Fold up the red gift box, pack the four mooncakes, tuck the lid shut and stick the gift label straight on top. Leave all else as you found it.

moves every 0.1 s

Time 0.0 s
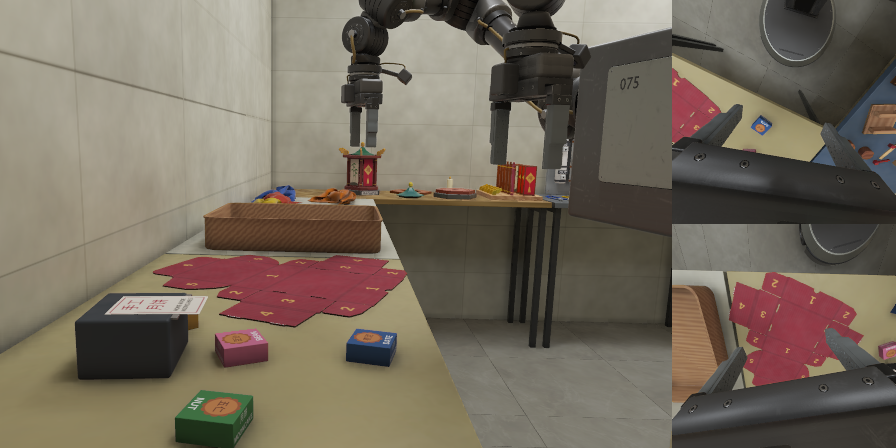C509 R511505527500600500523500403110e568425553 L558509418500600500523500403110e563422357

hold
B499500497
B496500488
B493500476
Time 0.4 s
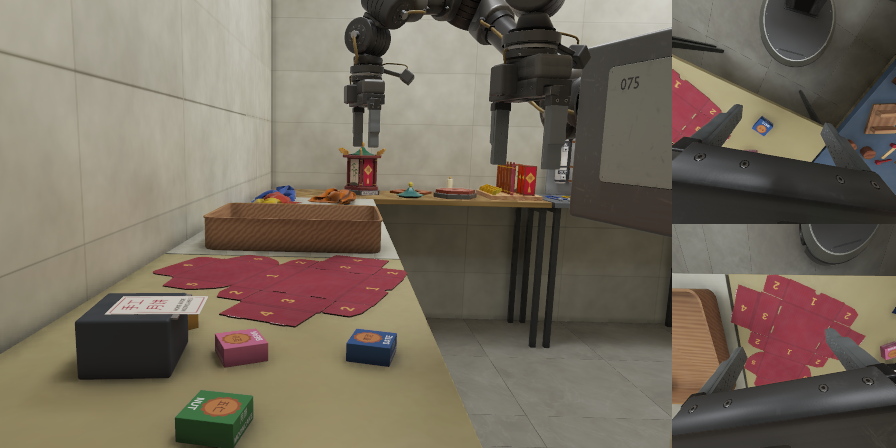C509 R514505530500600500521500402110e570425554 L558509420500600500521500402110e563422358

B489500464
R503500502 B485501453
R503500502 B482501443
B480501436
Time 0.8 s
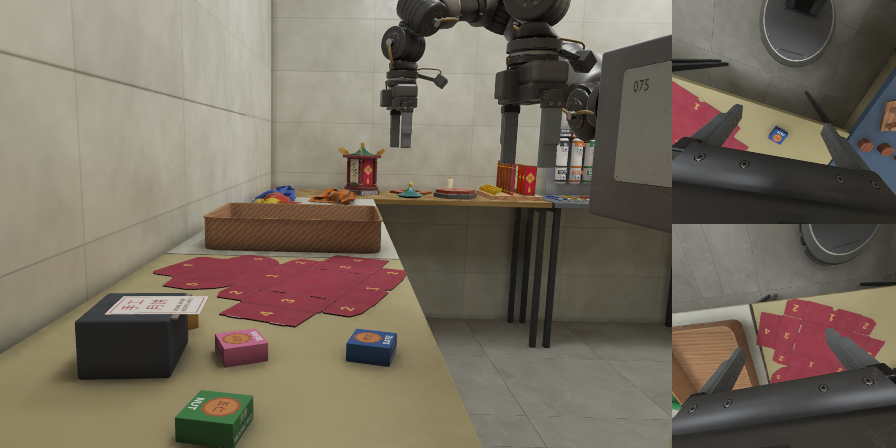C509 R537505548500600500507500400110e593425562 L564509433500600500507500400110e560422369

B478501430
R501499500 L501500500 B476502424
B475502420
L502499501 B475502421
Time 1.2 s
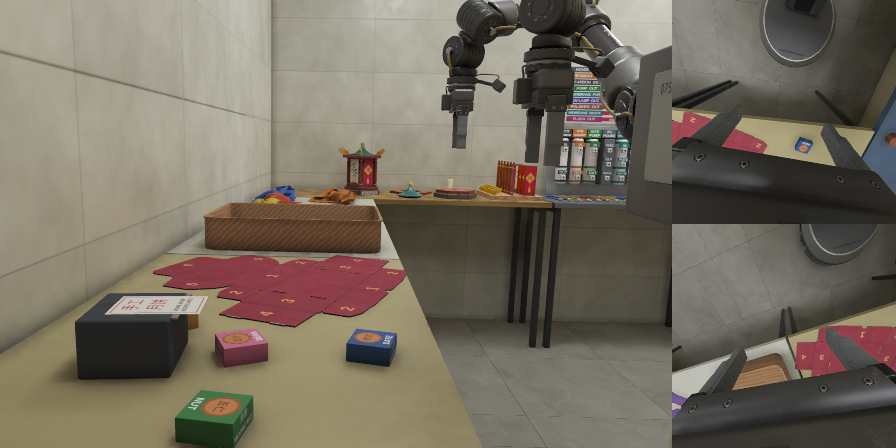C509 R576505569500600500484500401110e632425570 L577509450500600500484500401110e558422389

B474502421
B475502423
B477502427
B479501434
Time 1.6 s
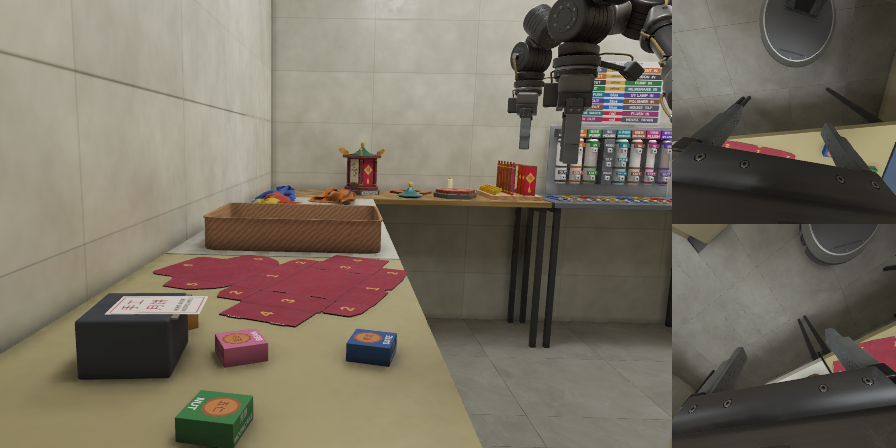C509 R619505580500600500463500407110e675425569 L593509464500600500463500407110e561422409

B481501441
R498500499 B484501449
L499500499 B487501459
B491501471
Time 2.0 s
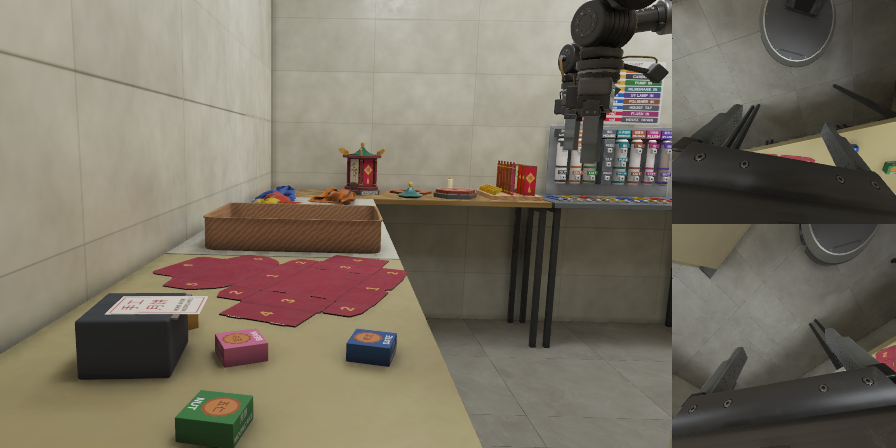C509 R646505582500600500450500413110e703425562 L605509471500600500450500413110e566422422

R497500500 B495501483
L497501499 B499500492
R496500500 B507500490
B518500477
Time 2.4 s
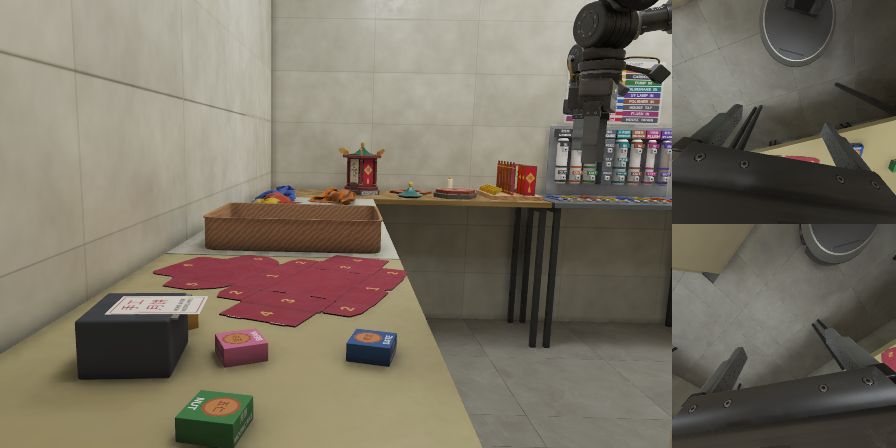C509 R650504582500600500447500415110e708425561 L605509472500600500447500415110e566422425

R499500501 L499500501 B530499461
R500502503 B539498447
B547498438
B554497431
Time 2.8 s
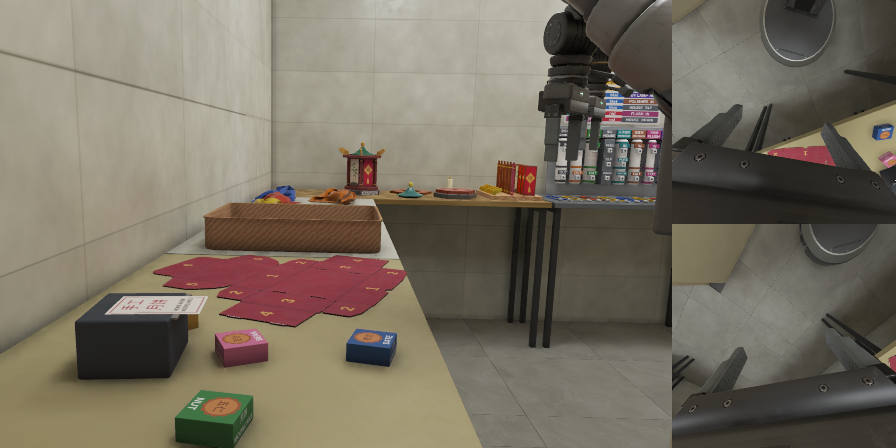C509 R660505594500600500435500424110e713425563 L599509492500600500435500424110e554422448

R500500500 L500500501 B558496426
B560496422
R501501501 B558496426
L502500500 B556496428
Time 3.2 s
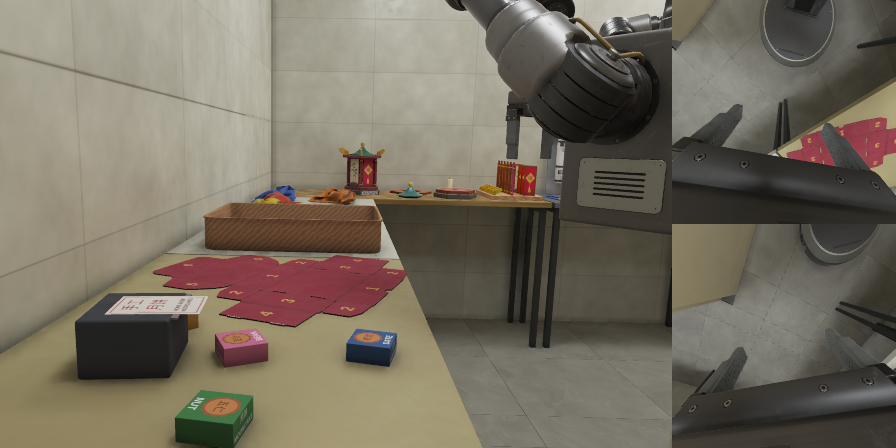C509 R678505607500600500420500441110e723425565 L596509522500600500420500441110e543422488

B551496434
B544497444
R500499499 B534498458
B524499471
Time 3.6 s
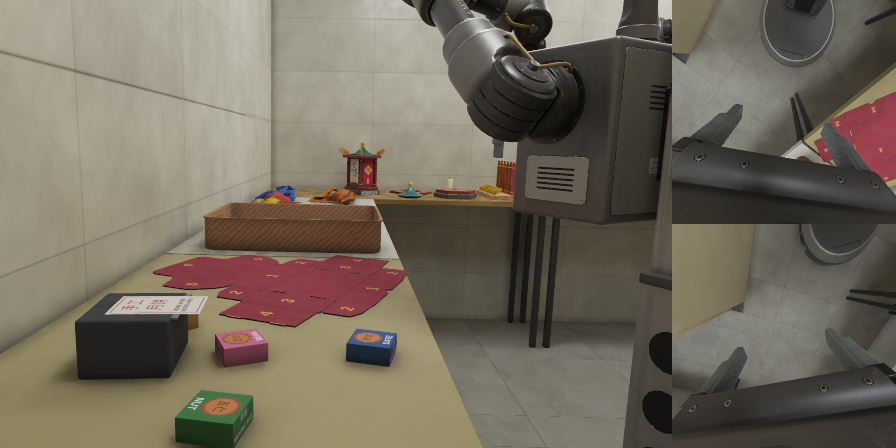C509 R692505614500600500411500454110e731425565 L598509542500600500411500454110e540422519

R499498498 L499499497 B512499485
R498498498 B504499499
B500499511
B501499522
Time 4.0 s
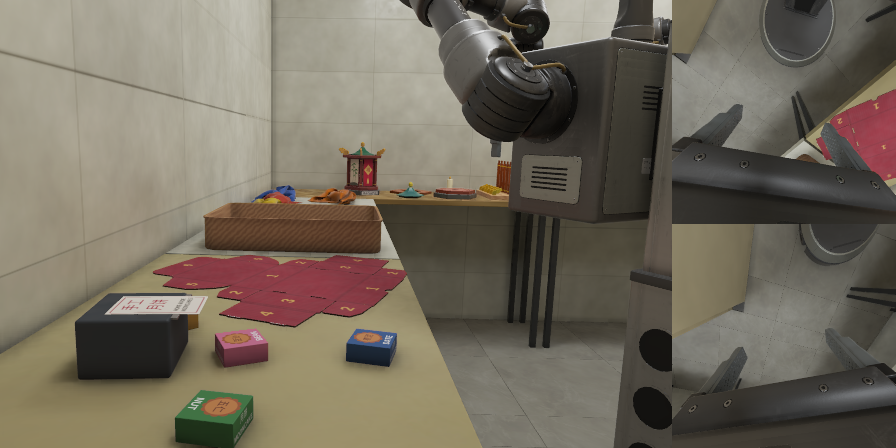C509 R690504615500600500412500453110e730425567 L597509543500600500412500453110e539422523

L498500500 B502499533
R498501502 B503499544
B503499553
B503499561
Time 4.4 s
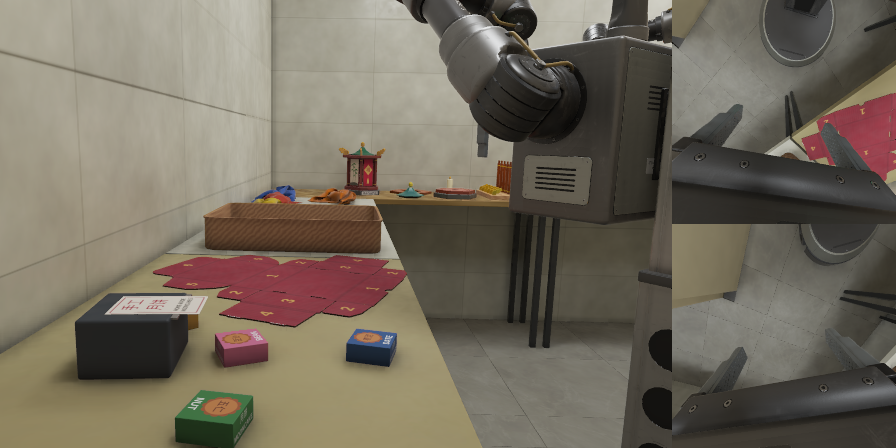C509 R670505624500600500419500442110e717425579 L586509540500600500419500442110e533422513

B504500567
R499499499 B505500573
L499500500 B505500577
B505500581
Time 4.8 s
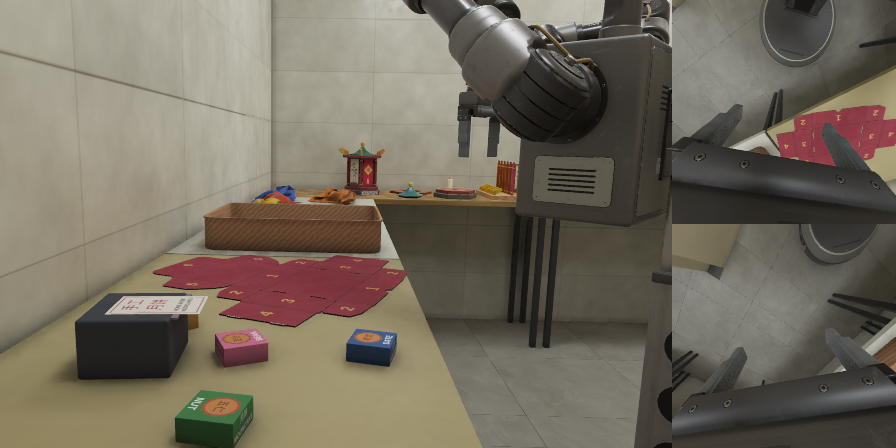C509 R634505631500600500433500426110e691424597 L571509530500600500433500426110e525422494

R499500499 L499500499 B505500583
B505500583
B505500581
B505500576
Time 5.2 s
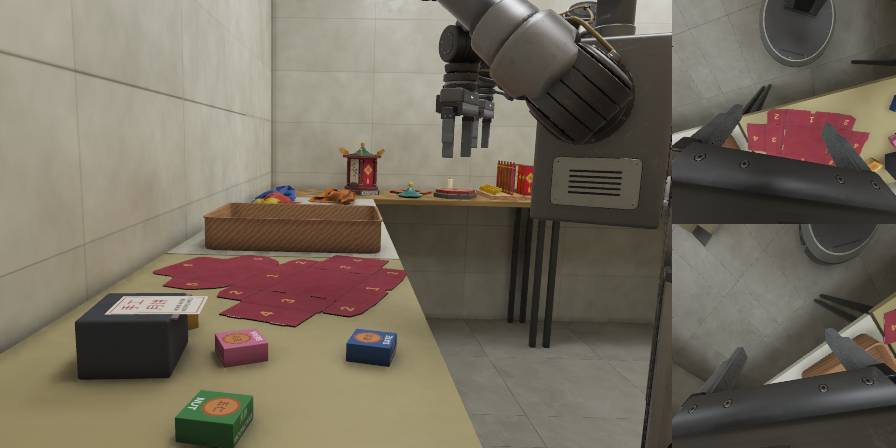C509 R595505629500600500452500412110e658424610 L557509517500600500452500412110e521422471

B505499572
B505499567
R501499500 B504499559
B504499550
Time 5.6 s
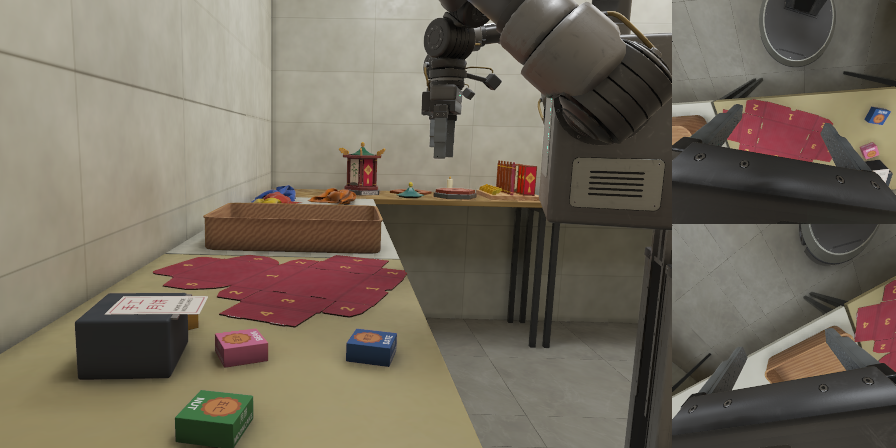C509 R565505622500600500470500405110e629424615 L549509504500600500470500405110e522422451

B503499540
B502499529
R502500501 L501500501 B501499518
B501499507
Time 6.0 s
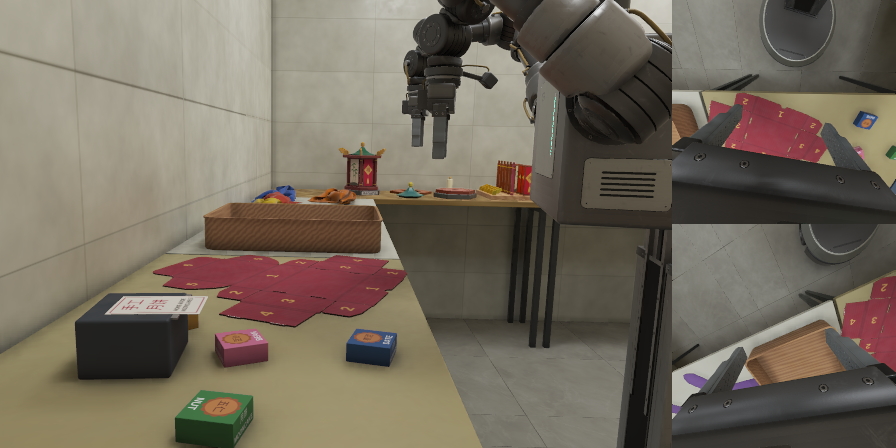C509 R553504617500600500477500403110e616424615 L546509499500600500477500403110e524422442

R502500501
L501500501
hold
hold
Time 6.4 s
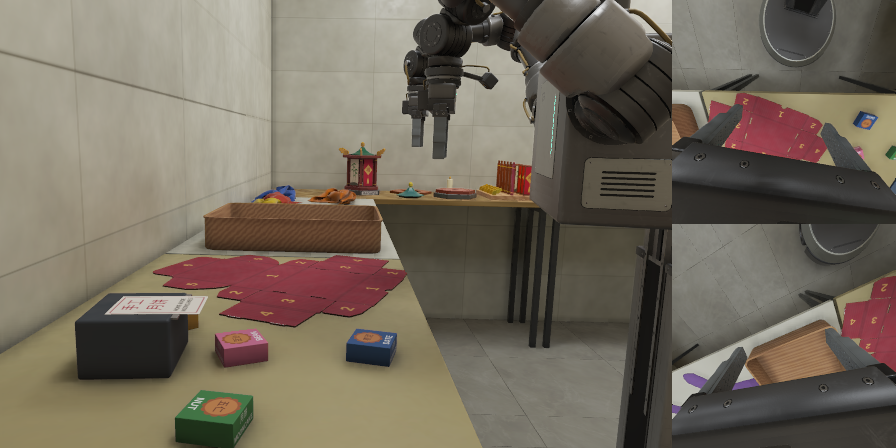C509 R554505618500600500477500403110e616425615 L547509499500600500477500403110e524422442

hold
B500500500
R501500500
R502501502499501501500
R504501504
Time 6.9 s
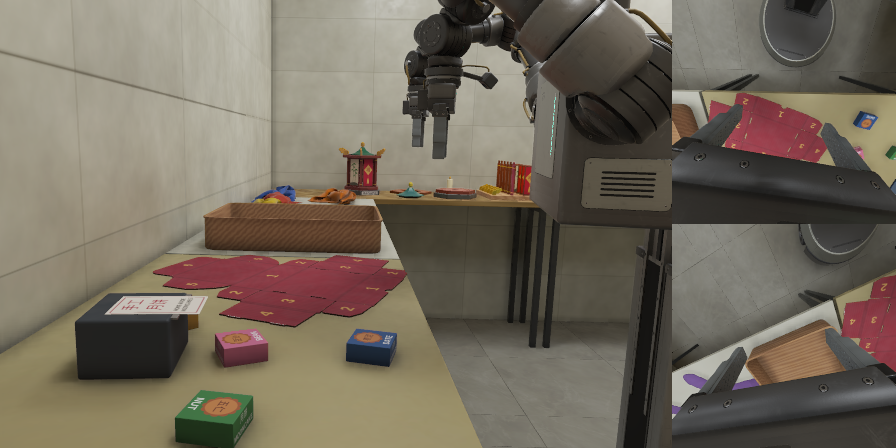C509 R554505618499600499476499403110e616425615 L546509499500600500477500403110e524422442

R507502506498502502500
R509504507497502503500e516508506
R511506508496503504500e520511508
R513508509495503504500e523514510
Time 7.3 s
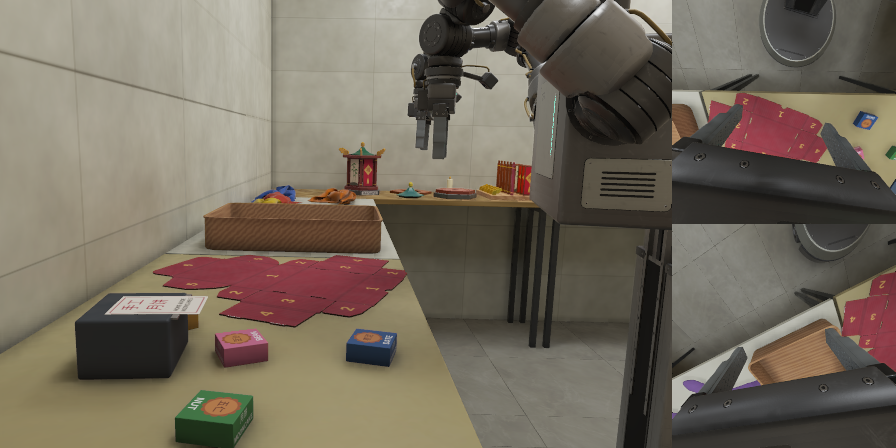C509 R558507621495600495473494404110e622428618 L547509499500600500477500403110e524422442

R513510509494504505500e525520512
R513514508493503506500e526524513
R512517507492503506500e527528513
R511521504491502506500e525532514
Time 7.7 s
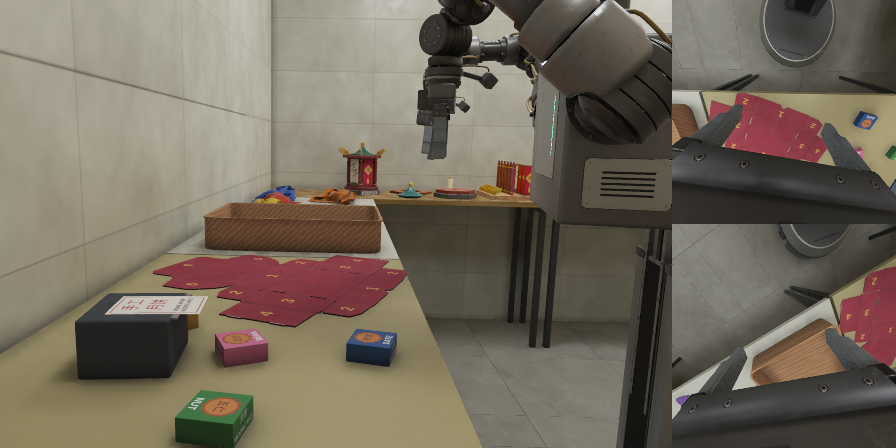C509 R563512624487598485470482406110e632437623 L547509499500600500477500403110e524422442

R508524500490501507500e523537515
R504527496489500507500e521543516
R500530491488499508500e516546515
R495532485488497508500e511549514
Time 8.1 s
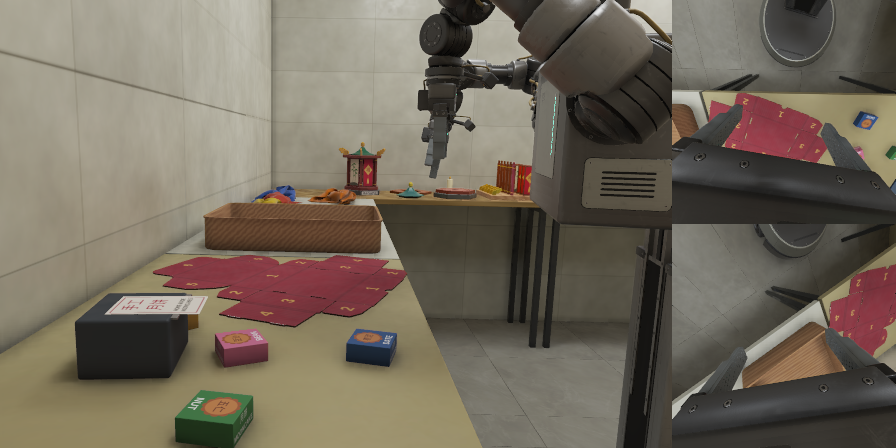C509 R564524622477592470474464411110e641454629 L547509499500600500477500403110e524422442

R488531479488495508500e503549513
R482531473487493508500e495553513
R476529467487491509500e487554511
R470526460488488509500e478552510
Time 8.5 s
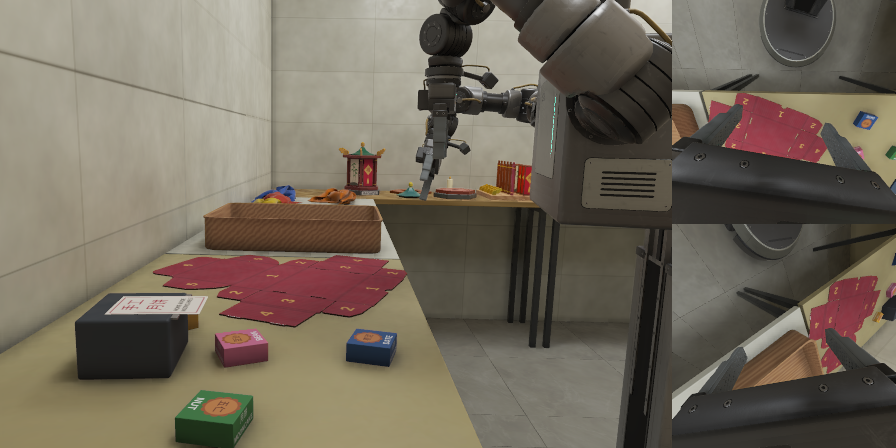C509 R556536611471582452488447416110e640474634 L547509499500600500477500403110e524422442

R466522454490486509500e471548508
R464518449491484509500e462544506
R461511445493482509500e455534502
R461507443495481509500e448528500
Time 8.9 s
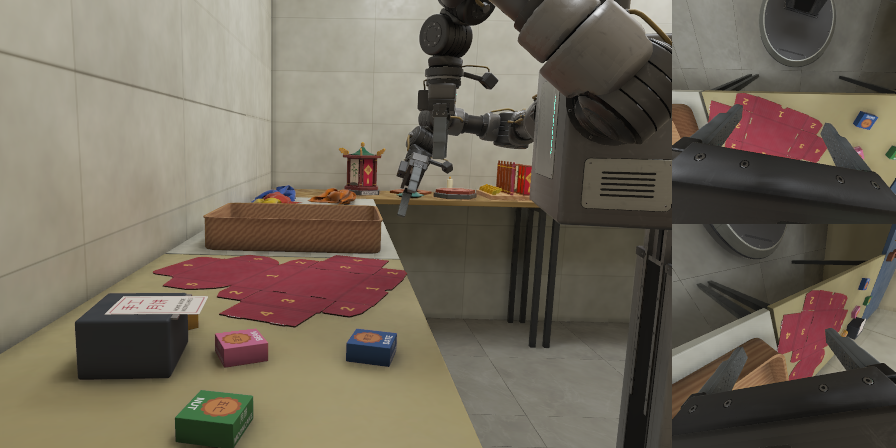C509 R542542590475573436514437423110e625492636 L547509499500600500477500403110e524422442

R462503442497480509500e443521497
R466500442499479509500e442512494
R469497443501478508500e439501491
R472496446504479508500e440494488
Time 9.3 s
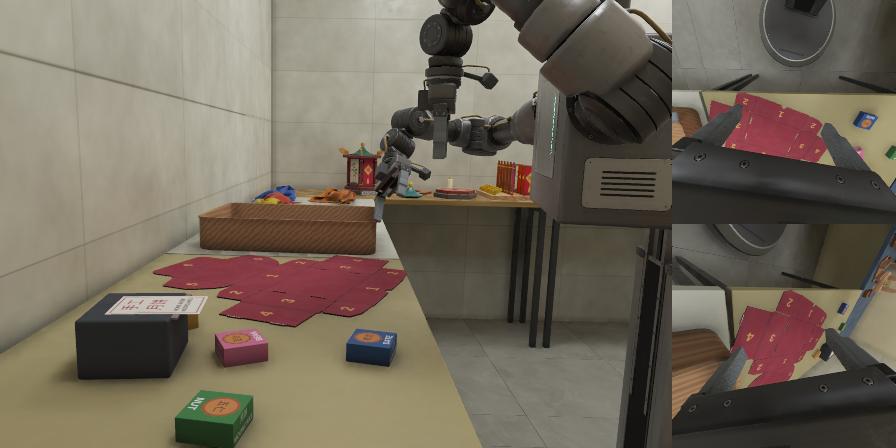C509 R529542568486570430542440432110e602497634 L547509499500600500477500403110e524422442

R475495450507479508500e441484485
R479495455509480508500e444476483
R483495462511481508500e449471481
R485494468512482507500e452467479
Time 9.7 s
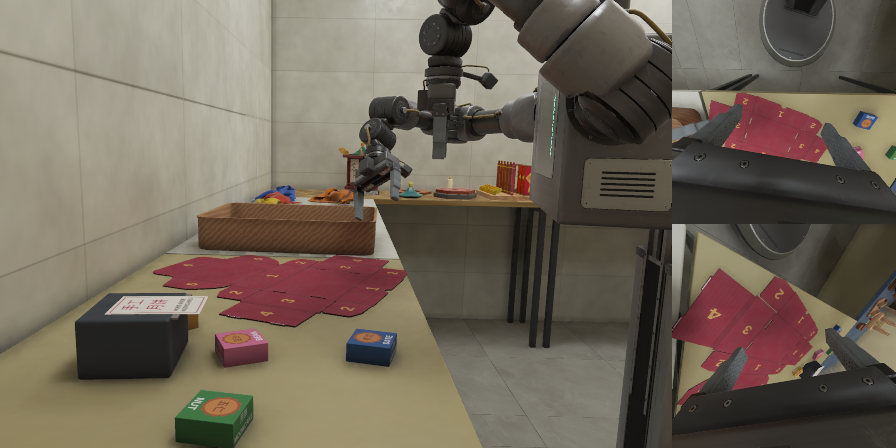C509 R521540551497578437566454440110e579489628 L546509499500600500477500403110e524422442

R487494474514483507500e457461476
R488495480515484507500e462459474
R490494486515485507500e469459474
R490494491515487506500e474459474
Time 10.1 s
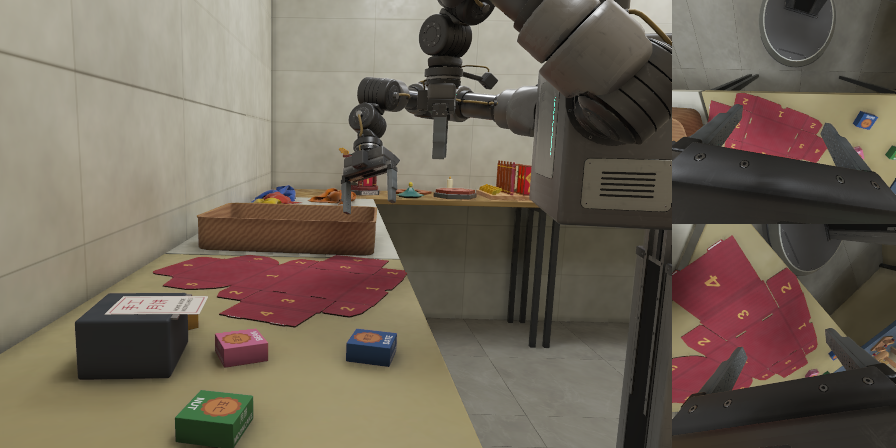C509 R516538543501589454581472449110e564474618 L546509499500600500477500403110e524422442

R491494496515489506500e479460474
R491493500514490506500e484461475
R492493504514492505500e488464477
R492493506513493505500e491467478
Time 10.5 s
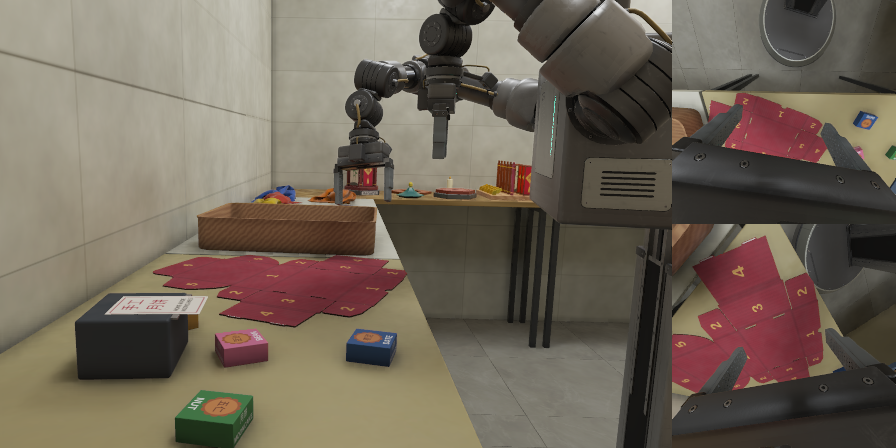C509 R513536544499596472589488456110e557458608 L546509499500600500477500403110e524422442

R493493506511494504500e494472480
R494493506510495503500e496475483
R495493506508497503500e497480485
R496495506507498503500e499484489
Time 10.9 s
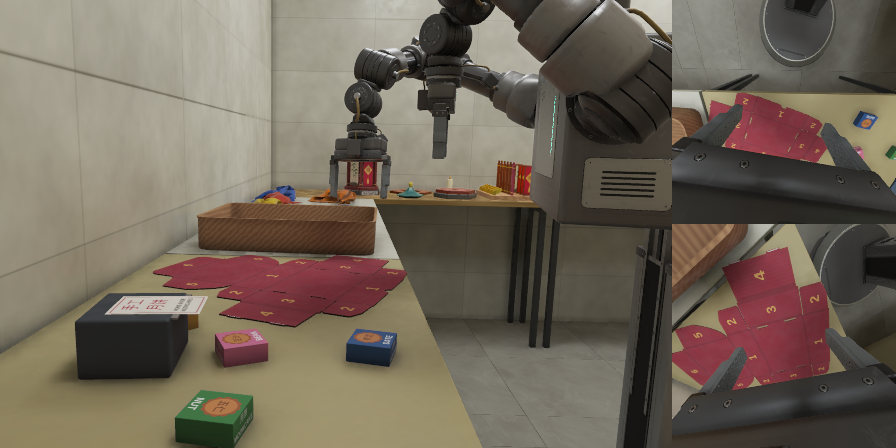C509 R510533546496599484592498461110e555448601 L546509499500600500477500403110e524422442

R498497504505498502500e499489492
R499498502
hold
hold
hold
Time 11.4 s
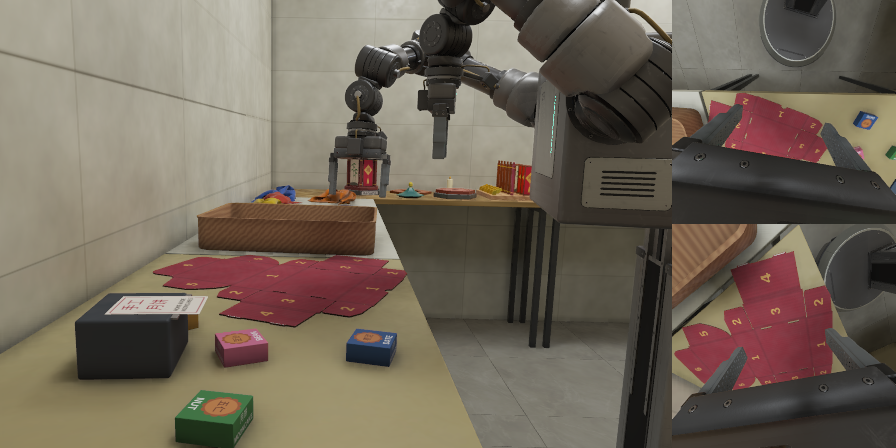C509 R510532547495599487592500462110e555445599 L546509499500600500477500403110e524422442

R490512486499500500500 L489506491500478500460
R481525472498499501500 L477511482500457501460
R474535462497498501500 L468515475501444501460
R473535462497498502500 L467515475501443501460
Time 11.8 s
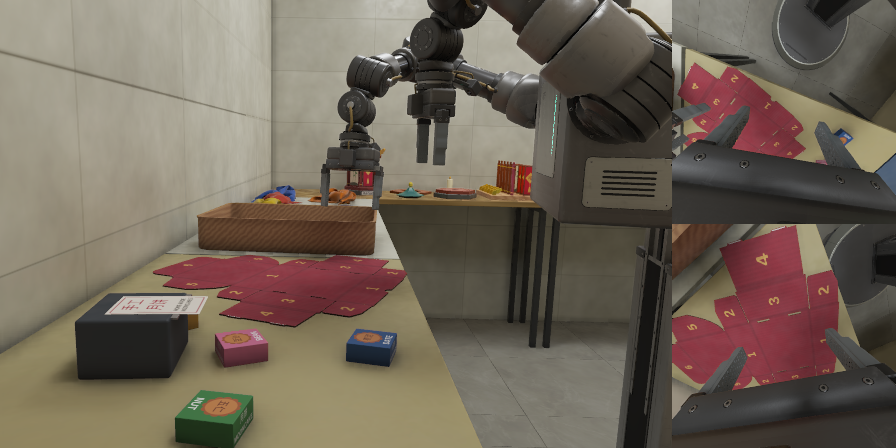C509 R504540538494599485593500463110e547451593 L540512494499600500523500403084e519426437

R476536465497499502500e474526475 L470515476501443501460
R480538470497500502500e476527475 L472514478501443502460e486513476
R484544480498501501500 L472514478501443502460e492506475
R488547489499503500500 L470514477502443501460e495502475
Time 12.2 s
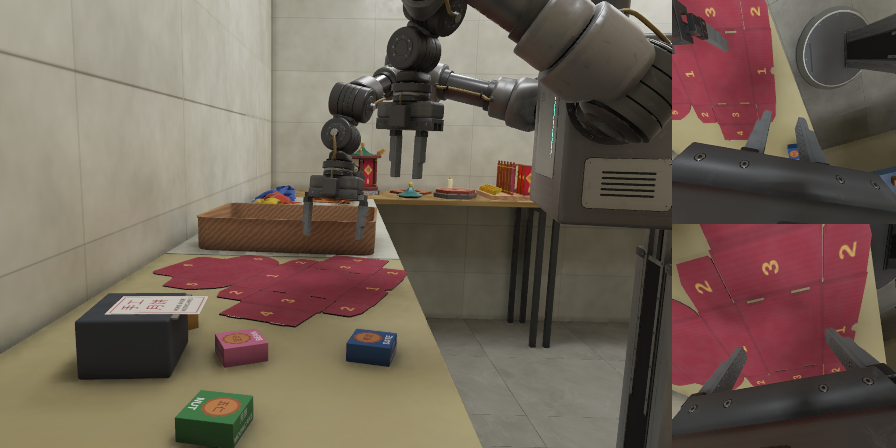C509 R495556526493598481593500464110e537463583 L528518484497600500585502448027e513431427

R493533497 L470515477502443501500e493506475
L470514477502443501500e490511476
R500501501 L471515477502443501500e489515476
L471514477503443502500
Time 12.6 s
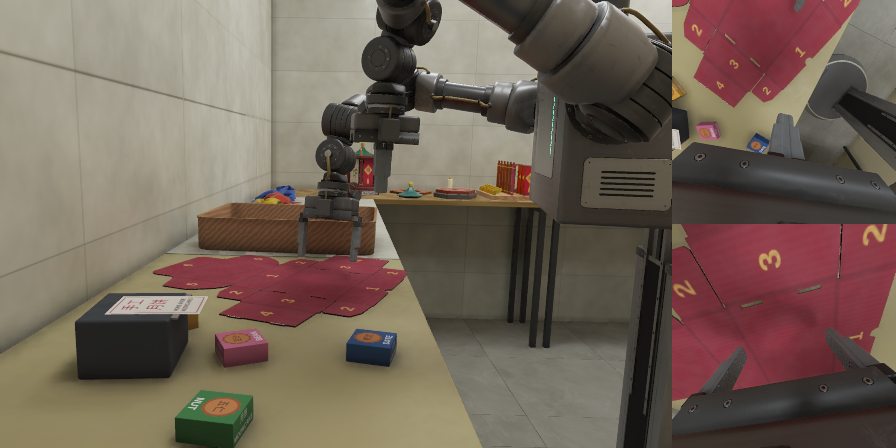C509 R494564525493598481592500462110e535469581 L516524475496600500597504522000e509435417

L470515476503443502500
L470515476503443501500e497508478
L470515477503443501500e499505480
L470514477503443501500e498508480
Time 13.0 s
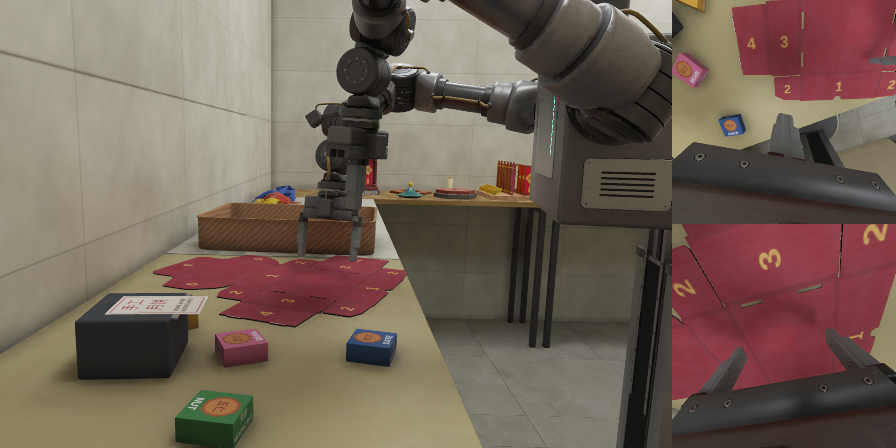C509 R493564525492598481592500462110e535469581 L504530466494600501553503585000e507439408

L471514477504443501500e495515478
L470514477504443501500
L470515476504443501500
L470515477504444501500
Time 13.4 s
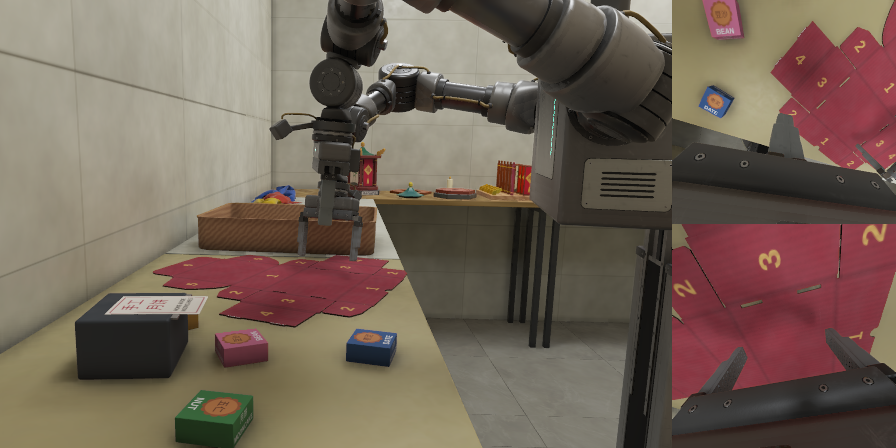C509 R494564525492598481592500461110e535469581 L492536456493600501478498598000e505446399

L471515477505444501500
L471514477505443502500e497517483
L471514476505443501500e498515484
L470516477505444501500e498517486
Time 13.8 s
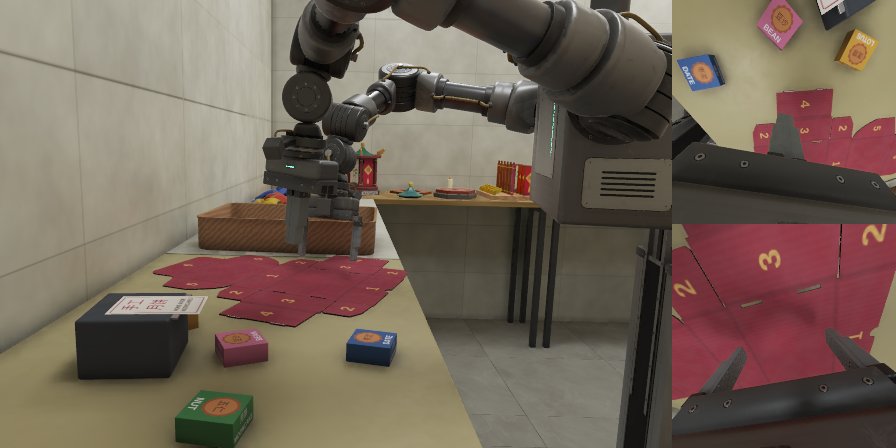C509 R494564525492598481592500461110e535468581 L480542447491600501416492554000e504453392

L469521477505446501500e497522486
L469528477505451501500e496525488
L472538481504466501500
L476544486502483501500
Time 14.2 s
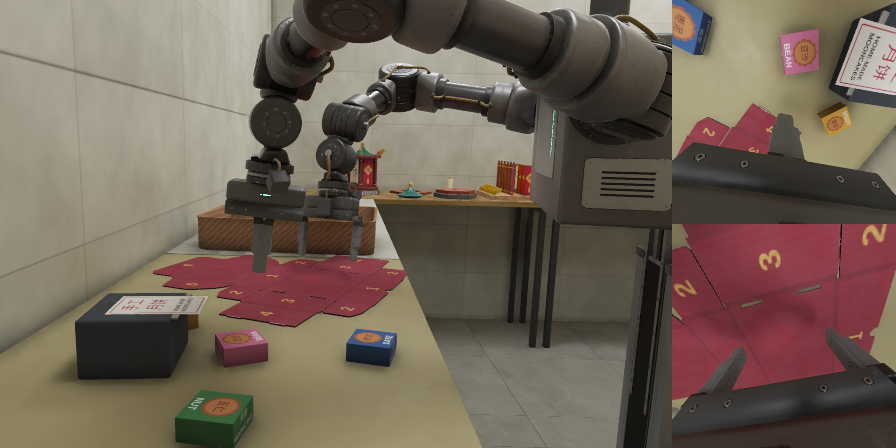C509 R494564525492598481592500461110e535468581 L469553438490599501401490492000e502463387

L486533493500495501500
hold
L500501501
hold
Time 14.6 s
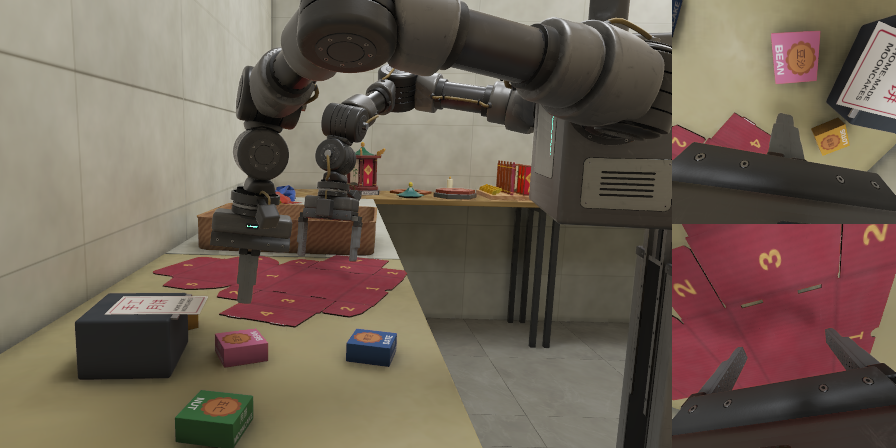C509 R493564525492598481592500462110e535469581 L465561437489599501401489487000e501469388

L500499500500500500500
hold
hold
R501514498
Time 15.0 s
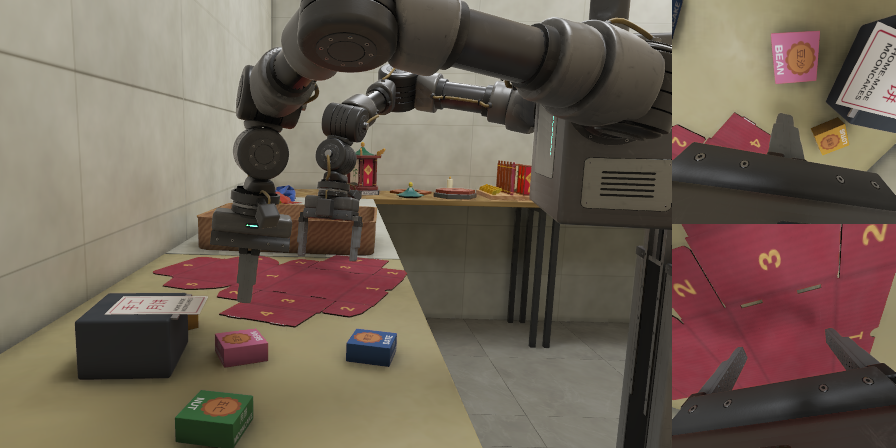C509 R493564525492598481592500462110e535469581 L465561436489599501401489487000e501469388

R501527496500499500500
R501531497
R500522499
R500512500
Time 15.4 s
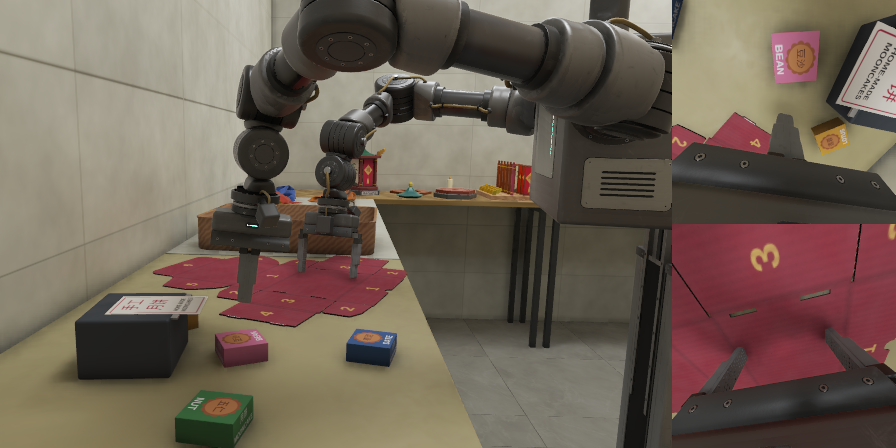C509 R494573524492598481593500462109e533475580 L465561437489599501401489487000e501469388

R501507499
R502507492
R503507484 L499503500
R503507476499500500500 L499511497
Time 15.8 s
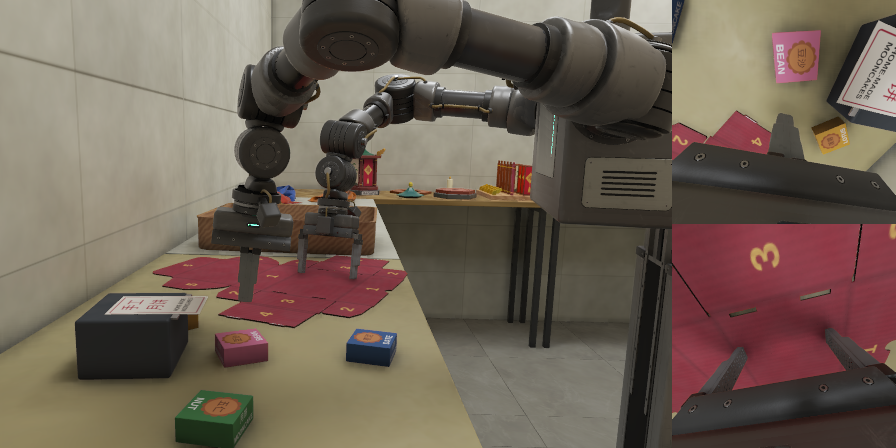C509 R494573523492598482593500462110e532476578 L465561437489599500401489487000e500469388

R503507473 L499520493
R502507473 L499526491
R502507475e493504481 L499525492
R502507475 L499516495
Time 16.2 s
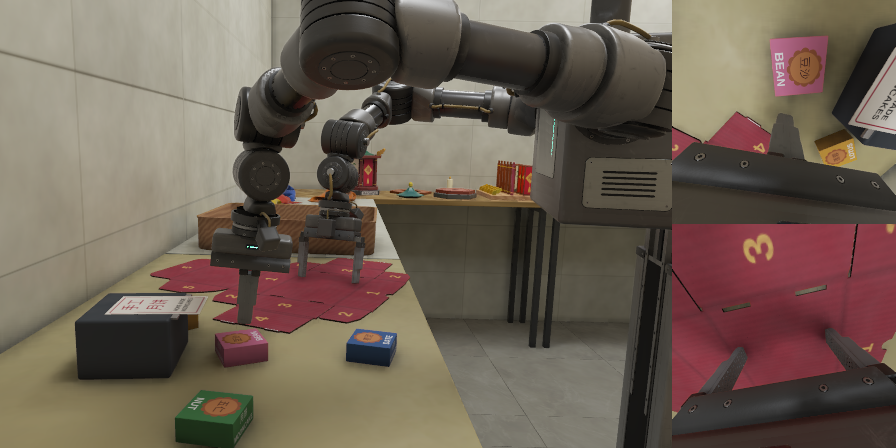C509 R495573514492598482592500462110e530476572 L465569434489599500401489487000e500474386

R503507476 L499506498
R502509484
R501510492
R501511497
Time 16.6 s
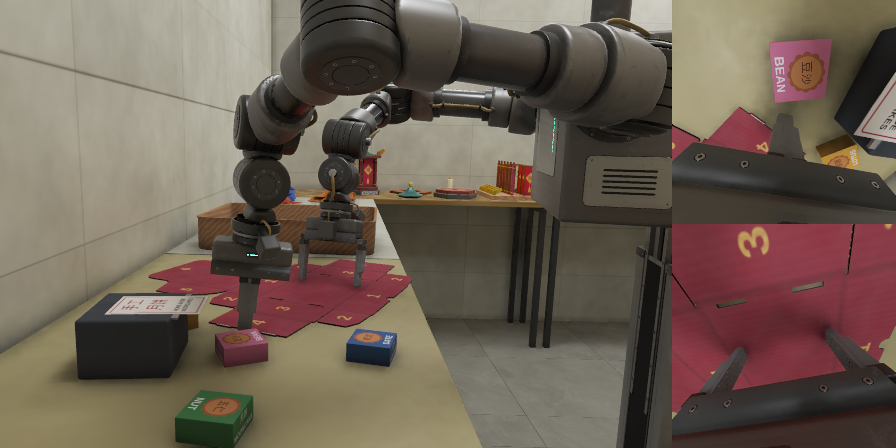C509 R495573509492598482593500462110e529476568 L465571434489599500401489487000e500475386

hold
hold
hold
L498501500
L497502500
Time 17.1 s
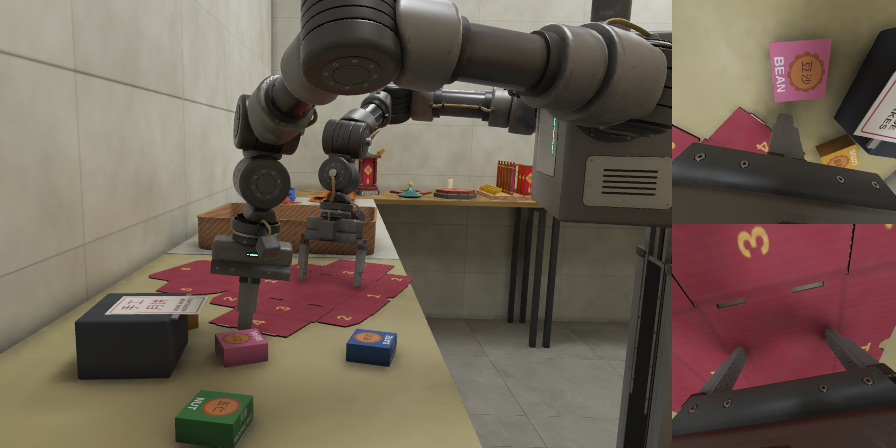C509 R495574509492598481593500462110e529477568 L465571434489599500401489487000e500475386

hold
hold
hold
L497505505
L495508509500501500500
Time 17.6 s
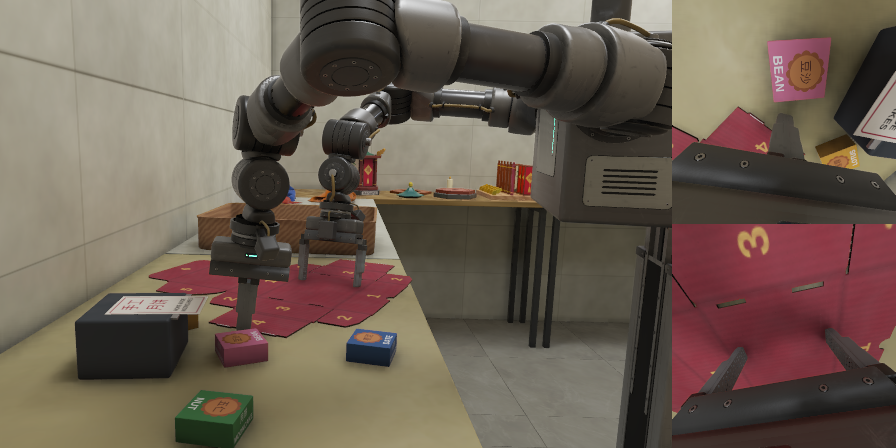C509 R495574509492598481593500462110e529477568 L465571434489599501401489487000e500476387

L494510512500503500500
L494510512
L496507508500502499500
L498504504
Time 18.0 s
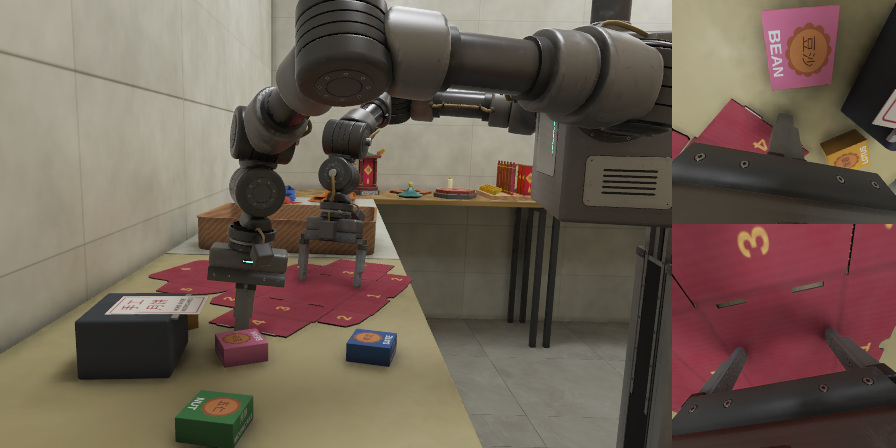C509 R495573509492598481593500462110e529477568 L463574438489599501401489490000e498478391

L501503506
L503502510
L503502510501500500500
hold
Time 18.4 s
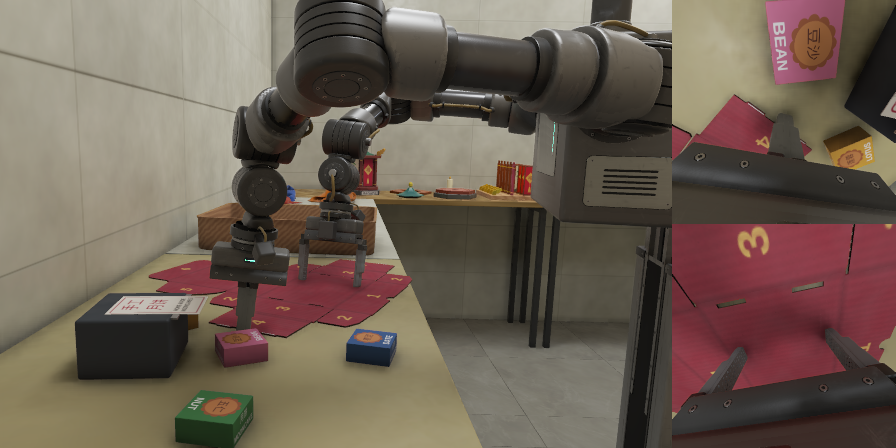C509 R495574509492598482593500462110e529476568 L464574439489599500401489490000e498478393

hold
L501498506
L501494506
L501486508
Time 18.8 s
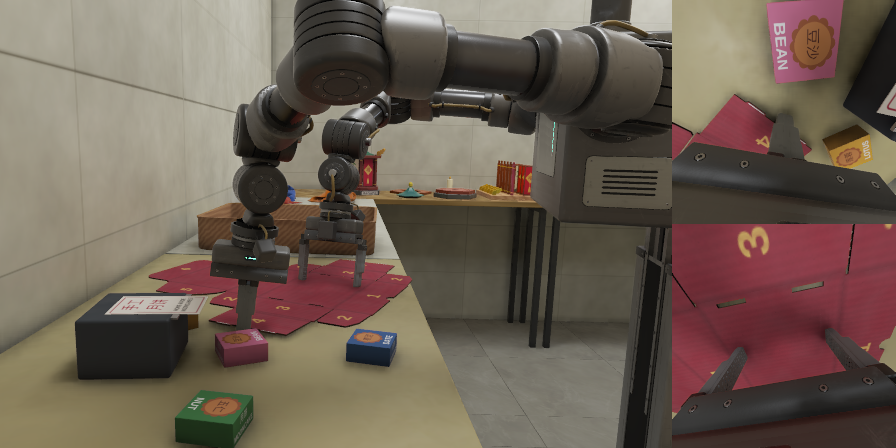C509 R495574509492598482593500462110e529476568 L464573439489599499401489490000e498477393

L502480510
L505475515e502481502
L507472520
L510473527
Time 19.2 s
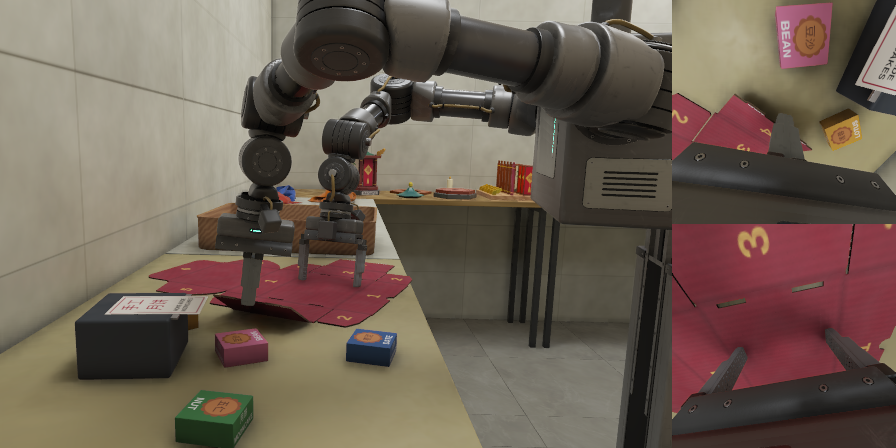C509 R495574509492598482593500462110e529477568 L466562444489599500401489490000e499471394

L512477532
L512485530
L512490529
L512497528
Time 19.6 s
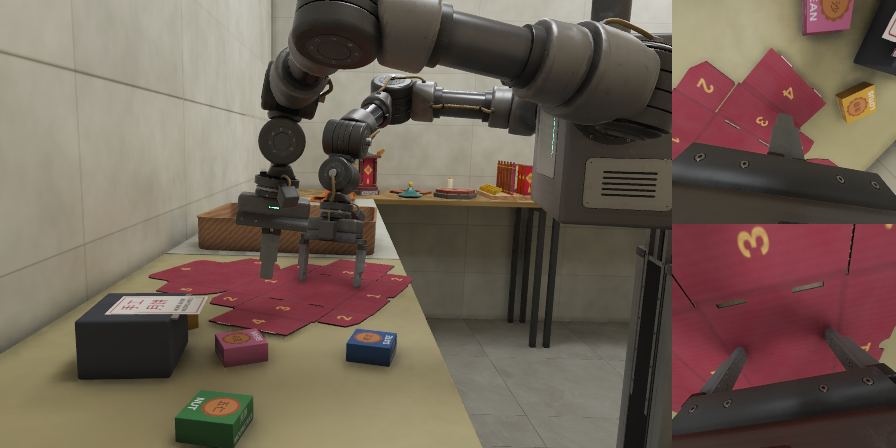C509 R495573509492598481593500462110e529477568 L471556456489599501401489490000e498467401

R501510497 L507501523
L488501508
L466498493e500497505
L454501491500503498500
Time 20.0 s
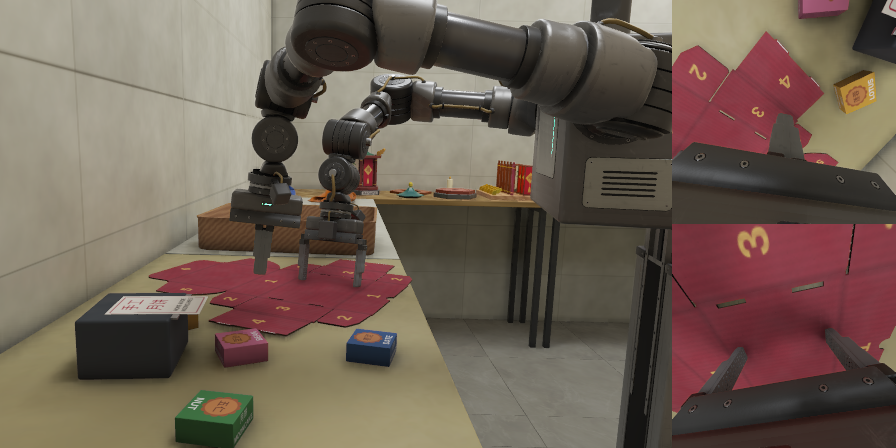C509 R495573509492598481593500462110e529477568 L465556458489599501401489490000e497467406

L453508500499508496500
L461519515498512494500
L469528524498514493500
L480538523499512495500
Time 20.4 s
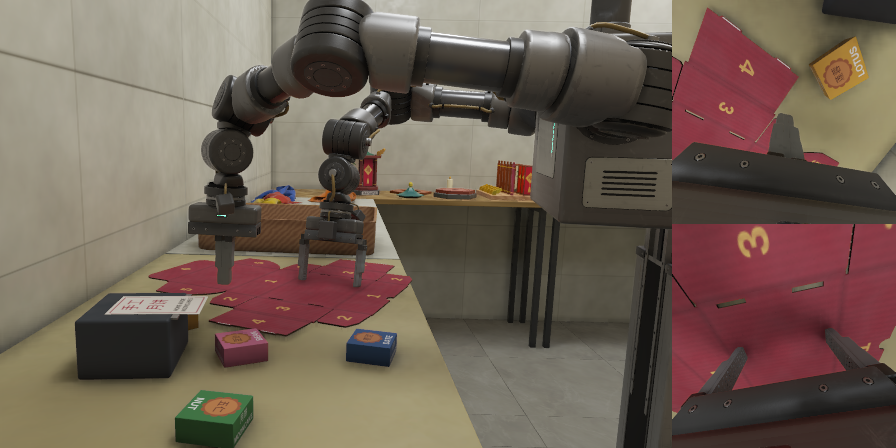C509 R495573509492598481593500462110e529477568 L451563464498600500400498506000e496472423

L488543515500508497500
L495535507
L497522503
L499509502
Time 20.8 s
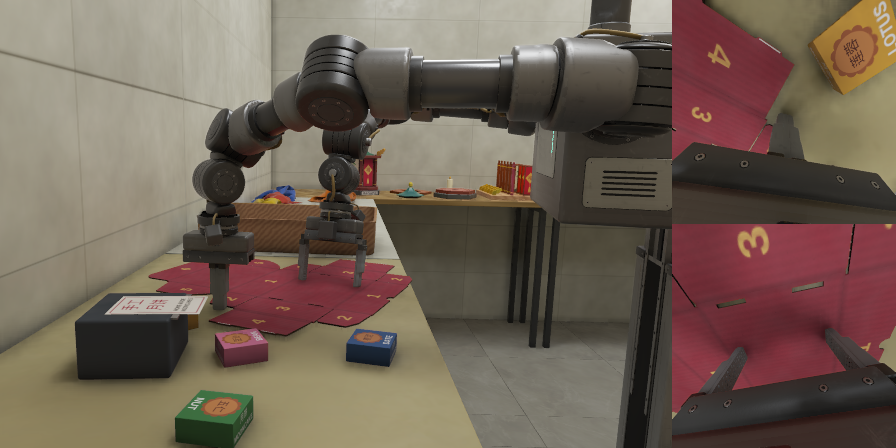C509 R495573509492598481593500462110e529477568 L449574467500600500401500511000e497483434

L501505503
L503503508
L504503511500501499500
L504503510
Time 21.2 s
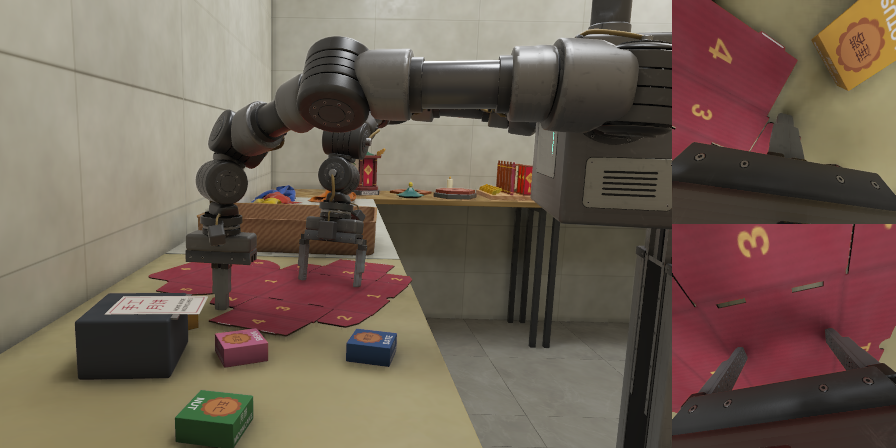C509 R495574509492598482593500462110e529477568 L449574468499600499401499511000e497483435

hold
hold
L503499507
L503494508
L504488509
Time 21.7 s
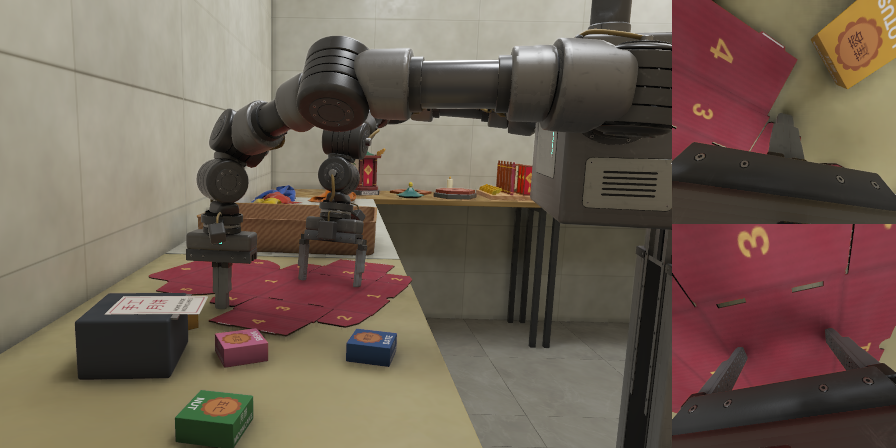C509 R495573509493598482592500462110e529476568 L450573468499600499401499511000e497483435

L505485511
L506482514
L508480518502501499500
L510479523502507499500
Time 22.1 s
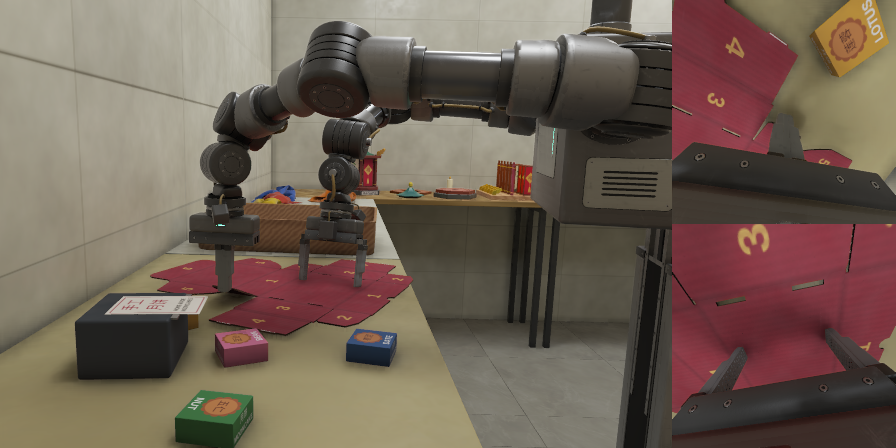C509 R495573509492598482592500462110e529477568 L451566471498600499401499511000e498477436

L512481527502514498500
L514487530501518498500e506485516
L514493531501519498500e507488519
L513497529500515499500
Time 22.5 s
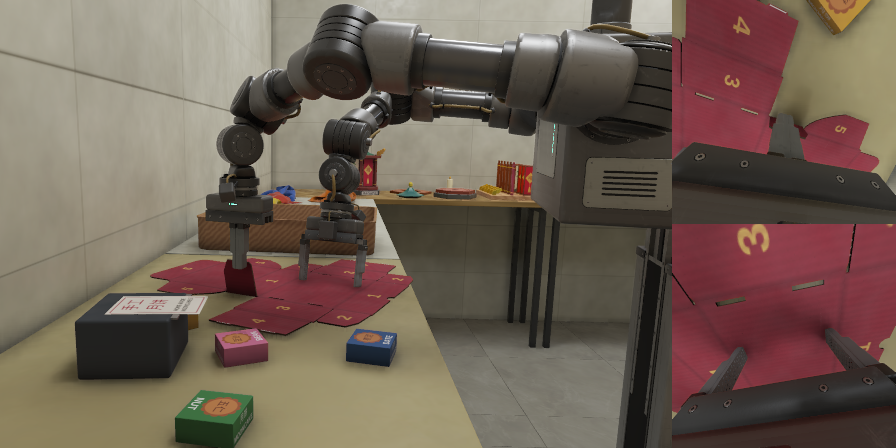C509 R495573509492598481592500462110e529477568 L456559482499600500405500532000e500471442

L512501528500511499500
L512507527500506500500
L510513525
L508519521
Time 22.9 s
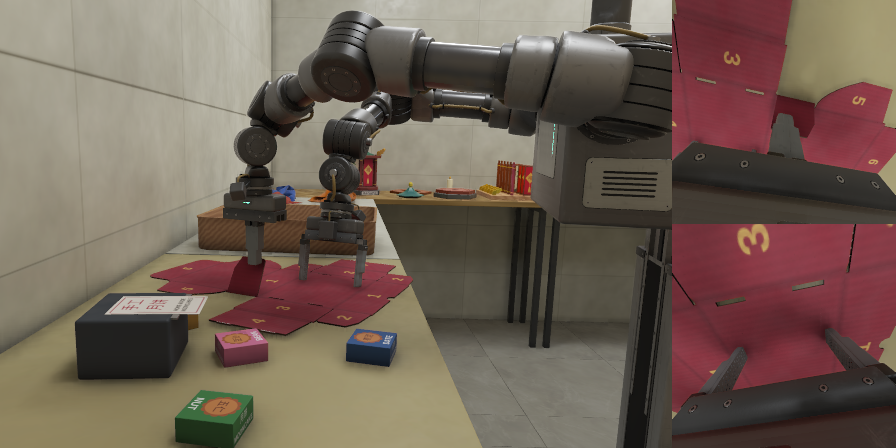C509 R495573509492598481592500462110e529477568 L461560492499600499409500541000e502472450

L507523518
L505524514
L503522510
L501517506
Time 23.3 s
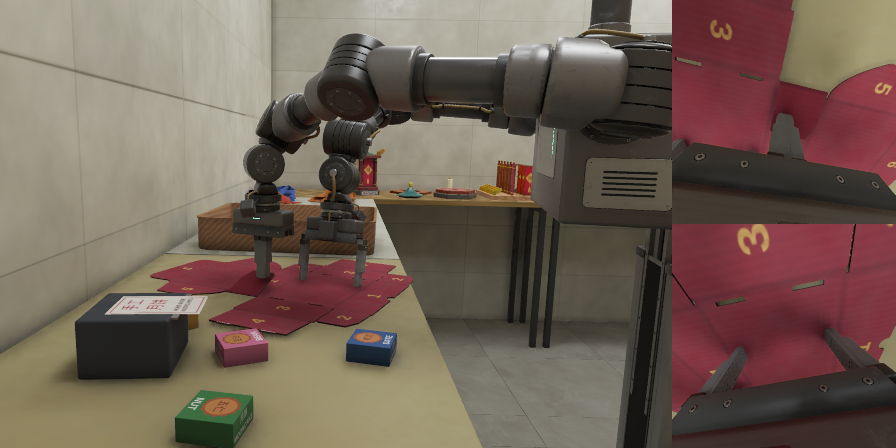C509 R495573509492598481592500462110e529477568 L463569498500600499409500541000e504479455

L499507502
L497483499
L497462494
L505461481501497499500
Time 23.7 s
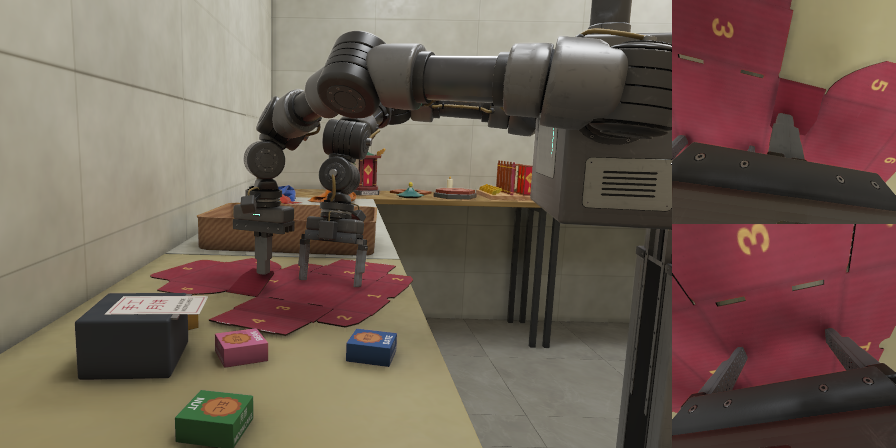C509 R495573509492598481592500462110e529477568 L463563498499600500409499541000e504475454

L515475466500495499500
L522492455500493499500e484479436
L526503450500492499500
L528509449500491499500
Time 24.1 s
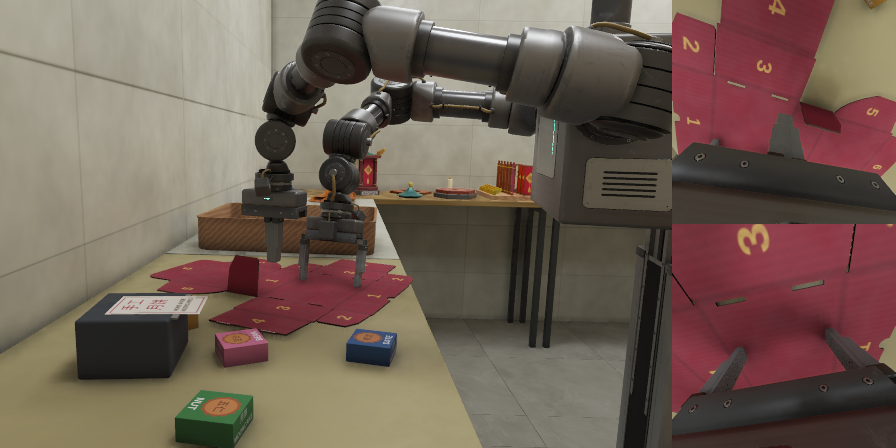C509 R495573509492598481592500462110e529477568 L471557483499600500406499533000e498467432

L528511450500491499500
L528512450500491499500
L528511449500491499500
L528511450500491499500
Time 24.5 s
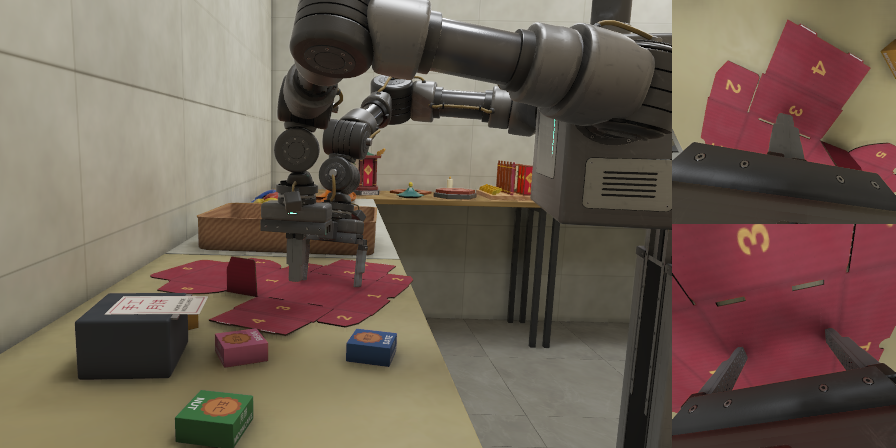C509 R495573509492598481592500462110e529477568 L483561463499600500402499521000e497468409

L527513452500492499500e505506452
L521526462500493499500e504513466
L514536474
L507533488499498499500
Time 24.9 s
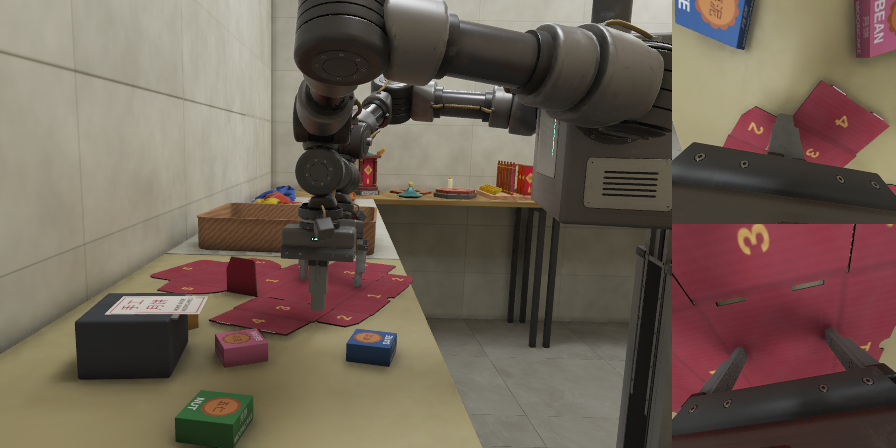C509 R495573509492598481592500462110e529477568 L492570448500600501401500512000e498474394

L501520497
L500509502
L500504504
L502503506
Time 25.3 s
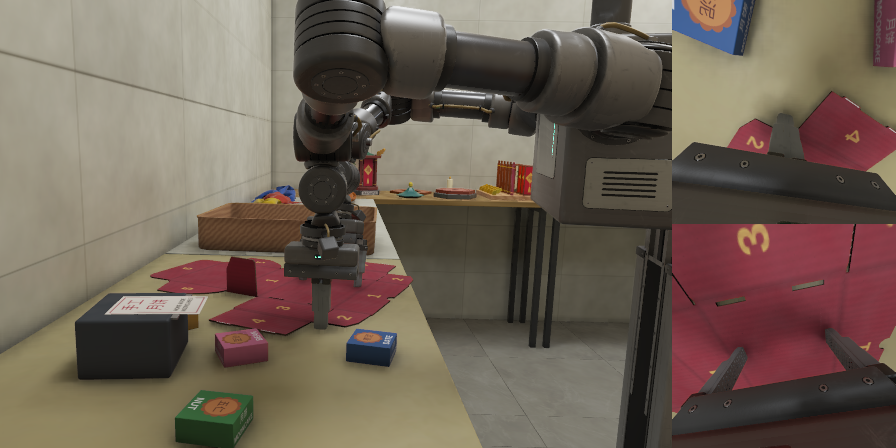C509 R495573509492598481592500462110e529477568 L493575447500600499401500511000e498477394

L503503509
L503503509
hold
hold
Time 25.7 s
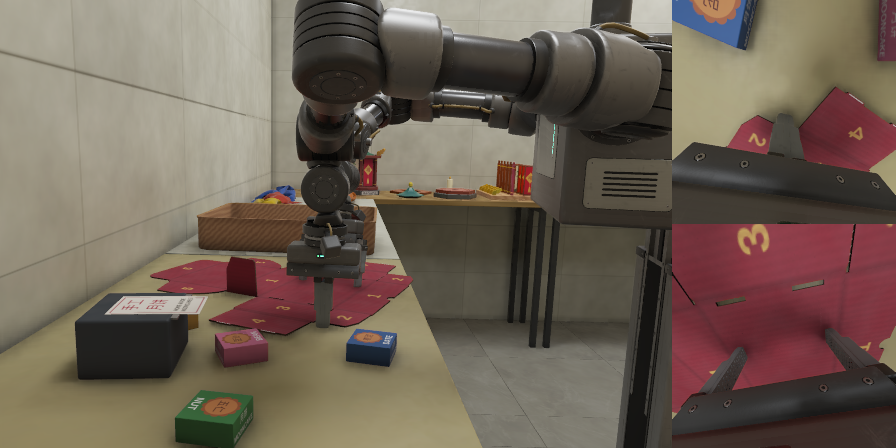C509 R495574509492598482592500462110e529477568 L494575448499600499401500511000e497477396

L501499505
L501494505
L501487507
L502483509
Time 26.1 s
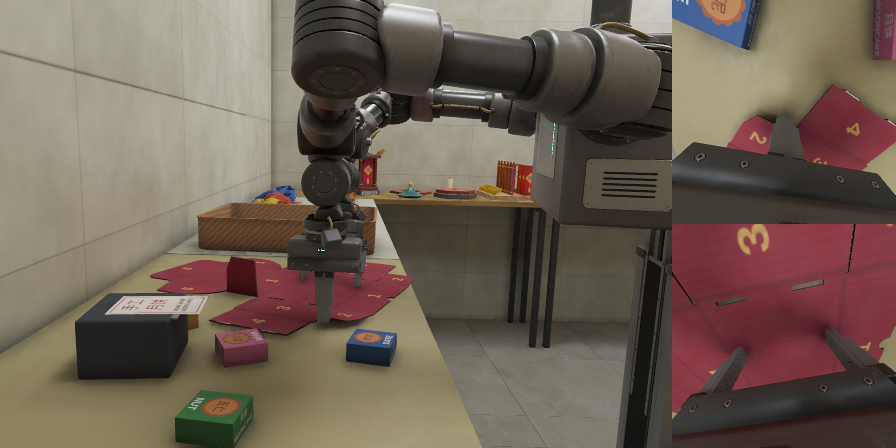C509 R495574509492598482592500462110e529477568 L494571449499600498401500511000e497475396

L504479513
L506478518502501499500
L508478523502507499500
L510481527502514499500
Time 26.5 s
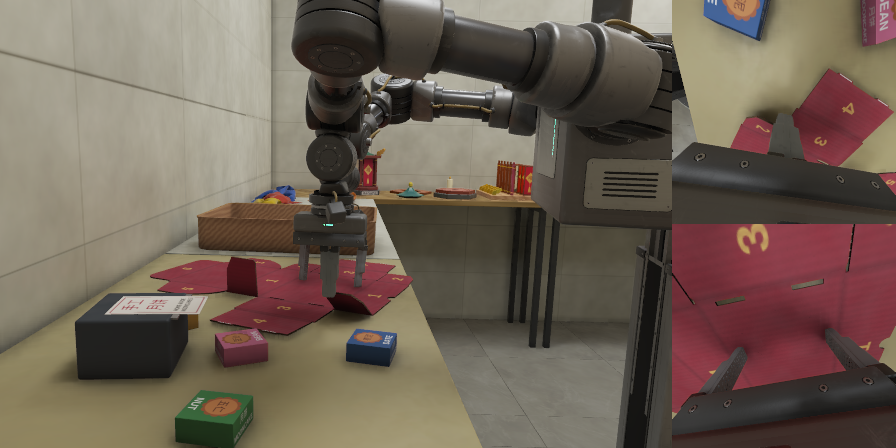C509 R495574509493598482593500462110e529477568 L496562454499600499401500517000e498469399

L511486531502518499500
L512492532501518499500e499489528
L512496530501515500500
L512500529501511500500
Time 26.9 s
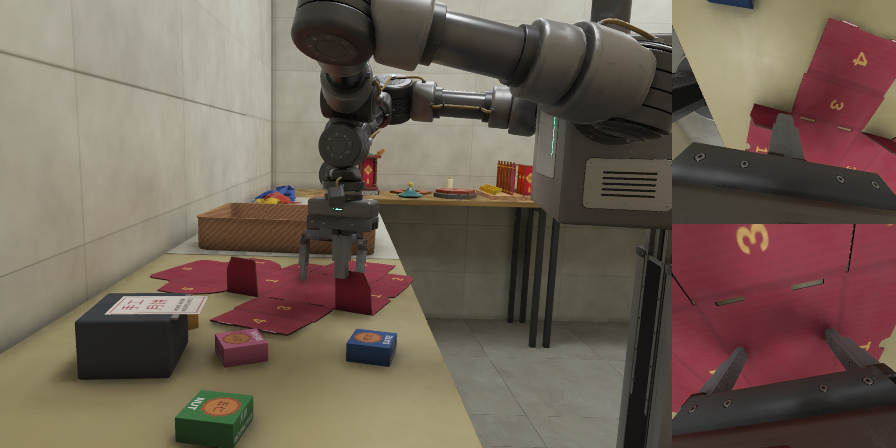C509 R495573509492598481593500462110e529477568 L502559466499600500408499538000e497465409

L512506528501506499500
L510512526
L508518522
L507523518500500500500
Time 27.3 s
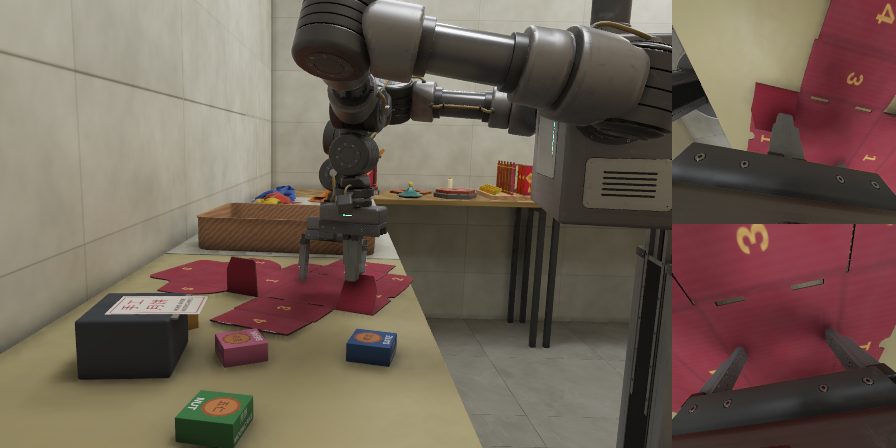C509 R495573509492598481593500462110e529477568 L506563475500600500409500541000e497468420

L504524513
L503522509
L501516505
L500507502
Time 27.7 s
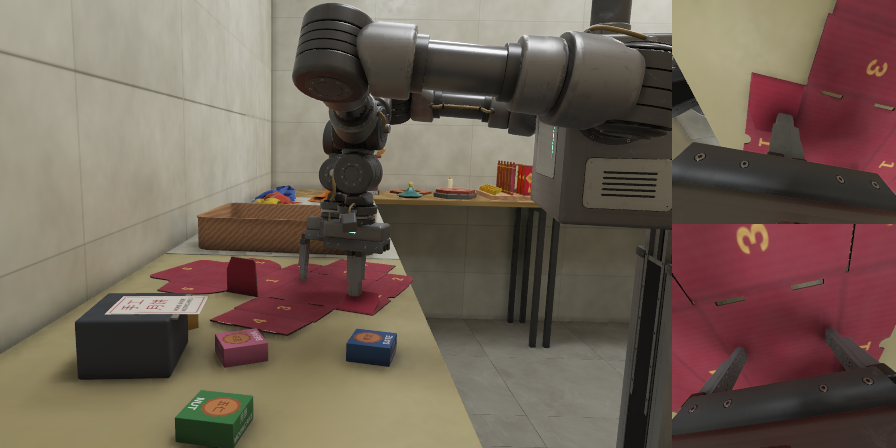C509 R495573509492598481593500462110e529477568 L507571479500600500409500541000e496475426

L498484499
L496464498501500500540e504469492
L483460505503500498540e504469489
L470473515506500497540
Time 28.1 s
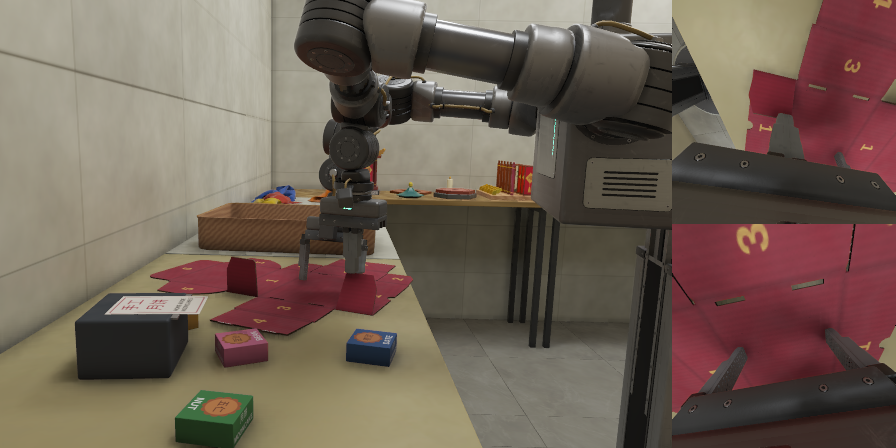C509 R495573509492598481593500462110e529477568 L504558480501600502409500541005e497466423

L459491524509500495540
L455506527510500495540
L458521524510500495540
L466530519509500496540
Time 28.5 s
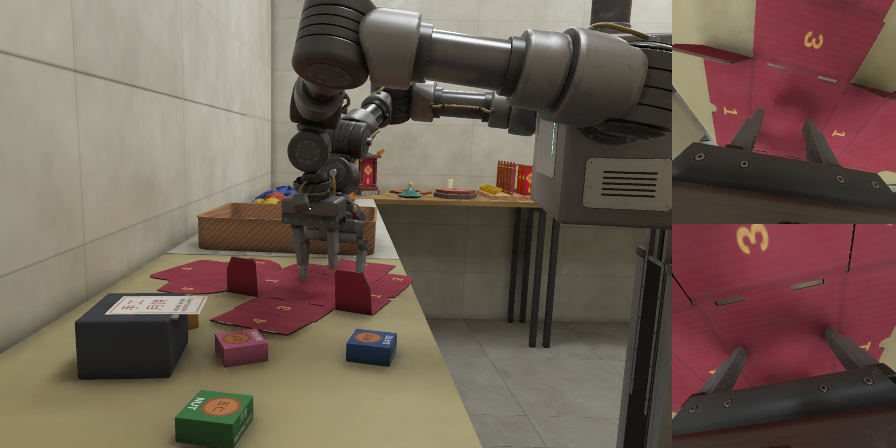C509 R495573509492598481593500462110e529477568 L488561490507599515409501541062e496471422

L480525511506500498540
L491513504503500500540
hold
L499501499500500500500
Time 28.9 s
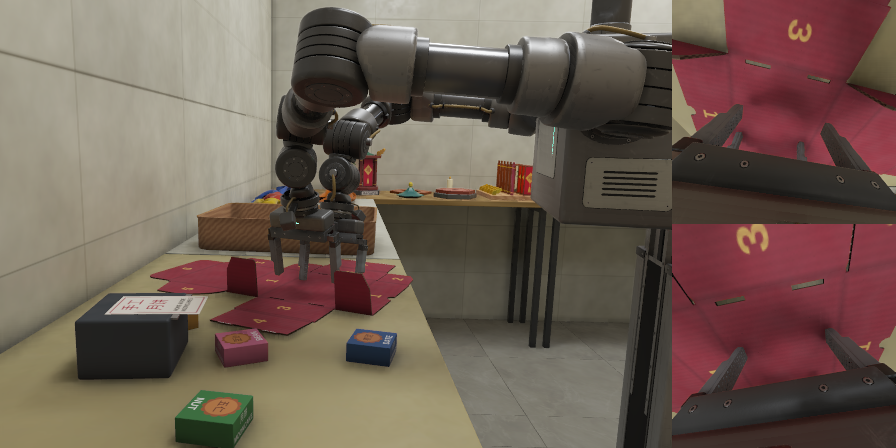C509 R495573509492598481593500462110e529477568 L485566491508598519409500541109e496477423

L499501500
hold
L497490496496498501460
L493470488489495504460
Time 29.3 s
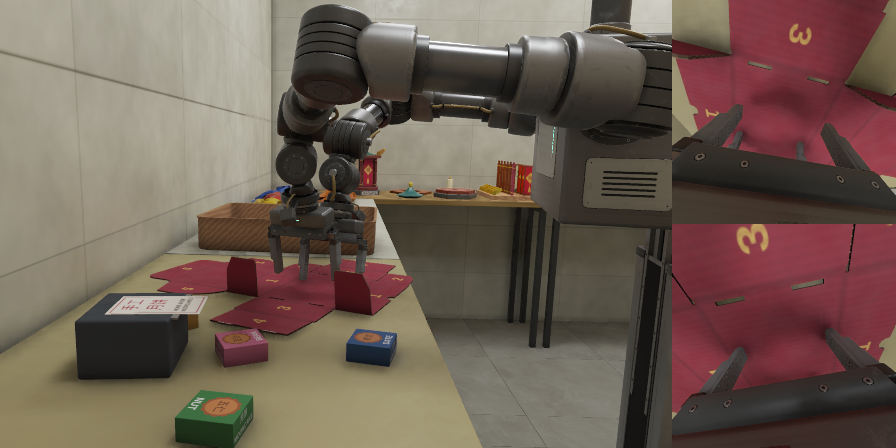C509 R495574509492598481593500462110e529477568 L485563490507598516408500540109e496475424

L488458478486493506460e508457512
L484463466487492505460
L479477454491491503460
L476491446495491501460
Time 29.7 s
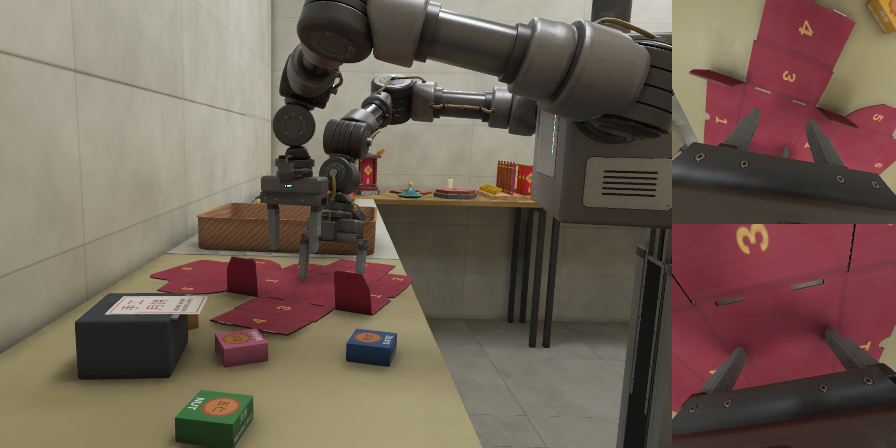C509 R495573509492598481593500462110e529477568 L479550476500600501404500529056e498462423

L475500444498492500460
L475503444499492500460
L475504445500492500465
L475504445500492500500e504500461
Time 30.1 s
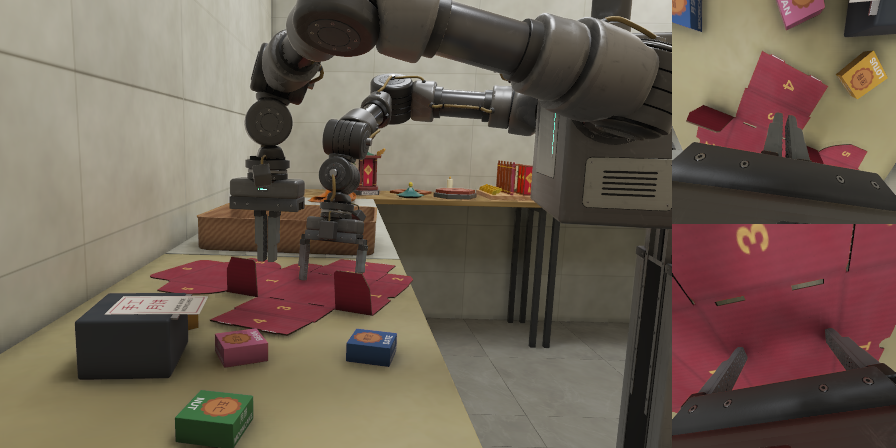C509 R495573509492598481593500462110e529477568 L469551454500600500402500518000e498462406

L477513450500490501500
L482527460501487504500
L488544472501484506500
L493554484502483508500
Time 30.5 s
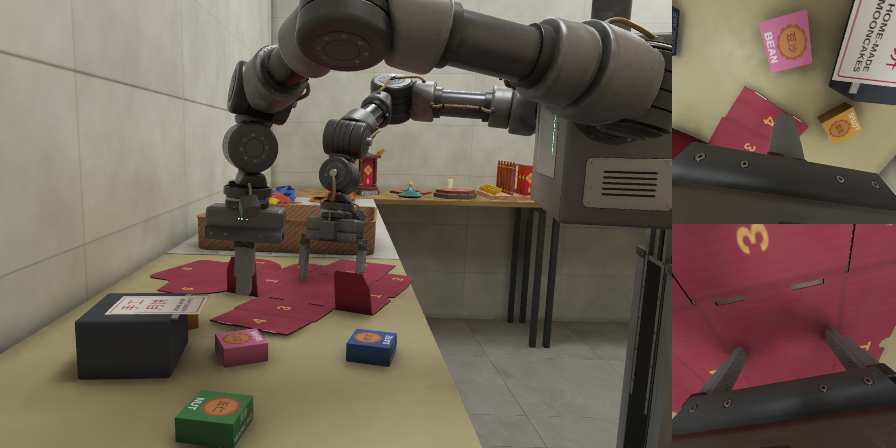C509 R495573509492598481593500462110e529477568 L464562440494600501400494500000e499468393

L497551493501487507500
L498536498501493504500
L498519500
hold
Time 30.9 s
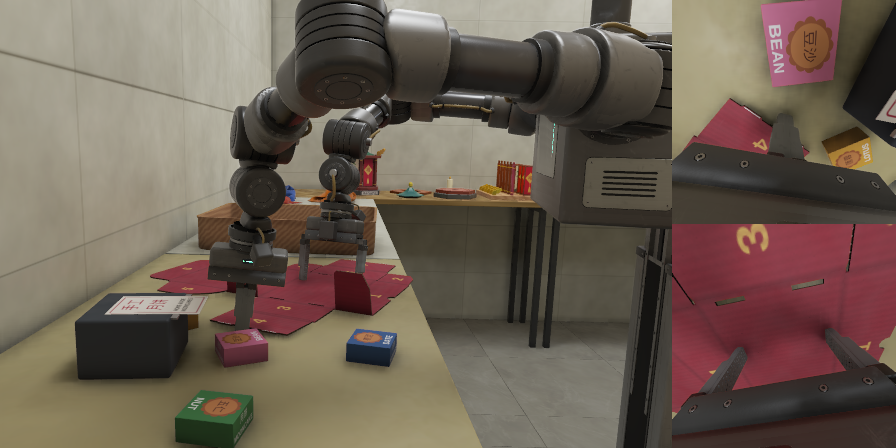C509 R495573509492598481593500462110e529477568 L463574439489599501401489491000e498478391

L500503503
L503502508e499496506
L504502510
hold
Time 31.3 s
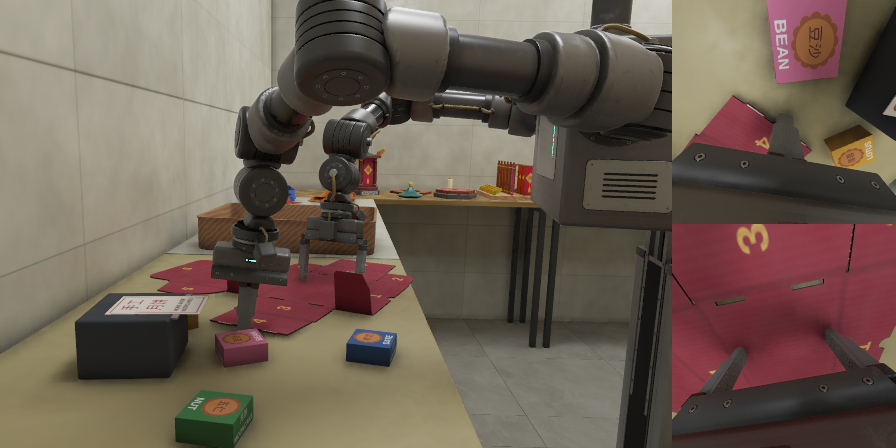C509 R495574509492598482593500462110e529477568 L464574440488599500401488490000e498477393

hold
L501502506
hold
L501501506
L501498506
L501494506
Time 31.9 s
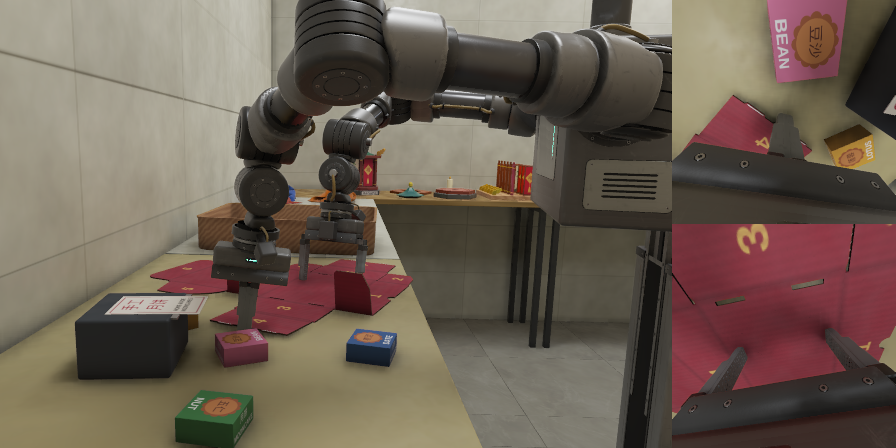C509 R495574509493598482593500462110e529477568 L464574440488599500401488490000e498477393

L502486507
L503480510
L505475514
L507473519
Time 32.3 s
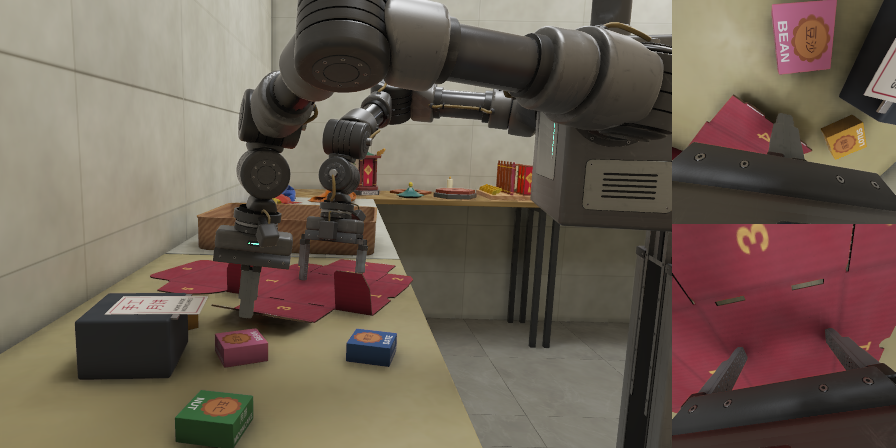C509 R495574509492598482593500462110e529477568 L465567442488599500401488490000e498473393

L510474526
L512477530
L514484534
L513492532
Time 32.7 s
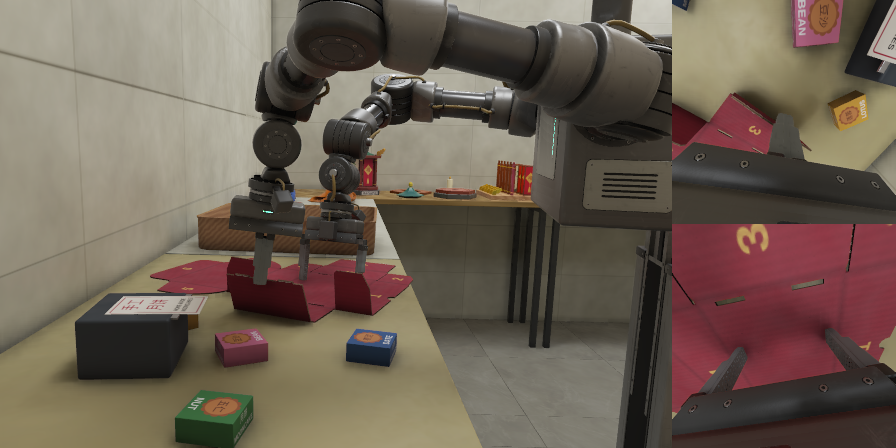C509 R495573509492598481593500462110e529477568 L469557452488599501401488491000e498467399

L512498530e497496524
L507501525e498496520
L487500510
L468496496500502499500
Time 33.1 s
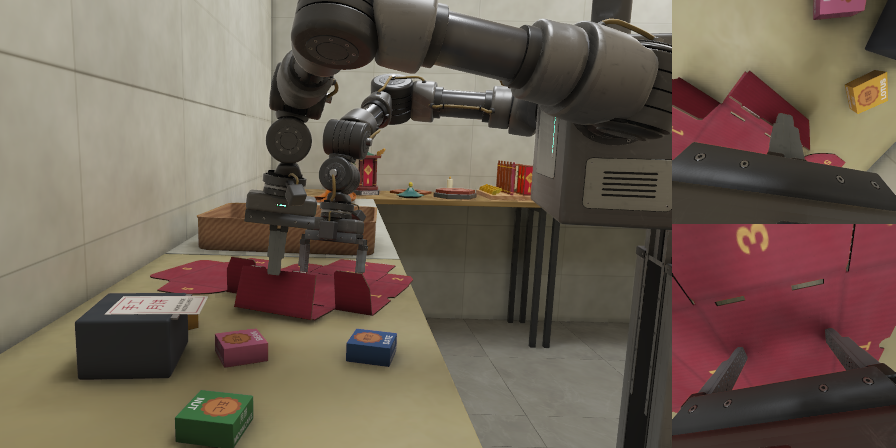C509 R495573509492598481593500462110e529477568 L471556461489599501401489491000e497466407

L473491497499509497500
L496489511498519495500
L520489527498524494500
L533493535499525494540
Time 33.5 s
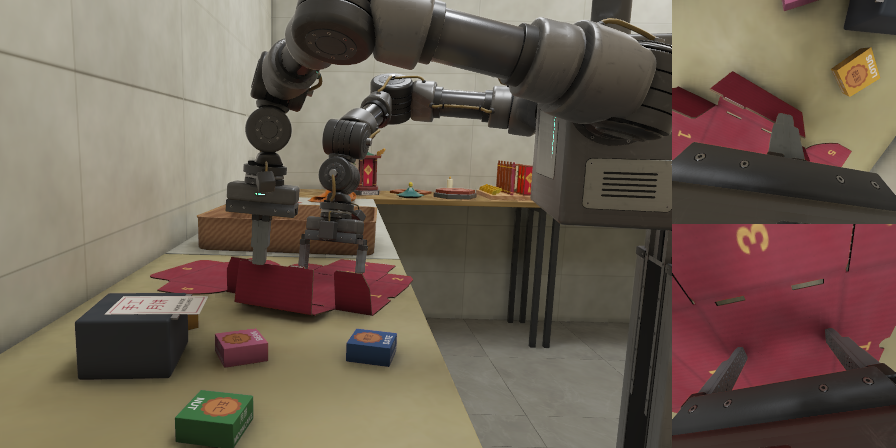C509 R495574509492598481593500462110e529477568 L468552464494600501401494512000e498463412

L535500539502522494540
L532507540505518494540e500502521
L527515542508513494540
L521521543510508495540
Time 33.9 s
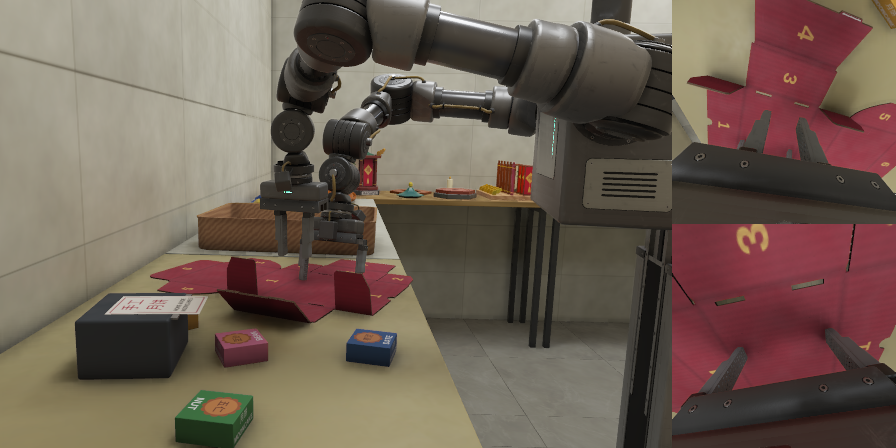C509 R495573509492598481593500462110e529477568 L481553480502600506407500537043e497464420

L514532538511505495540
L506538528510503496540
L501528515507502497538
L499513506
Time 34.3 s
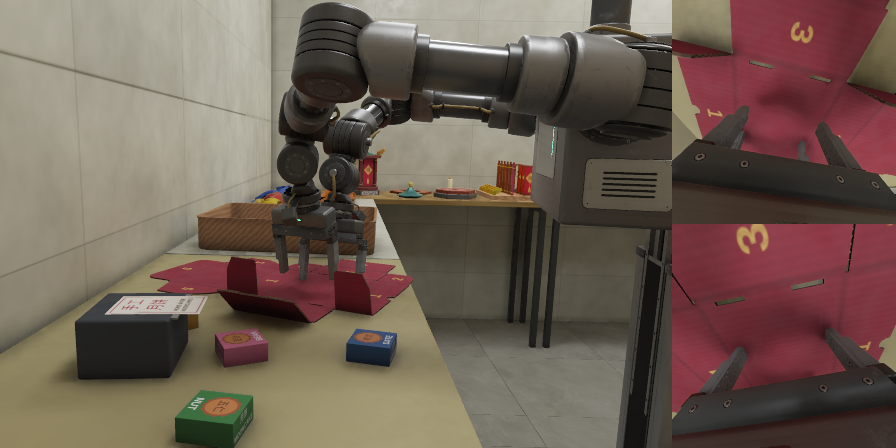C509 R495574509492598481593500462110e529477568 L486566491509598518409500542101e496476424

L498502501501500500500
hold
hold
R499501498 L497511501
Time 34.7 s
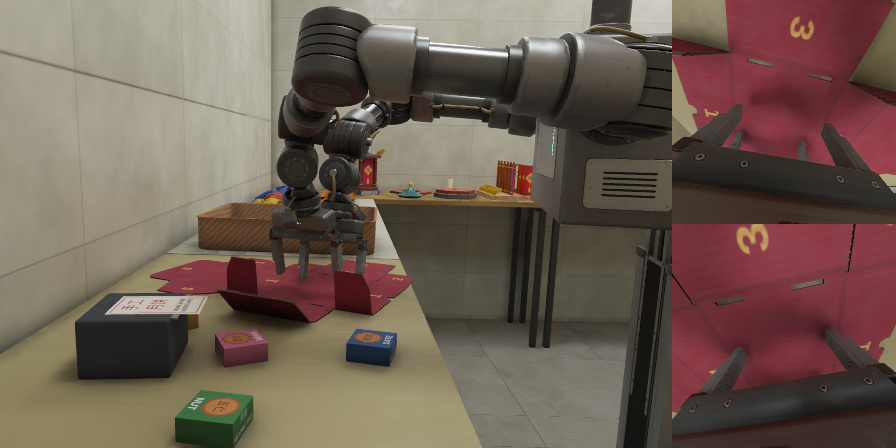C509 R495573509492598481593500462110e529477568 L486566492509598519409500542110e496476423

R500490500499500500460 L497521503
R504476513500501500460 L498526503
R510466530501503500460e513471526 L500521501
R519472543503509499460e517473534 L504512494
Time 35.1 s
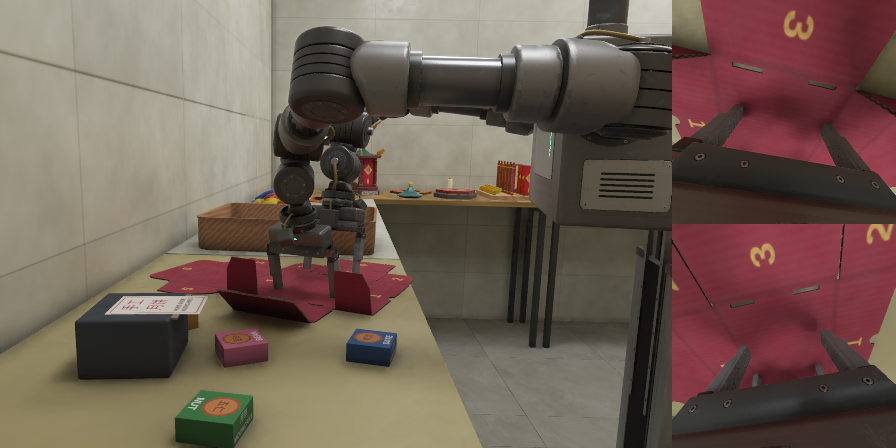C509 R497566513492598482592500461090e531471574 L484573493509598519409500542109e496481425

R526485548505514498460e518482535 L507509488
R529497551507517497460e518490534 L507509483
R529500550507518497460e519492532 L507510482
R530500550507518498460e520493531 L505512486
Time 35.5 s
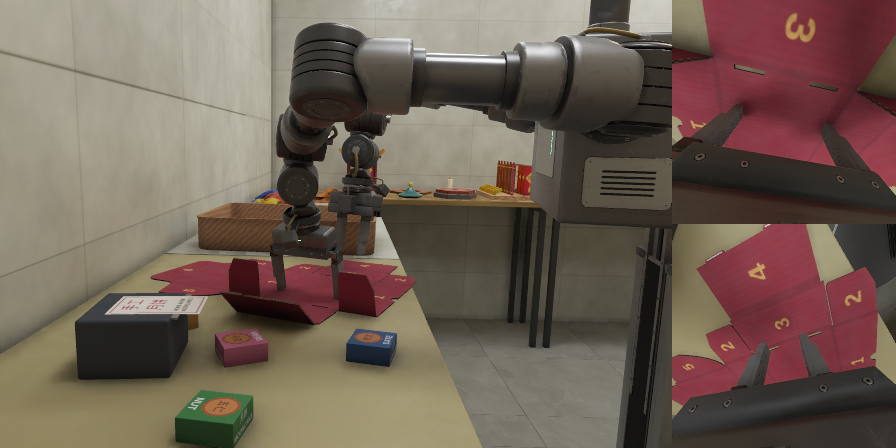C509 R508562533492599491582502442036e539465587 L487573489509598520409500542109e495481421

R531500550508518499464e521493531 L503513491
R531500550508518499500e521494528 L501514495
R529503548507518499500e521497527
R523517539506515499500e513510520
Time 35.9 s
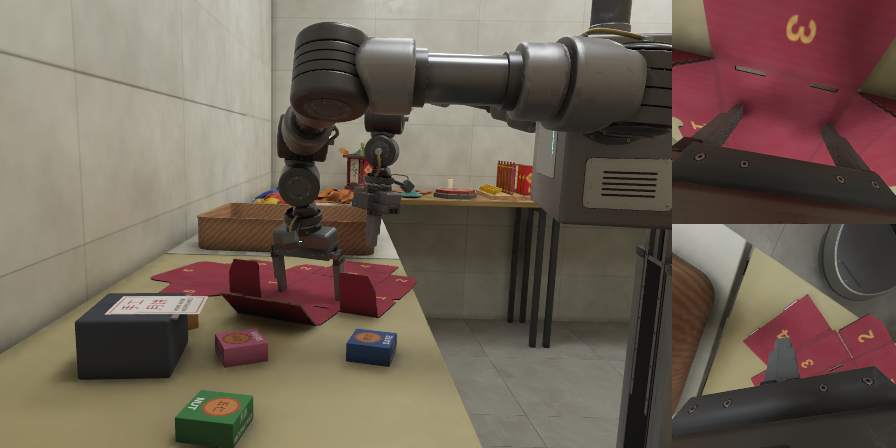C509 R520562553492600503565507424000e547463599 L487573489509598520409500542109e495482420

R515530527504510500500e505520512
R508526514503505500500
hold
hold
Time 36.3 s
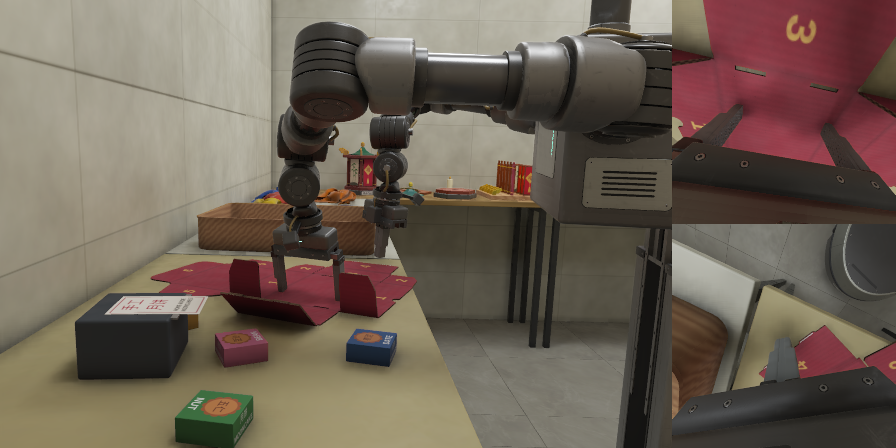C509 R525570561492599508557511419000e549469603 L487573489509598520409500542109e495481420

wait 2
R498501499
hold
R497501498
R496501499
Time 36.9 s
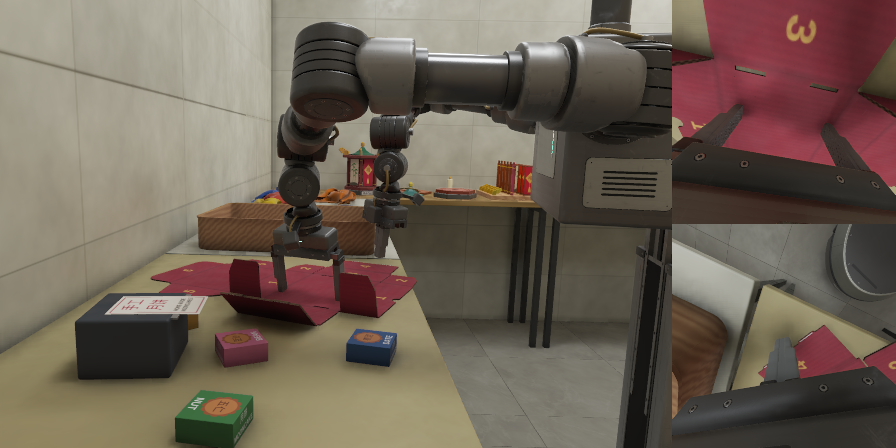C509 R525570560492599508557511419000e548469602 L487573489509598520409500542109e495481420

hold
hold
hold
R498505499
R497509500
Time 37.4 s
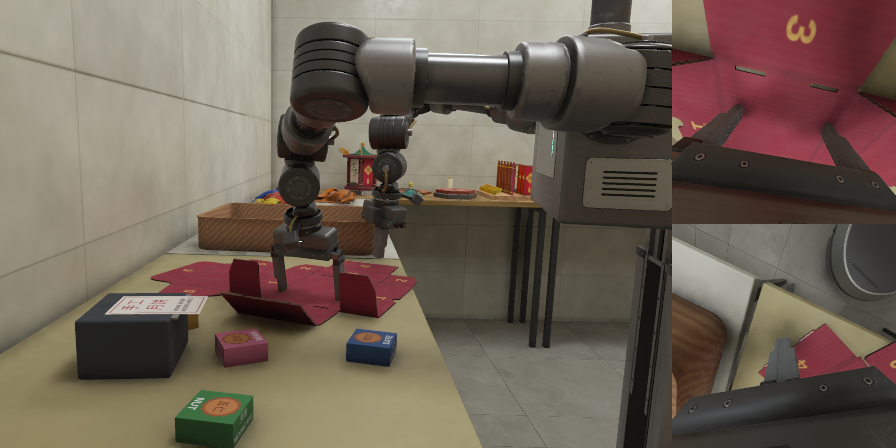C509 R524571560492599508557511419000e548469602 L487573489509598520409500542109e495481420

R496511500500499499500
R497511500
hold
R498503499
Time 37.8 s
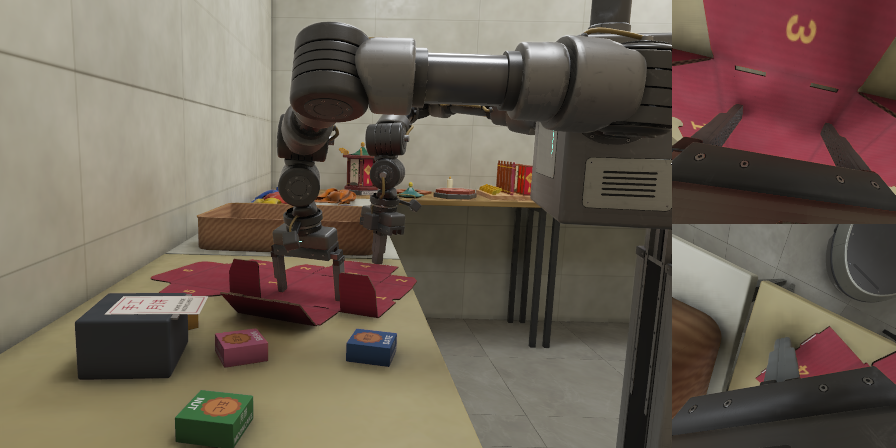C509 R523574560492599508558511419000e547472602 L487573489509598520409500542109e495481420

R496502495
R495502491
R494501490
hold
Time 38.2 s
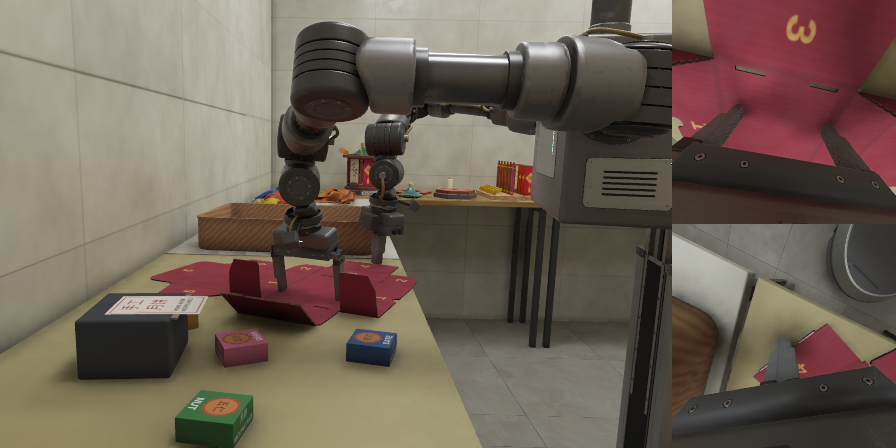C509 R523574559493599509558511419000e546472600 L487573488509598520409500542109e495481420

hold
hold
R496498496
R496493495
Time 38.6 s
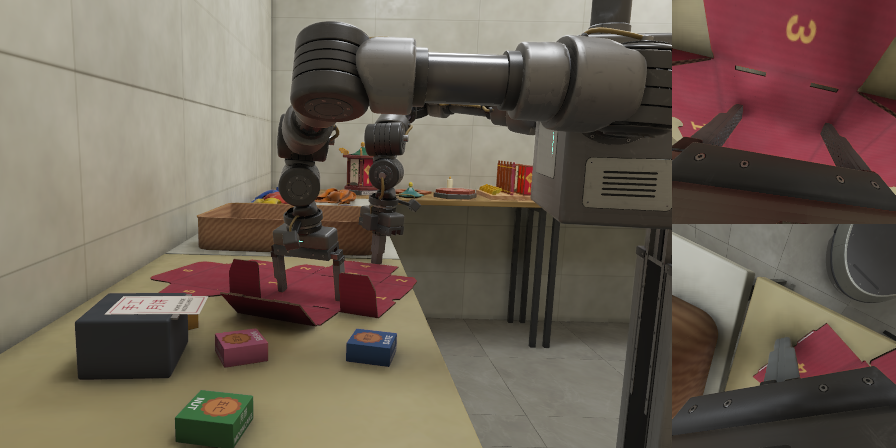C509 R523574559493599509558511420000e546472600 L487573488509598519409500542110e495481420

R495485494
R494479491
R492475486
R490473481
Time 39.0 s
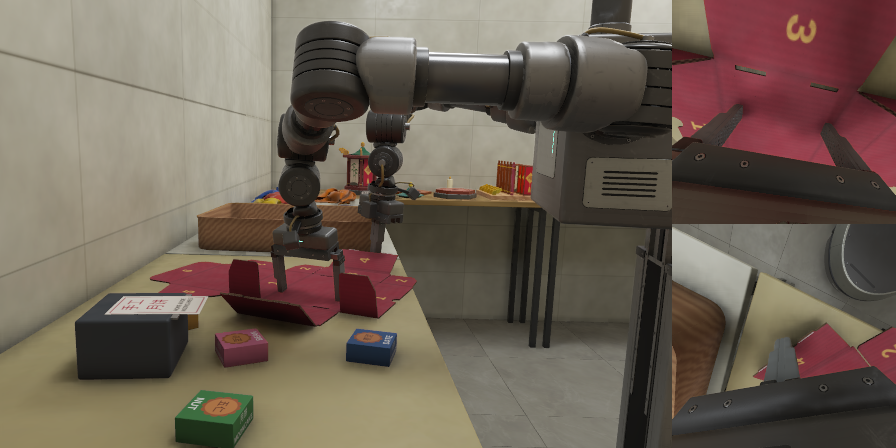C509 R522566557493599509558511419000e546467599 L487573488509598519409500541110e495481420

R487473475e494478484
R484476470e491479479
R483484467e488485476
R483491467499500501500
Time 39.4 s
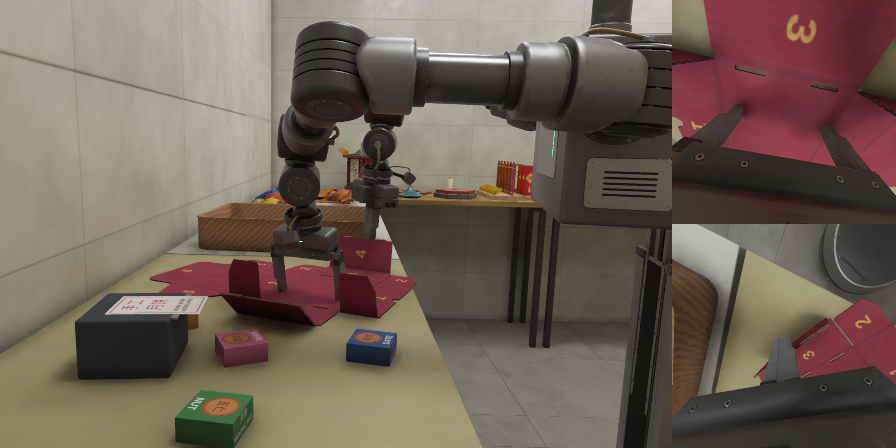C509 R517557546493599508558511419000e543459591 L487573488509598519409500541110e495481420

R484498469
R484501476
R482501502
R478498528499499500500
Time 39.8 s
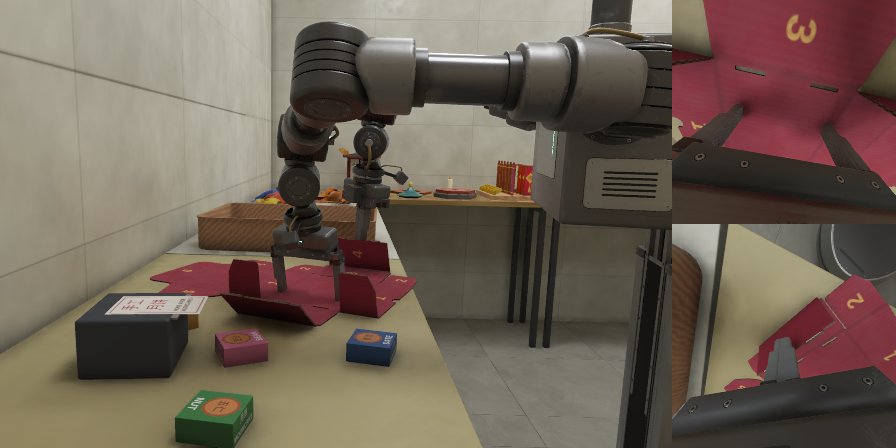C509 R511556541492599508558511420000e538459583 L487573488509598520409500541110e495481420

R472500541499497499500
R466507537498493497500e506506514
R461517521497489495500e495513498
R459527507496486494500e485521484
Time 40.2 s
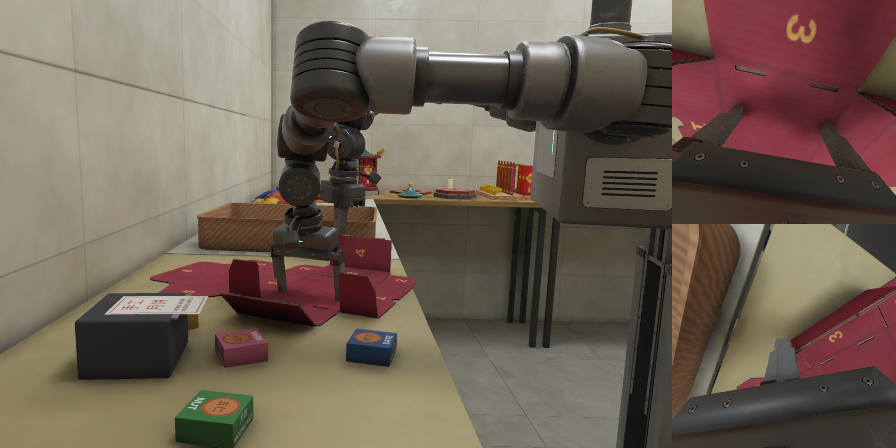C509 R498560553496600503567505426000e541461589 L487573488509598519409500541110e495481420

R467538499496488495500e483529482
R479544498497492497500e485532484
R490536499499496499500
R496521498
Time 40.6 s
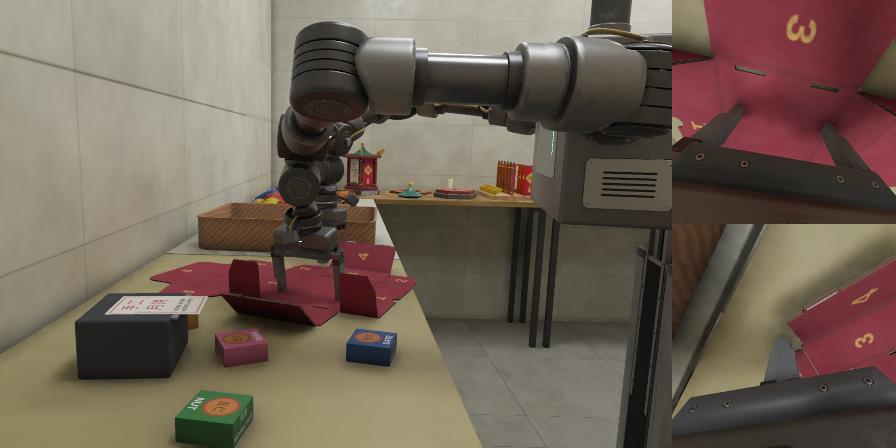C509 R491574553501600500574500433000e535473582 L487573488509598519409500541110e495481420

R498509497
R497504496
R496503492
R494503489
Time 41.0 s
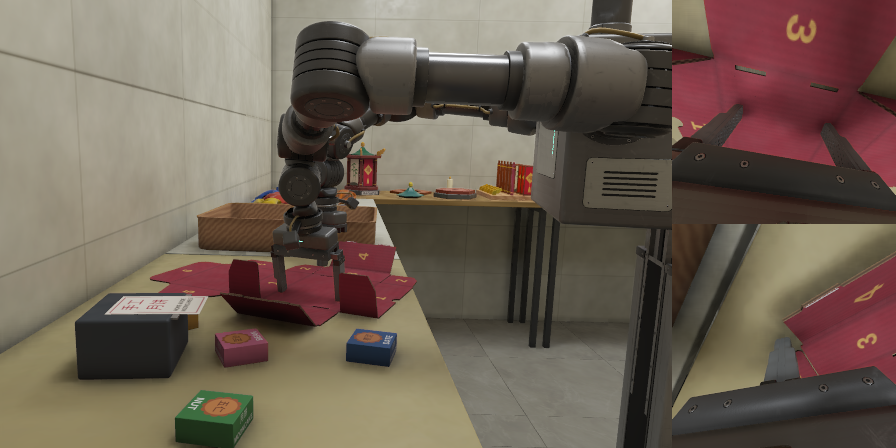C509 R490575552500600500574500433000e534474581 L487573488509598519409500541110e495481420

R495503490
hold
hold
R497498496
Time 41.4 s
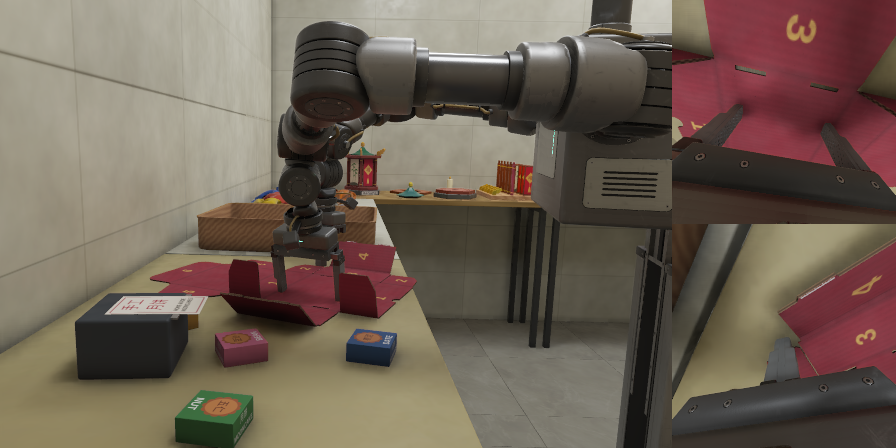C509 R490575551500600501574500433000e533474580 L487573488509598519409500541110e495481420

R497494495
R496488493
R495484491
R494480487
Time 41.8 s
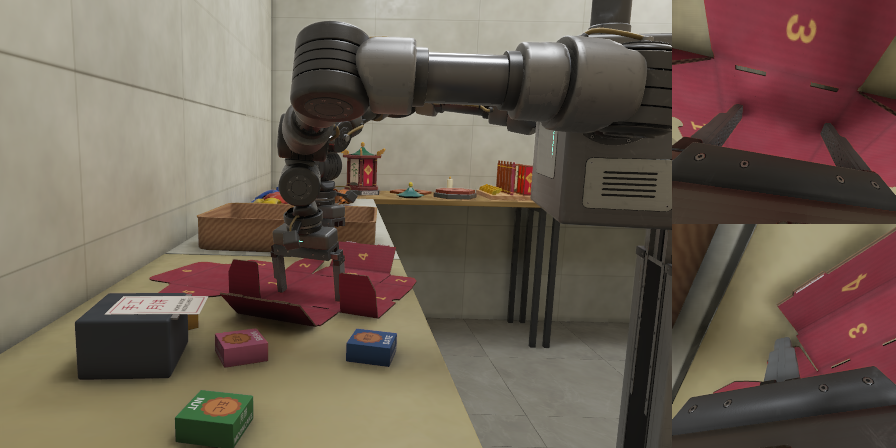C509 R489570550500600501574501433000e533472579 L487573488508598519409500541110e495481420

R492478483499499500500
R490478479499493500500
R488480475498486500500
R487485471498482500500
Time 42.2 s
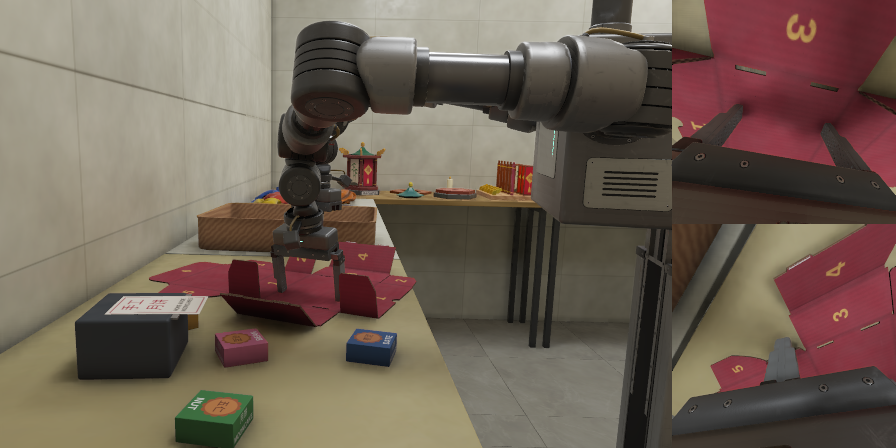C509 R486560543500600501582500442000e533466574 L487573488508598519409500541110e495481420

R486491469499482500500e493490472
R485497469499485500500
R485501471500489500500
R486507472500494500500
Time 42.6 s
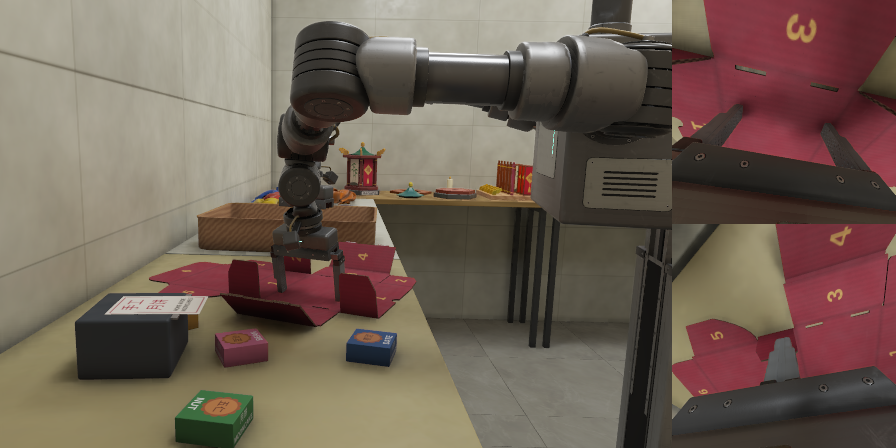C509 R481559531500600500591500458000e529464563 L487573488509598519409500541110e495481420

R487512474
R488519478
R490524482
R492524487
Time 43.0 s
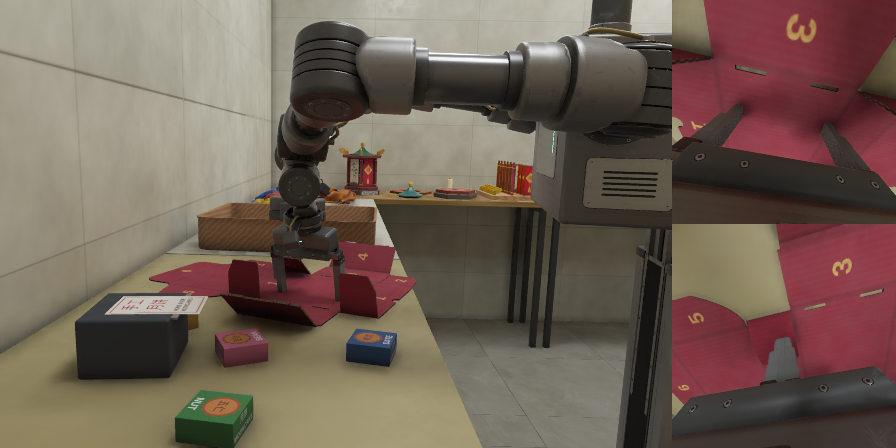C509 R478566523500600500591500459000e527470552 L487573488509598519409500541110e495481420

R494522491
R496517495
R498507498
R499484501
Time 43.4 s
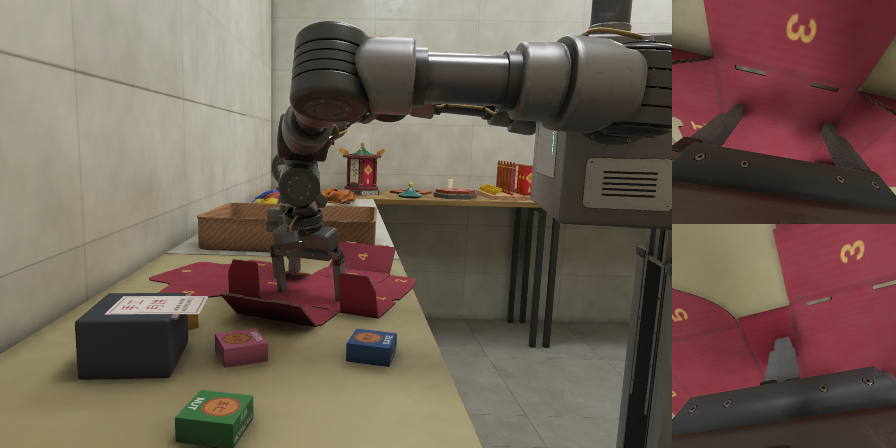C509 R477570521500600500591500459000e526475549 L487573488509598519409500541110e495481420

R502463504
R516460508500503500500e509463524
R533473511500505500500
R547491512499507499500
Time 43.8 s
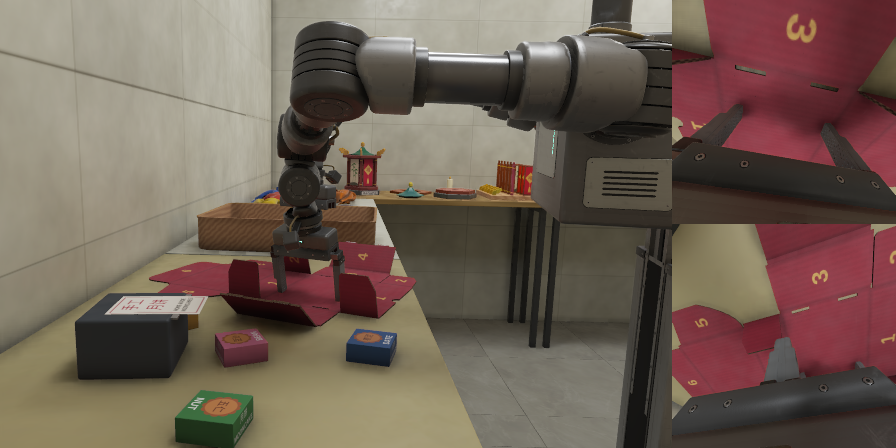C509 R485557524499600500589501455000e529463558 L487573488509598519409500541110e495481420

R553503512499508499500
R555510511500509499500e512500540
R555511511500509499500e512501535
R555511511500509499500e511504530
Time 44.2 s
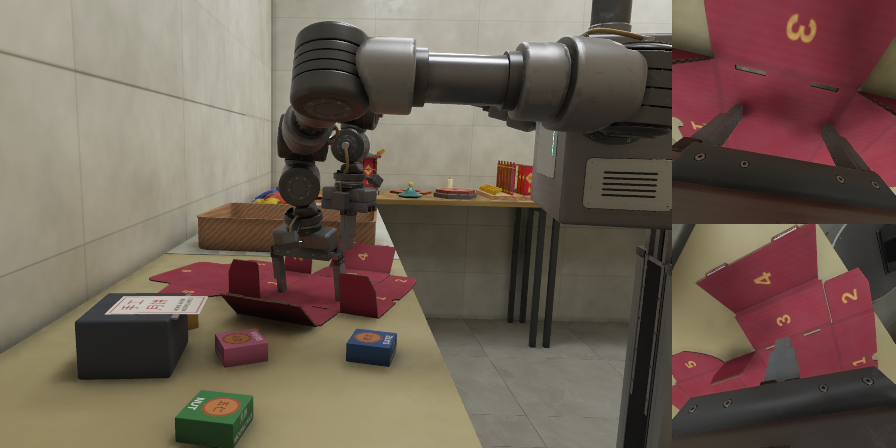C509 R507560528499600500583501445000e533462574 L487573488509598519409500541110e495481420

R555511511500509499500e511504529
R554511511500509499500e509507523
R552513511500509499500e508507521
R541525508500507499500
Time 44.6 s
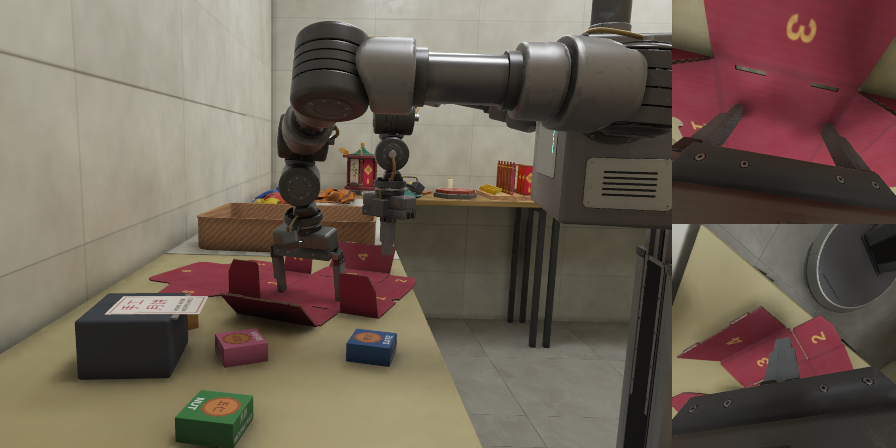C509 R529564533499600500576501435000e537464584 L487573488509598519409500541110e495481420

R528537505500504499500
R513534502500502499500
R503521500
R498508498
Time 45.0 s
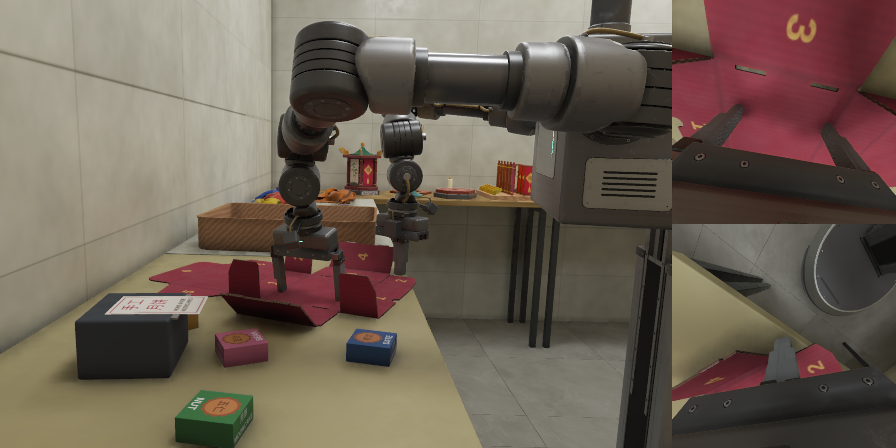C509 R534575533499600500574500433000e536474585 L487573488509598519409500541110e495481420

R497503496
R496503493
R494503491
R494503491
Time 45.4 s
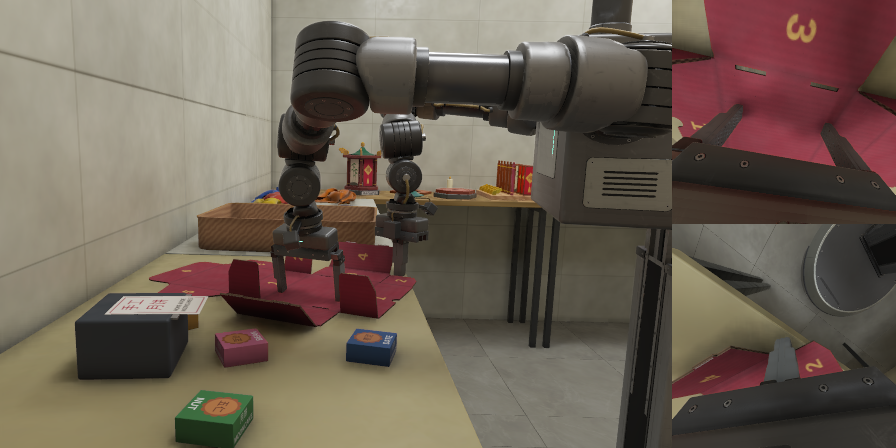C509 R533575532500600501574501433000e535474584 L487573488508598519409500541110e495481420

hold
hold
hold
R497498497
R496493497
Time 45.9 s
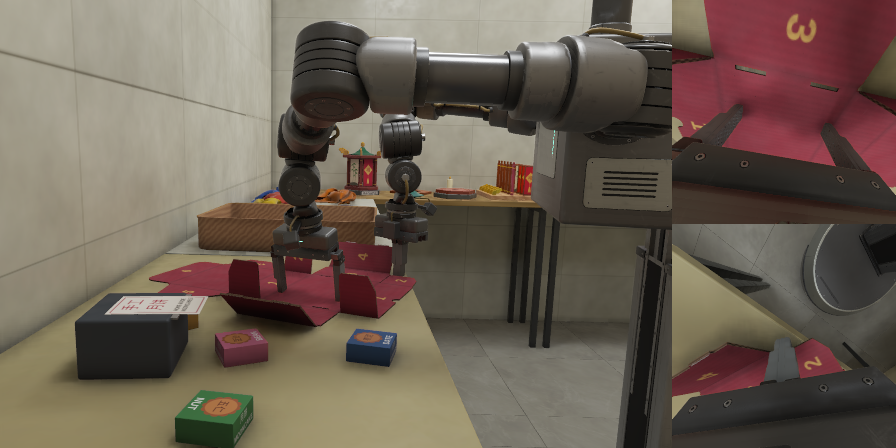C509 R533575531500600501574500433000e535474583 L487573488508598519409500541110e495481420

R495487495
R494483492499500500500
R493480489
R491478484499499500500e499479489
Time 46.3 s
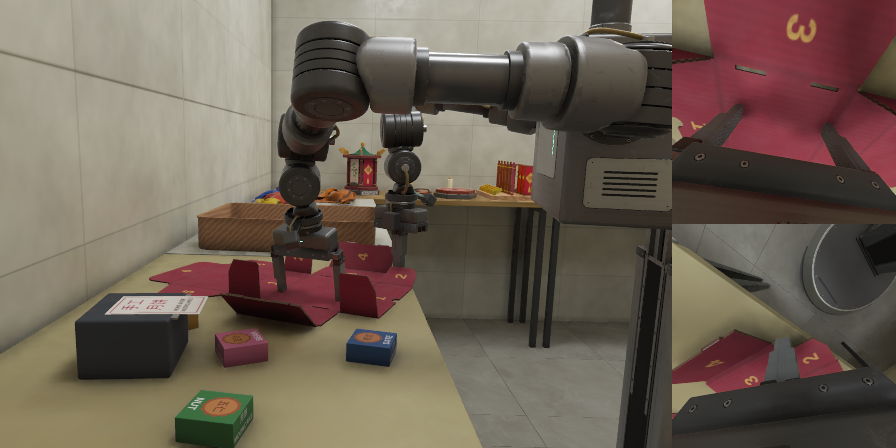C509 R533568530501600501574500433000e535469582 L487573488508598519409500541110e495481420

R488478479499493500500
R486480475499487501500
R484484471498483501500
R483491470498482501500
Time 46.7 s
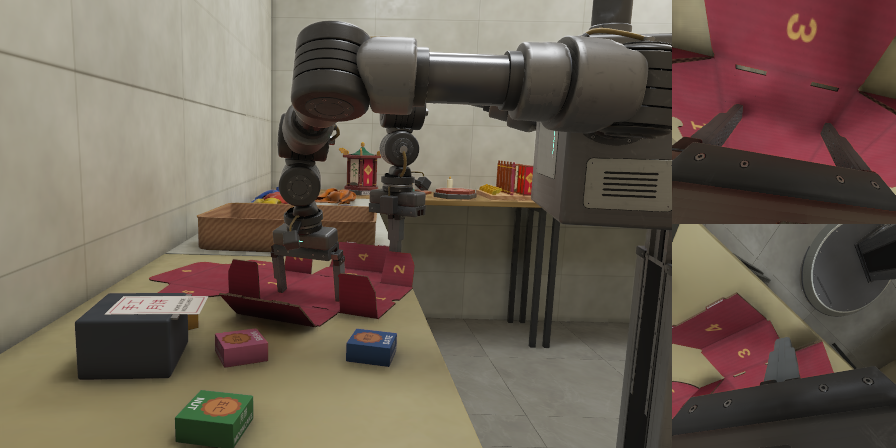C509 R529560522500600501583500444000e534462575 L487573488508598519409500541110e495481420

R484496470499484500500
R485500471500489500500
R486507472500494500500
R487512474e491508474
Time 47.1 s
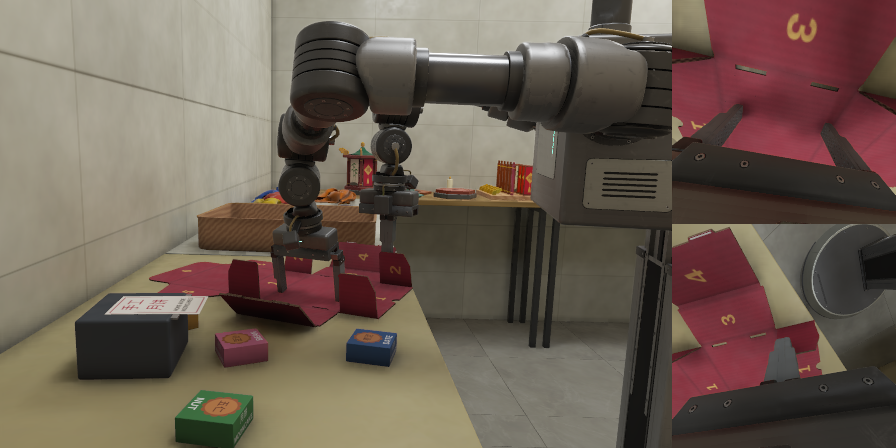C509 R524559510500600501591500459000e530462564 L487573488509598519409500541110e495481420

R488518478e492512477
R490522482e493515480
R492524487
R494522491
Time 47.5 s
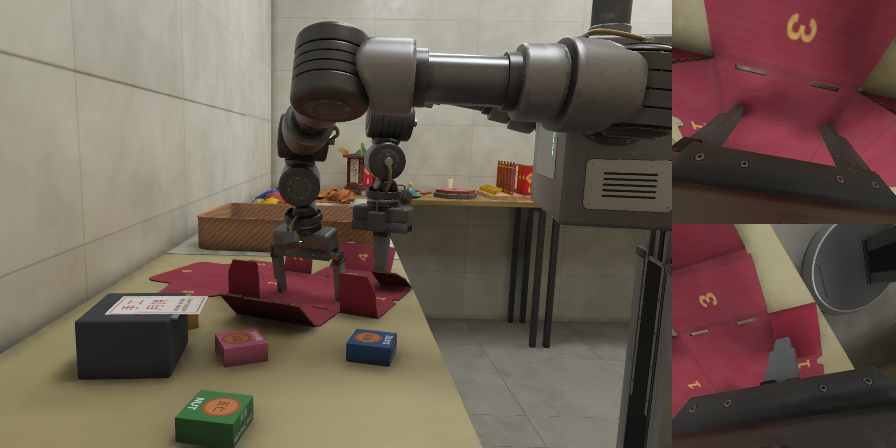C509 R521567503500600500591500459000e527468555 L487573488509598519409500541110e495481420

R496517495
R498507498
R501483500
R506461502
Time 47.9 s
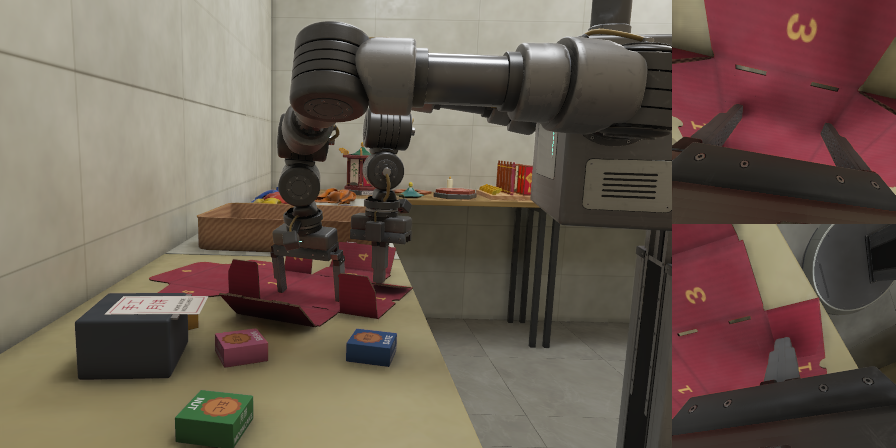C509 R520569501500600500591500459000e527469554 L487573488509598519409500541110e495481420

R518455507501500502500
R533464511502500504500e510465508
R545478514503500506500e508472501
R546489514503500506500e505479493
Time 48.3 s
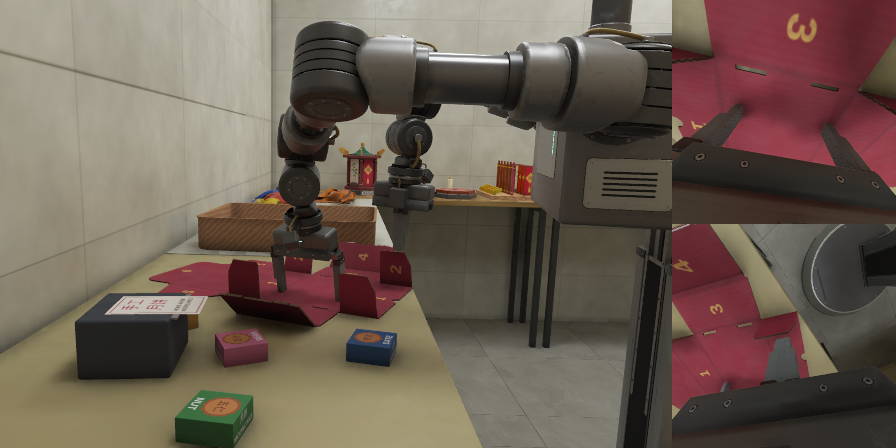C509 R532554505494600502591506459000e531456557 L487573488509598519409500541110e495481420

R531496510502500504500
R513500505
hold
hold
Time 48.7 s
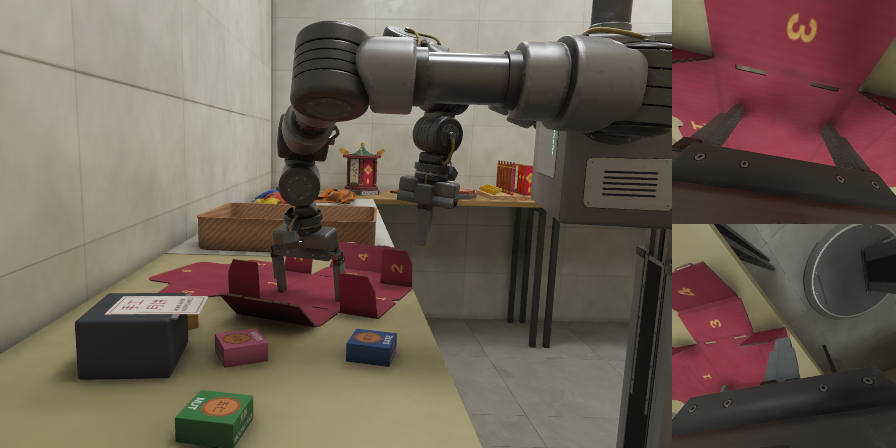C509 R541553508490599504591511459000e531453555 L487573488509598519409500541110e495481420

hold
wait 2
R498500501
hold
hold
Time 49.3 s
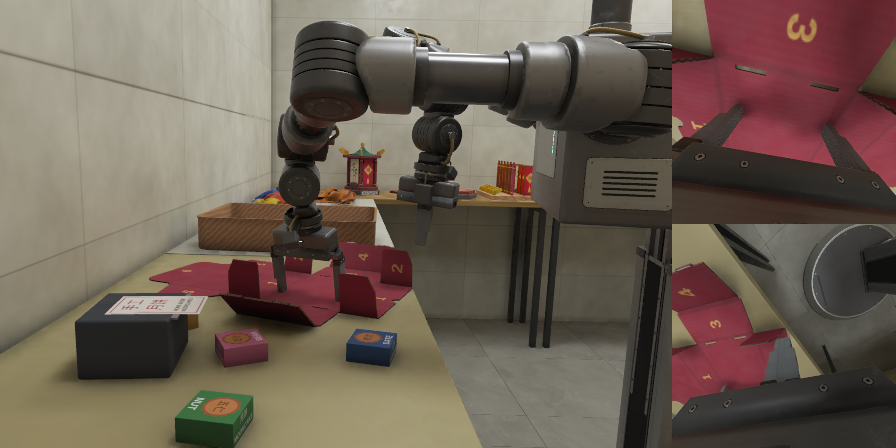C509 R541552508491599504591510459000e531453555 L487573488509598519409500541110e495481420

R499501500
hold
hold
R500518497 L501503499
R502533493 L502495501
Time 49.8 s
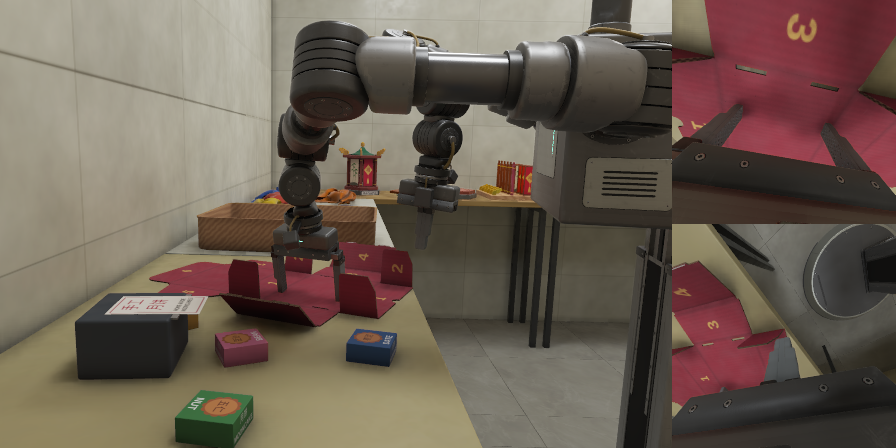C509 R541557507491599504591510459000e531455554 L487573487509598519409500542110e495481420

R503530494 L506493511
L509494523501499500500
L513497531502499500500e502500523
L513499530e503499524
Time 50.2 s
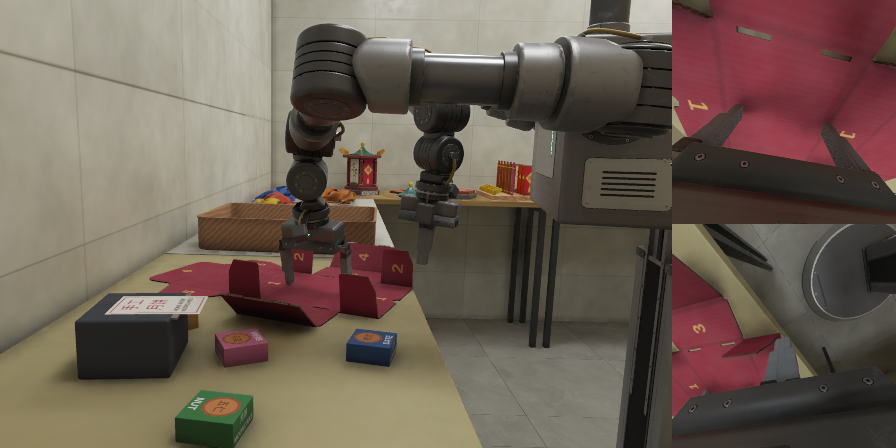C509 R542562506491599504591510459000e528461551 L491571496509598520409500541110e496481425

L508505520e502503517
L503510507
L500514500
L500513499
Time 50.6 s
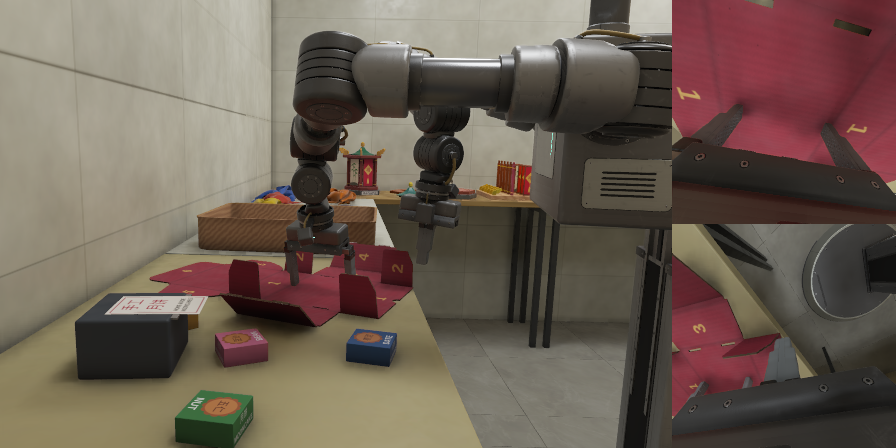C509 R542561506491599504591510459000e528461551 L492573500509597521409500541110e496482430

L500515499500500500500
hold
hold
hold
hold
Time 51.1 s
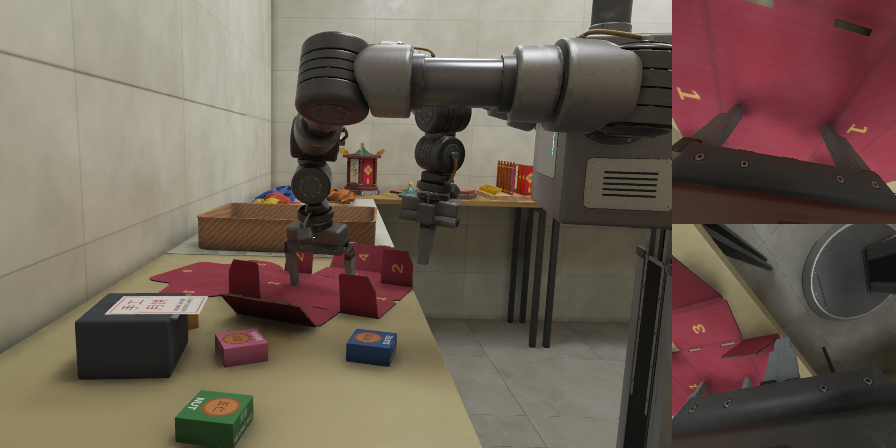C509 R542562506490599504591510459000e528462551 L492573500509597521409500541110e496482430

hold
hold
R497500501
hold
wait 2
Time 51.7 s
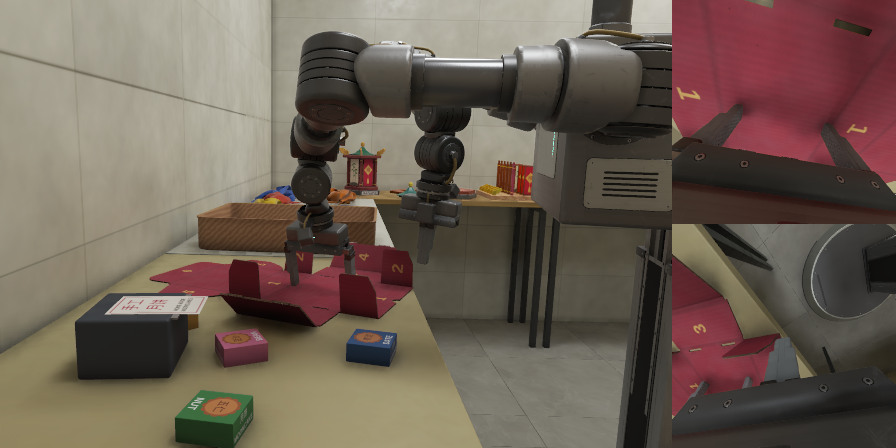C509 R542561506490599504591510459000e528461551 L492573500509597521409500541110e496482430

R495509502
R492515503
R491513504
R491504504
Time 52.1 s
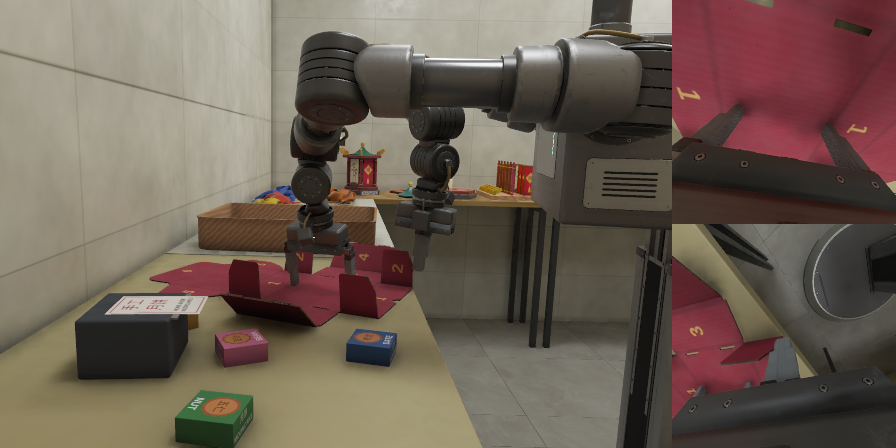C509 R540565507491599504591510459000e528465552 L492573500509597521409500541110e496482430

R491497504
R489492505
R485490506
R481488508500500499500
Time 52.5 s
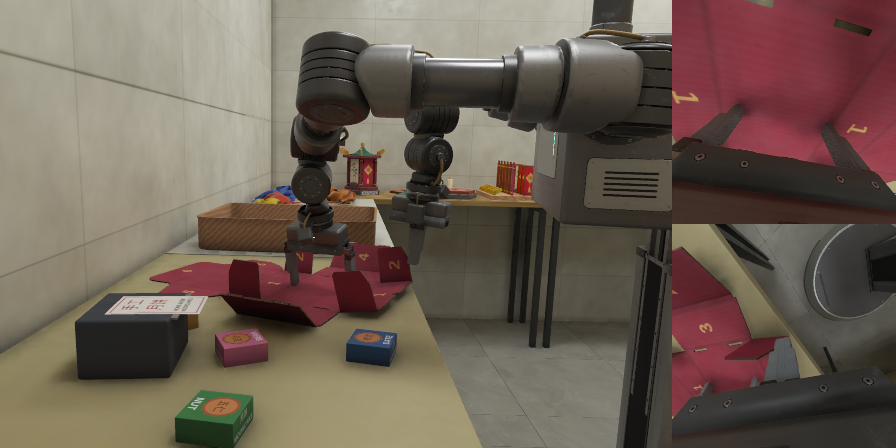C509 R537562508492600504591509460000e528463556 L492573500509597521409500541110e496482430

R476488511499500498500
R471488513499500497500
R467490515499501497500e507492522
R465494515499501497500e506495519
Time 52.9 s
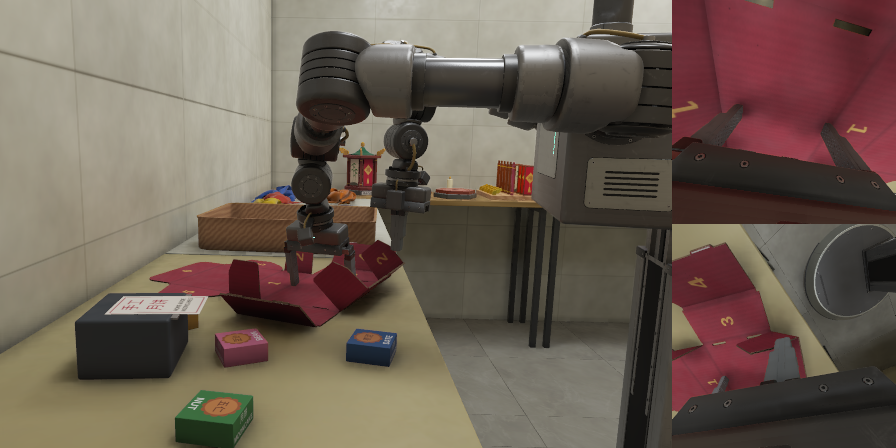C509 R528556512496600502591504459000e531459564 L492573500509597521409500541110e496482430

R464500515498500497500e505499518
R466505514498500497500
R469509513
R474511511499500499500
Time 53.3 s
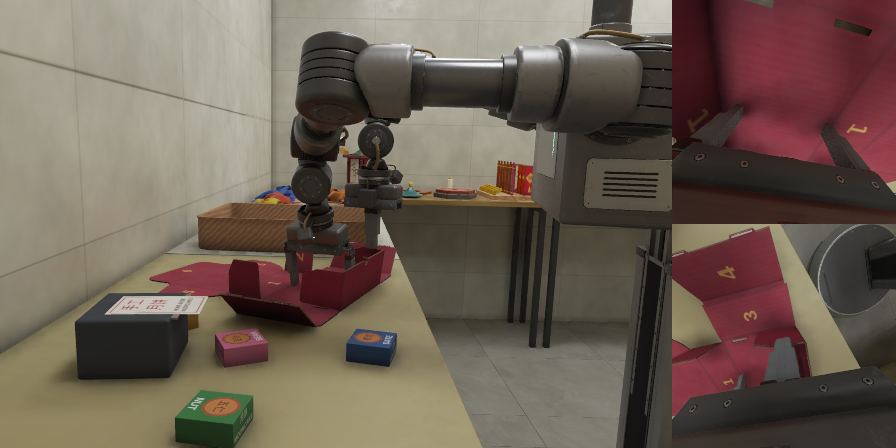C509 R516557517500600500591500459000e532460569 L492573500509597521409500541110e496482430

R484509507
R492506503500500500500
hold
hold
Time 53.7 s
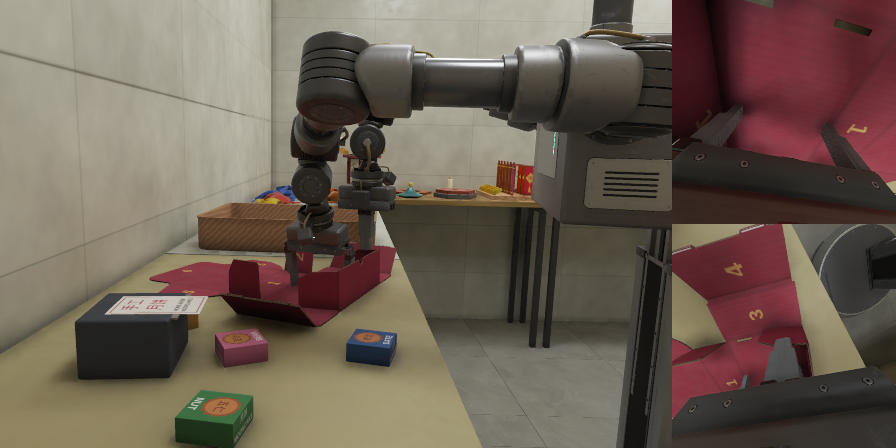C509 R514557518501600500591499460000e532461570 L492573500509597521409500541110e496482430

L500498499
L499482497500501500500
L495467488499505502500
L491460477497510504500
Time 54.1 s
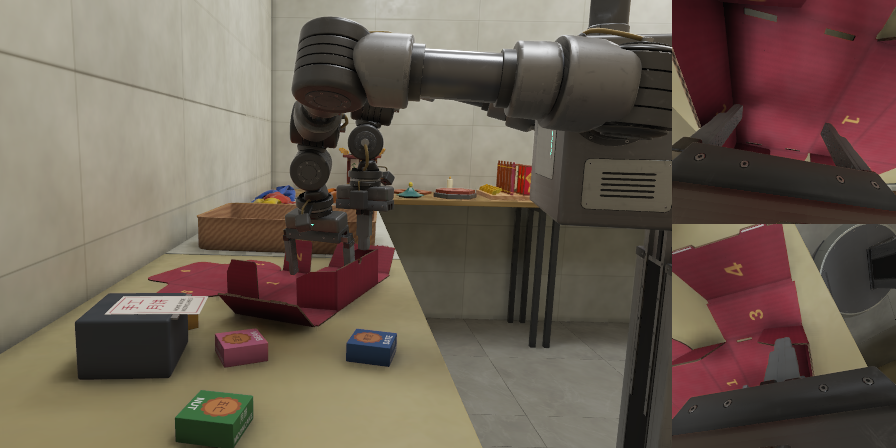C509 R513557518501600500591499460000e532461570 L491565497509598519411499545110e496478428

L491460471495517506500
L493465472495525507494e506459490
L500476477495535508500
L507488483496544508500
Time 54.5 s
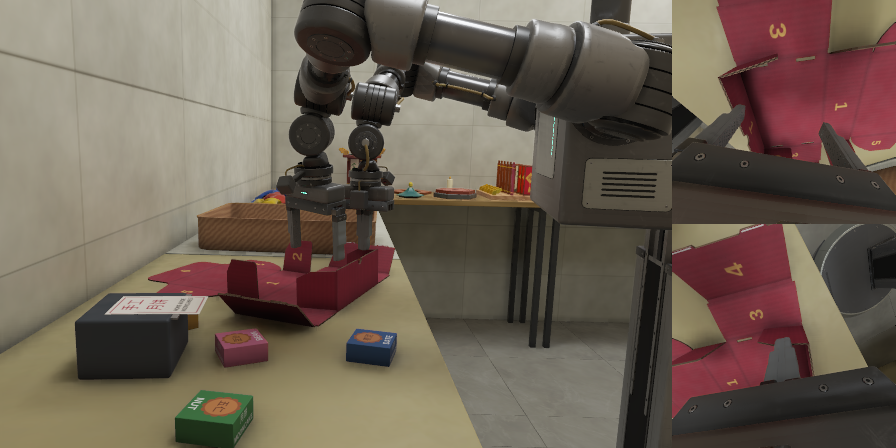C509 R513557518500600500591500459000e532461570 L490553486504599511434495575104e498463423

L512496488495549507500
L512499491495550506500
L513499492495550505500e507482511
L513500491495550504500e507482510
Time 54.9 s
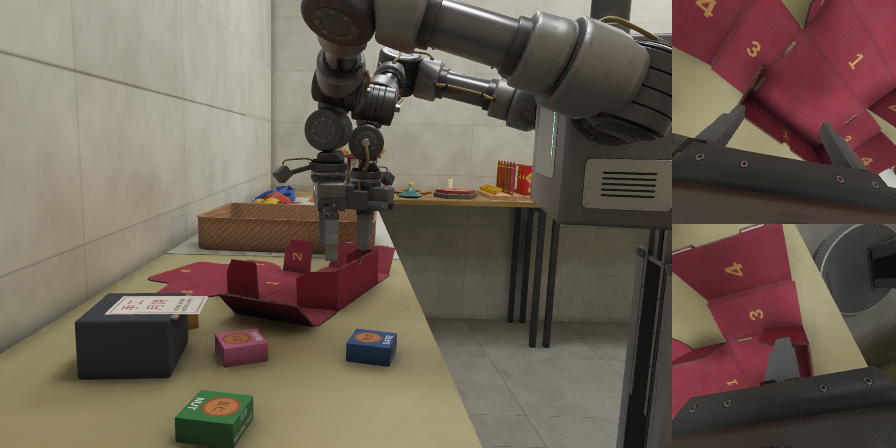C509 R513557518500600500591500459000e532461570 L495552483500600503497497600104e500456425

L514499491494550503500
L513501492494549503500
L511510493494543502500
L508519494495533501500
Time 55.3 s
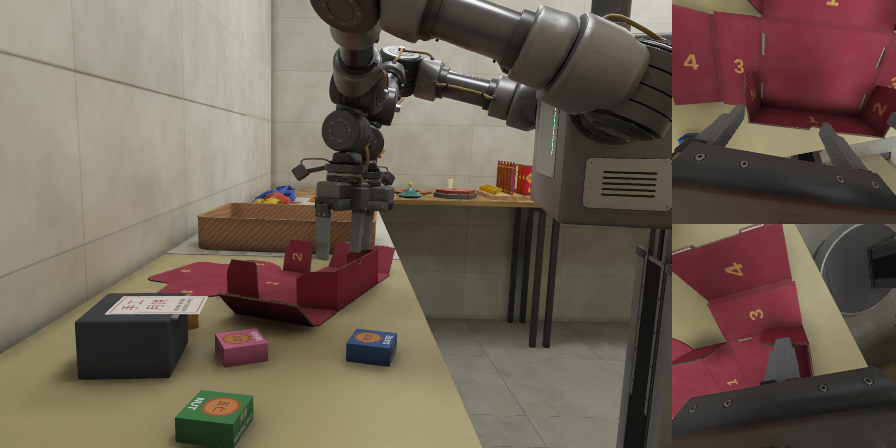C509 R513557518500600500591500459000e532461570 L500554479496600496556506583104e503451430

L505523496497519500500
R497502501500500500540 L502521499
R488490505500500500540 L500515499
R477478510500500499540 L499514499499500500500
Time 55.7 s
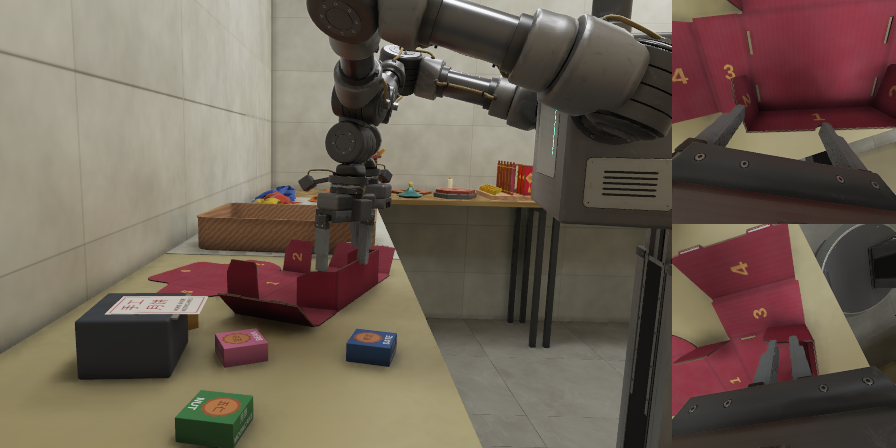C509 R510555519500600500591500459023e532460570 L502558479496600497565505576104e502454431

R463480516500500498540
R455490520499500497540
R450499523499500497540
R449501524499500497531e494504483
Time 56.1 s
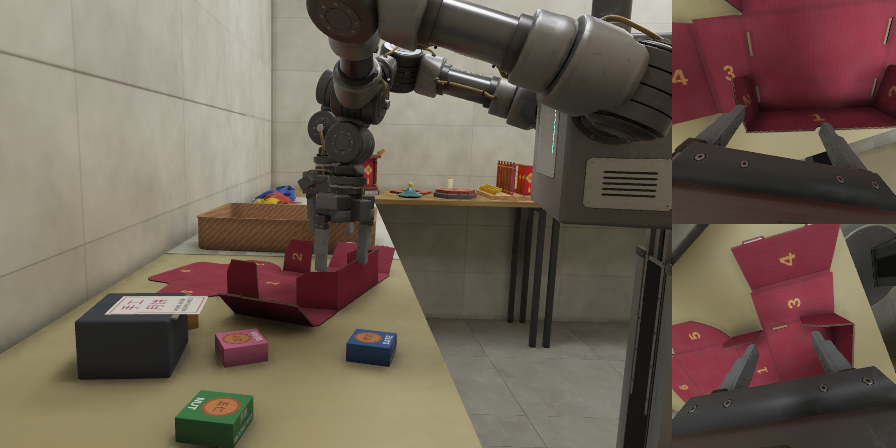C509 R493551527504600498591496459081e533458568 L501558479496600497565505576103e501454431

R452506522499500498500
R456512519499500498500 L500512498
R473530512
R488542505
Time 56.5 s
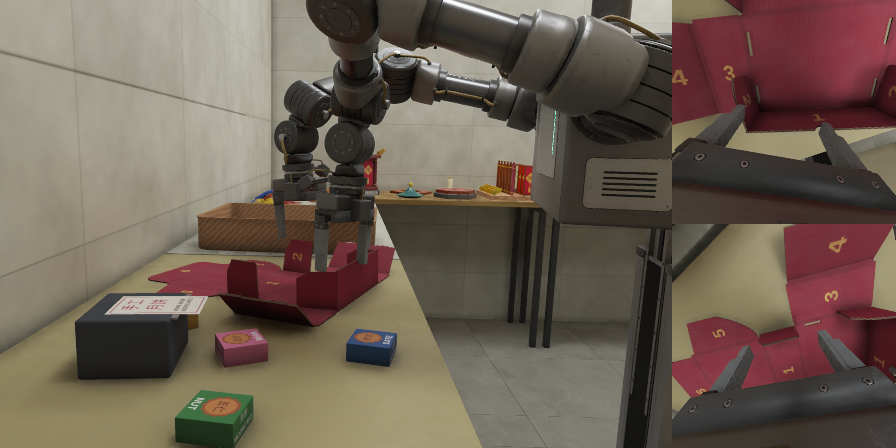C509 R480558533507600497591492460090e529464560 L501558479496600497565505576103e501454431

R498535501
hold
hold
hold
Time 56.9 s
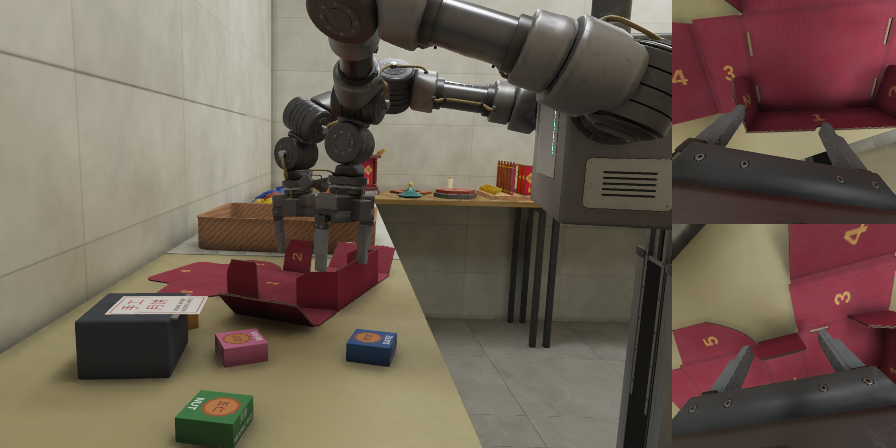C509 R480564533506600497591493460090e528470559 L501558479496600497565505576103e501454430

hold
R499502500
hold
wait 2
R502503498
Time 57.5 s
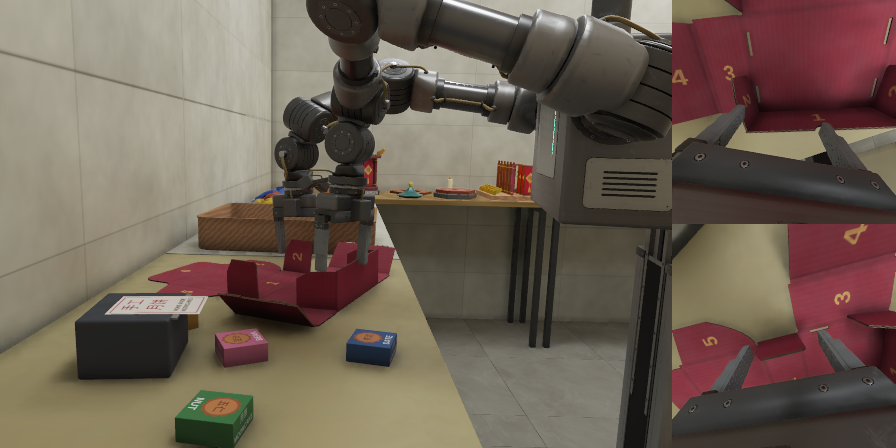C509 R480564533506600497591493460090e528470560 L501558479496600497565505576103e501454430

R506504496
R509501495
R512495495
R515491494
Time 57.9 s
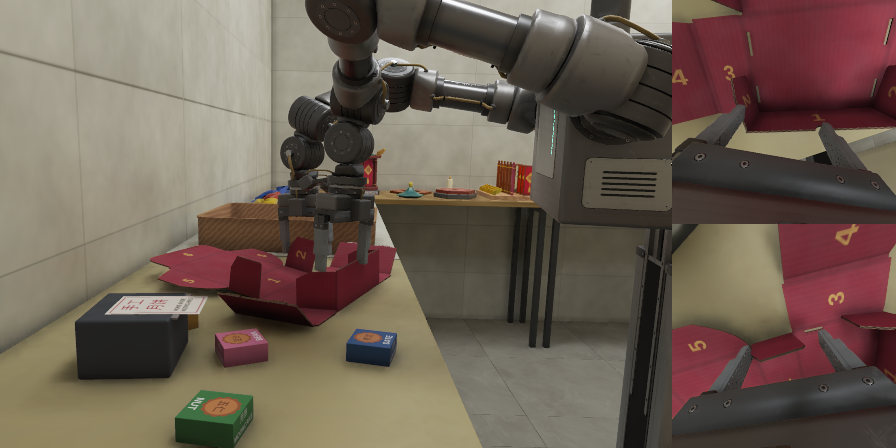C509 R483563532505600498591494459091e528469562 L501558479496600497566505575104e501454430

R518490493
R519490492e505488509
R520490491e505488508
R521491490e504490507
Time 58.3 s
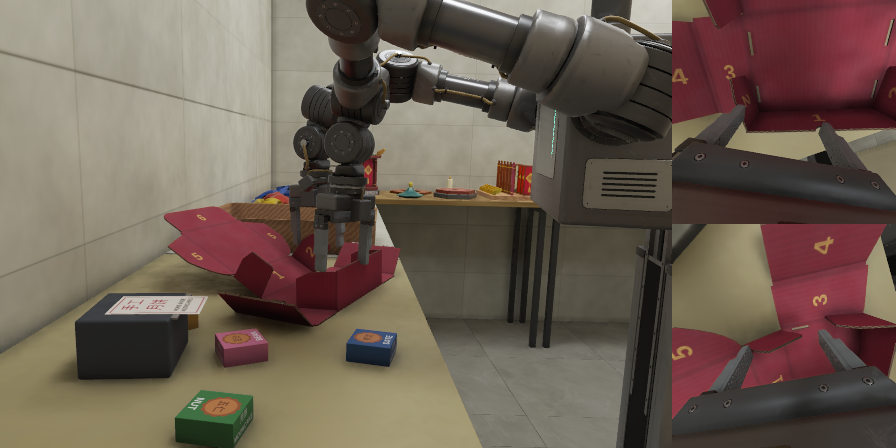C509 R490557529504600498591496459091e530464566 L501558479496600497567505574104e502454430

R522493489e504493508
R522495489e503495506
R523498488e503497506
R523502488e502499505
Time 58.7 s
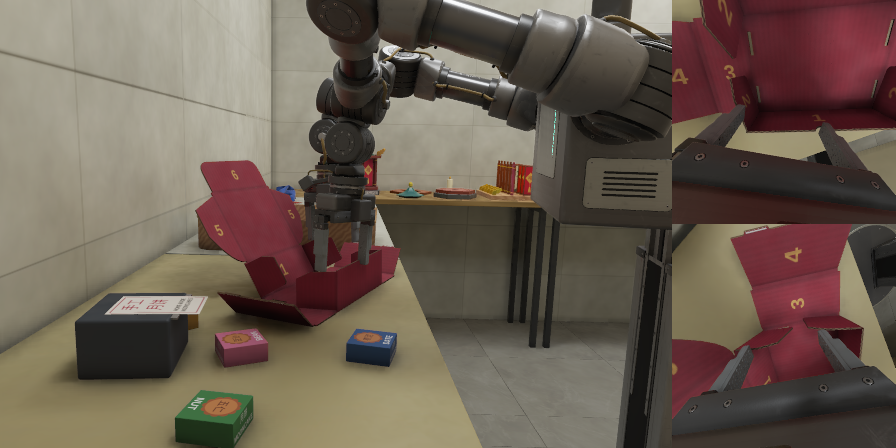C509 R498555525505600498591495459091e532461569 L501558479496600497567505574104e502454430

R523505488499500498500
R521510489500500501500
R518514490501500504489
R510513494501500503500
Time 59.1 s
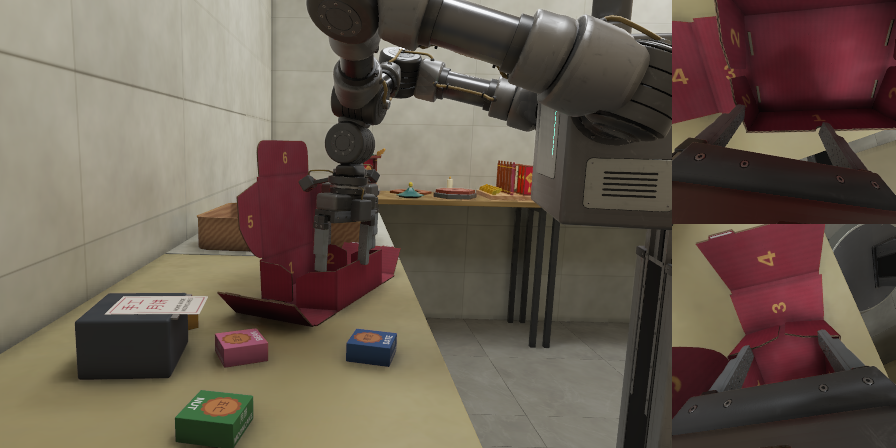C509 R506557521500600500591500459090e532461570 L502558479496600497567505574104e502454430

R502511498
R498510500500500499500
R495509502
hold
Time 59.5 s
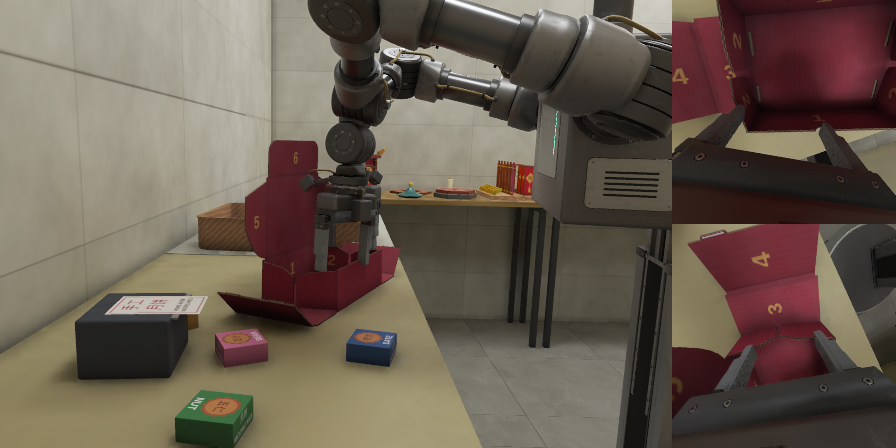C509 R507557521501600499591499460080e532462570 L502558479495600497567505574104e501454430

hold
R495511502 L494494494500498500460e502491494
R495513502 L489479486503498500460e504480474
R495514502 L478477473509495501460
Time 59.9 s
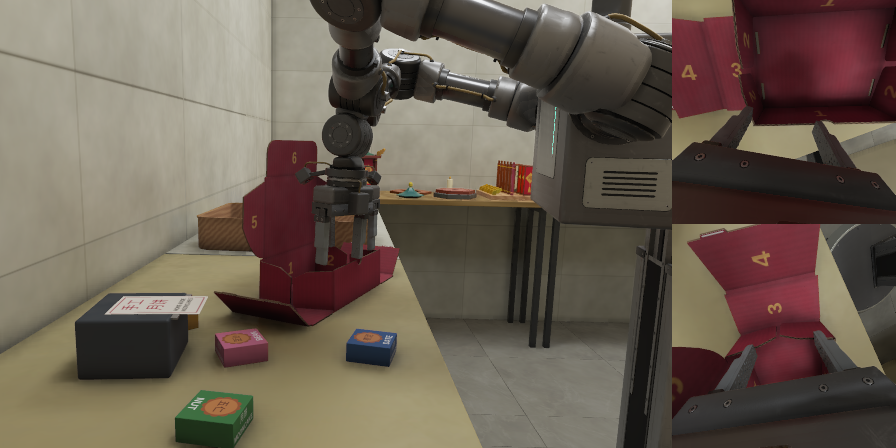C509 R506557521501600499591498459080e532462570 L499553476495600500566503575077e502451426

L470485461514492500460
L465495454517490499460
L464499454517489499460
L464503455516489500460
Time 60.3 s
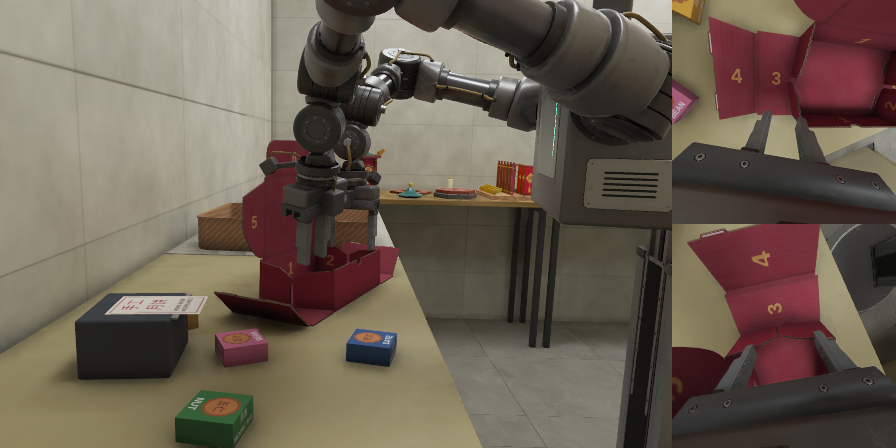C509 R506557521501600499591498459080e532462570 L487550458494597522556485582027e503453393

L464505456515489500473
L464508455514489500500
L465510454514489500500e523532441
L465510454514489500500
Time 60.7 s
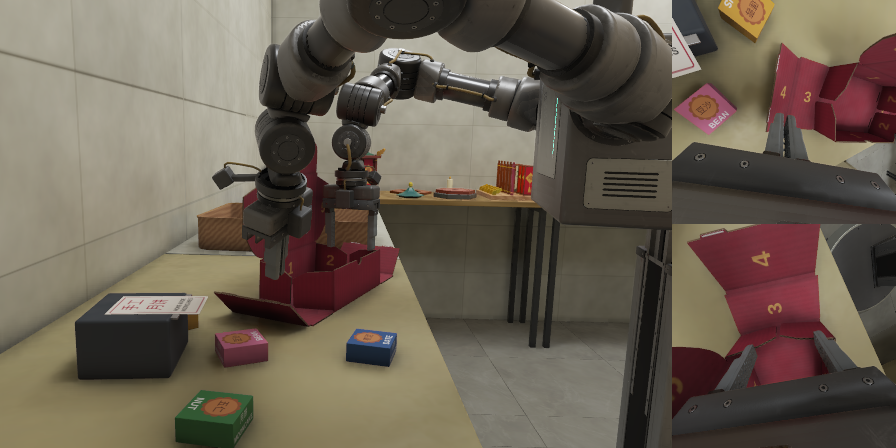C509 R506557521501600499591498459080e532462570 L474553439489591540544468584004e511464367

L467512459514490500500
L477523482513494503500
L489536508512497505500
L496543526508499505500
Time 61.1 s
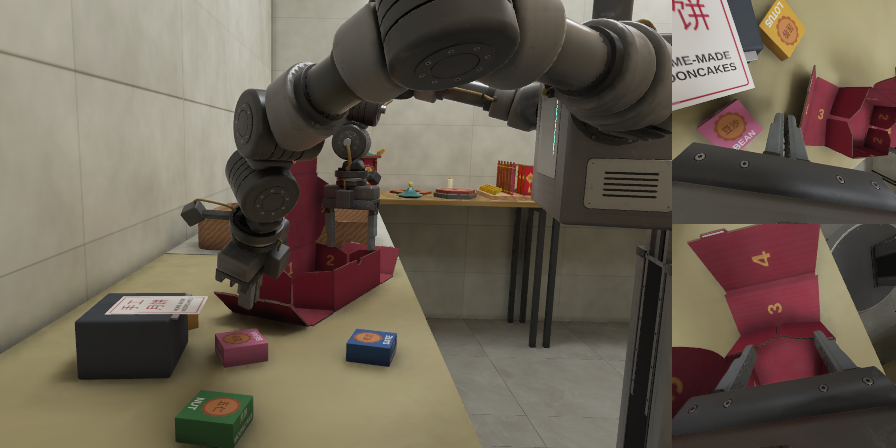C509 R506557521501600499591498459080e532462570 L467562434482582554539456581004e517476355

L498540534504499504500
L507525544501502504500e482514523
L517510549499504504500e482503525
L516501538498506504500
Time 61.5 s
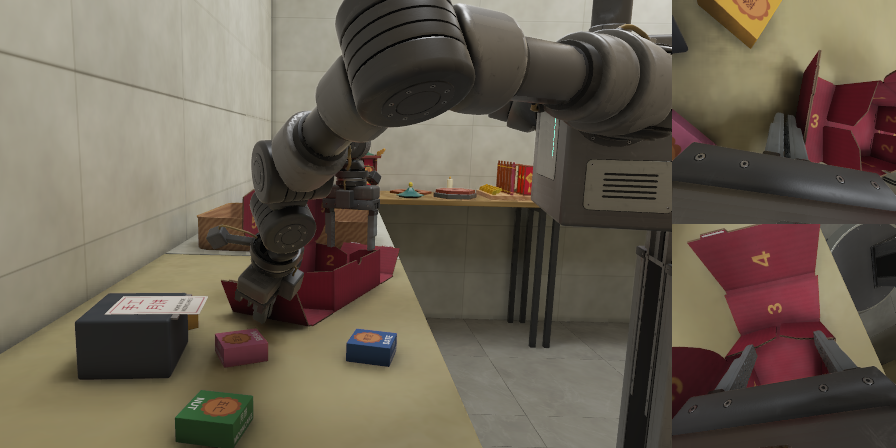C509 R506557521501600499591498459080e532462570 L471570450480581555544457579004e511483363

L509498521498506504500
L504494511500504502500
L503488509
L504482512502501498500
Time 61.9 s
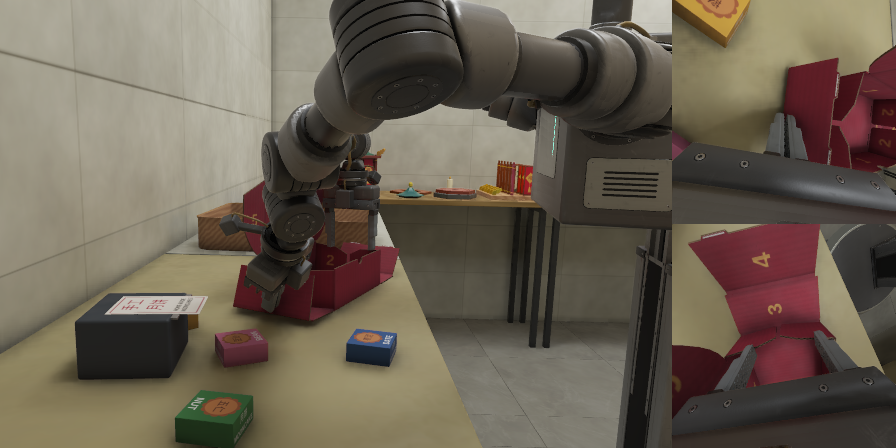C509 R506557521502600500591498459081e532462570 L472567454479581555548459578003e509482365

L505479515503502498527
L505480516504502498500
L504483515
L501490510
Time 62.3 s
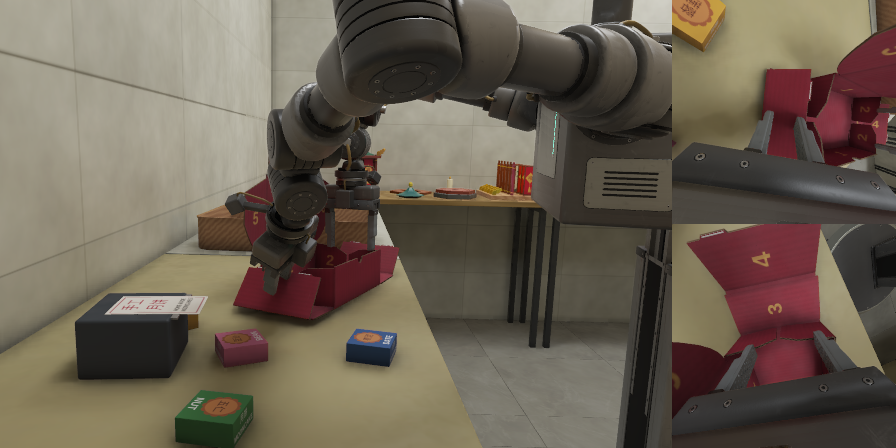C509 R506557521501600499591498460080e532462570 L474559459481579559549456575030e509479366

L499497505501500499500
L498501502
hold
hold
hold
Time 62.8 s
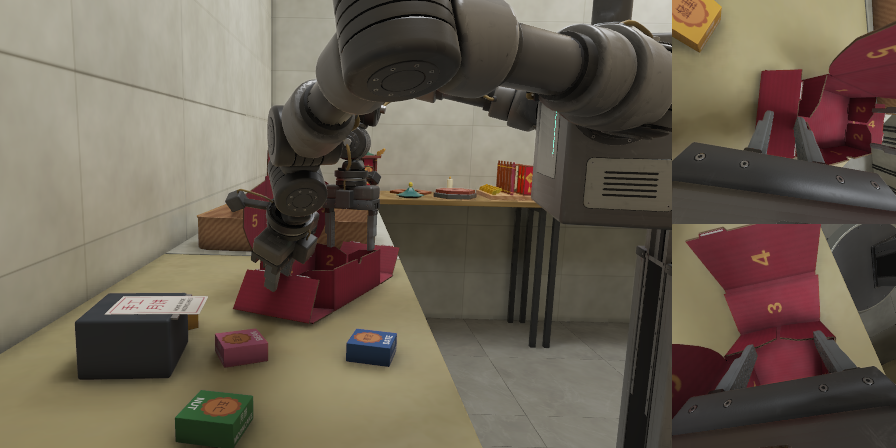C509 R506557520501600499591498460079e532462570 L475559459482578559549455575030e509478366

hold
L495508500497500501477
L493514498495501502500
L492518495
L492519492
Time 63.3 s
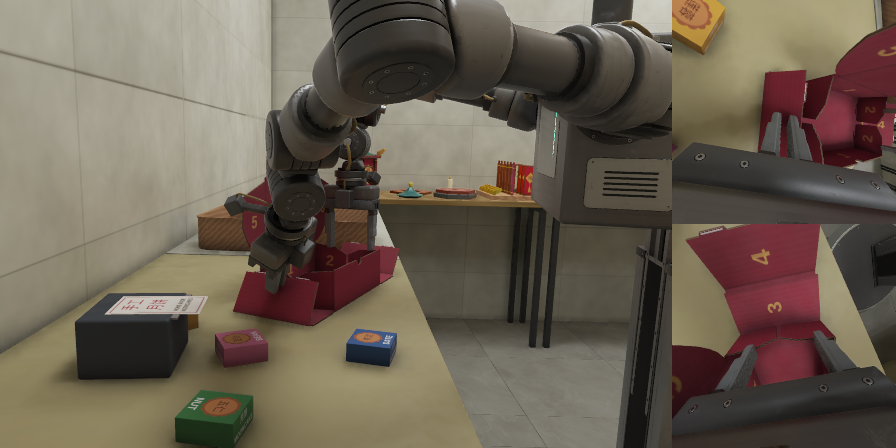C509 R506557520501600499591498459079e532462570 L473562458481580556550459576004e508479367

L492520490
L493522491e500507499
L494523493e499508501
L495521496e499511501
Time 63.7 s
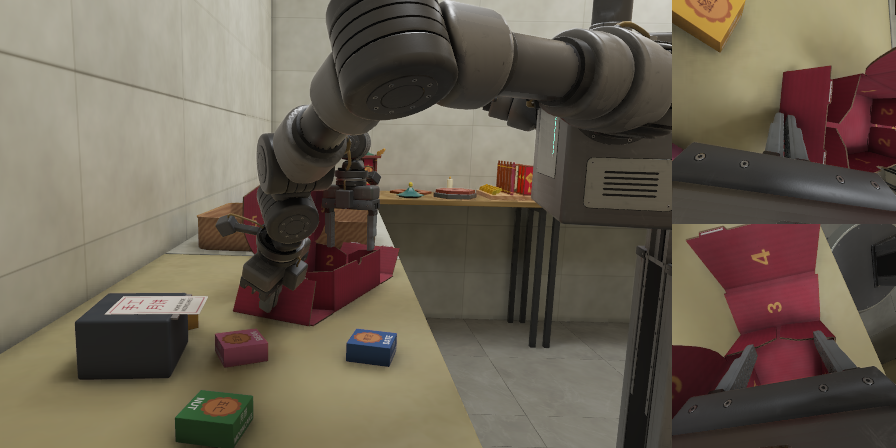C509 R506557520501600499591498459079e532462570 L471569454481580556550459576004e508482367

L497516498e499509500
Le499504500
hold
hold
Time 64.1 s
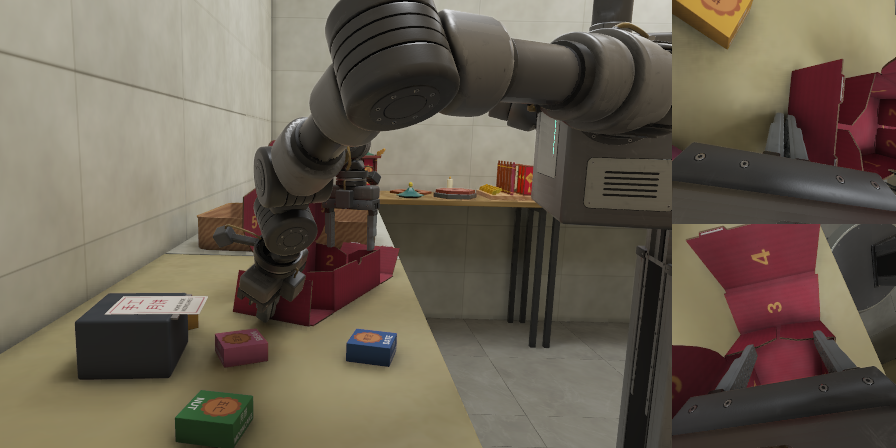C509 R506557520501600499591498459079e532462570 L470572453480580556550459576004e508484367

hold
hold
L500500502
L500495502500500499500
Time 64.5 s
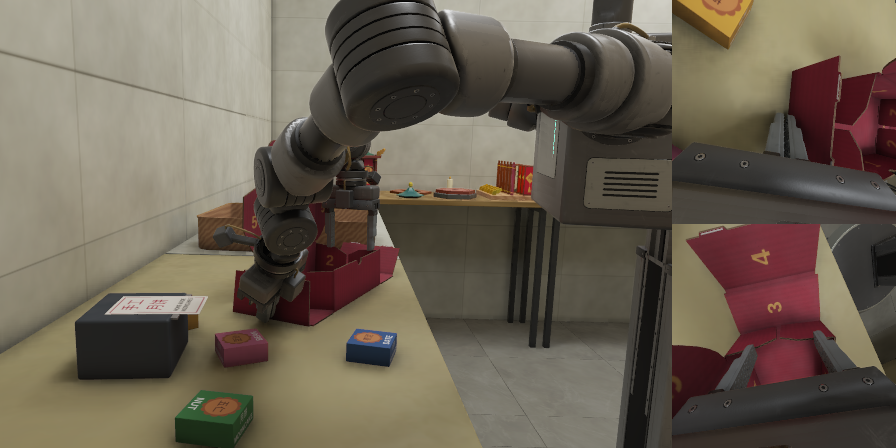C509 R506557520501600499591498459079e532462570 L470572453480580556550459576003e508484367

L501489504
L502485506501500499500
L504482510502500499500
L505481513502501498500
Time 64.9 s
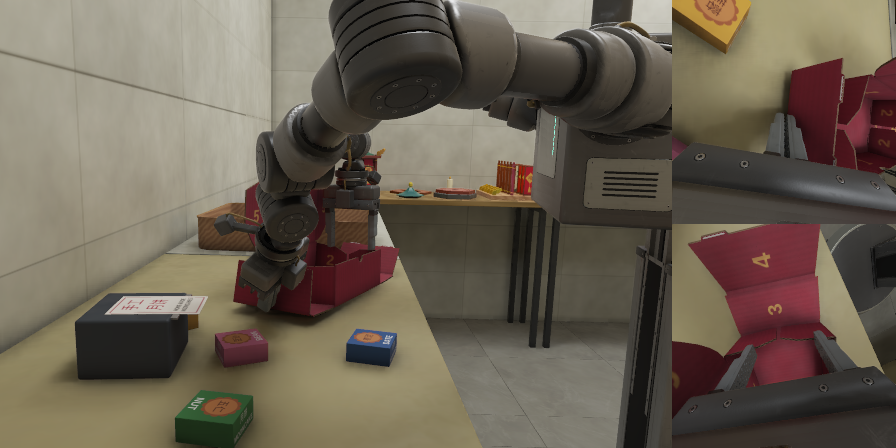C509 R506557521502600499591498460081e532462570 L471567454480580556549458577003e509482366

L507479517503502498500
L509480520503502498500
L507486518
hold
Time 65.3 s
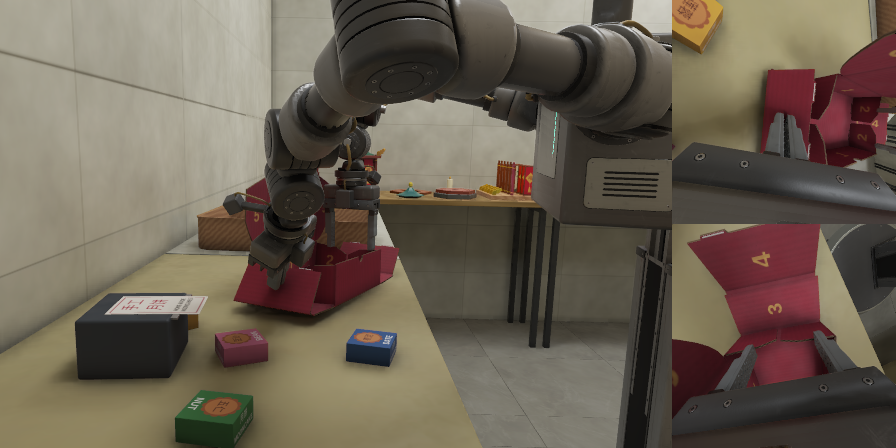C509 R506557521501600499591498460080e532462570 L474560459482579559549456575004e509478367

hold
hold
hold
hold
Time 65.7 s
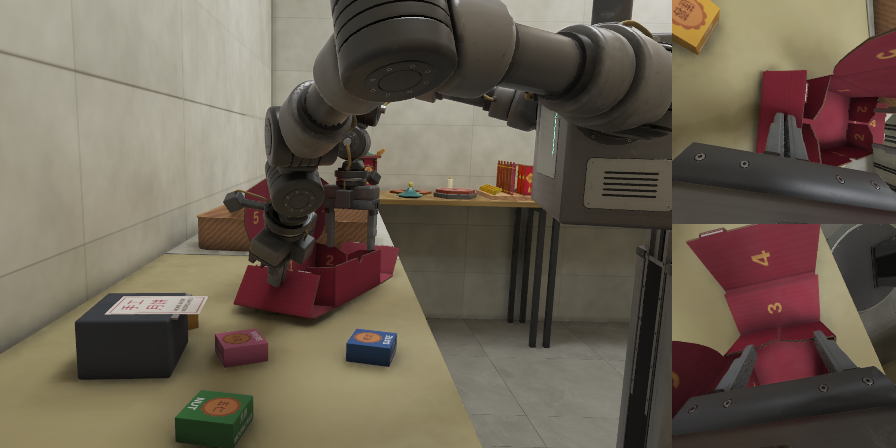C509 R506557520501600499591498460079e532462570 L474559459482579559549455574004e509478367

hold
R498514502499500502500 L496511494498499501500
R497514501497500503500 L493520487496498502500
R497513501496500503500 L491526484496499501500
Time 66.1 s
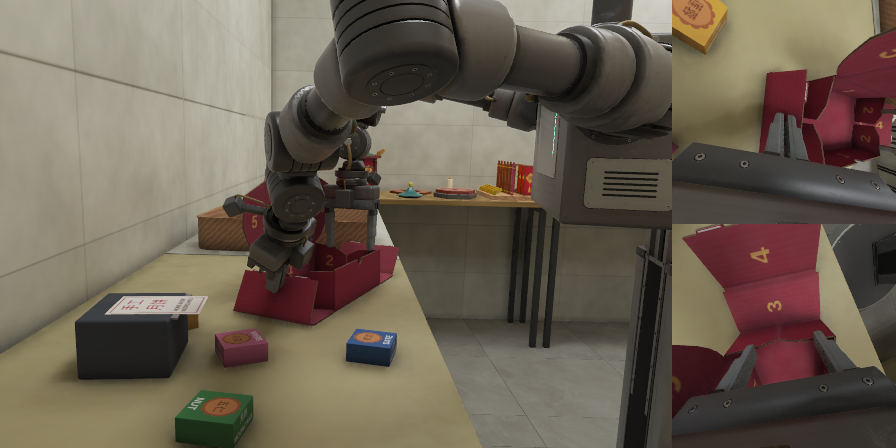C509 R506557520500600497591499460079e532463572 L473562457480580557549458576004e509480366

R498513502496500503500 L491525487
R497513501495500503500 L493525492e499510501
R497513500496501503500 L495523495
R497513500497501503500 L497516498
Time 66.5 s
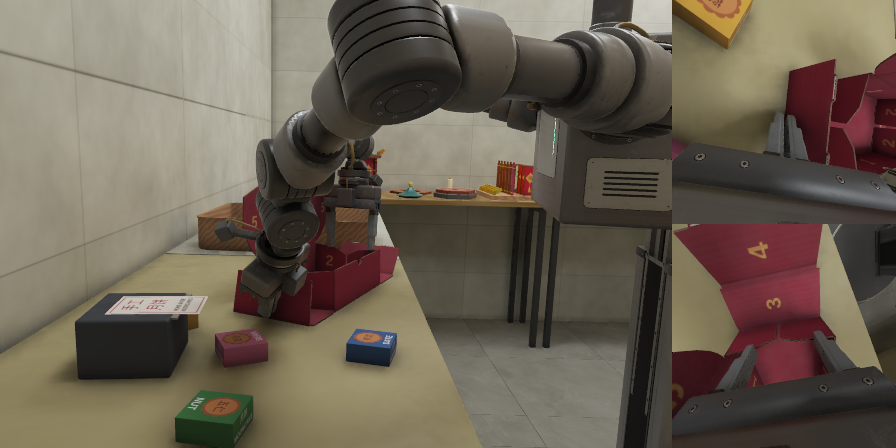C509 R506557520496599490592499460079e534464577 L471571453480581556549459577004e509484366

L498508500
hold
hold
hold
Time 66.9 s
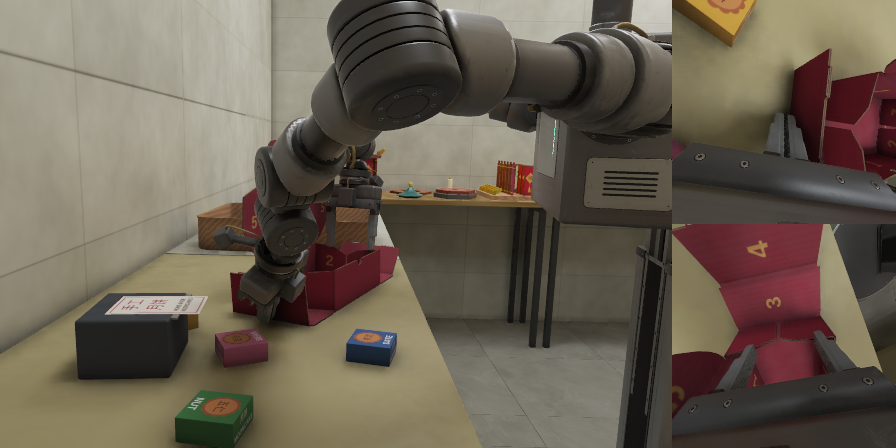C509 R506557520496599488591499460079e534464578 L470572452480581556549459577003e509484366

L500497503
L500492504
L501485505
L501482507
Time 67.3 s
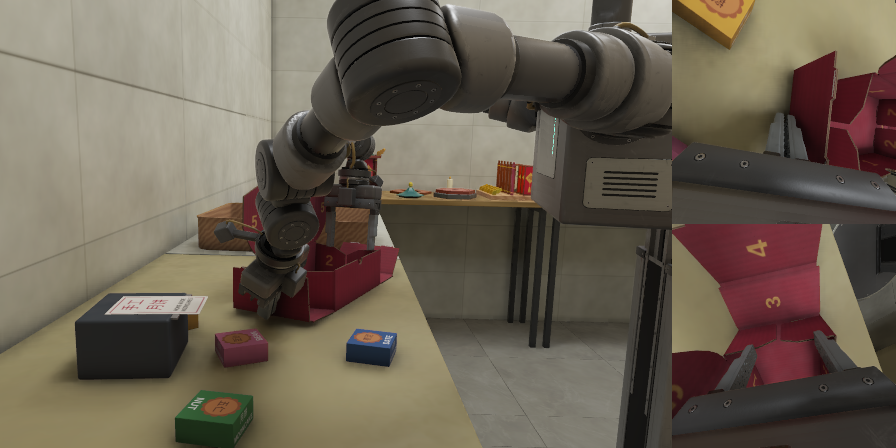C509 R506557520496599488591499460080e534464578 L471570452480581555549460577003e509483366

L501486506
hold
hold
hold
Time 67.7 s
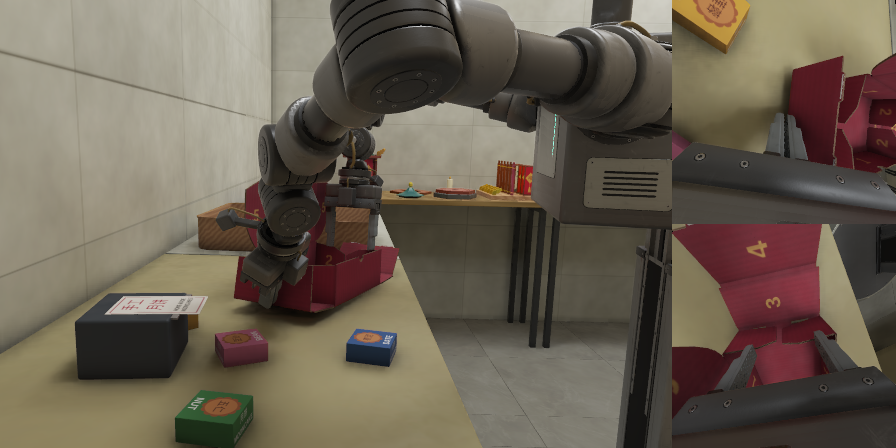C509 R506557520496599488591499460081e534464578 L471566453480581555549460577003e509481366

R496513499 L500496505
R496512499 L501492507
R496511498 L502489509
R496512499 L502490509
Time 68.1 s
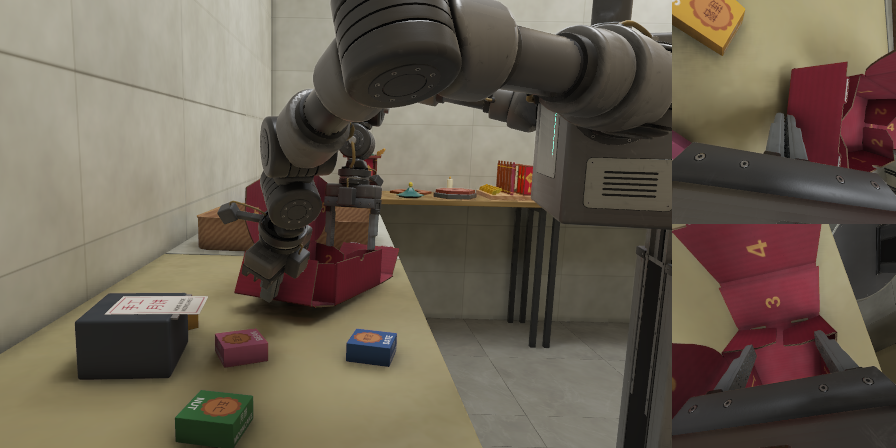C509 R506557520496599489592499460082e534464578 L472564454480581555549460577003e509479366

L502493508
hold
hold
hold
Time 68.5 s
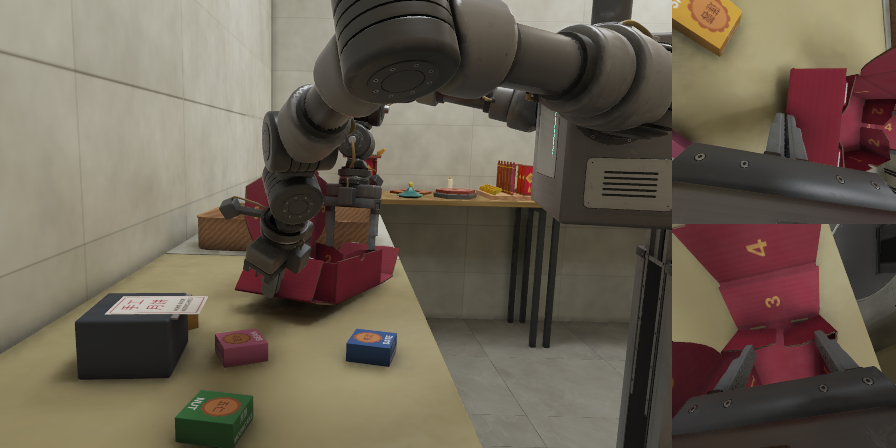C509 R506557519496599488592499460080e534464578 L472562455480581555549460577003e509478366

hold
R499501501500500500500
R499501502
hold
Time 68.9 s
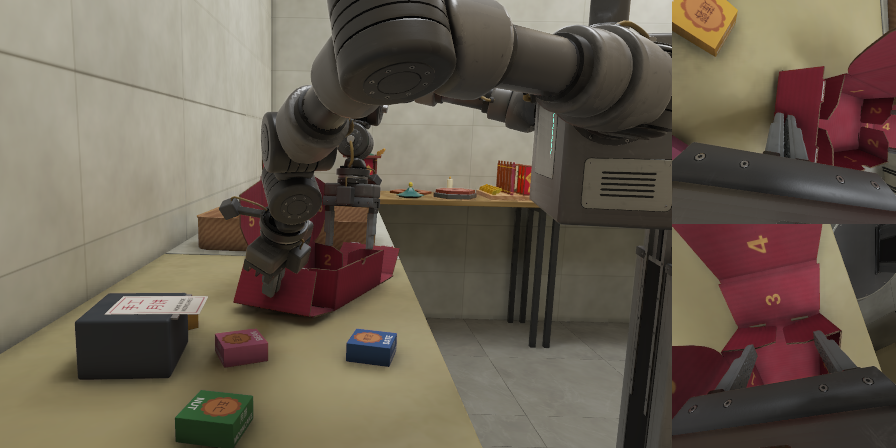C509 R505557519496599488592499460080e534464578 L472563456481581555549459577004e509479366

hold
hold
R500500500
hold
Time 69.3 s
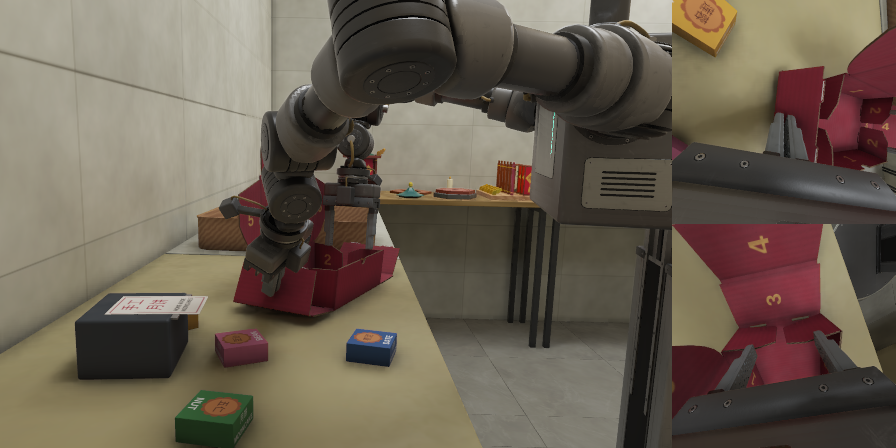C509 R505556519496599488592499460080e534464578 L472562456480581556549459577004e509478366

hold
hold
hold
R500500500
hold
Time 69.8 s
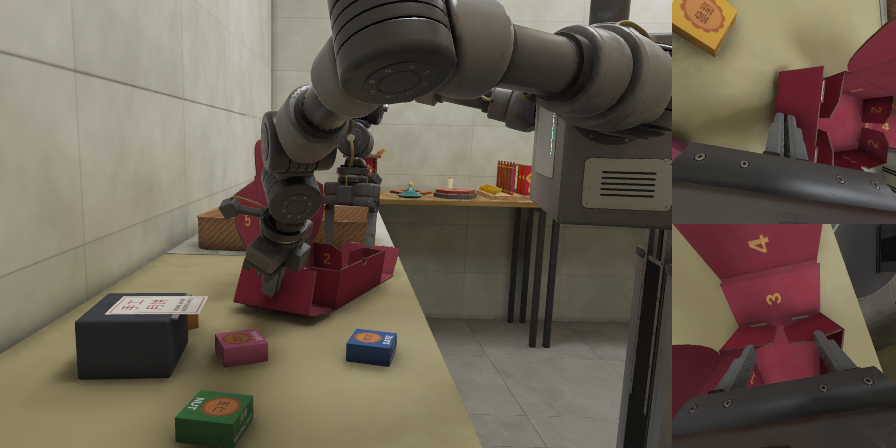C509 R505556519496599488592499460080e534463577 L472562456480581556549459577004e509478366

hold
hold
hold
R500505501500500500513
R500512501
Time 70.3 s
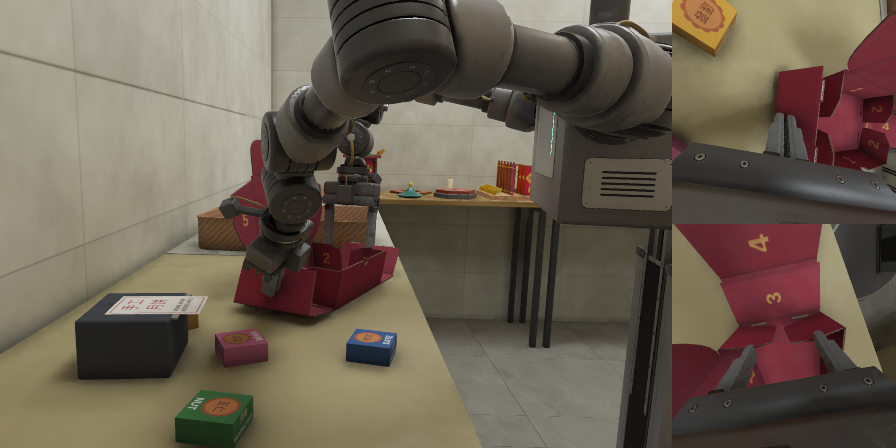C509 R505556519496599488592499460079e534463577 L472562456480581556549459577004e509478366

R500515501
R500516502501501500500
hold
hold
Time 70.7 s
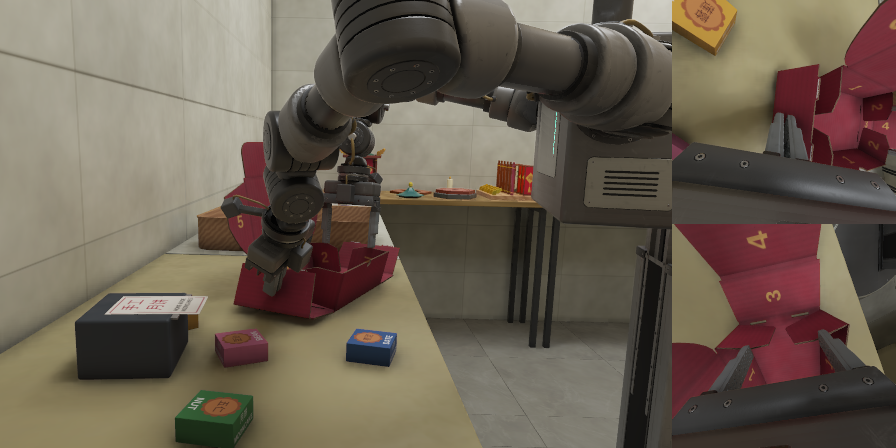C509 R505556519494599488591500459091e534464578 L473562456480581556549459577004e509479366

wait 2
R501517503 L498501502
R501516503
hold
L498500502
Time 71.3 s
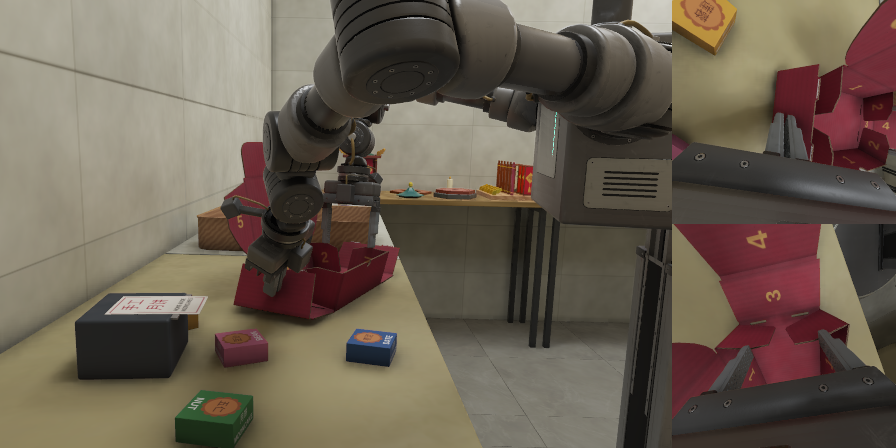C509 R505555519494599488591500459092e534464578 L473562456480581556549459577004e509479366

hold
hold
hold
L495514498
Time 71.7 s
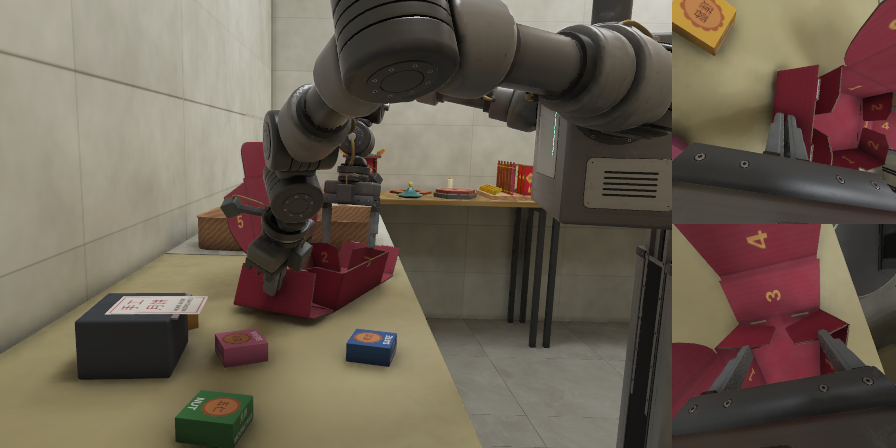C509 R505555519494599488591500459092e534464578 L472562456480581556549459577004e509478366

L493526495
L493531493
L495526495
L497517498
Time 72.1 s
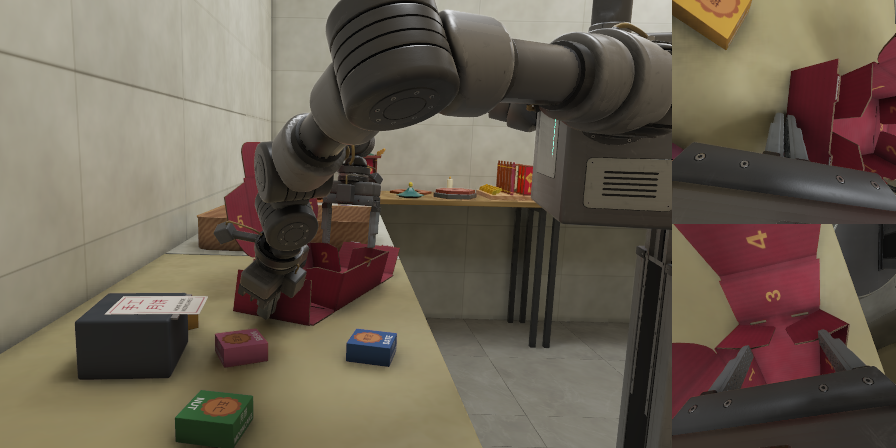C509 R505555519494599488591500459092e534464578 L470572453480581556549459577004e509484366

L499508501
L500498503
L501491504500500499500
L502485507501501499500
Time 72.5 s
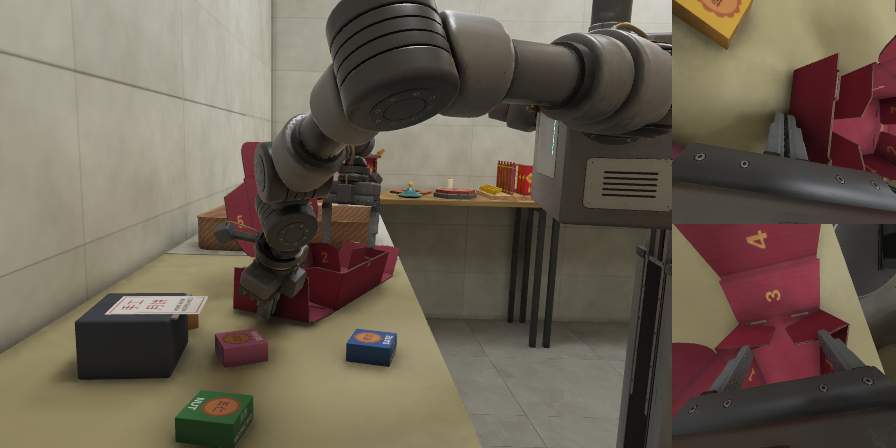C509 R505555519494599488591500459092e534464578 L471570453480581556549459577003e509484366

L503482510502501499500
L504481512502501499500
L505481514502501499500e499487503
L507483517503501498500e498488504
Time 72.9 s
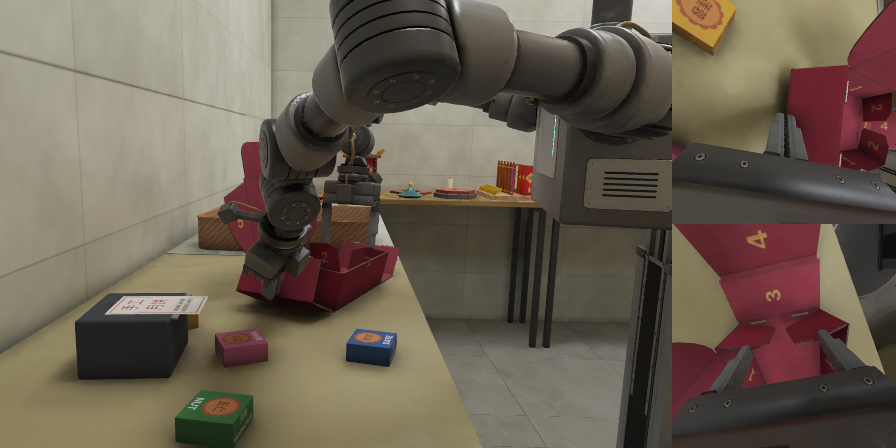C509 R505556518494599488591500459092e534464578 L472563457481579558550457575003e509481366

L508485519e497492506
L508487519
L507491518
L505496513
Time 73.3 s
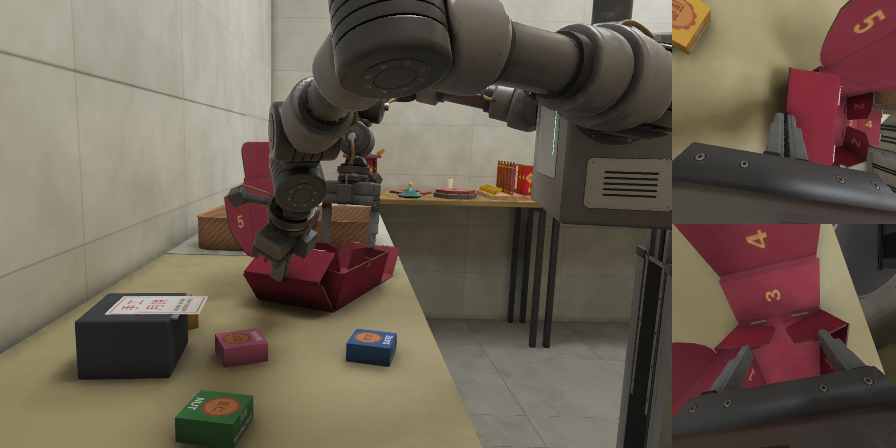C509 R505556518494599488591500459092e534464578 L475557462482579559549455575003e508477368

hold
hold
hold
R500517504501500499488
R500518504501500499477
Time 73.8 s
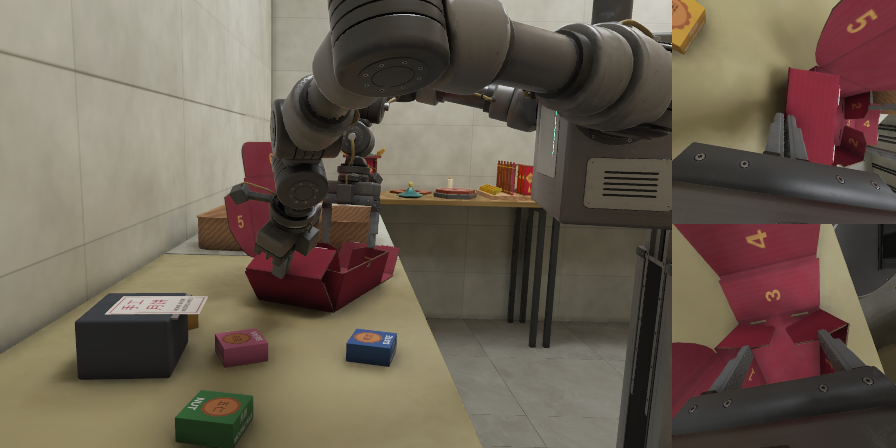C509 R505556518495599488591500459091e534464578 L475556463482578560549455574004e508477369

R500519504
R500519504501499499477
R500516504
R500514503502500500500
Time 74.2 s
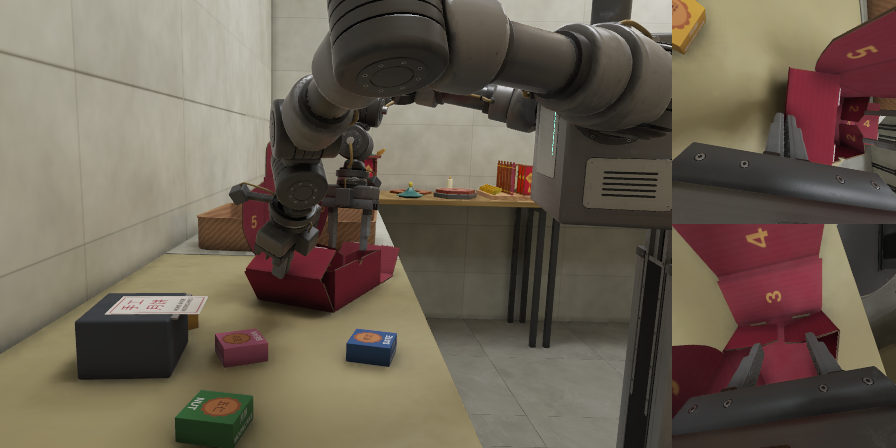C509 R504557519495599487591499459059e534465578 L475557463482578560549455574004e508477369

hold
hold
L503502510506502497500
L506499516512503494500
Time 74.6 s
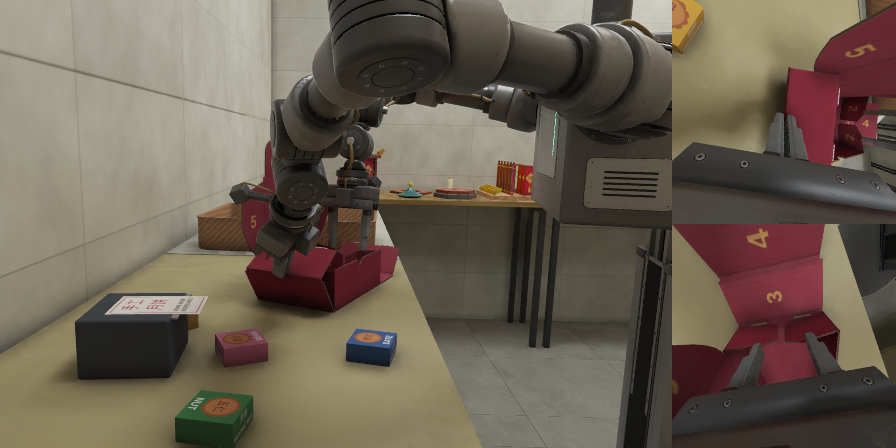C509 R504558519495599488591500459059e534465577 L476556464483577562549452573004e508478368

L508500518515504492500
L507502517514504493513
L504505512509503495500
L501508507504502497526
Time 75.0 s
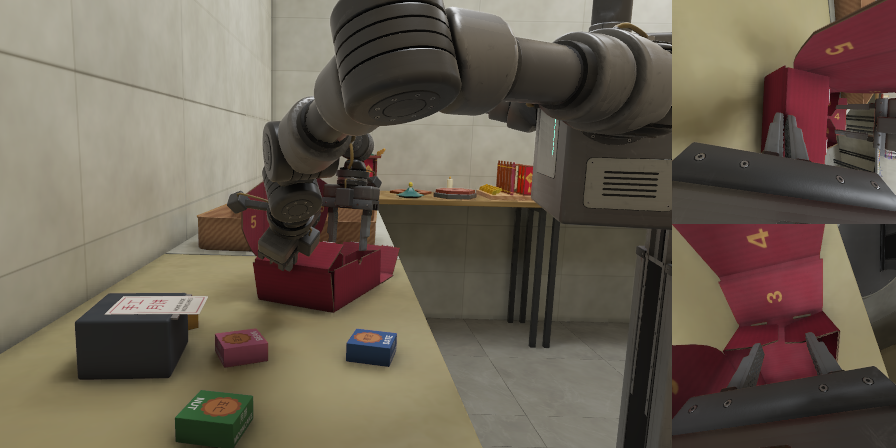C509 R504558519494599489591500459059e534465577 L478555469492565575548436560011e509484365

L499509503
L498507500
hold
hold
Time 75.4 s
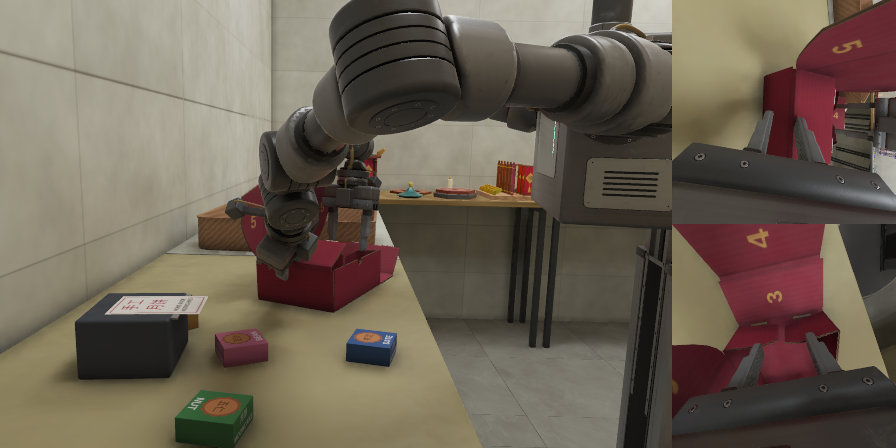C509 R504558519494599488591501459059e534465577 L478556470494564576548435559031e509486366

L499502502
L500500504
hold
hold
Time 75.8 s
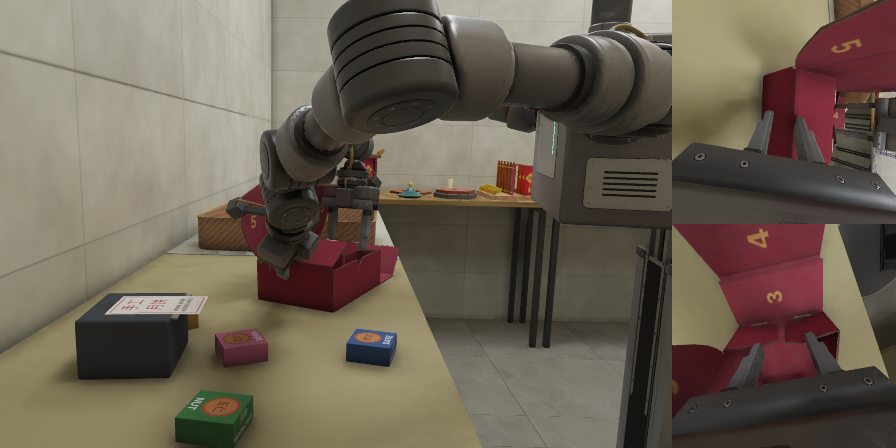C509 R504558519494599489591500459059e534465577 L479556470494565576548435559030e509485366

hold
hold
hold
L499501502
hold
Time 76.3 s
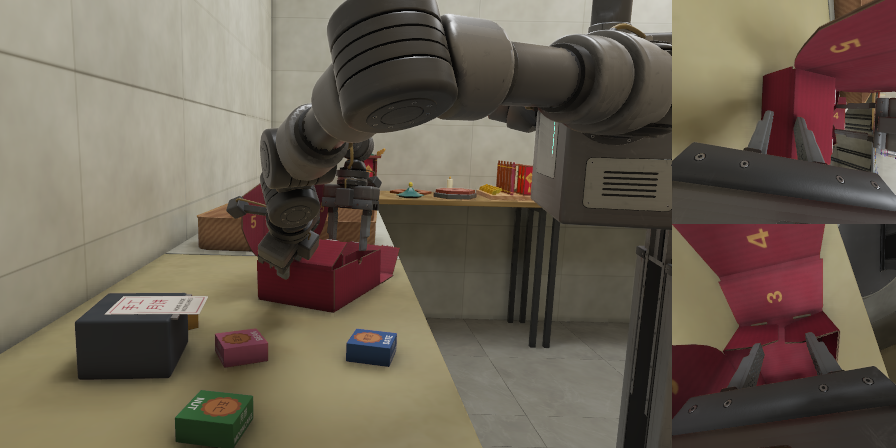C509 R504558519494599489591500459059e534465577 L479556470494565576548435559030e509485366

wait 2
L498500502
L498498504
L498498506
L498501509498499501500
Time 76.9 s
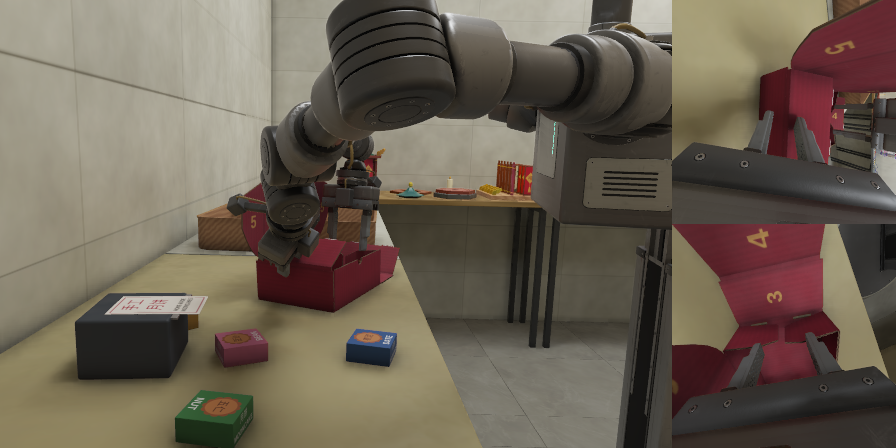C509 R504558519494599489591500459059e534465577 L479555471494565576548435559030e508485367

L498509517487496506500e485484529
L497516523476494510500
L496516520475494511500
L497513510480495509500
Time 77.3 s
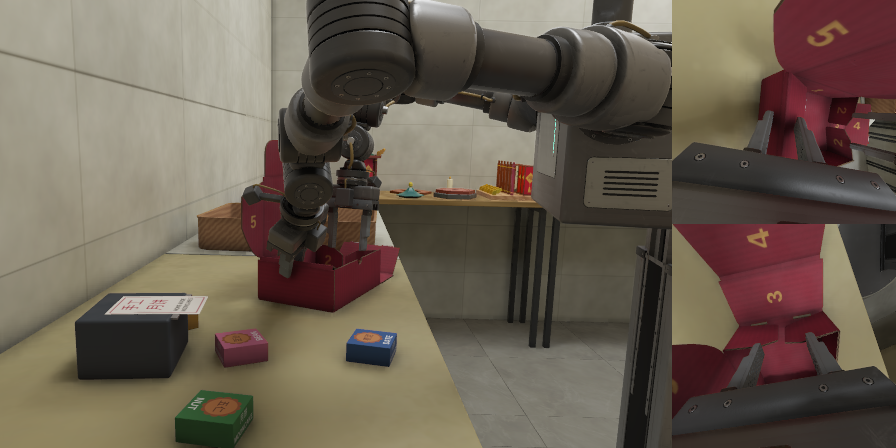C509 R504558519494599488591500459059e534465577 L478558478482579558550456575031e501477382

L498512503482495509497
L499516502481495509500
L498520502480495509500
L498523503480495509490
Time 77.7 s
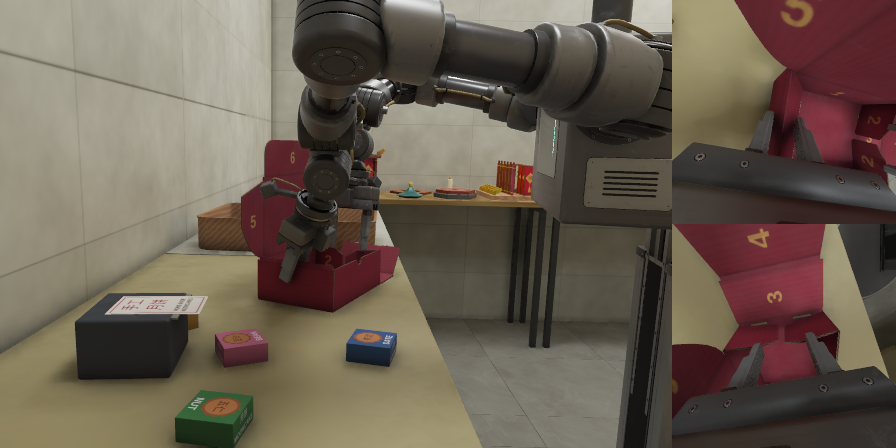C509 R504558519494599489591500459059e534465577 L478562478469588536548482586029e497471400

L497524500484496507500
L497525500490498504495e497507534
L497526498e498511514
L497523498499500499490e498513505
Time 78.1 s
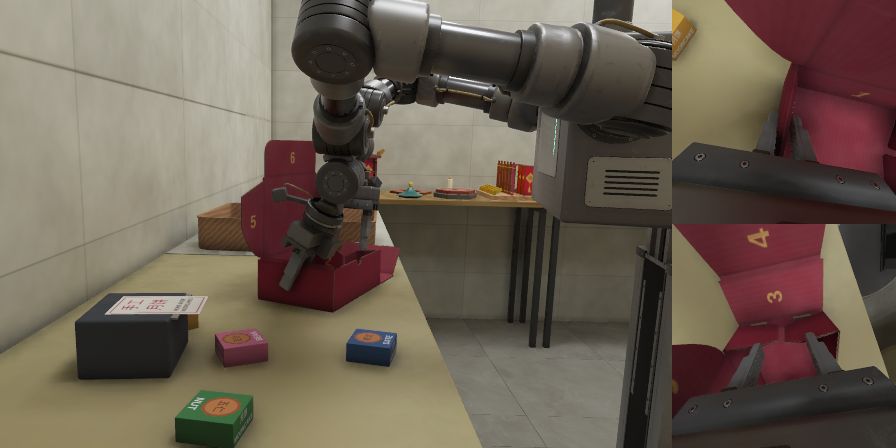C509 R504558519494599488591500459059e534465577 L477567478459589520545500589018e496470414

L497514497
L498511499
L498510500499500498500
hold
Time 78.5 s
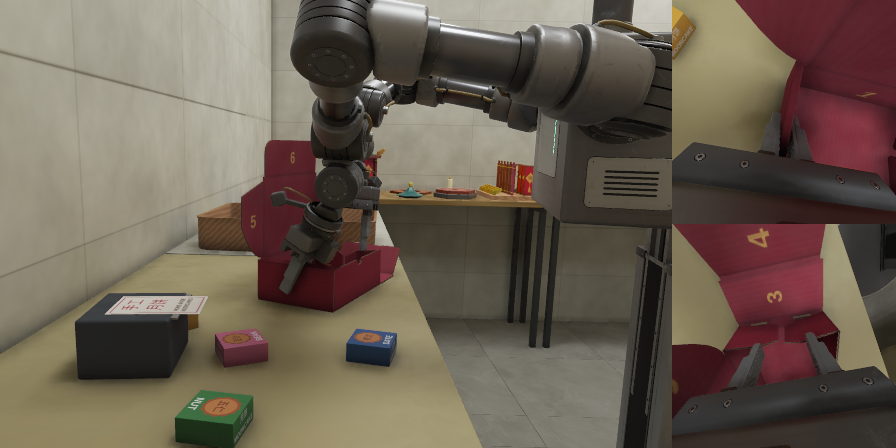C509 R504558519494599488591500459059e534465577 L477568477459589521545500589011e496470413

hold
L499504501
L499500501
hold
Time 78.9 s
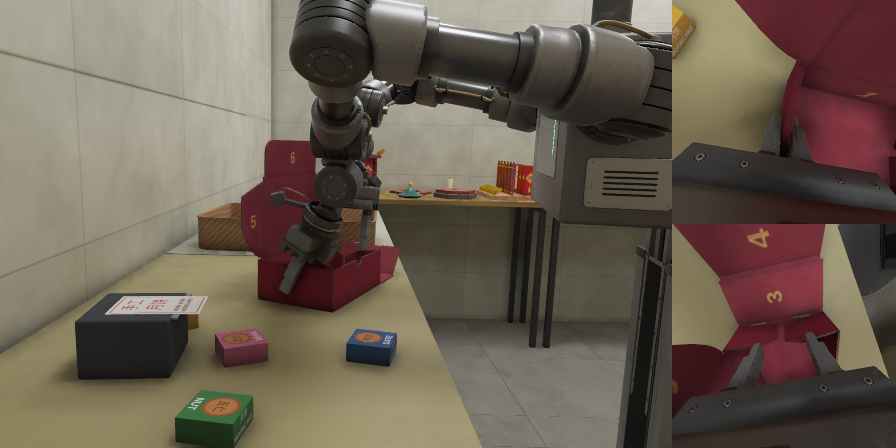C509 R504558519495599488591500459059e534465577 L477568477460589520545500589010e496470413

L499499502
hold
hold
hold
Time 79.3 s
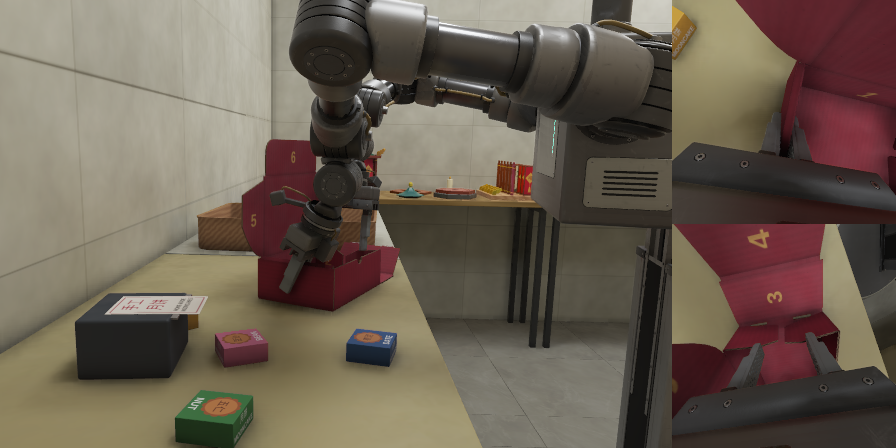C509 R504558519495599489591500459059e534465577 L477568477460590520545500589010e496470414

L499509501
L499517501
L499520502
L500523502
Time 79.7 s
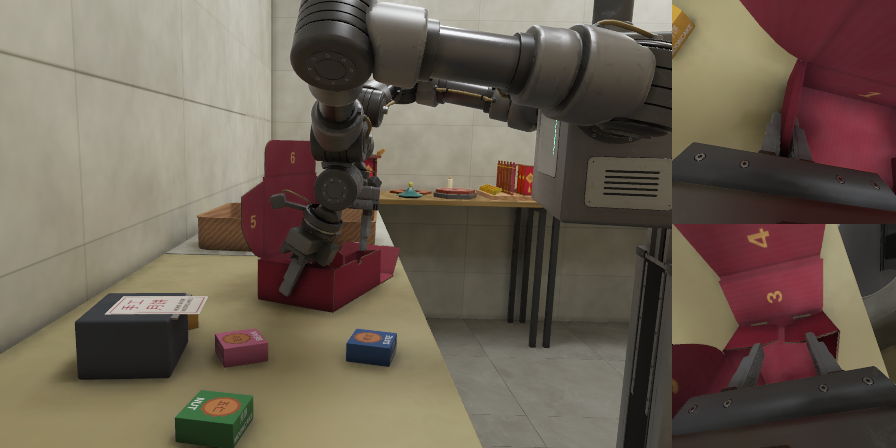C509 R504558519494599489591501459059e534465577 L477570477459589520545500589010e496472414

L500522503
L500523504
L500522504
L499520504501501501496
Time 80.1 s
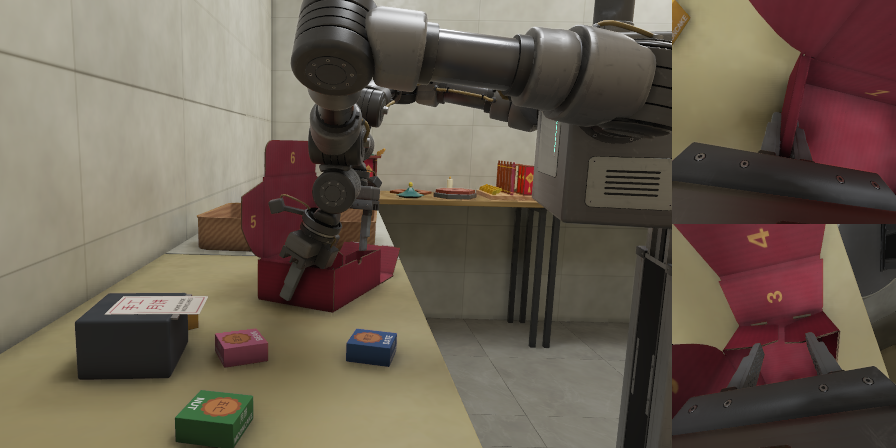C509 R504558519494599489591501459059e534465577 L477571477462591518544500590010e496473414

L499519504501501501508
hold
hold
hold
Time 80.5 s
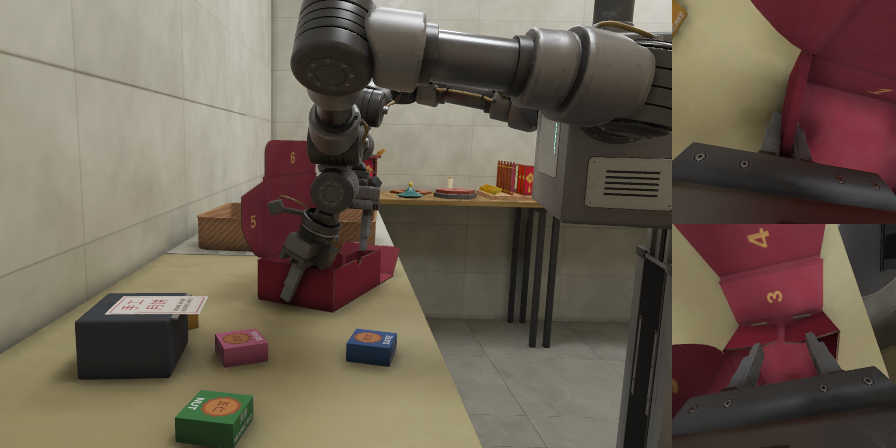C509 R504558519494599489591501459059e534465577 L478572476464591518545501589010e496473414

L498517505
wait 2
L498519506
L498520506
hold
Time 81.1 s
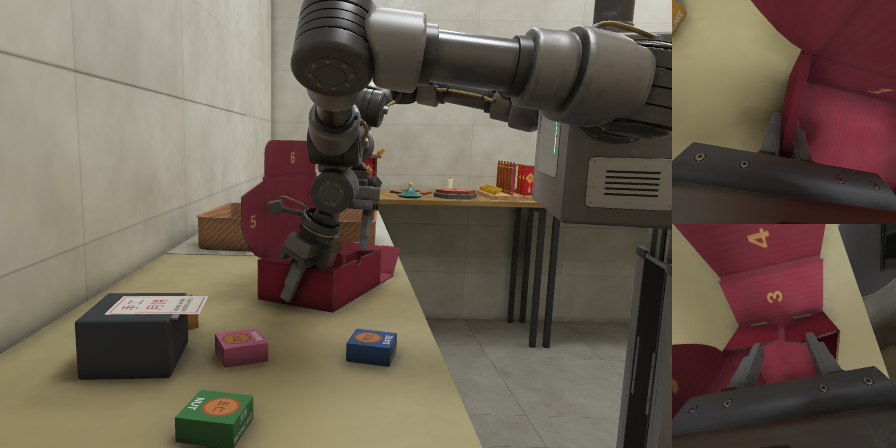C509 R504558519494599489591501459059e534465577 L478572476464591518545500589010e496473415

L498520506
hold
hold
L498514505502500504510
L498508505502501504505
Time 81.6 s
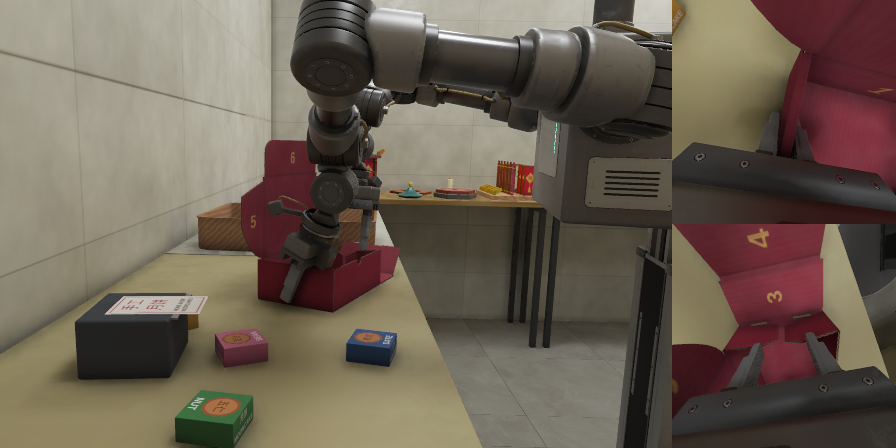C509 R504558519494599489591500459059e534465577 L478572477464592518546500589020e496473414

L497502504
L496498503502499504487
L496498502
hold
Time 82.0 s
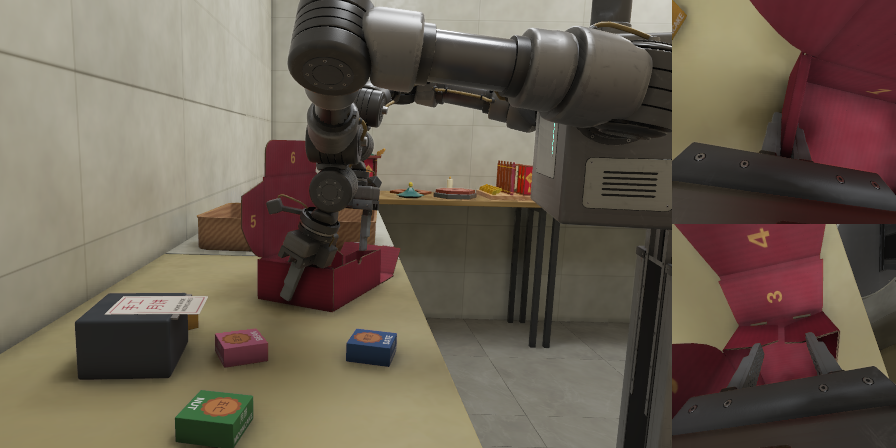C509 R504558519495599489591500459059e534465577 L477571477464592518546500589009e496472414

hold
hold
hold
L498503503
L498507503
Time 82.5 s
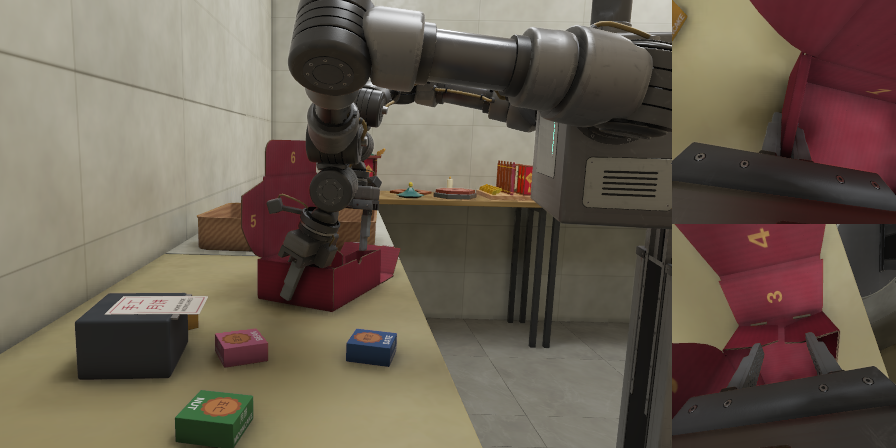C509 R504558519495599489591500459059e534465577 L477571477464591518546500589009e496472414

L498510504
L498513504502500504500
L498516504e499510504
L499519504
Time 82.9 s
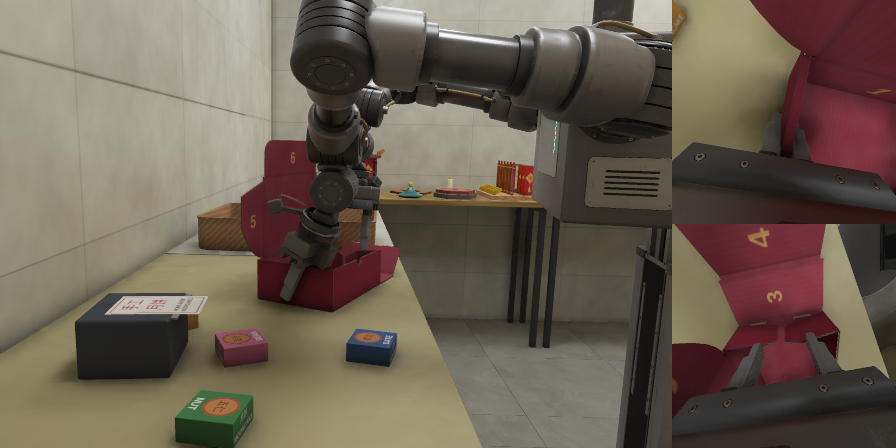C509 R504558519494599489591500459059e534465577 L477571477463591519546500589009e496473414

hold
L499520504
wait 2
L497503501500500499500
hold
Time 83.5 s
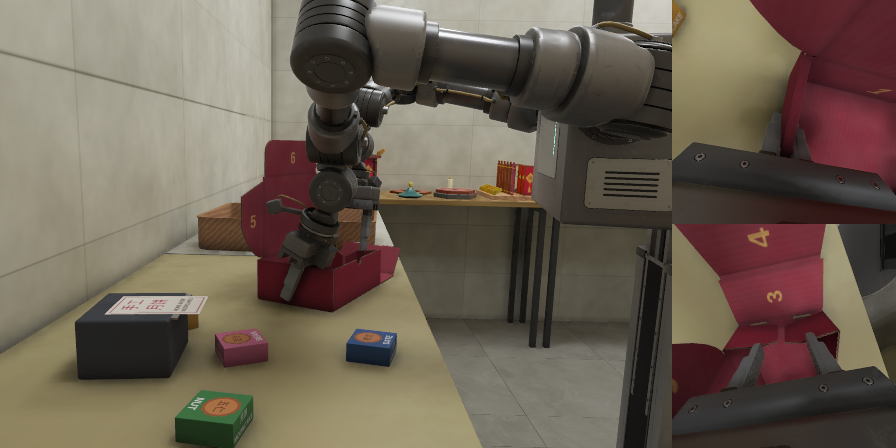C509 R504558519495599488591500459059e534465577 L477571477465592518546500589009e496472414

hold
L497502502
L497502501
L498501501500500500500
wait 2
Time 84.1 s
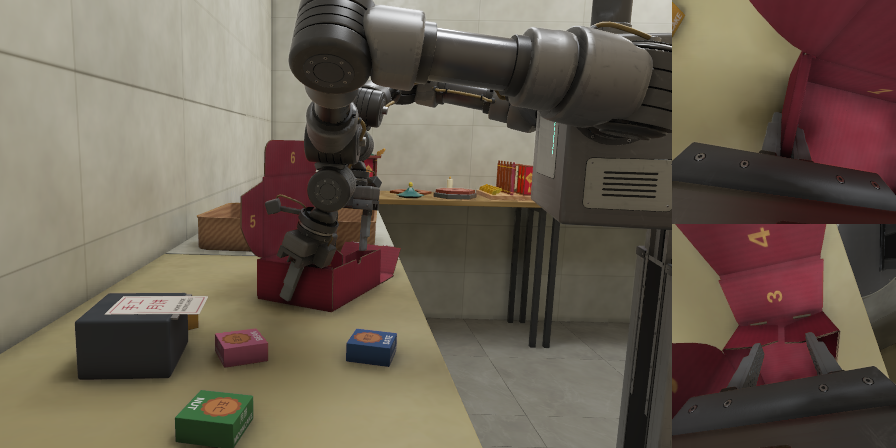C509 R504558519495599488591500459059e534465577 L477571477465592518546500589009e496472414

hold
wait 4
L499515502
L500527504501500502500
L501532505
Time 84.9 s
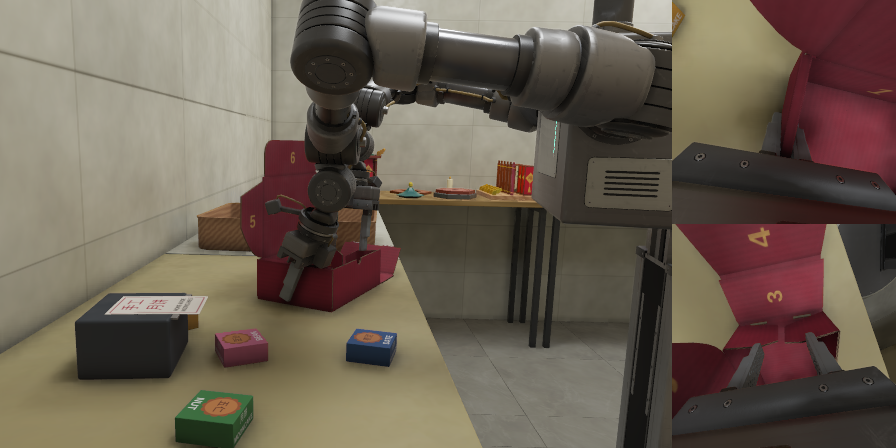C509 R504557519494599489591501459059e534465577 L477572477465592518546500589009e496473414

L502534505502500502504
R495503502500500499500 L496503502500500499500 B500500500
L496503501500500500500
L492502502
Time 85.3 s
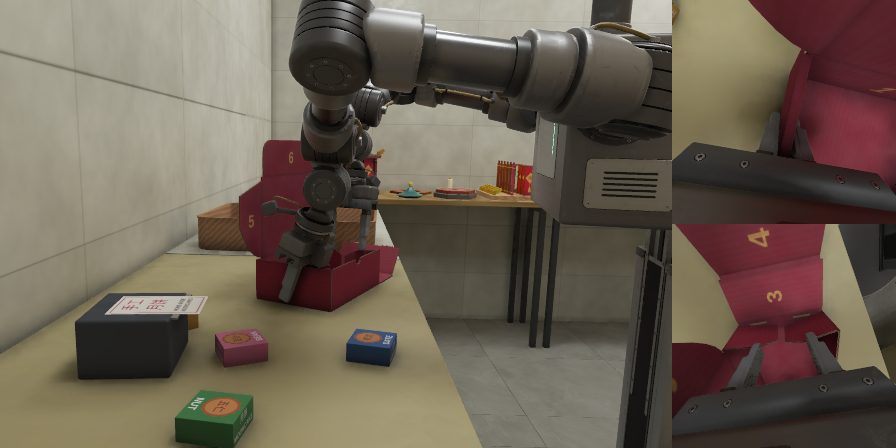C509 R503557519495599488591500459060e534465577 L476572477468593516546500589013e496473415

hold
L500503500501500503496
R500504500
L500504500
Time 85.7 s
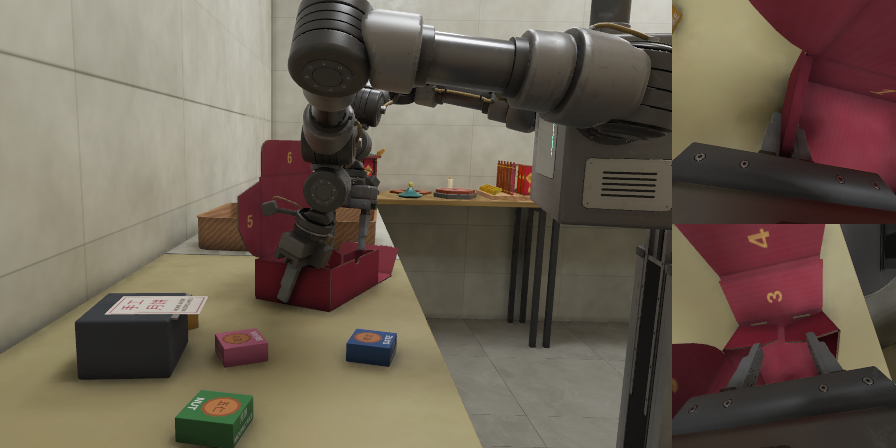C509 R503557519495599489591500459060e534465577 L476572477467593516545501589010e496473415

L500505500501500502497
L500506500
R505499507501496503460 L500508501
R513490519504490508460 L500510500
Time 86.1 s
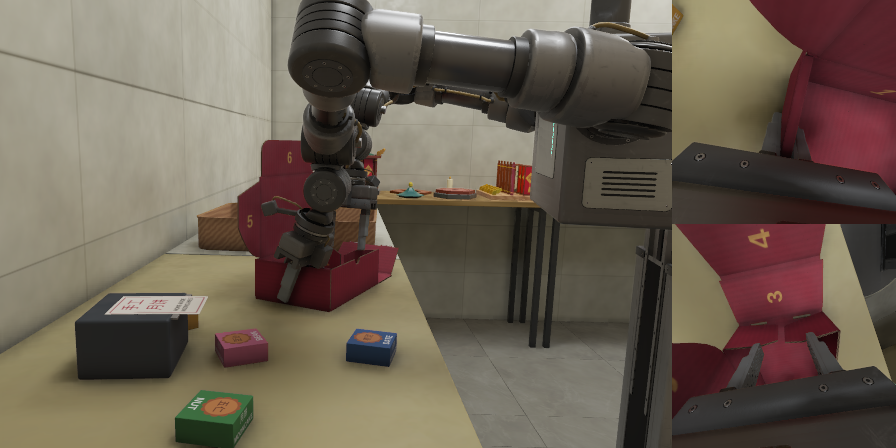C509 R504557520494599489592501460060e534464578 L476572477466593516545501589009e496473415

R521485530507482512460 L500511500
R523487535507474512460
R521494534507469510471e522487532
R517499533507468509500e522493532
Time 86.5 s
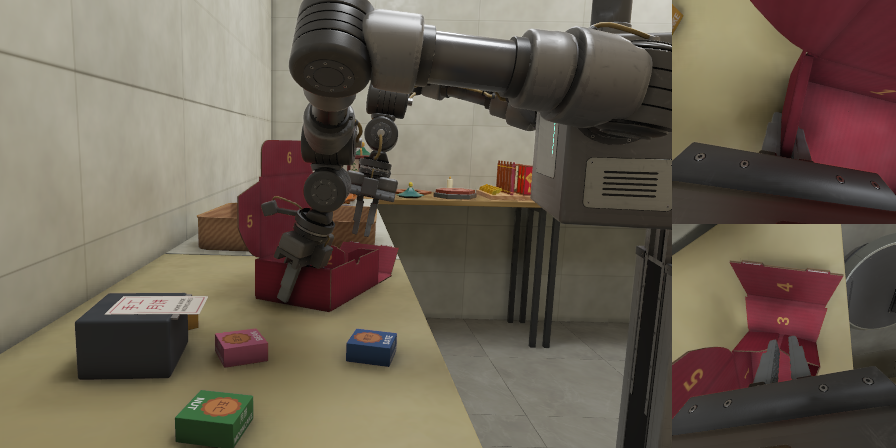C509 R513552532481598493598519492008e542458589 L476572477466593516545501589009e496473415

R514500532507468510500e524498534
R513502531507467511500e527505538
R510503531507467511500e530510539
R508505530507468511500e533514540
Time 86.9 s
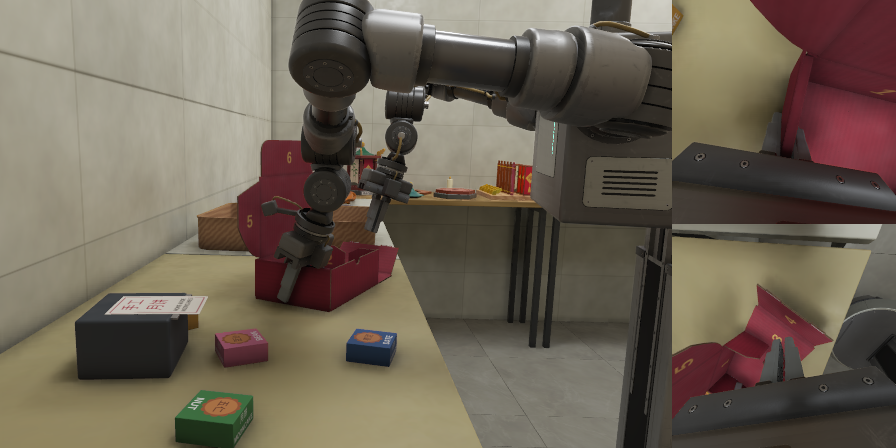C509 R518552545469595491588532536005e552459604 L476572477466593516545501589009e496473415

R507505530507468511500
R508505529508469512500
R508505529509469513500
R507505529510469514500
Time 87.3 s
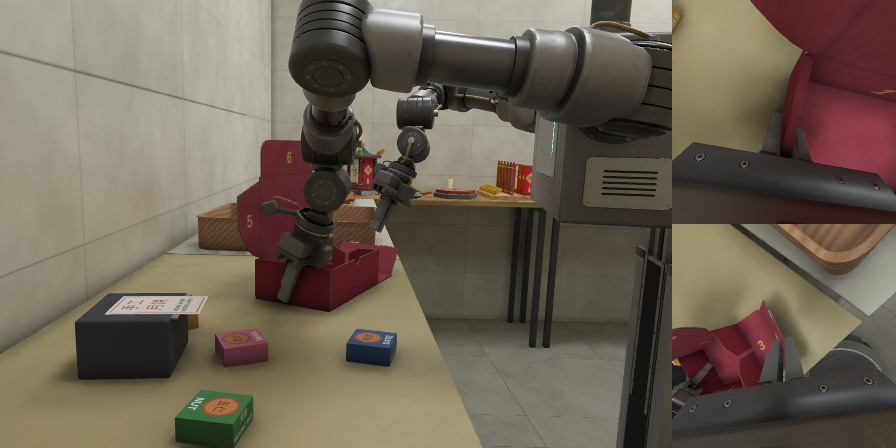C509 R522554556459590486558538572005e568467620 L476572477466593516545501589009e496473415

R501513521509475514500
R491528505505487514500
R483540490501497512500e496542502
R480545481500501508500
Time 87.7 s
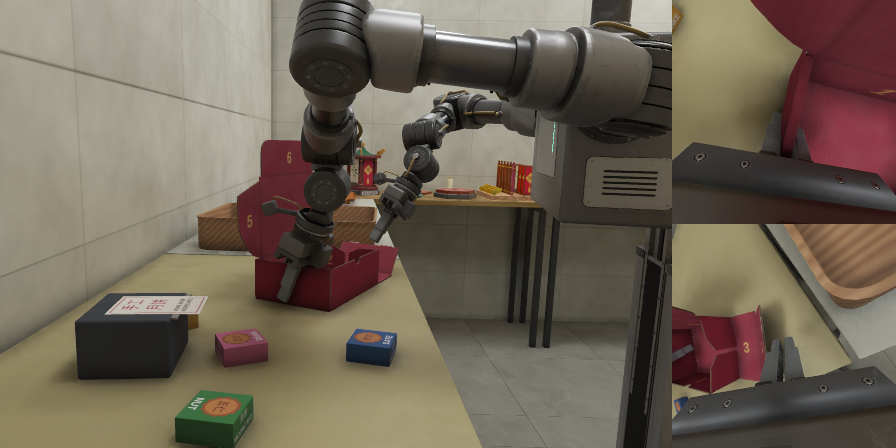C509 R520563560446583482534540585005e578482627 L476572477466593516545501589009e496473415

R479536472
R477520461
R479506461
R486499473
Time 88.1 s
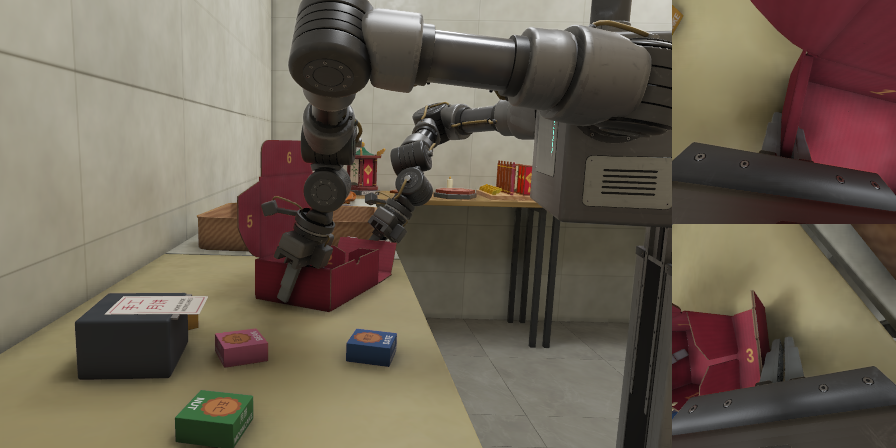C509 R512572547443581483533541585005e562489617 L476572477466593516545501589009e496473415

R493499489
hold
hold
R496495496
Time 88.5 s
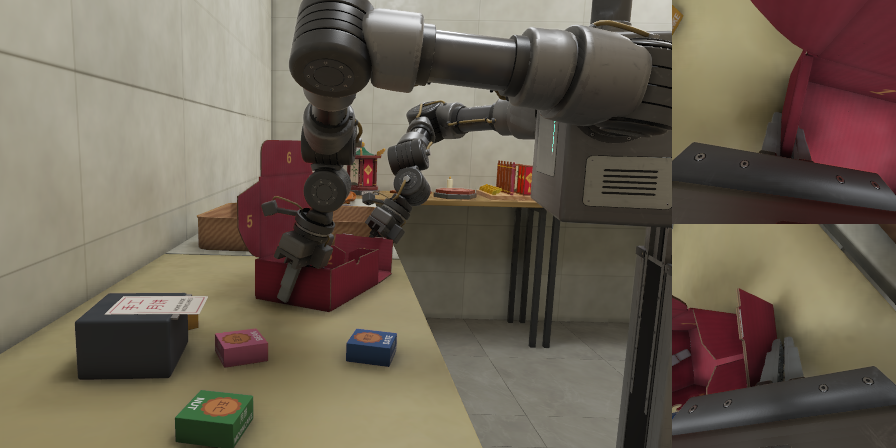C509 R511572545444581484534541585004e559489615 L476572477466593516545501589009e496473415

R495489495499499501500
R494484493498499501500
R494483491498499501500
R492481487497499501500e492483494
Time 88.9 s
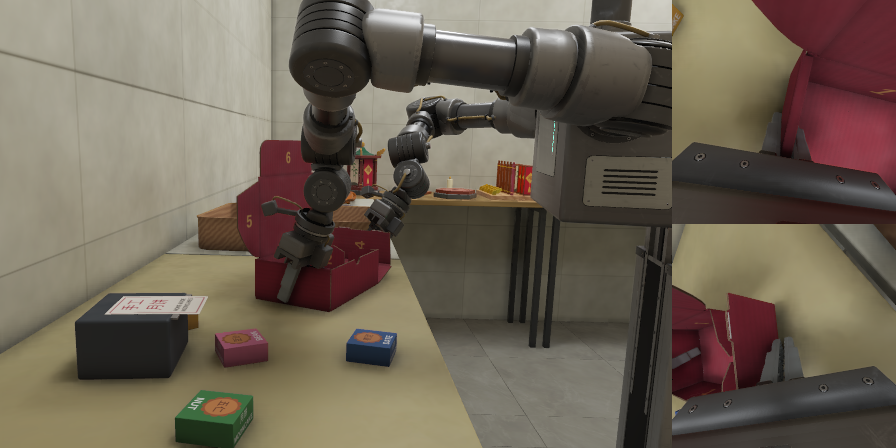C509 R510566544443580482533542585004e558485614 L476572477466593516545501589009e496473415

R491481485
R489482482498499501500
R489486482498500501500
R492492487498500501500
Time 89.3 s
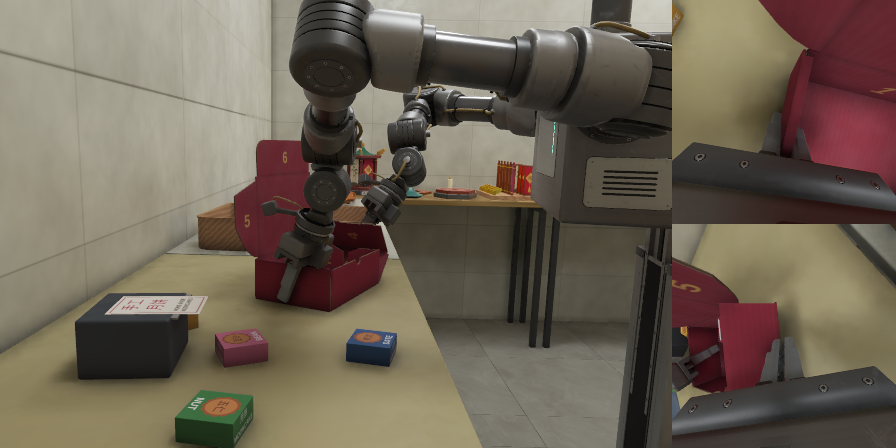C509 R507559538442579480531545584004e554478610 L476572477466593516545501589009e496473415

hold
hold
hold
R494500491494498502500
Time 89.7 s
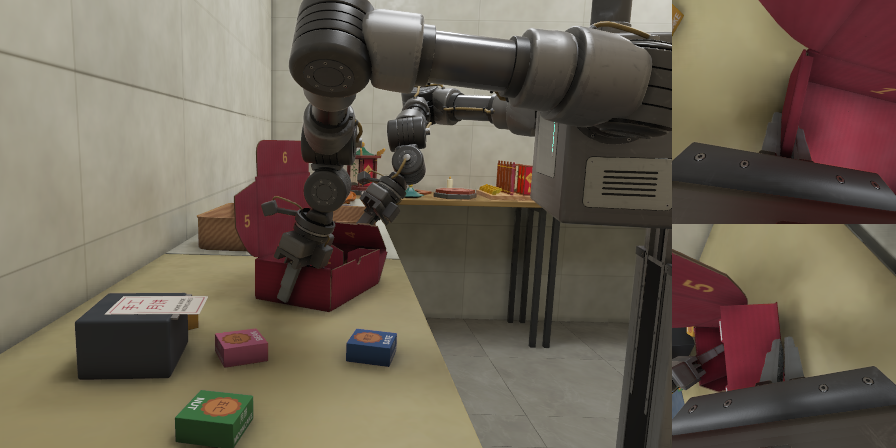C509 R506558537441578479531546583004e553477609 L476572477466593516545501589009e496473415

R491497484489496506500
R490498482485495508500
R491500484486496508512
R493504490491497505500
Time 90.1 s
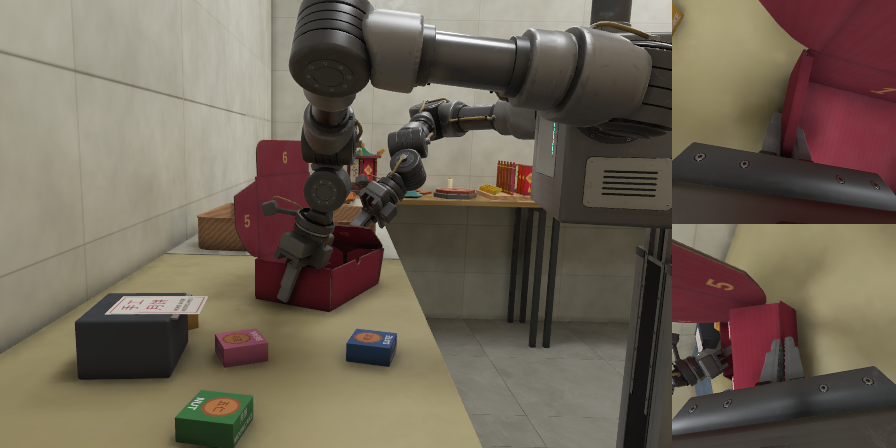C509 R503555531435567464522562576005e561489617 L476572477466593516545501589009e496473415

R495507495496498502525
R498507500
R499505502
R498502500
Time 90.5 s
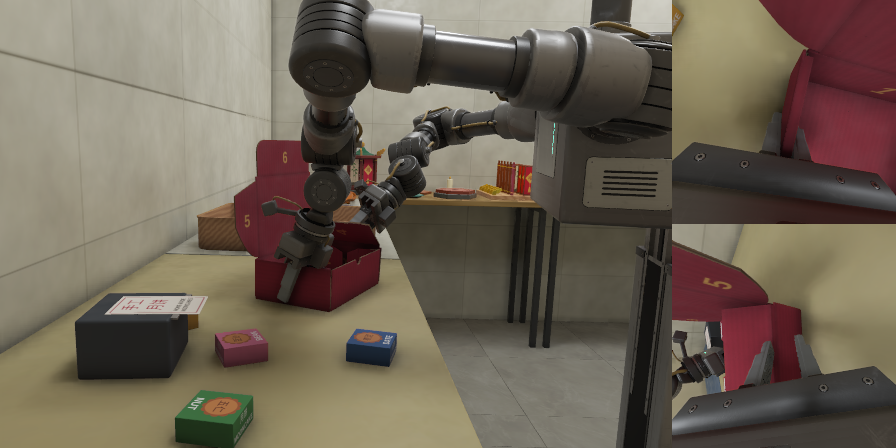C509 R503556531434564460519565573030e564493619 L476572477466593516545501589009e496473415

R496498495
R494495493
R494494493
R496496494
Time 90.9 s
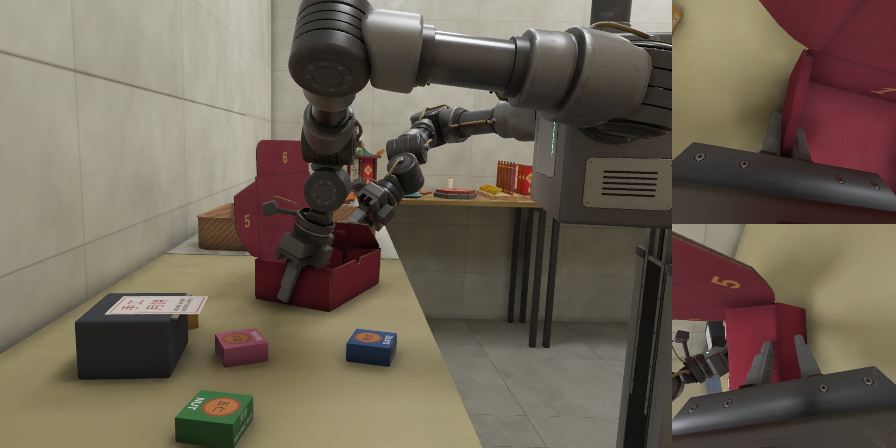C509 R501555529435565461520565574030e562491617 L476572477466593516545501589009e496473415

R496501492502500498500
R494510485511502492500e457470459
R492517480521505487500e430452425
R493517484524506487500e434456417
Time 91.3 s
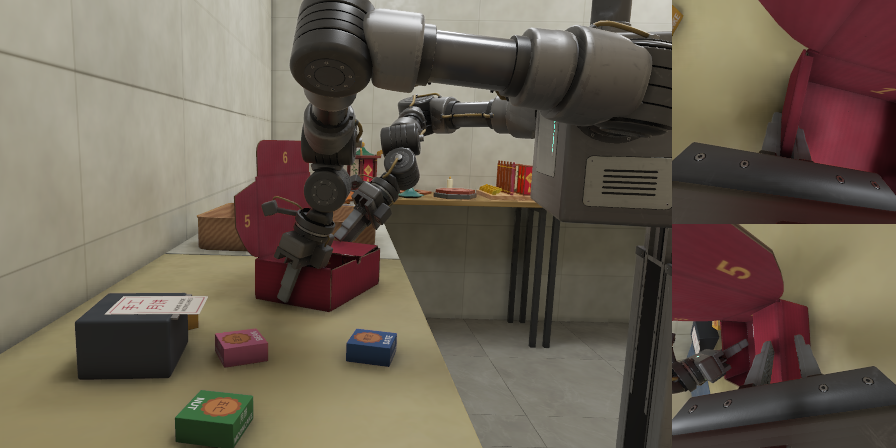C509 R500556524439574471526554580030e547481603 L476572477466593516545501589009e496473415

R494513492520506489500e455469430
R497512499517505490497e470476441
R497516500518505489509e474484441
R496521500520505489500e477492439
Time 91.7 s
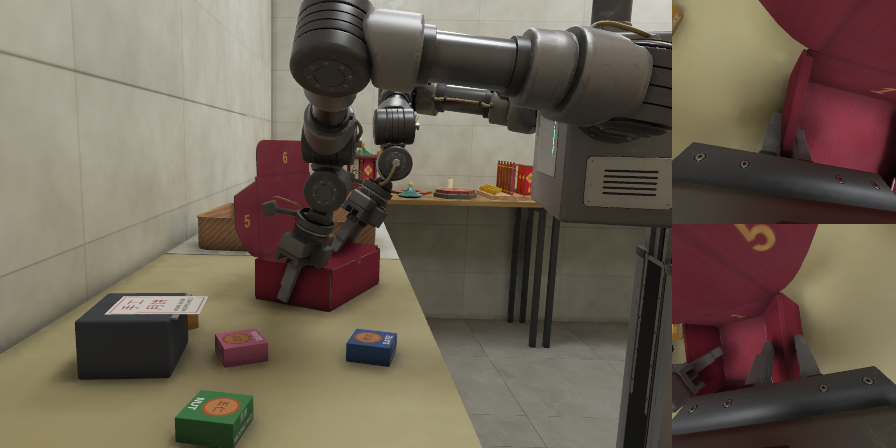C509 R499560522449586496538527589028e533471578 L476572477466593516545501589009e496473415

R496524499520505489489e480498436
R498525502516504491500e486503449
R500521505510503494500e492507468
R500521503504502497500
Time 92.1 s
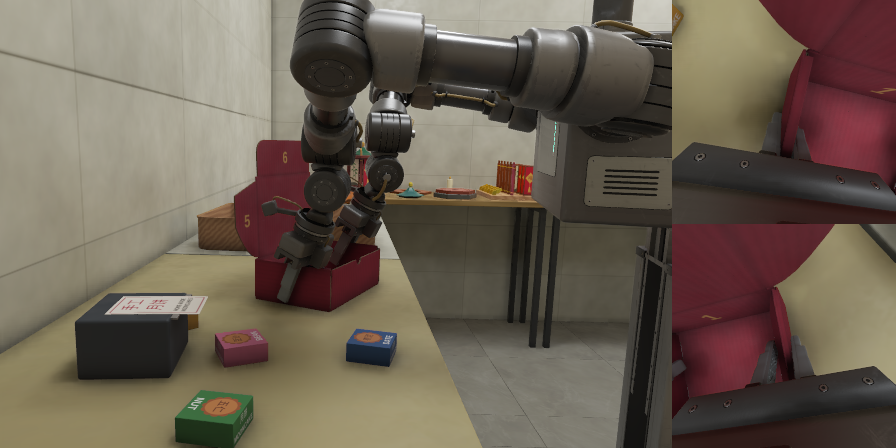C509 R499566523459589519545502589019e527469558 L476572477466593516545501589009e496473415

R500521503501501498488
R500512504
R499507502
R498505501
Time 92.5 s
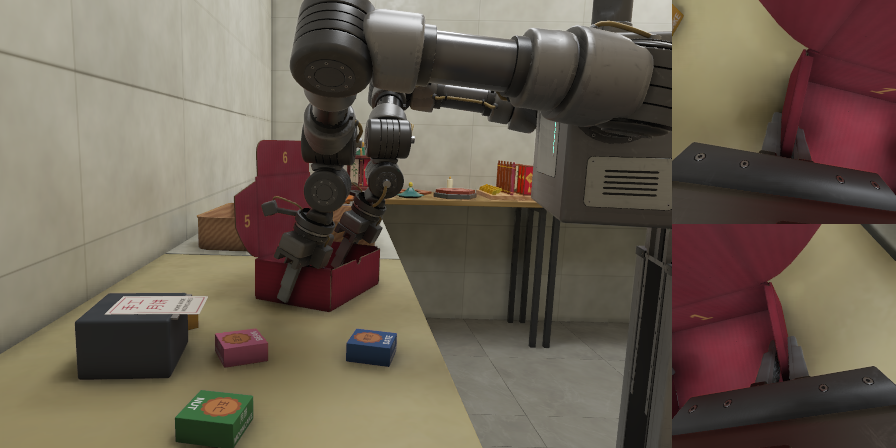C509 R499568524460589520546500589012e527470558 L476572477466593516545501589009e496473415

R498505501
R498505501500500498496
hold
hold
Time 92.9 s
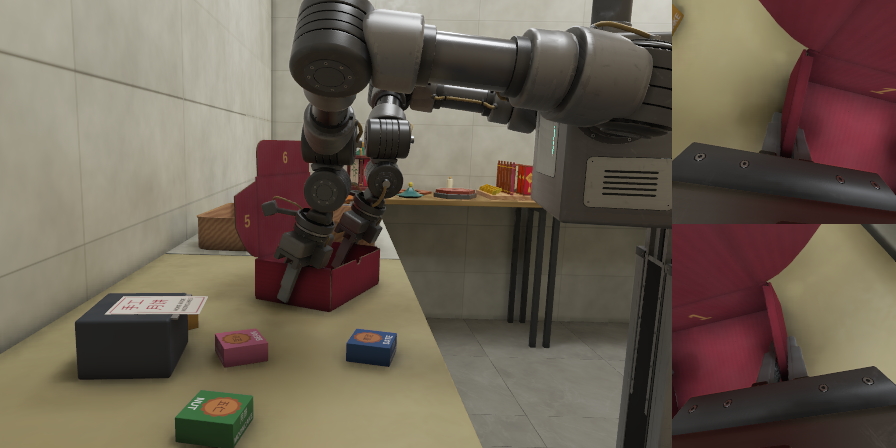C509 R499568524460589520546500589010e527470558 L476572477466593516545501589009e496473415

R498504500500500499497
R498504500500500499503
hold
R497505499
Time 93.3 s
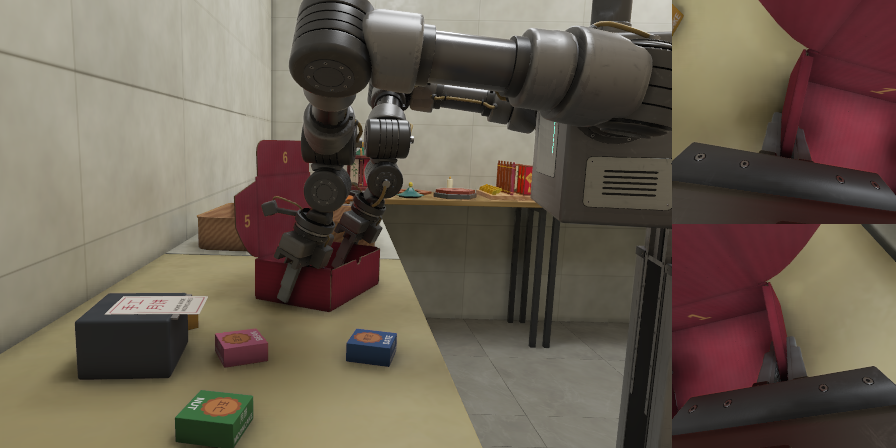C509 R500568524460590520545500589009e527470558 L476572477466593516545501589009e496473415

R497508498
R497513498
R497517498
R497516499
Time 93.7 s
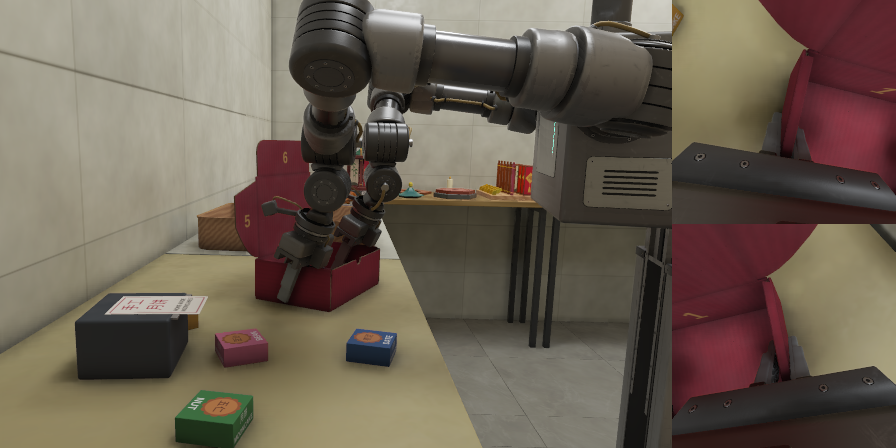C509 R499570523461590521546499589014e527472557 L476572477466593516545501589009e496473415

R497518498
R496520498
R496519499
hold
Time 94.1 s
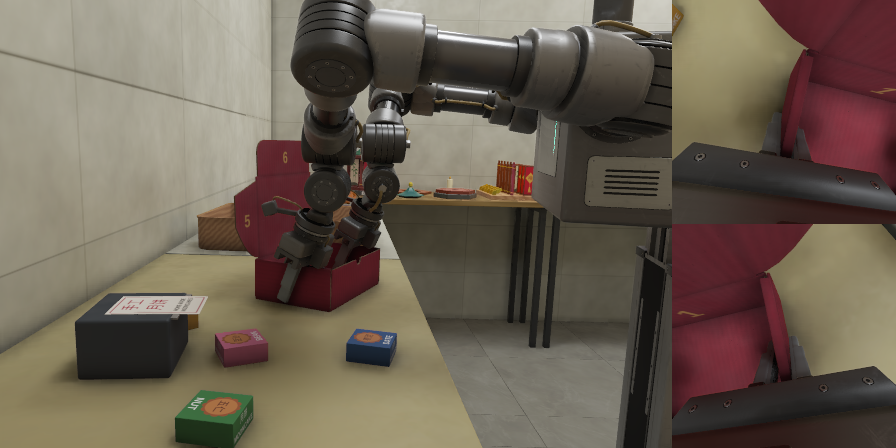C509 R500571523463591520546500589015e527473558 L476572477466593516545501589009e496473415

hold
R496513500501500503492
R496508501501500503492
R497504502501500503492
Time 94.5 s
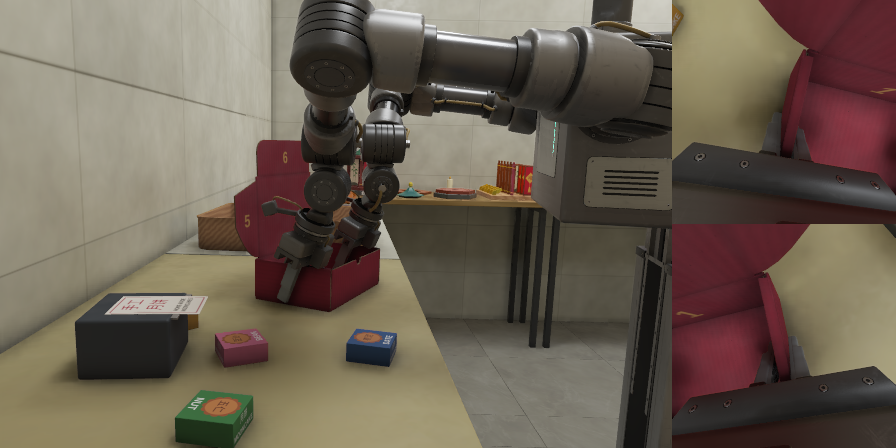C509 R500572523463591519546500589013e527473558 L476572477466593516545501589009e496473415

R497501502501499503494
R496500501
hold
R497500500 L500511501501501501500
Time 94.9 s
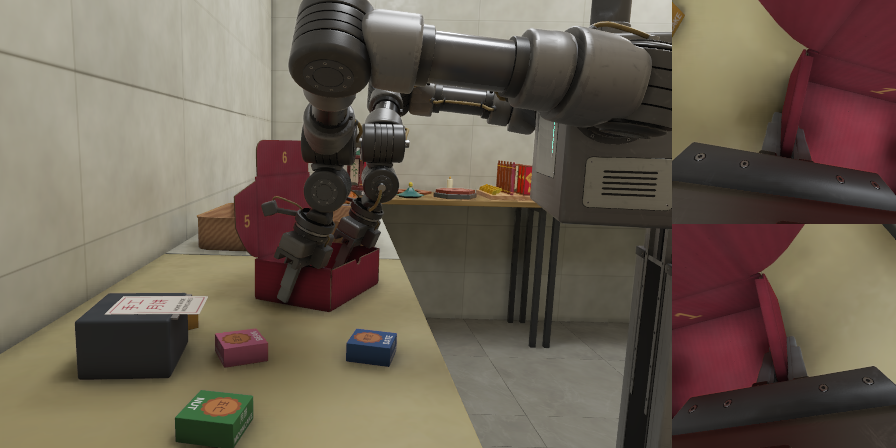C509 R500571524463591519546500589009e527473559 L476572477466593516545501589009e496473415

hold
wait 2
R497500500502499503496
R497500500502499503509
hold
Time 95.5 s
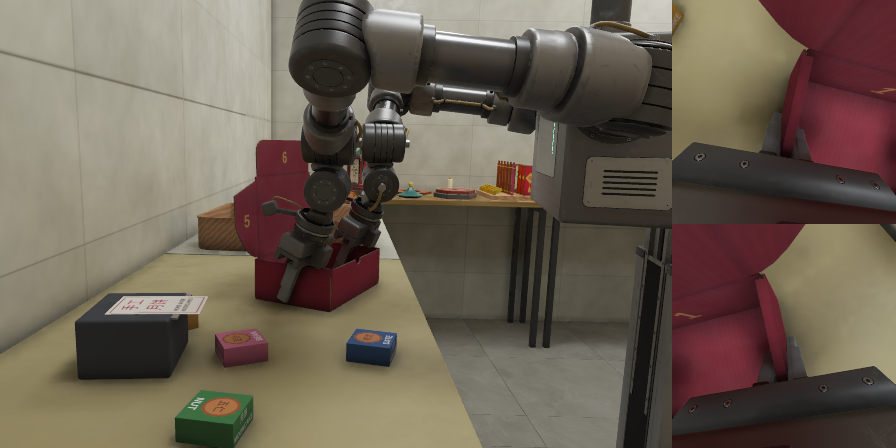C509 R500571524464591519546500589009e527473559 L476572477466593516545501589009e496473415

hold
R497505499501499502500
R497509497500499500500
R497513497
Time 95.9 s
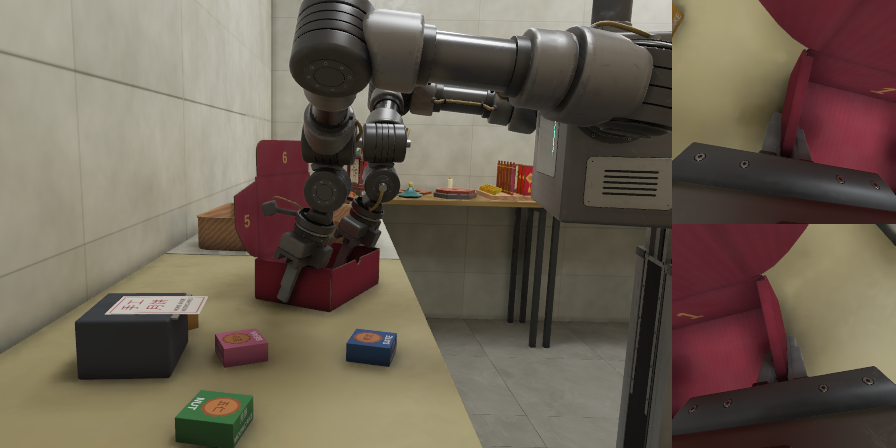C509 R500571524463591520546500589010e527473559 L476572477466593516545501589009e496473415

R497515497500500500510
R496515497500500501500
R496513498
R496513499
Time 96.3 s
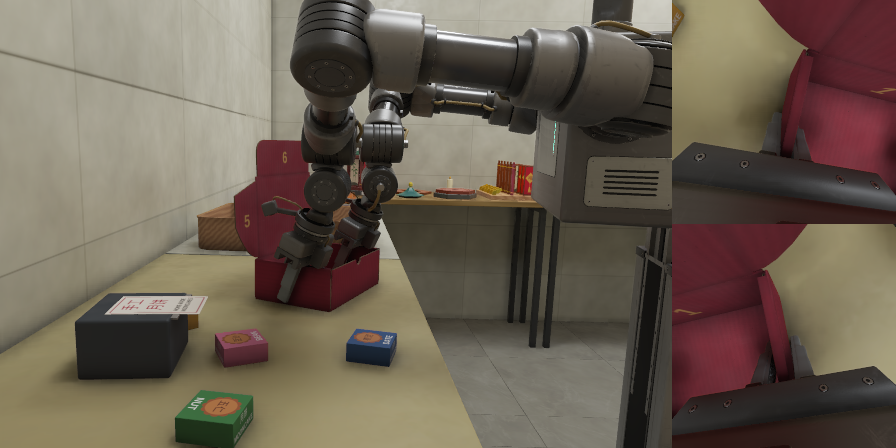C509 R500572523464592517544501590020e527474561 L476572477466593516545501589009e496473415

R496514500
R496515500503502503493
R496516500
hold
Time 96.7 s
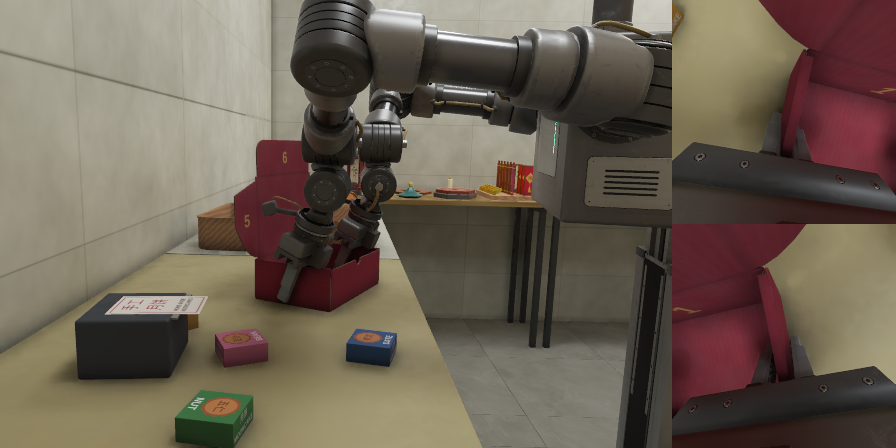C509 R500573523466593515544501590015e527474561 L476572477466593516545501589009e496473415

R495515500
hold
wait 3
R495502500503501505526 L501502501501501501531
R495490500 L501495501
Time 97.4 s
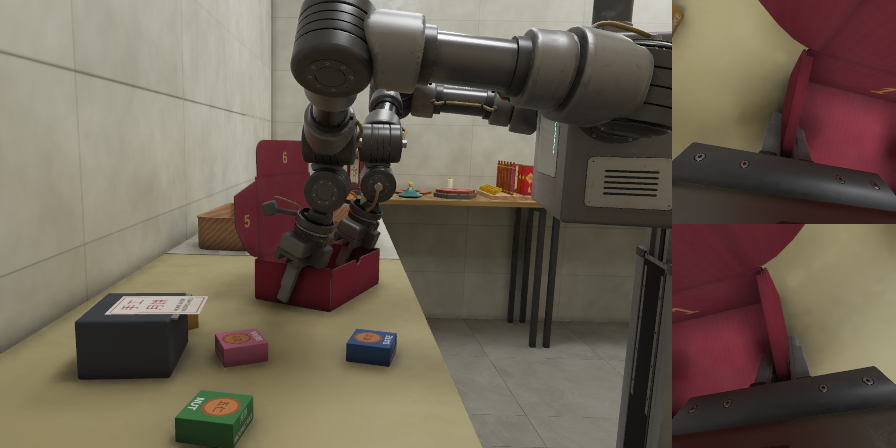C509 R500573523466593516544500590014e527474561 L476572477466593516545501589009e496473415

R495488499 L501494501
R499489500 L502490500
R508477498501501501500e503472491 L507477496
R514459498499501498540e509451495 L512460492500501501540
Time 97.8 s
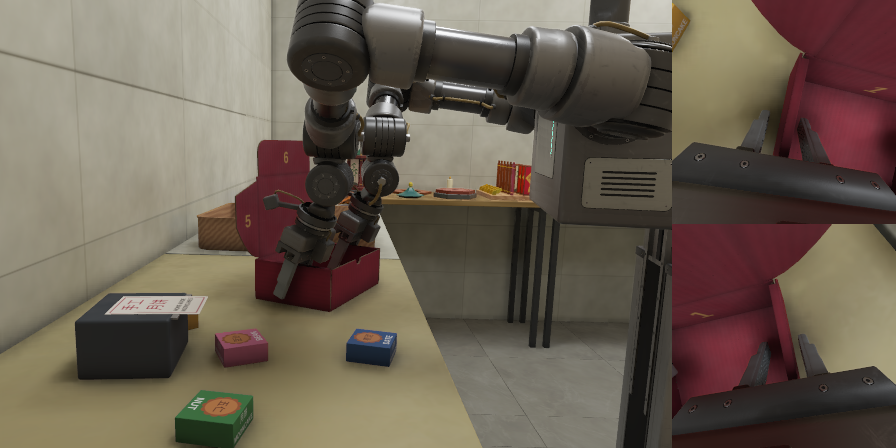C509 R500567522463591519545500589040e528469558 L477568476466592517546500589040e496470413

R520449501496503497540e515446510 L518454484500505500539
R524451509492506497540e520457530 L522459475499511499500
R526459522486511498536e527469555 L523474464497521497500
R527468534482516498500 L524489456496530496500
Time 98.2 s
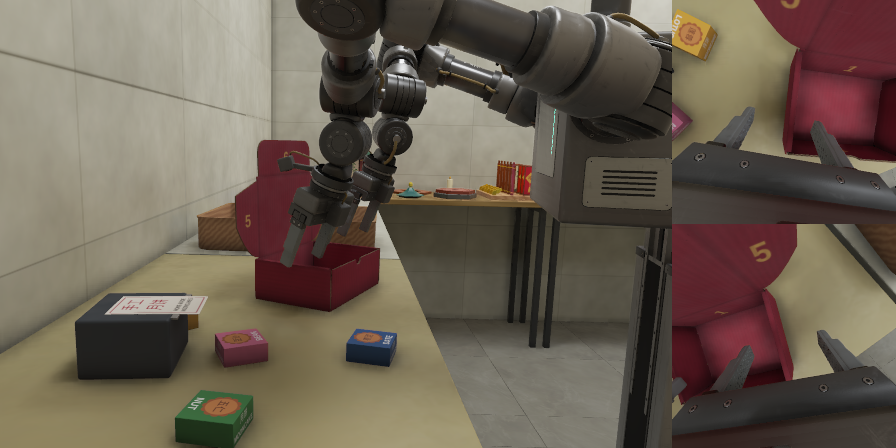C509 R508548525467594512552508585096e535450568 L485552468469593521558501581079e500457400

R528472541479519498500 L525499450496535496500e518501430
R528473541479520497500 L526499449498535497500
R529472541479520496500 L527499448499535498500
R528474538480518495500 L527498448500536498500
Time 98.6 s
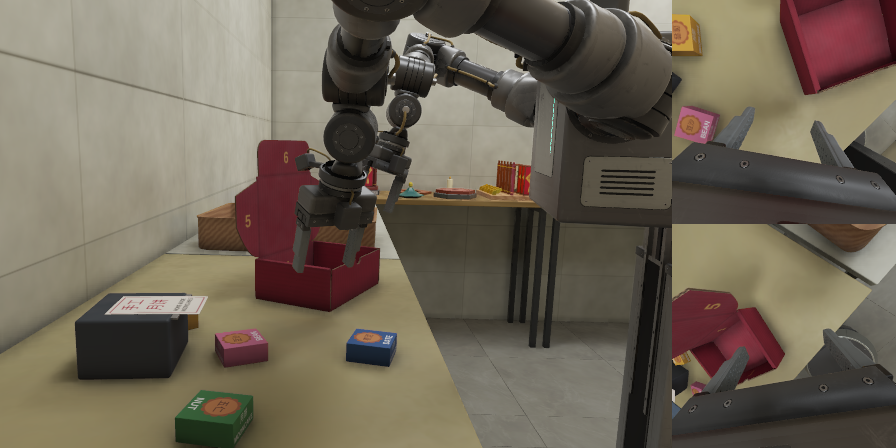C509 R519537542471595493573527563104e555447600 L495551448485595528589501546079e509459372

R518483524487512497500 L526499449502536499500
R507494511494505498500 L525500448504536500500
R500500500 L525502448505535501500e546526443
L524507450506534501500
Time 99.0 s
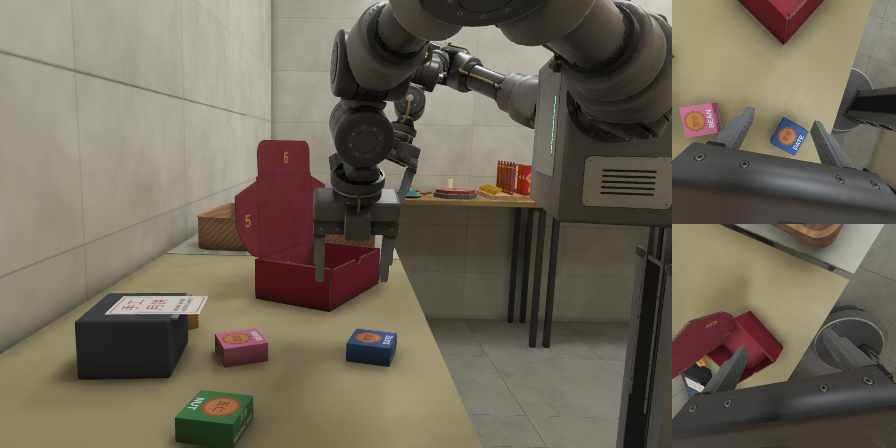C509 R524532548473595484580531552104e566449612 L505550427500593536600500499079e526466347

L519523467505525501500
L513536484503516500500
L506530496
L501514499
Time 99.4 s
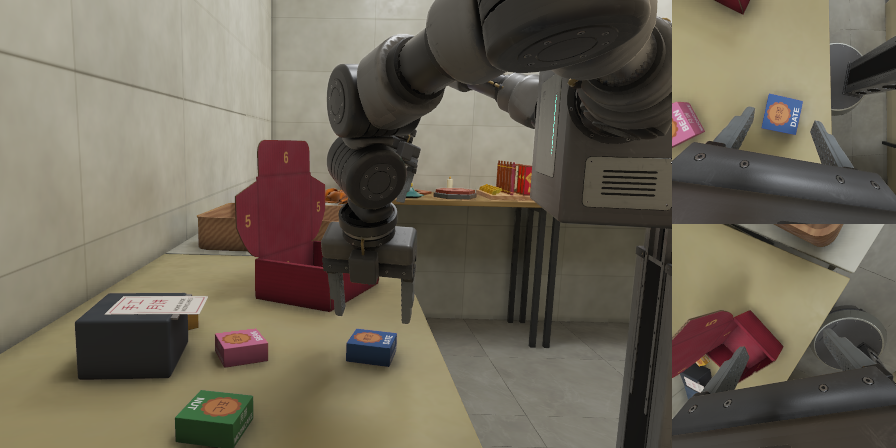C509 R524532548473595485579531552104e566449612 L511560418510591540596501474079e533475340

hold
L501500500
hold
hold
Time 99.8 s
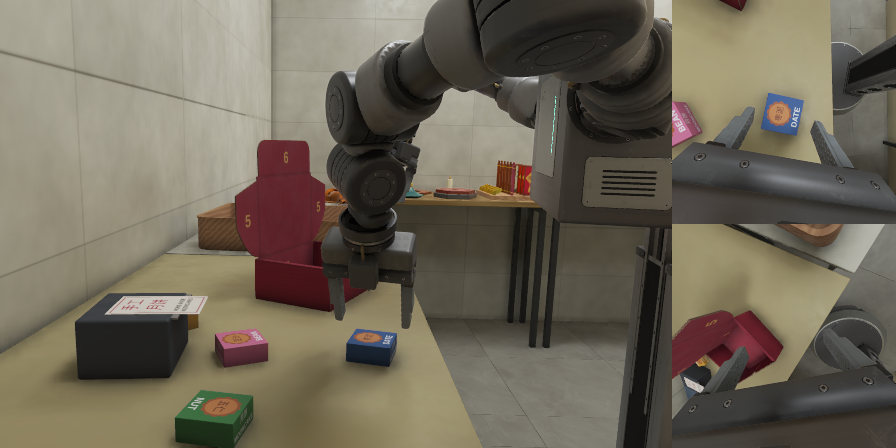C509 R524532548473595485579531552104e566449612 L511561418509591540596502474079e533476340

hold
R500500501 L500499500
L501499499
hold
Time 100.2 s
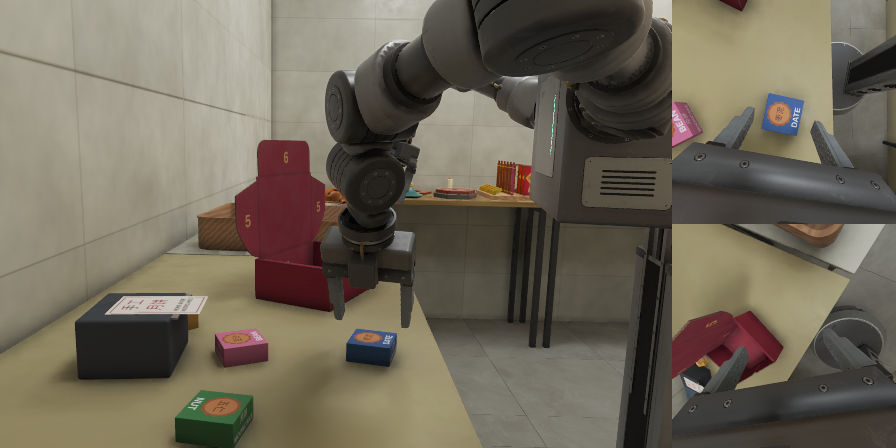C509 R524532548473595485579531552104e566449612 L511561418509591540597501474079e533475340

R501500500
hold
hold
L500512503
L501523506499501499500
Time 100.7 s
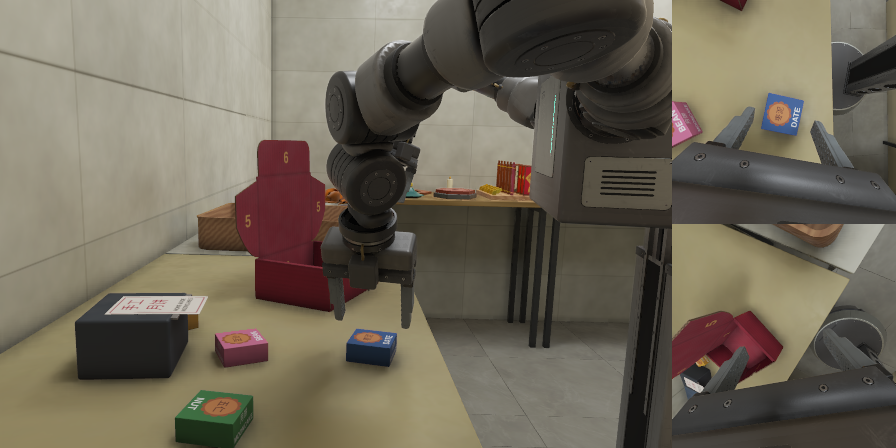C509 R524532548473595485579531552104e566449612 L511562419509591540597502474079e532476340

L501527506
L500522505
L500513502
L501505500
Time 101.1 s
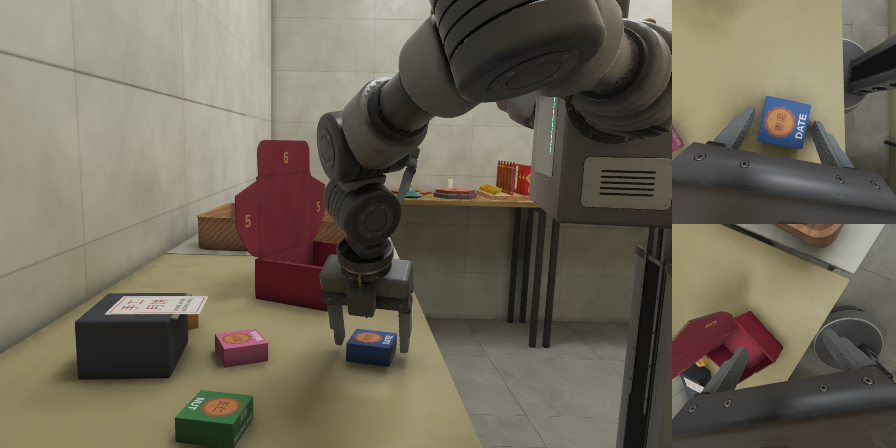C509 R524532548473595485579531552104e566449612 L511571421511592539596500473079e528480344

hold
L500500500500500500477
hold
hold
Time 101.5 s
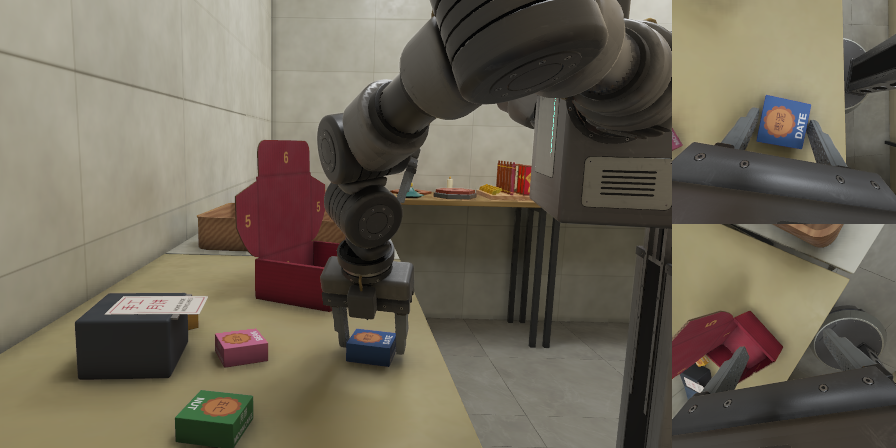C509 R524532548473595485579531552104e566449612 L511571420511591539596500473061e528480344

hold
hold
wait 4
L501499500
hold
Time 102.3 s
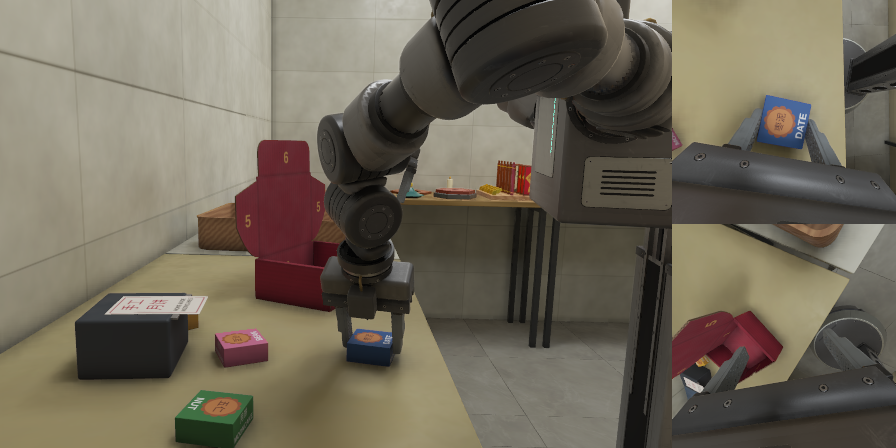C509 R524532548473595485579531552104e566449612 L512571420511591539596500473058e528480344

hold
hold
L499477496
L497454493500499500500
L496441496500497500500
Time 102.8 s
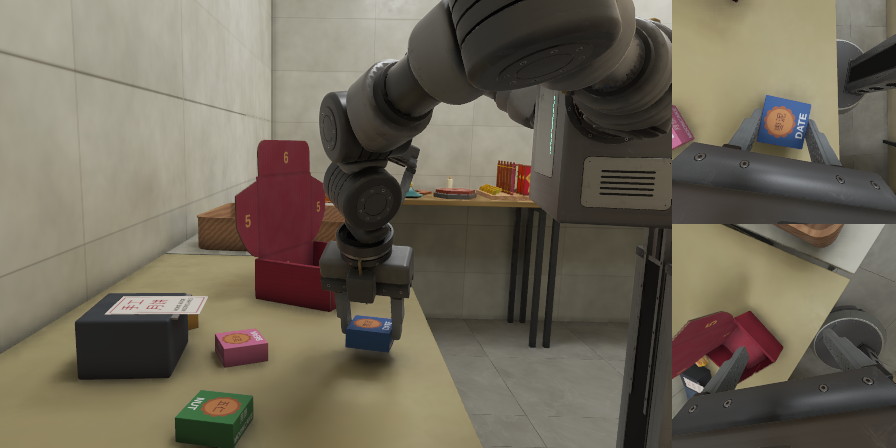C509 R524532548473595485579531552104e566449612 L511563419511591539596500473058e531477341

L495444505499494500500
L492460526497487499500e485474518
L489478545495480499500e466472536
L487491557495476499500
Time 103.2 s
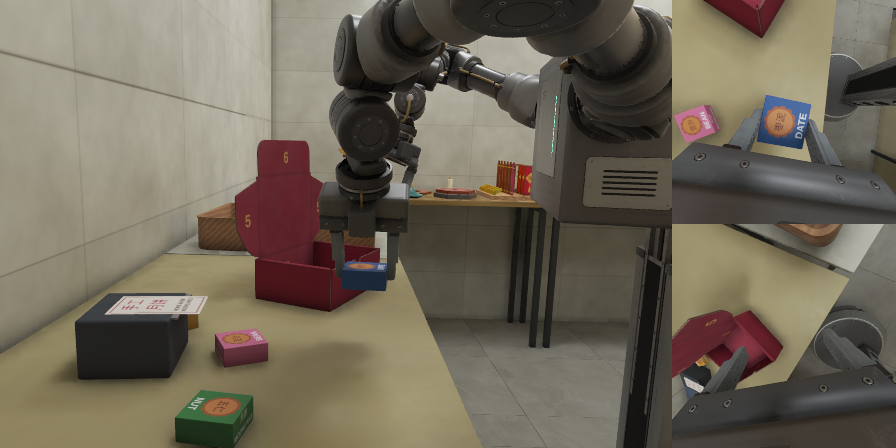C509 R524532548473595485579531552104e566449612 L508547427505593537599499489058e527467346

L487497560496475500500
L487499560497474500500
L488500560498474501500e460484571
L487499560499474501500e467483574
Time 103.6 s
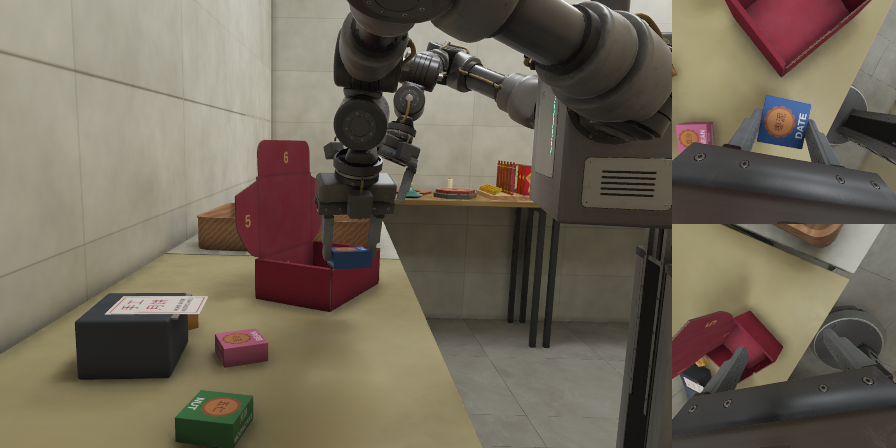C509 R524532548473595485579531552104e566449612 L503546451493595531597499524058e510460371

L487499560499474501500e473486576
L487499559500474502500e480489576
L488499559501475502500e487491576
L487499559502474503500e493492576
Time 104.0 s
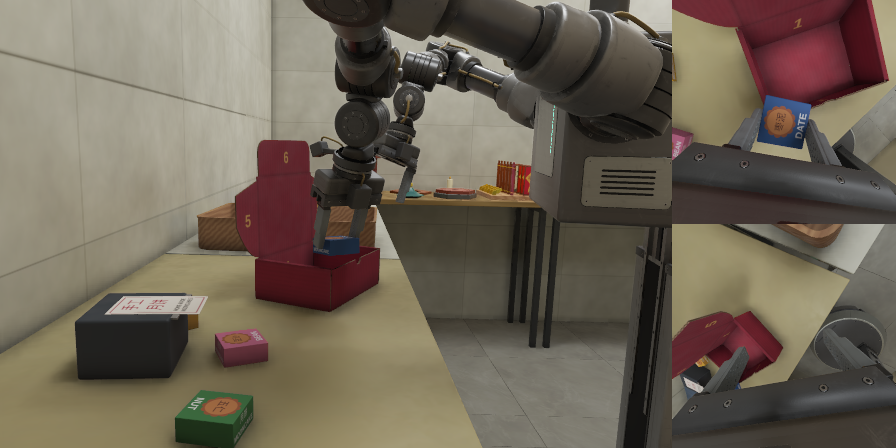C509 R524532548473595485579531552104e566449612 L497546474481595526583501556058e501455401

L487500559503474503500e498496575
L487499559503475503500
L488501558504476503500
R500500500 L489509554504479503500
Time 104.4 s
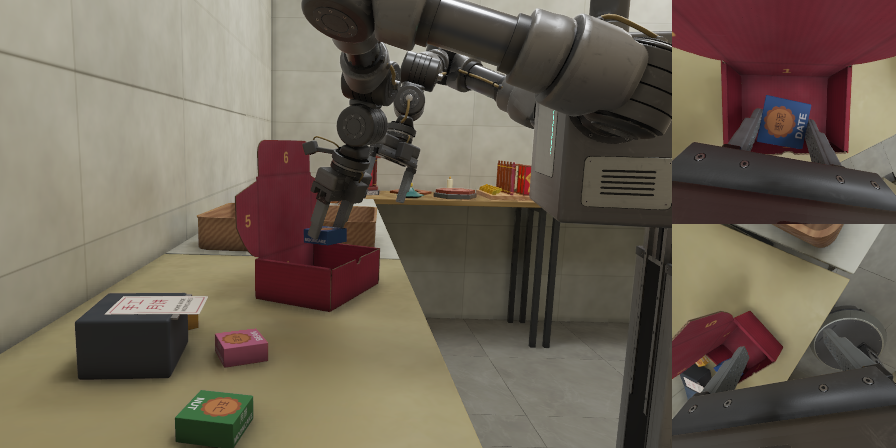C509 R524532548473595485579531552104e566449612 L492546498469593521559501580058e501454430

L491517547503483503500
L494514530502490502500
hold
hold
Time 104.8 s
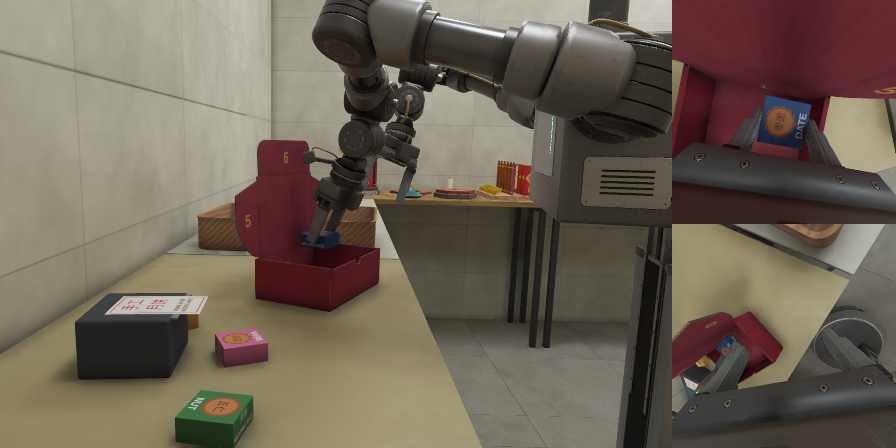C509 R524532549473595484579531552104e566449612 L490551511464591518546500589058e503460445

hold
L500500499
hold
hold
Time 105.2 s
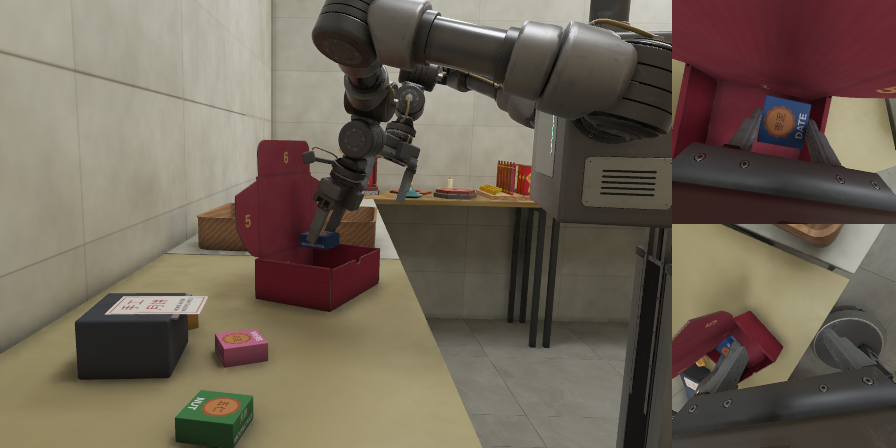C509 R524532548473595485579531552104e566449612 L490551511464591519546500589058e503460445

L500500500
hold
L500500500
hold
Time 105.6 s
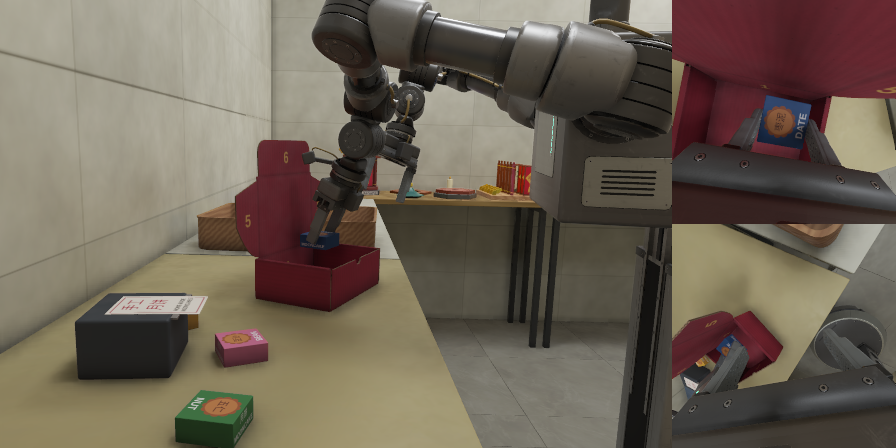C509 R524532548473595485579531552104e566449612 L490551511464591519546500589058e503460445

hold
L499516501
L498532502
L498541502500499500500e497529509
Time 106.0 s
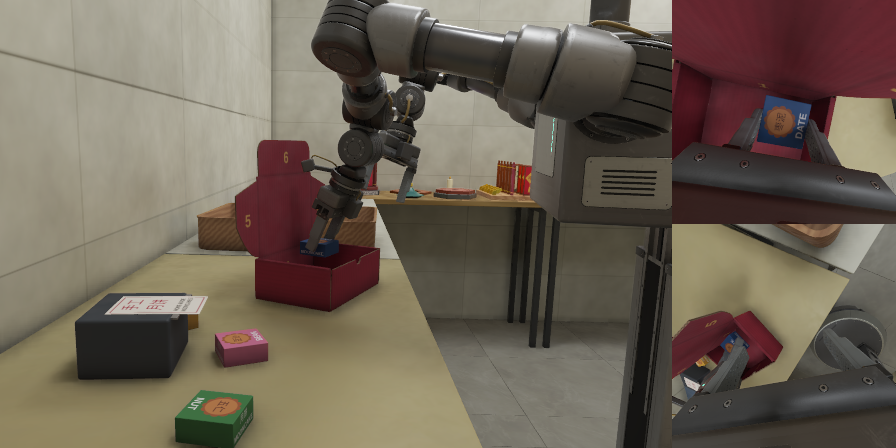C509 R524532548473595485579531552104e566449612 L489557511464591518546500589058e502465447

L498538502e498527508
L500530500e499520506
L501520500500500500508e499515503
L501509500e500506502
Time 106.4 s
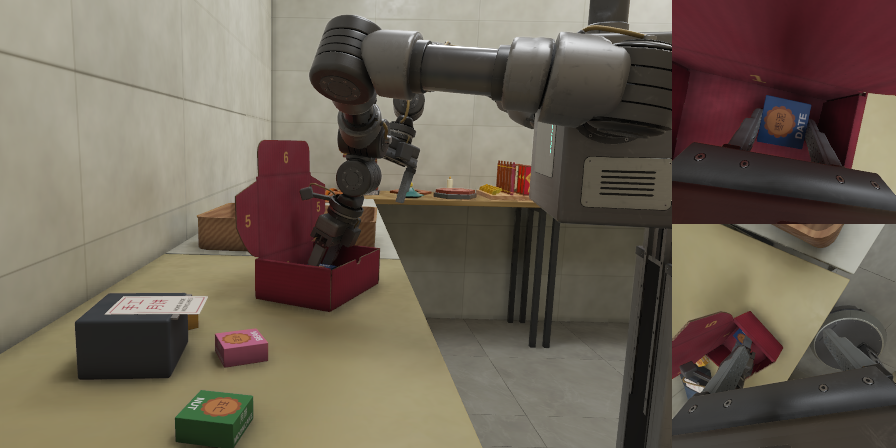C509 R524532548473595485579531552104e566449612 L489570512464591518545500589061e502473449

Le500503501
L500500500
hold
hold
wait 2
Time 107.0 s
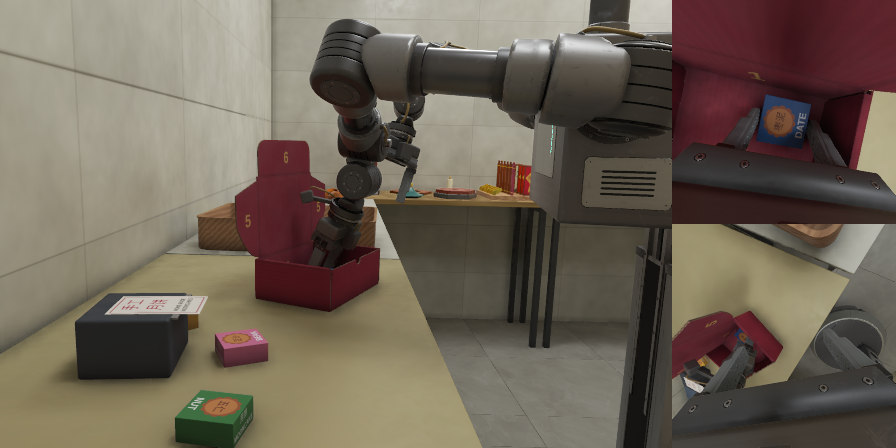C509 R524532548473595485579531552104e567449612 L489570512464591518545500589066e502474449

L500499499
hold
L500499499
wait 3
L500479499
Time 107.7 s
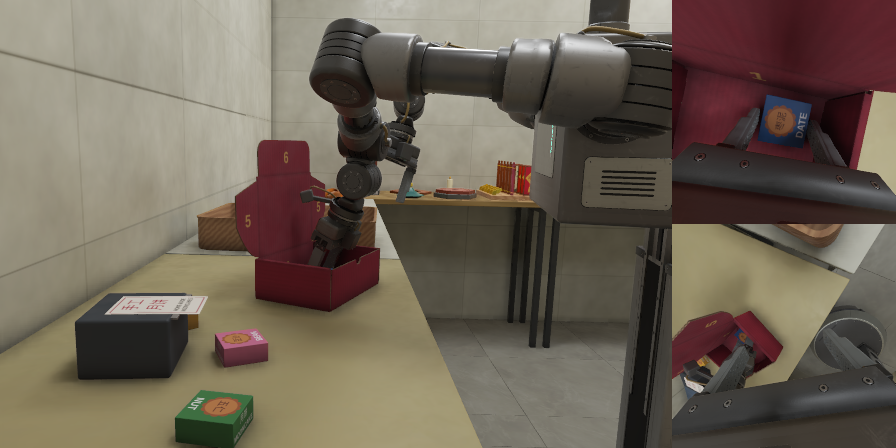C509 R524532548473595485579531552104e567449612 L489570512464591518545500589066e502474449

L501457497500500500513
L501444493
L501448486500498500500
L496464471500493499500e501469476
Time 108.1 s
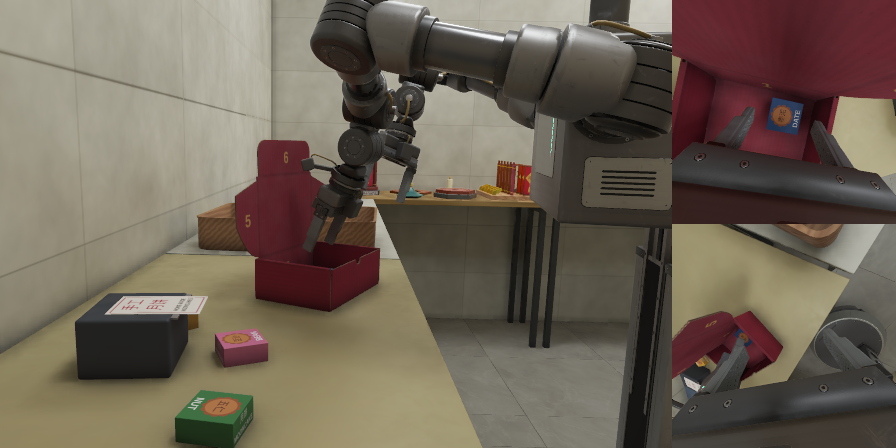C509 R524532548473595485579531552104e567449612 L489552509463591518545500589079e503461444

L491481457500488498500
L488495447499485498500
L488499444499484498500
L488501445499484498500
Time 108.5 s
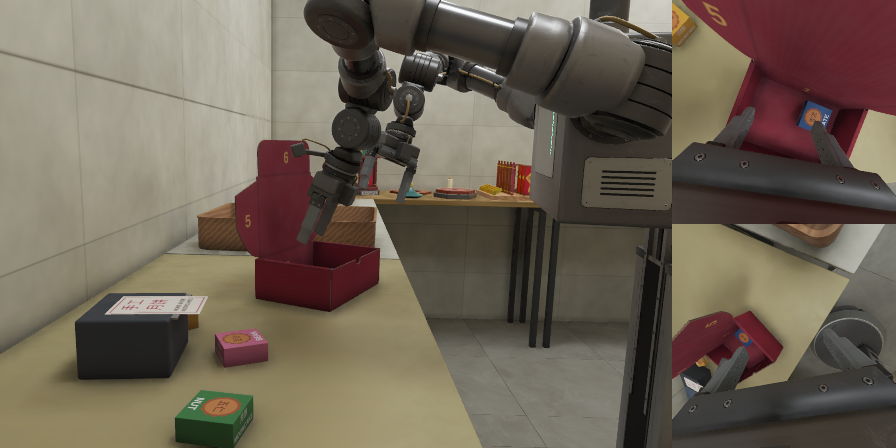C509 R524532548473595485579531552104e567449612 L486547490463592511528500596079e501455430

L488500445499484498500
L488500446499485499500e498497461
L488501445499485500500e500496461
L488501445500484500500
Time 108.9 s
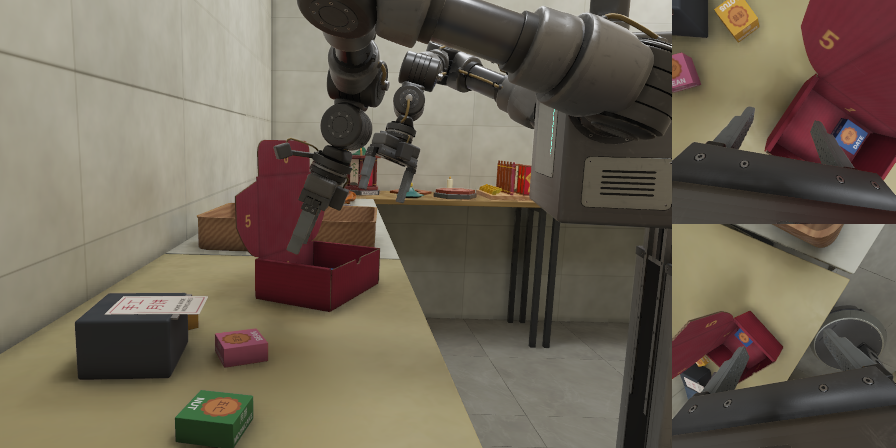C509 R524532548473595485579531552104e567449612 L481547469463593503507500600079e500455414

L488500445500484500500
L487500445499484500500
L487500445499484501500
L488501445499485501500e508499463
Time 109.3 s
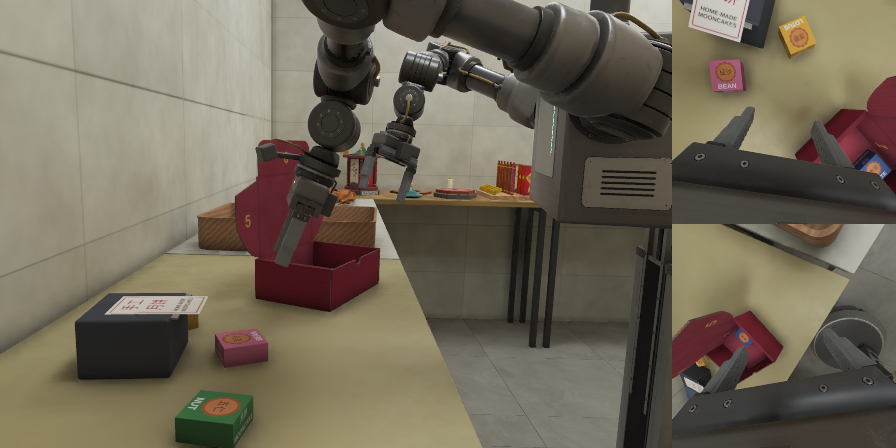C509 R524532548473595485579531552104e567449612 L476548447463593494485500599079e501455398

L488501445499485502500e509500462
L488503446499485502500e509504464
L487508449499485502500e508509465
L487524461500489502500e503518476
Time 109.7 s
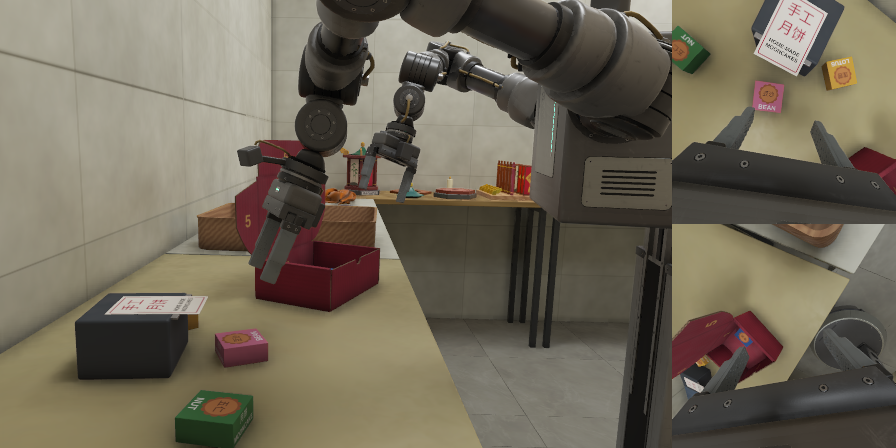C509 R524532548473595485579531552104e567449612 L471549426463592486465500594079e505457383

L489537475500494501500
L494530489
L497513496499499500500
hold
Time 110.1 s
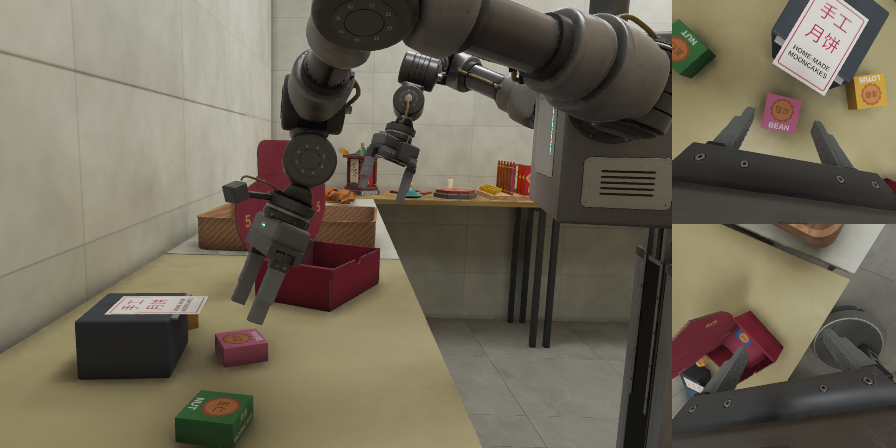C509 R523532548473595485580531552104e566449612 L468559419463591484460500591079e504464380

L501499501
hold
hold
L498514498
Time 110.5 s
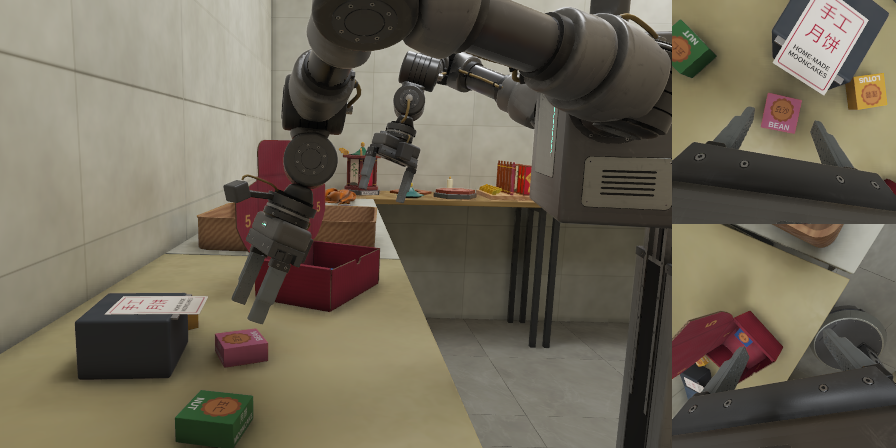C509 R524532548473595485579531552104e566449612 L468559419463591483459500591079e504464380

L496527496
L496531495
L496525497
L498514499
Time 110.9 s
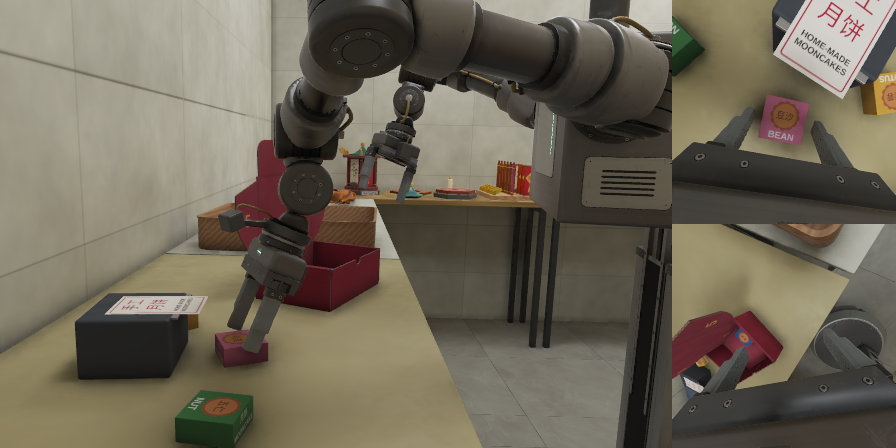C509 R524532548473595485579531552104e566449612 L467570418463591483459500591079e503472380

hold
L500500500
L500500500500500501477
hold
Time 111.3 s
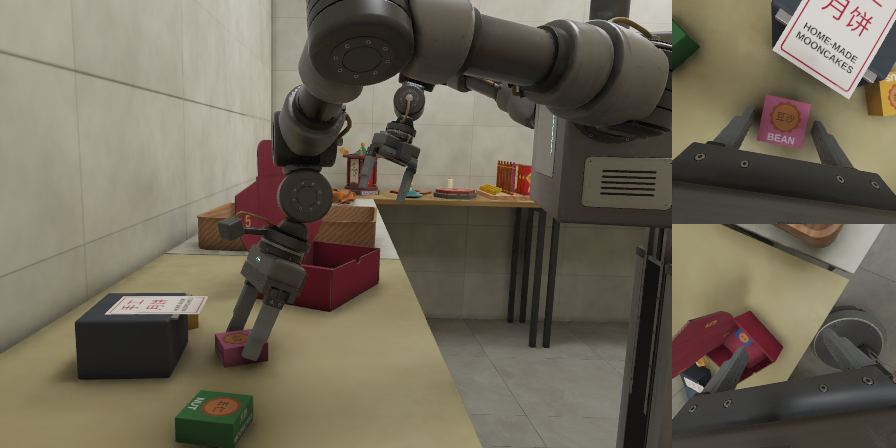C509 R524532548473595485579531552104e566449612 L466571417463591483459500591079e502473381

hold
hold
hold
hold
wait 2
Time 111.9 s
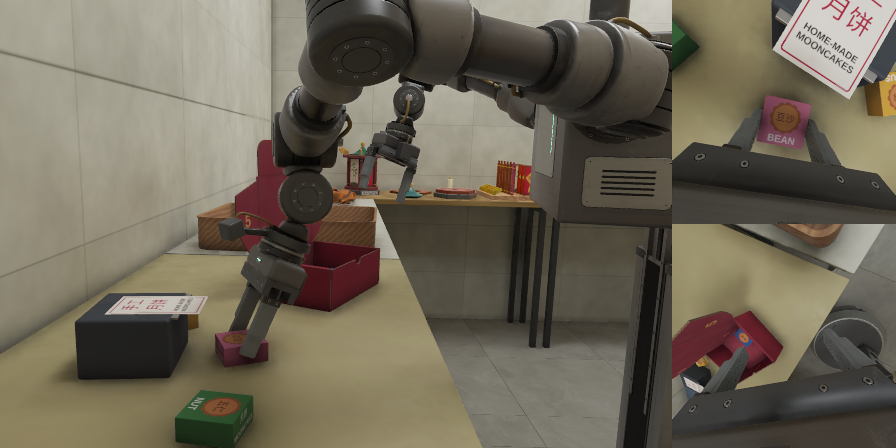C509 R524532548473595485579531552104e566449612 L466571417462591483459500591058e502473381

L504478502
L507457504500501500500
L510444507500502500500e509461498
L511447512500503499500e509461502
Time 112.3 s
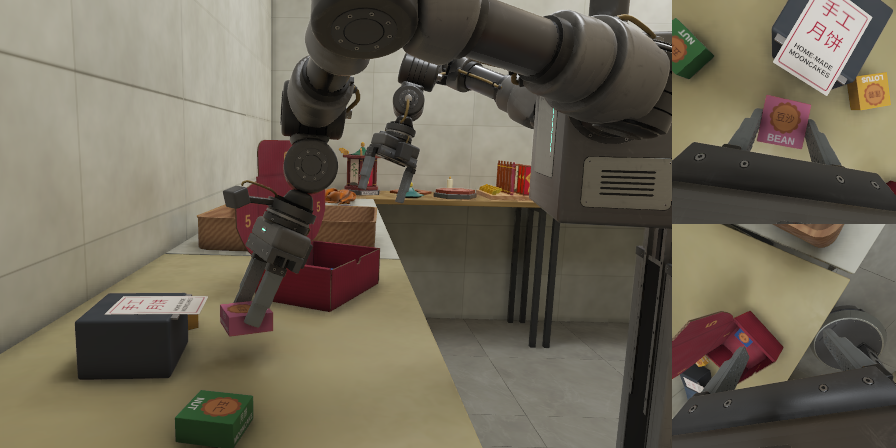C509 R524532548473595485579531552104e566449612 L469558419462591484461500592058e504464379

L511459526500508498500
L510473540500513498500
L509487551500517498500
L508495555500519498500
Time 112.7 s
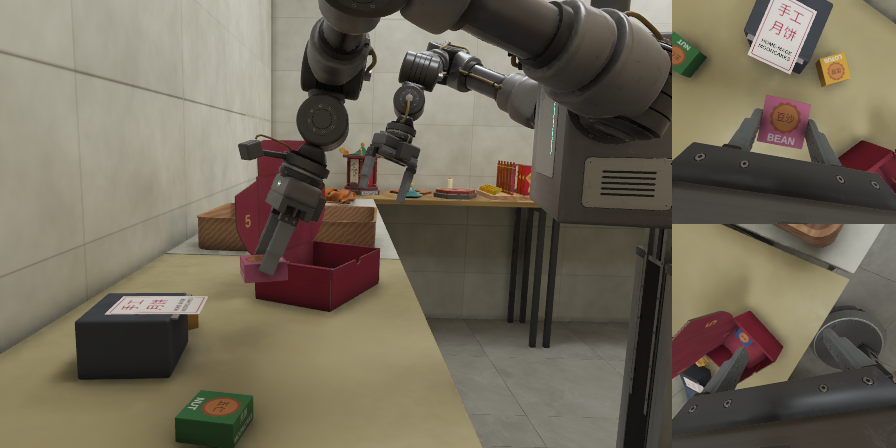C509 R524532548473595485579531552104e566449612 L473546433462592490475500597058e504455387

L508499555501520498500e492497535
L508499556501520499500
L509499555501519499500
L509500556501520500500
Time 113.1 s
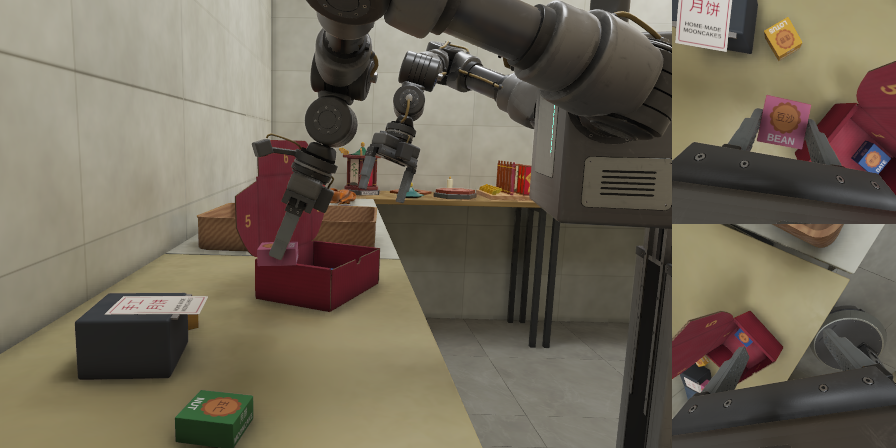C509 R524532548473595485579531552104e566449612 L476546455463593500502500600058e501454401

L508500555501520501500
L509500555501520501500e497502536
L509499555500519502500e499499538
L508501555501519502500e500502537
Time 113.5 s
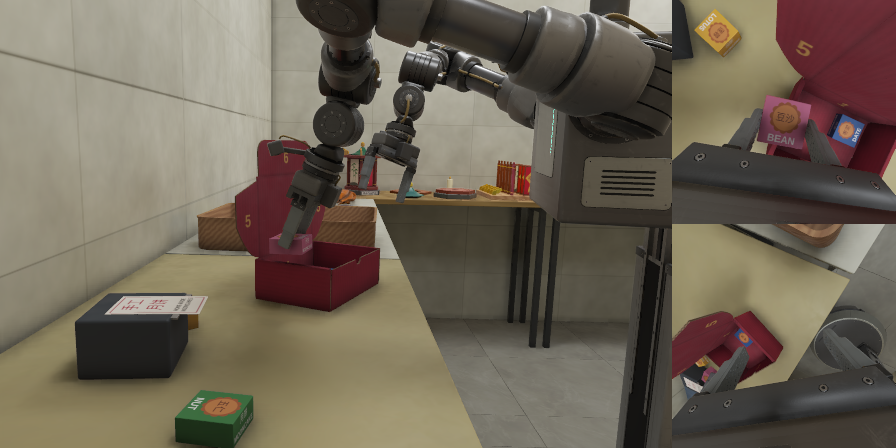C509 R524532548473595485579531552104e566449612 L479546476463592511528500596058e500455415

L507509552501516502500
L504517544501512502500
L502514527500507501500
hold
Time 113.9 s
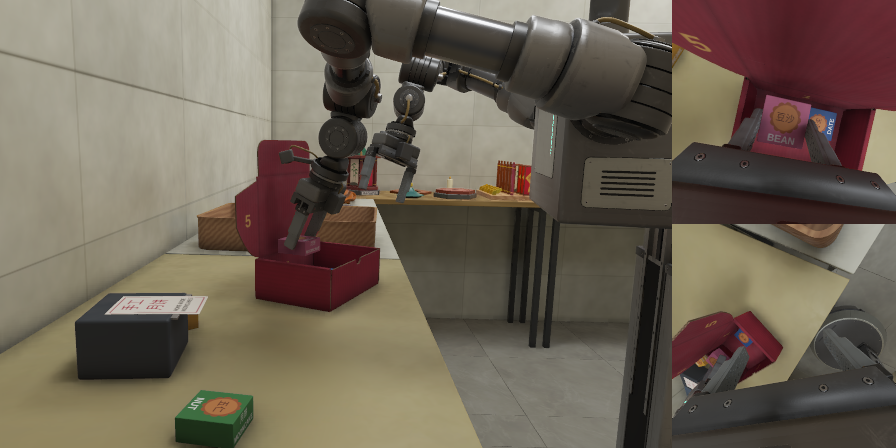C509 R524532548473595485579531552104e567449612 L481551494464591518545501589058e499460428

hold
hold
L501500499501500501500
L500503500
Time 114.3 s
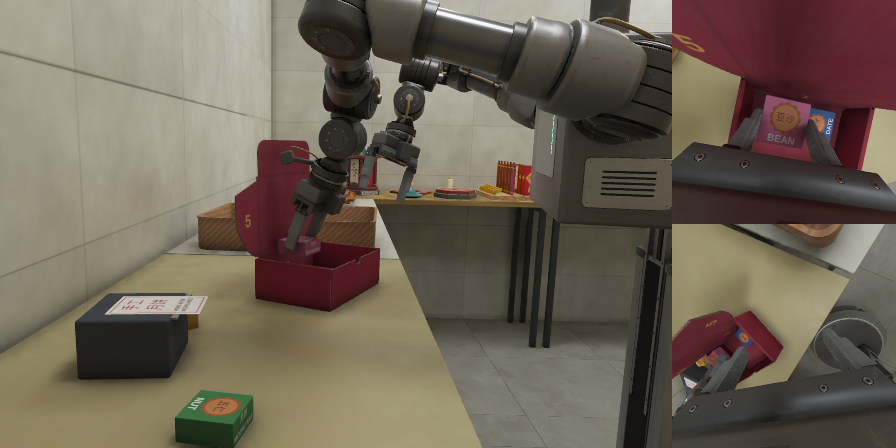C509 R524532548473595485579531552104e567449612 L481551494463591518546500589058e499460428

L499516500
L498530500
L500539500
L500538500500501500500
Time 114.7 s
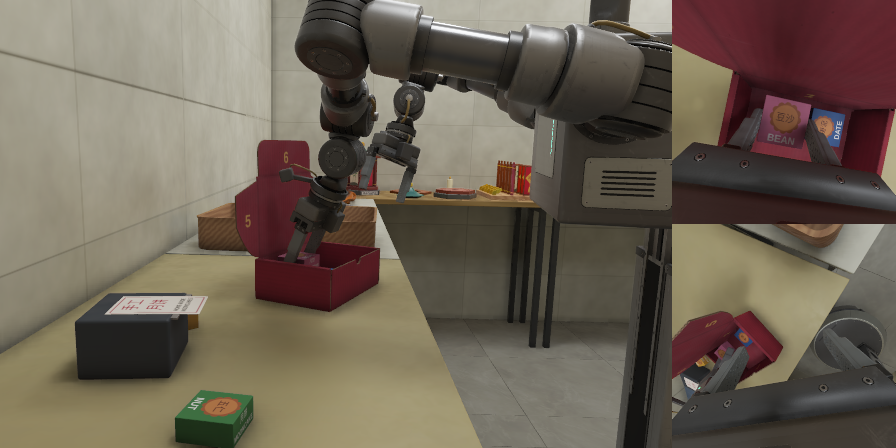C509 R524532548473595485579531552104e567449612 L480561494463591519546500589058e498468429

L500530500
L500520500500500500509
L500510500
hold
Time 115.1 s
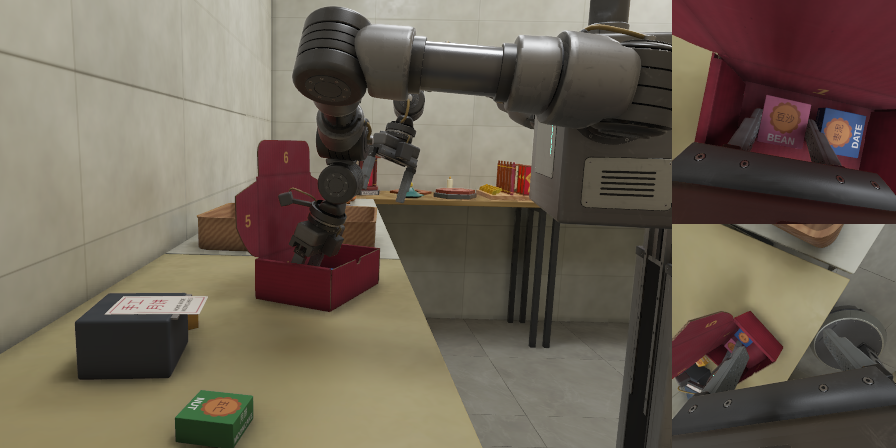C509 R524532548473595485579531552104e567449612 L480570494463591518546500589061e497475430

hold
hold
hold
L501477499e502480497
L501454497e505461493
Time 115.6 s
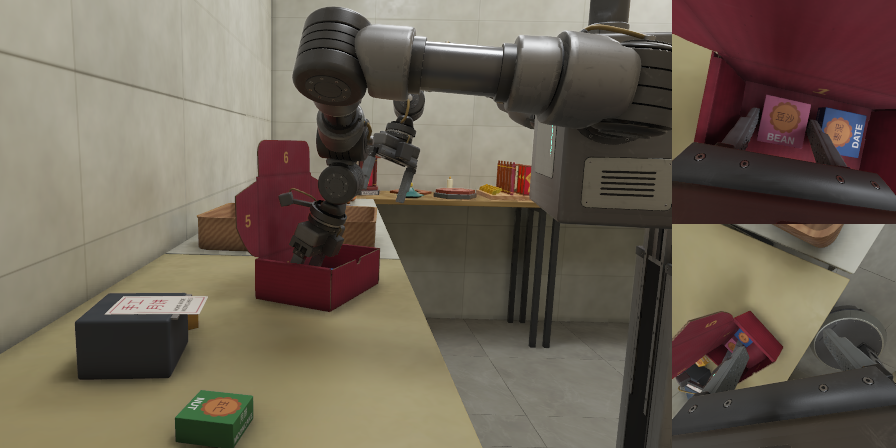C509 R524532548473595485580531552104e567449612 L480568494463591518546500589067e497473430

L500441491
L500447483500500499500
L493464468499500498500
L486482454
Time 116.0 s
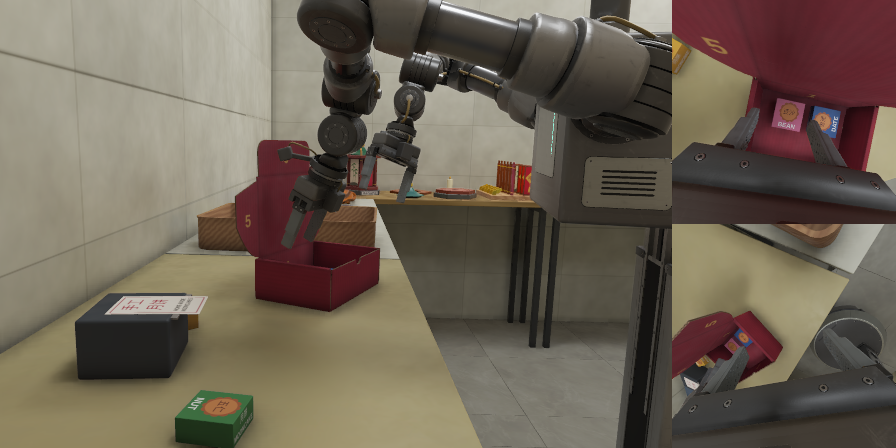C509 R524532548473595484579531552104e567449612 L480548488464591519546500589067e499457420

L482495444498500497500
L480497442e505497444
L480497443498501497500
L477498447498502497500
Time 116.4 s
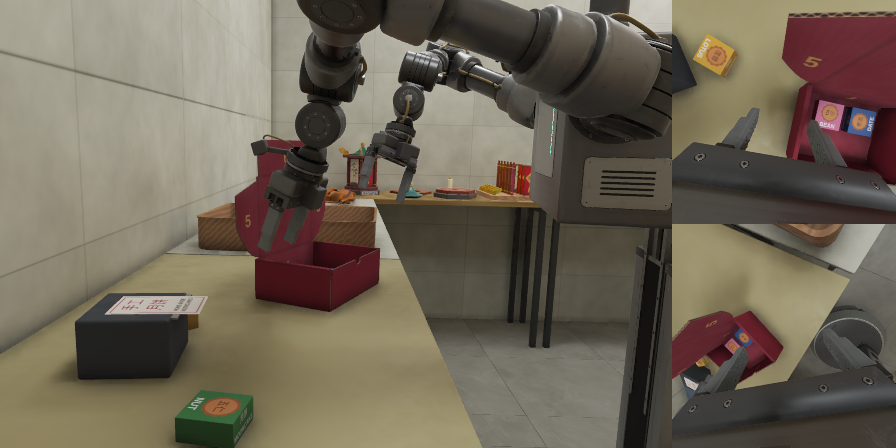C509 R524532548473595485579531552104e566449612 L472546466467593517546500589067e501456399

L469499452497505496500
L461501459497509496500
L452503471496513495500
L447504481495516495511
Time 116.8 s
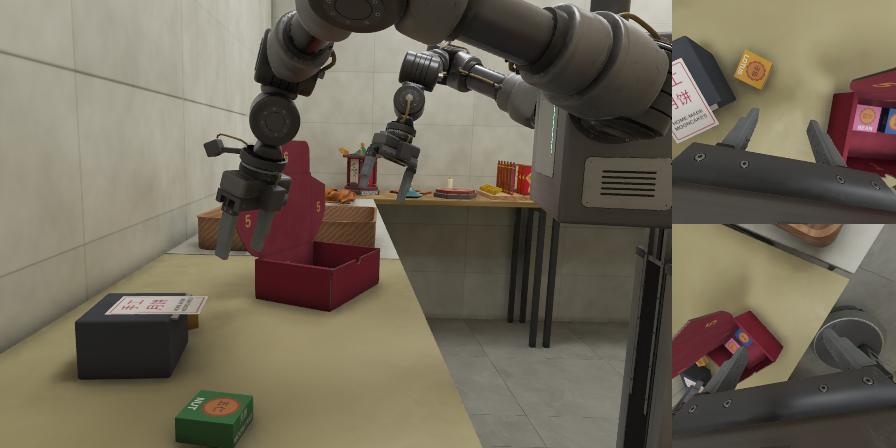C509 R524532548473595485579531552104e567449612 L458546449475595516556501583067e503459387

L444505488496517495500
L447508491497515495500
L461524494498510497500
L479540499
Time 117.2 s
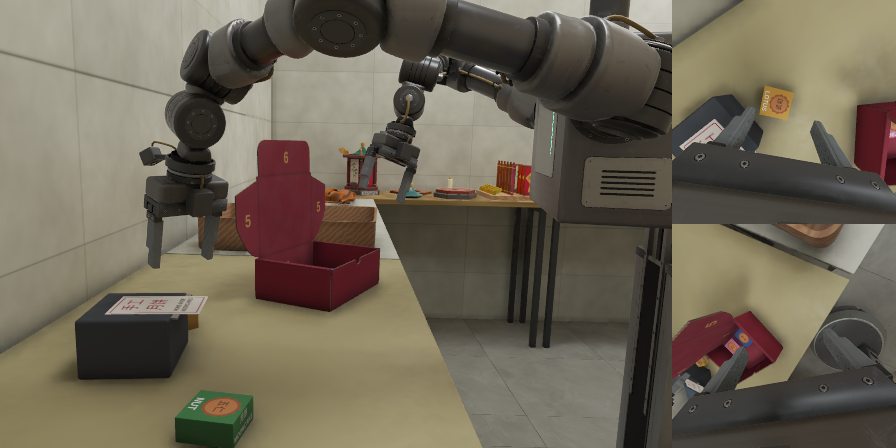C509 R524532548473595485579531552104e567449612 L438550445485597517571499570078e498464400

L493535500499501501500
L498516501
hold
hold
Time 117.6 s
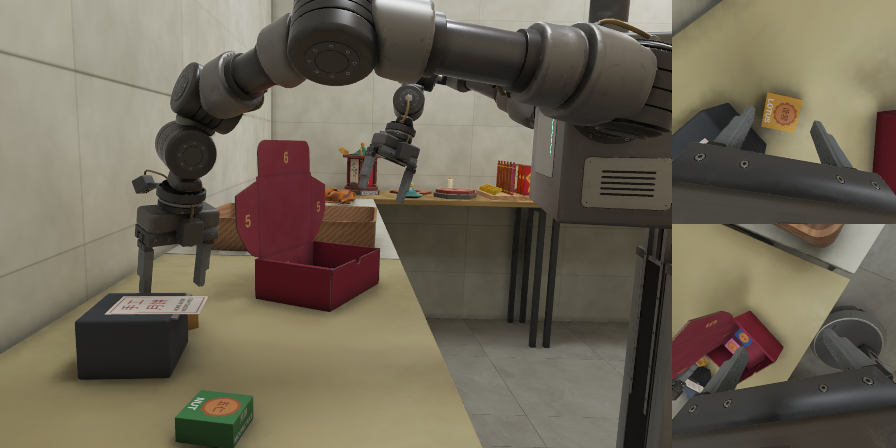C509 R524532548473595485579531552104e566449612 L436559445484597516572500570078e497470402

hold
hold
L499514500e499506502
L498527499
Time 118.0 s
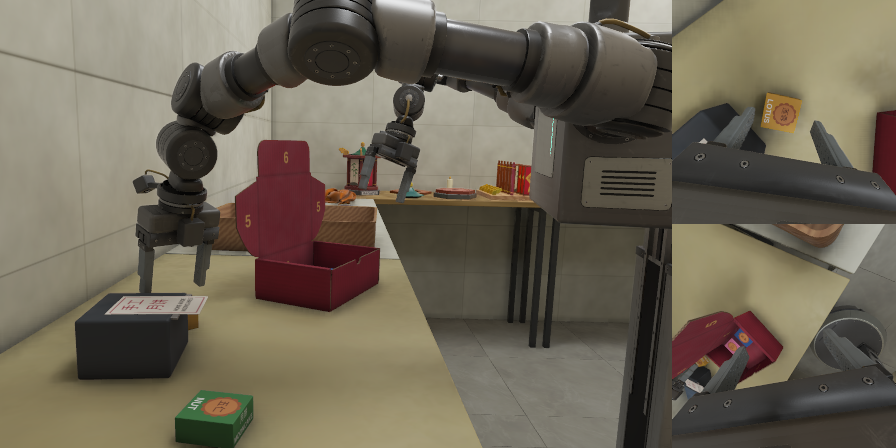C509 R524532548473595485579531552104e566449612 L436560445484597516572501570078e497471402

L498532500
L498526500e497522502
L499515501e498516499
hold
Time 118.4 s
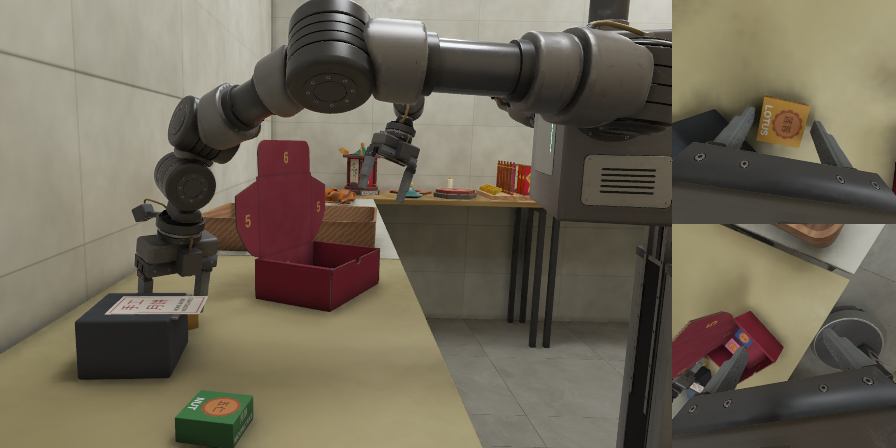C509 R524532548473595485579531552104e566449612 L435571445484597516572500570078e496479404

hold
L500498500500500500478
hold
L500500500
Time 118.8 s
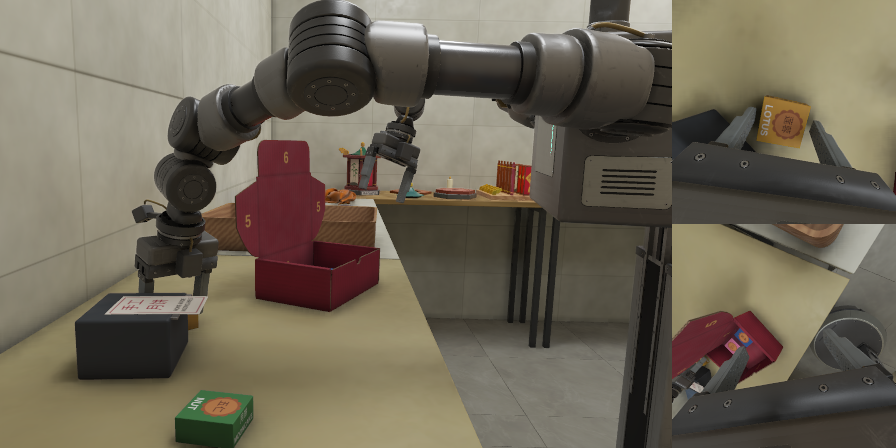C509 R524532548473595485579531552104e566449612 L435571445484597516572500570069e496479404

hold
hold
hold
L502479499
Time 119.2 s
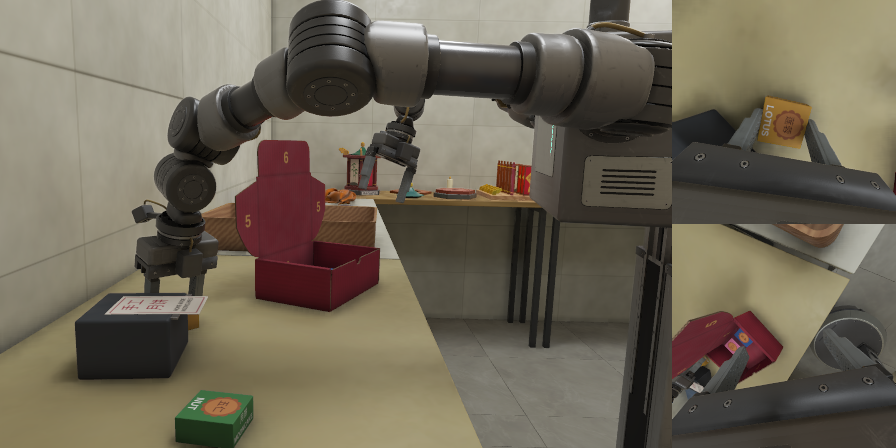C509 R524532548473595485579531552104e566449612 L435571445484597516572500570058e496479404

L503458497
L504442497
L509445498500499500500
L521460504500496500500
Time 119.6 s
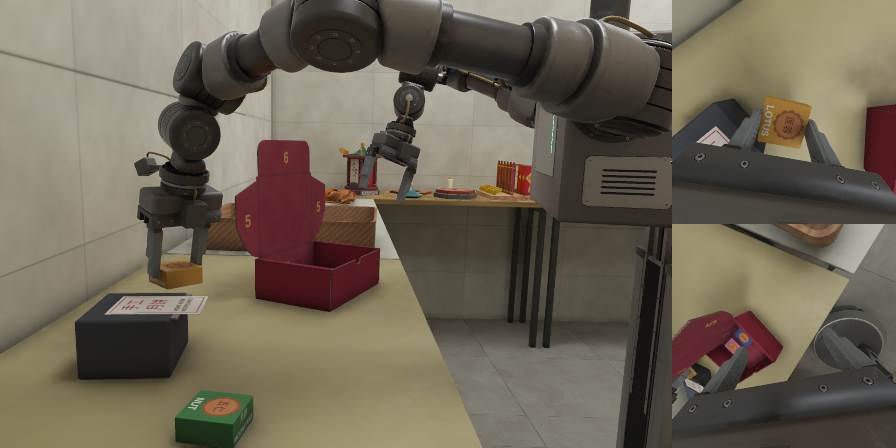C509 R524532548473595485579531552104e566449612 L438550444483597516571501571058e498467400

L536478509500492500500
L548491511500488499500
L552494511500485499500e507490482
L554496514500484499500e505491491
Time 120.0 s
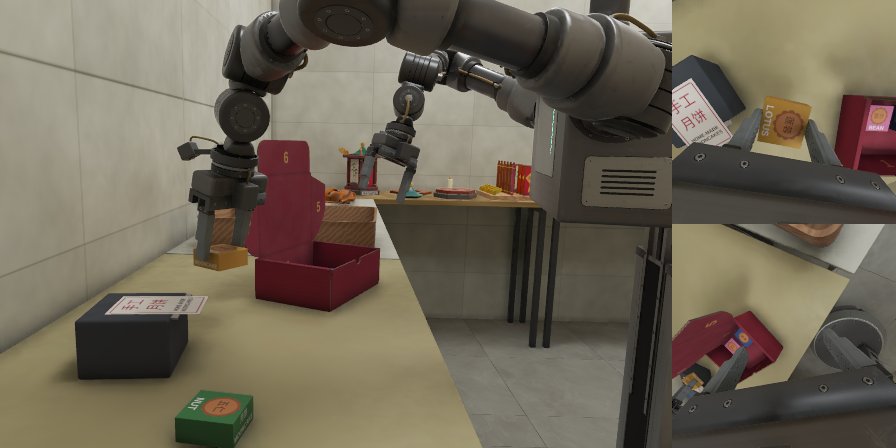C509 R524532548473595485579531552104e566449612 L456546448481597513558500582058e501462391

L552496520500486500500e502492501
L547498528500490500500e498495514
L542499535500493500500e496494525
L539500541e495494534
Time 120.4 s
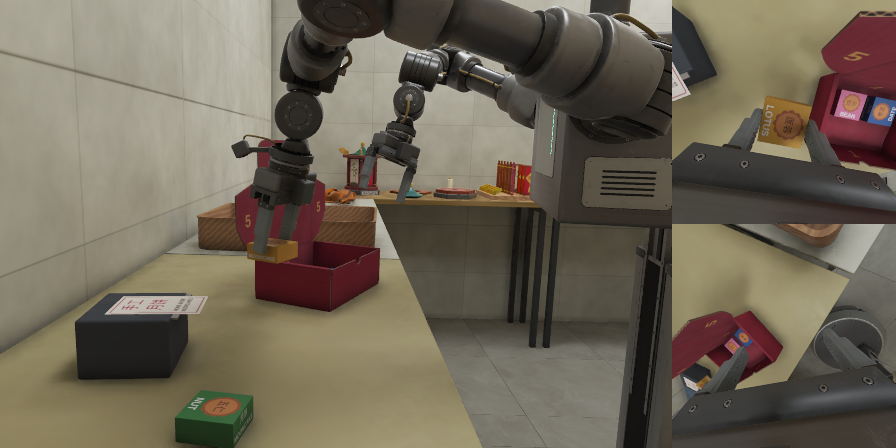C509 R524532548473595485579531552104e566449612 L474546460479597510546501589058e501459395

L536500544
L533500545
L533501546
L533501546
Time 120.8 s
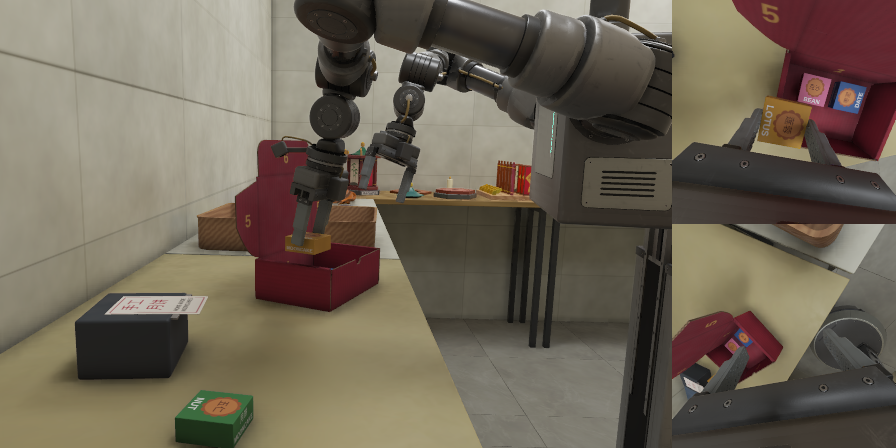C509 R524532548473595485579531552104e567449612 L487546478479597510546501589058e499457412

L533501545
L533500546501500499500e505497549
L532501545e508498550
L527509543
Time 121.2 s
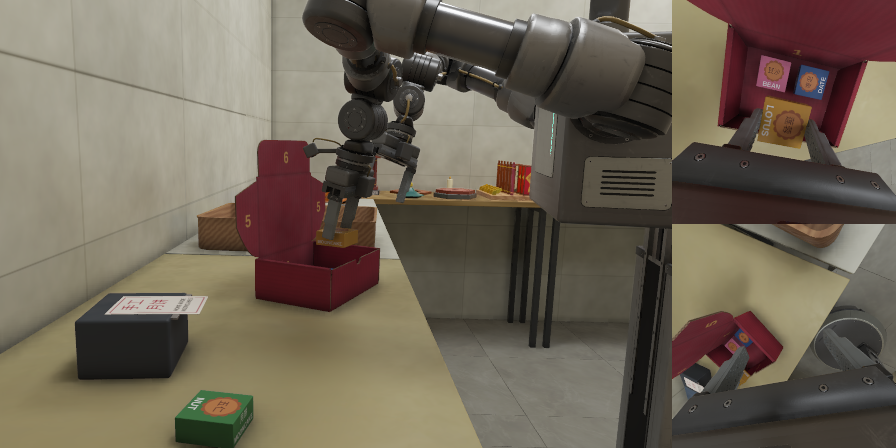C509 R524532548473595485579531552104e566449612 L500546496480597510546500589058e501457431

L521518538500500500500
L511515525
L504507510
hold
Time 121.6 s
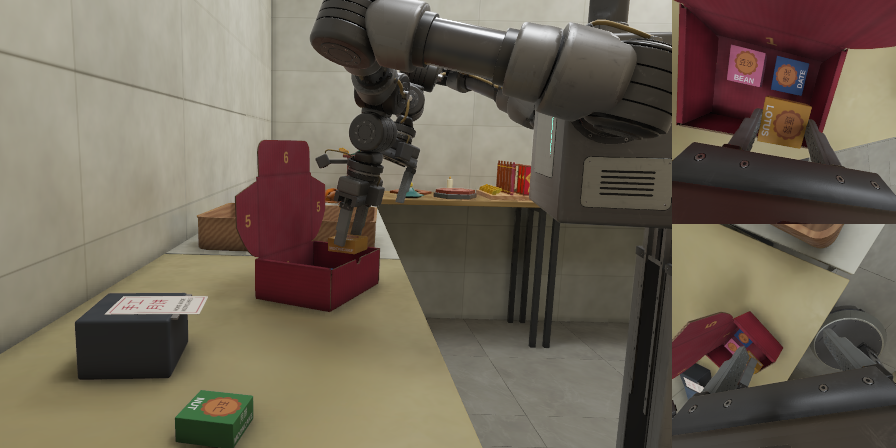C509 R524532548473595485579531552104e566449612 L504551504480597510546500589058e503461443

hold
hold
L499515501
L498531501
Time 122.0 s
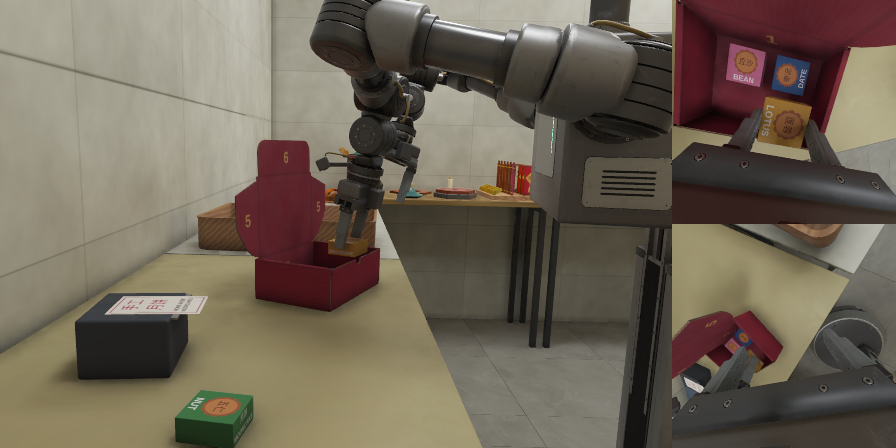C509 R524532548473595485579531552104e566449612 L504555504480597510546500589058e502462443

L499541500
L499538500
L500530500
L500520500500500500509
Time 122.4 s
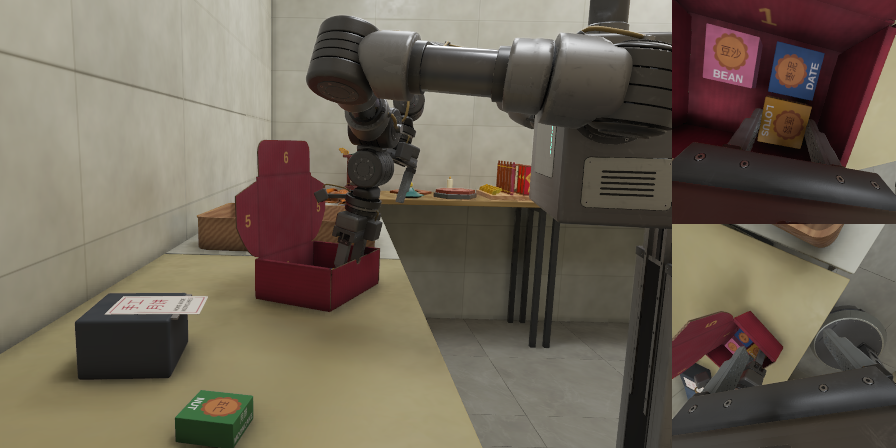C509 R524532548473595485579531552104e567449612 L503569504480597510546500589058e501473446

L500509499
hold
L501500499
hold
L500500500
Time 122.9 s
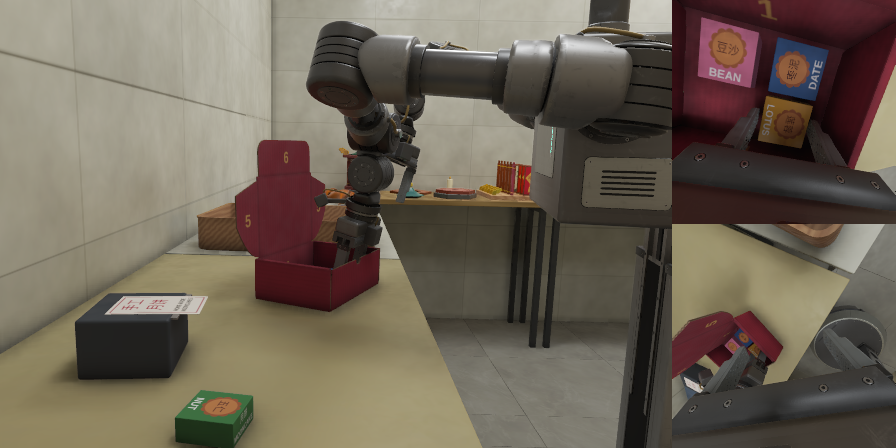C509 R524532548473595485579531552104e567449612 L503570504480597510546500589067e501475446

hold
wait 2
L501477499e502480498
L501455497500500500512e503463492
L500442492e504454485
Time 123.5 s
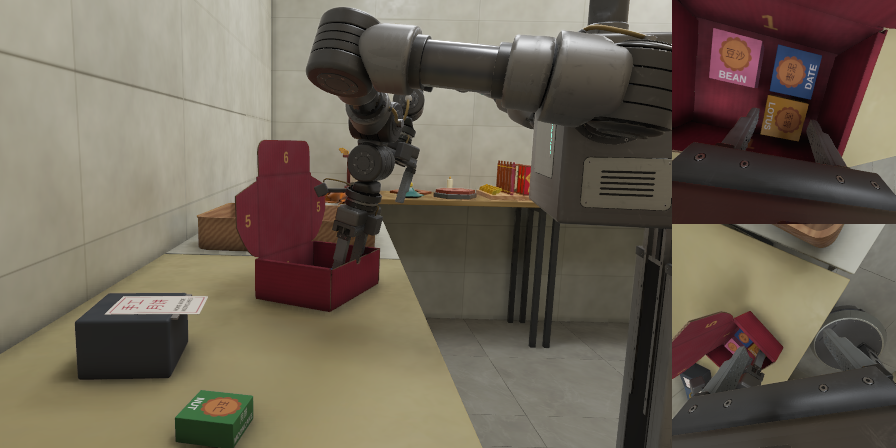C509 R524532548473595485579531552104e566449612 L503562504480597510546500589070e501468445

L500448483500499500500
L494464467500498500500
L488483452500497500500
L485497443500497500500
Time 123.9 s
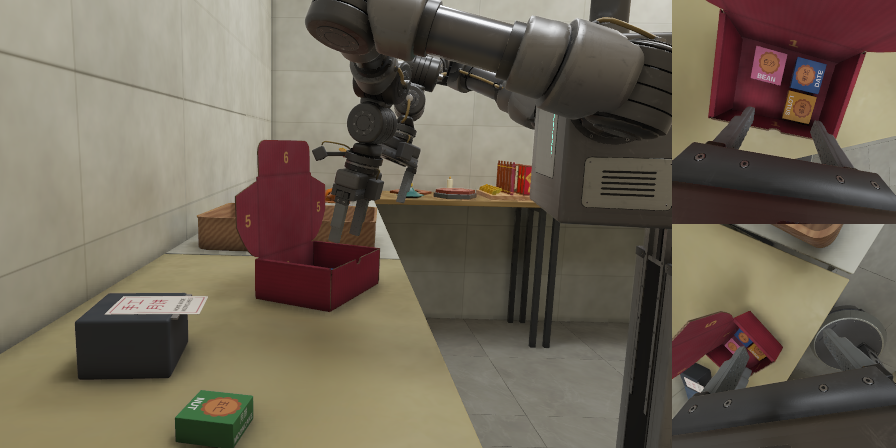C509 R524532548473595484579531552104e567449612 L502547492479597510544500590079e501457431

L484501441500496500500
L484501441499496500500
L485500442499496499500e501500441
L486500443500497499500e506498441
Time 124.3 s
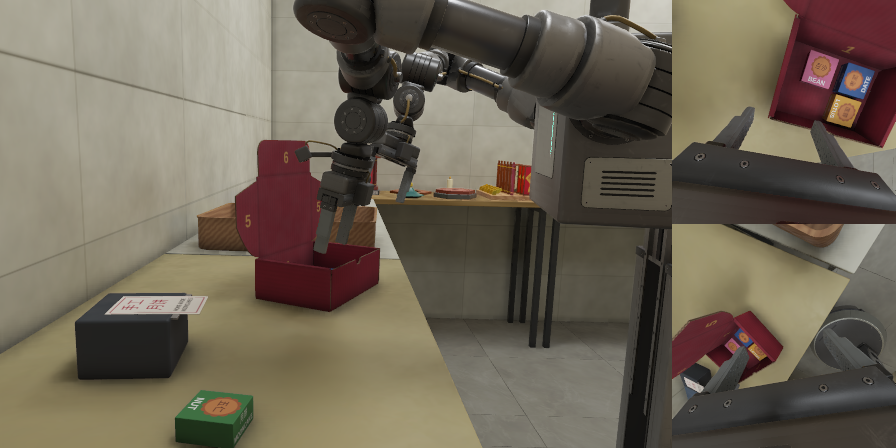C509 R524532548473595485579531552104e567449612 L495547469479597509539500592079e499458408

L485500442500496500500e509501440
L485500442500496500500
L484500442499496500500
L484500442499497500500
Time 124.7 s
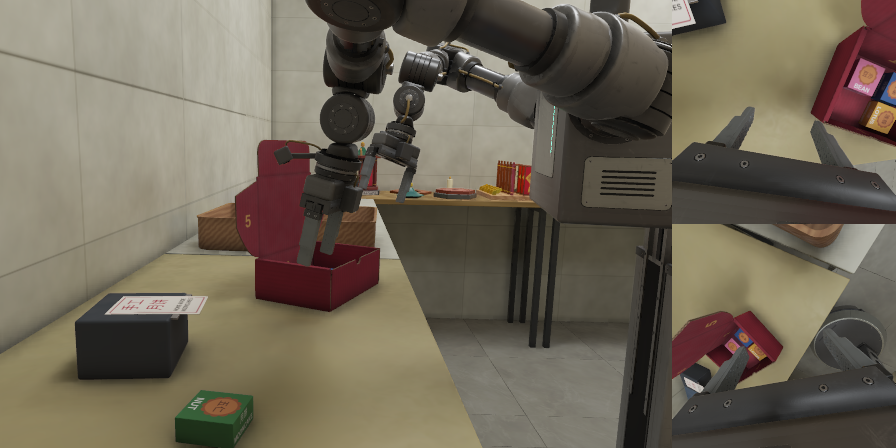C509 R524532548473595485579531552104e567449612 L489547446479597508535500594079e504459384

L485500443499497500500
L485500442500496500500e526507447
L485500443500496500500e528506450
L485500443500496501500
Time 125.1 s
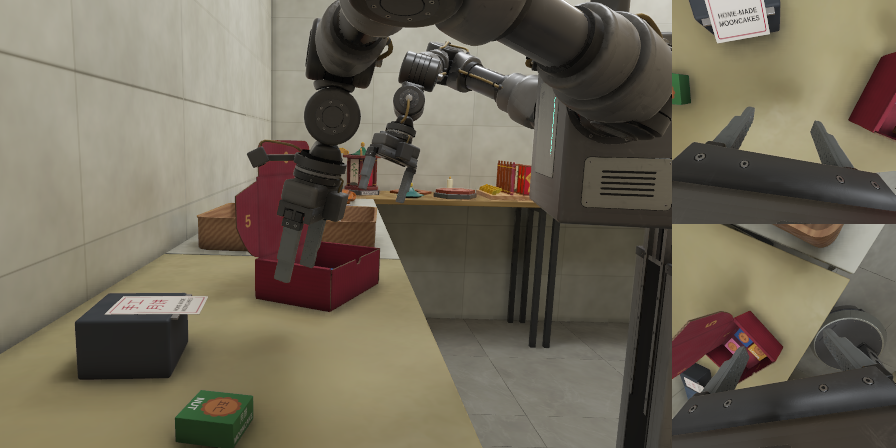C509 R524532548473595485579531552104e567449612 L483547423479597507530500595079e514462363

L485500443499496500500
L485500442499496500500
L485500442500497500500
L485501442500497501500
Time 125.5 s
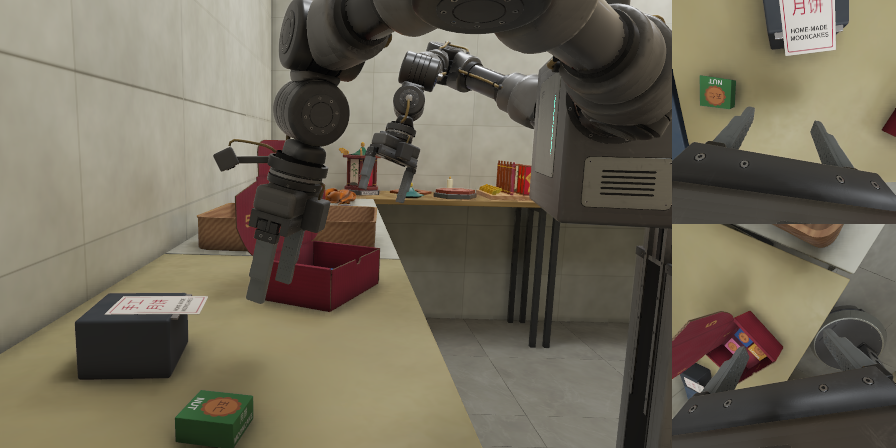C509 R524532548473595485579531552104e567449612 L478547401478597506526500597079e525467348

L485501442500496501500e525507477
L485502444499496500500e521505482
L484506447499496500500
L487523460
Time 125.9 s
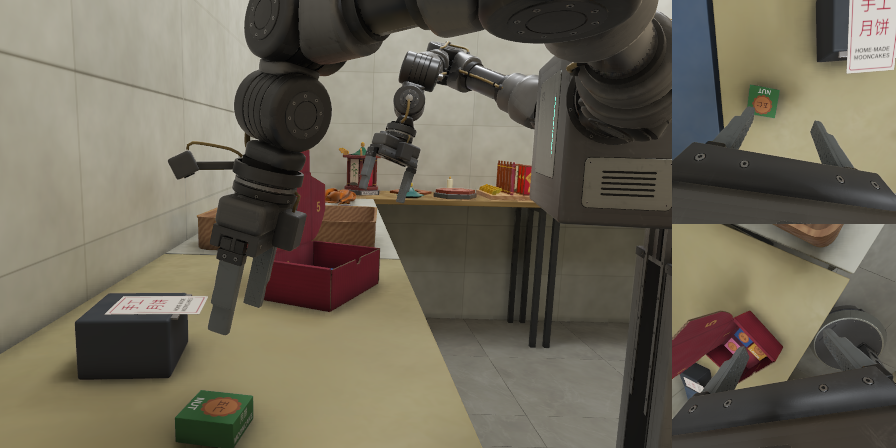C509 R524532548473595485579531552104e567450612 L472549378478597505521500598079e534471340

L490537475500498501500
L494532489
hold
hold
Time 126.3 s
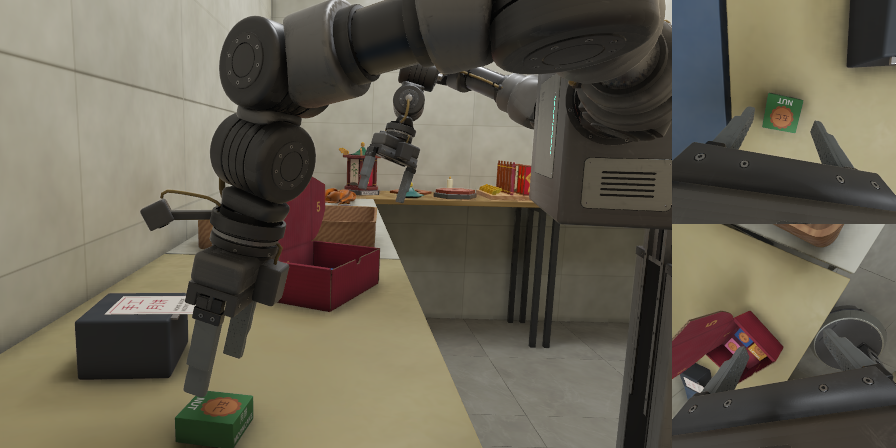C509 R524532548473595485579531552104e567449612 L469559371478597505519500598079e535476339

hold
hold
hold
hold
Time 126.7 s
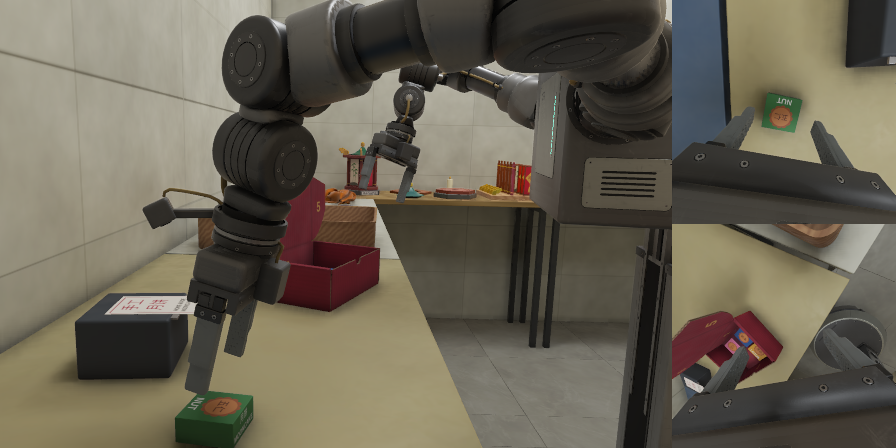C509 R524532548473595485579531552104e567449612 L469559372477597504519500598079e535475339

L500501500
L500500501
hold
hold
hold
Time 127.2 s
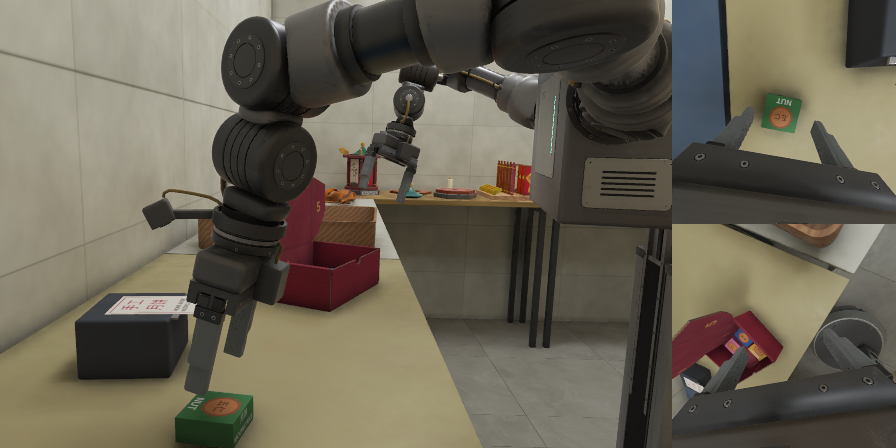C509 R524532548473595485579531552104e567449612 L469559372477597504519500598079e535476339

L500514499
L499527499
L499532499
L498525500
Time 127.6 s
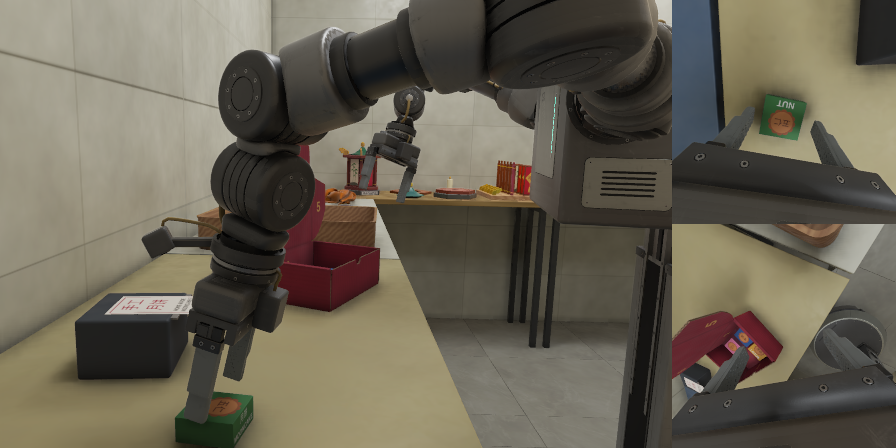C509 R524532548473595485579531552104e567449612 L468567372477597504519500598079e533478339

L499514500
L500505500
L500500500500500500500
L500500500500500500477
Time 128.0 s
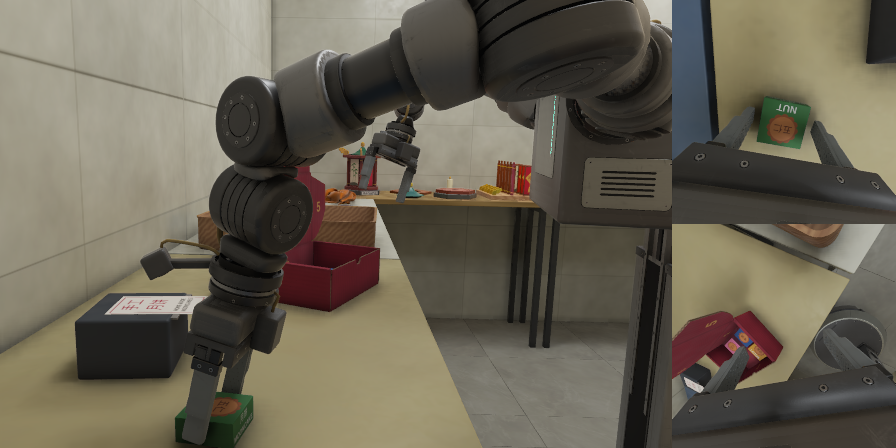C509 R524532548473595485579531552104e567449612 L468571372477597504519500598079e532480340

hold
hold
hold
hold
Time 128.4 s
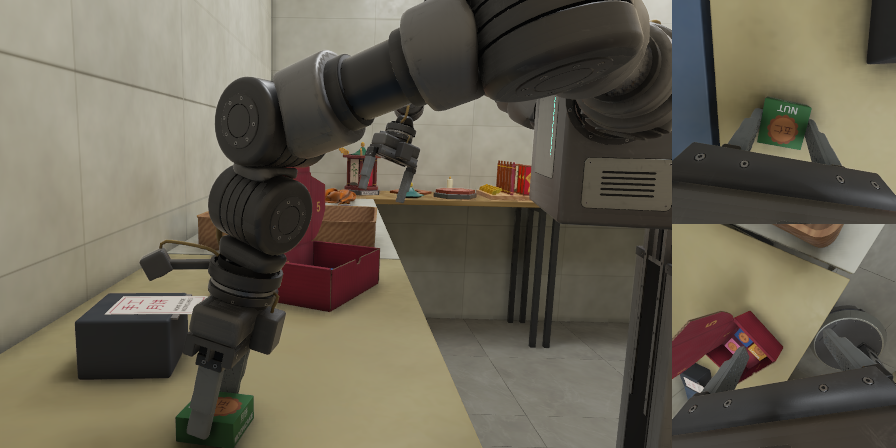C509 R524532548473595485579531552104e567449612 L468571372477597504519500598058e532480340

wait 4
L501499500
hold
hold
hold
L502476500
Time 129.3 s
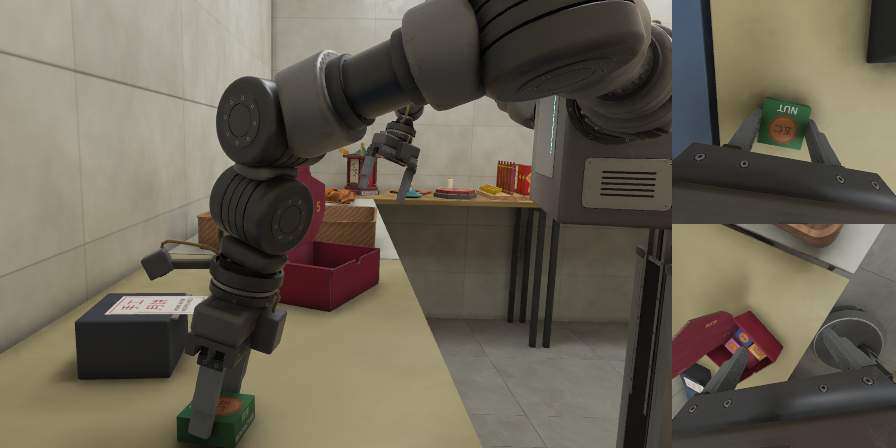C509 R524532548473595485579531552104e567449612 L468571372477597504519500598058e533480340

L505454501e509481495
L507440505
L509444512
L510460529500502499500
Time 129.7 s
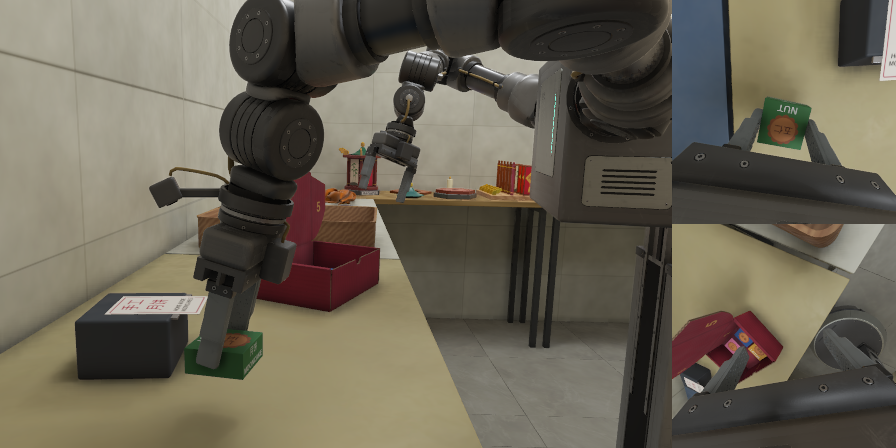C509 R524532548473595485579531552104e566449612 L471552373477597505519500598058e536473338

L511477545500504499500
L513491556500504499500
L514497558500504500500e476488523
L514500559500504500500e473486528
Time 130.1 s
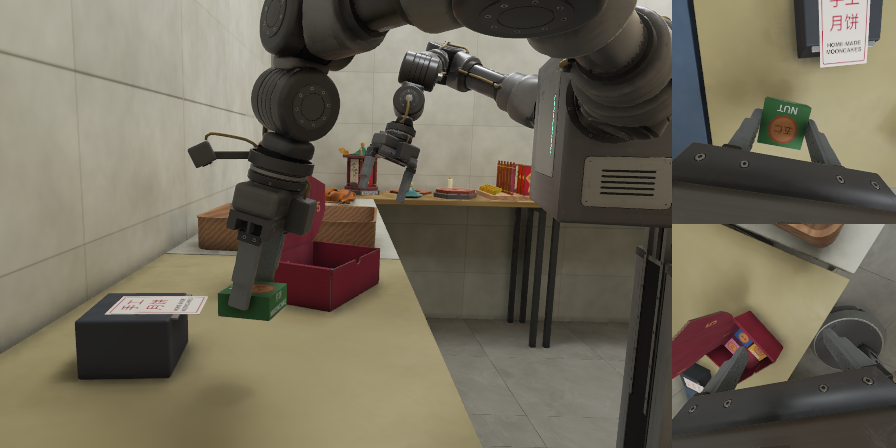C509 R524532548473595485579531552104e566449612 L475546393478597505524500597058e529468344

L513500559500505500500
L513499559500505499500
L513499559500505499500
L513500558500504500500
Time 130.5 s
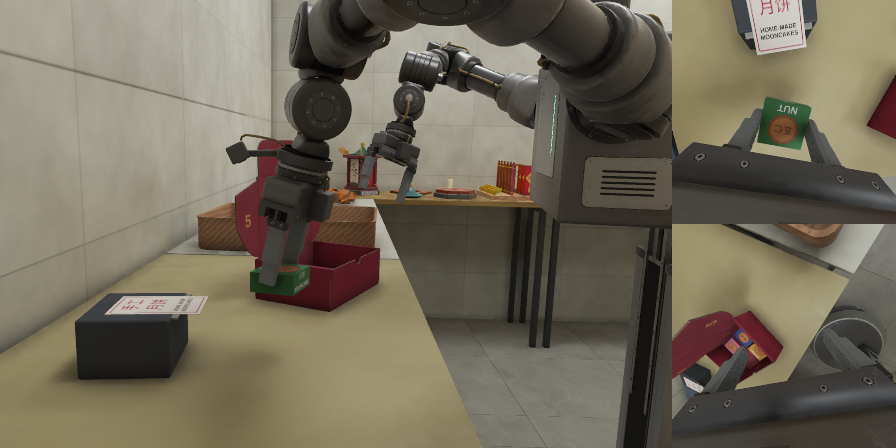C509 R524532548473595485579531552104e566449612 L480546416479597506530501595058e517463358

L513500558501504500500e473489546
L514500559501504500500
L514499558500505500500
L514500558500505500500
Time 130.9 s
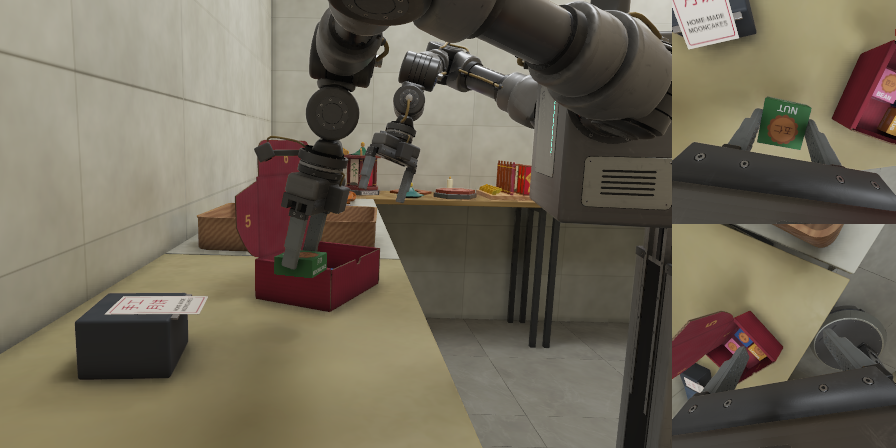C509 R524532548473595485579531552104e566449612 L486546439479597507535501594058e507459377

L513499558500505500500
L513500558501504500500e486494557
L513500559501504500500
L513499558500504500500
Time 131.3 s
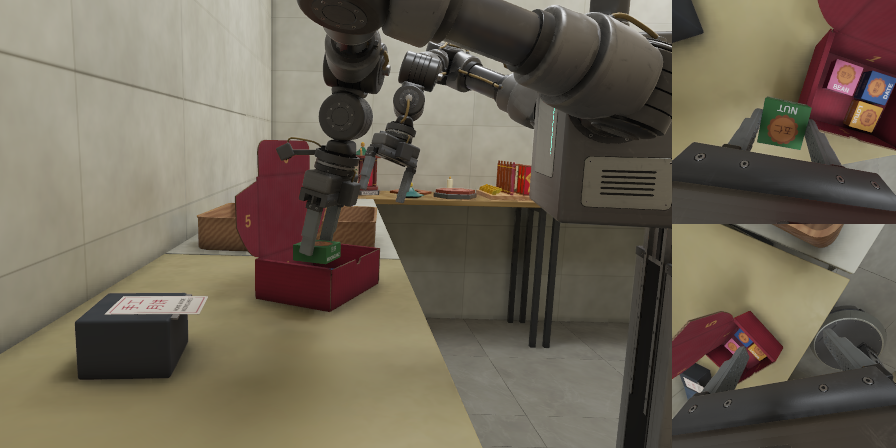C509 R524532548473595485579531552104e566449612 L490546462479597509541500591058e500457400

L513501557500504500500
L511509554500504500500
L508517548501503500500
L504514530
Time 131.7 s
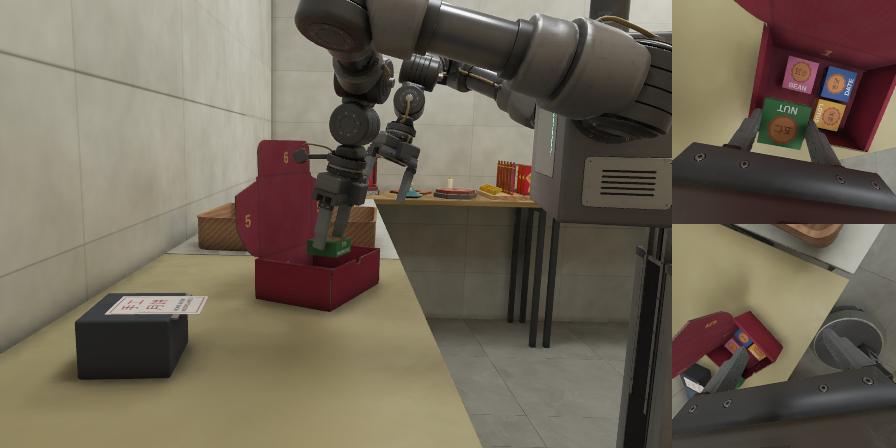C509 R524532548473595485579531552104e566449612 L495549484480598510546501589058e498460422

L501506512
hold
hold
hold
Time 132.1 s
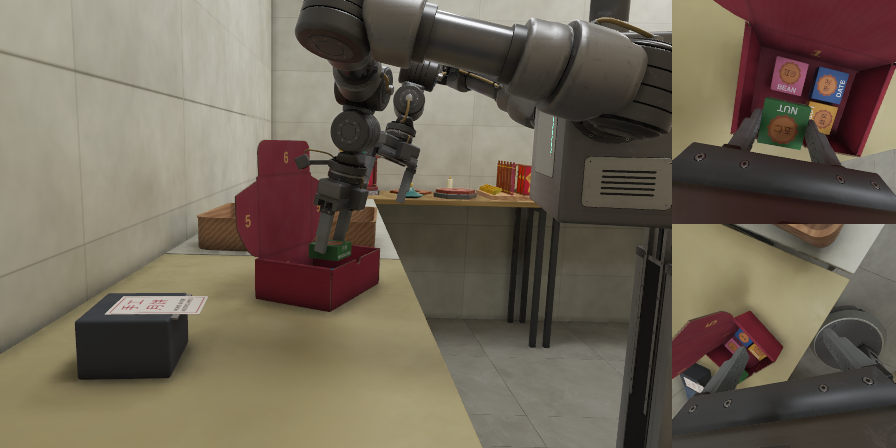C509 R524532548473595485579531552104e566449612 L495551487480597510546500589058e498462425

hold
L499516500e498509502
L498531500e496520504
L498541500e495528506
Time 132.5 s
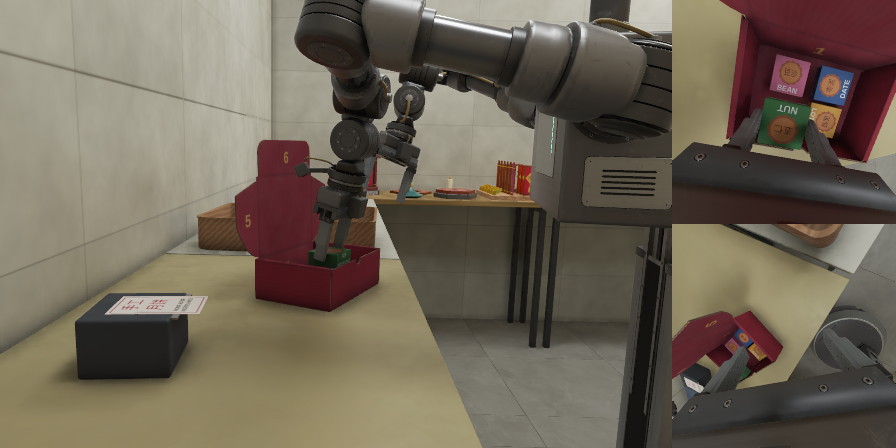C509 R524532548473595485579531552104e566449612 L495557487480597510546500589058e498465426

L499538500
L500531500
L501521500500500500509
L500510500
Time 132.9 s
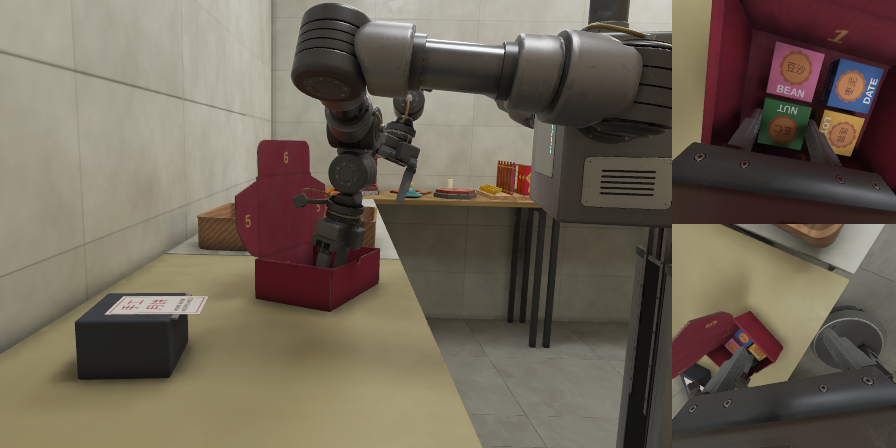C509 R524532548473595485579531552104e566449612 L494569487480597510546500589064e496475427

L500503499
hold
hold
hold
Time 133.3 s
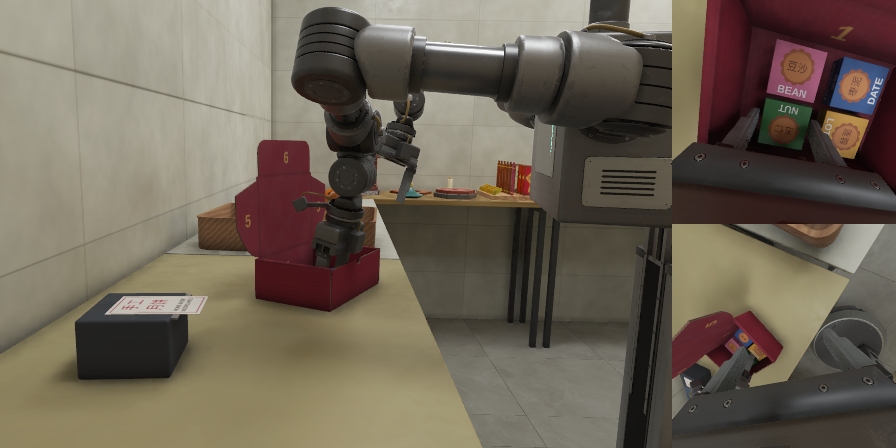C509 R524532548473595485579531552104e566449612 L494570487480597510546500589067e496475427

R491487489500488500500 L501477499
R482473477499476499500e494486487 L501454498500500500537
R476464470498468499500e491482483 L500439495500501499500
R476464470498468500500 L499440490501502497500
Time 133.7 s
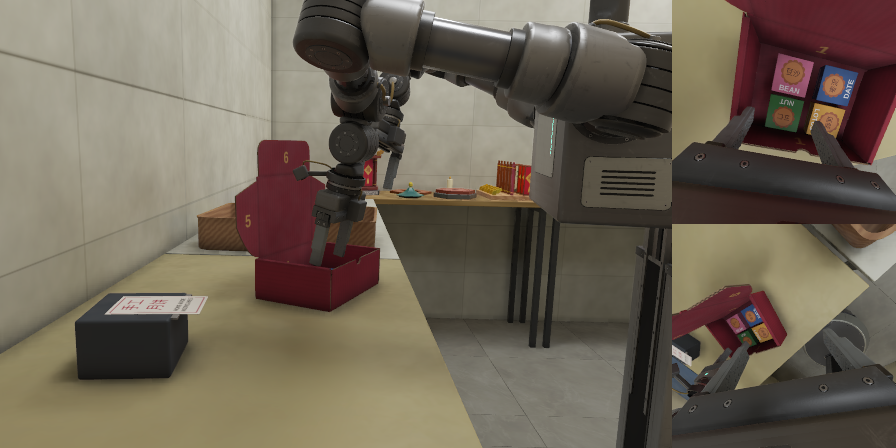C509 R517522540481595476559531574104e564445608 L494553486481598511547500589087e498465424

R473465472497470502500 L491444486503504493500
R470467476496473502500 L484449482504506489500
R465469481496479502500 L479451479505508486500e509477456
R461471486497484502500 L477452478506509485500
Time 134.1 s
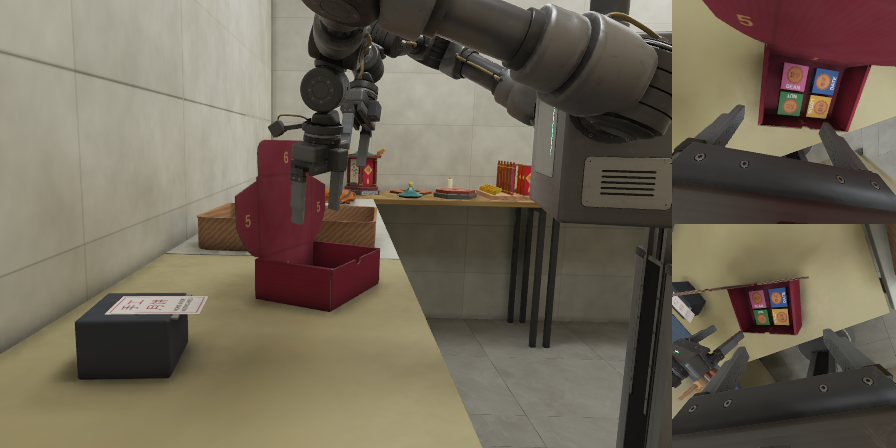C509 R504509531488593466531536588104e559440600 L488532478497598518553487584104e501453409

R457474494499491501500 L477451479507509485500
R455478499499496501500 L476451481508508485500
R452488502 L473452489507508487500e511474505
R454498503 L469455501506507489500e511470530
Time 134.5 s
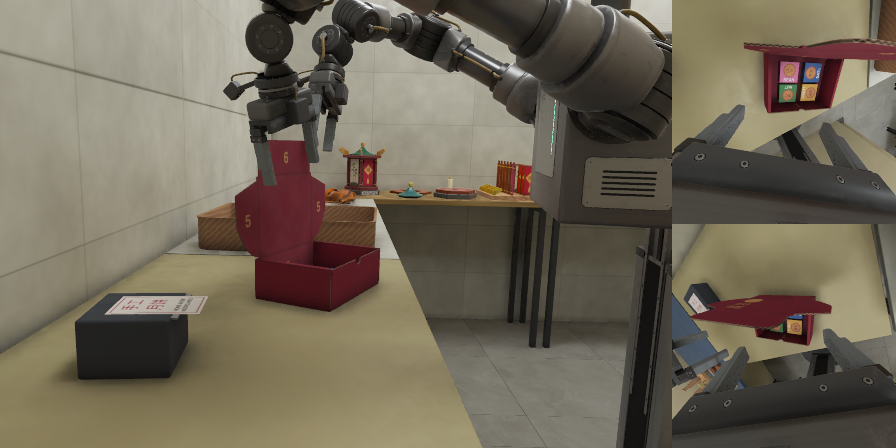C509 R487502530490593464525537589104e551437588 L478513472518595527558468575104e504446402

R469502503 L466460518504505493500
R487502503 L466469532502502496500
L466482542
L469493544
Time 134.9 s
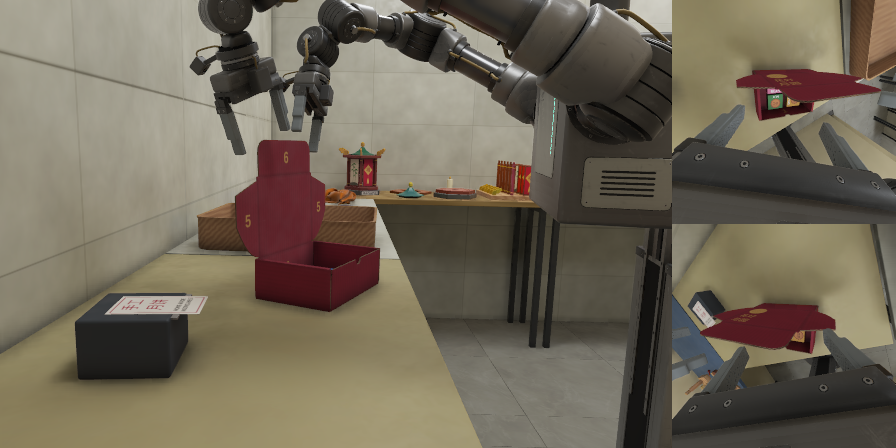C509 R481503531490593464525537589104e547438582 L464502484524593529558462572104e508439429

L479499530
L491501512
hold
R501499497501500500500
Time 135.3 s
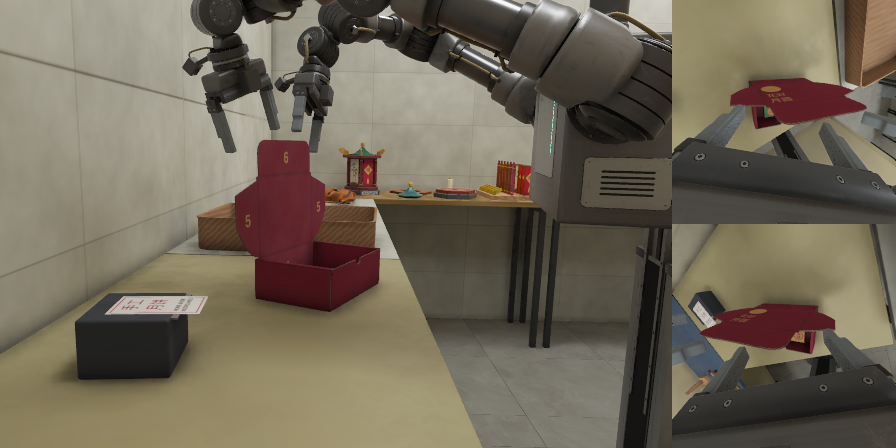C509 R481503530489593464525537589104e548438582 L460502489523593529558463572104e510443444

L501501500
hold
hold
R500500501 L500501501
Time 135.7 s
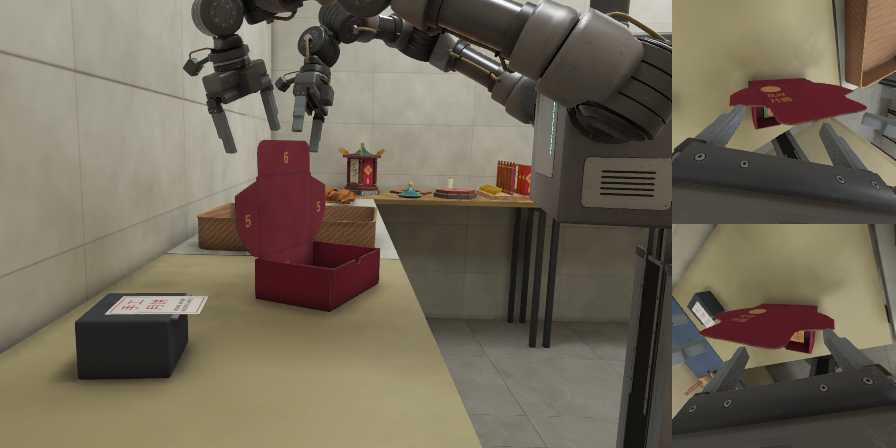C509 R481503531489593465525537589104e548437582 L461502490523593529558463573104e510443444

L501501501
L501501501
hold
hold
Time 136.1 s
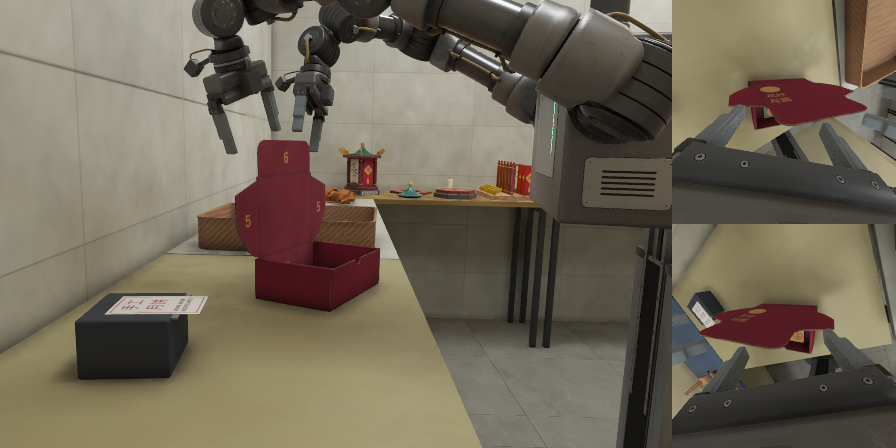C509 R481503531489593465525537589104e548437582 L461503490523593529558463572104e510443444

hold
R501506499 L499507498
R502513498 L499513496
R502515498499500499500 L499514497
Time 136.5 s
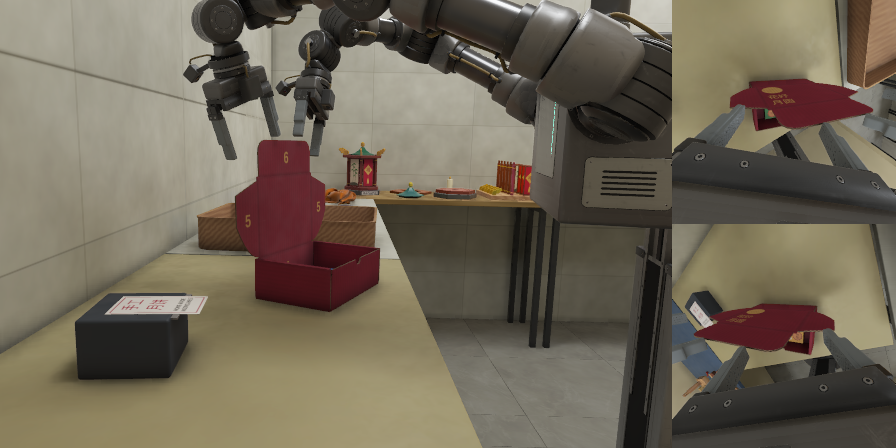C509 R482506530490593465525537589104e547439583 L461506489523593529558463572104e509444443

R501511499 L499510498
R501505499 L501505499
R504504499 L503505498
R506504497501500500500 L506506497
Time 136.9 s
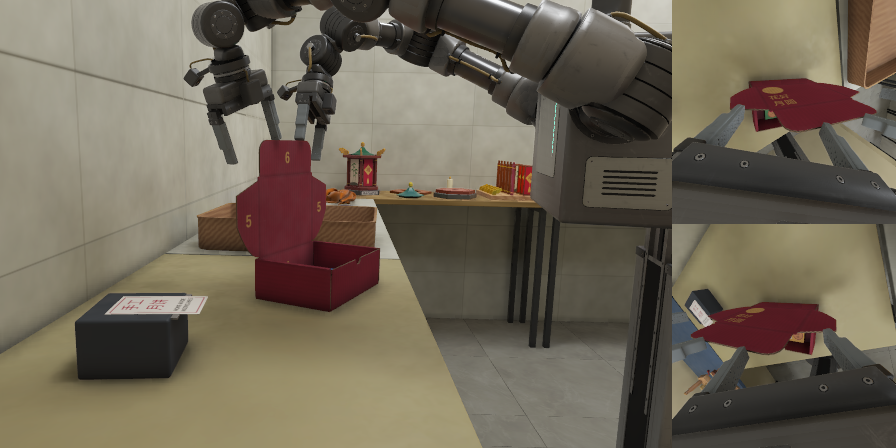C509 R483507530490592463525538589104e547441584 L462507489524592530558462572105e508445441

R509504496e504496503 L509506495
R512505495 L511506494
R512506494 L512507493
R510508495 L510509494
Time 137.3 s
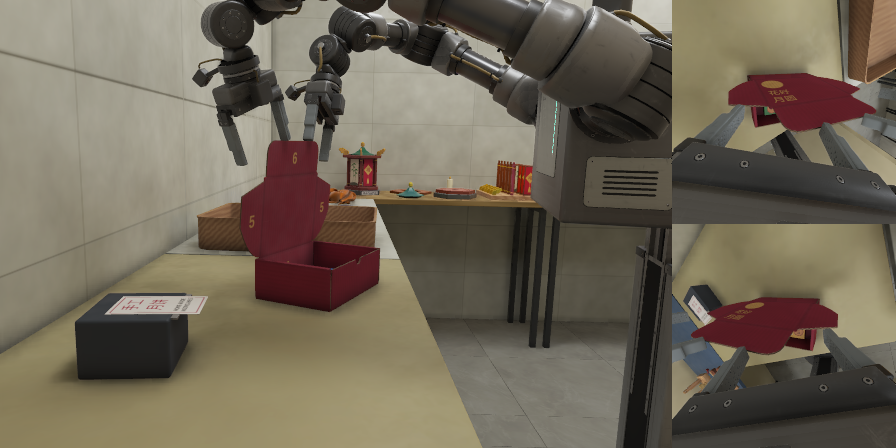C509 R488507527489592463525539589104e549440587 L466507486523592531558462572105e506443432

R508512496 L508513495
R509517496 L508519495e495504477
R511524495 L510525494
R510533496 L509535495
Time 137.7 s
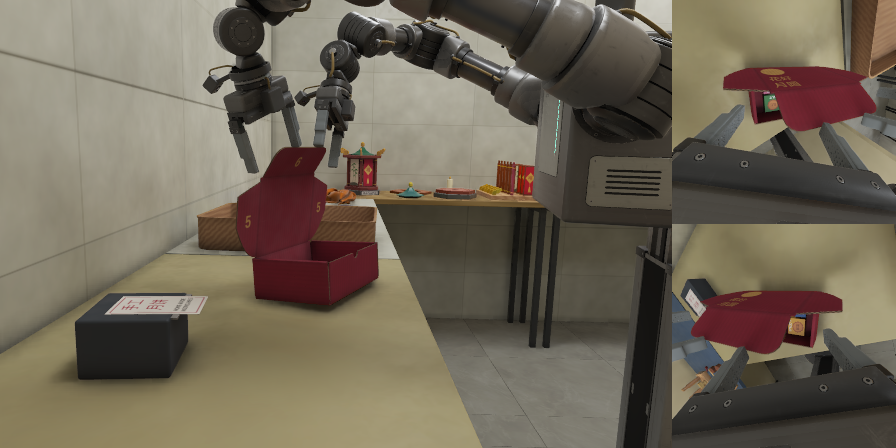C509 R493512524488592462524540589104e550442590 L472512484524592531558461571105e504444422

R506537498 L505538496
R503534499 L503535498
R503531499 L502532498
R500529500 L500530500
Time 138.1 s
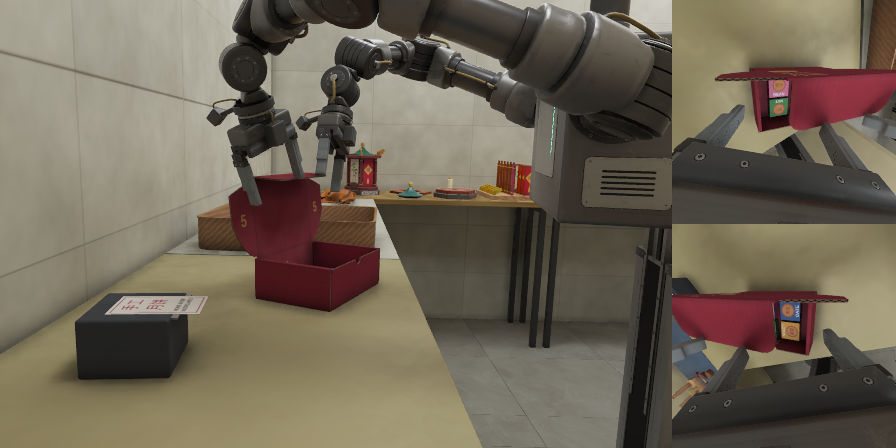C509 R494525524490593464525538589104e547449592 L473525483524593529558462572105e501452417

R498522501 L498523501
R501496500 L500497500
R504466498 L504467498
R499449501 L498450500
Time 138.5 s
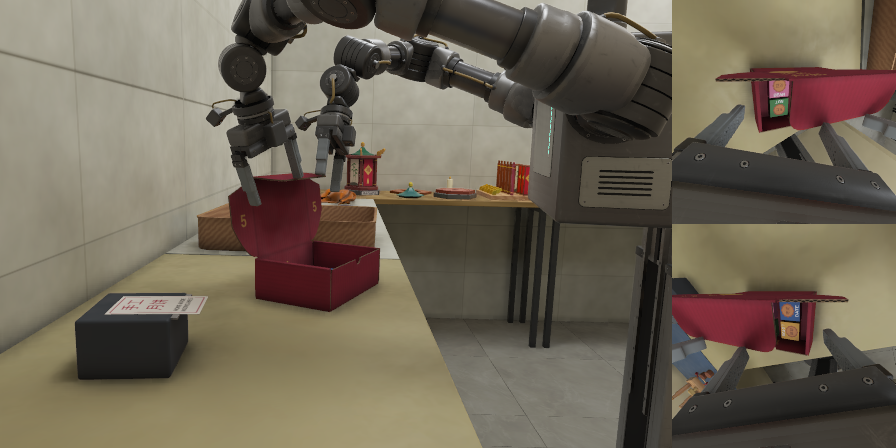C509 R494521524490593464525538589104e547449592 L472521483524593529558463572104e501451416

R488454507e507472487 L488454506
R471480515 L471480516
R461505520 L462505521
R470513516 L470513516
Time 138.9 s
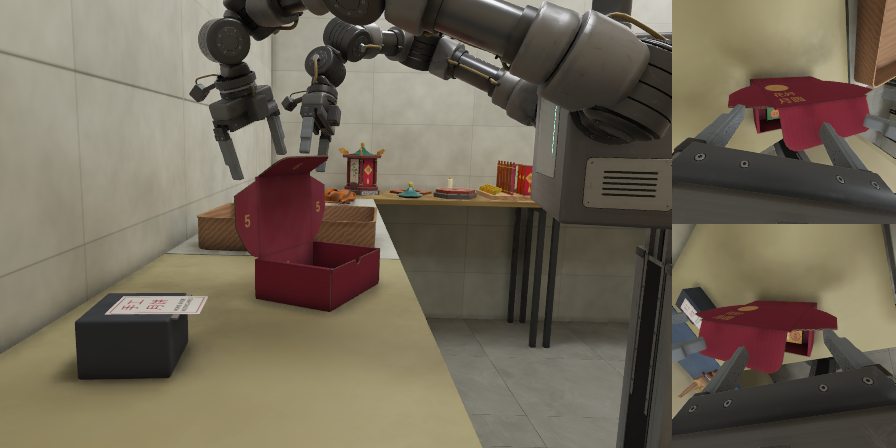C509 R483514530490593464525537589104e547443586 L462515488523593529558463572104e505447434

R487507507 L486507507
hold
hold
L502499499
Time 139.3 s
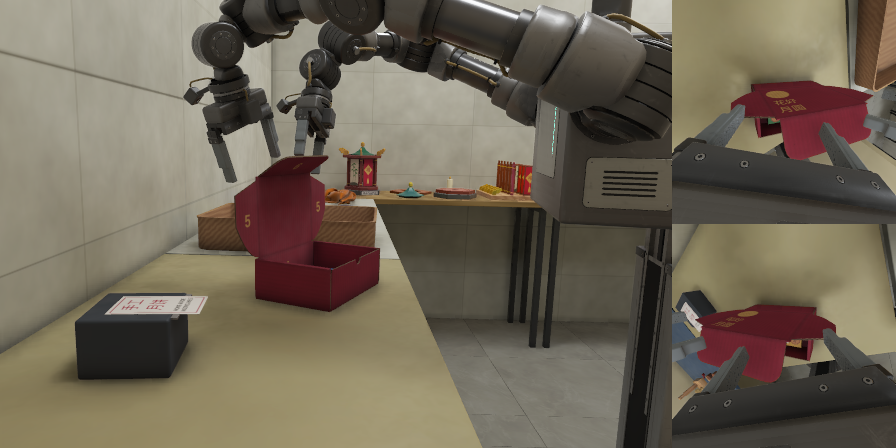C509 R482515530490593464525537589104e546444585 L461515489523593529558463572104e505449440

hold
hold
R498501500
R499500499
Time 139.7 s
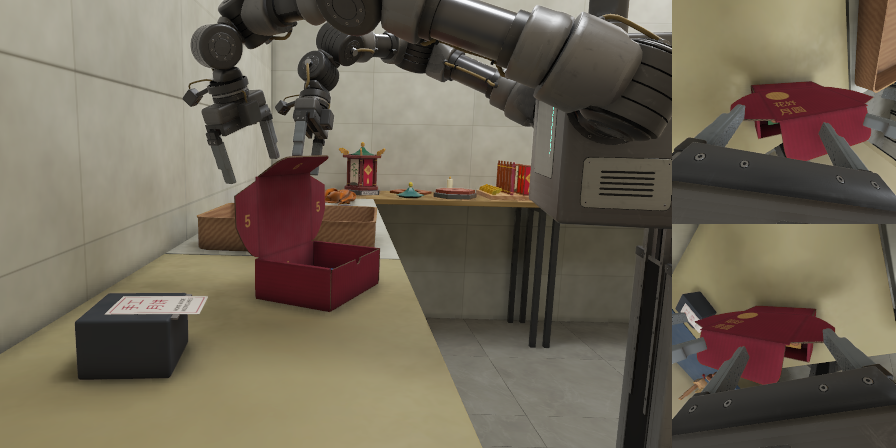C509 R481515530490593464525537589104e545444585 L460515489523593529558463572104e505449439

hold
R499501500
hold
hold
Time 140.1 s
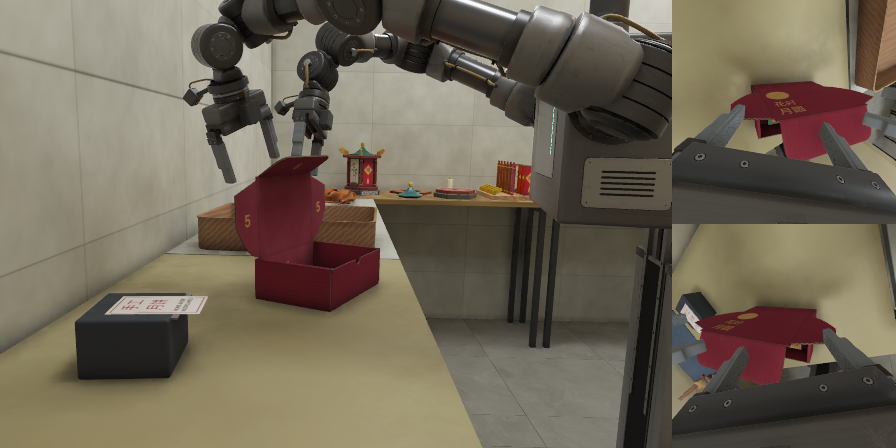C509 R481516530490593464525537589104e545445585 L460515489523593529558463572104e505449439

R502511500501501500500 L500511500500499501500
R502521500502502499500 L500522501499498501500
R501524500 L499525501
R499518500 L499518501
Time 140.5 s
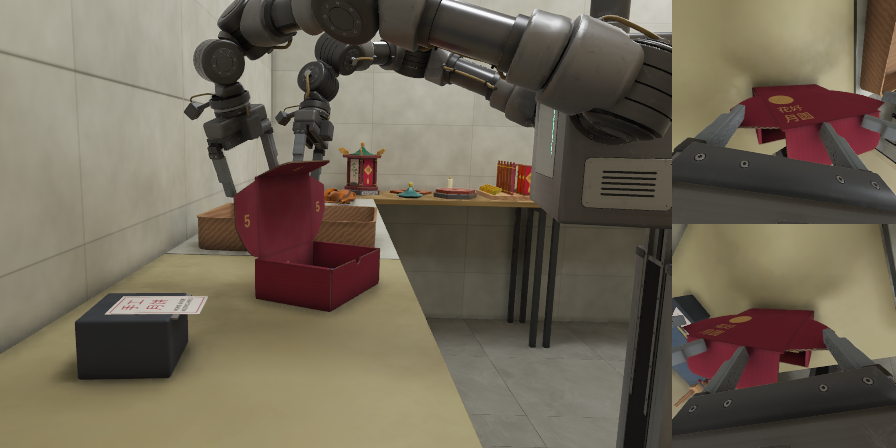C509 R481522530490593466527536589104e544448585 L460522489522593529557464574105e503453438

R500510501501500500500 L500509500499500501500
R501505500501502500500 L501505499499499501500
R504503500502509499500 L503504497498492501500
R506503499502516499500 L504504496498484501500
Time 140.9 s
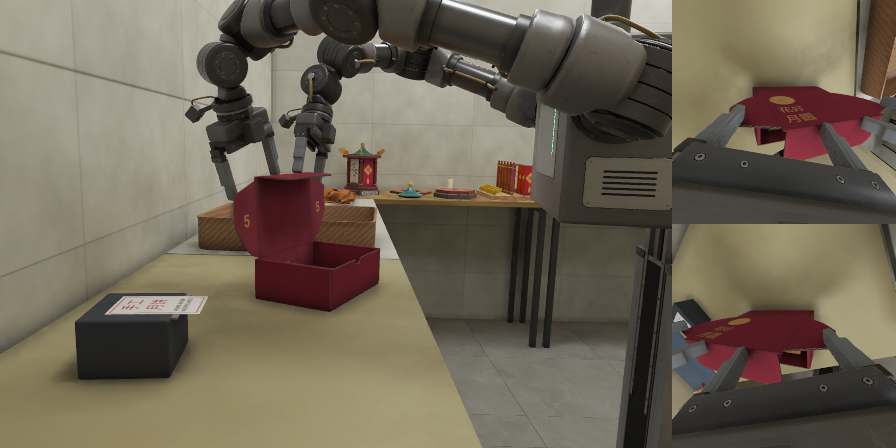C509 R482523530487593466533536587104e544449587 L461523489520594529552465578105e502453435

R507503498503520499500 L506504495498480501500
R507502496503521498492 L507503496498479501492
R506502495502522498500 L508503498498478500500
R505502494501523498484 L508502500498477500484
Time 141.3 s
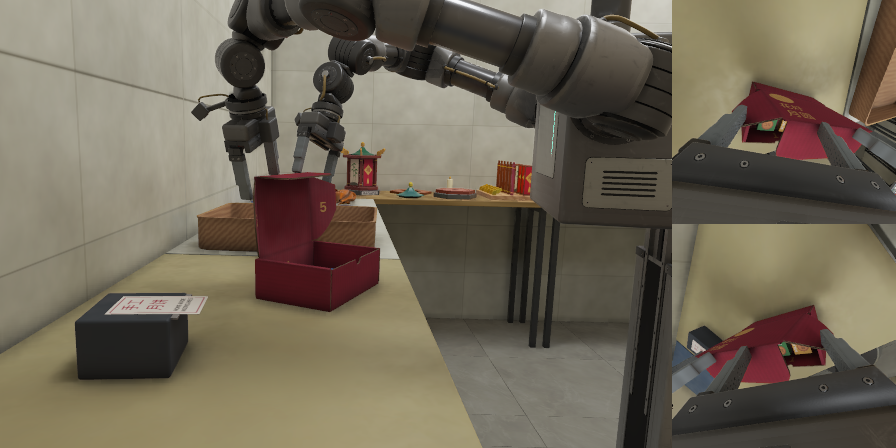C509 R485522528479594472556535575092e545449588 L465522488510594533530465589093e500455421

R504503494501522499500e498497495 L508503501498477500500
R503504494501521499489e497496493 L507504501499479500489
R500503493500518499500e496497492 L506504504500482499500
R499504494499516499489 L504504503501484499489
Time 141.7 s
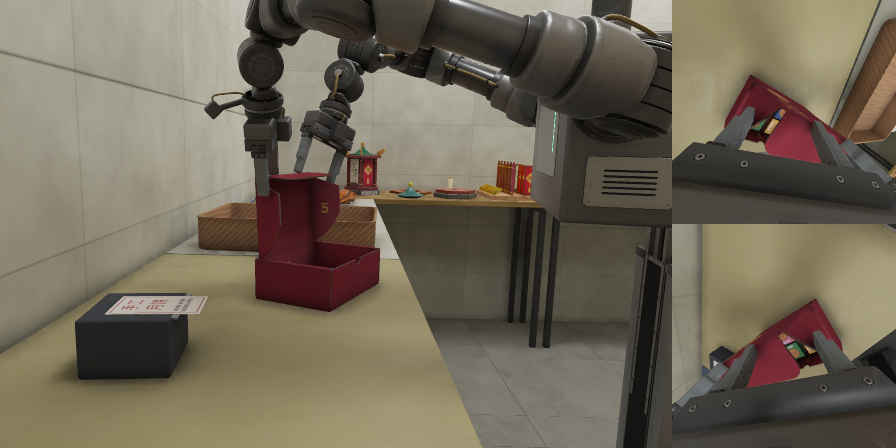C509 R486522525471593477573537558073e545448587 L467522489501593536506464593073e499458413

R496504494499512500500 L503504506501487499500
R497504496499509501500 L502504504502491499500
R499504496499505501500 L503504503502496499500
R503505494498500502500 L506505501503500499500
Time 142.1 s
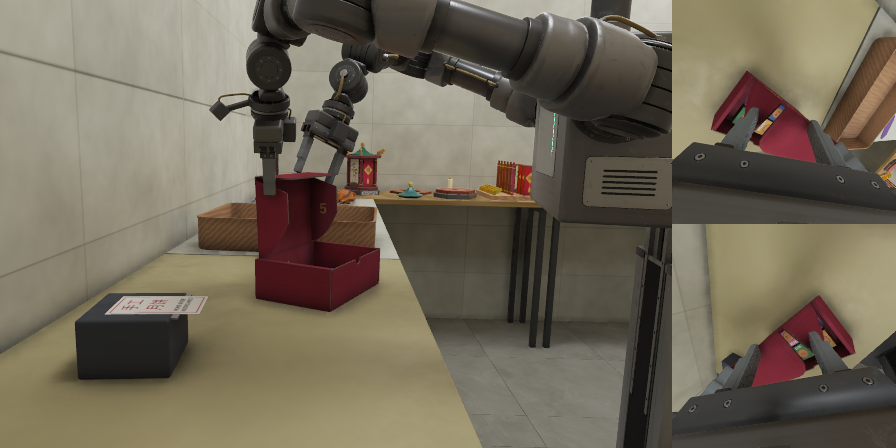C509 R486522523467592479577540550068e544448587 L468522490498592540496460592068e499460409

R511506490496495505500 L514506496506505499500
R520509486494490508500 L523509491510510499500
R524511484493488508500 L527511489512512499500
R523513485493487507497 L526513489511513499497
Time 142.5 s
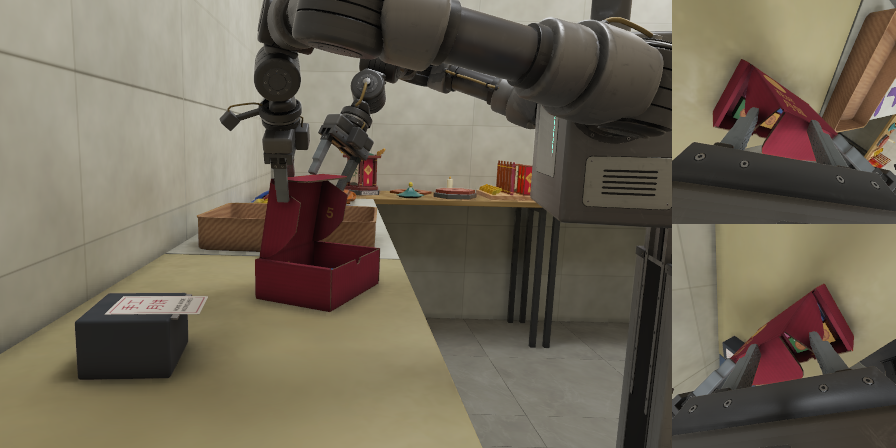C509 R493524519460585467565552555069e547452595 L477524486503585552507448585069e499466396

R520515486493486506497 L523515491509514498500
R519517487493484505497 L522517491508516497500
R519519488494483504500e507525518 L520519492507517497500
R517520489495483503500 L519520492506517497500
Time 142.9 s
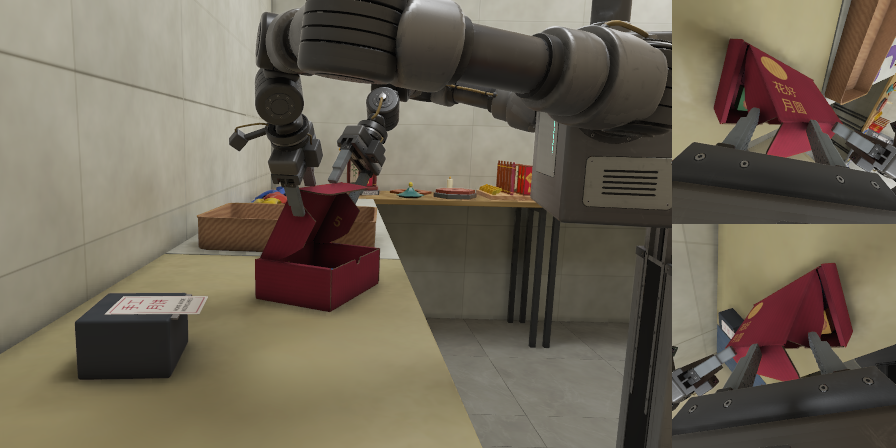C509 R502529514461578451548563562066e551462604 L485529482517578560523437574066e501475385

R515521490496483502500 L517521493504517498500
R513520491498484500500 L514520494502516498500
R507514494499489499500 L508514496500511499500
R502507498 L503507499
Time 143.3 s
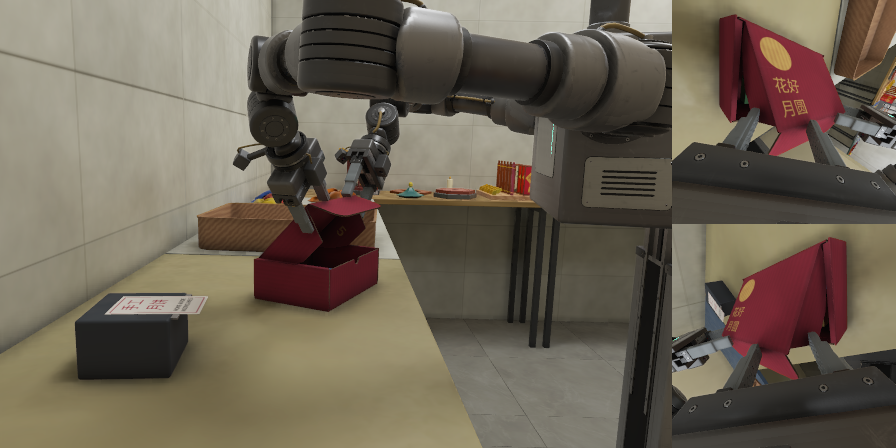C509 R506535512470576442535565567066e552470607 L490534480529576558535435567066e501479384

hold
hold
hold
R486494509
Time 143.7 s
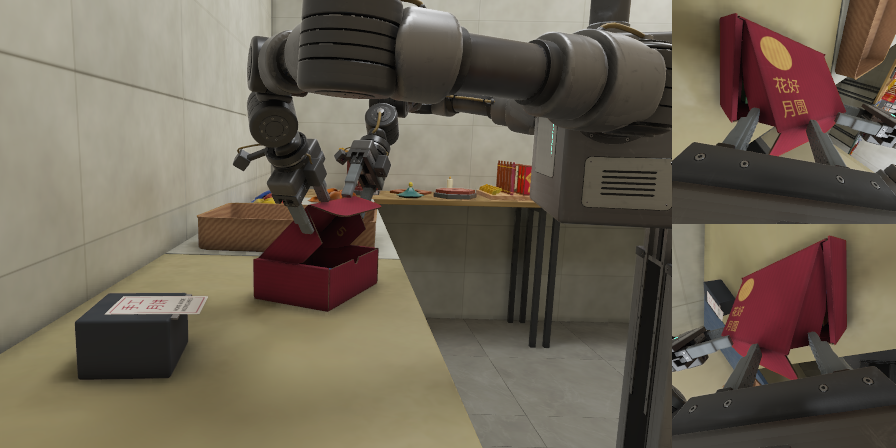C509 R506535512471576442535565567066e552470607 L490535480529576558535435568066e500479384

R473488519
R464483525
R464485522501500500474e500488497
R465497502504500499500
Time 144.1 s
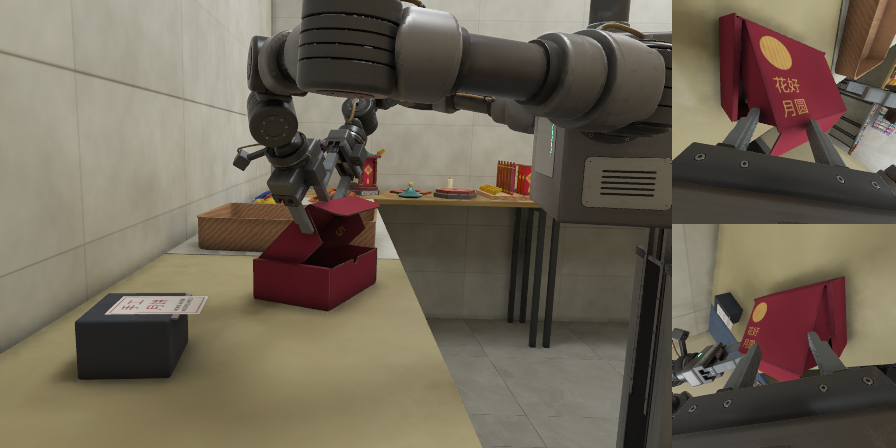C509 R493529520471577443536564568062e554467608 L490534480529576558535435568066e500479384

R464512479507500497500
R463521465509500496500
R464523462509500496500
R474526464508500496500
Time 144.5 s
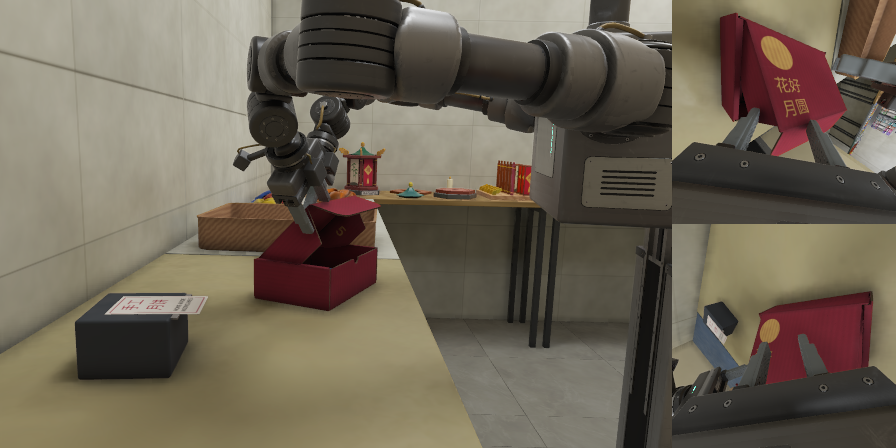C509 R479537507475584451538554575039e539466589 L490535480530576558535435567066e500479384

R485528469506500497500
R496522480504501498500
R502513490 L502500500499500501540
R505507497 L507497494496499506540
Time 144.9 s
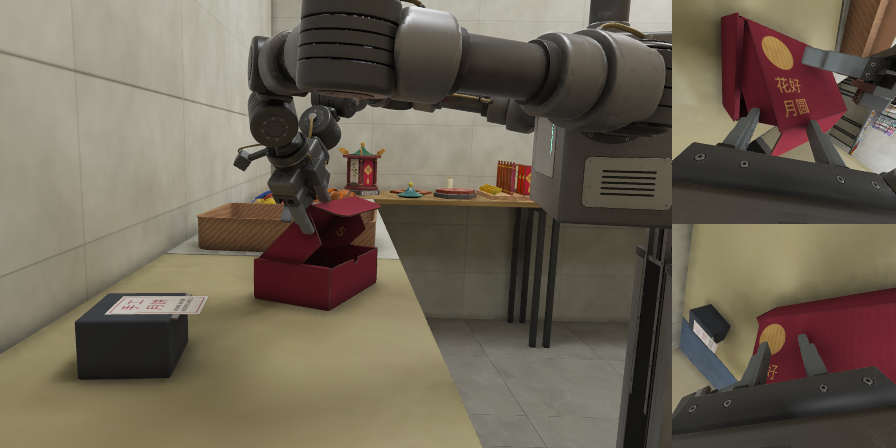C509 R477543500477587456540550577039e533469577 L490535480529577557535436568073e500478384

R506508497 L515495487493498512540e507481487
L524500482494497515530e510485479
L530510482497497514500e510498477
L528522486499497511500
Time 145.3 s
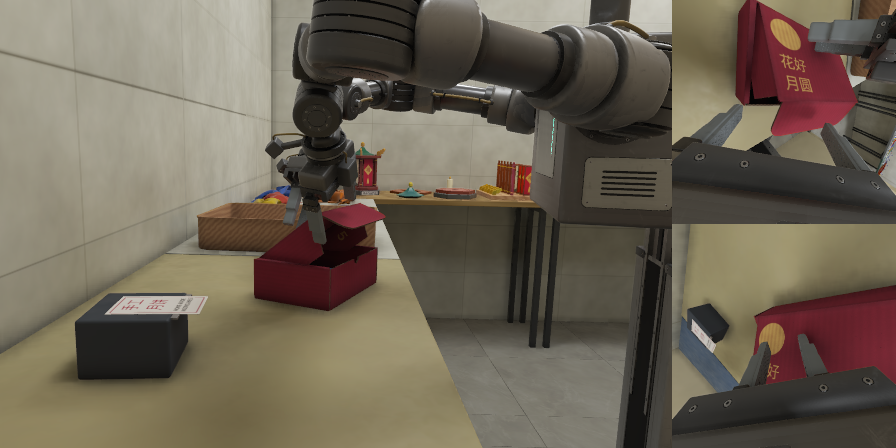C509 R478545500477587456540550577039e533470577 L500536473511584553543448574110e504474377

L523529491500498508500
L514522496501499505500
L505510498
hold
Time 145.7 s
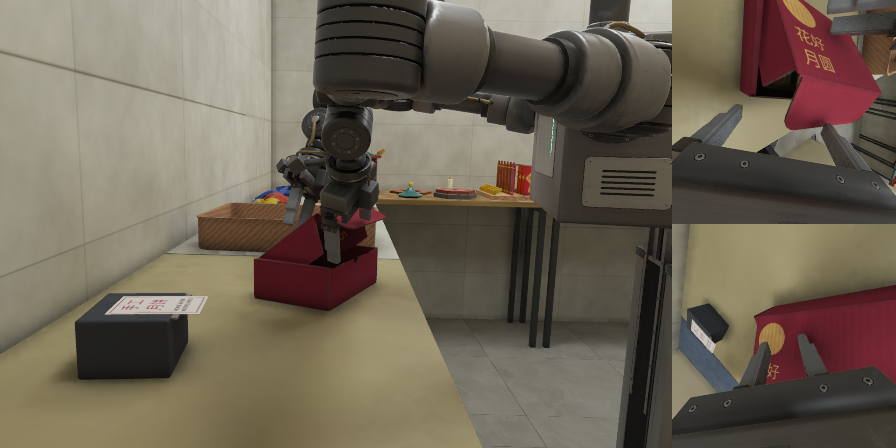C509 R478545500477587456540550577039e533469577 L504543472505584554545450574110e505479374

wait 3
L500500500
L499500499
L499500498
hold
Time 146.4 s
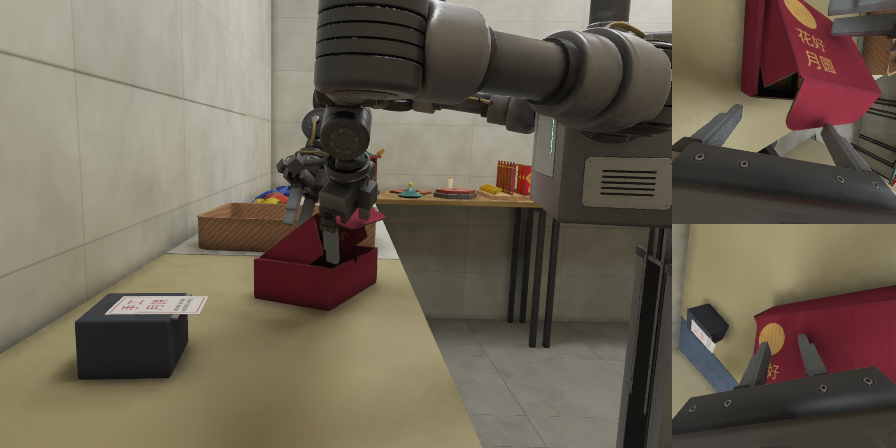C509 R478545500477587456540550577039e533470577 L504543471505584554545450574110e505479373

hold
hold
R501503500499499500500 L497513504500499500500
R501504501499498500500 L493525508500498500500
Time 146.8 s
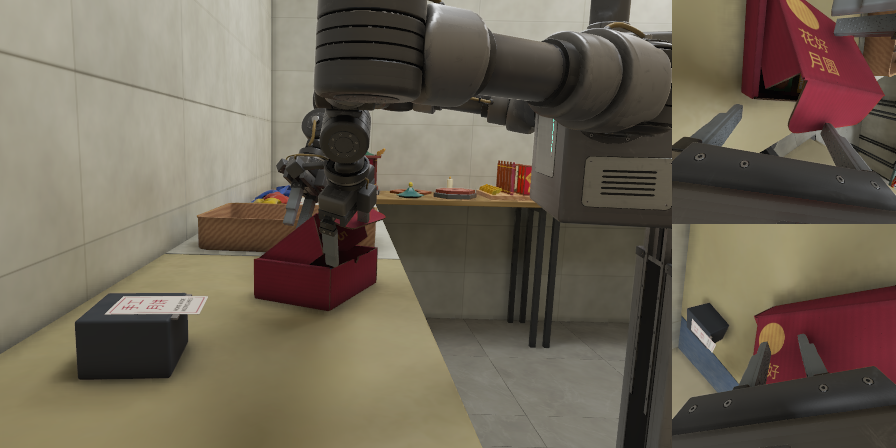C509 R478545500477587455539550577039e533470577 L504546472505584553545450574110e505480373

R502504502500498500500 L490528509
R501504502 L488521508
R501504502 L488515507
R501504501 L489513506499499500500
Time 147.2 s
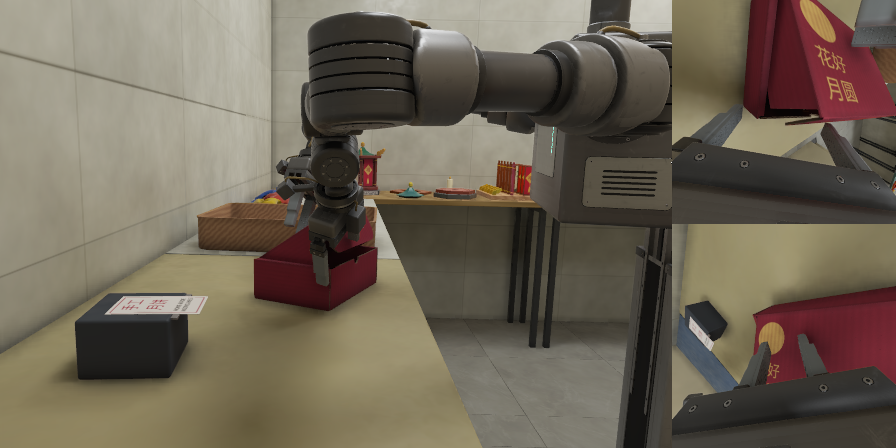C509 R478545500478587455538550578039e533470577 L499554475505584554544450574110e503487377

R502505501 L492512505
R502506501 L496512503
R502507501 L499511501
R503508500 L501510499
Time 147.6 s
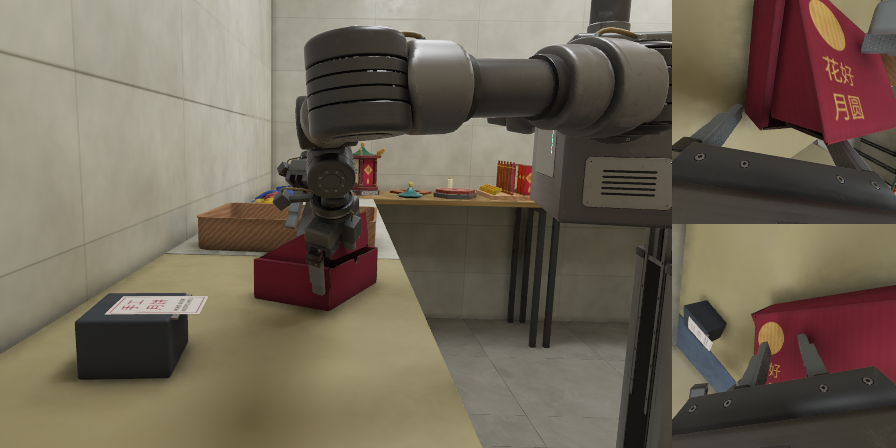C509 R479546500477586455538550578039e533471578 L498558476504585553544450575110e503489379

R503509501 L502509498
R503510501 L504506496
R502511501 L508495484500499496500
R502511501 L509483471501499492500
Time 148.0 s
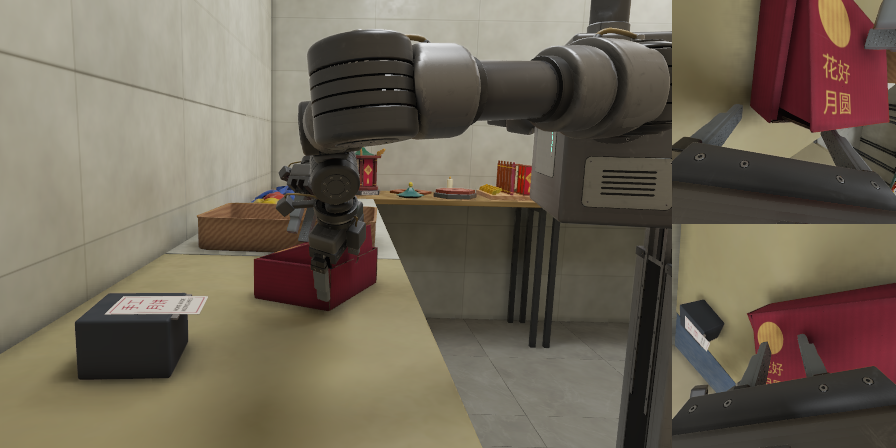C509 R480549499478586455538550577039e533472578 L501559472507584553542449575110e504491376

R501512501 L501474463504497488500
R501512501e499504500 L490471461507495486500e524488456
R500512502e499503500 L483471462508493485500e526489460
R500510502 L482472465508493486500
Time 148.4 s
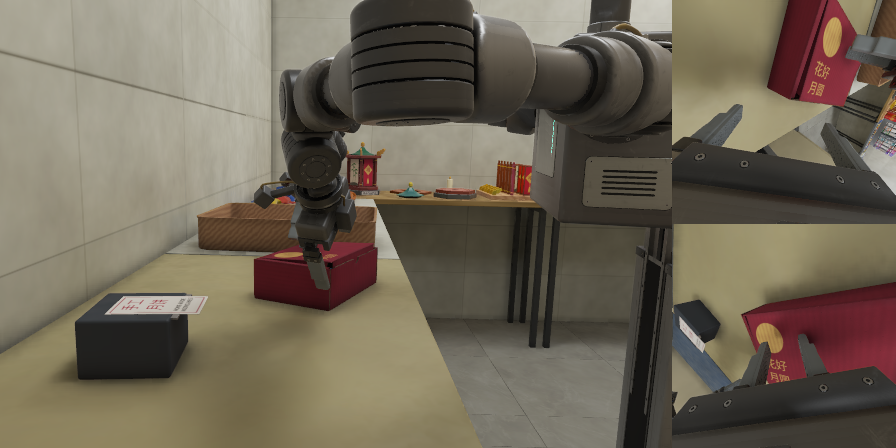C509 R480552499478587455539550577039e532473577 L497547456517577562526436572110e513486360

R499509503500500500500 L489482478506496491500
R499508503
L498500500
hold
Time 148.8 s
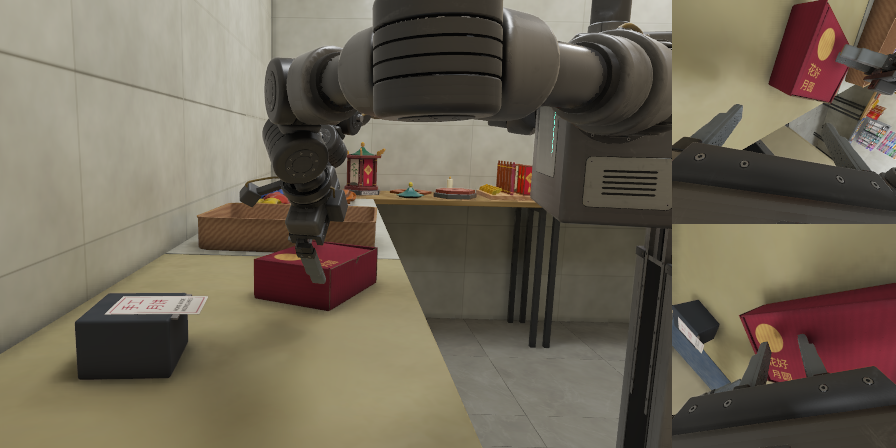C509 R480553499478586455539550577038e532474577 L495544452520573565521432570110e517485355

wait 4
R500506502
L499501502
hold
hold
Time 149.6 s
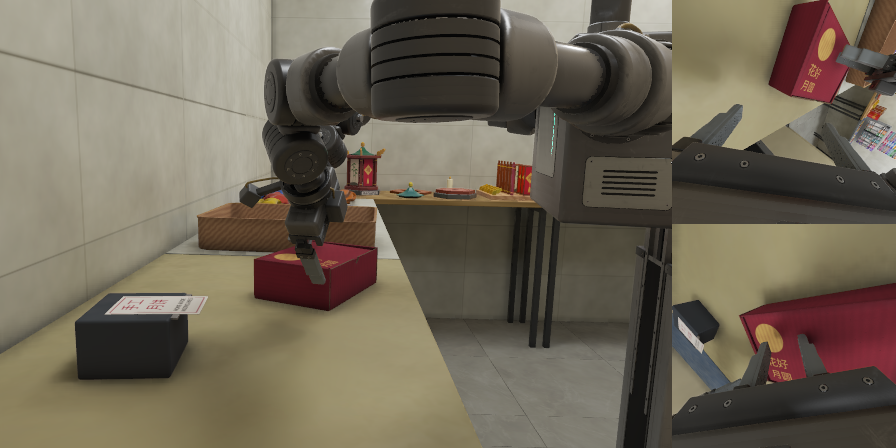C509 R480553499478586455538550577039e532474577 L495544453520573565521432570110e516486355

L499500500
hold
R500505502 L497500498500498500460
R500499502 L489499484501488503460
R501491503501500499500 L480497468503476506460
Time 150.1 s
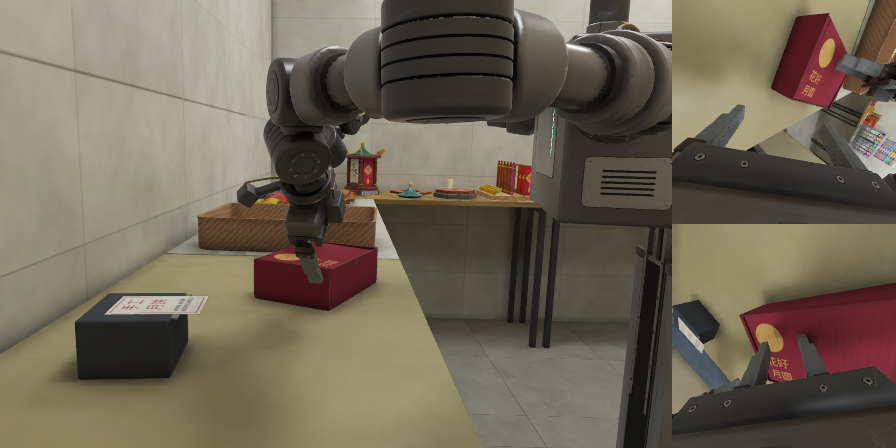C509 R480552499478587455539550577039e532474577 L492544449511573567515432572097e519486353

R507477508505500498500 L476496458506470507460
R515465512509500496500 L476495456509468507460
R525466521515500493500 L476496456512470507460
R533475529520500490500 L475496457514471506465
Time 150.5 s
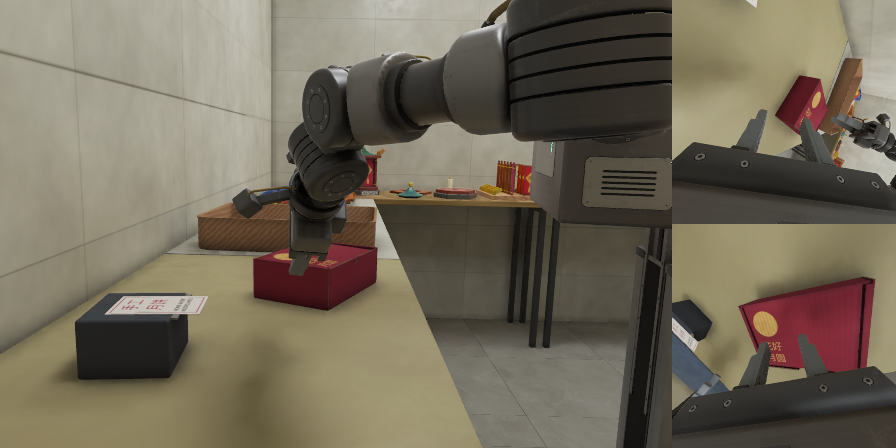C509 R487541505484593468542536584039e534463576 L483542432475563573493423564040e538489336

R537481533522500488500 L475497458517473505500
R536483532522500488500e506461478 L475497458520474505500
R524488522515500492500 L475497457523476506500
L474497458524478506500
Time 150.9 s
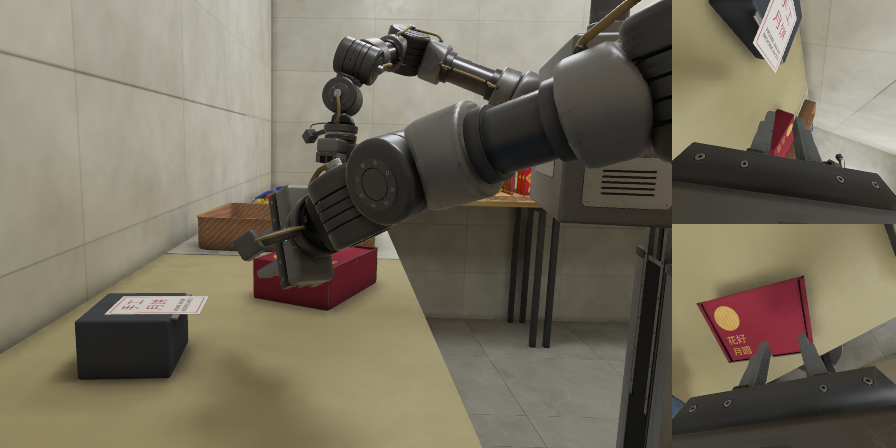C509 R498535516496600491545510589039e536448570 L473541415446540574481408535026e555490327

L472504461525481506500
L470514468524484505500
L473530481516490504500
L478538495508496502500e471527516
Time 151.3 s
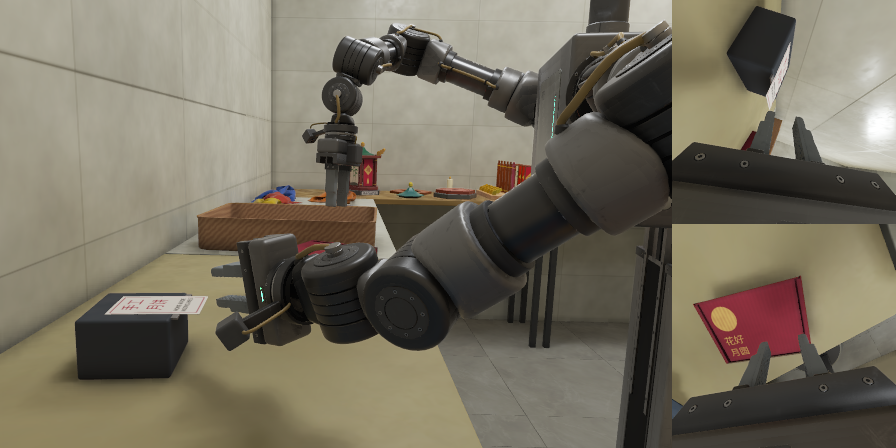C509 R498535516496600492545509589039e536448569 L462548404431517570483402507026e554495328

L487529503
hold
hold
hold
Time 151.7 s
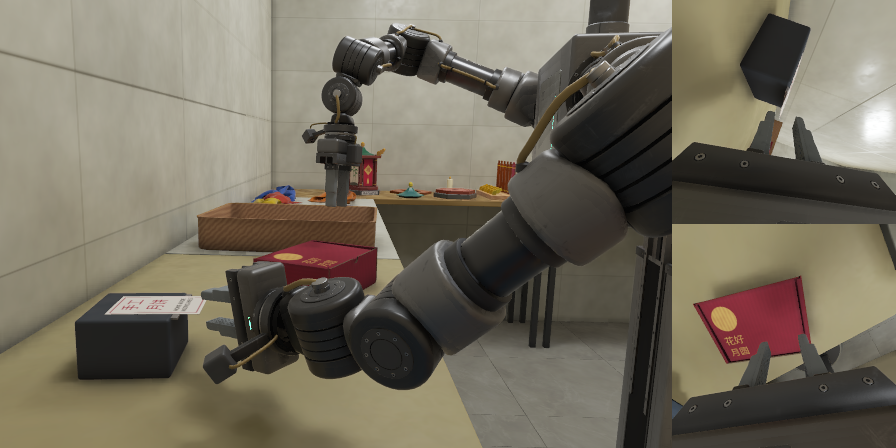C509 R498535516496600492544509589039e536448569 L460553404431516570483402505026e549500331

L500500501
R500500500
hold
R502499499
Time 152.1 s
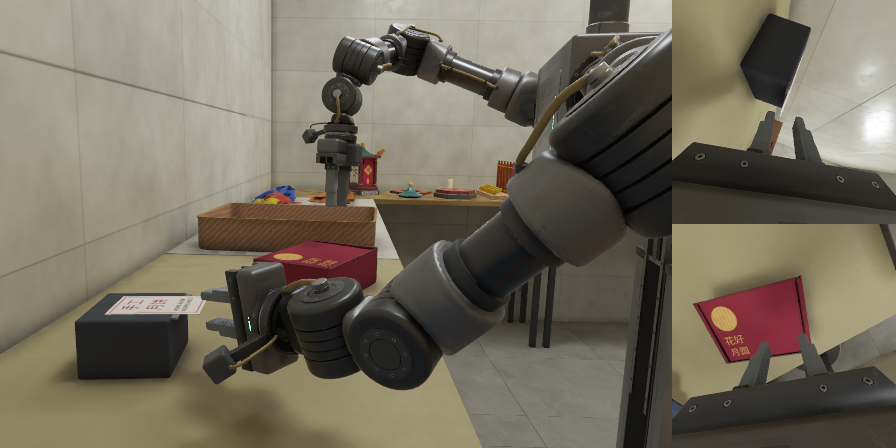C509 R498535516496600492544509589039e536448569 L460554405431516570483402506026e549500331

R503498498
hold
hold
hold
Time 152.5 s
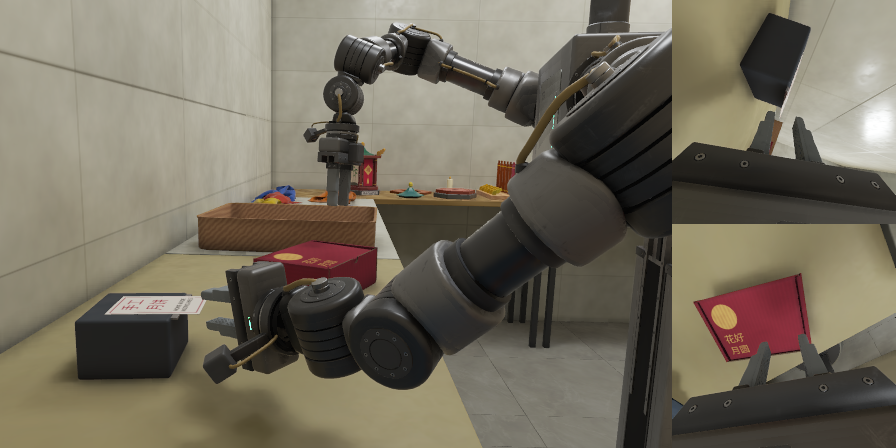C509 R499534515496600492544509589039e536448569 L460554405431516570483402506026e549500331

L491502510
L483503518
L480504521
L484504515
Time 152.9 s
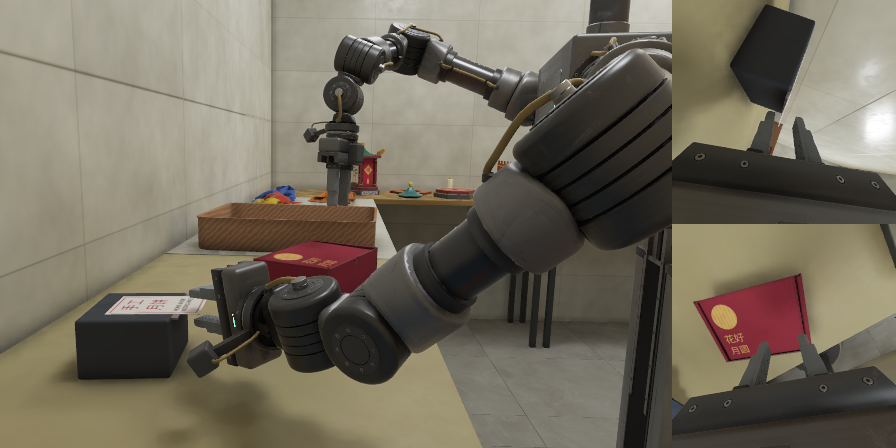C509 R499535515496600492544509589039e536448569 L454555411431516570483402506026e544503334

L492502509
hold
hold
L500500500500499500474
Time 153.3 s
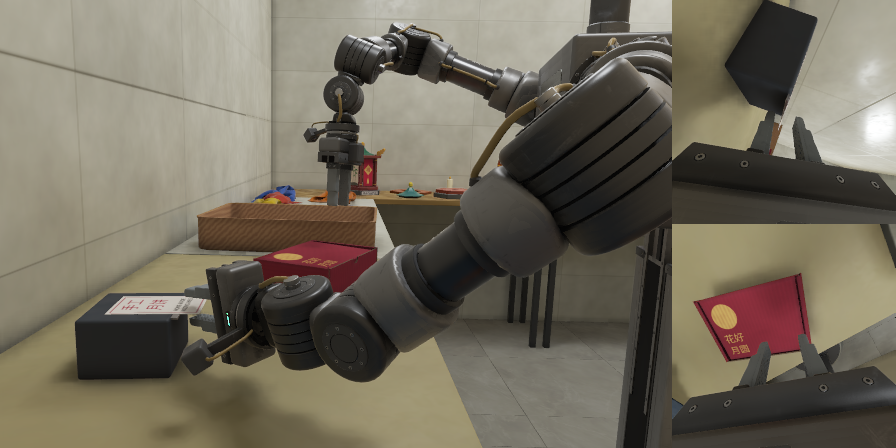C509 R499534515496600492544509589039e536448569 L453555412431516570483402506026e542504336

hold
L500500500
hold
hold
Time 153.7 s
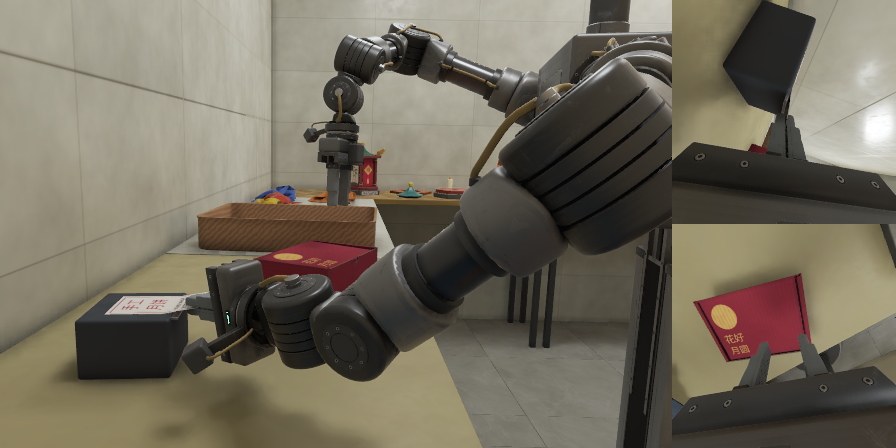C509 R499534515496600492544509589039e536448569 L452555412430515570483402505000e542504336

hold
hold
hold
L504489500
L508475501
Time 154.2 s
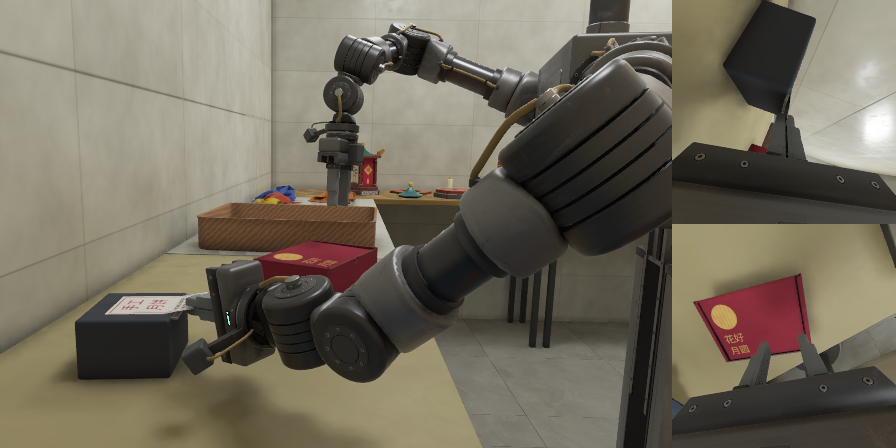C509 R499535515496600492544509589039e536448569 L453554412430515570483402505000e542504336

L513458503499501500500
L517451508499502500500
L522459522499505498500
L527474537499508496500
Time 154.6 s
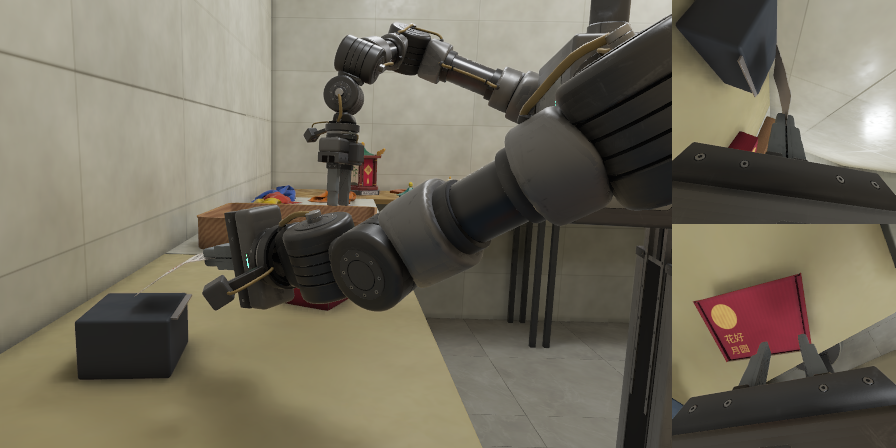C509 R499534515496600492544509589039e536448569 L459538416432517571482402506000e549496330

L528489547499510495500
L529496550499511495500e486499507
L529500551499511496500
L529501551500511496500
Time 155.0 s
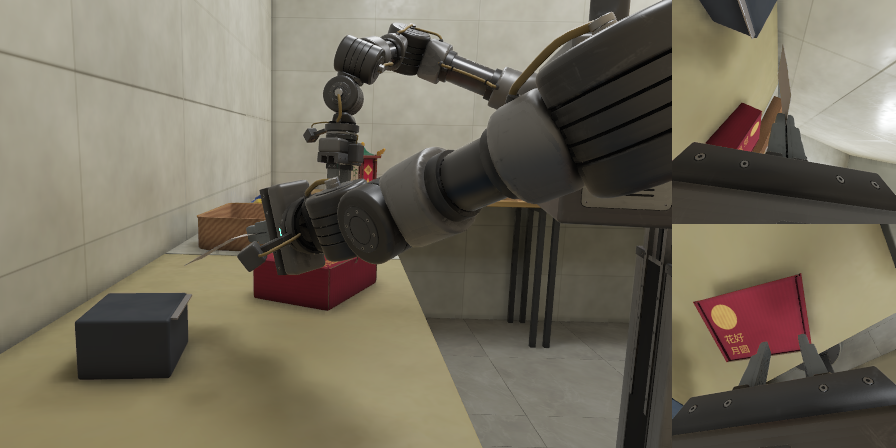C509 R499534515496600492544509589039e536448569 L470535435444522580477403511000e544495333

L529501551501512496500
L529500551501512496500
L528500551501512497500
L529501551501511497500e471508523
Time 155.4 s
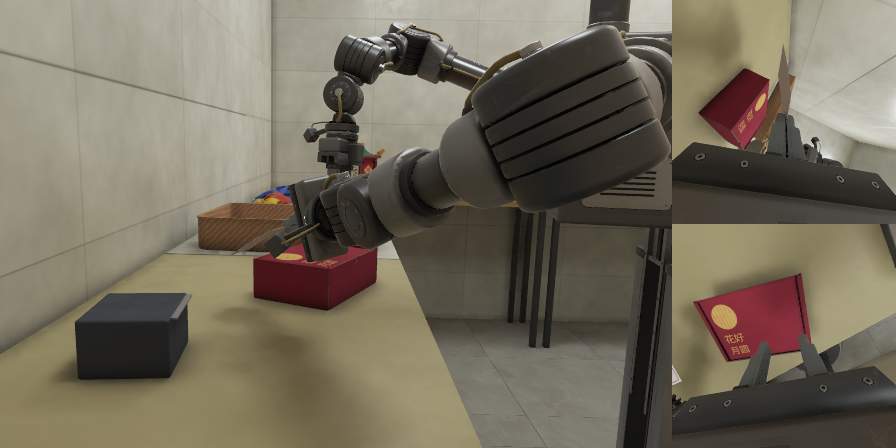C509 R499534515496600492544509589039e536448569 L482535455458524588474404514000e535499339

L528501550502511497500
L529501551503511497500
L527502551503511497500
L526504552503510497500
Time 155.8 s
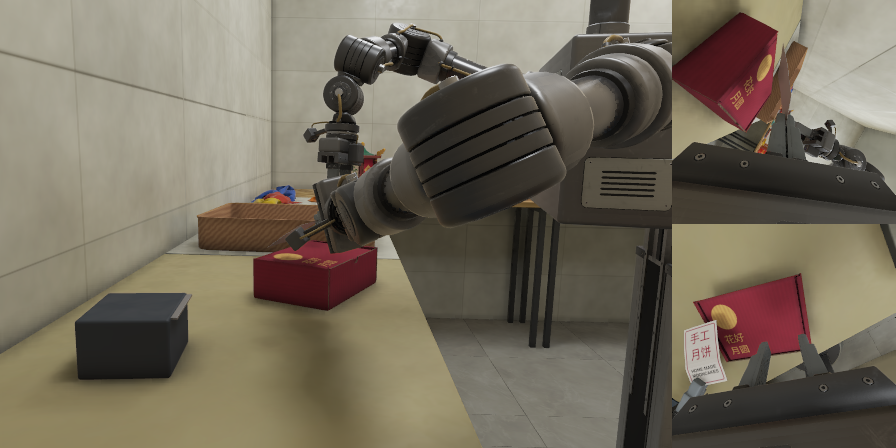C509 R499534515496600492544509589039e536448569 L493536475473522594473405514000e523504350

L521510552501506496500e470517542
L516514550500503496500
L509510533
hold
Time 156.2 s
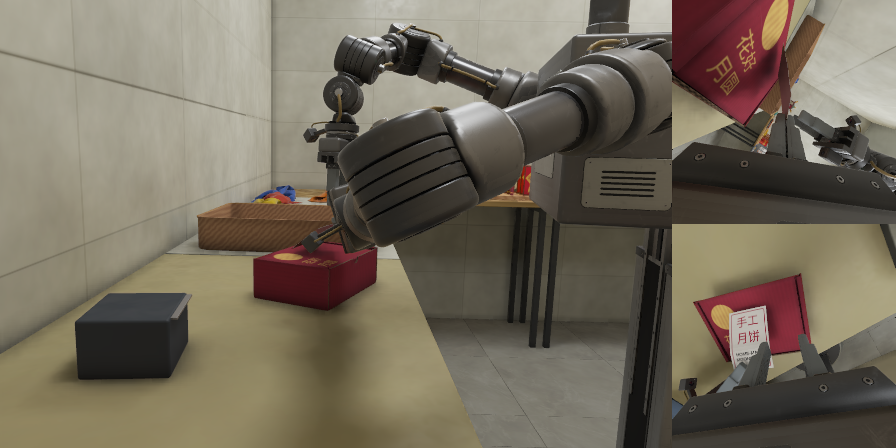C509 R499535516496600492544509589039e536448569 L499540494480522595469406515000e513511366

hold
L500500498
hold
R495506495501500499500 L499509501498500496500
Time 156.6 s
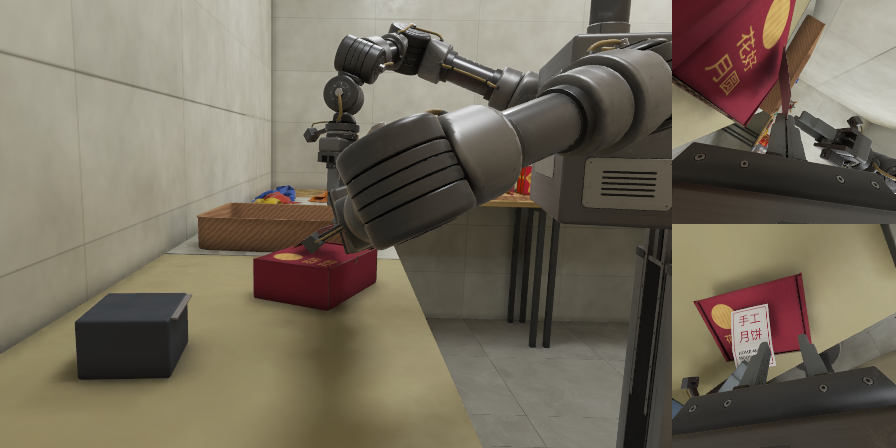C509 R499534515496600492544509589039e536448569 L499540494479522595469406515000e513511366

R486515485504499498500 L500524501495499490500
R479524476506499498500 L499532500494499488500
R476530472506500498500 L498530499495499490500
R481534476504500498500 L497518500497499494500
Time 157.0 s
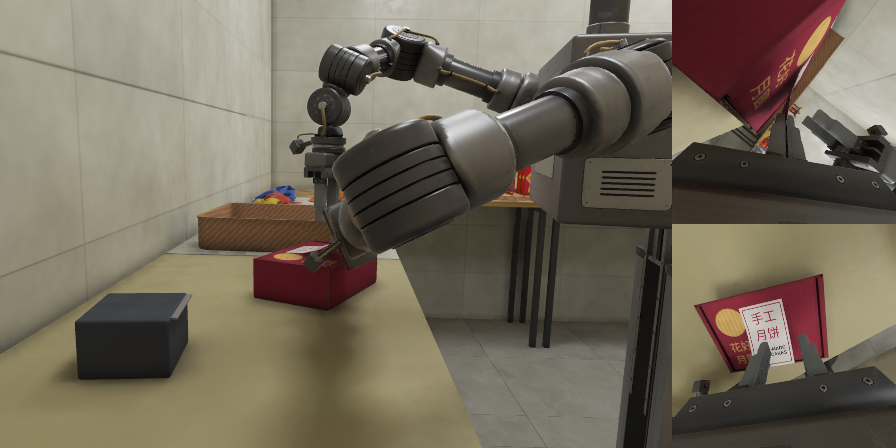C509 R492542507499600498544502590039e531453554 L499550494482531593457412520000e512513368

R489539484502500499500 L499508501
R495537492 L500502502499500499500
R499528496 L501500501
R500516498
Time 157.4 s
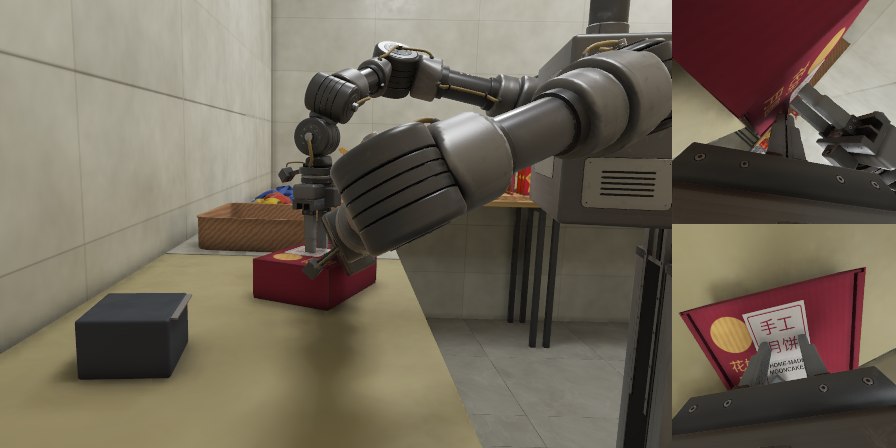C509 R489556503501600500544500590039e527463545 L498552495482533593454414522000e512513369

hold
R500507500
hold
hold
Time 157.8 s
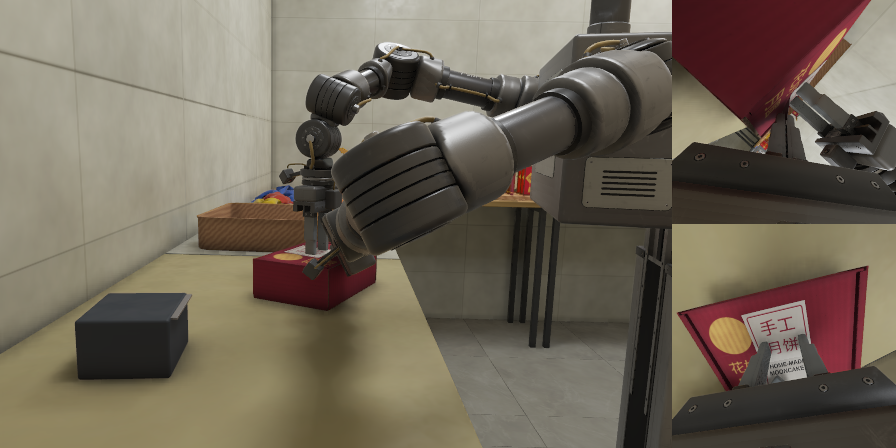C509 R489556503500600500544500590039e527464546 L499553494482533593454414522000e512513369

L499501500500500500500
hold
L499500500
hold
L499501500
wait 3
L499501500500500500510
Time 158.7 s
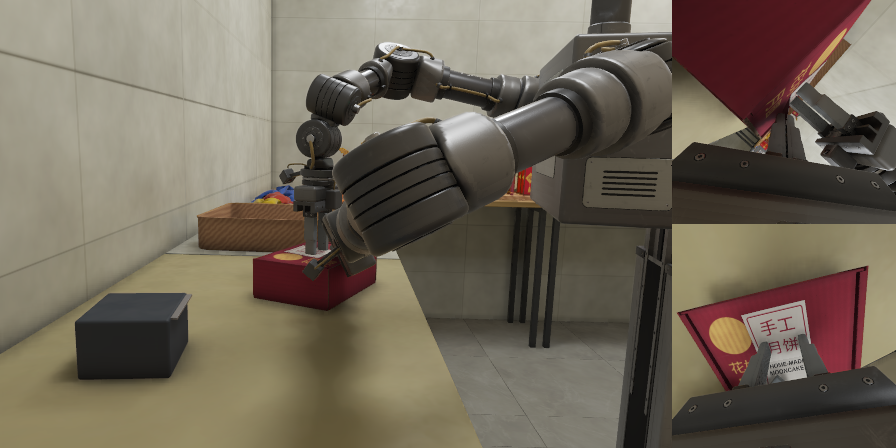C509 R489556503499600500544500590039e527464545 L499553494482533593455414522000e512513369

L499501500500500500509
hold
hold
L500501499
L504498493
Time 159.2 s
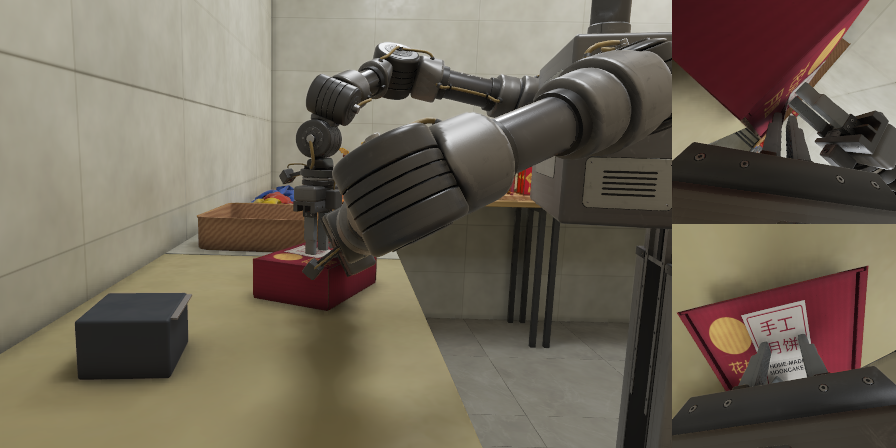C509 R489556503499600500544500590039e527464545 L498553495482532593455413521008e512513369

L510495486
L515492477
R500506500 L516489472500500500540
R500500500 L508485469501500501540
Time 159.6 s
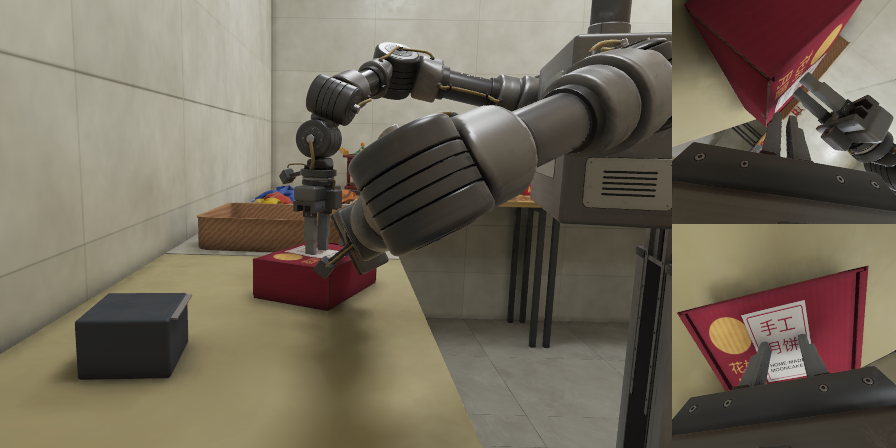C509 R489556503499600500544500590039e527464546 L504550487482533593455414522008e517511361

R502495499 L498481468502500503540
R510491495 L491479468502501503540
R519490491 L492480470502501503500
R526497488 L496487481501500502500
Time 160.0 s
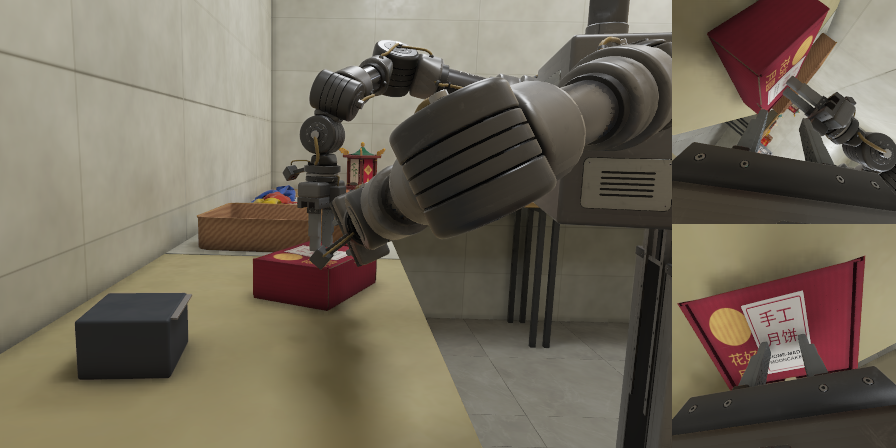C509 R492554501500600500544500590039e528462547 L502542474481530594458411520049e525504349

R525506488
R515514493
R505514498
R501509500
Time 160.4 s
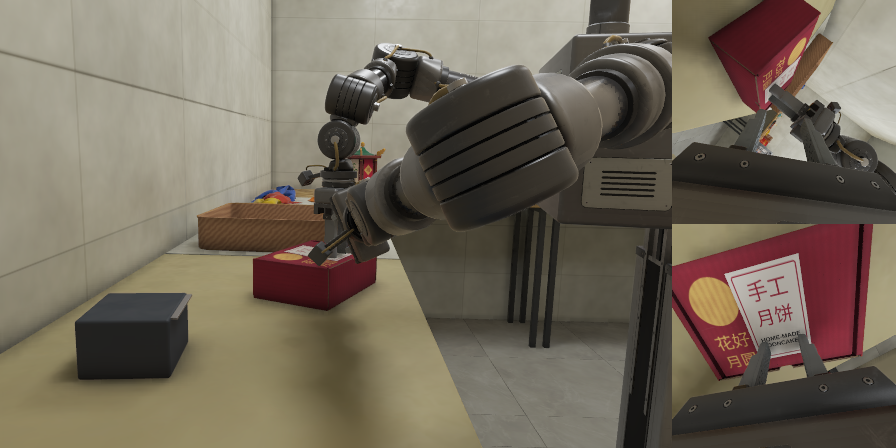C509 R499556498500600500544500590039e527463547 L502541472481530594459411520049e526503347

R501506500
R501500500
R497493502
R482489509
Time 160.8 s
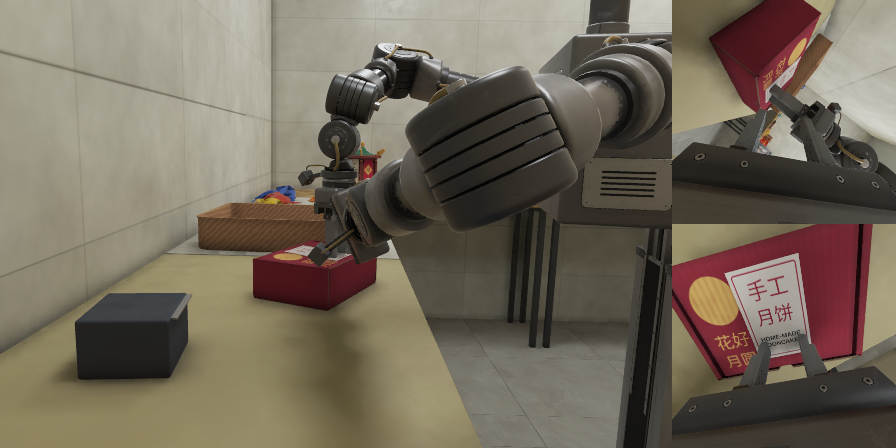C509 R499556498500600500544500590039e527463547 L502541472481530594459411520049e526503347

R467489517
R458497521
R460506520
R473512513
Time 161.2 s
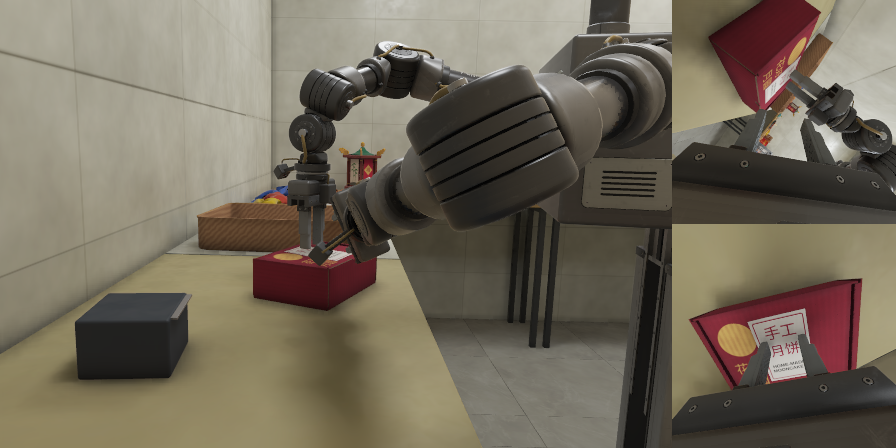C509 R484554505500600500544500590039e527464545 L502541472481530594459411520049e526503347

R490513505
R499508500 L501499500
R501507500
hold
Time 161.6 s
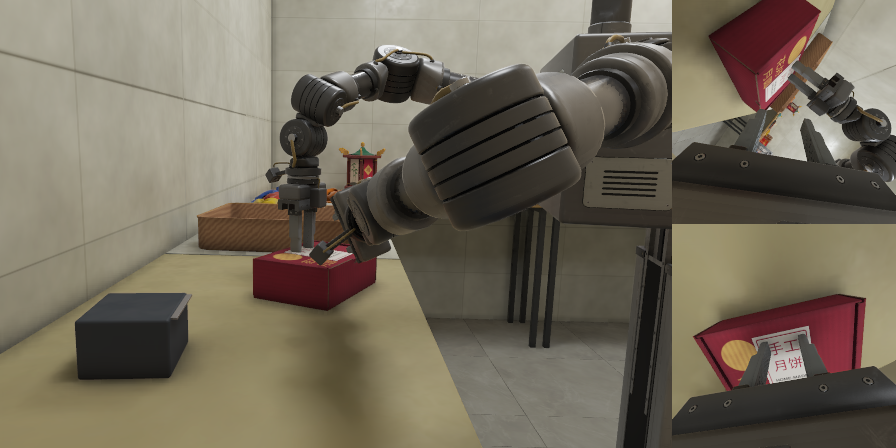C509 R482556506499600500544500590039e527466543 L502541472481530594459411520049e526503347

hold
hold
R501506500 L497500497500500500540
R501499500 L488498483501500502540e510492489
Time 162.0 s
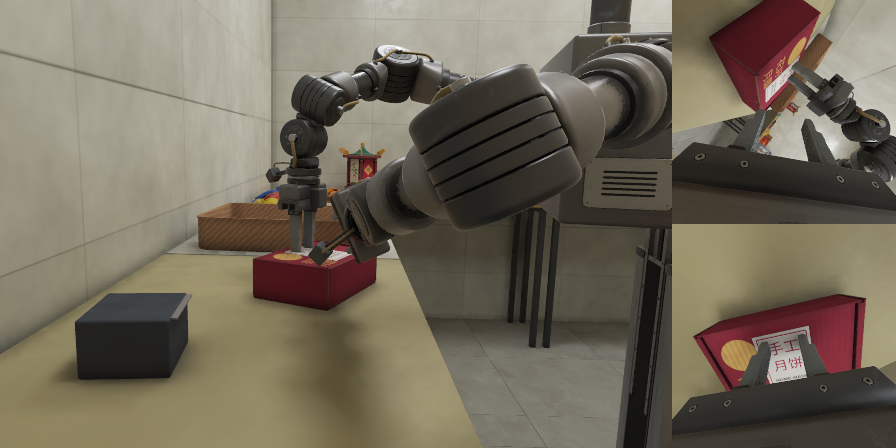C509 R482556506499600500544500590039e527465544 L502541471481529594459411519059e527503347

R501490500500500499540 L477496467502500504540e519486480
R505472503500500500540 L471494456503500506540
R512456506499500502540e510465519 L474493456503500506529
R525456514498500505540 L484495471
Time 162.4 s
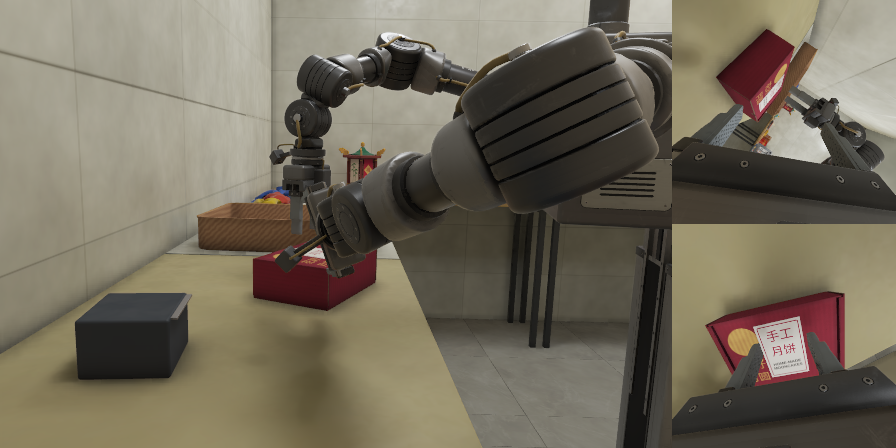C509 R484544507498600500544501590069e529458547 L491538455479524595465408516110e535498339

R535465521497500507540
R541473526497500508533 L499500501
R542474527497500508500
R543474525497500507500
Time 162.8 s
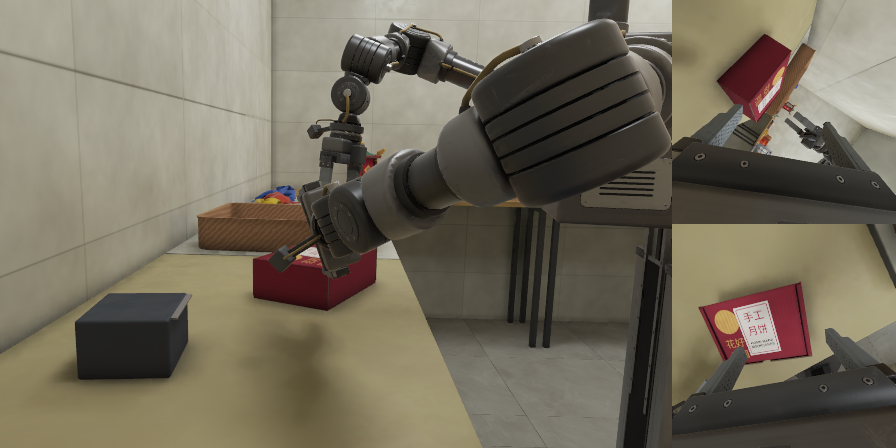C509 R500533517487599496543510590110e537447569 L490538454479524595466407516110e537498338

R541475523498500507500
R528484515
R512493507499500502500
hold
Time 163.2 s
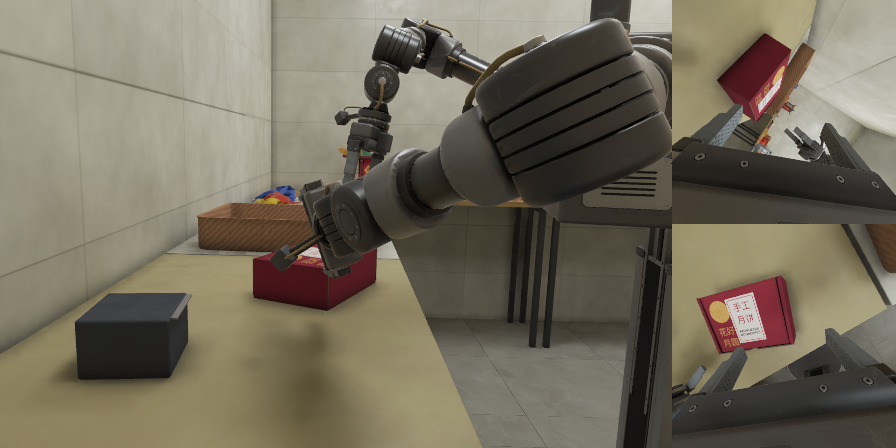C509 R509527523481598494543514589110e544442581 L491538454478524595466407516110e537498338

hold
R500501499
hold
hold
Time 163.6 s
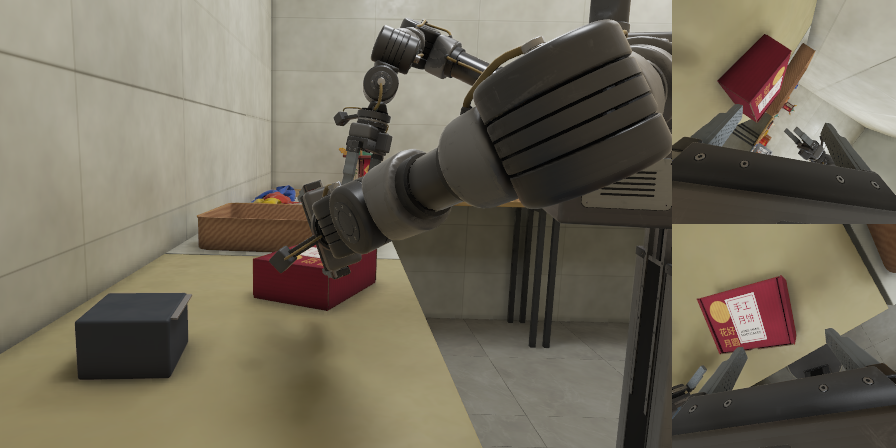C509 R509527522481598494543514589110e544443581 L491538454478524595466407516110e537498338

R501500500 L501499500
R501500500e502496499
hold
hold
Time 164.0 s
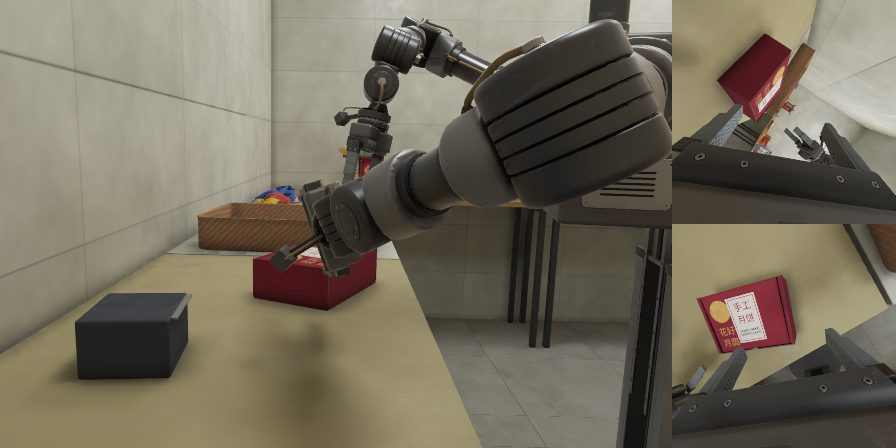C509 R509527522481598494543514589110e545442581 L491538454478524595466407516110e537498338

L501500500
hold
hold
hold
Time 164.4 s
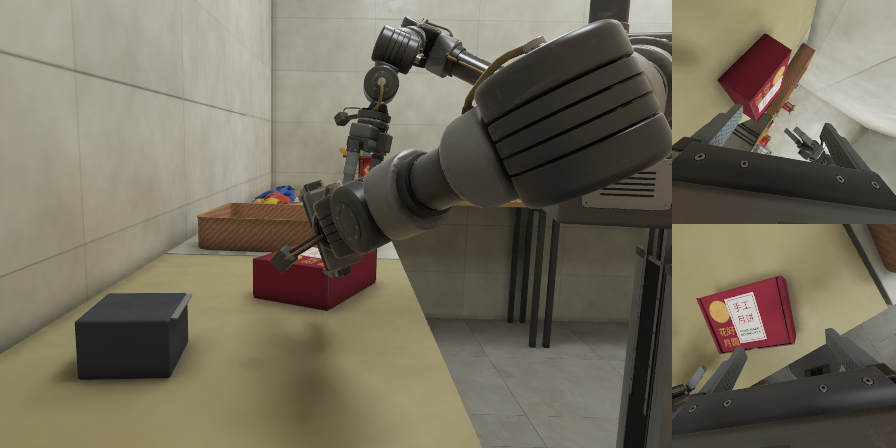C509 R509527522481598494543514589110e545442581 L491538454478524595466407516110e537498338

hold
hold
hold
hold
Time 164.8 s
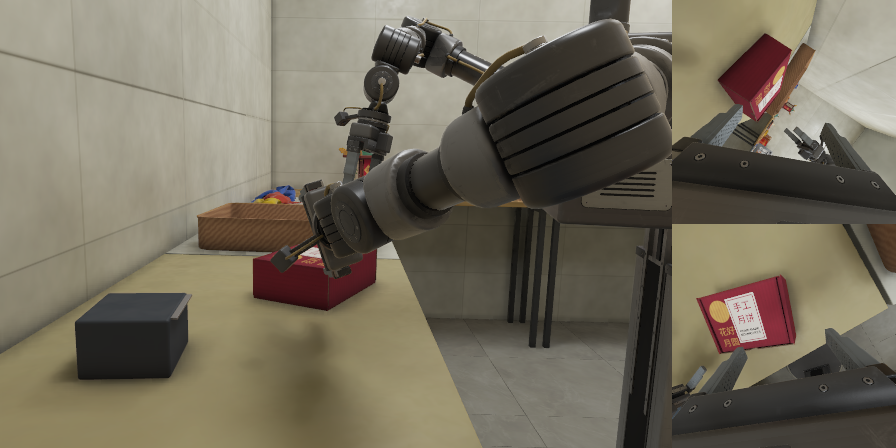C509 R509527522481598494543514589110e545442581 L491538454478524595466407516110e537498338

done
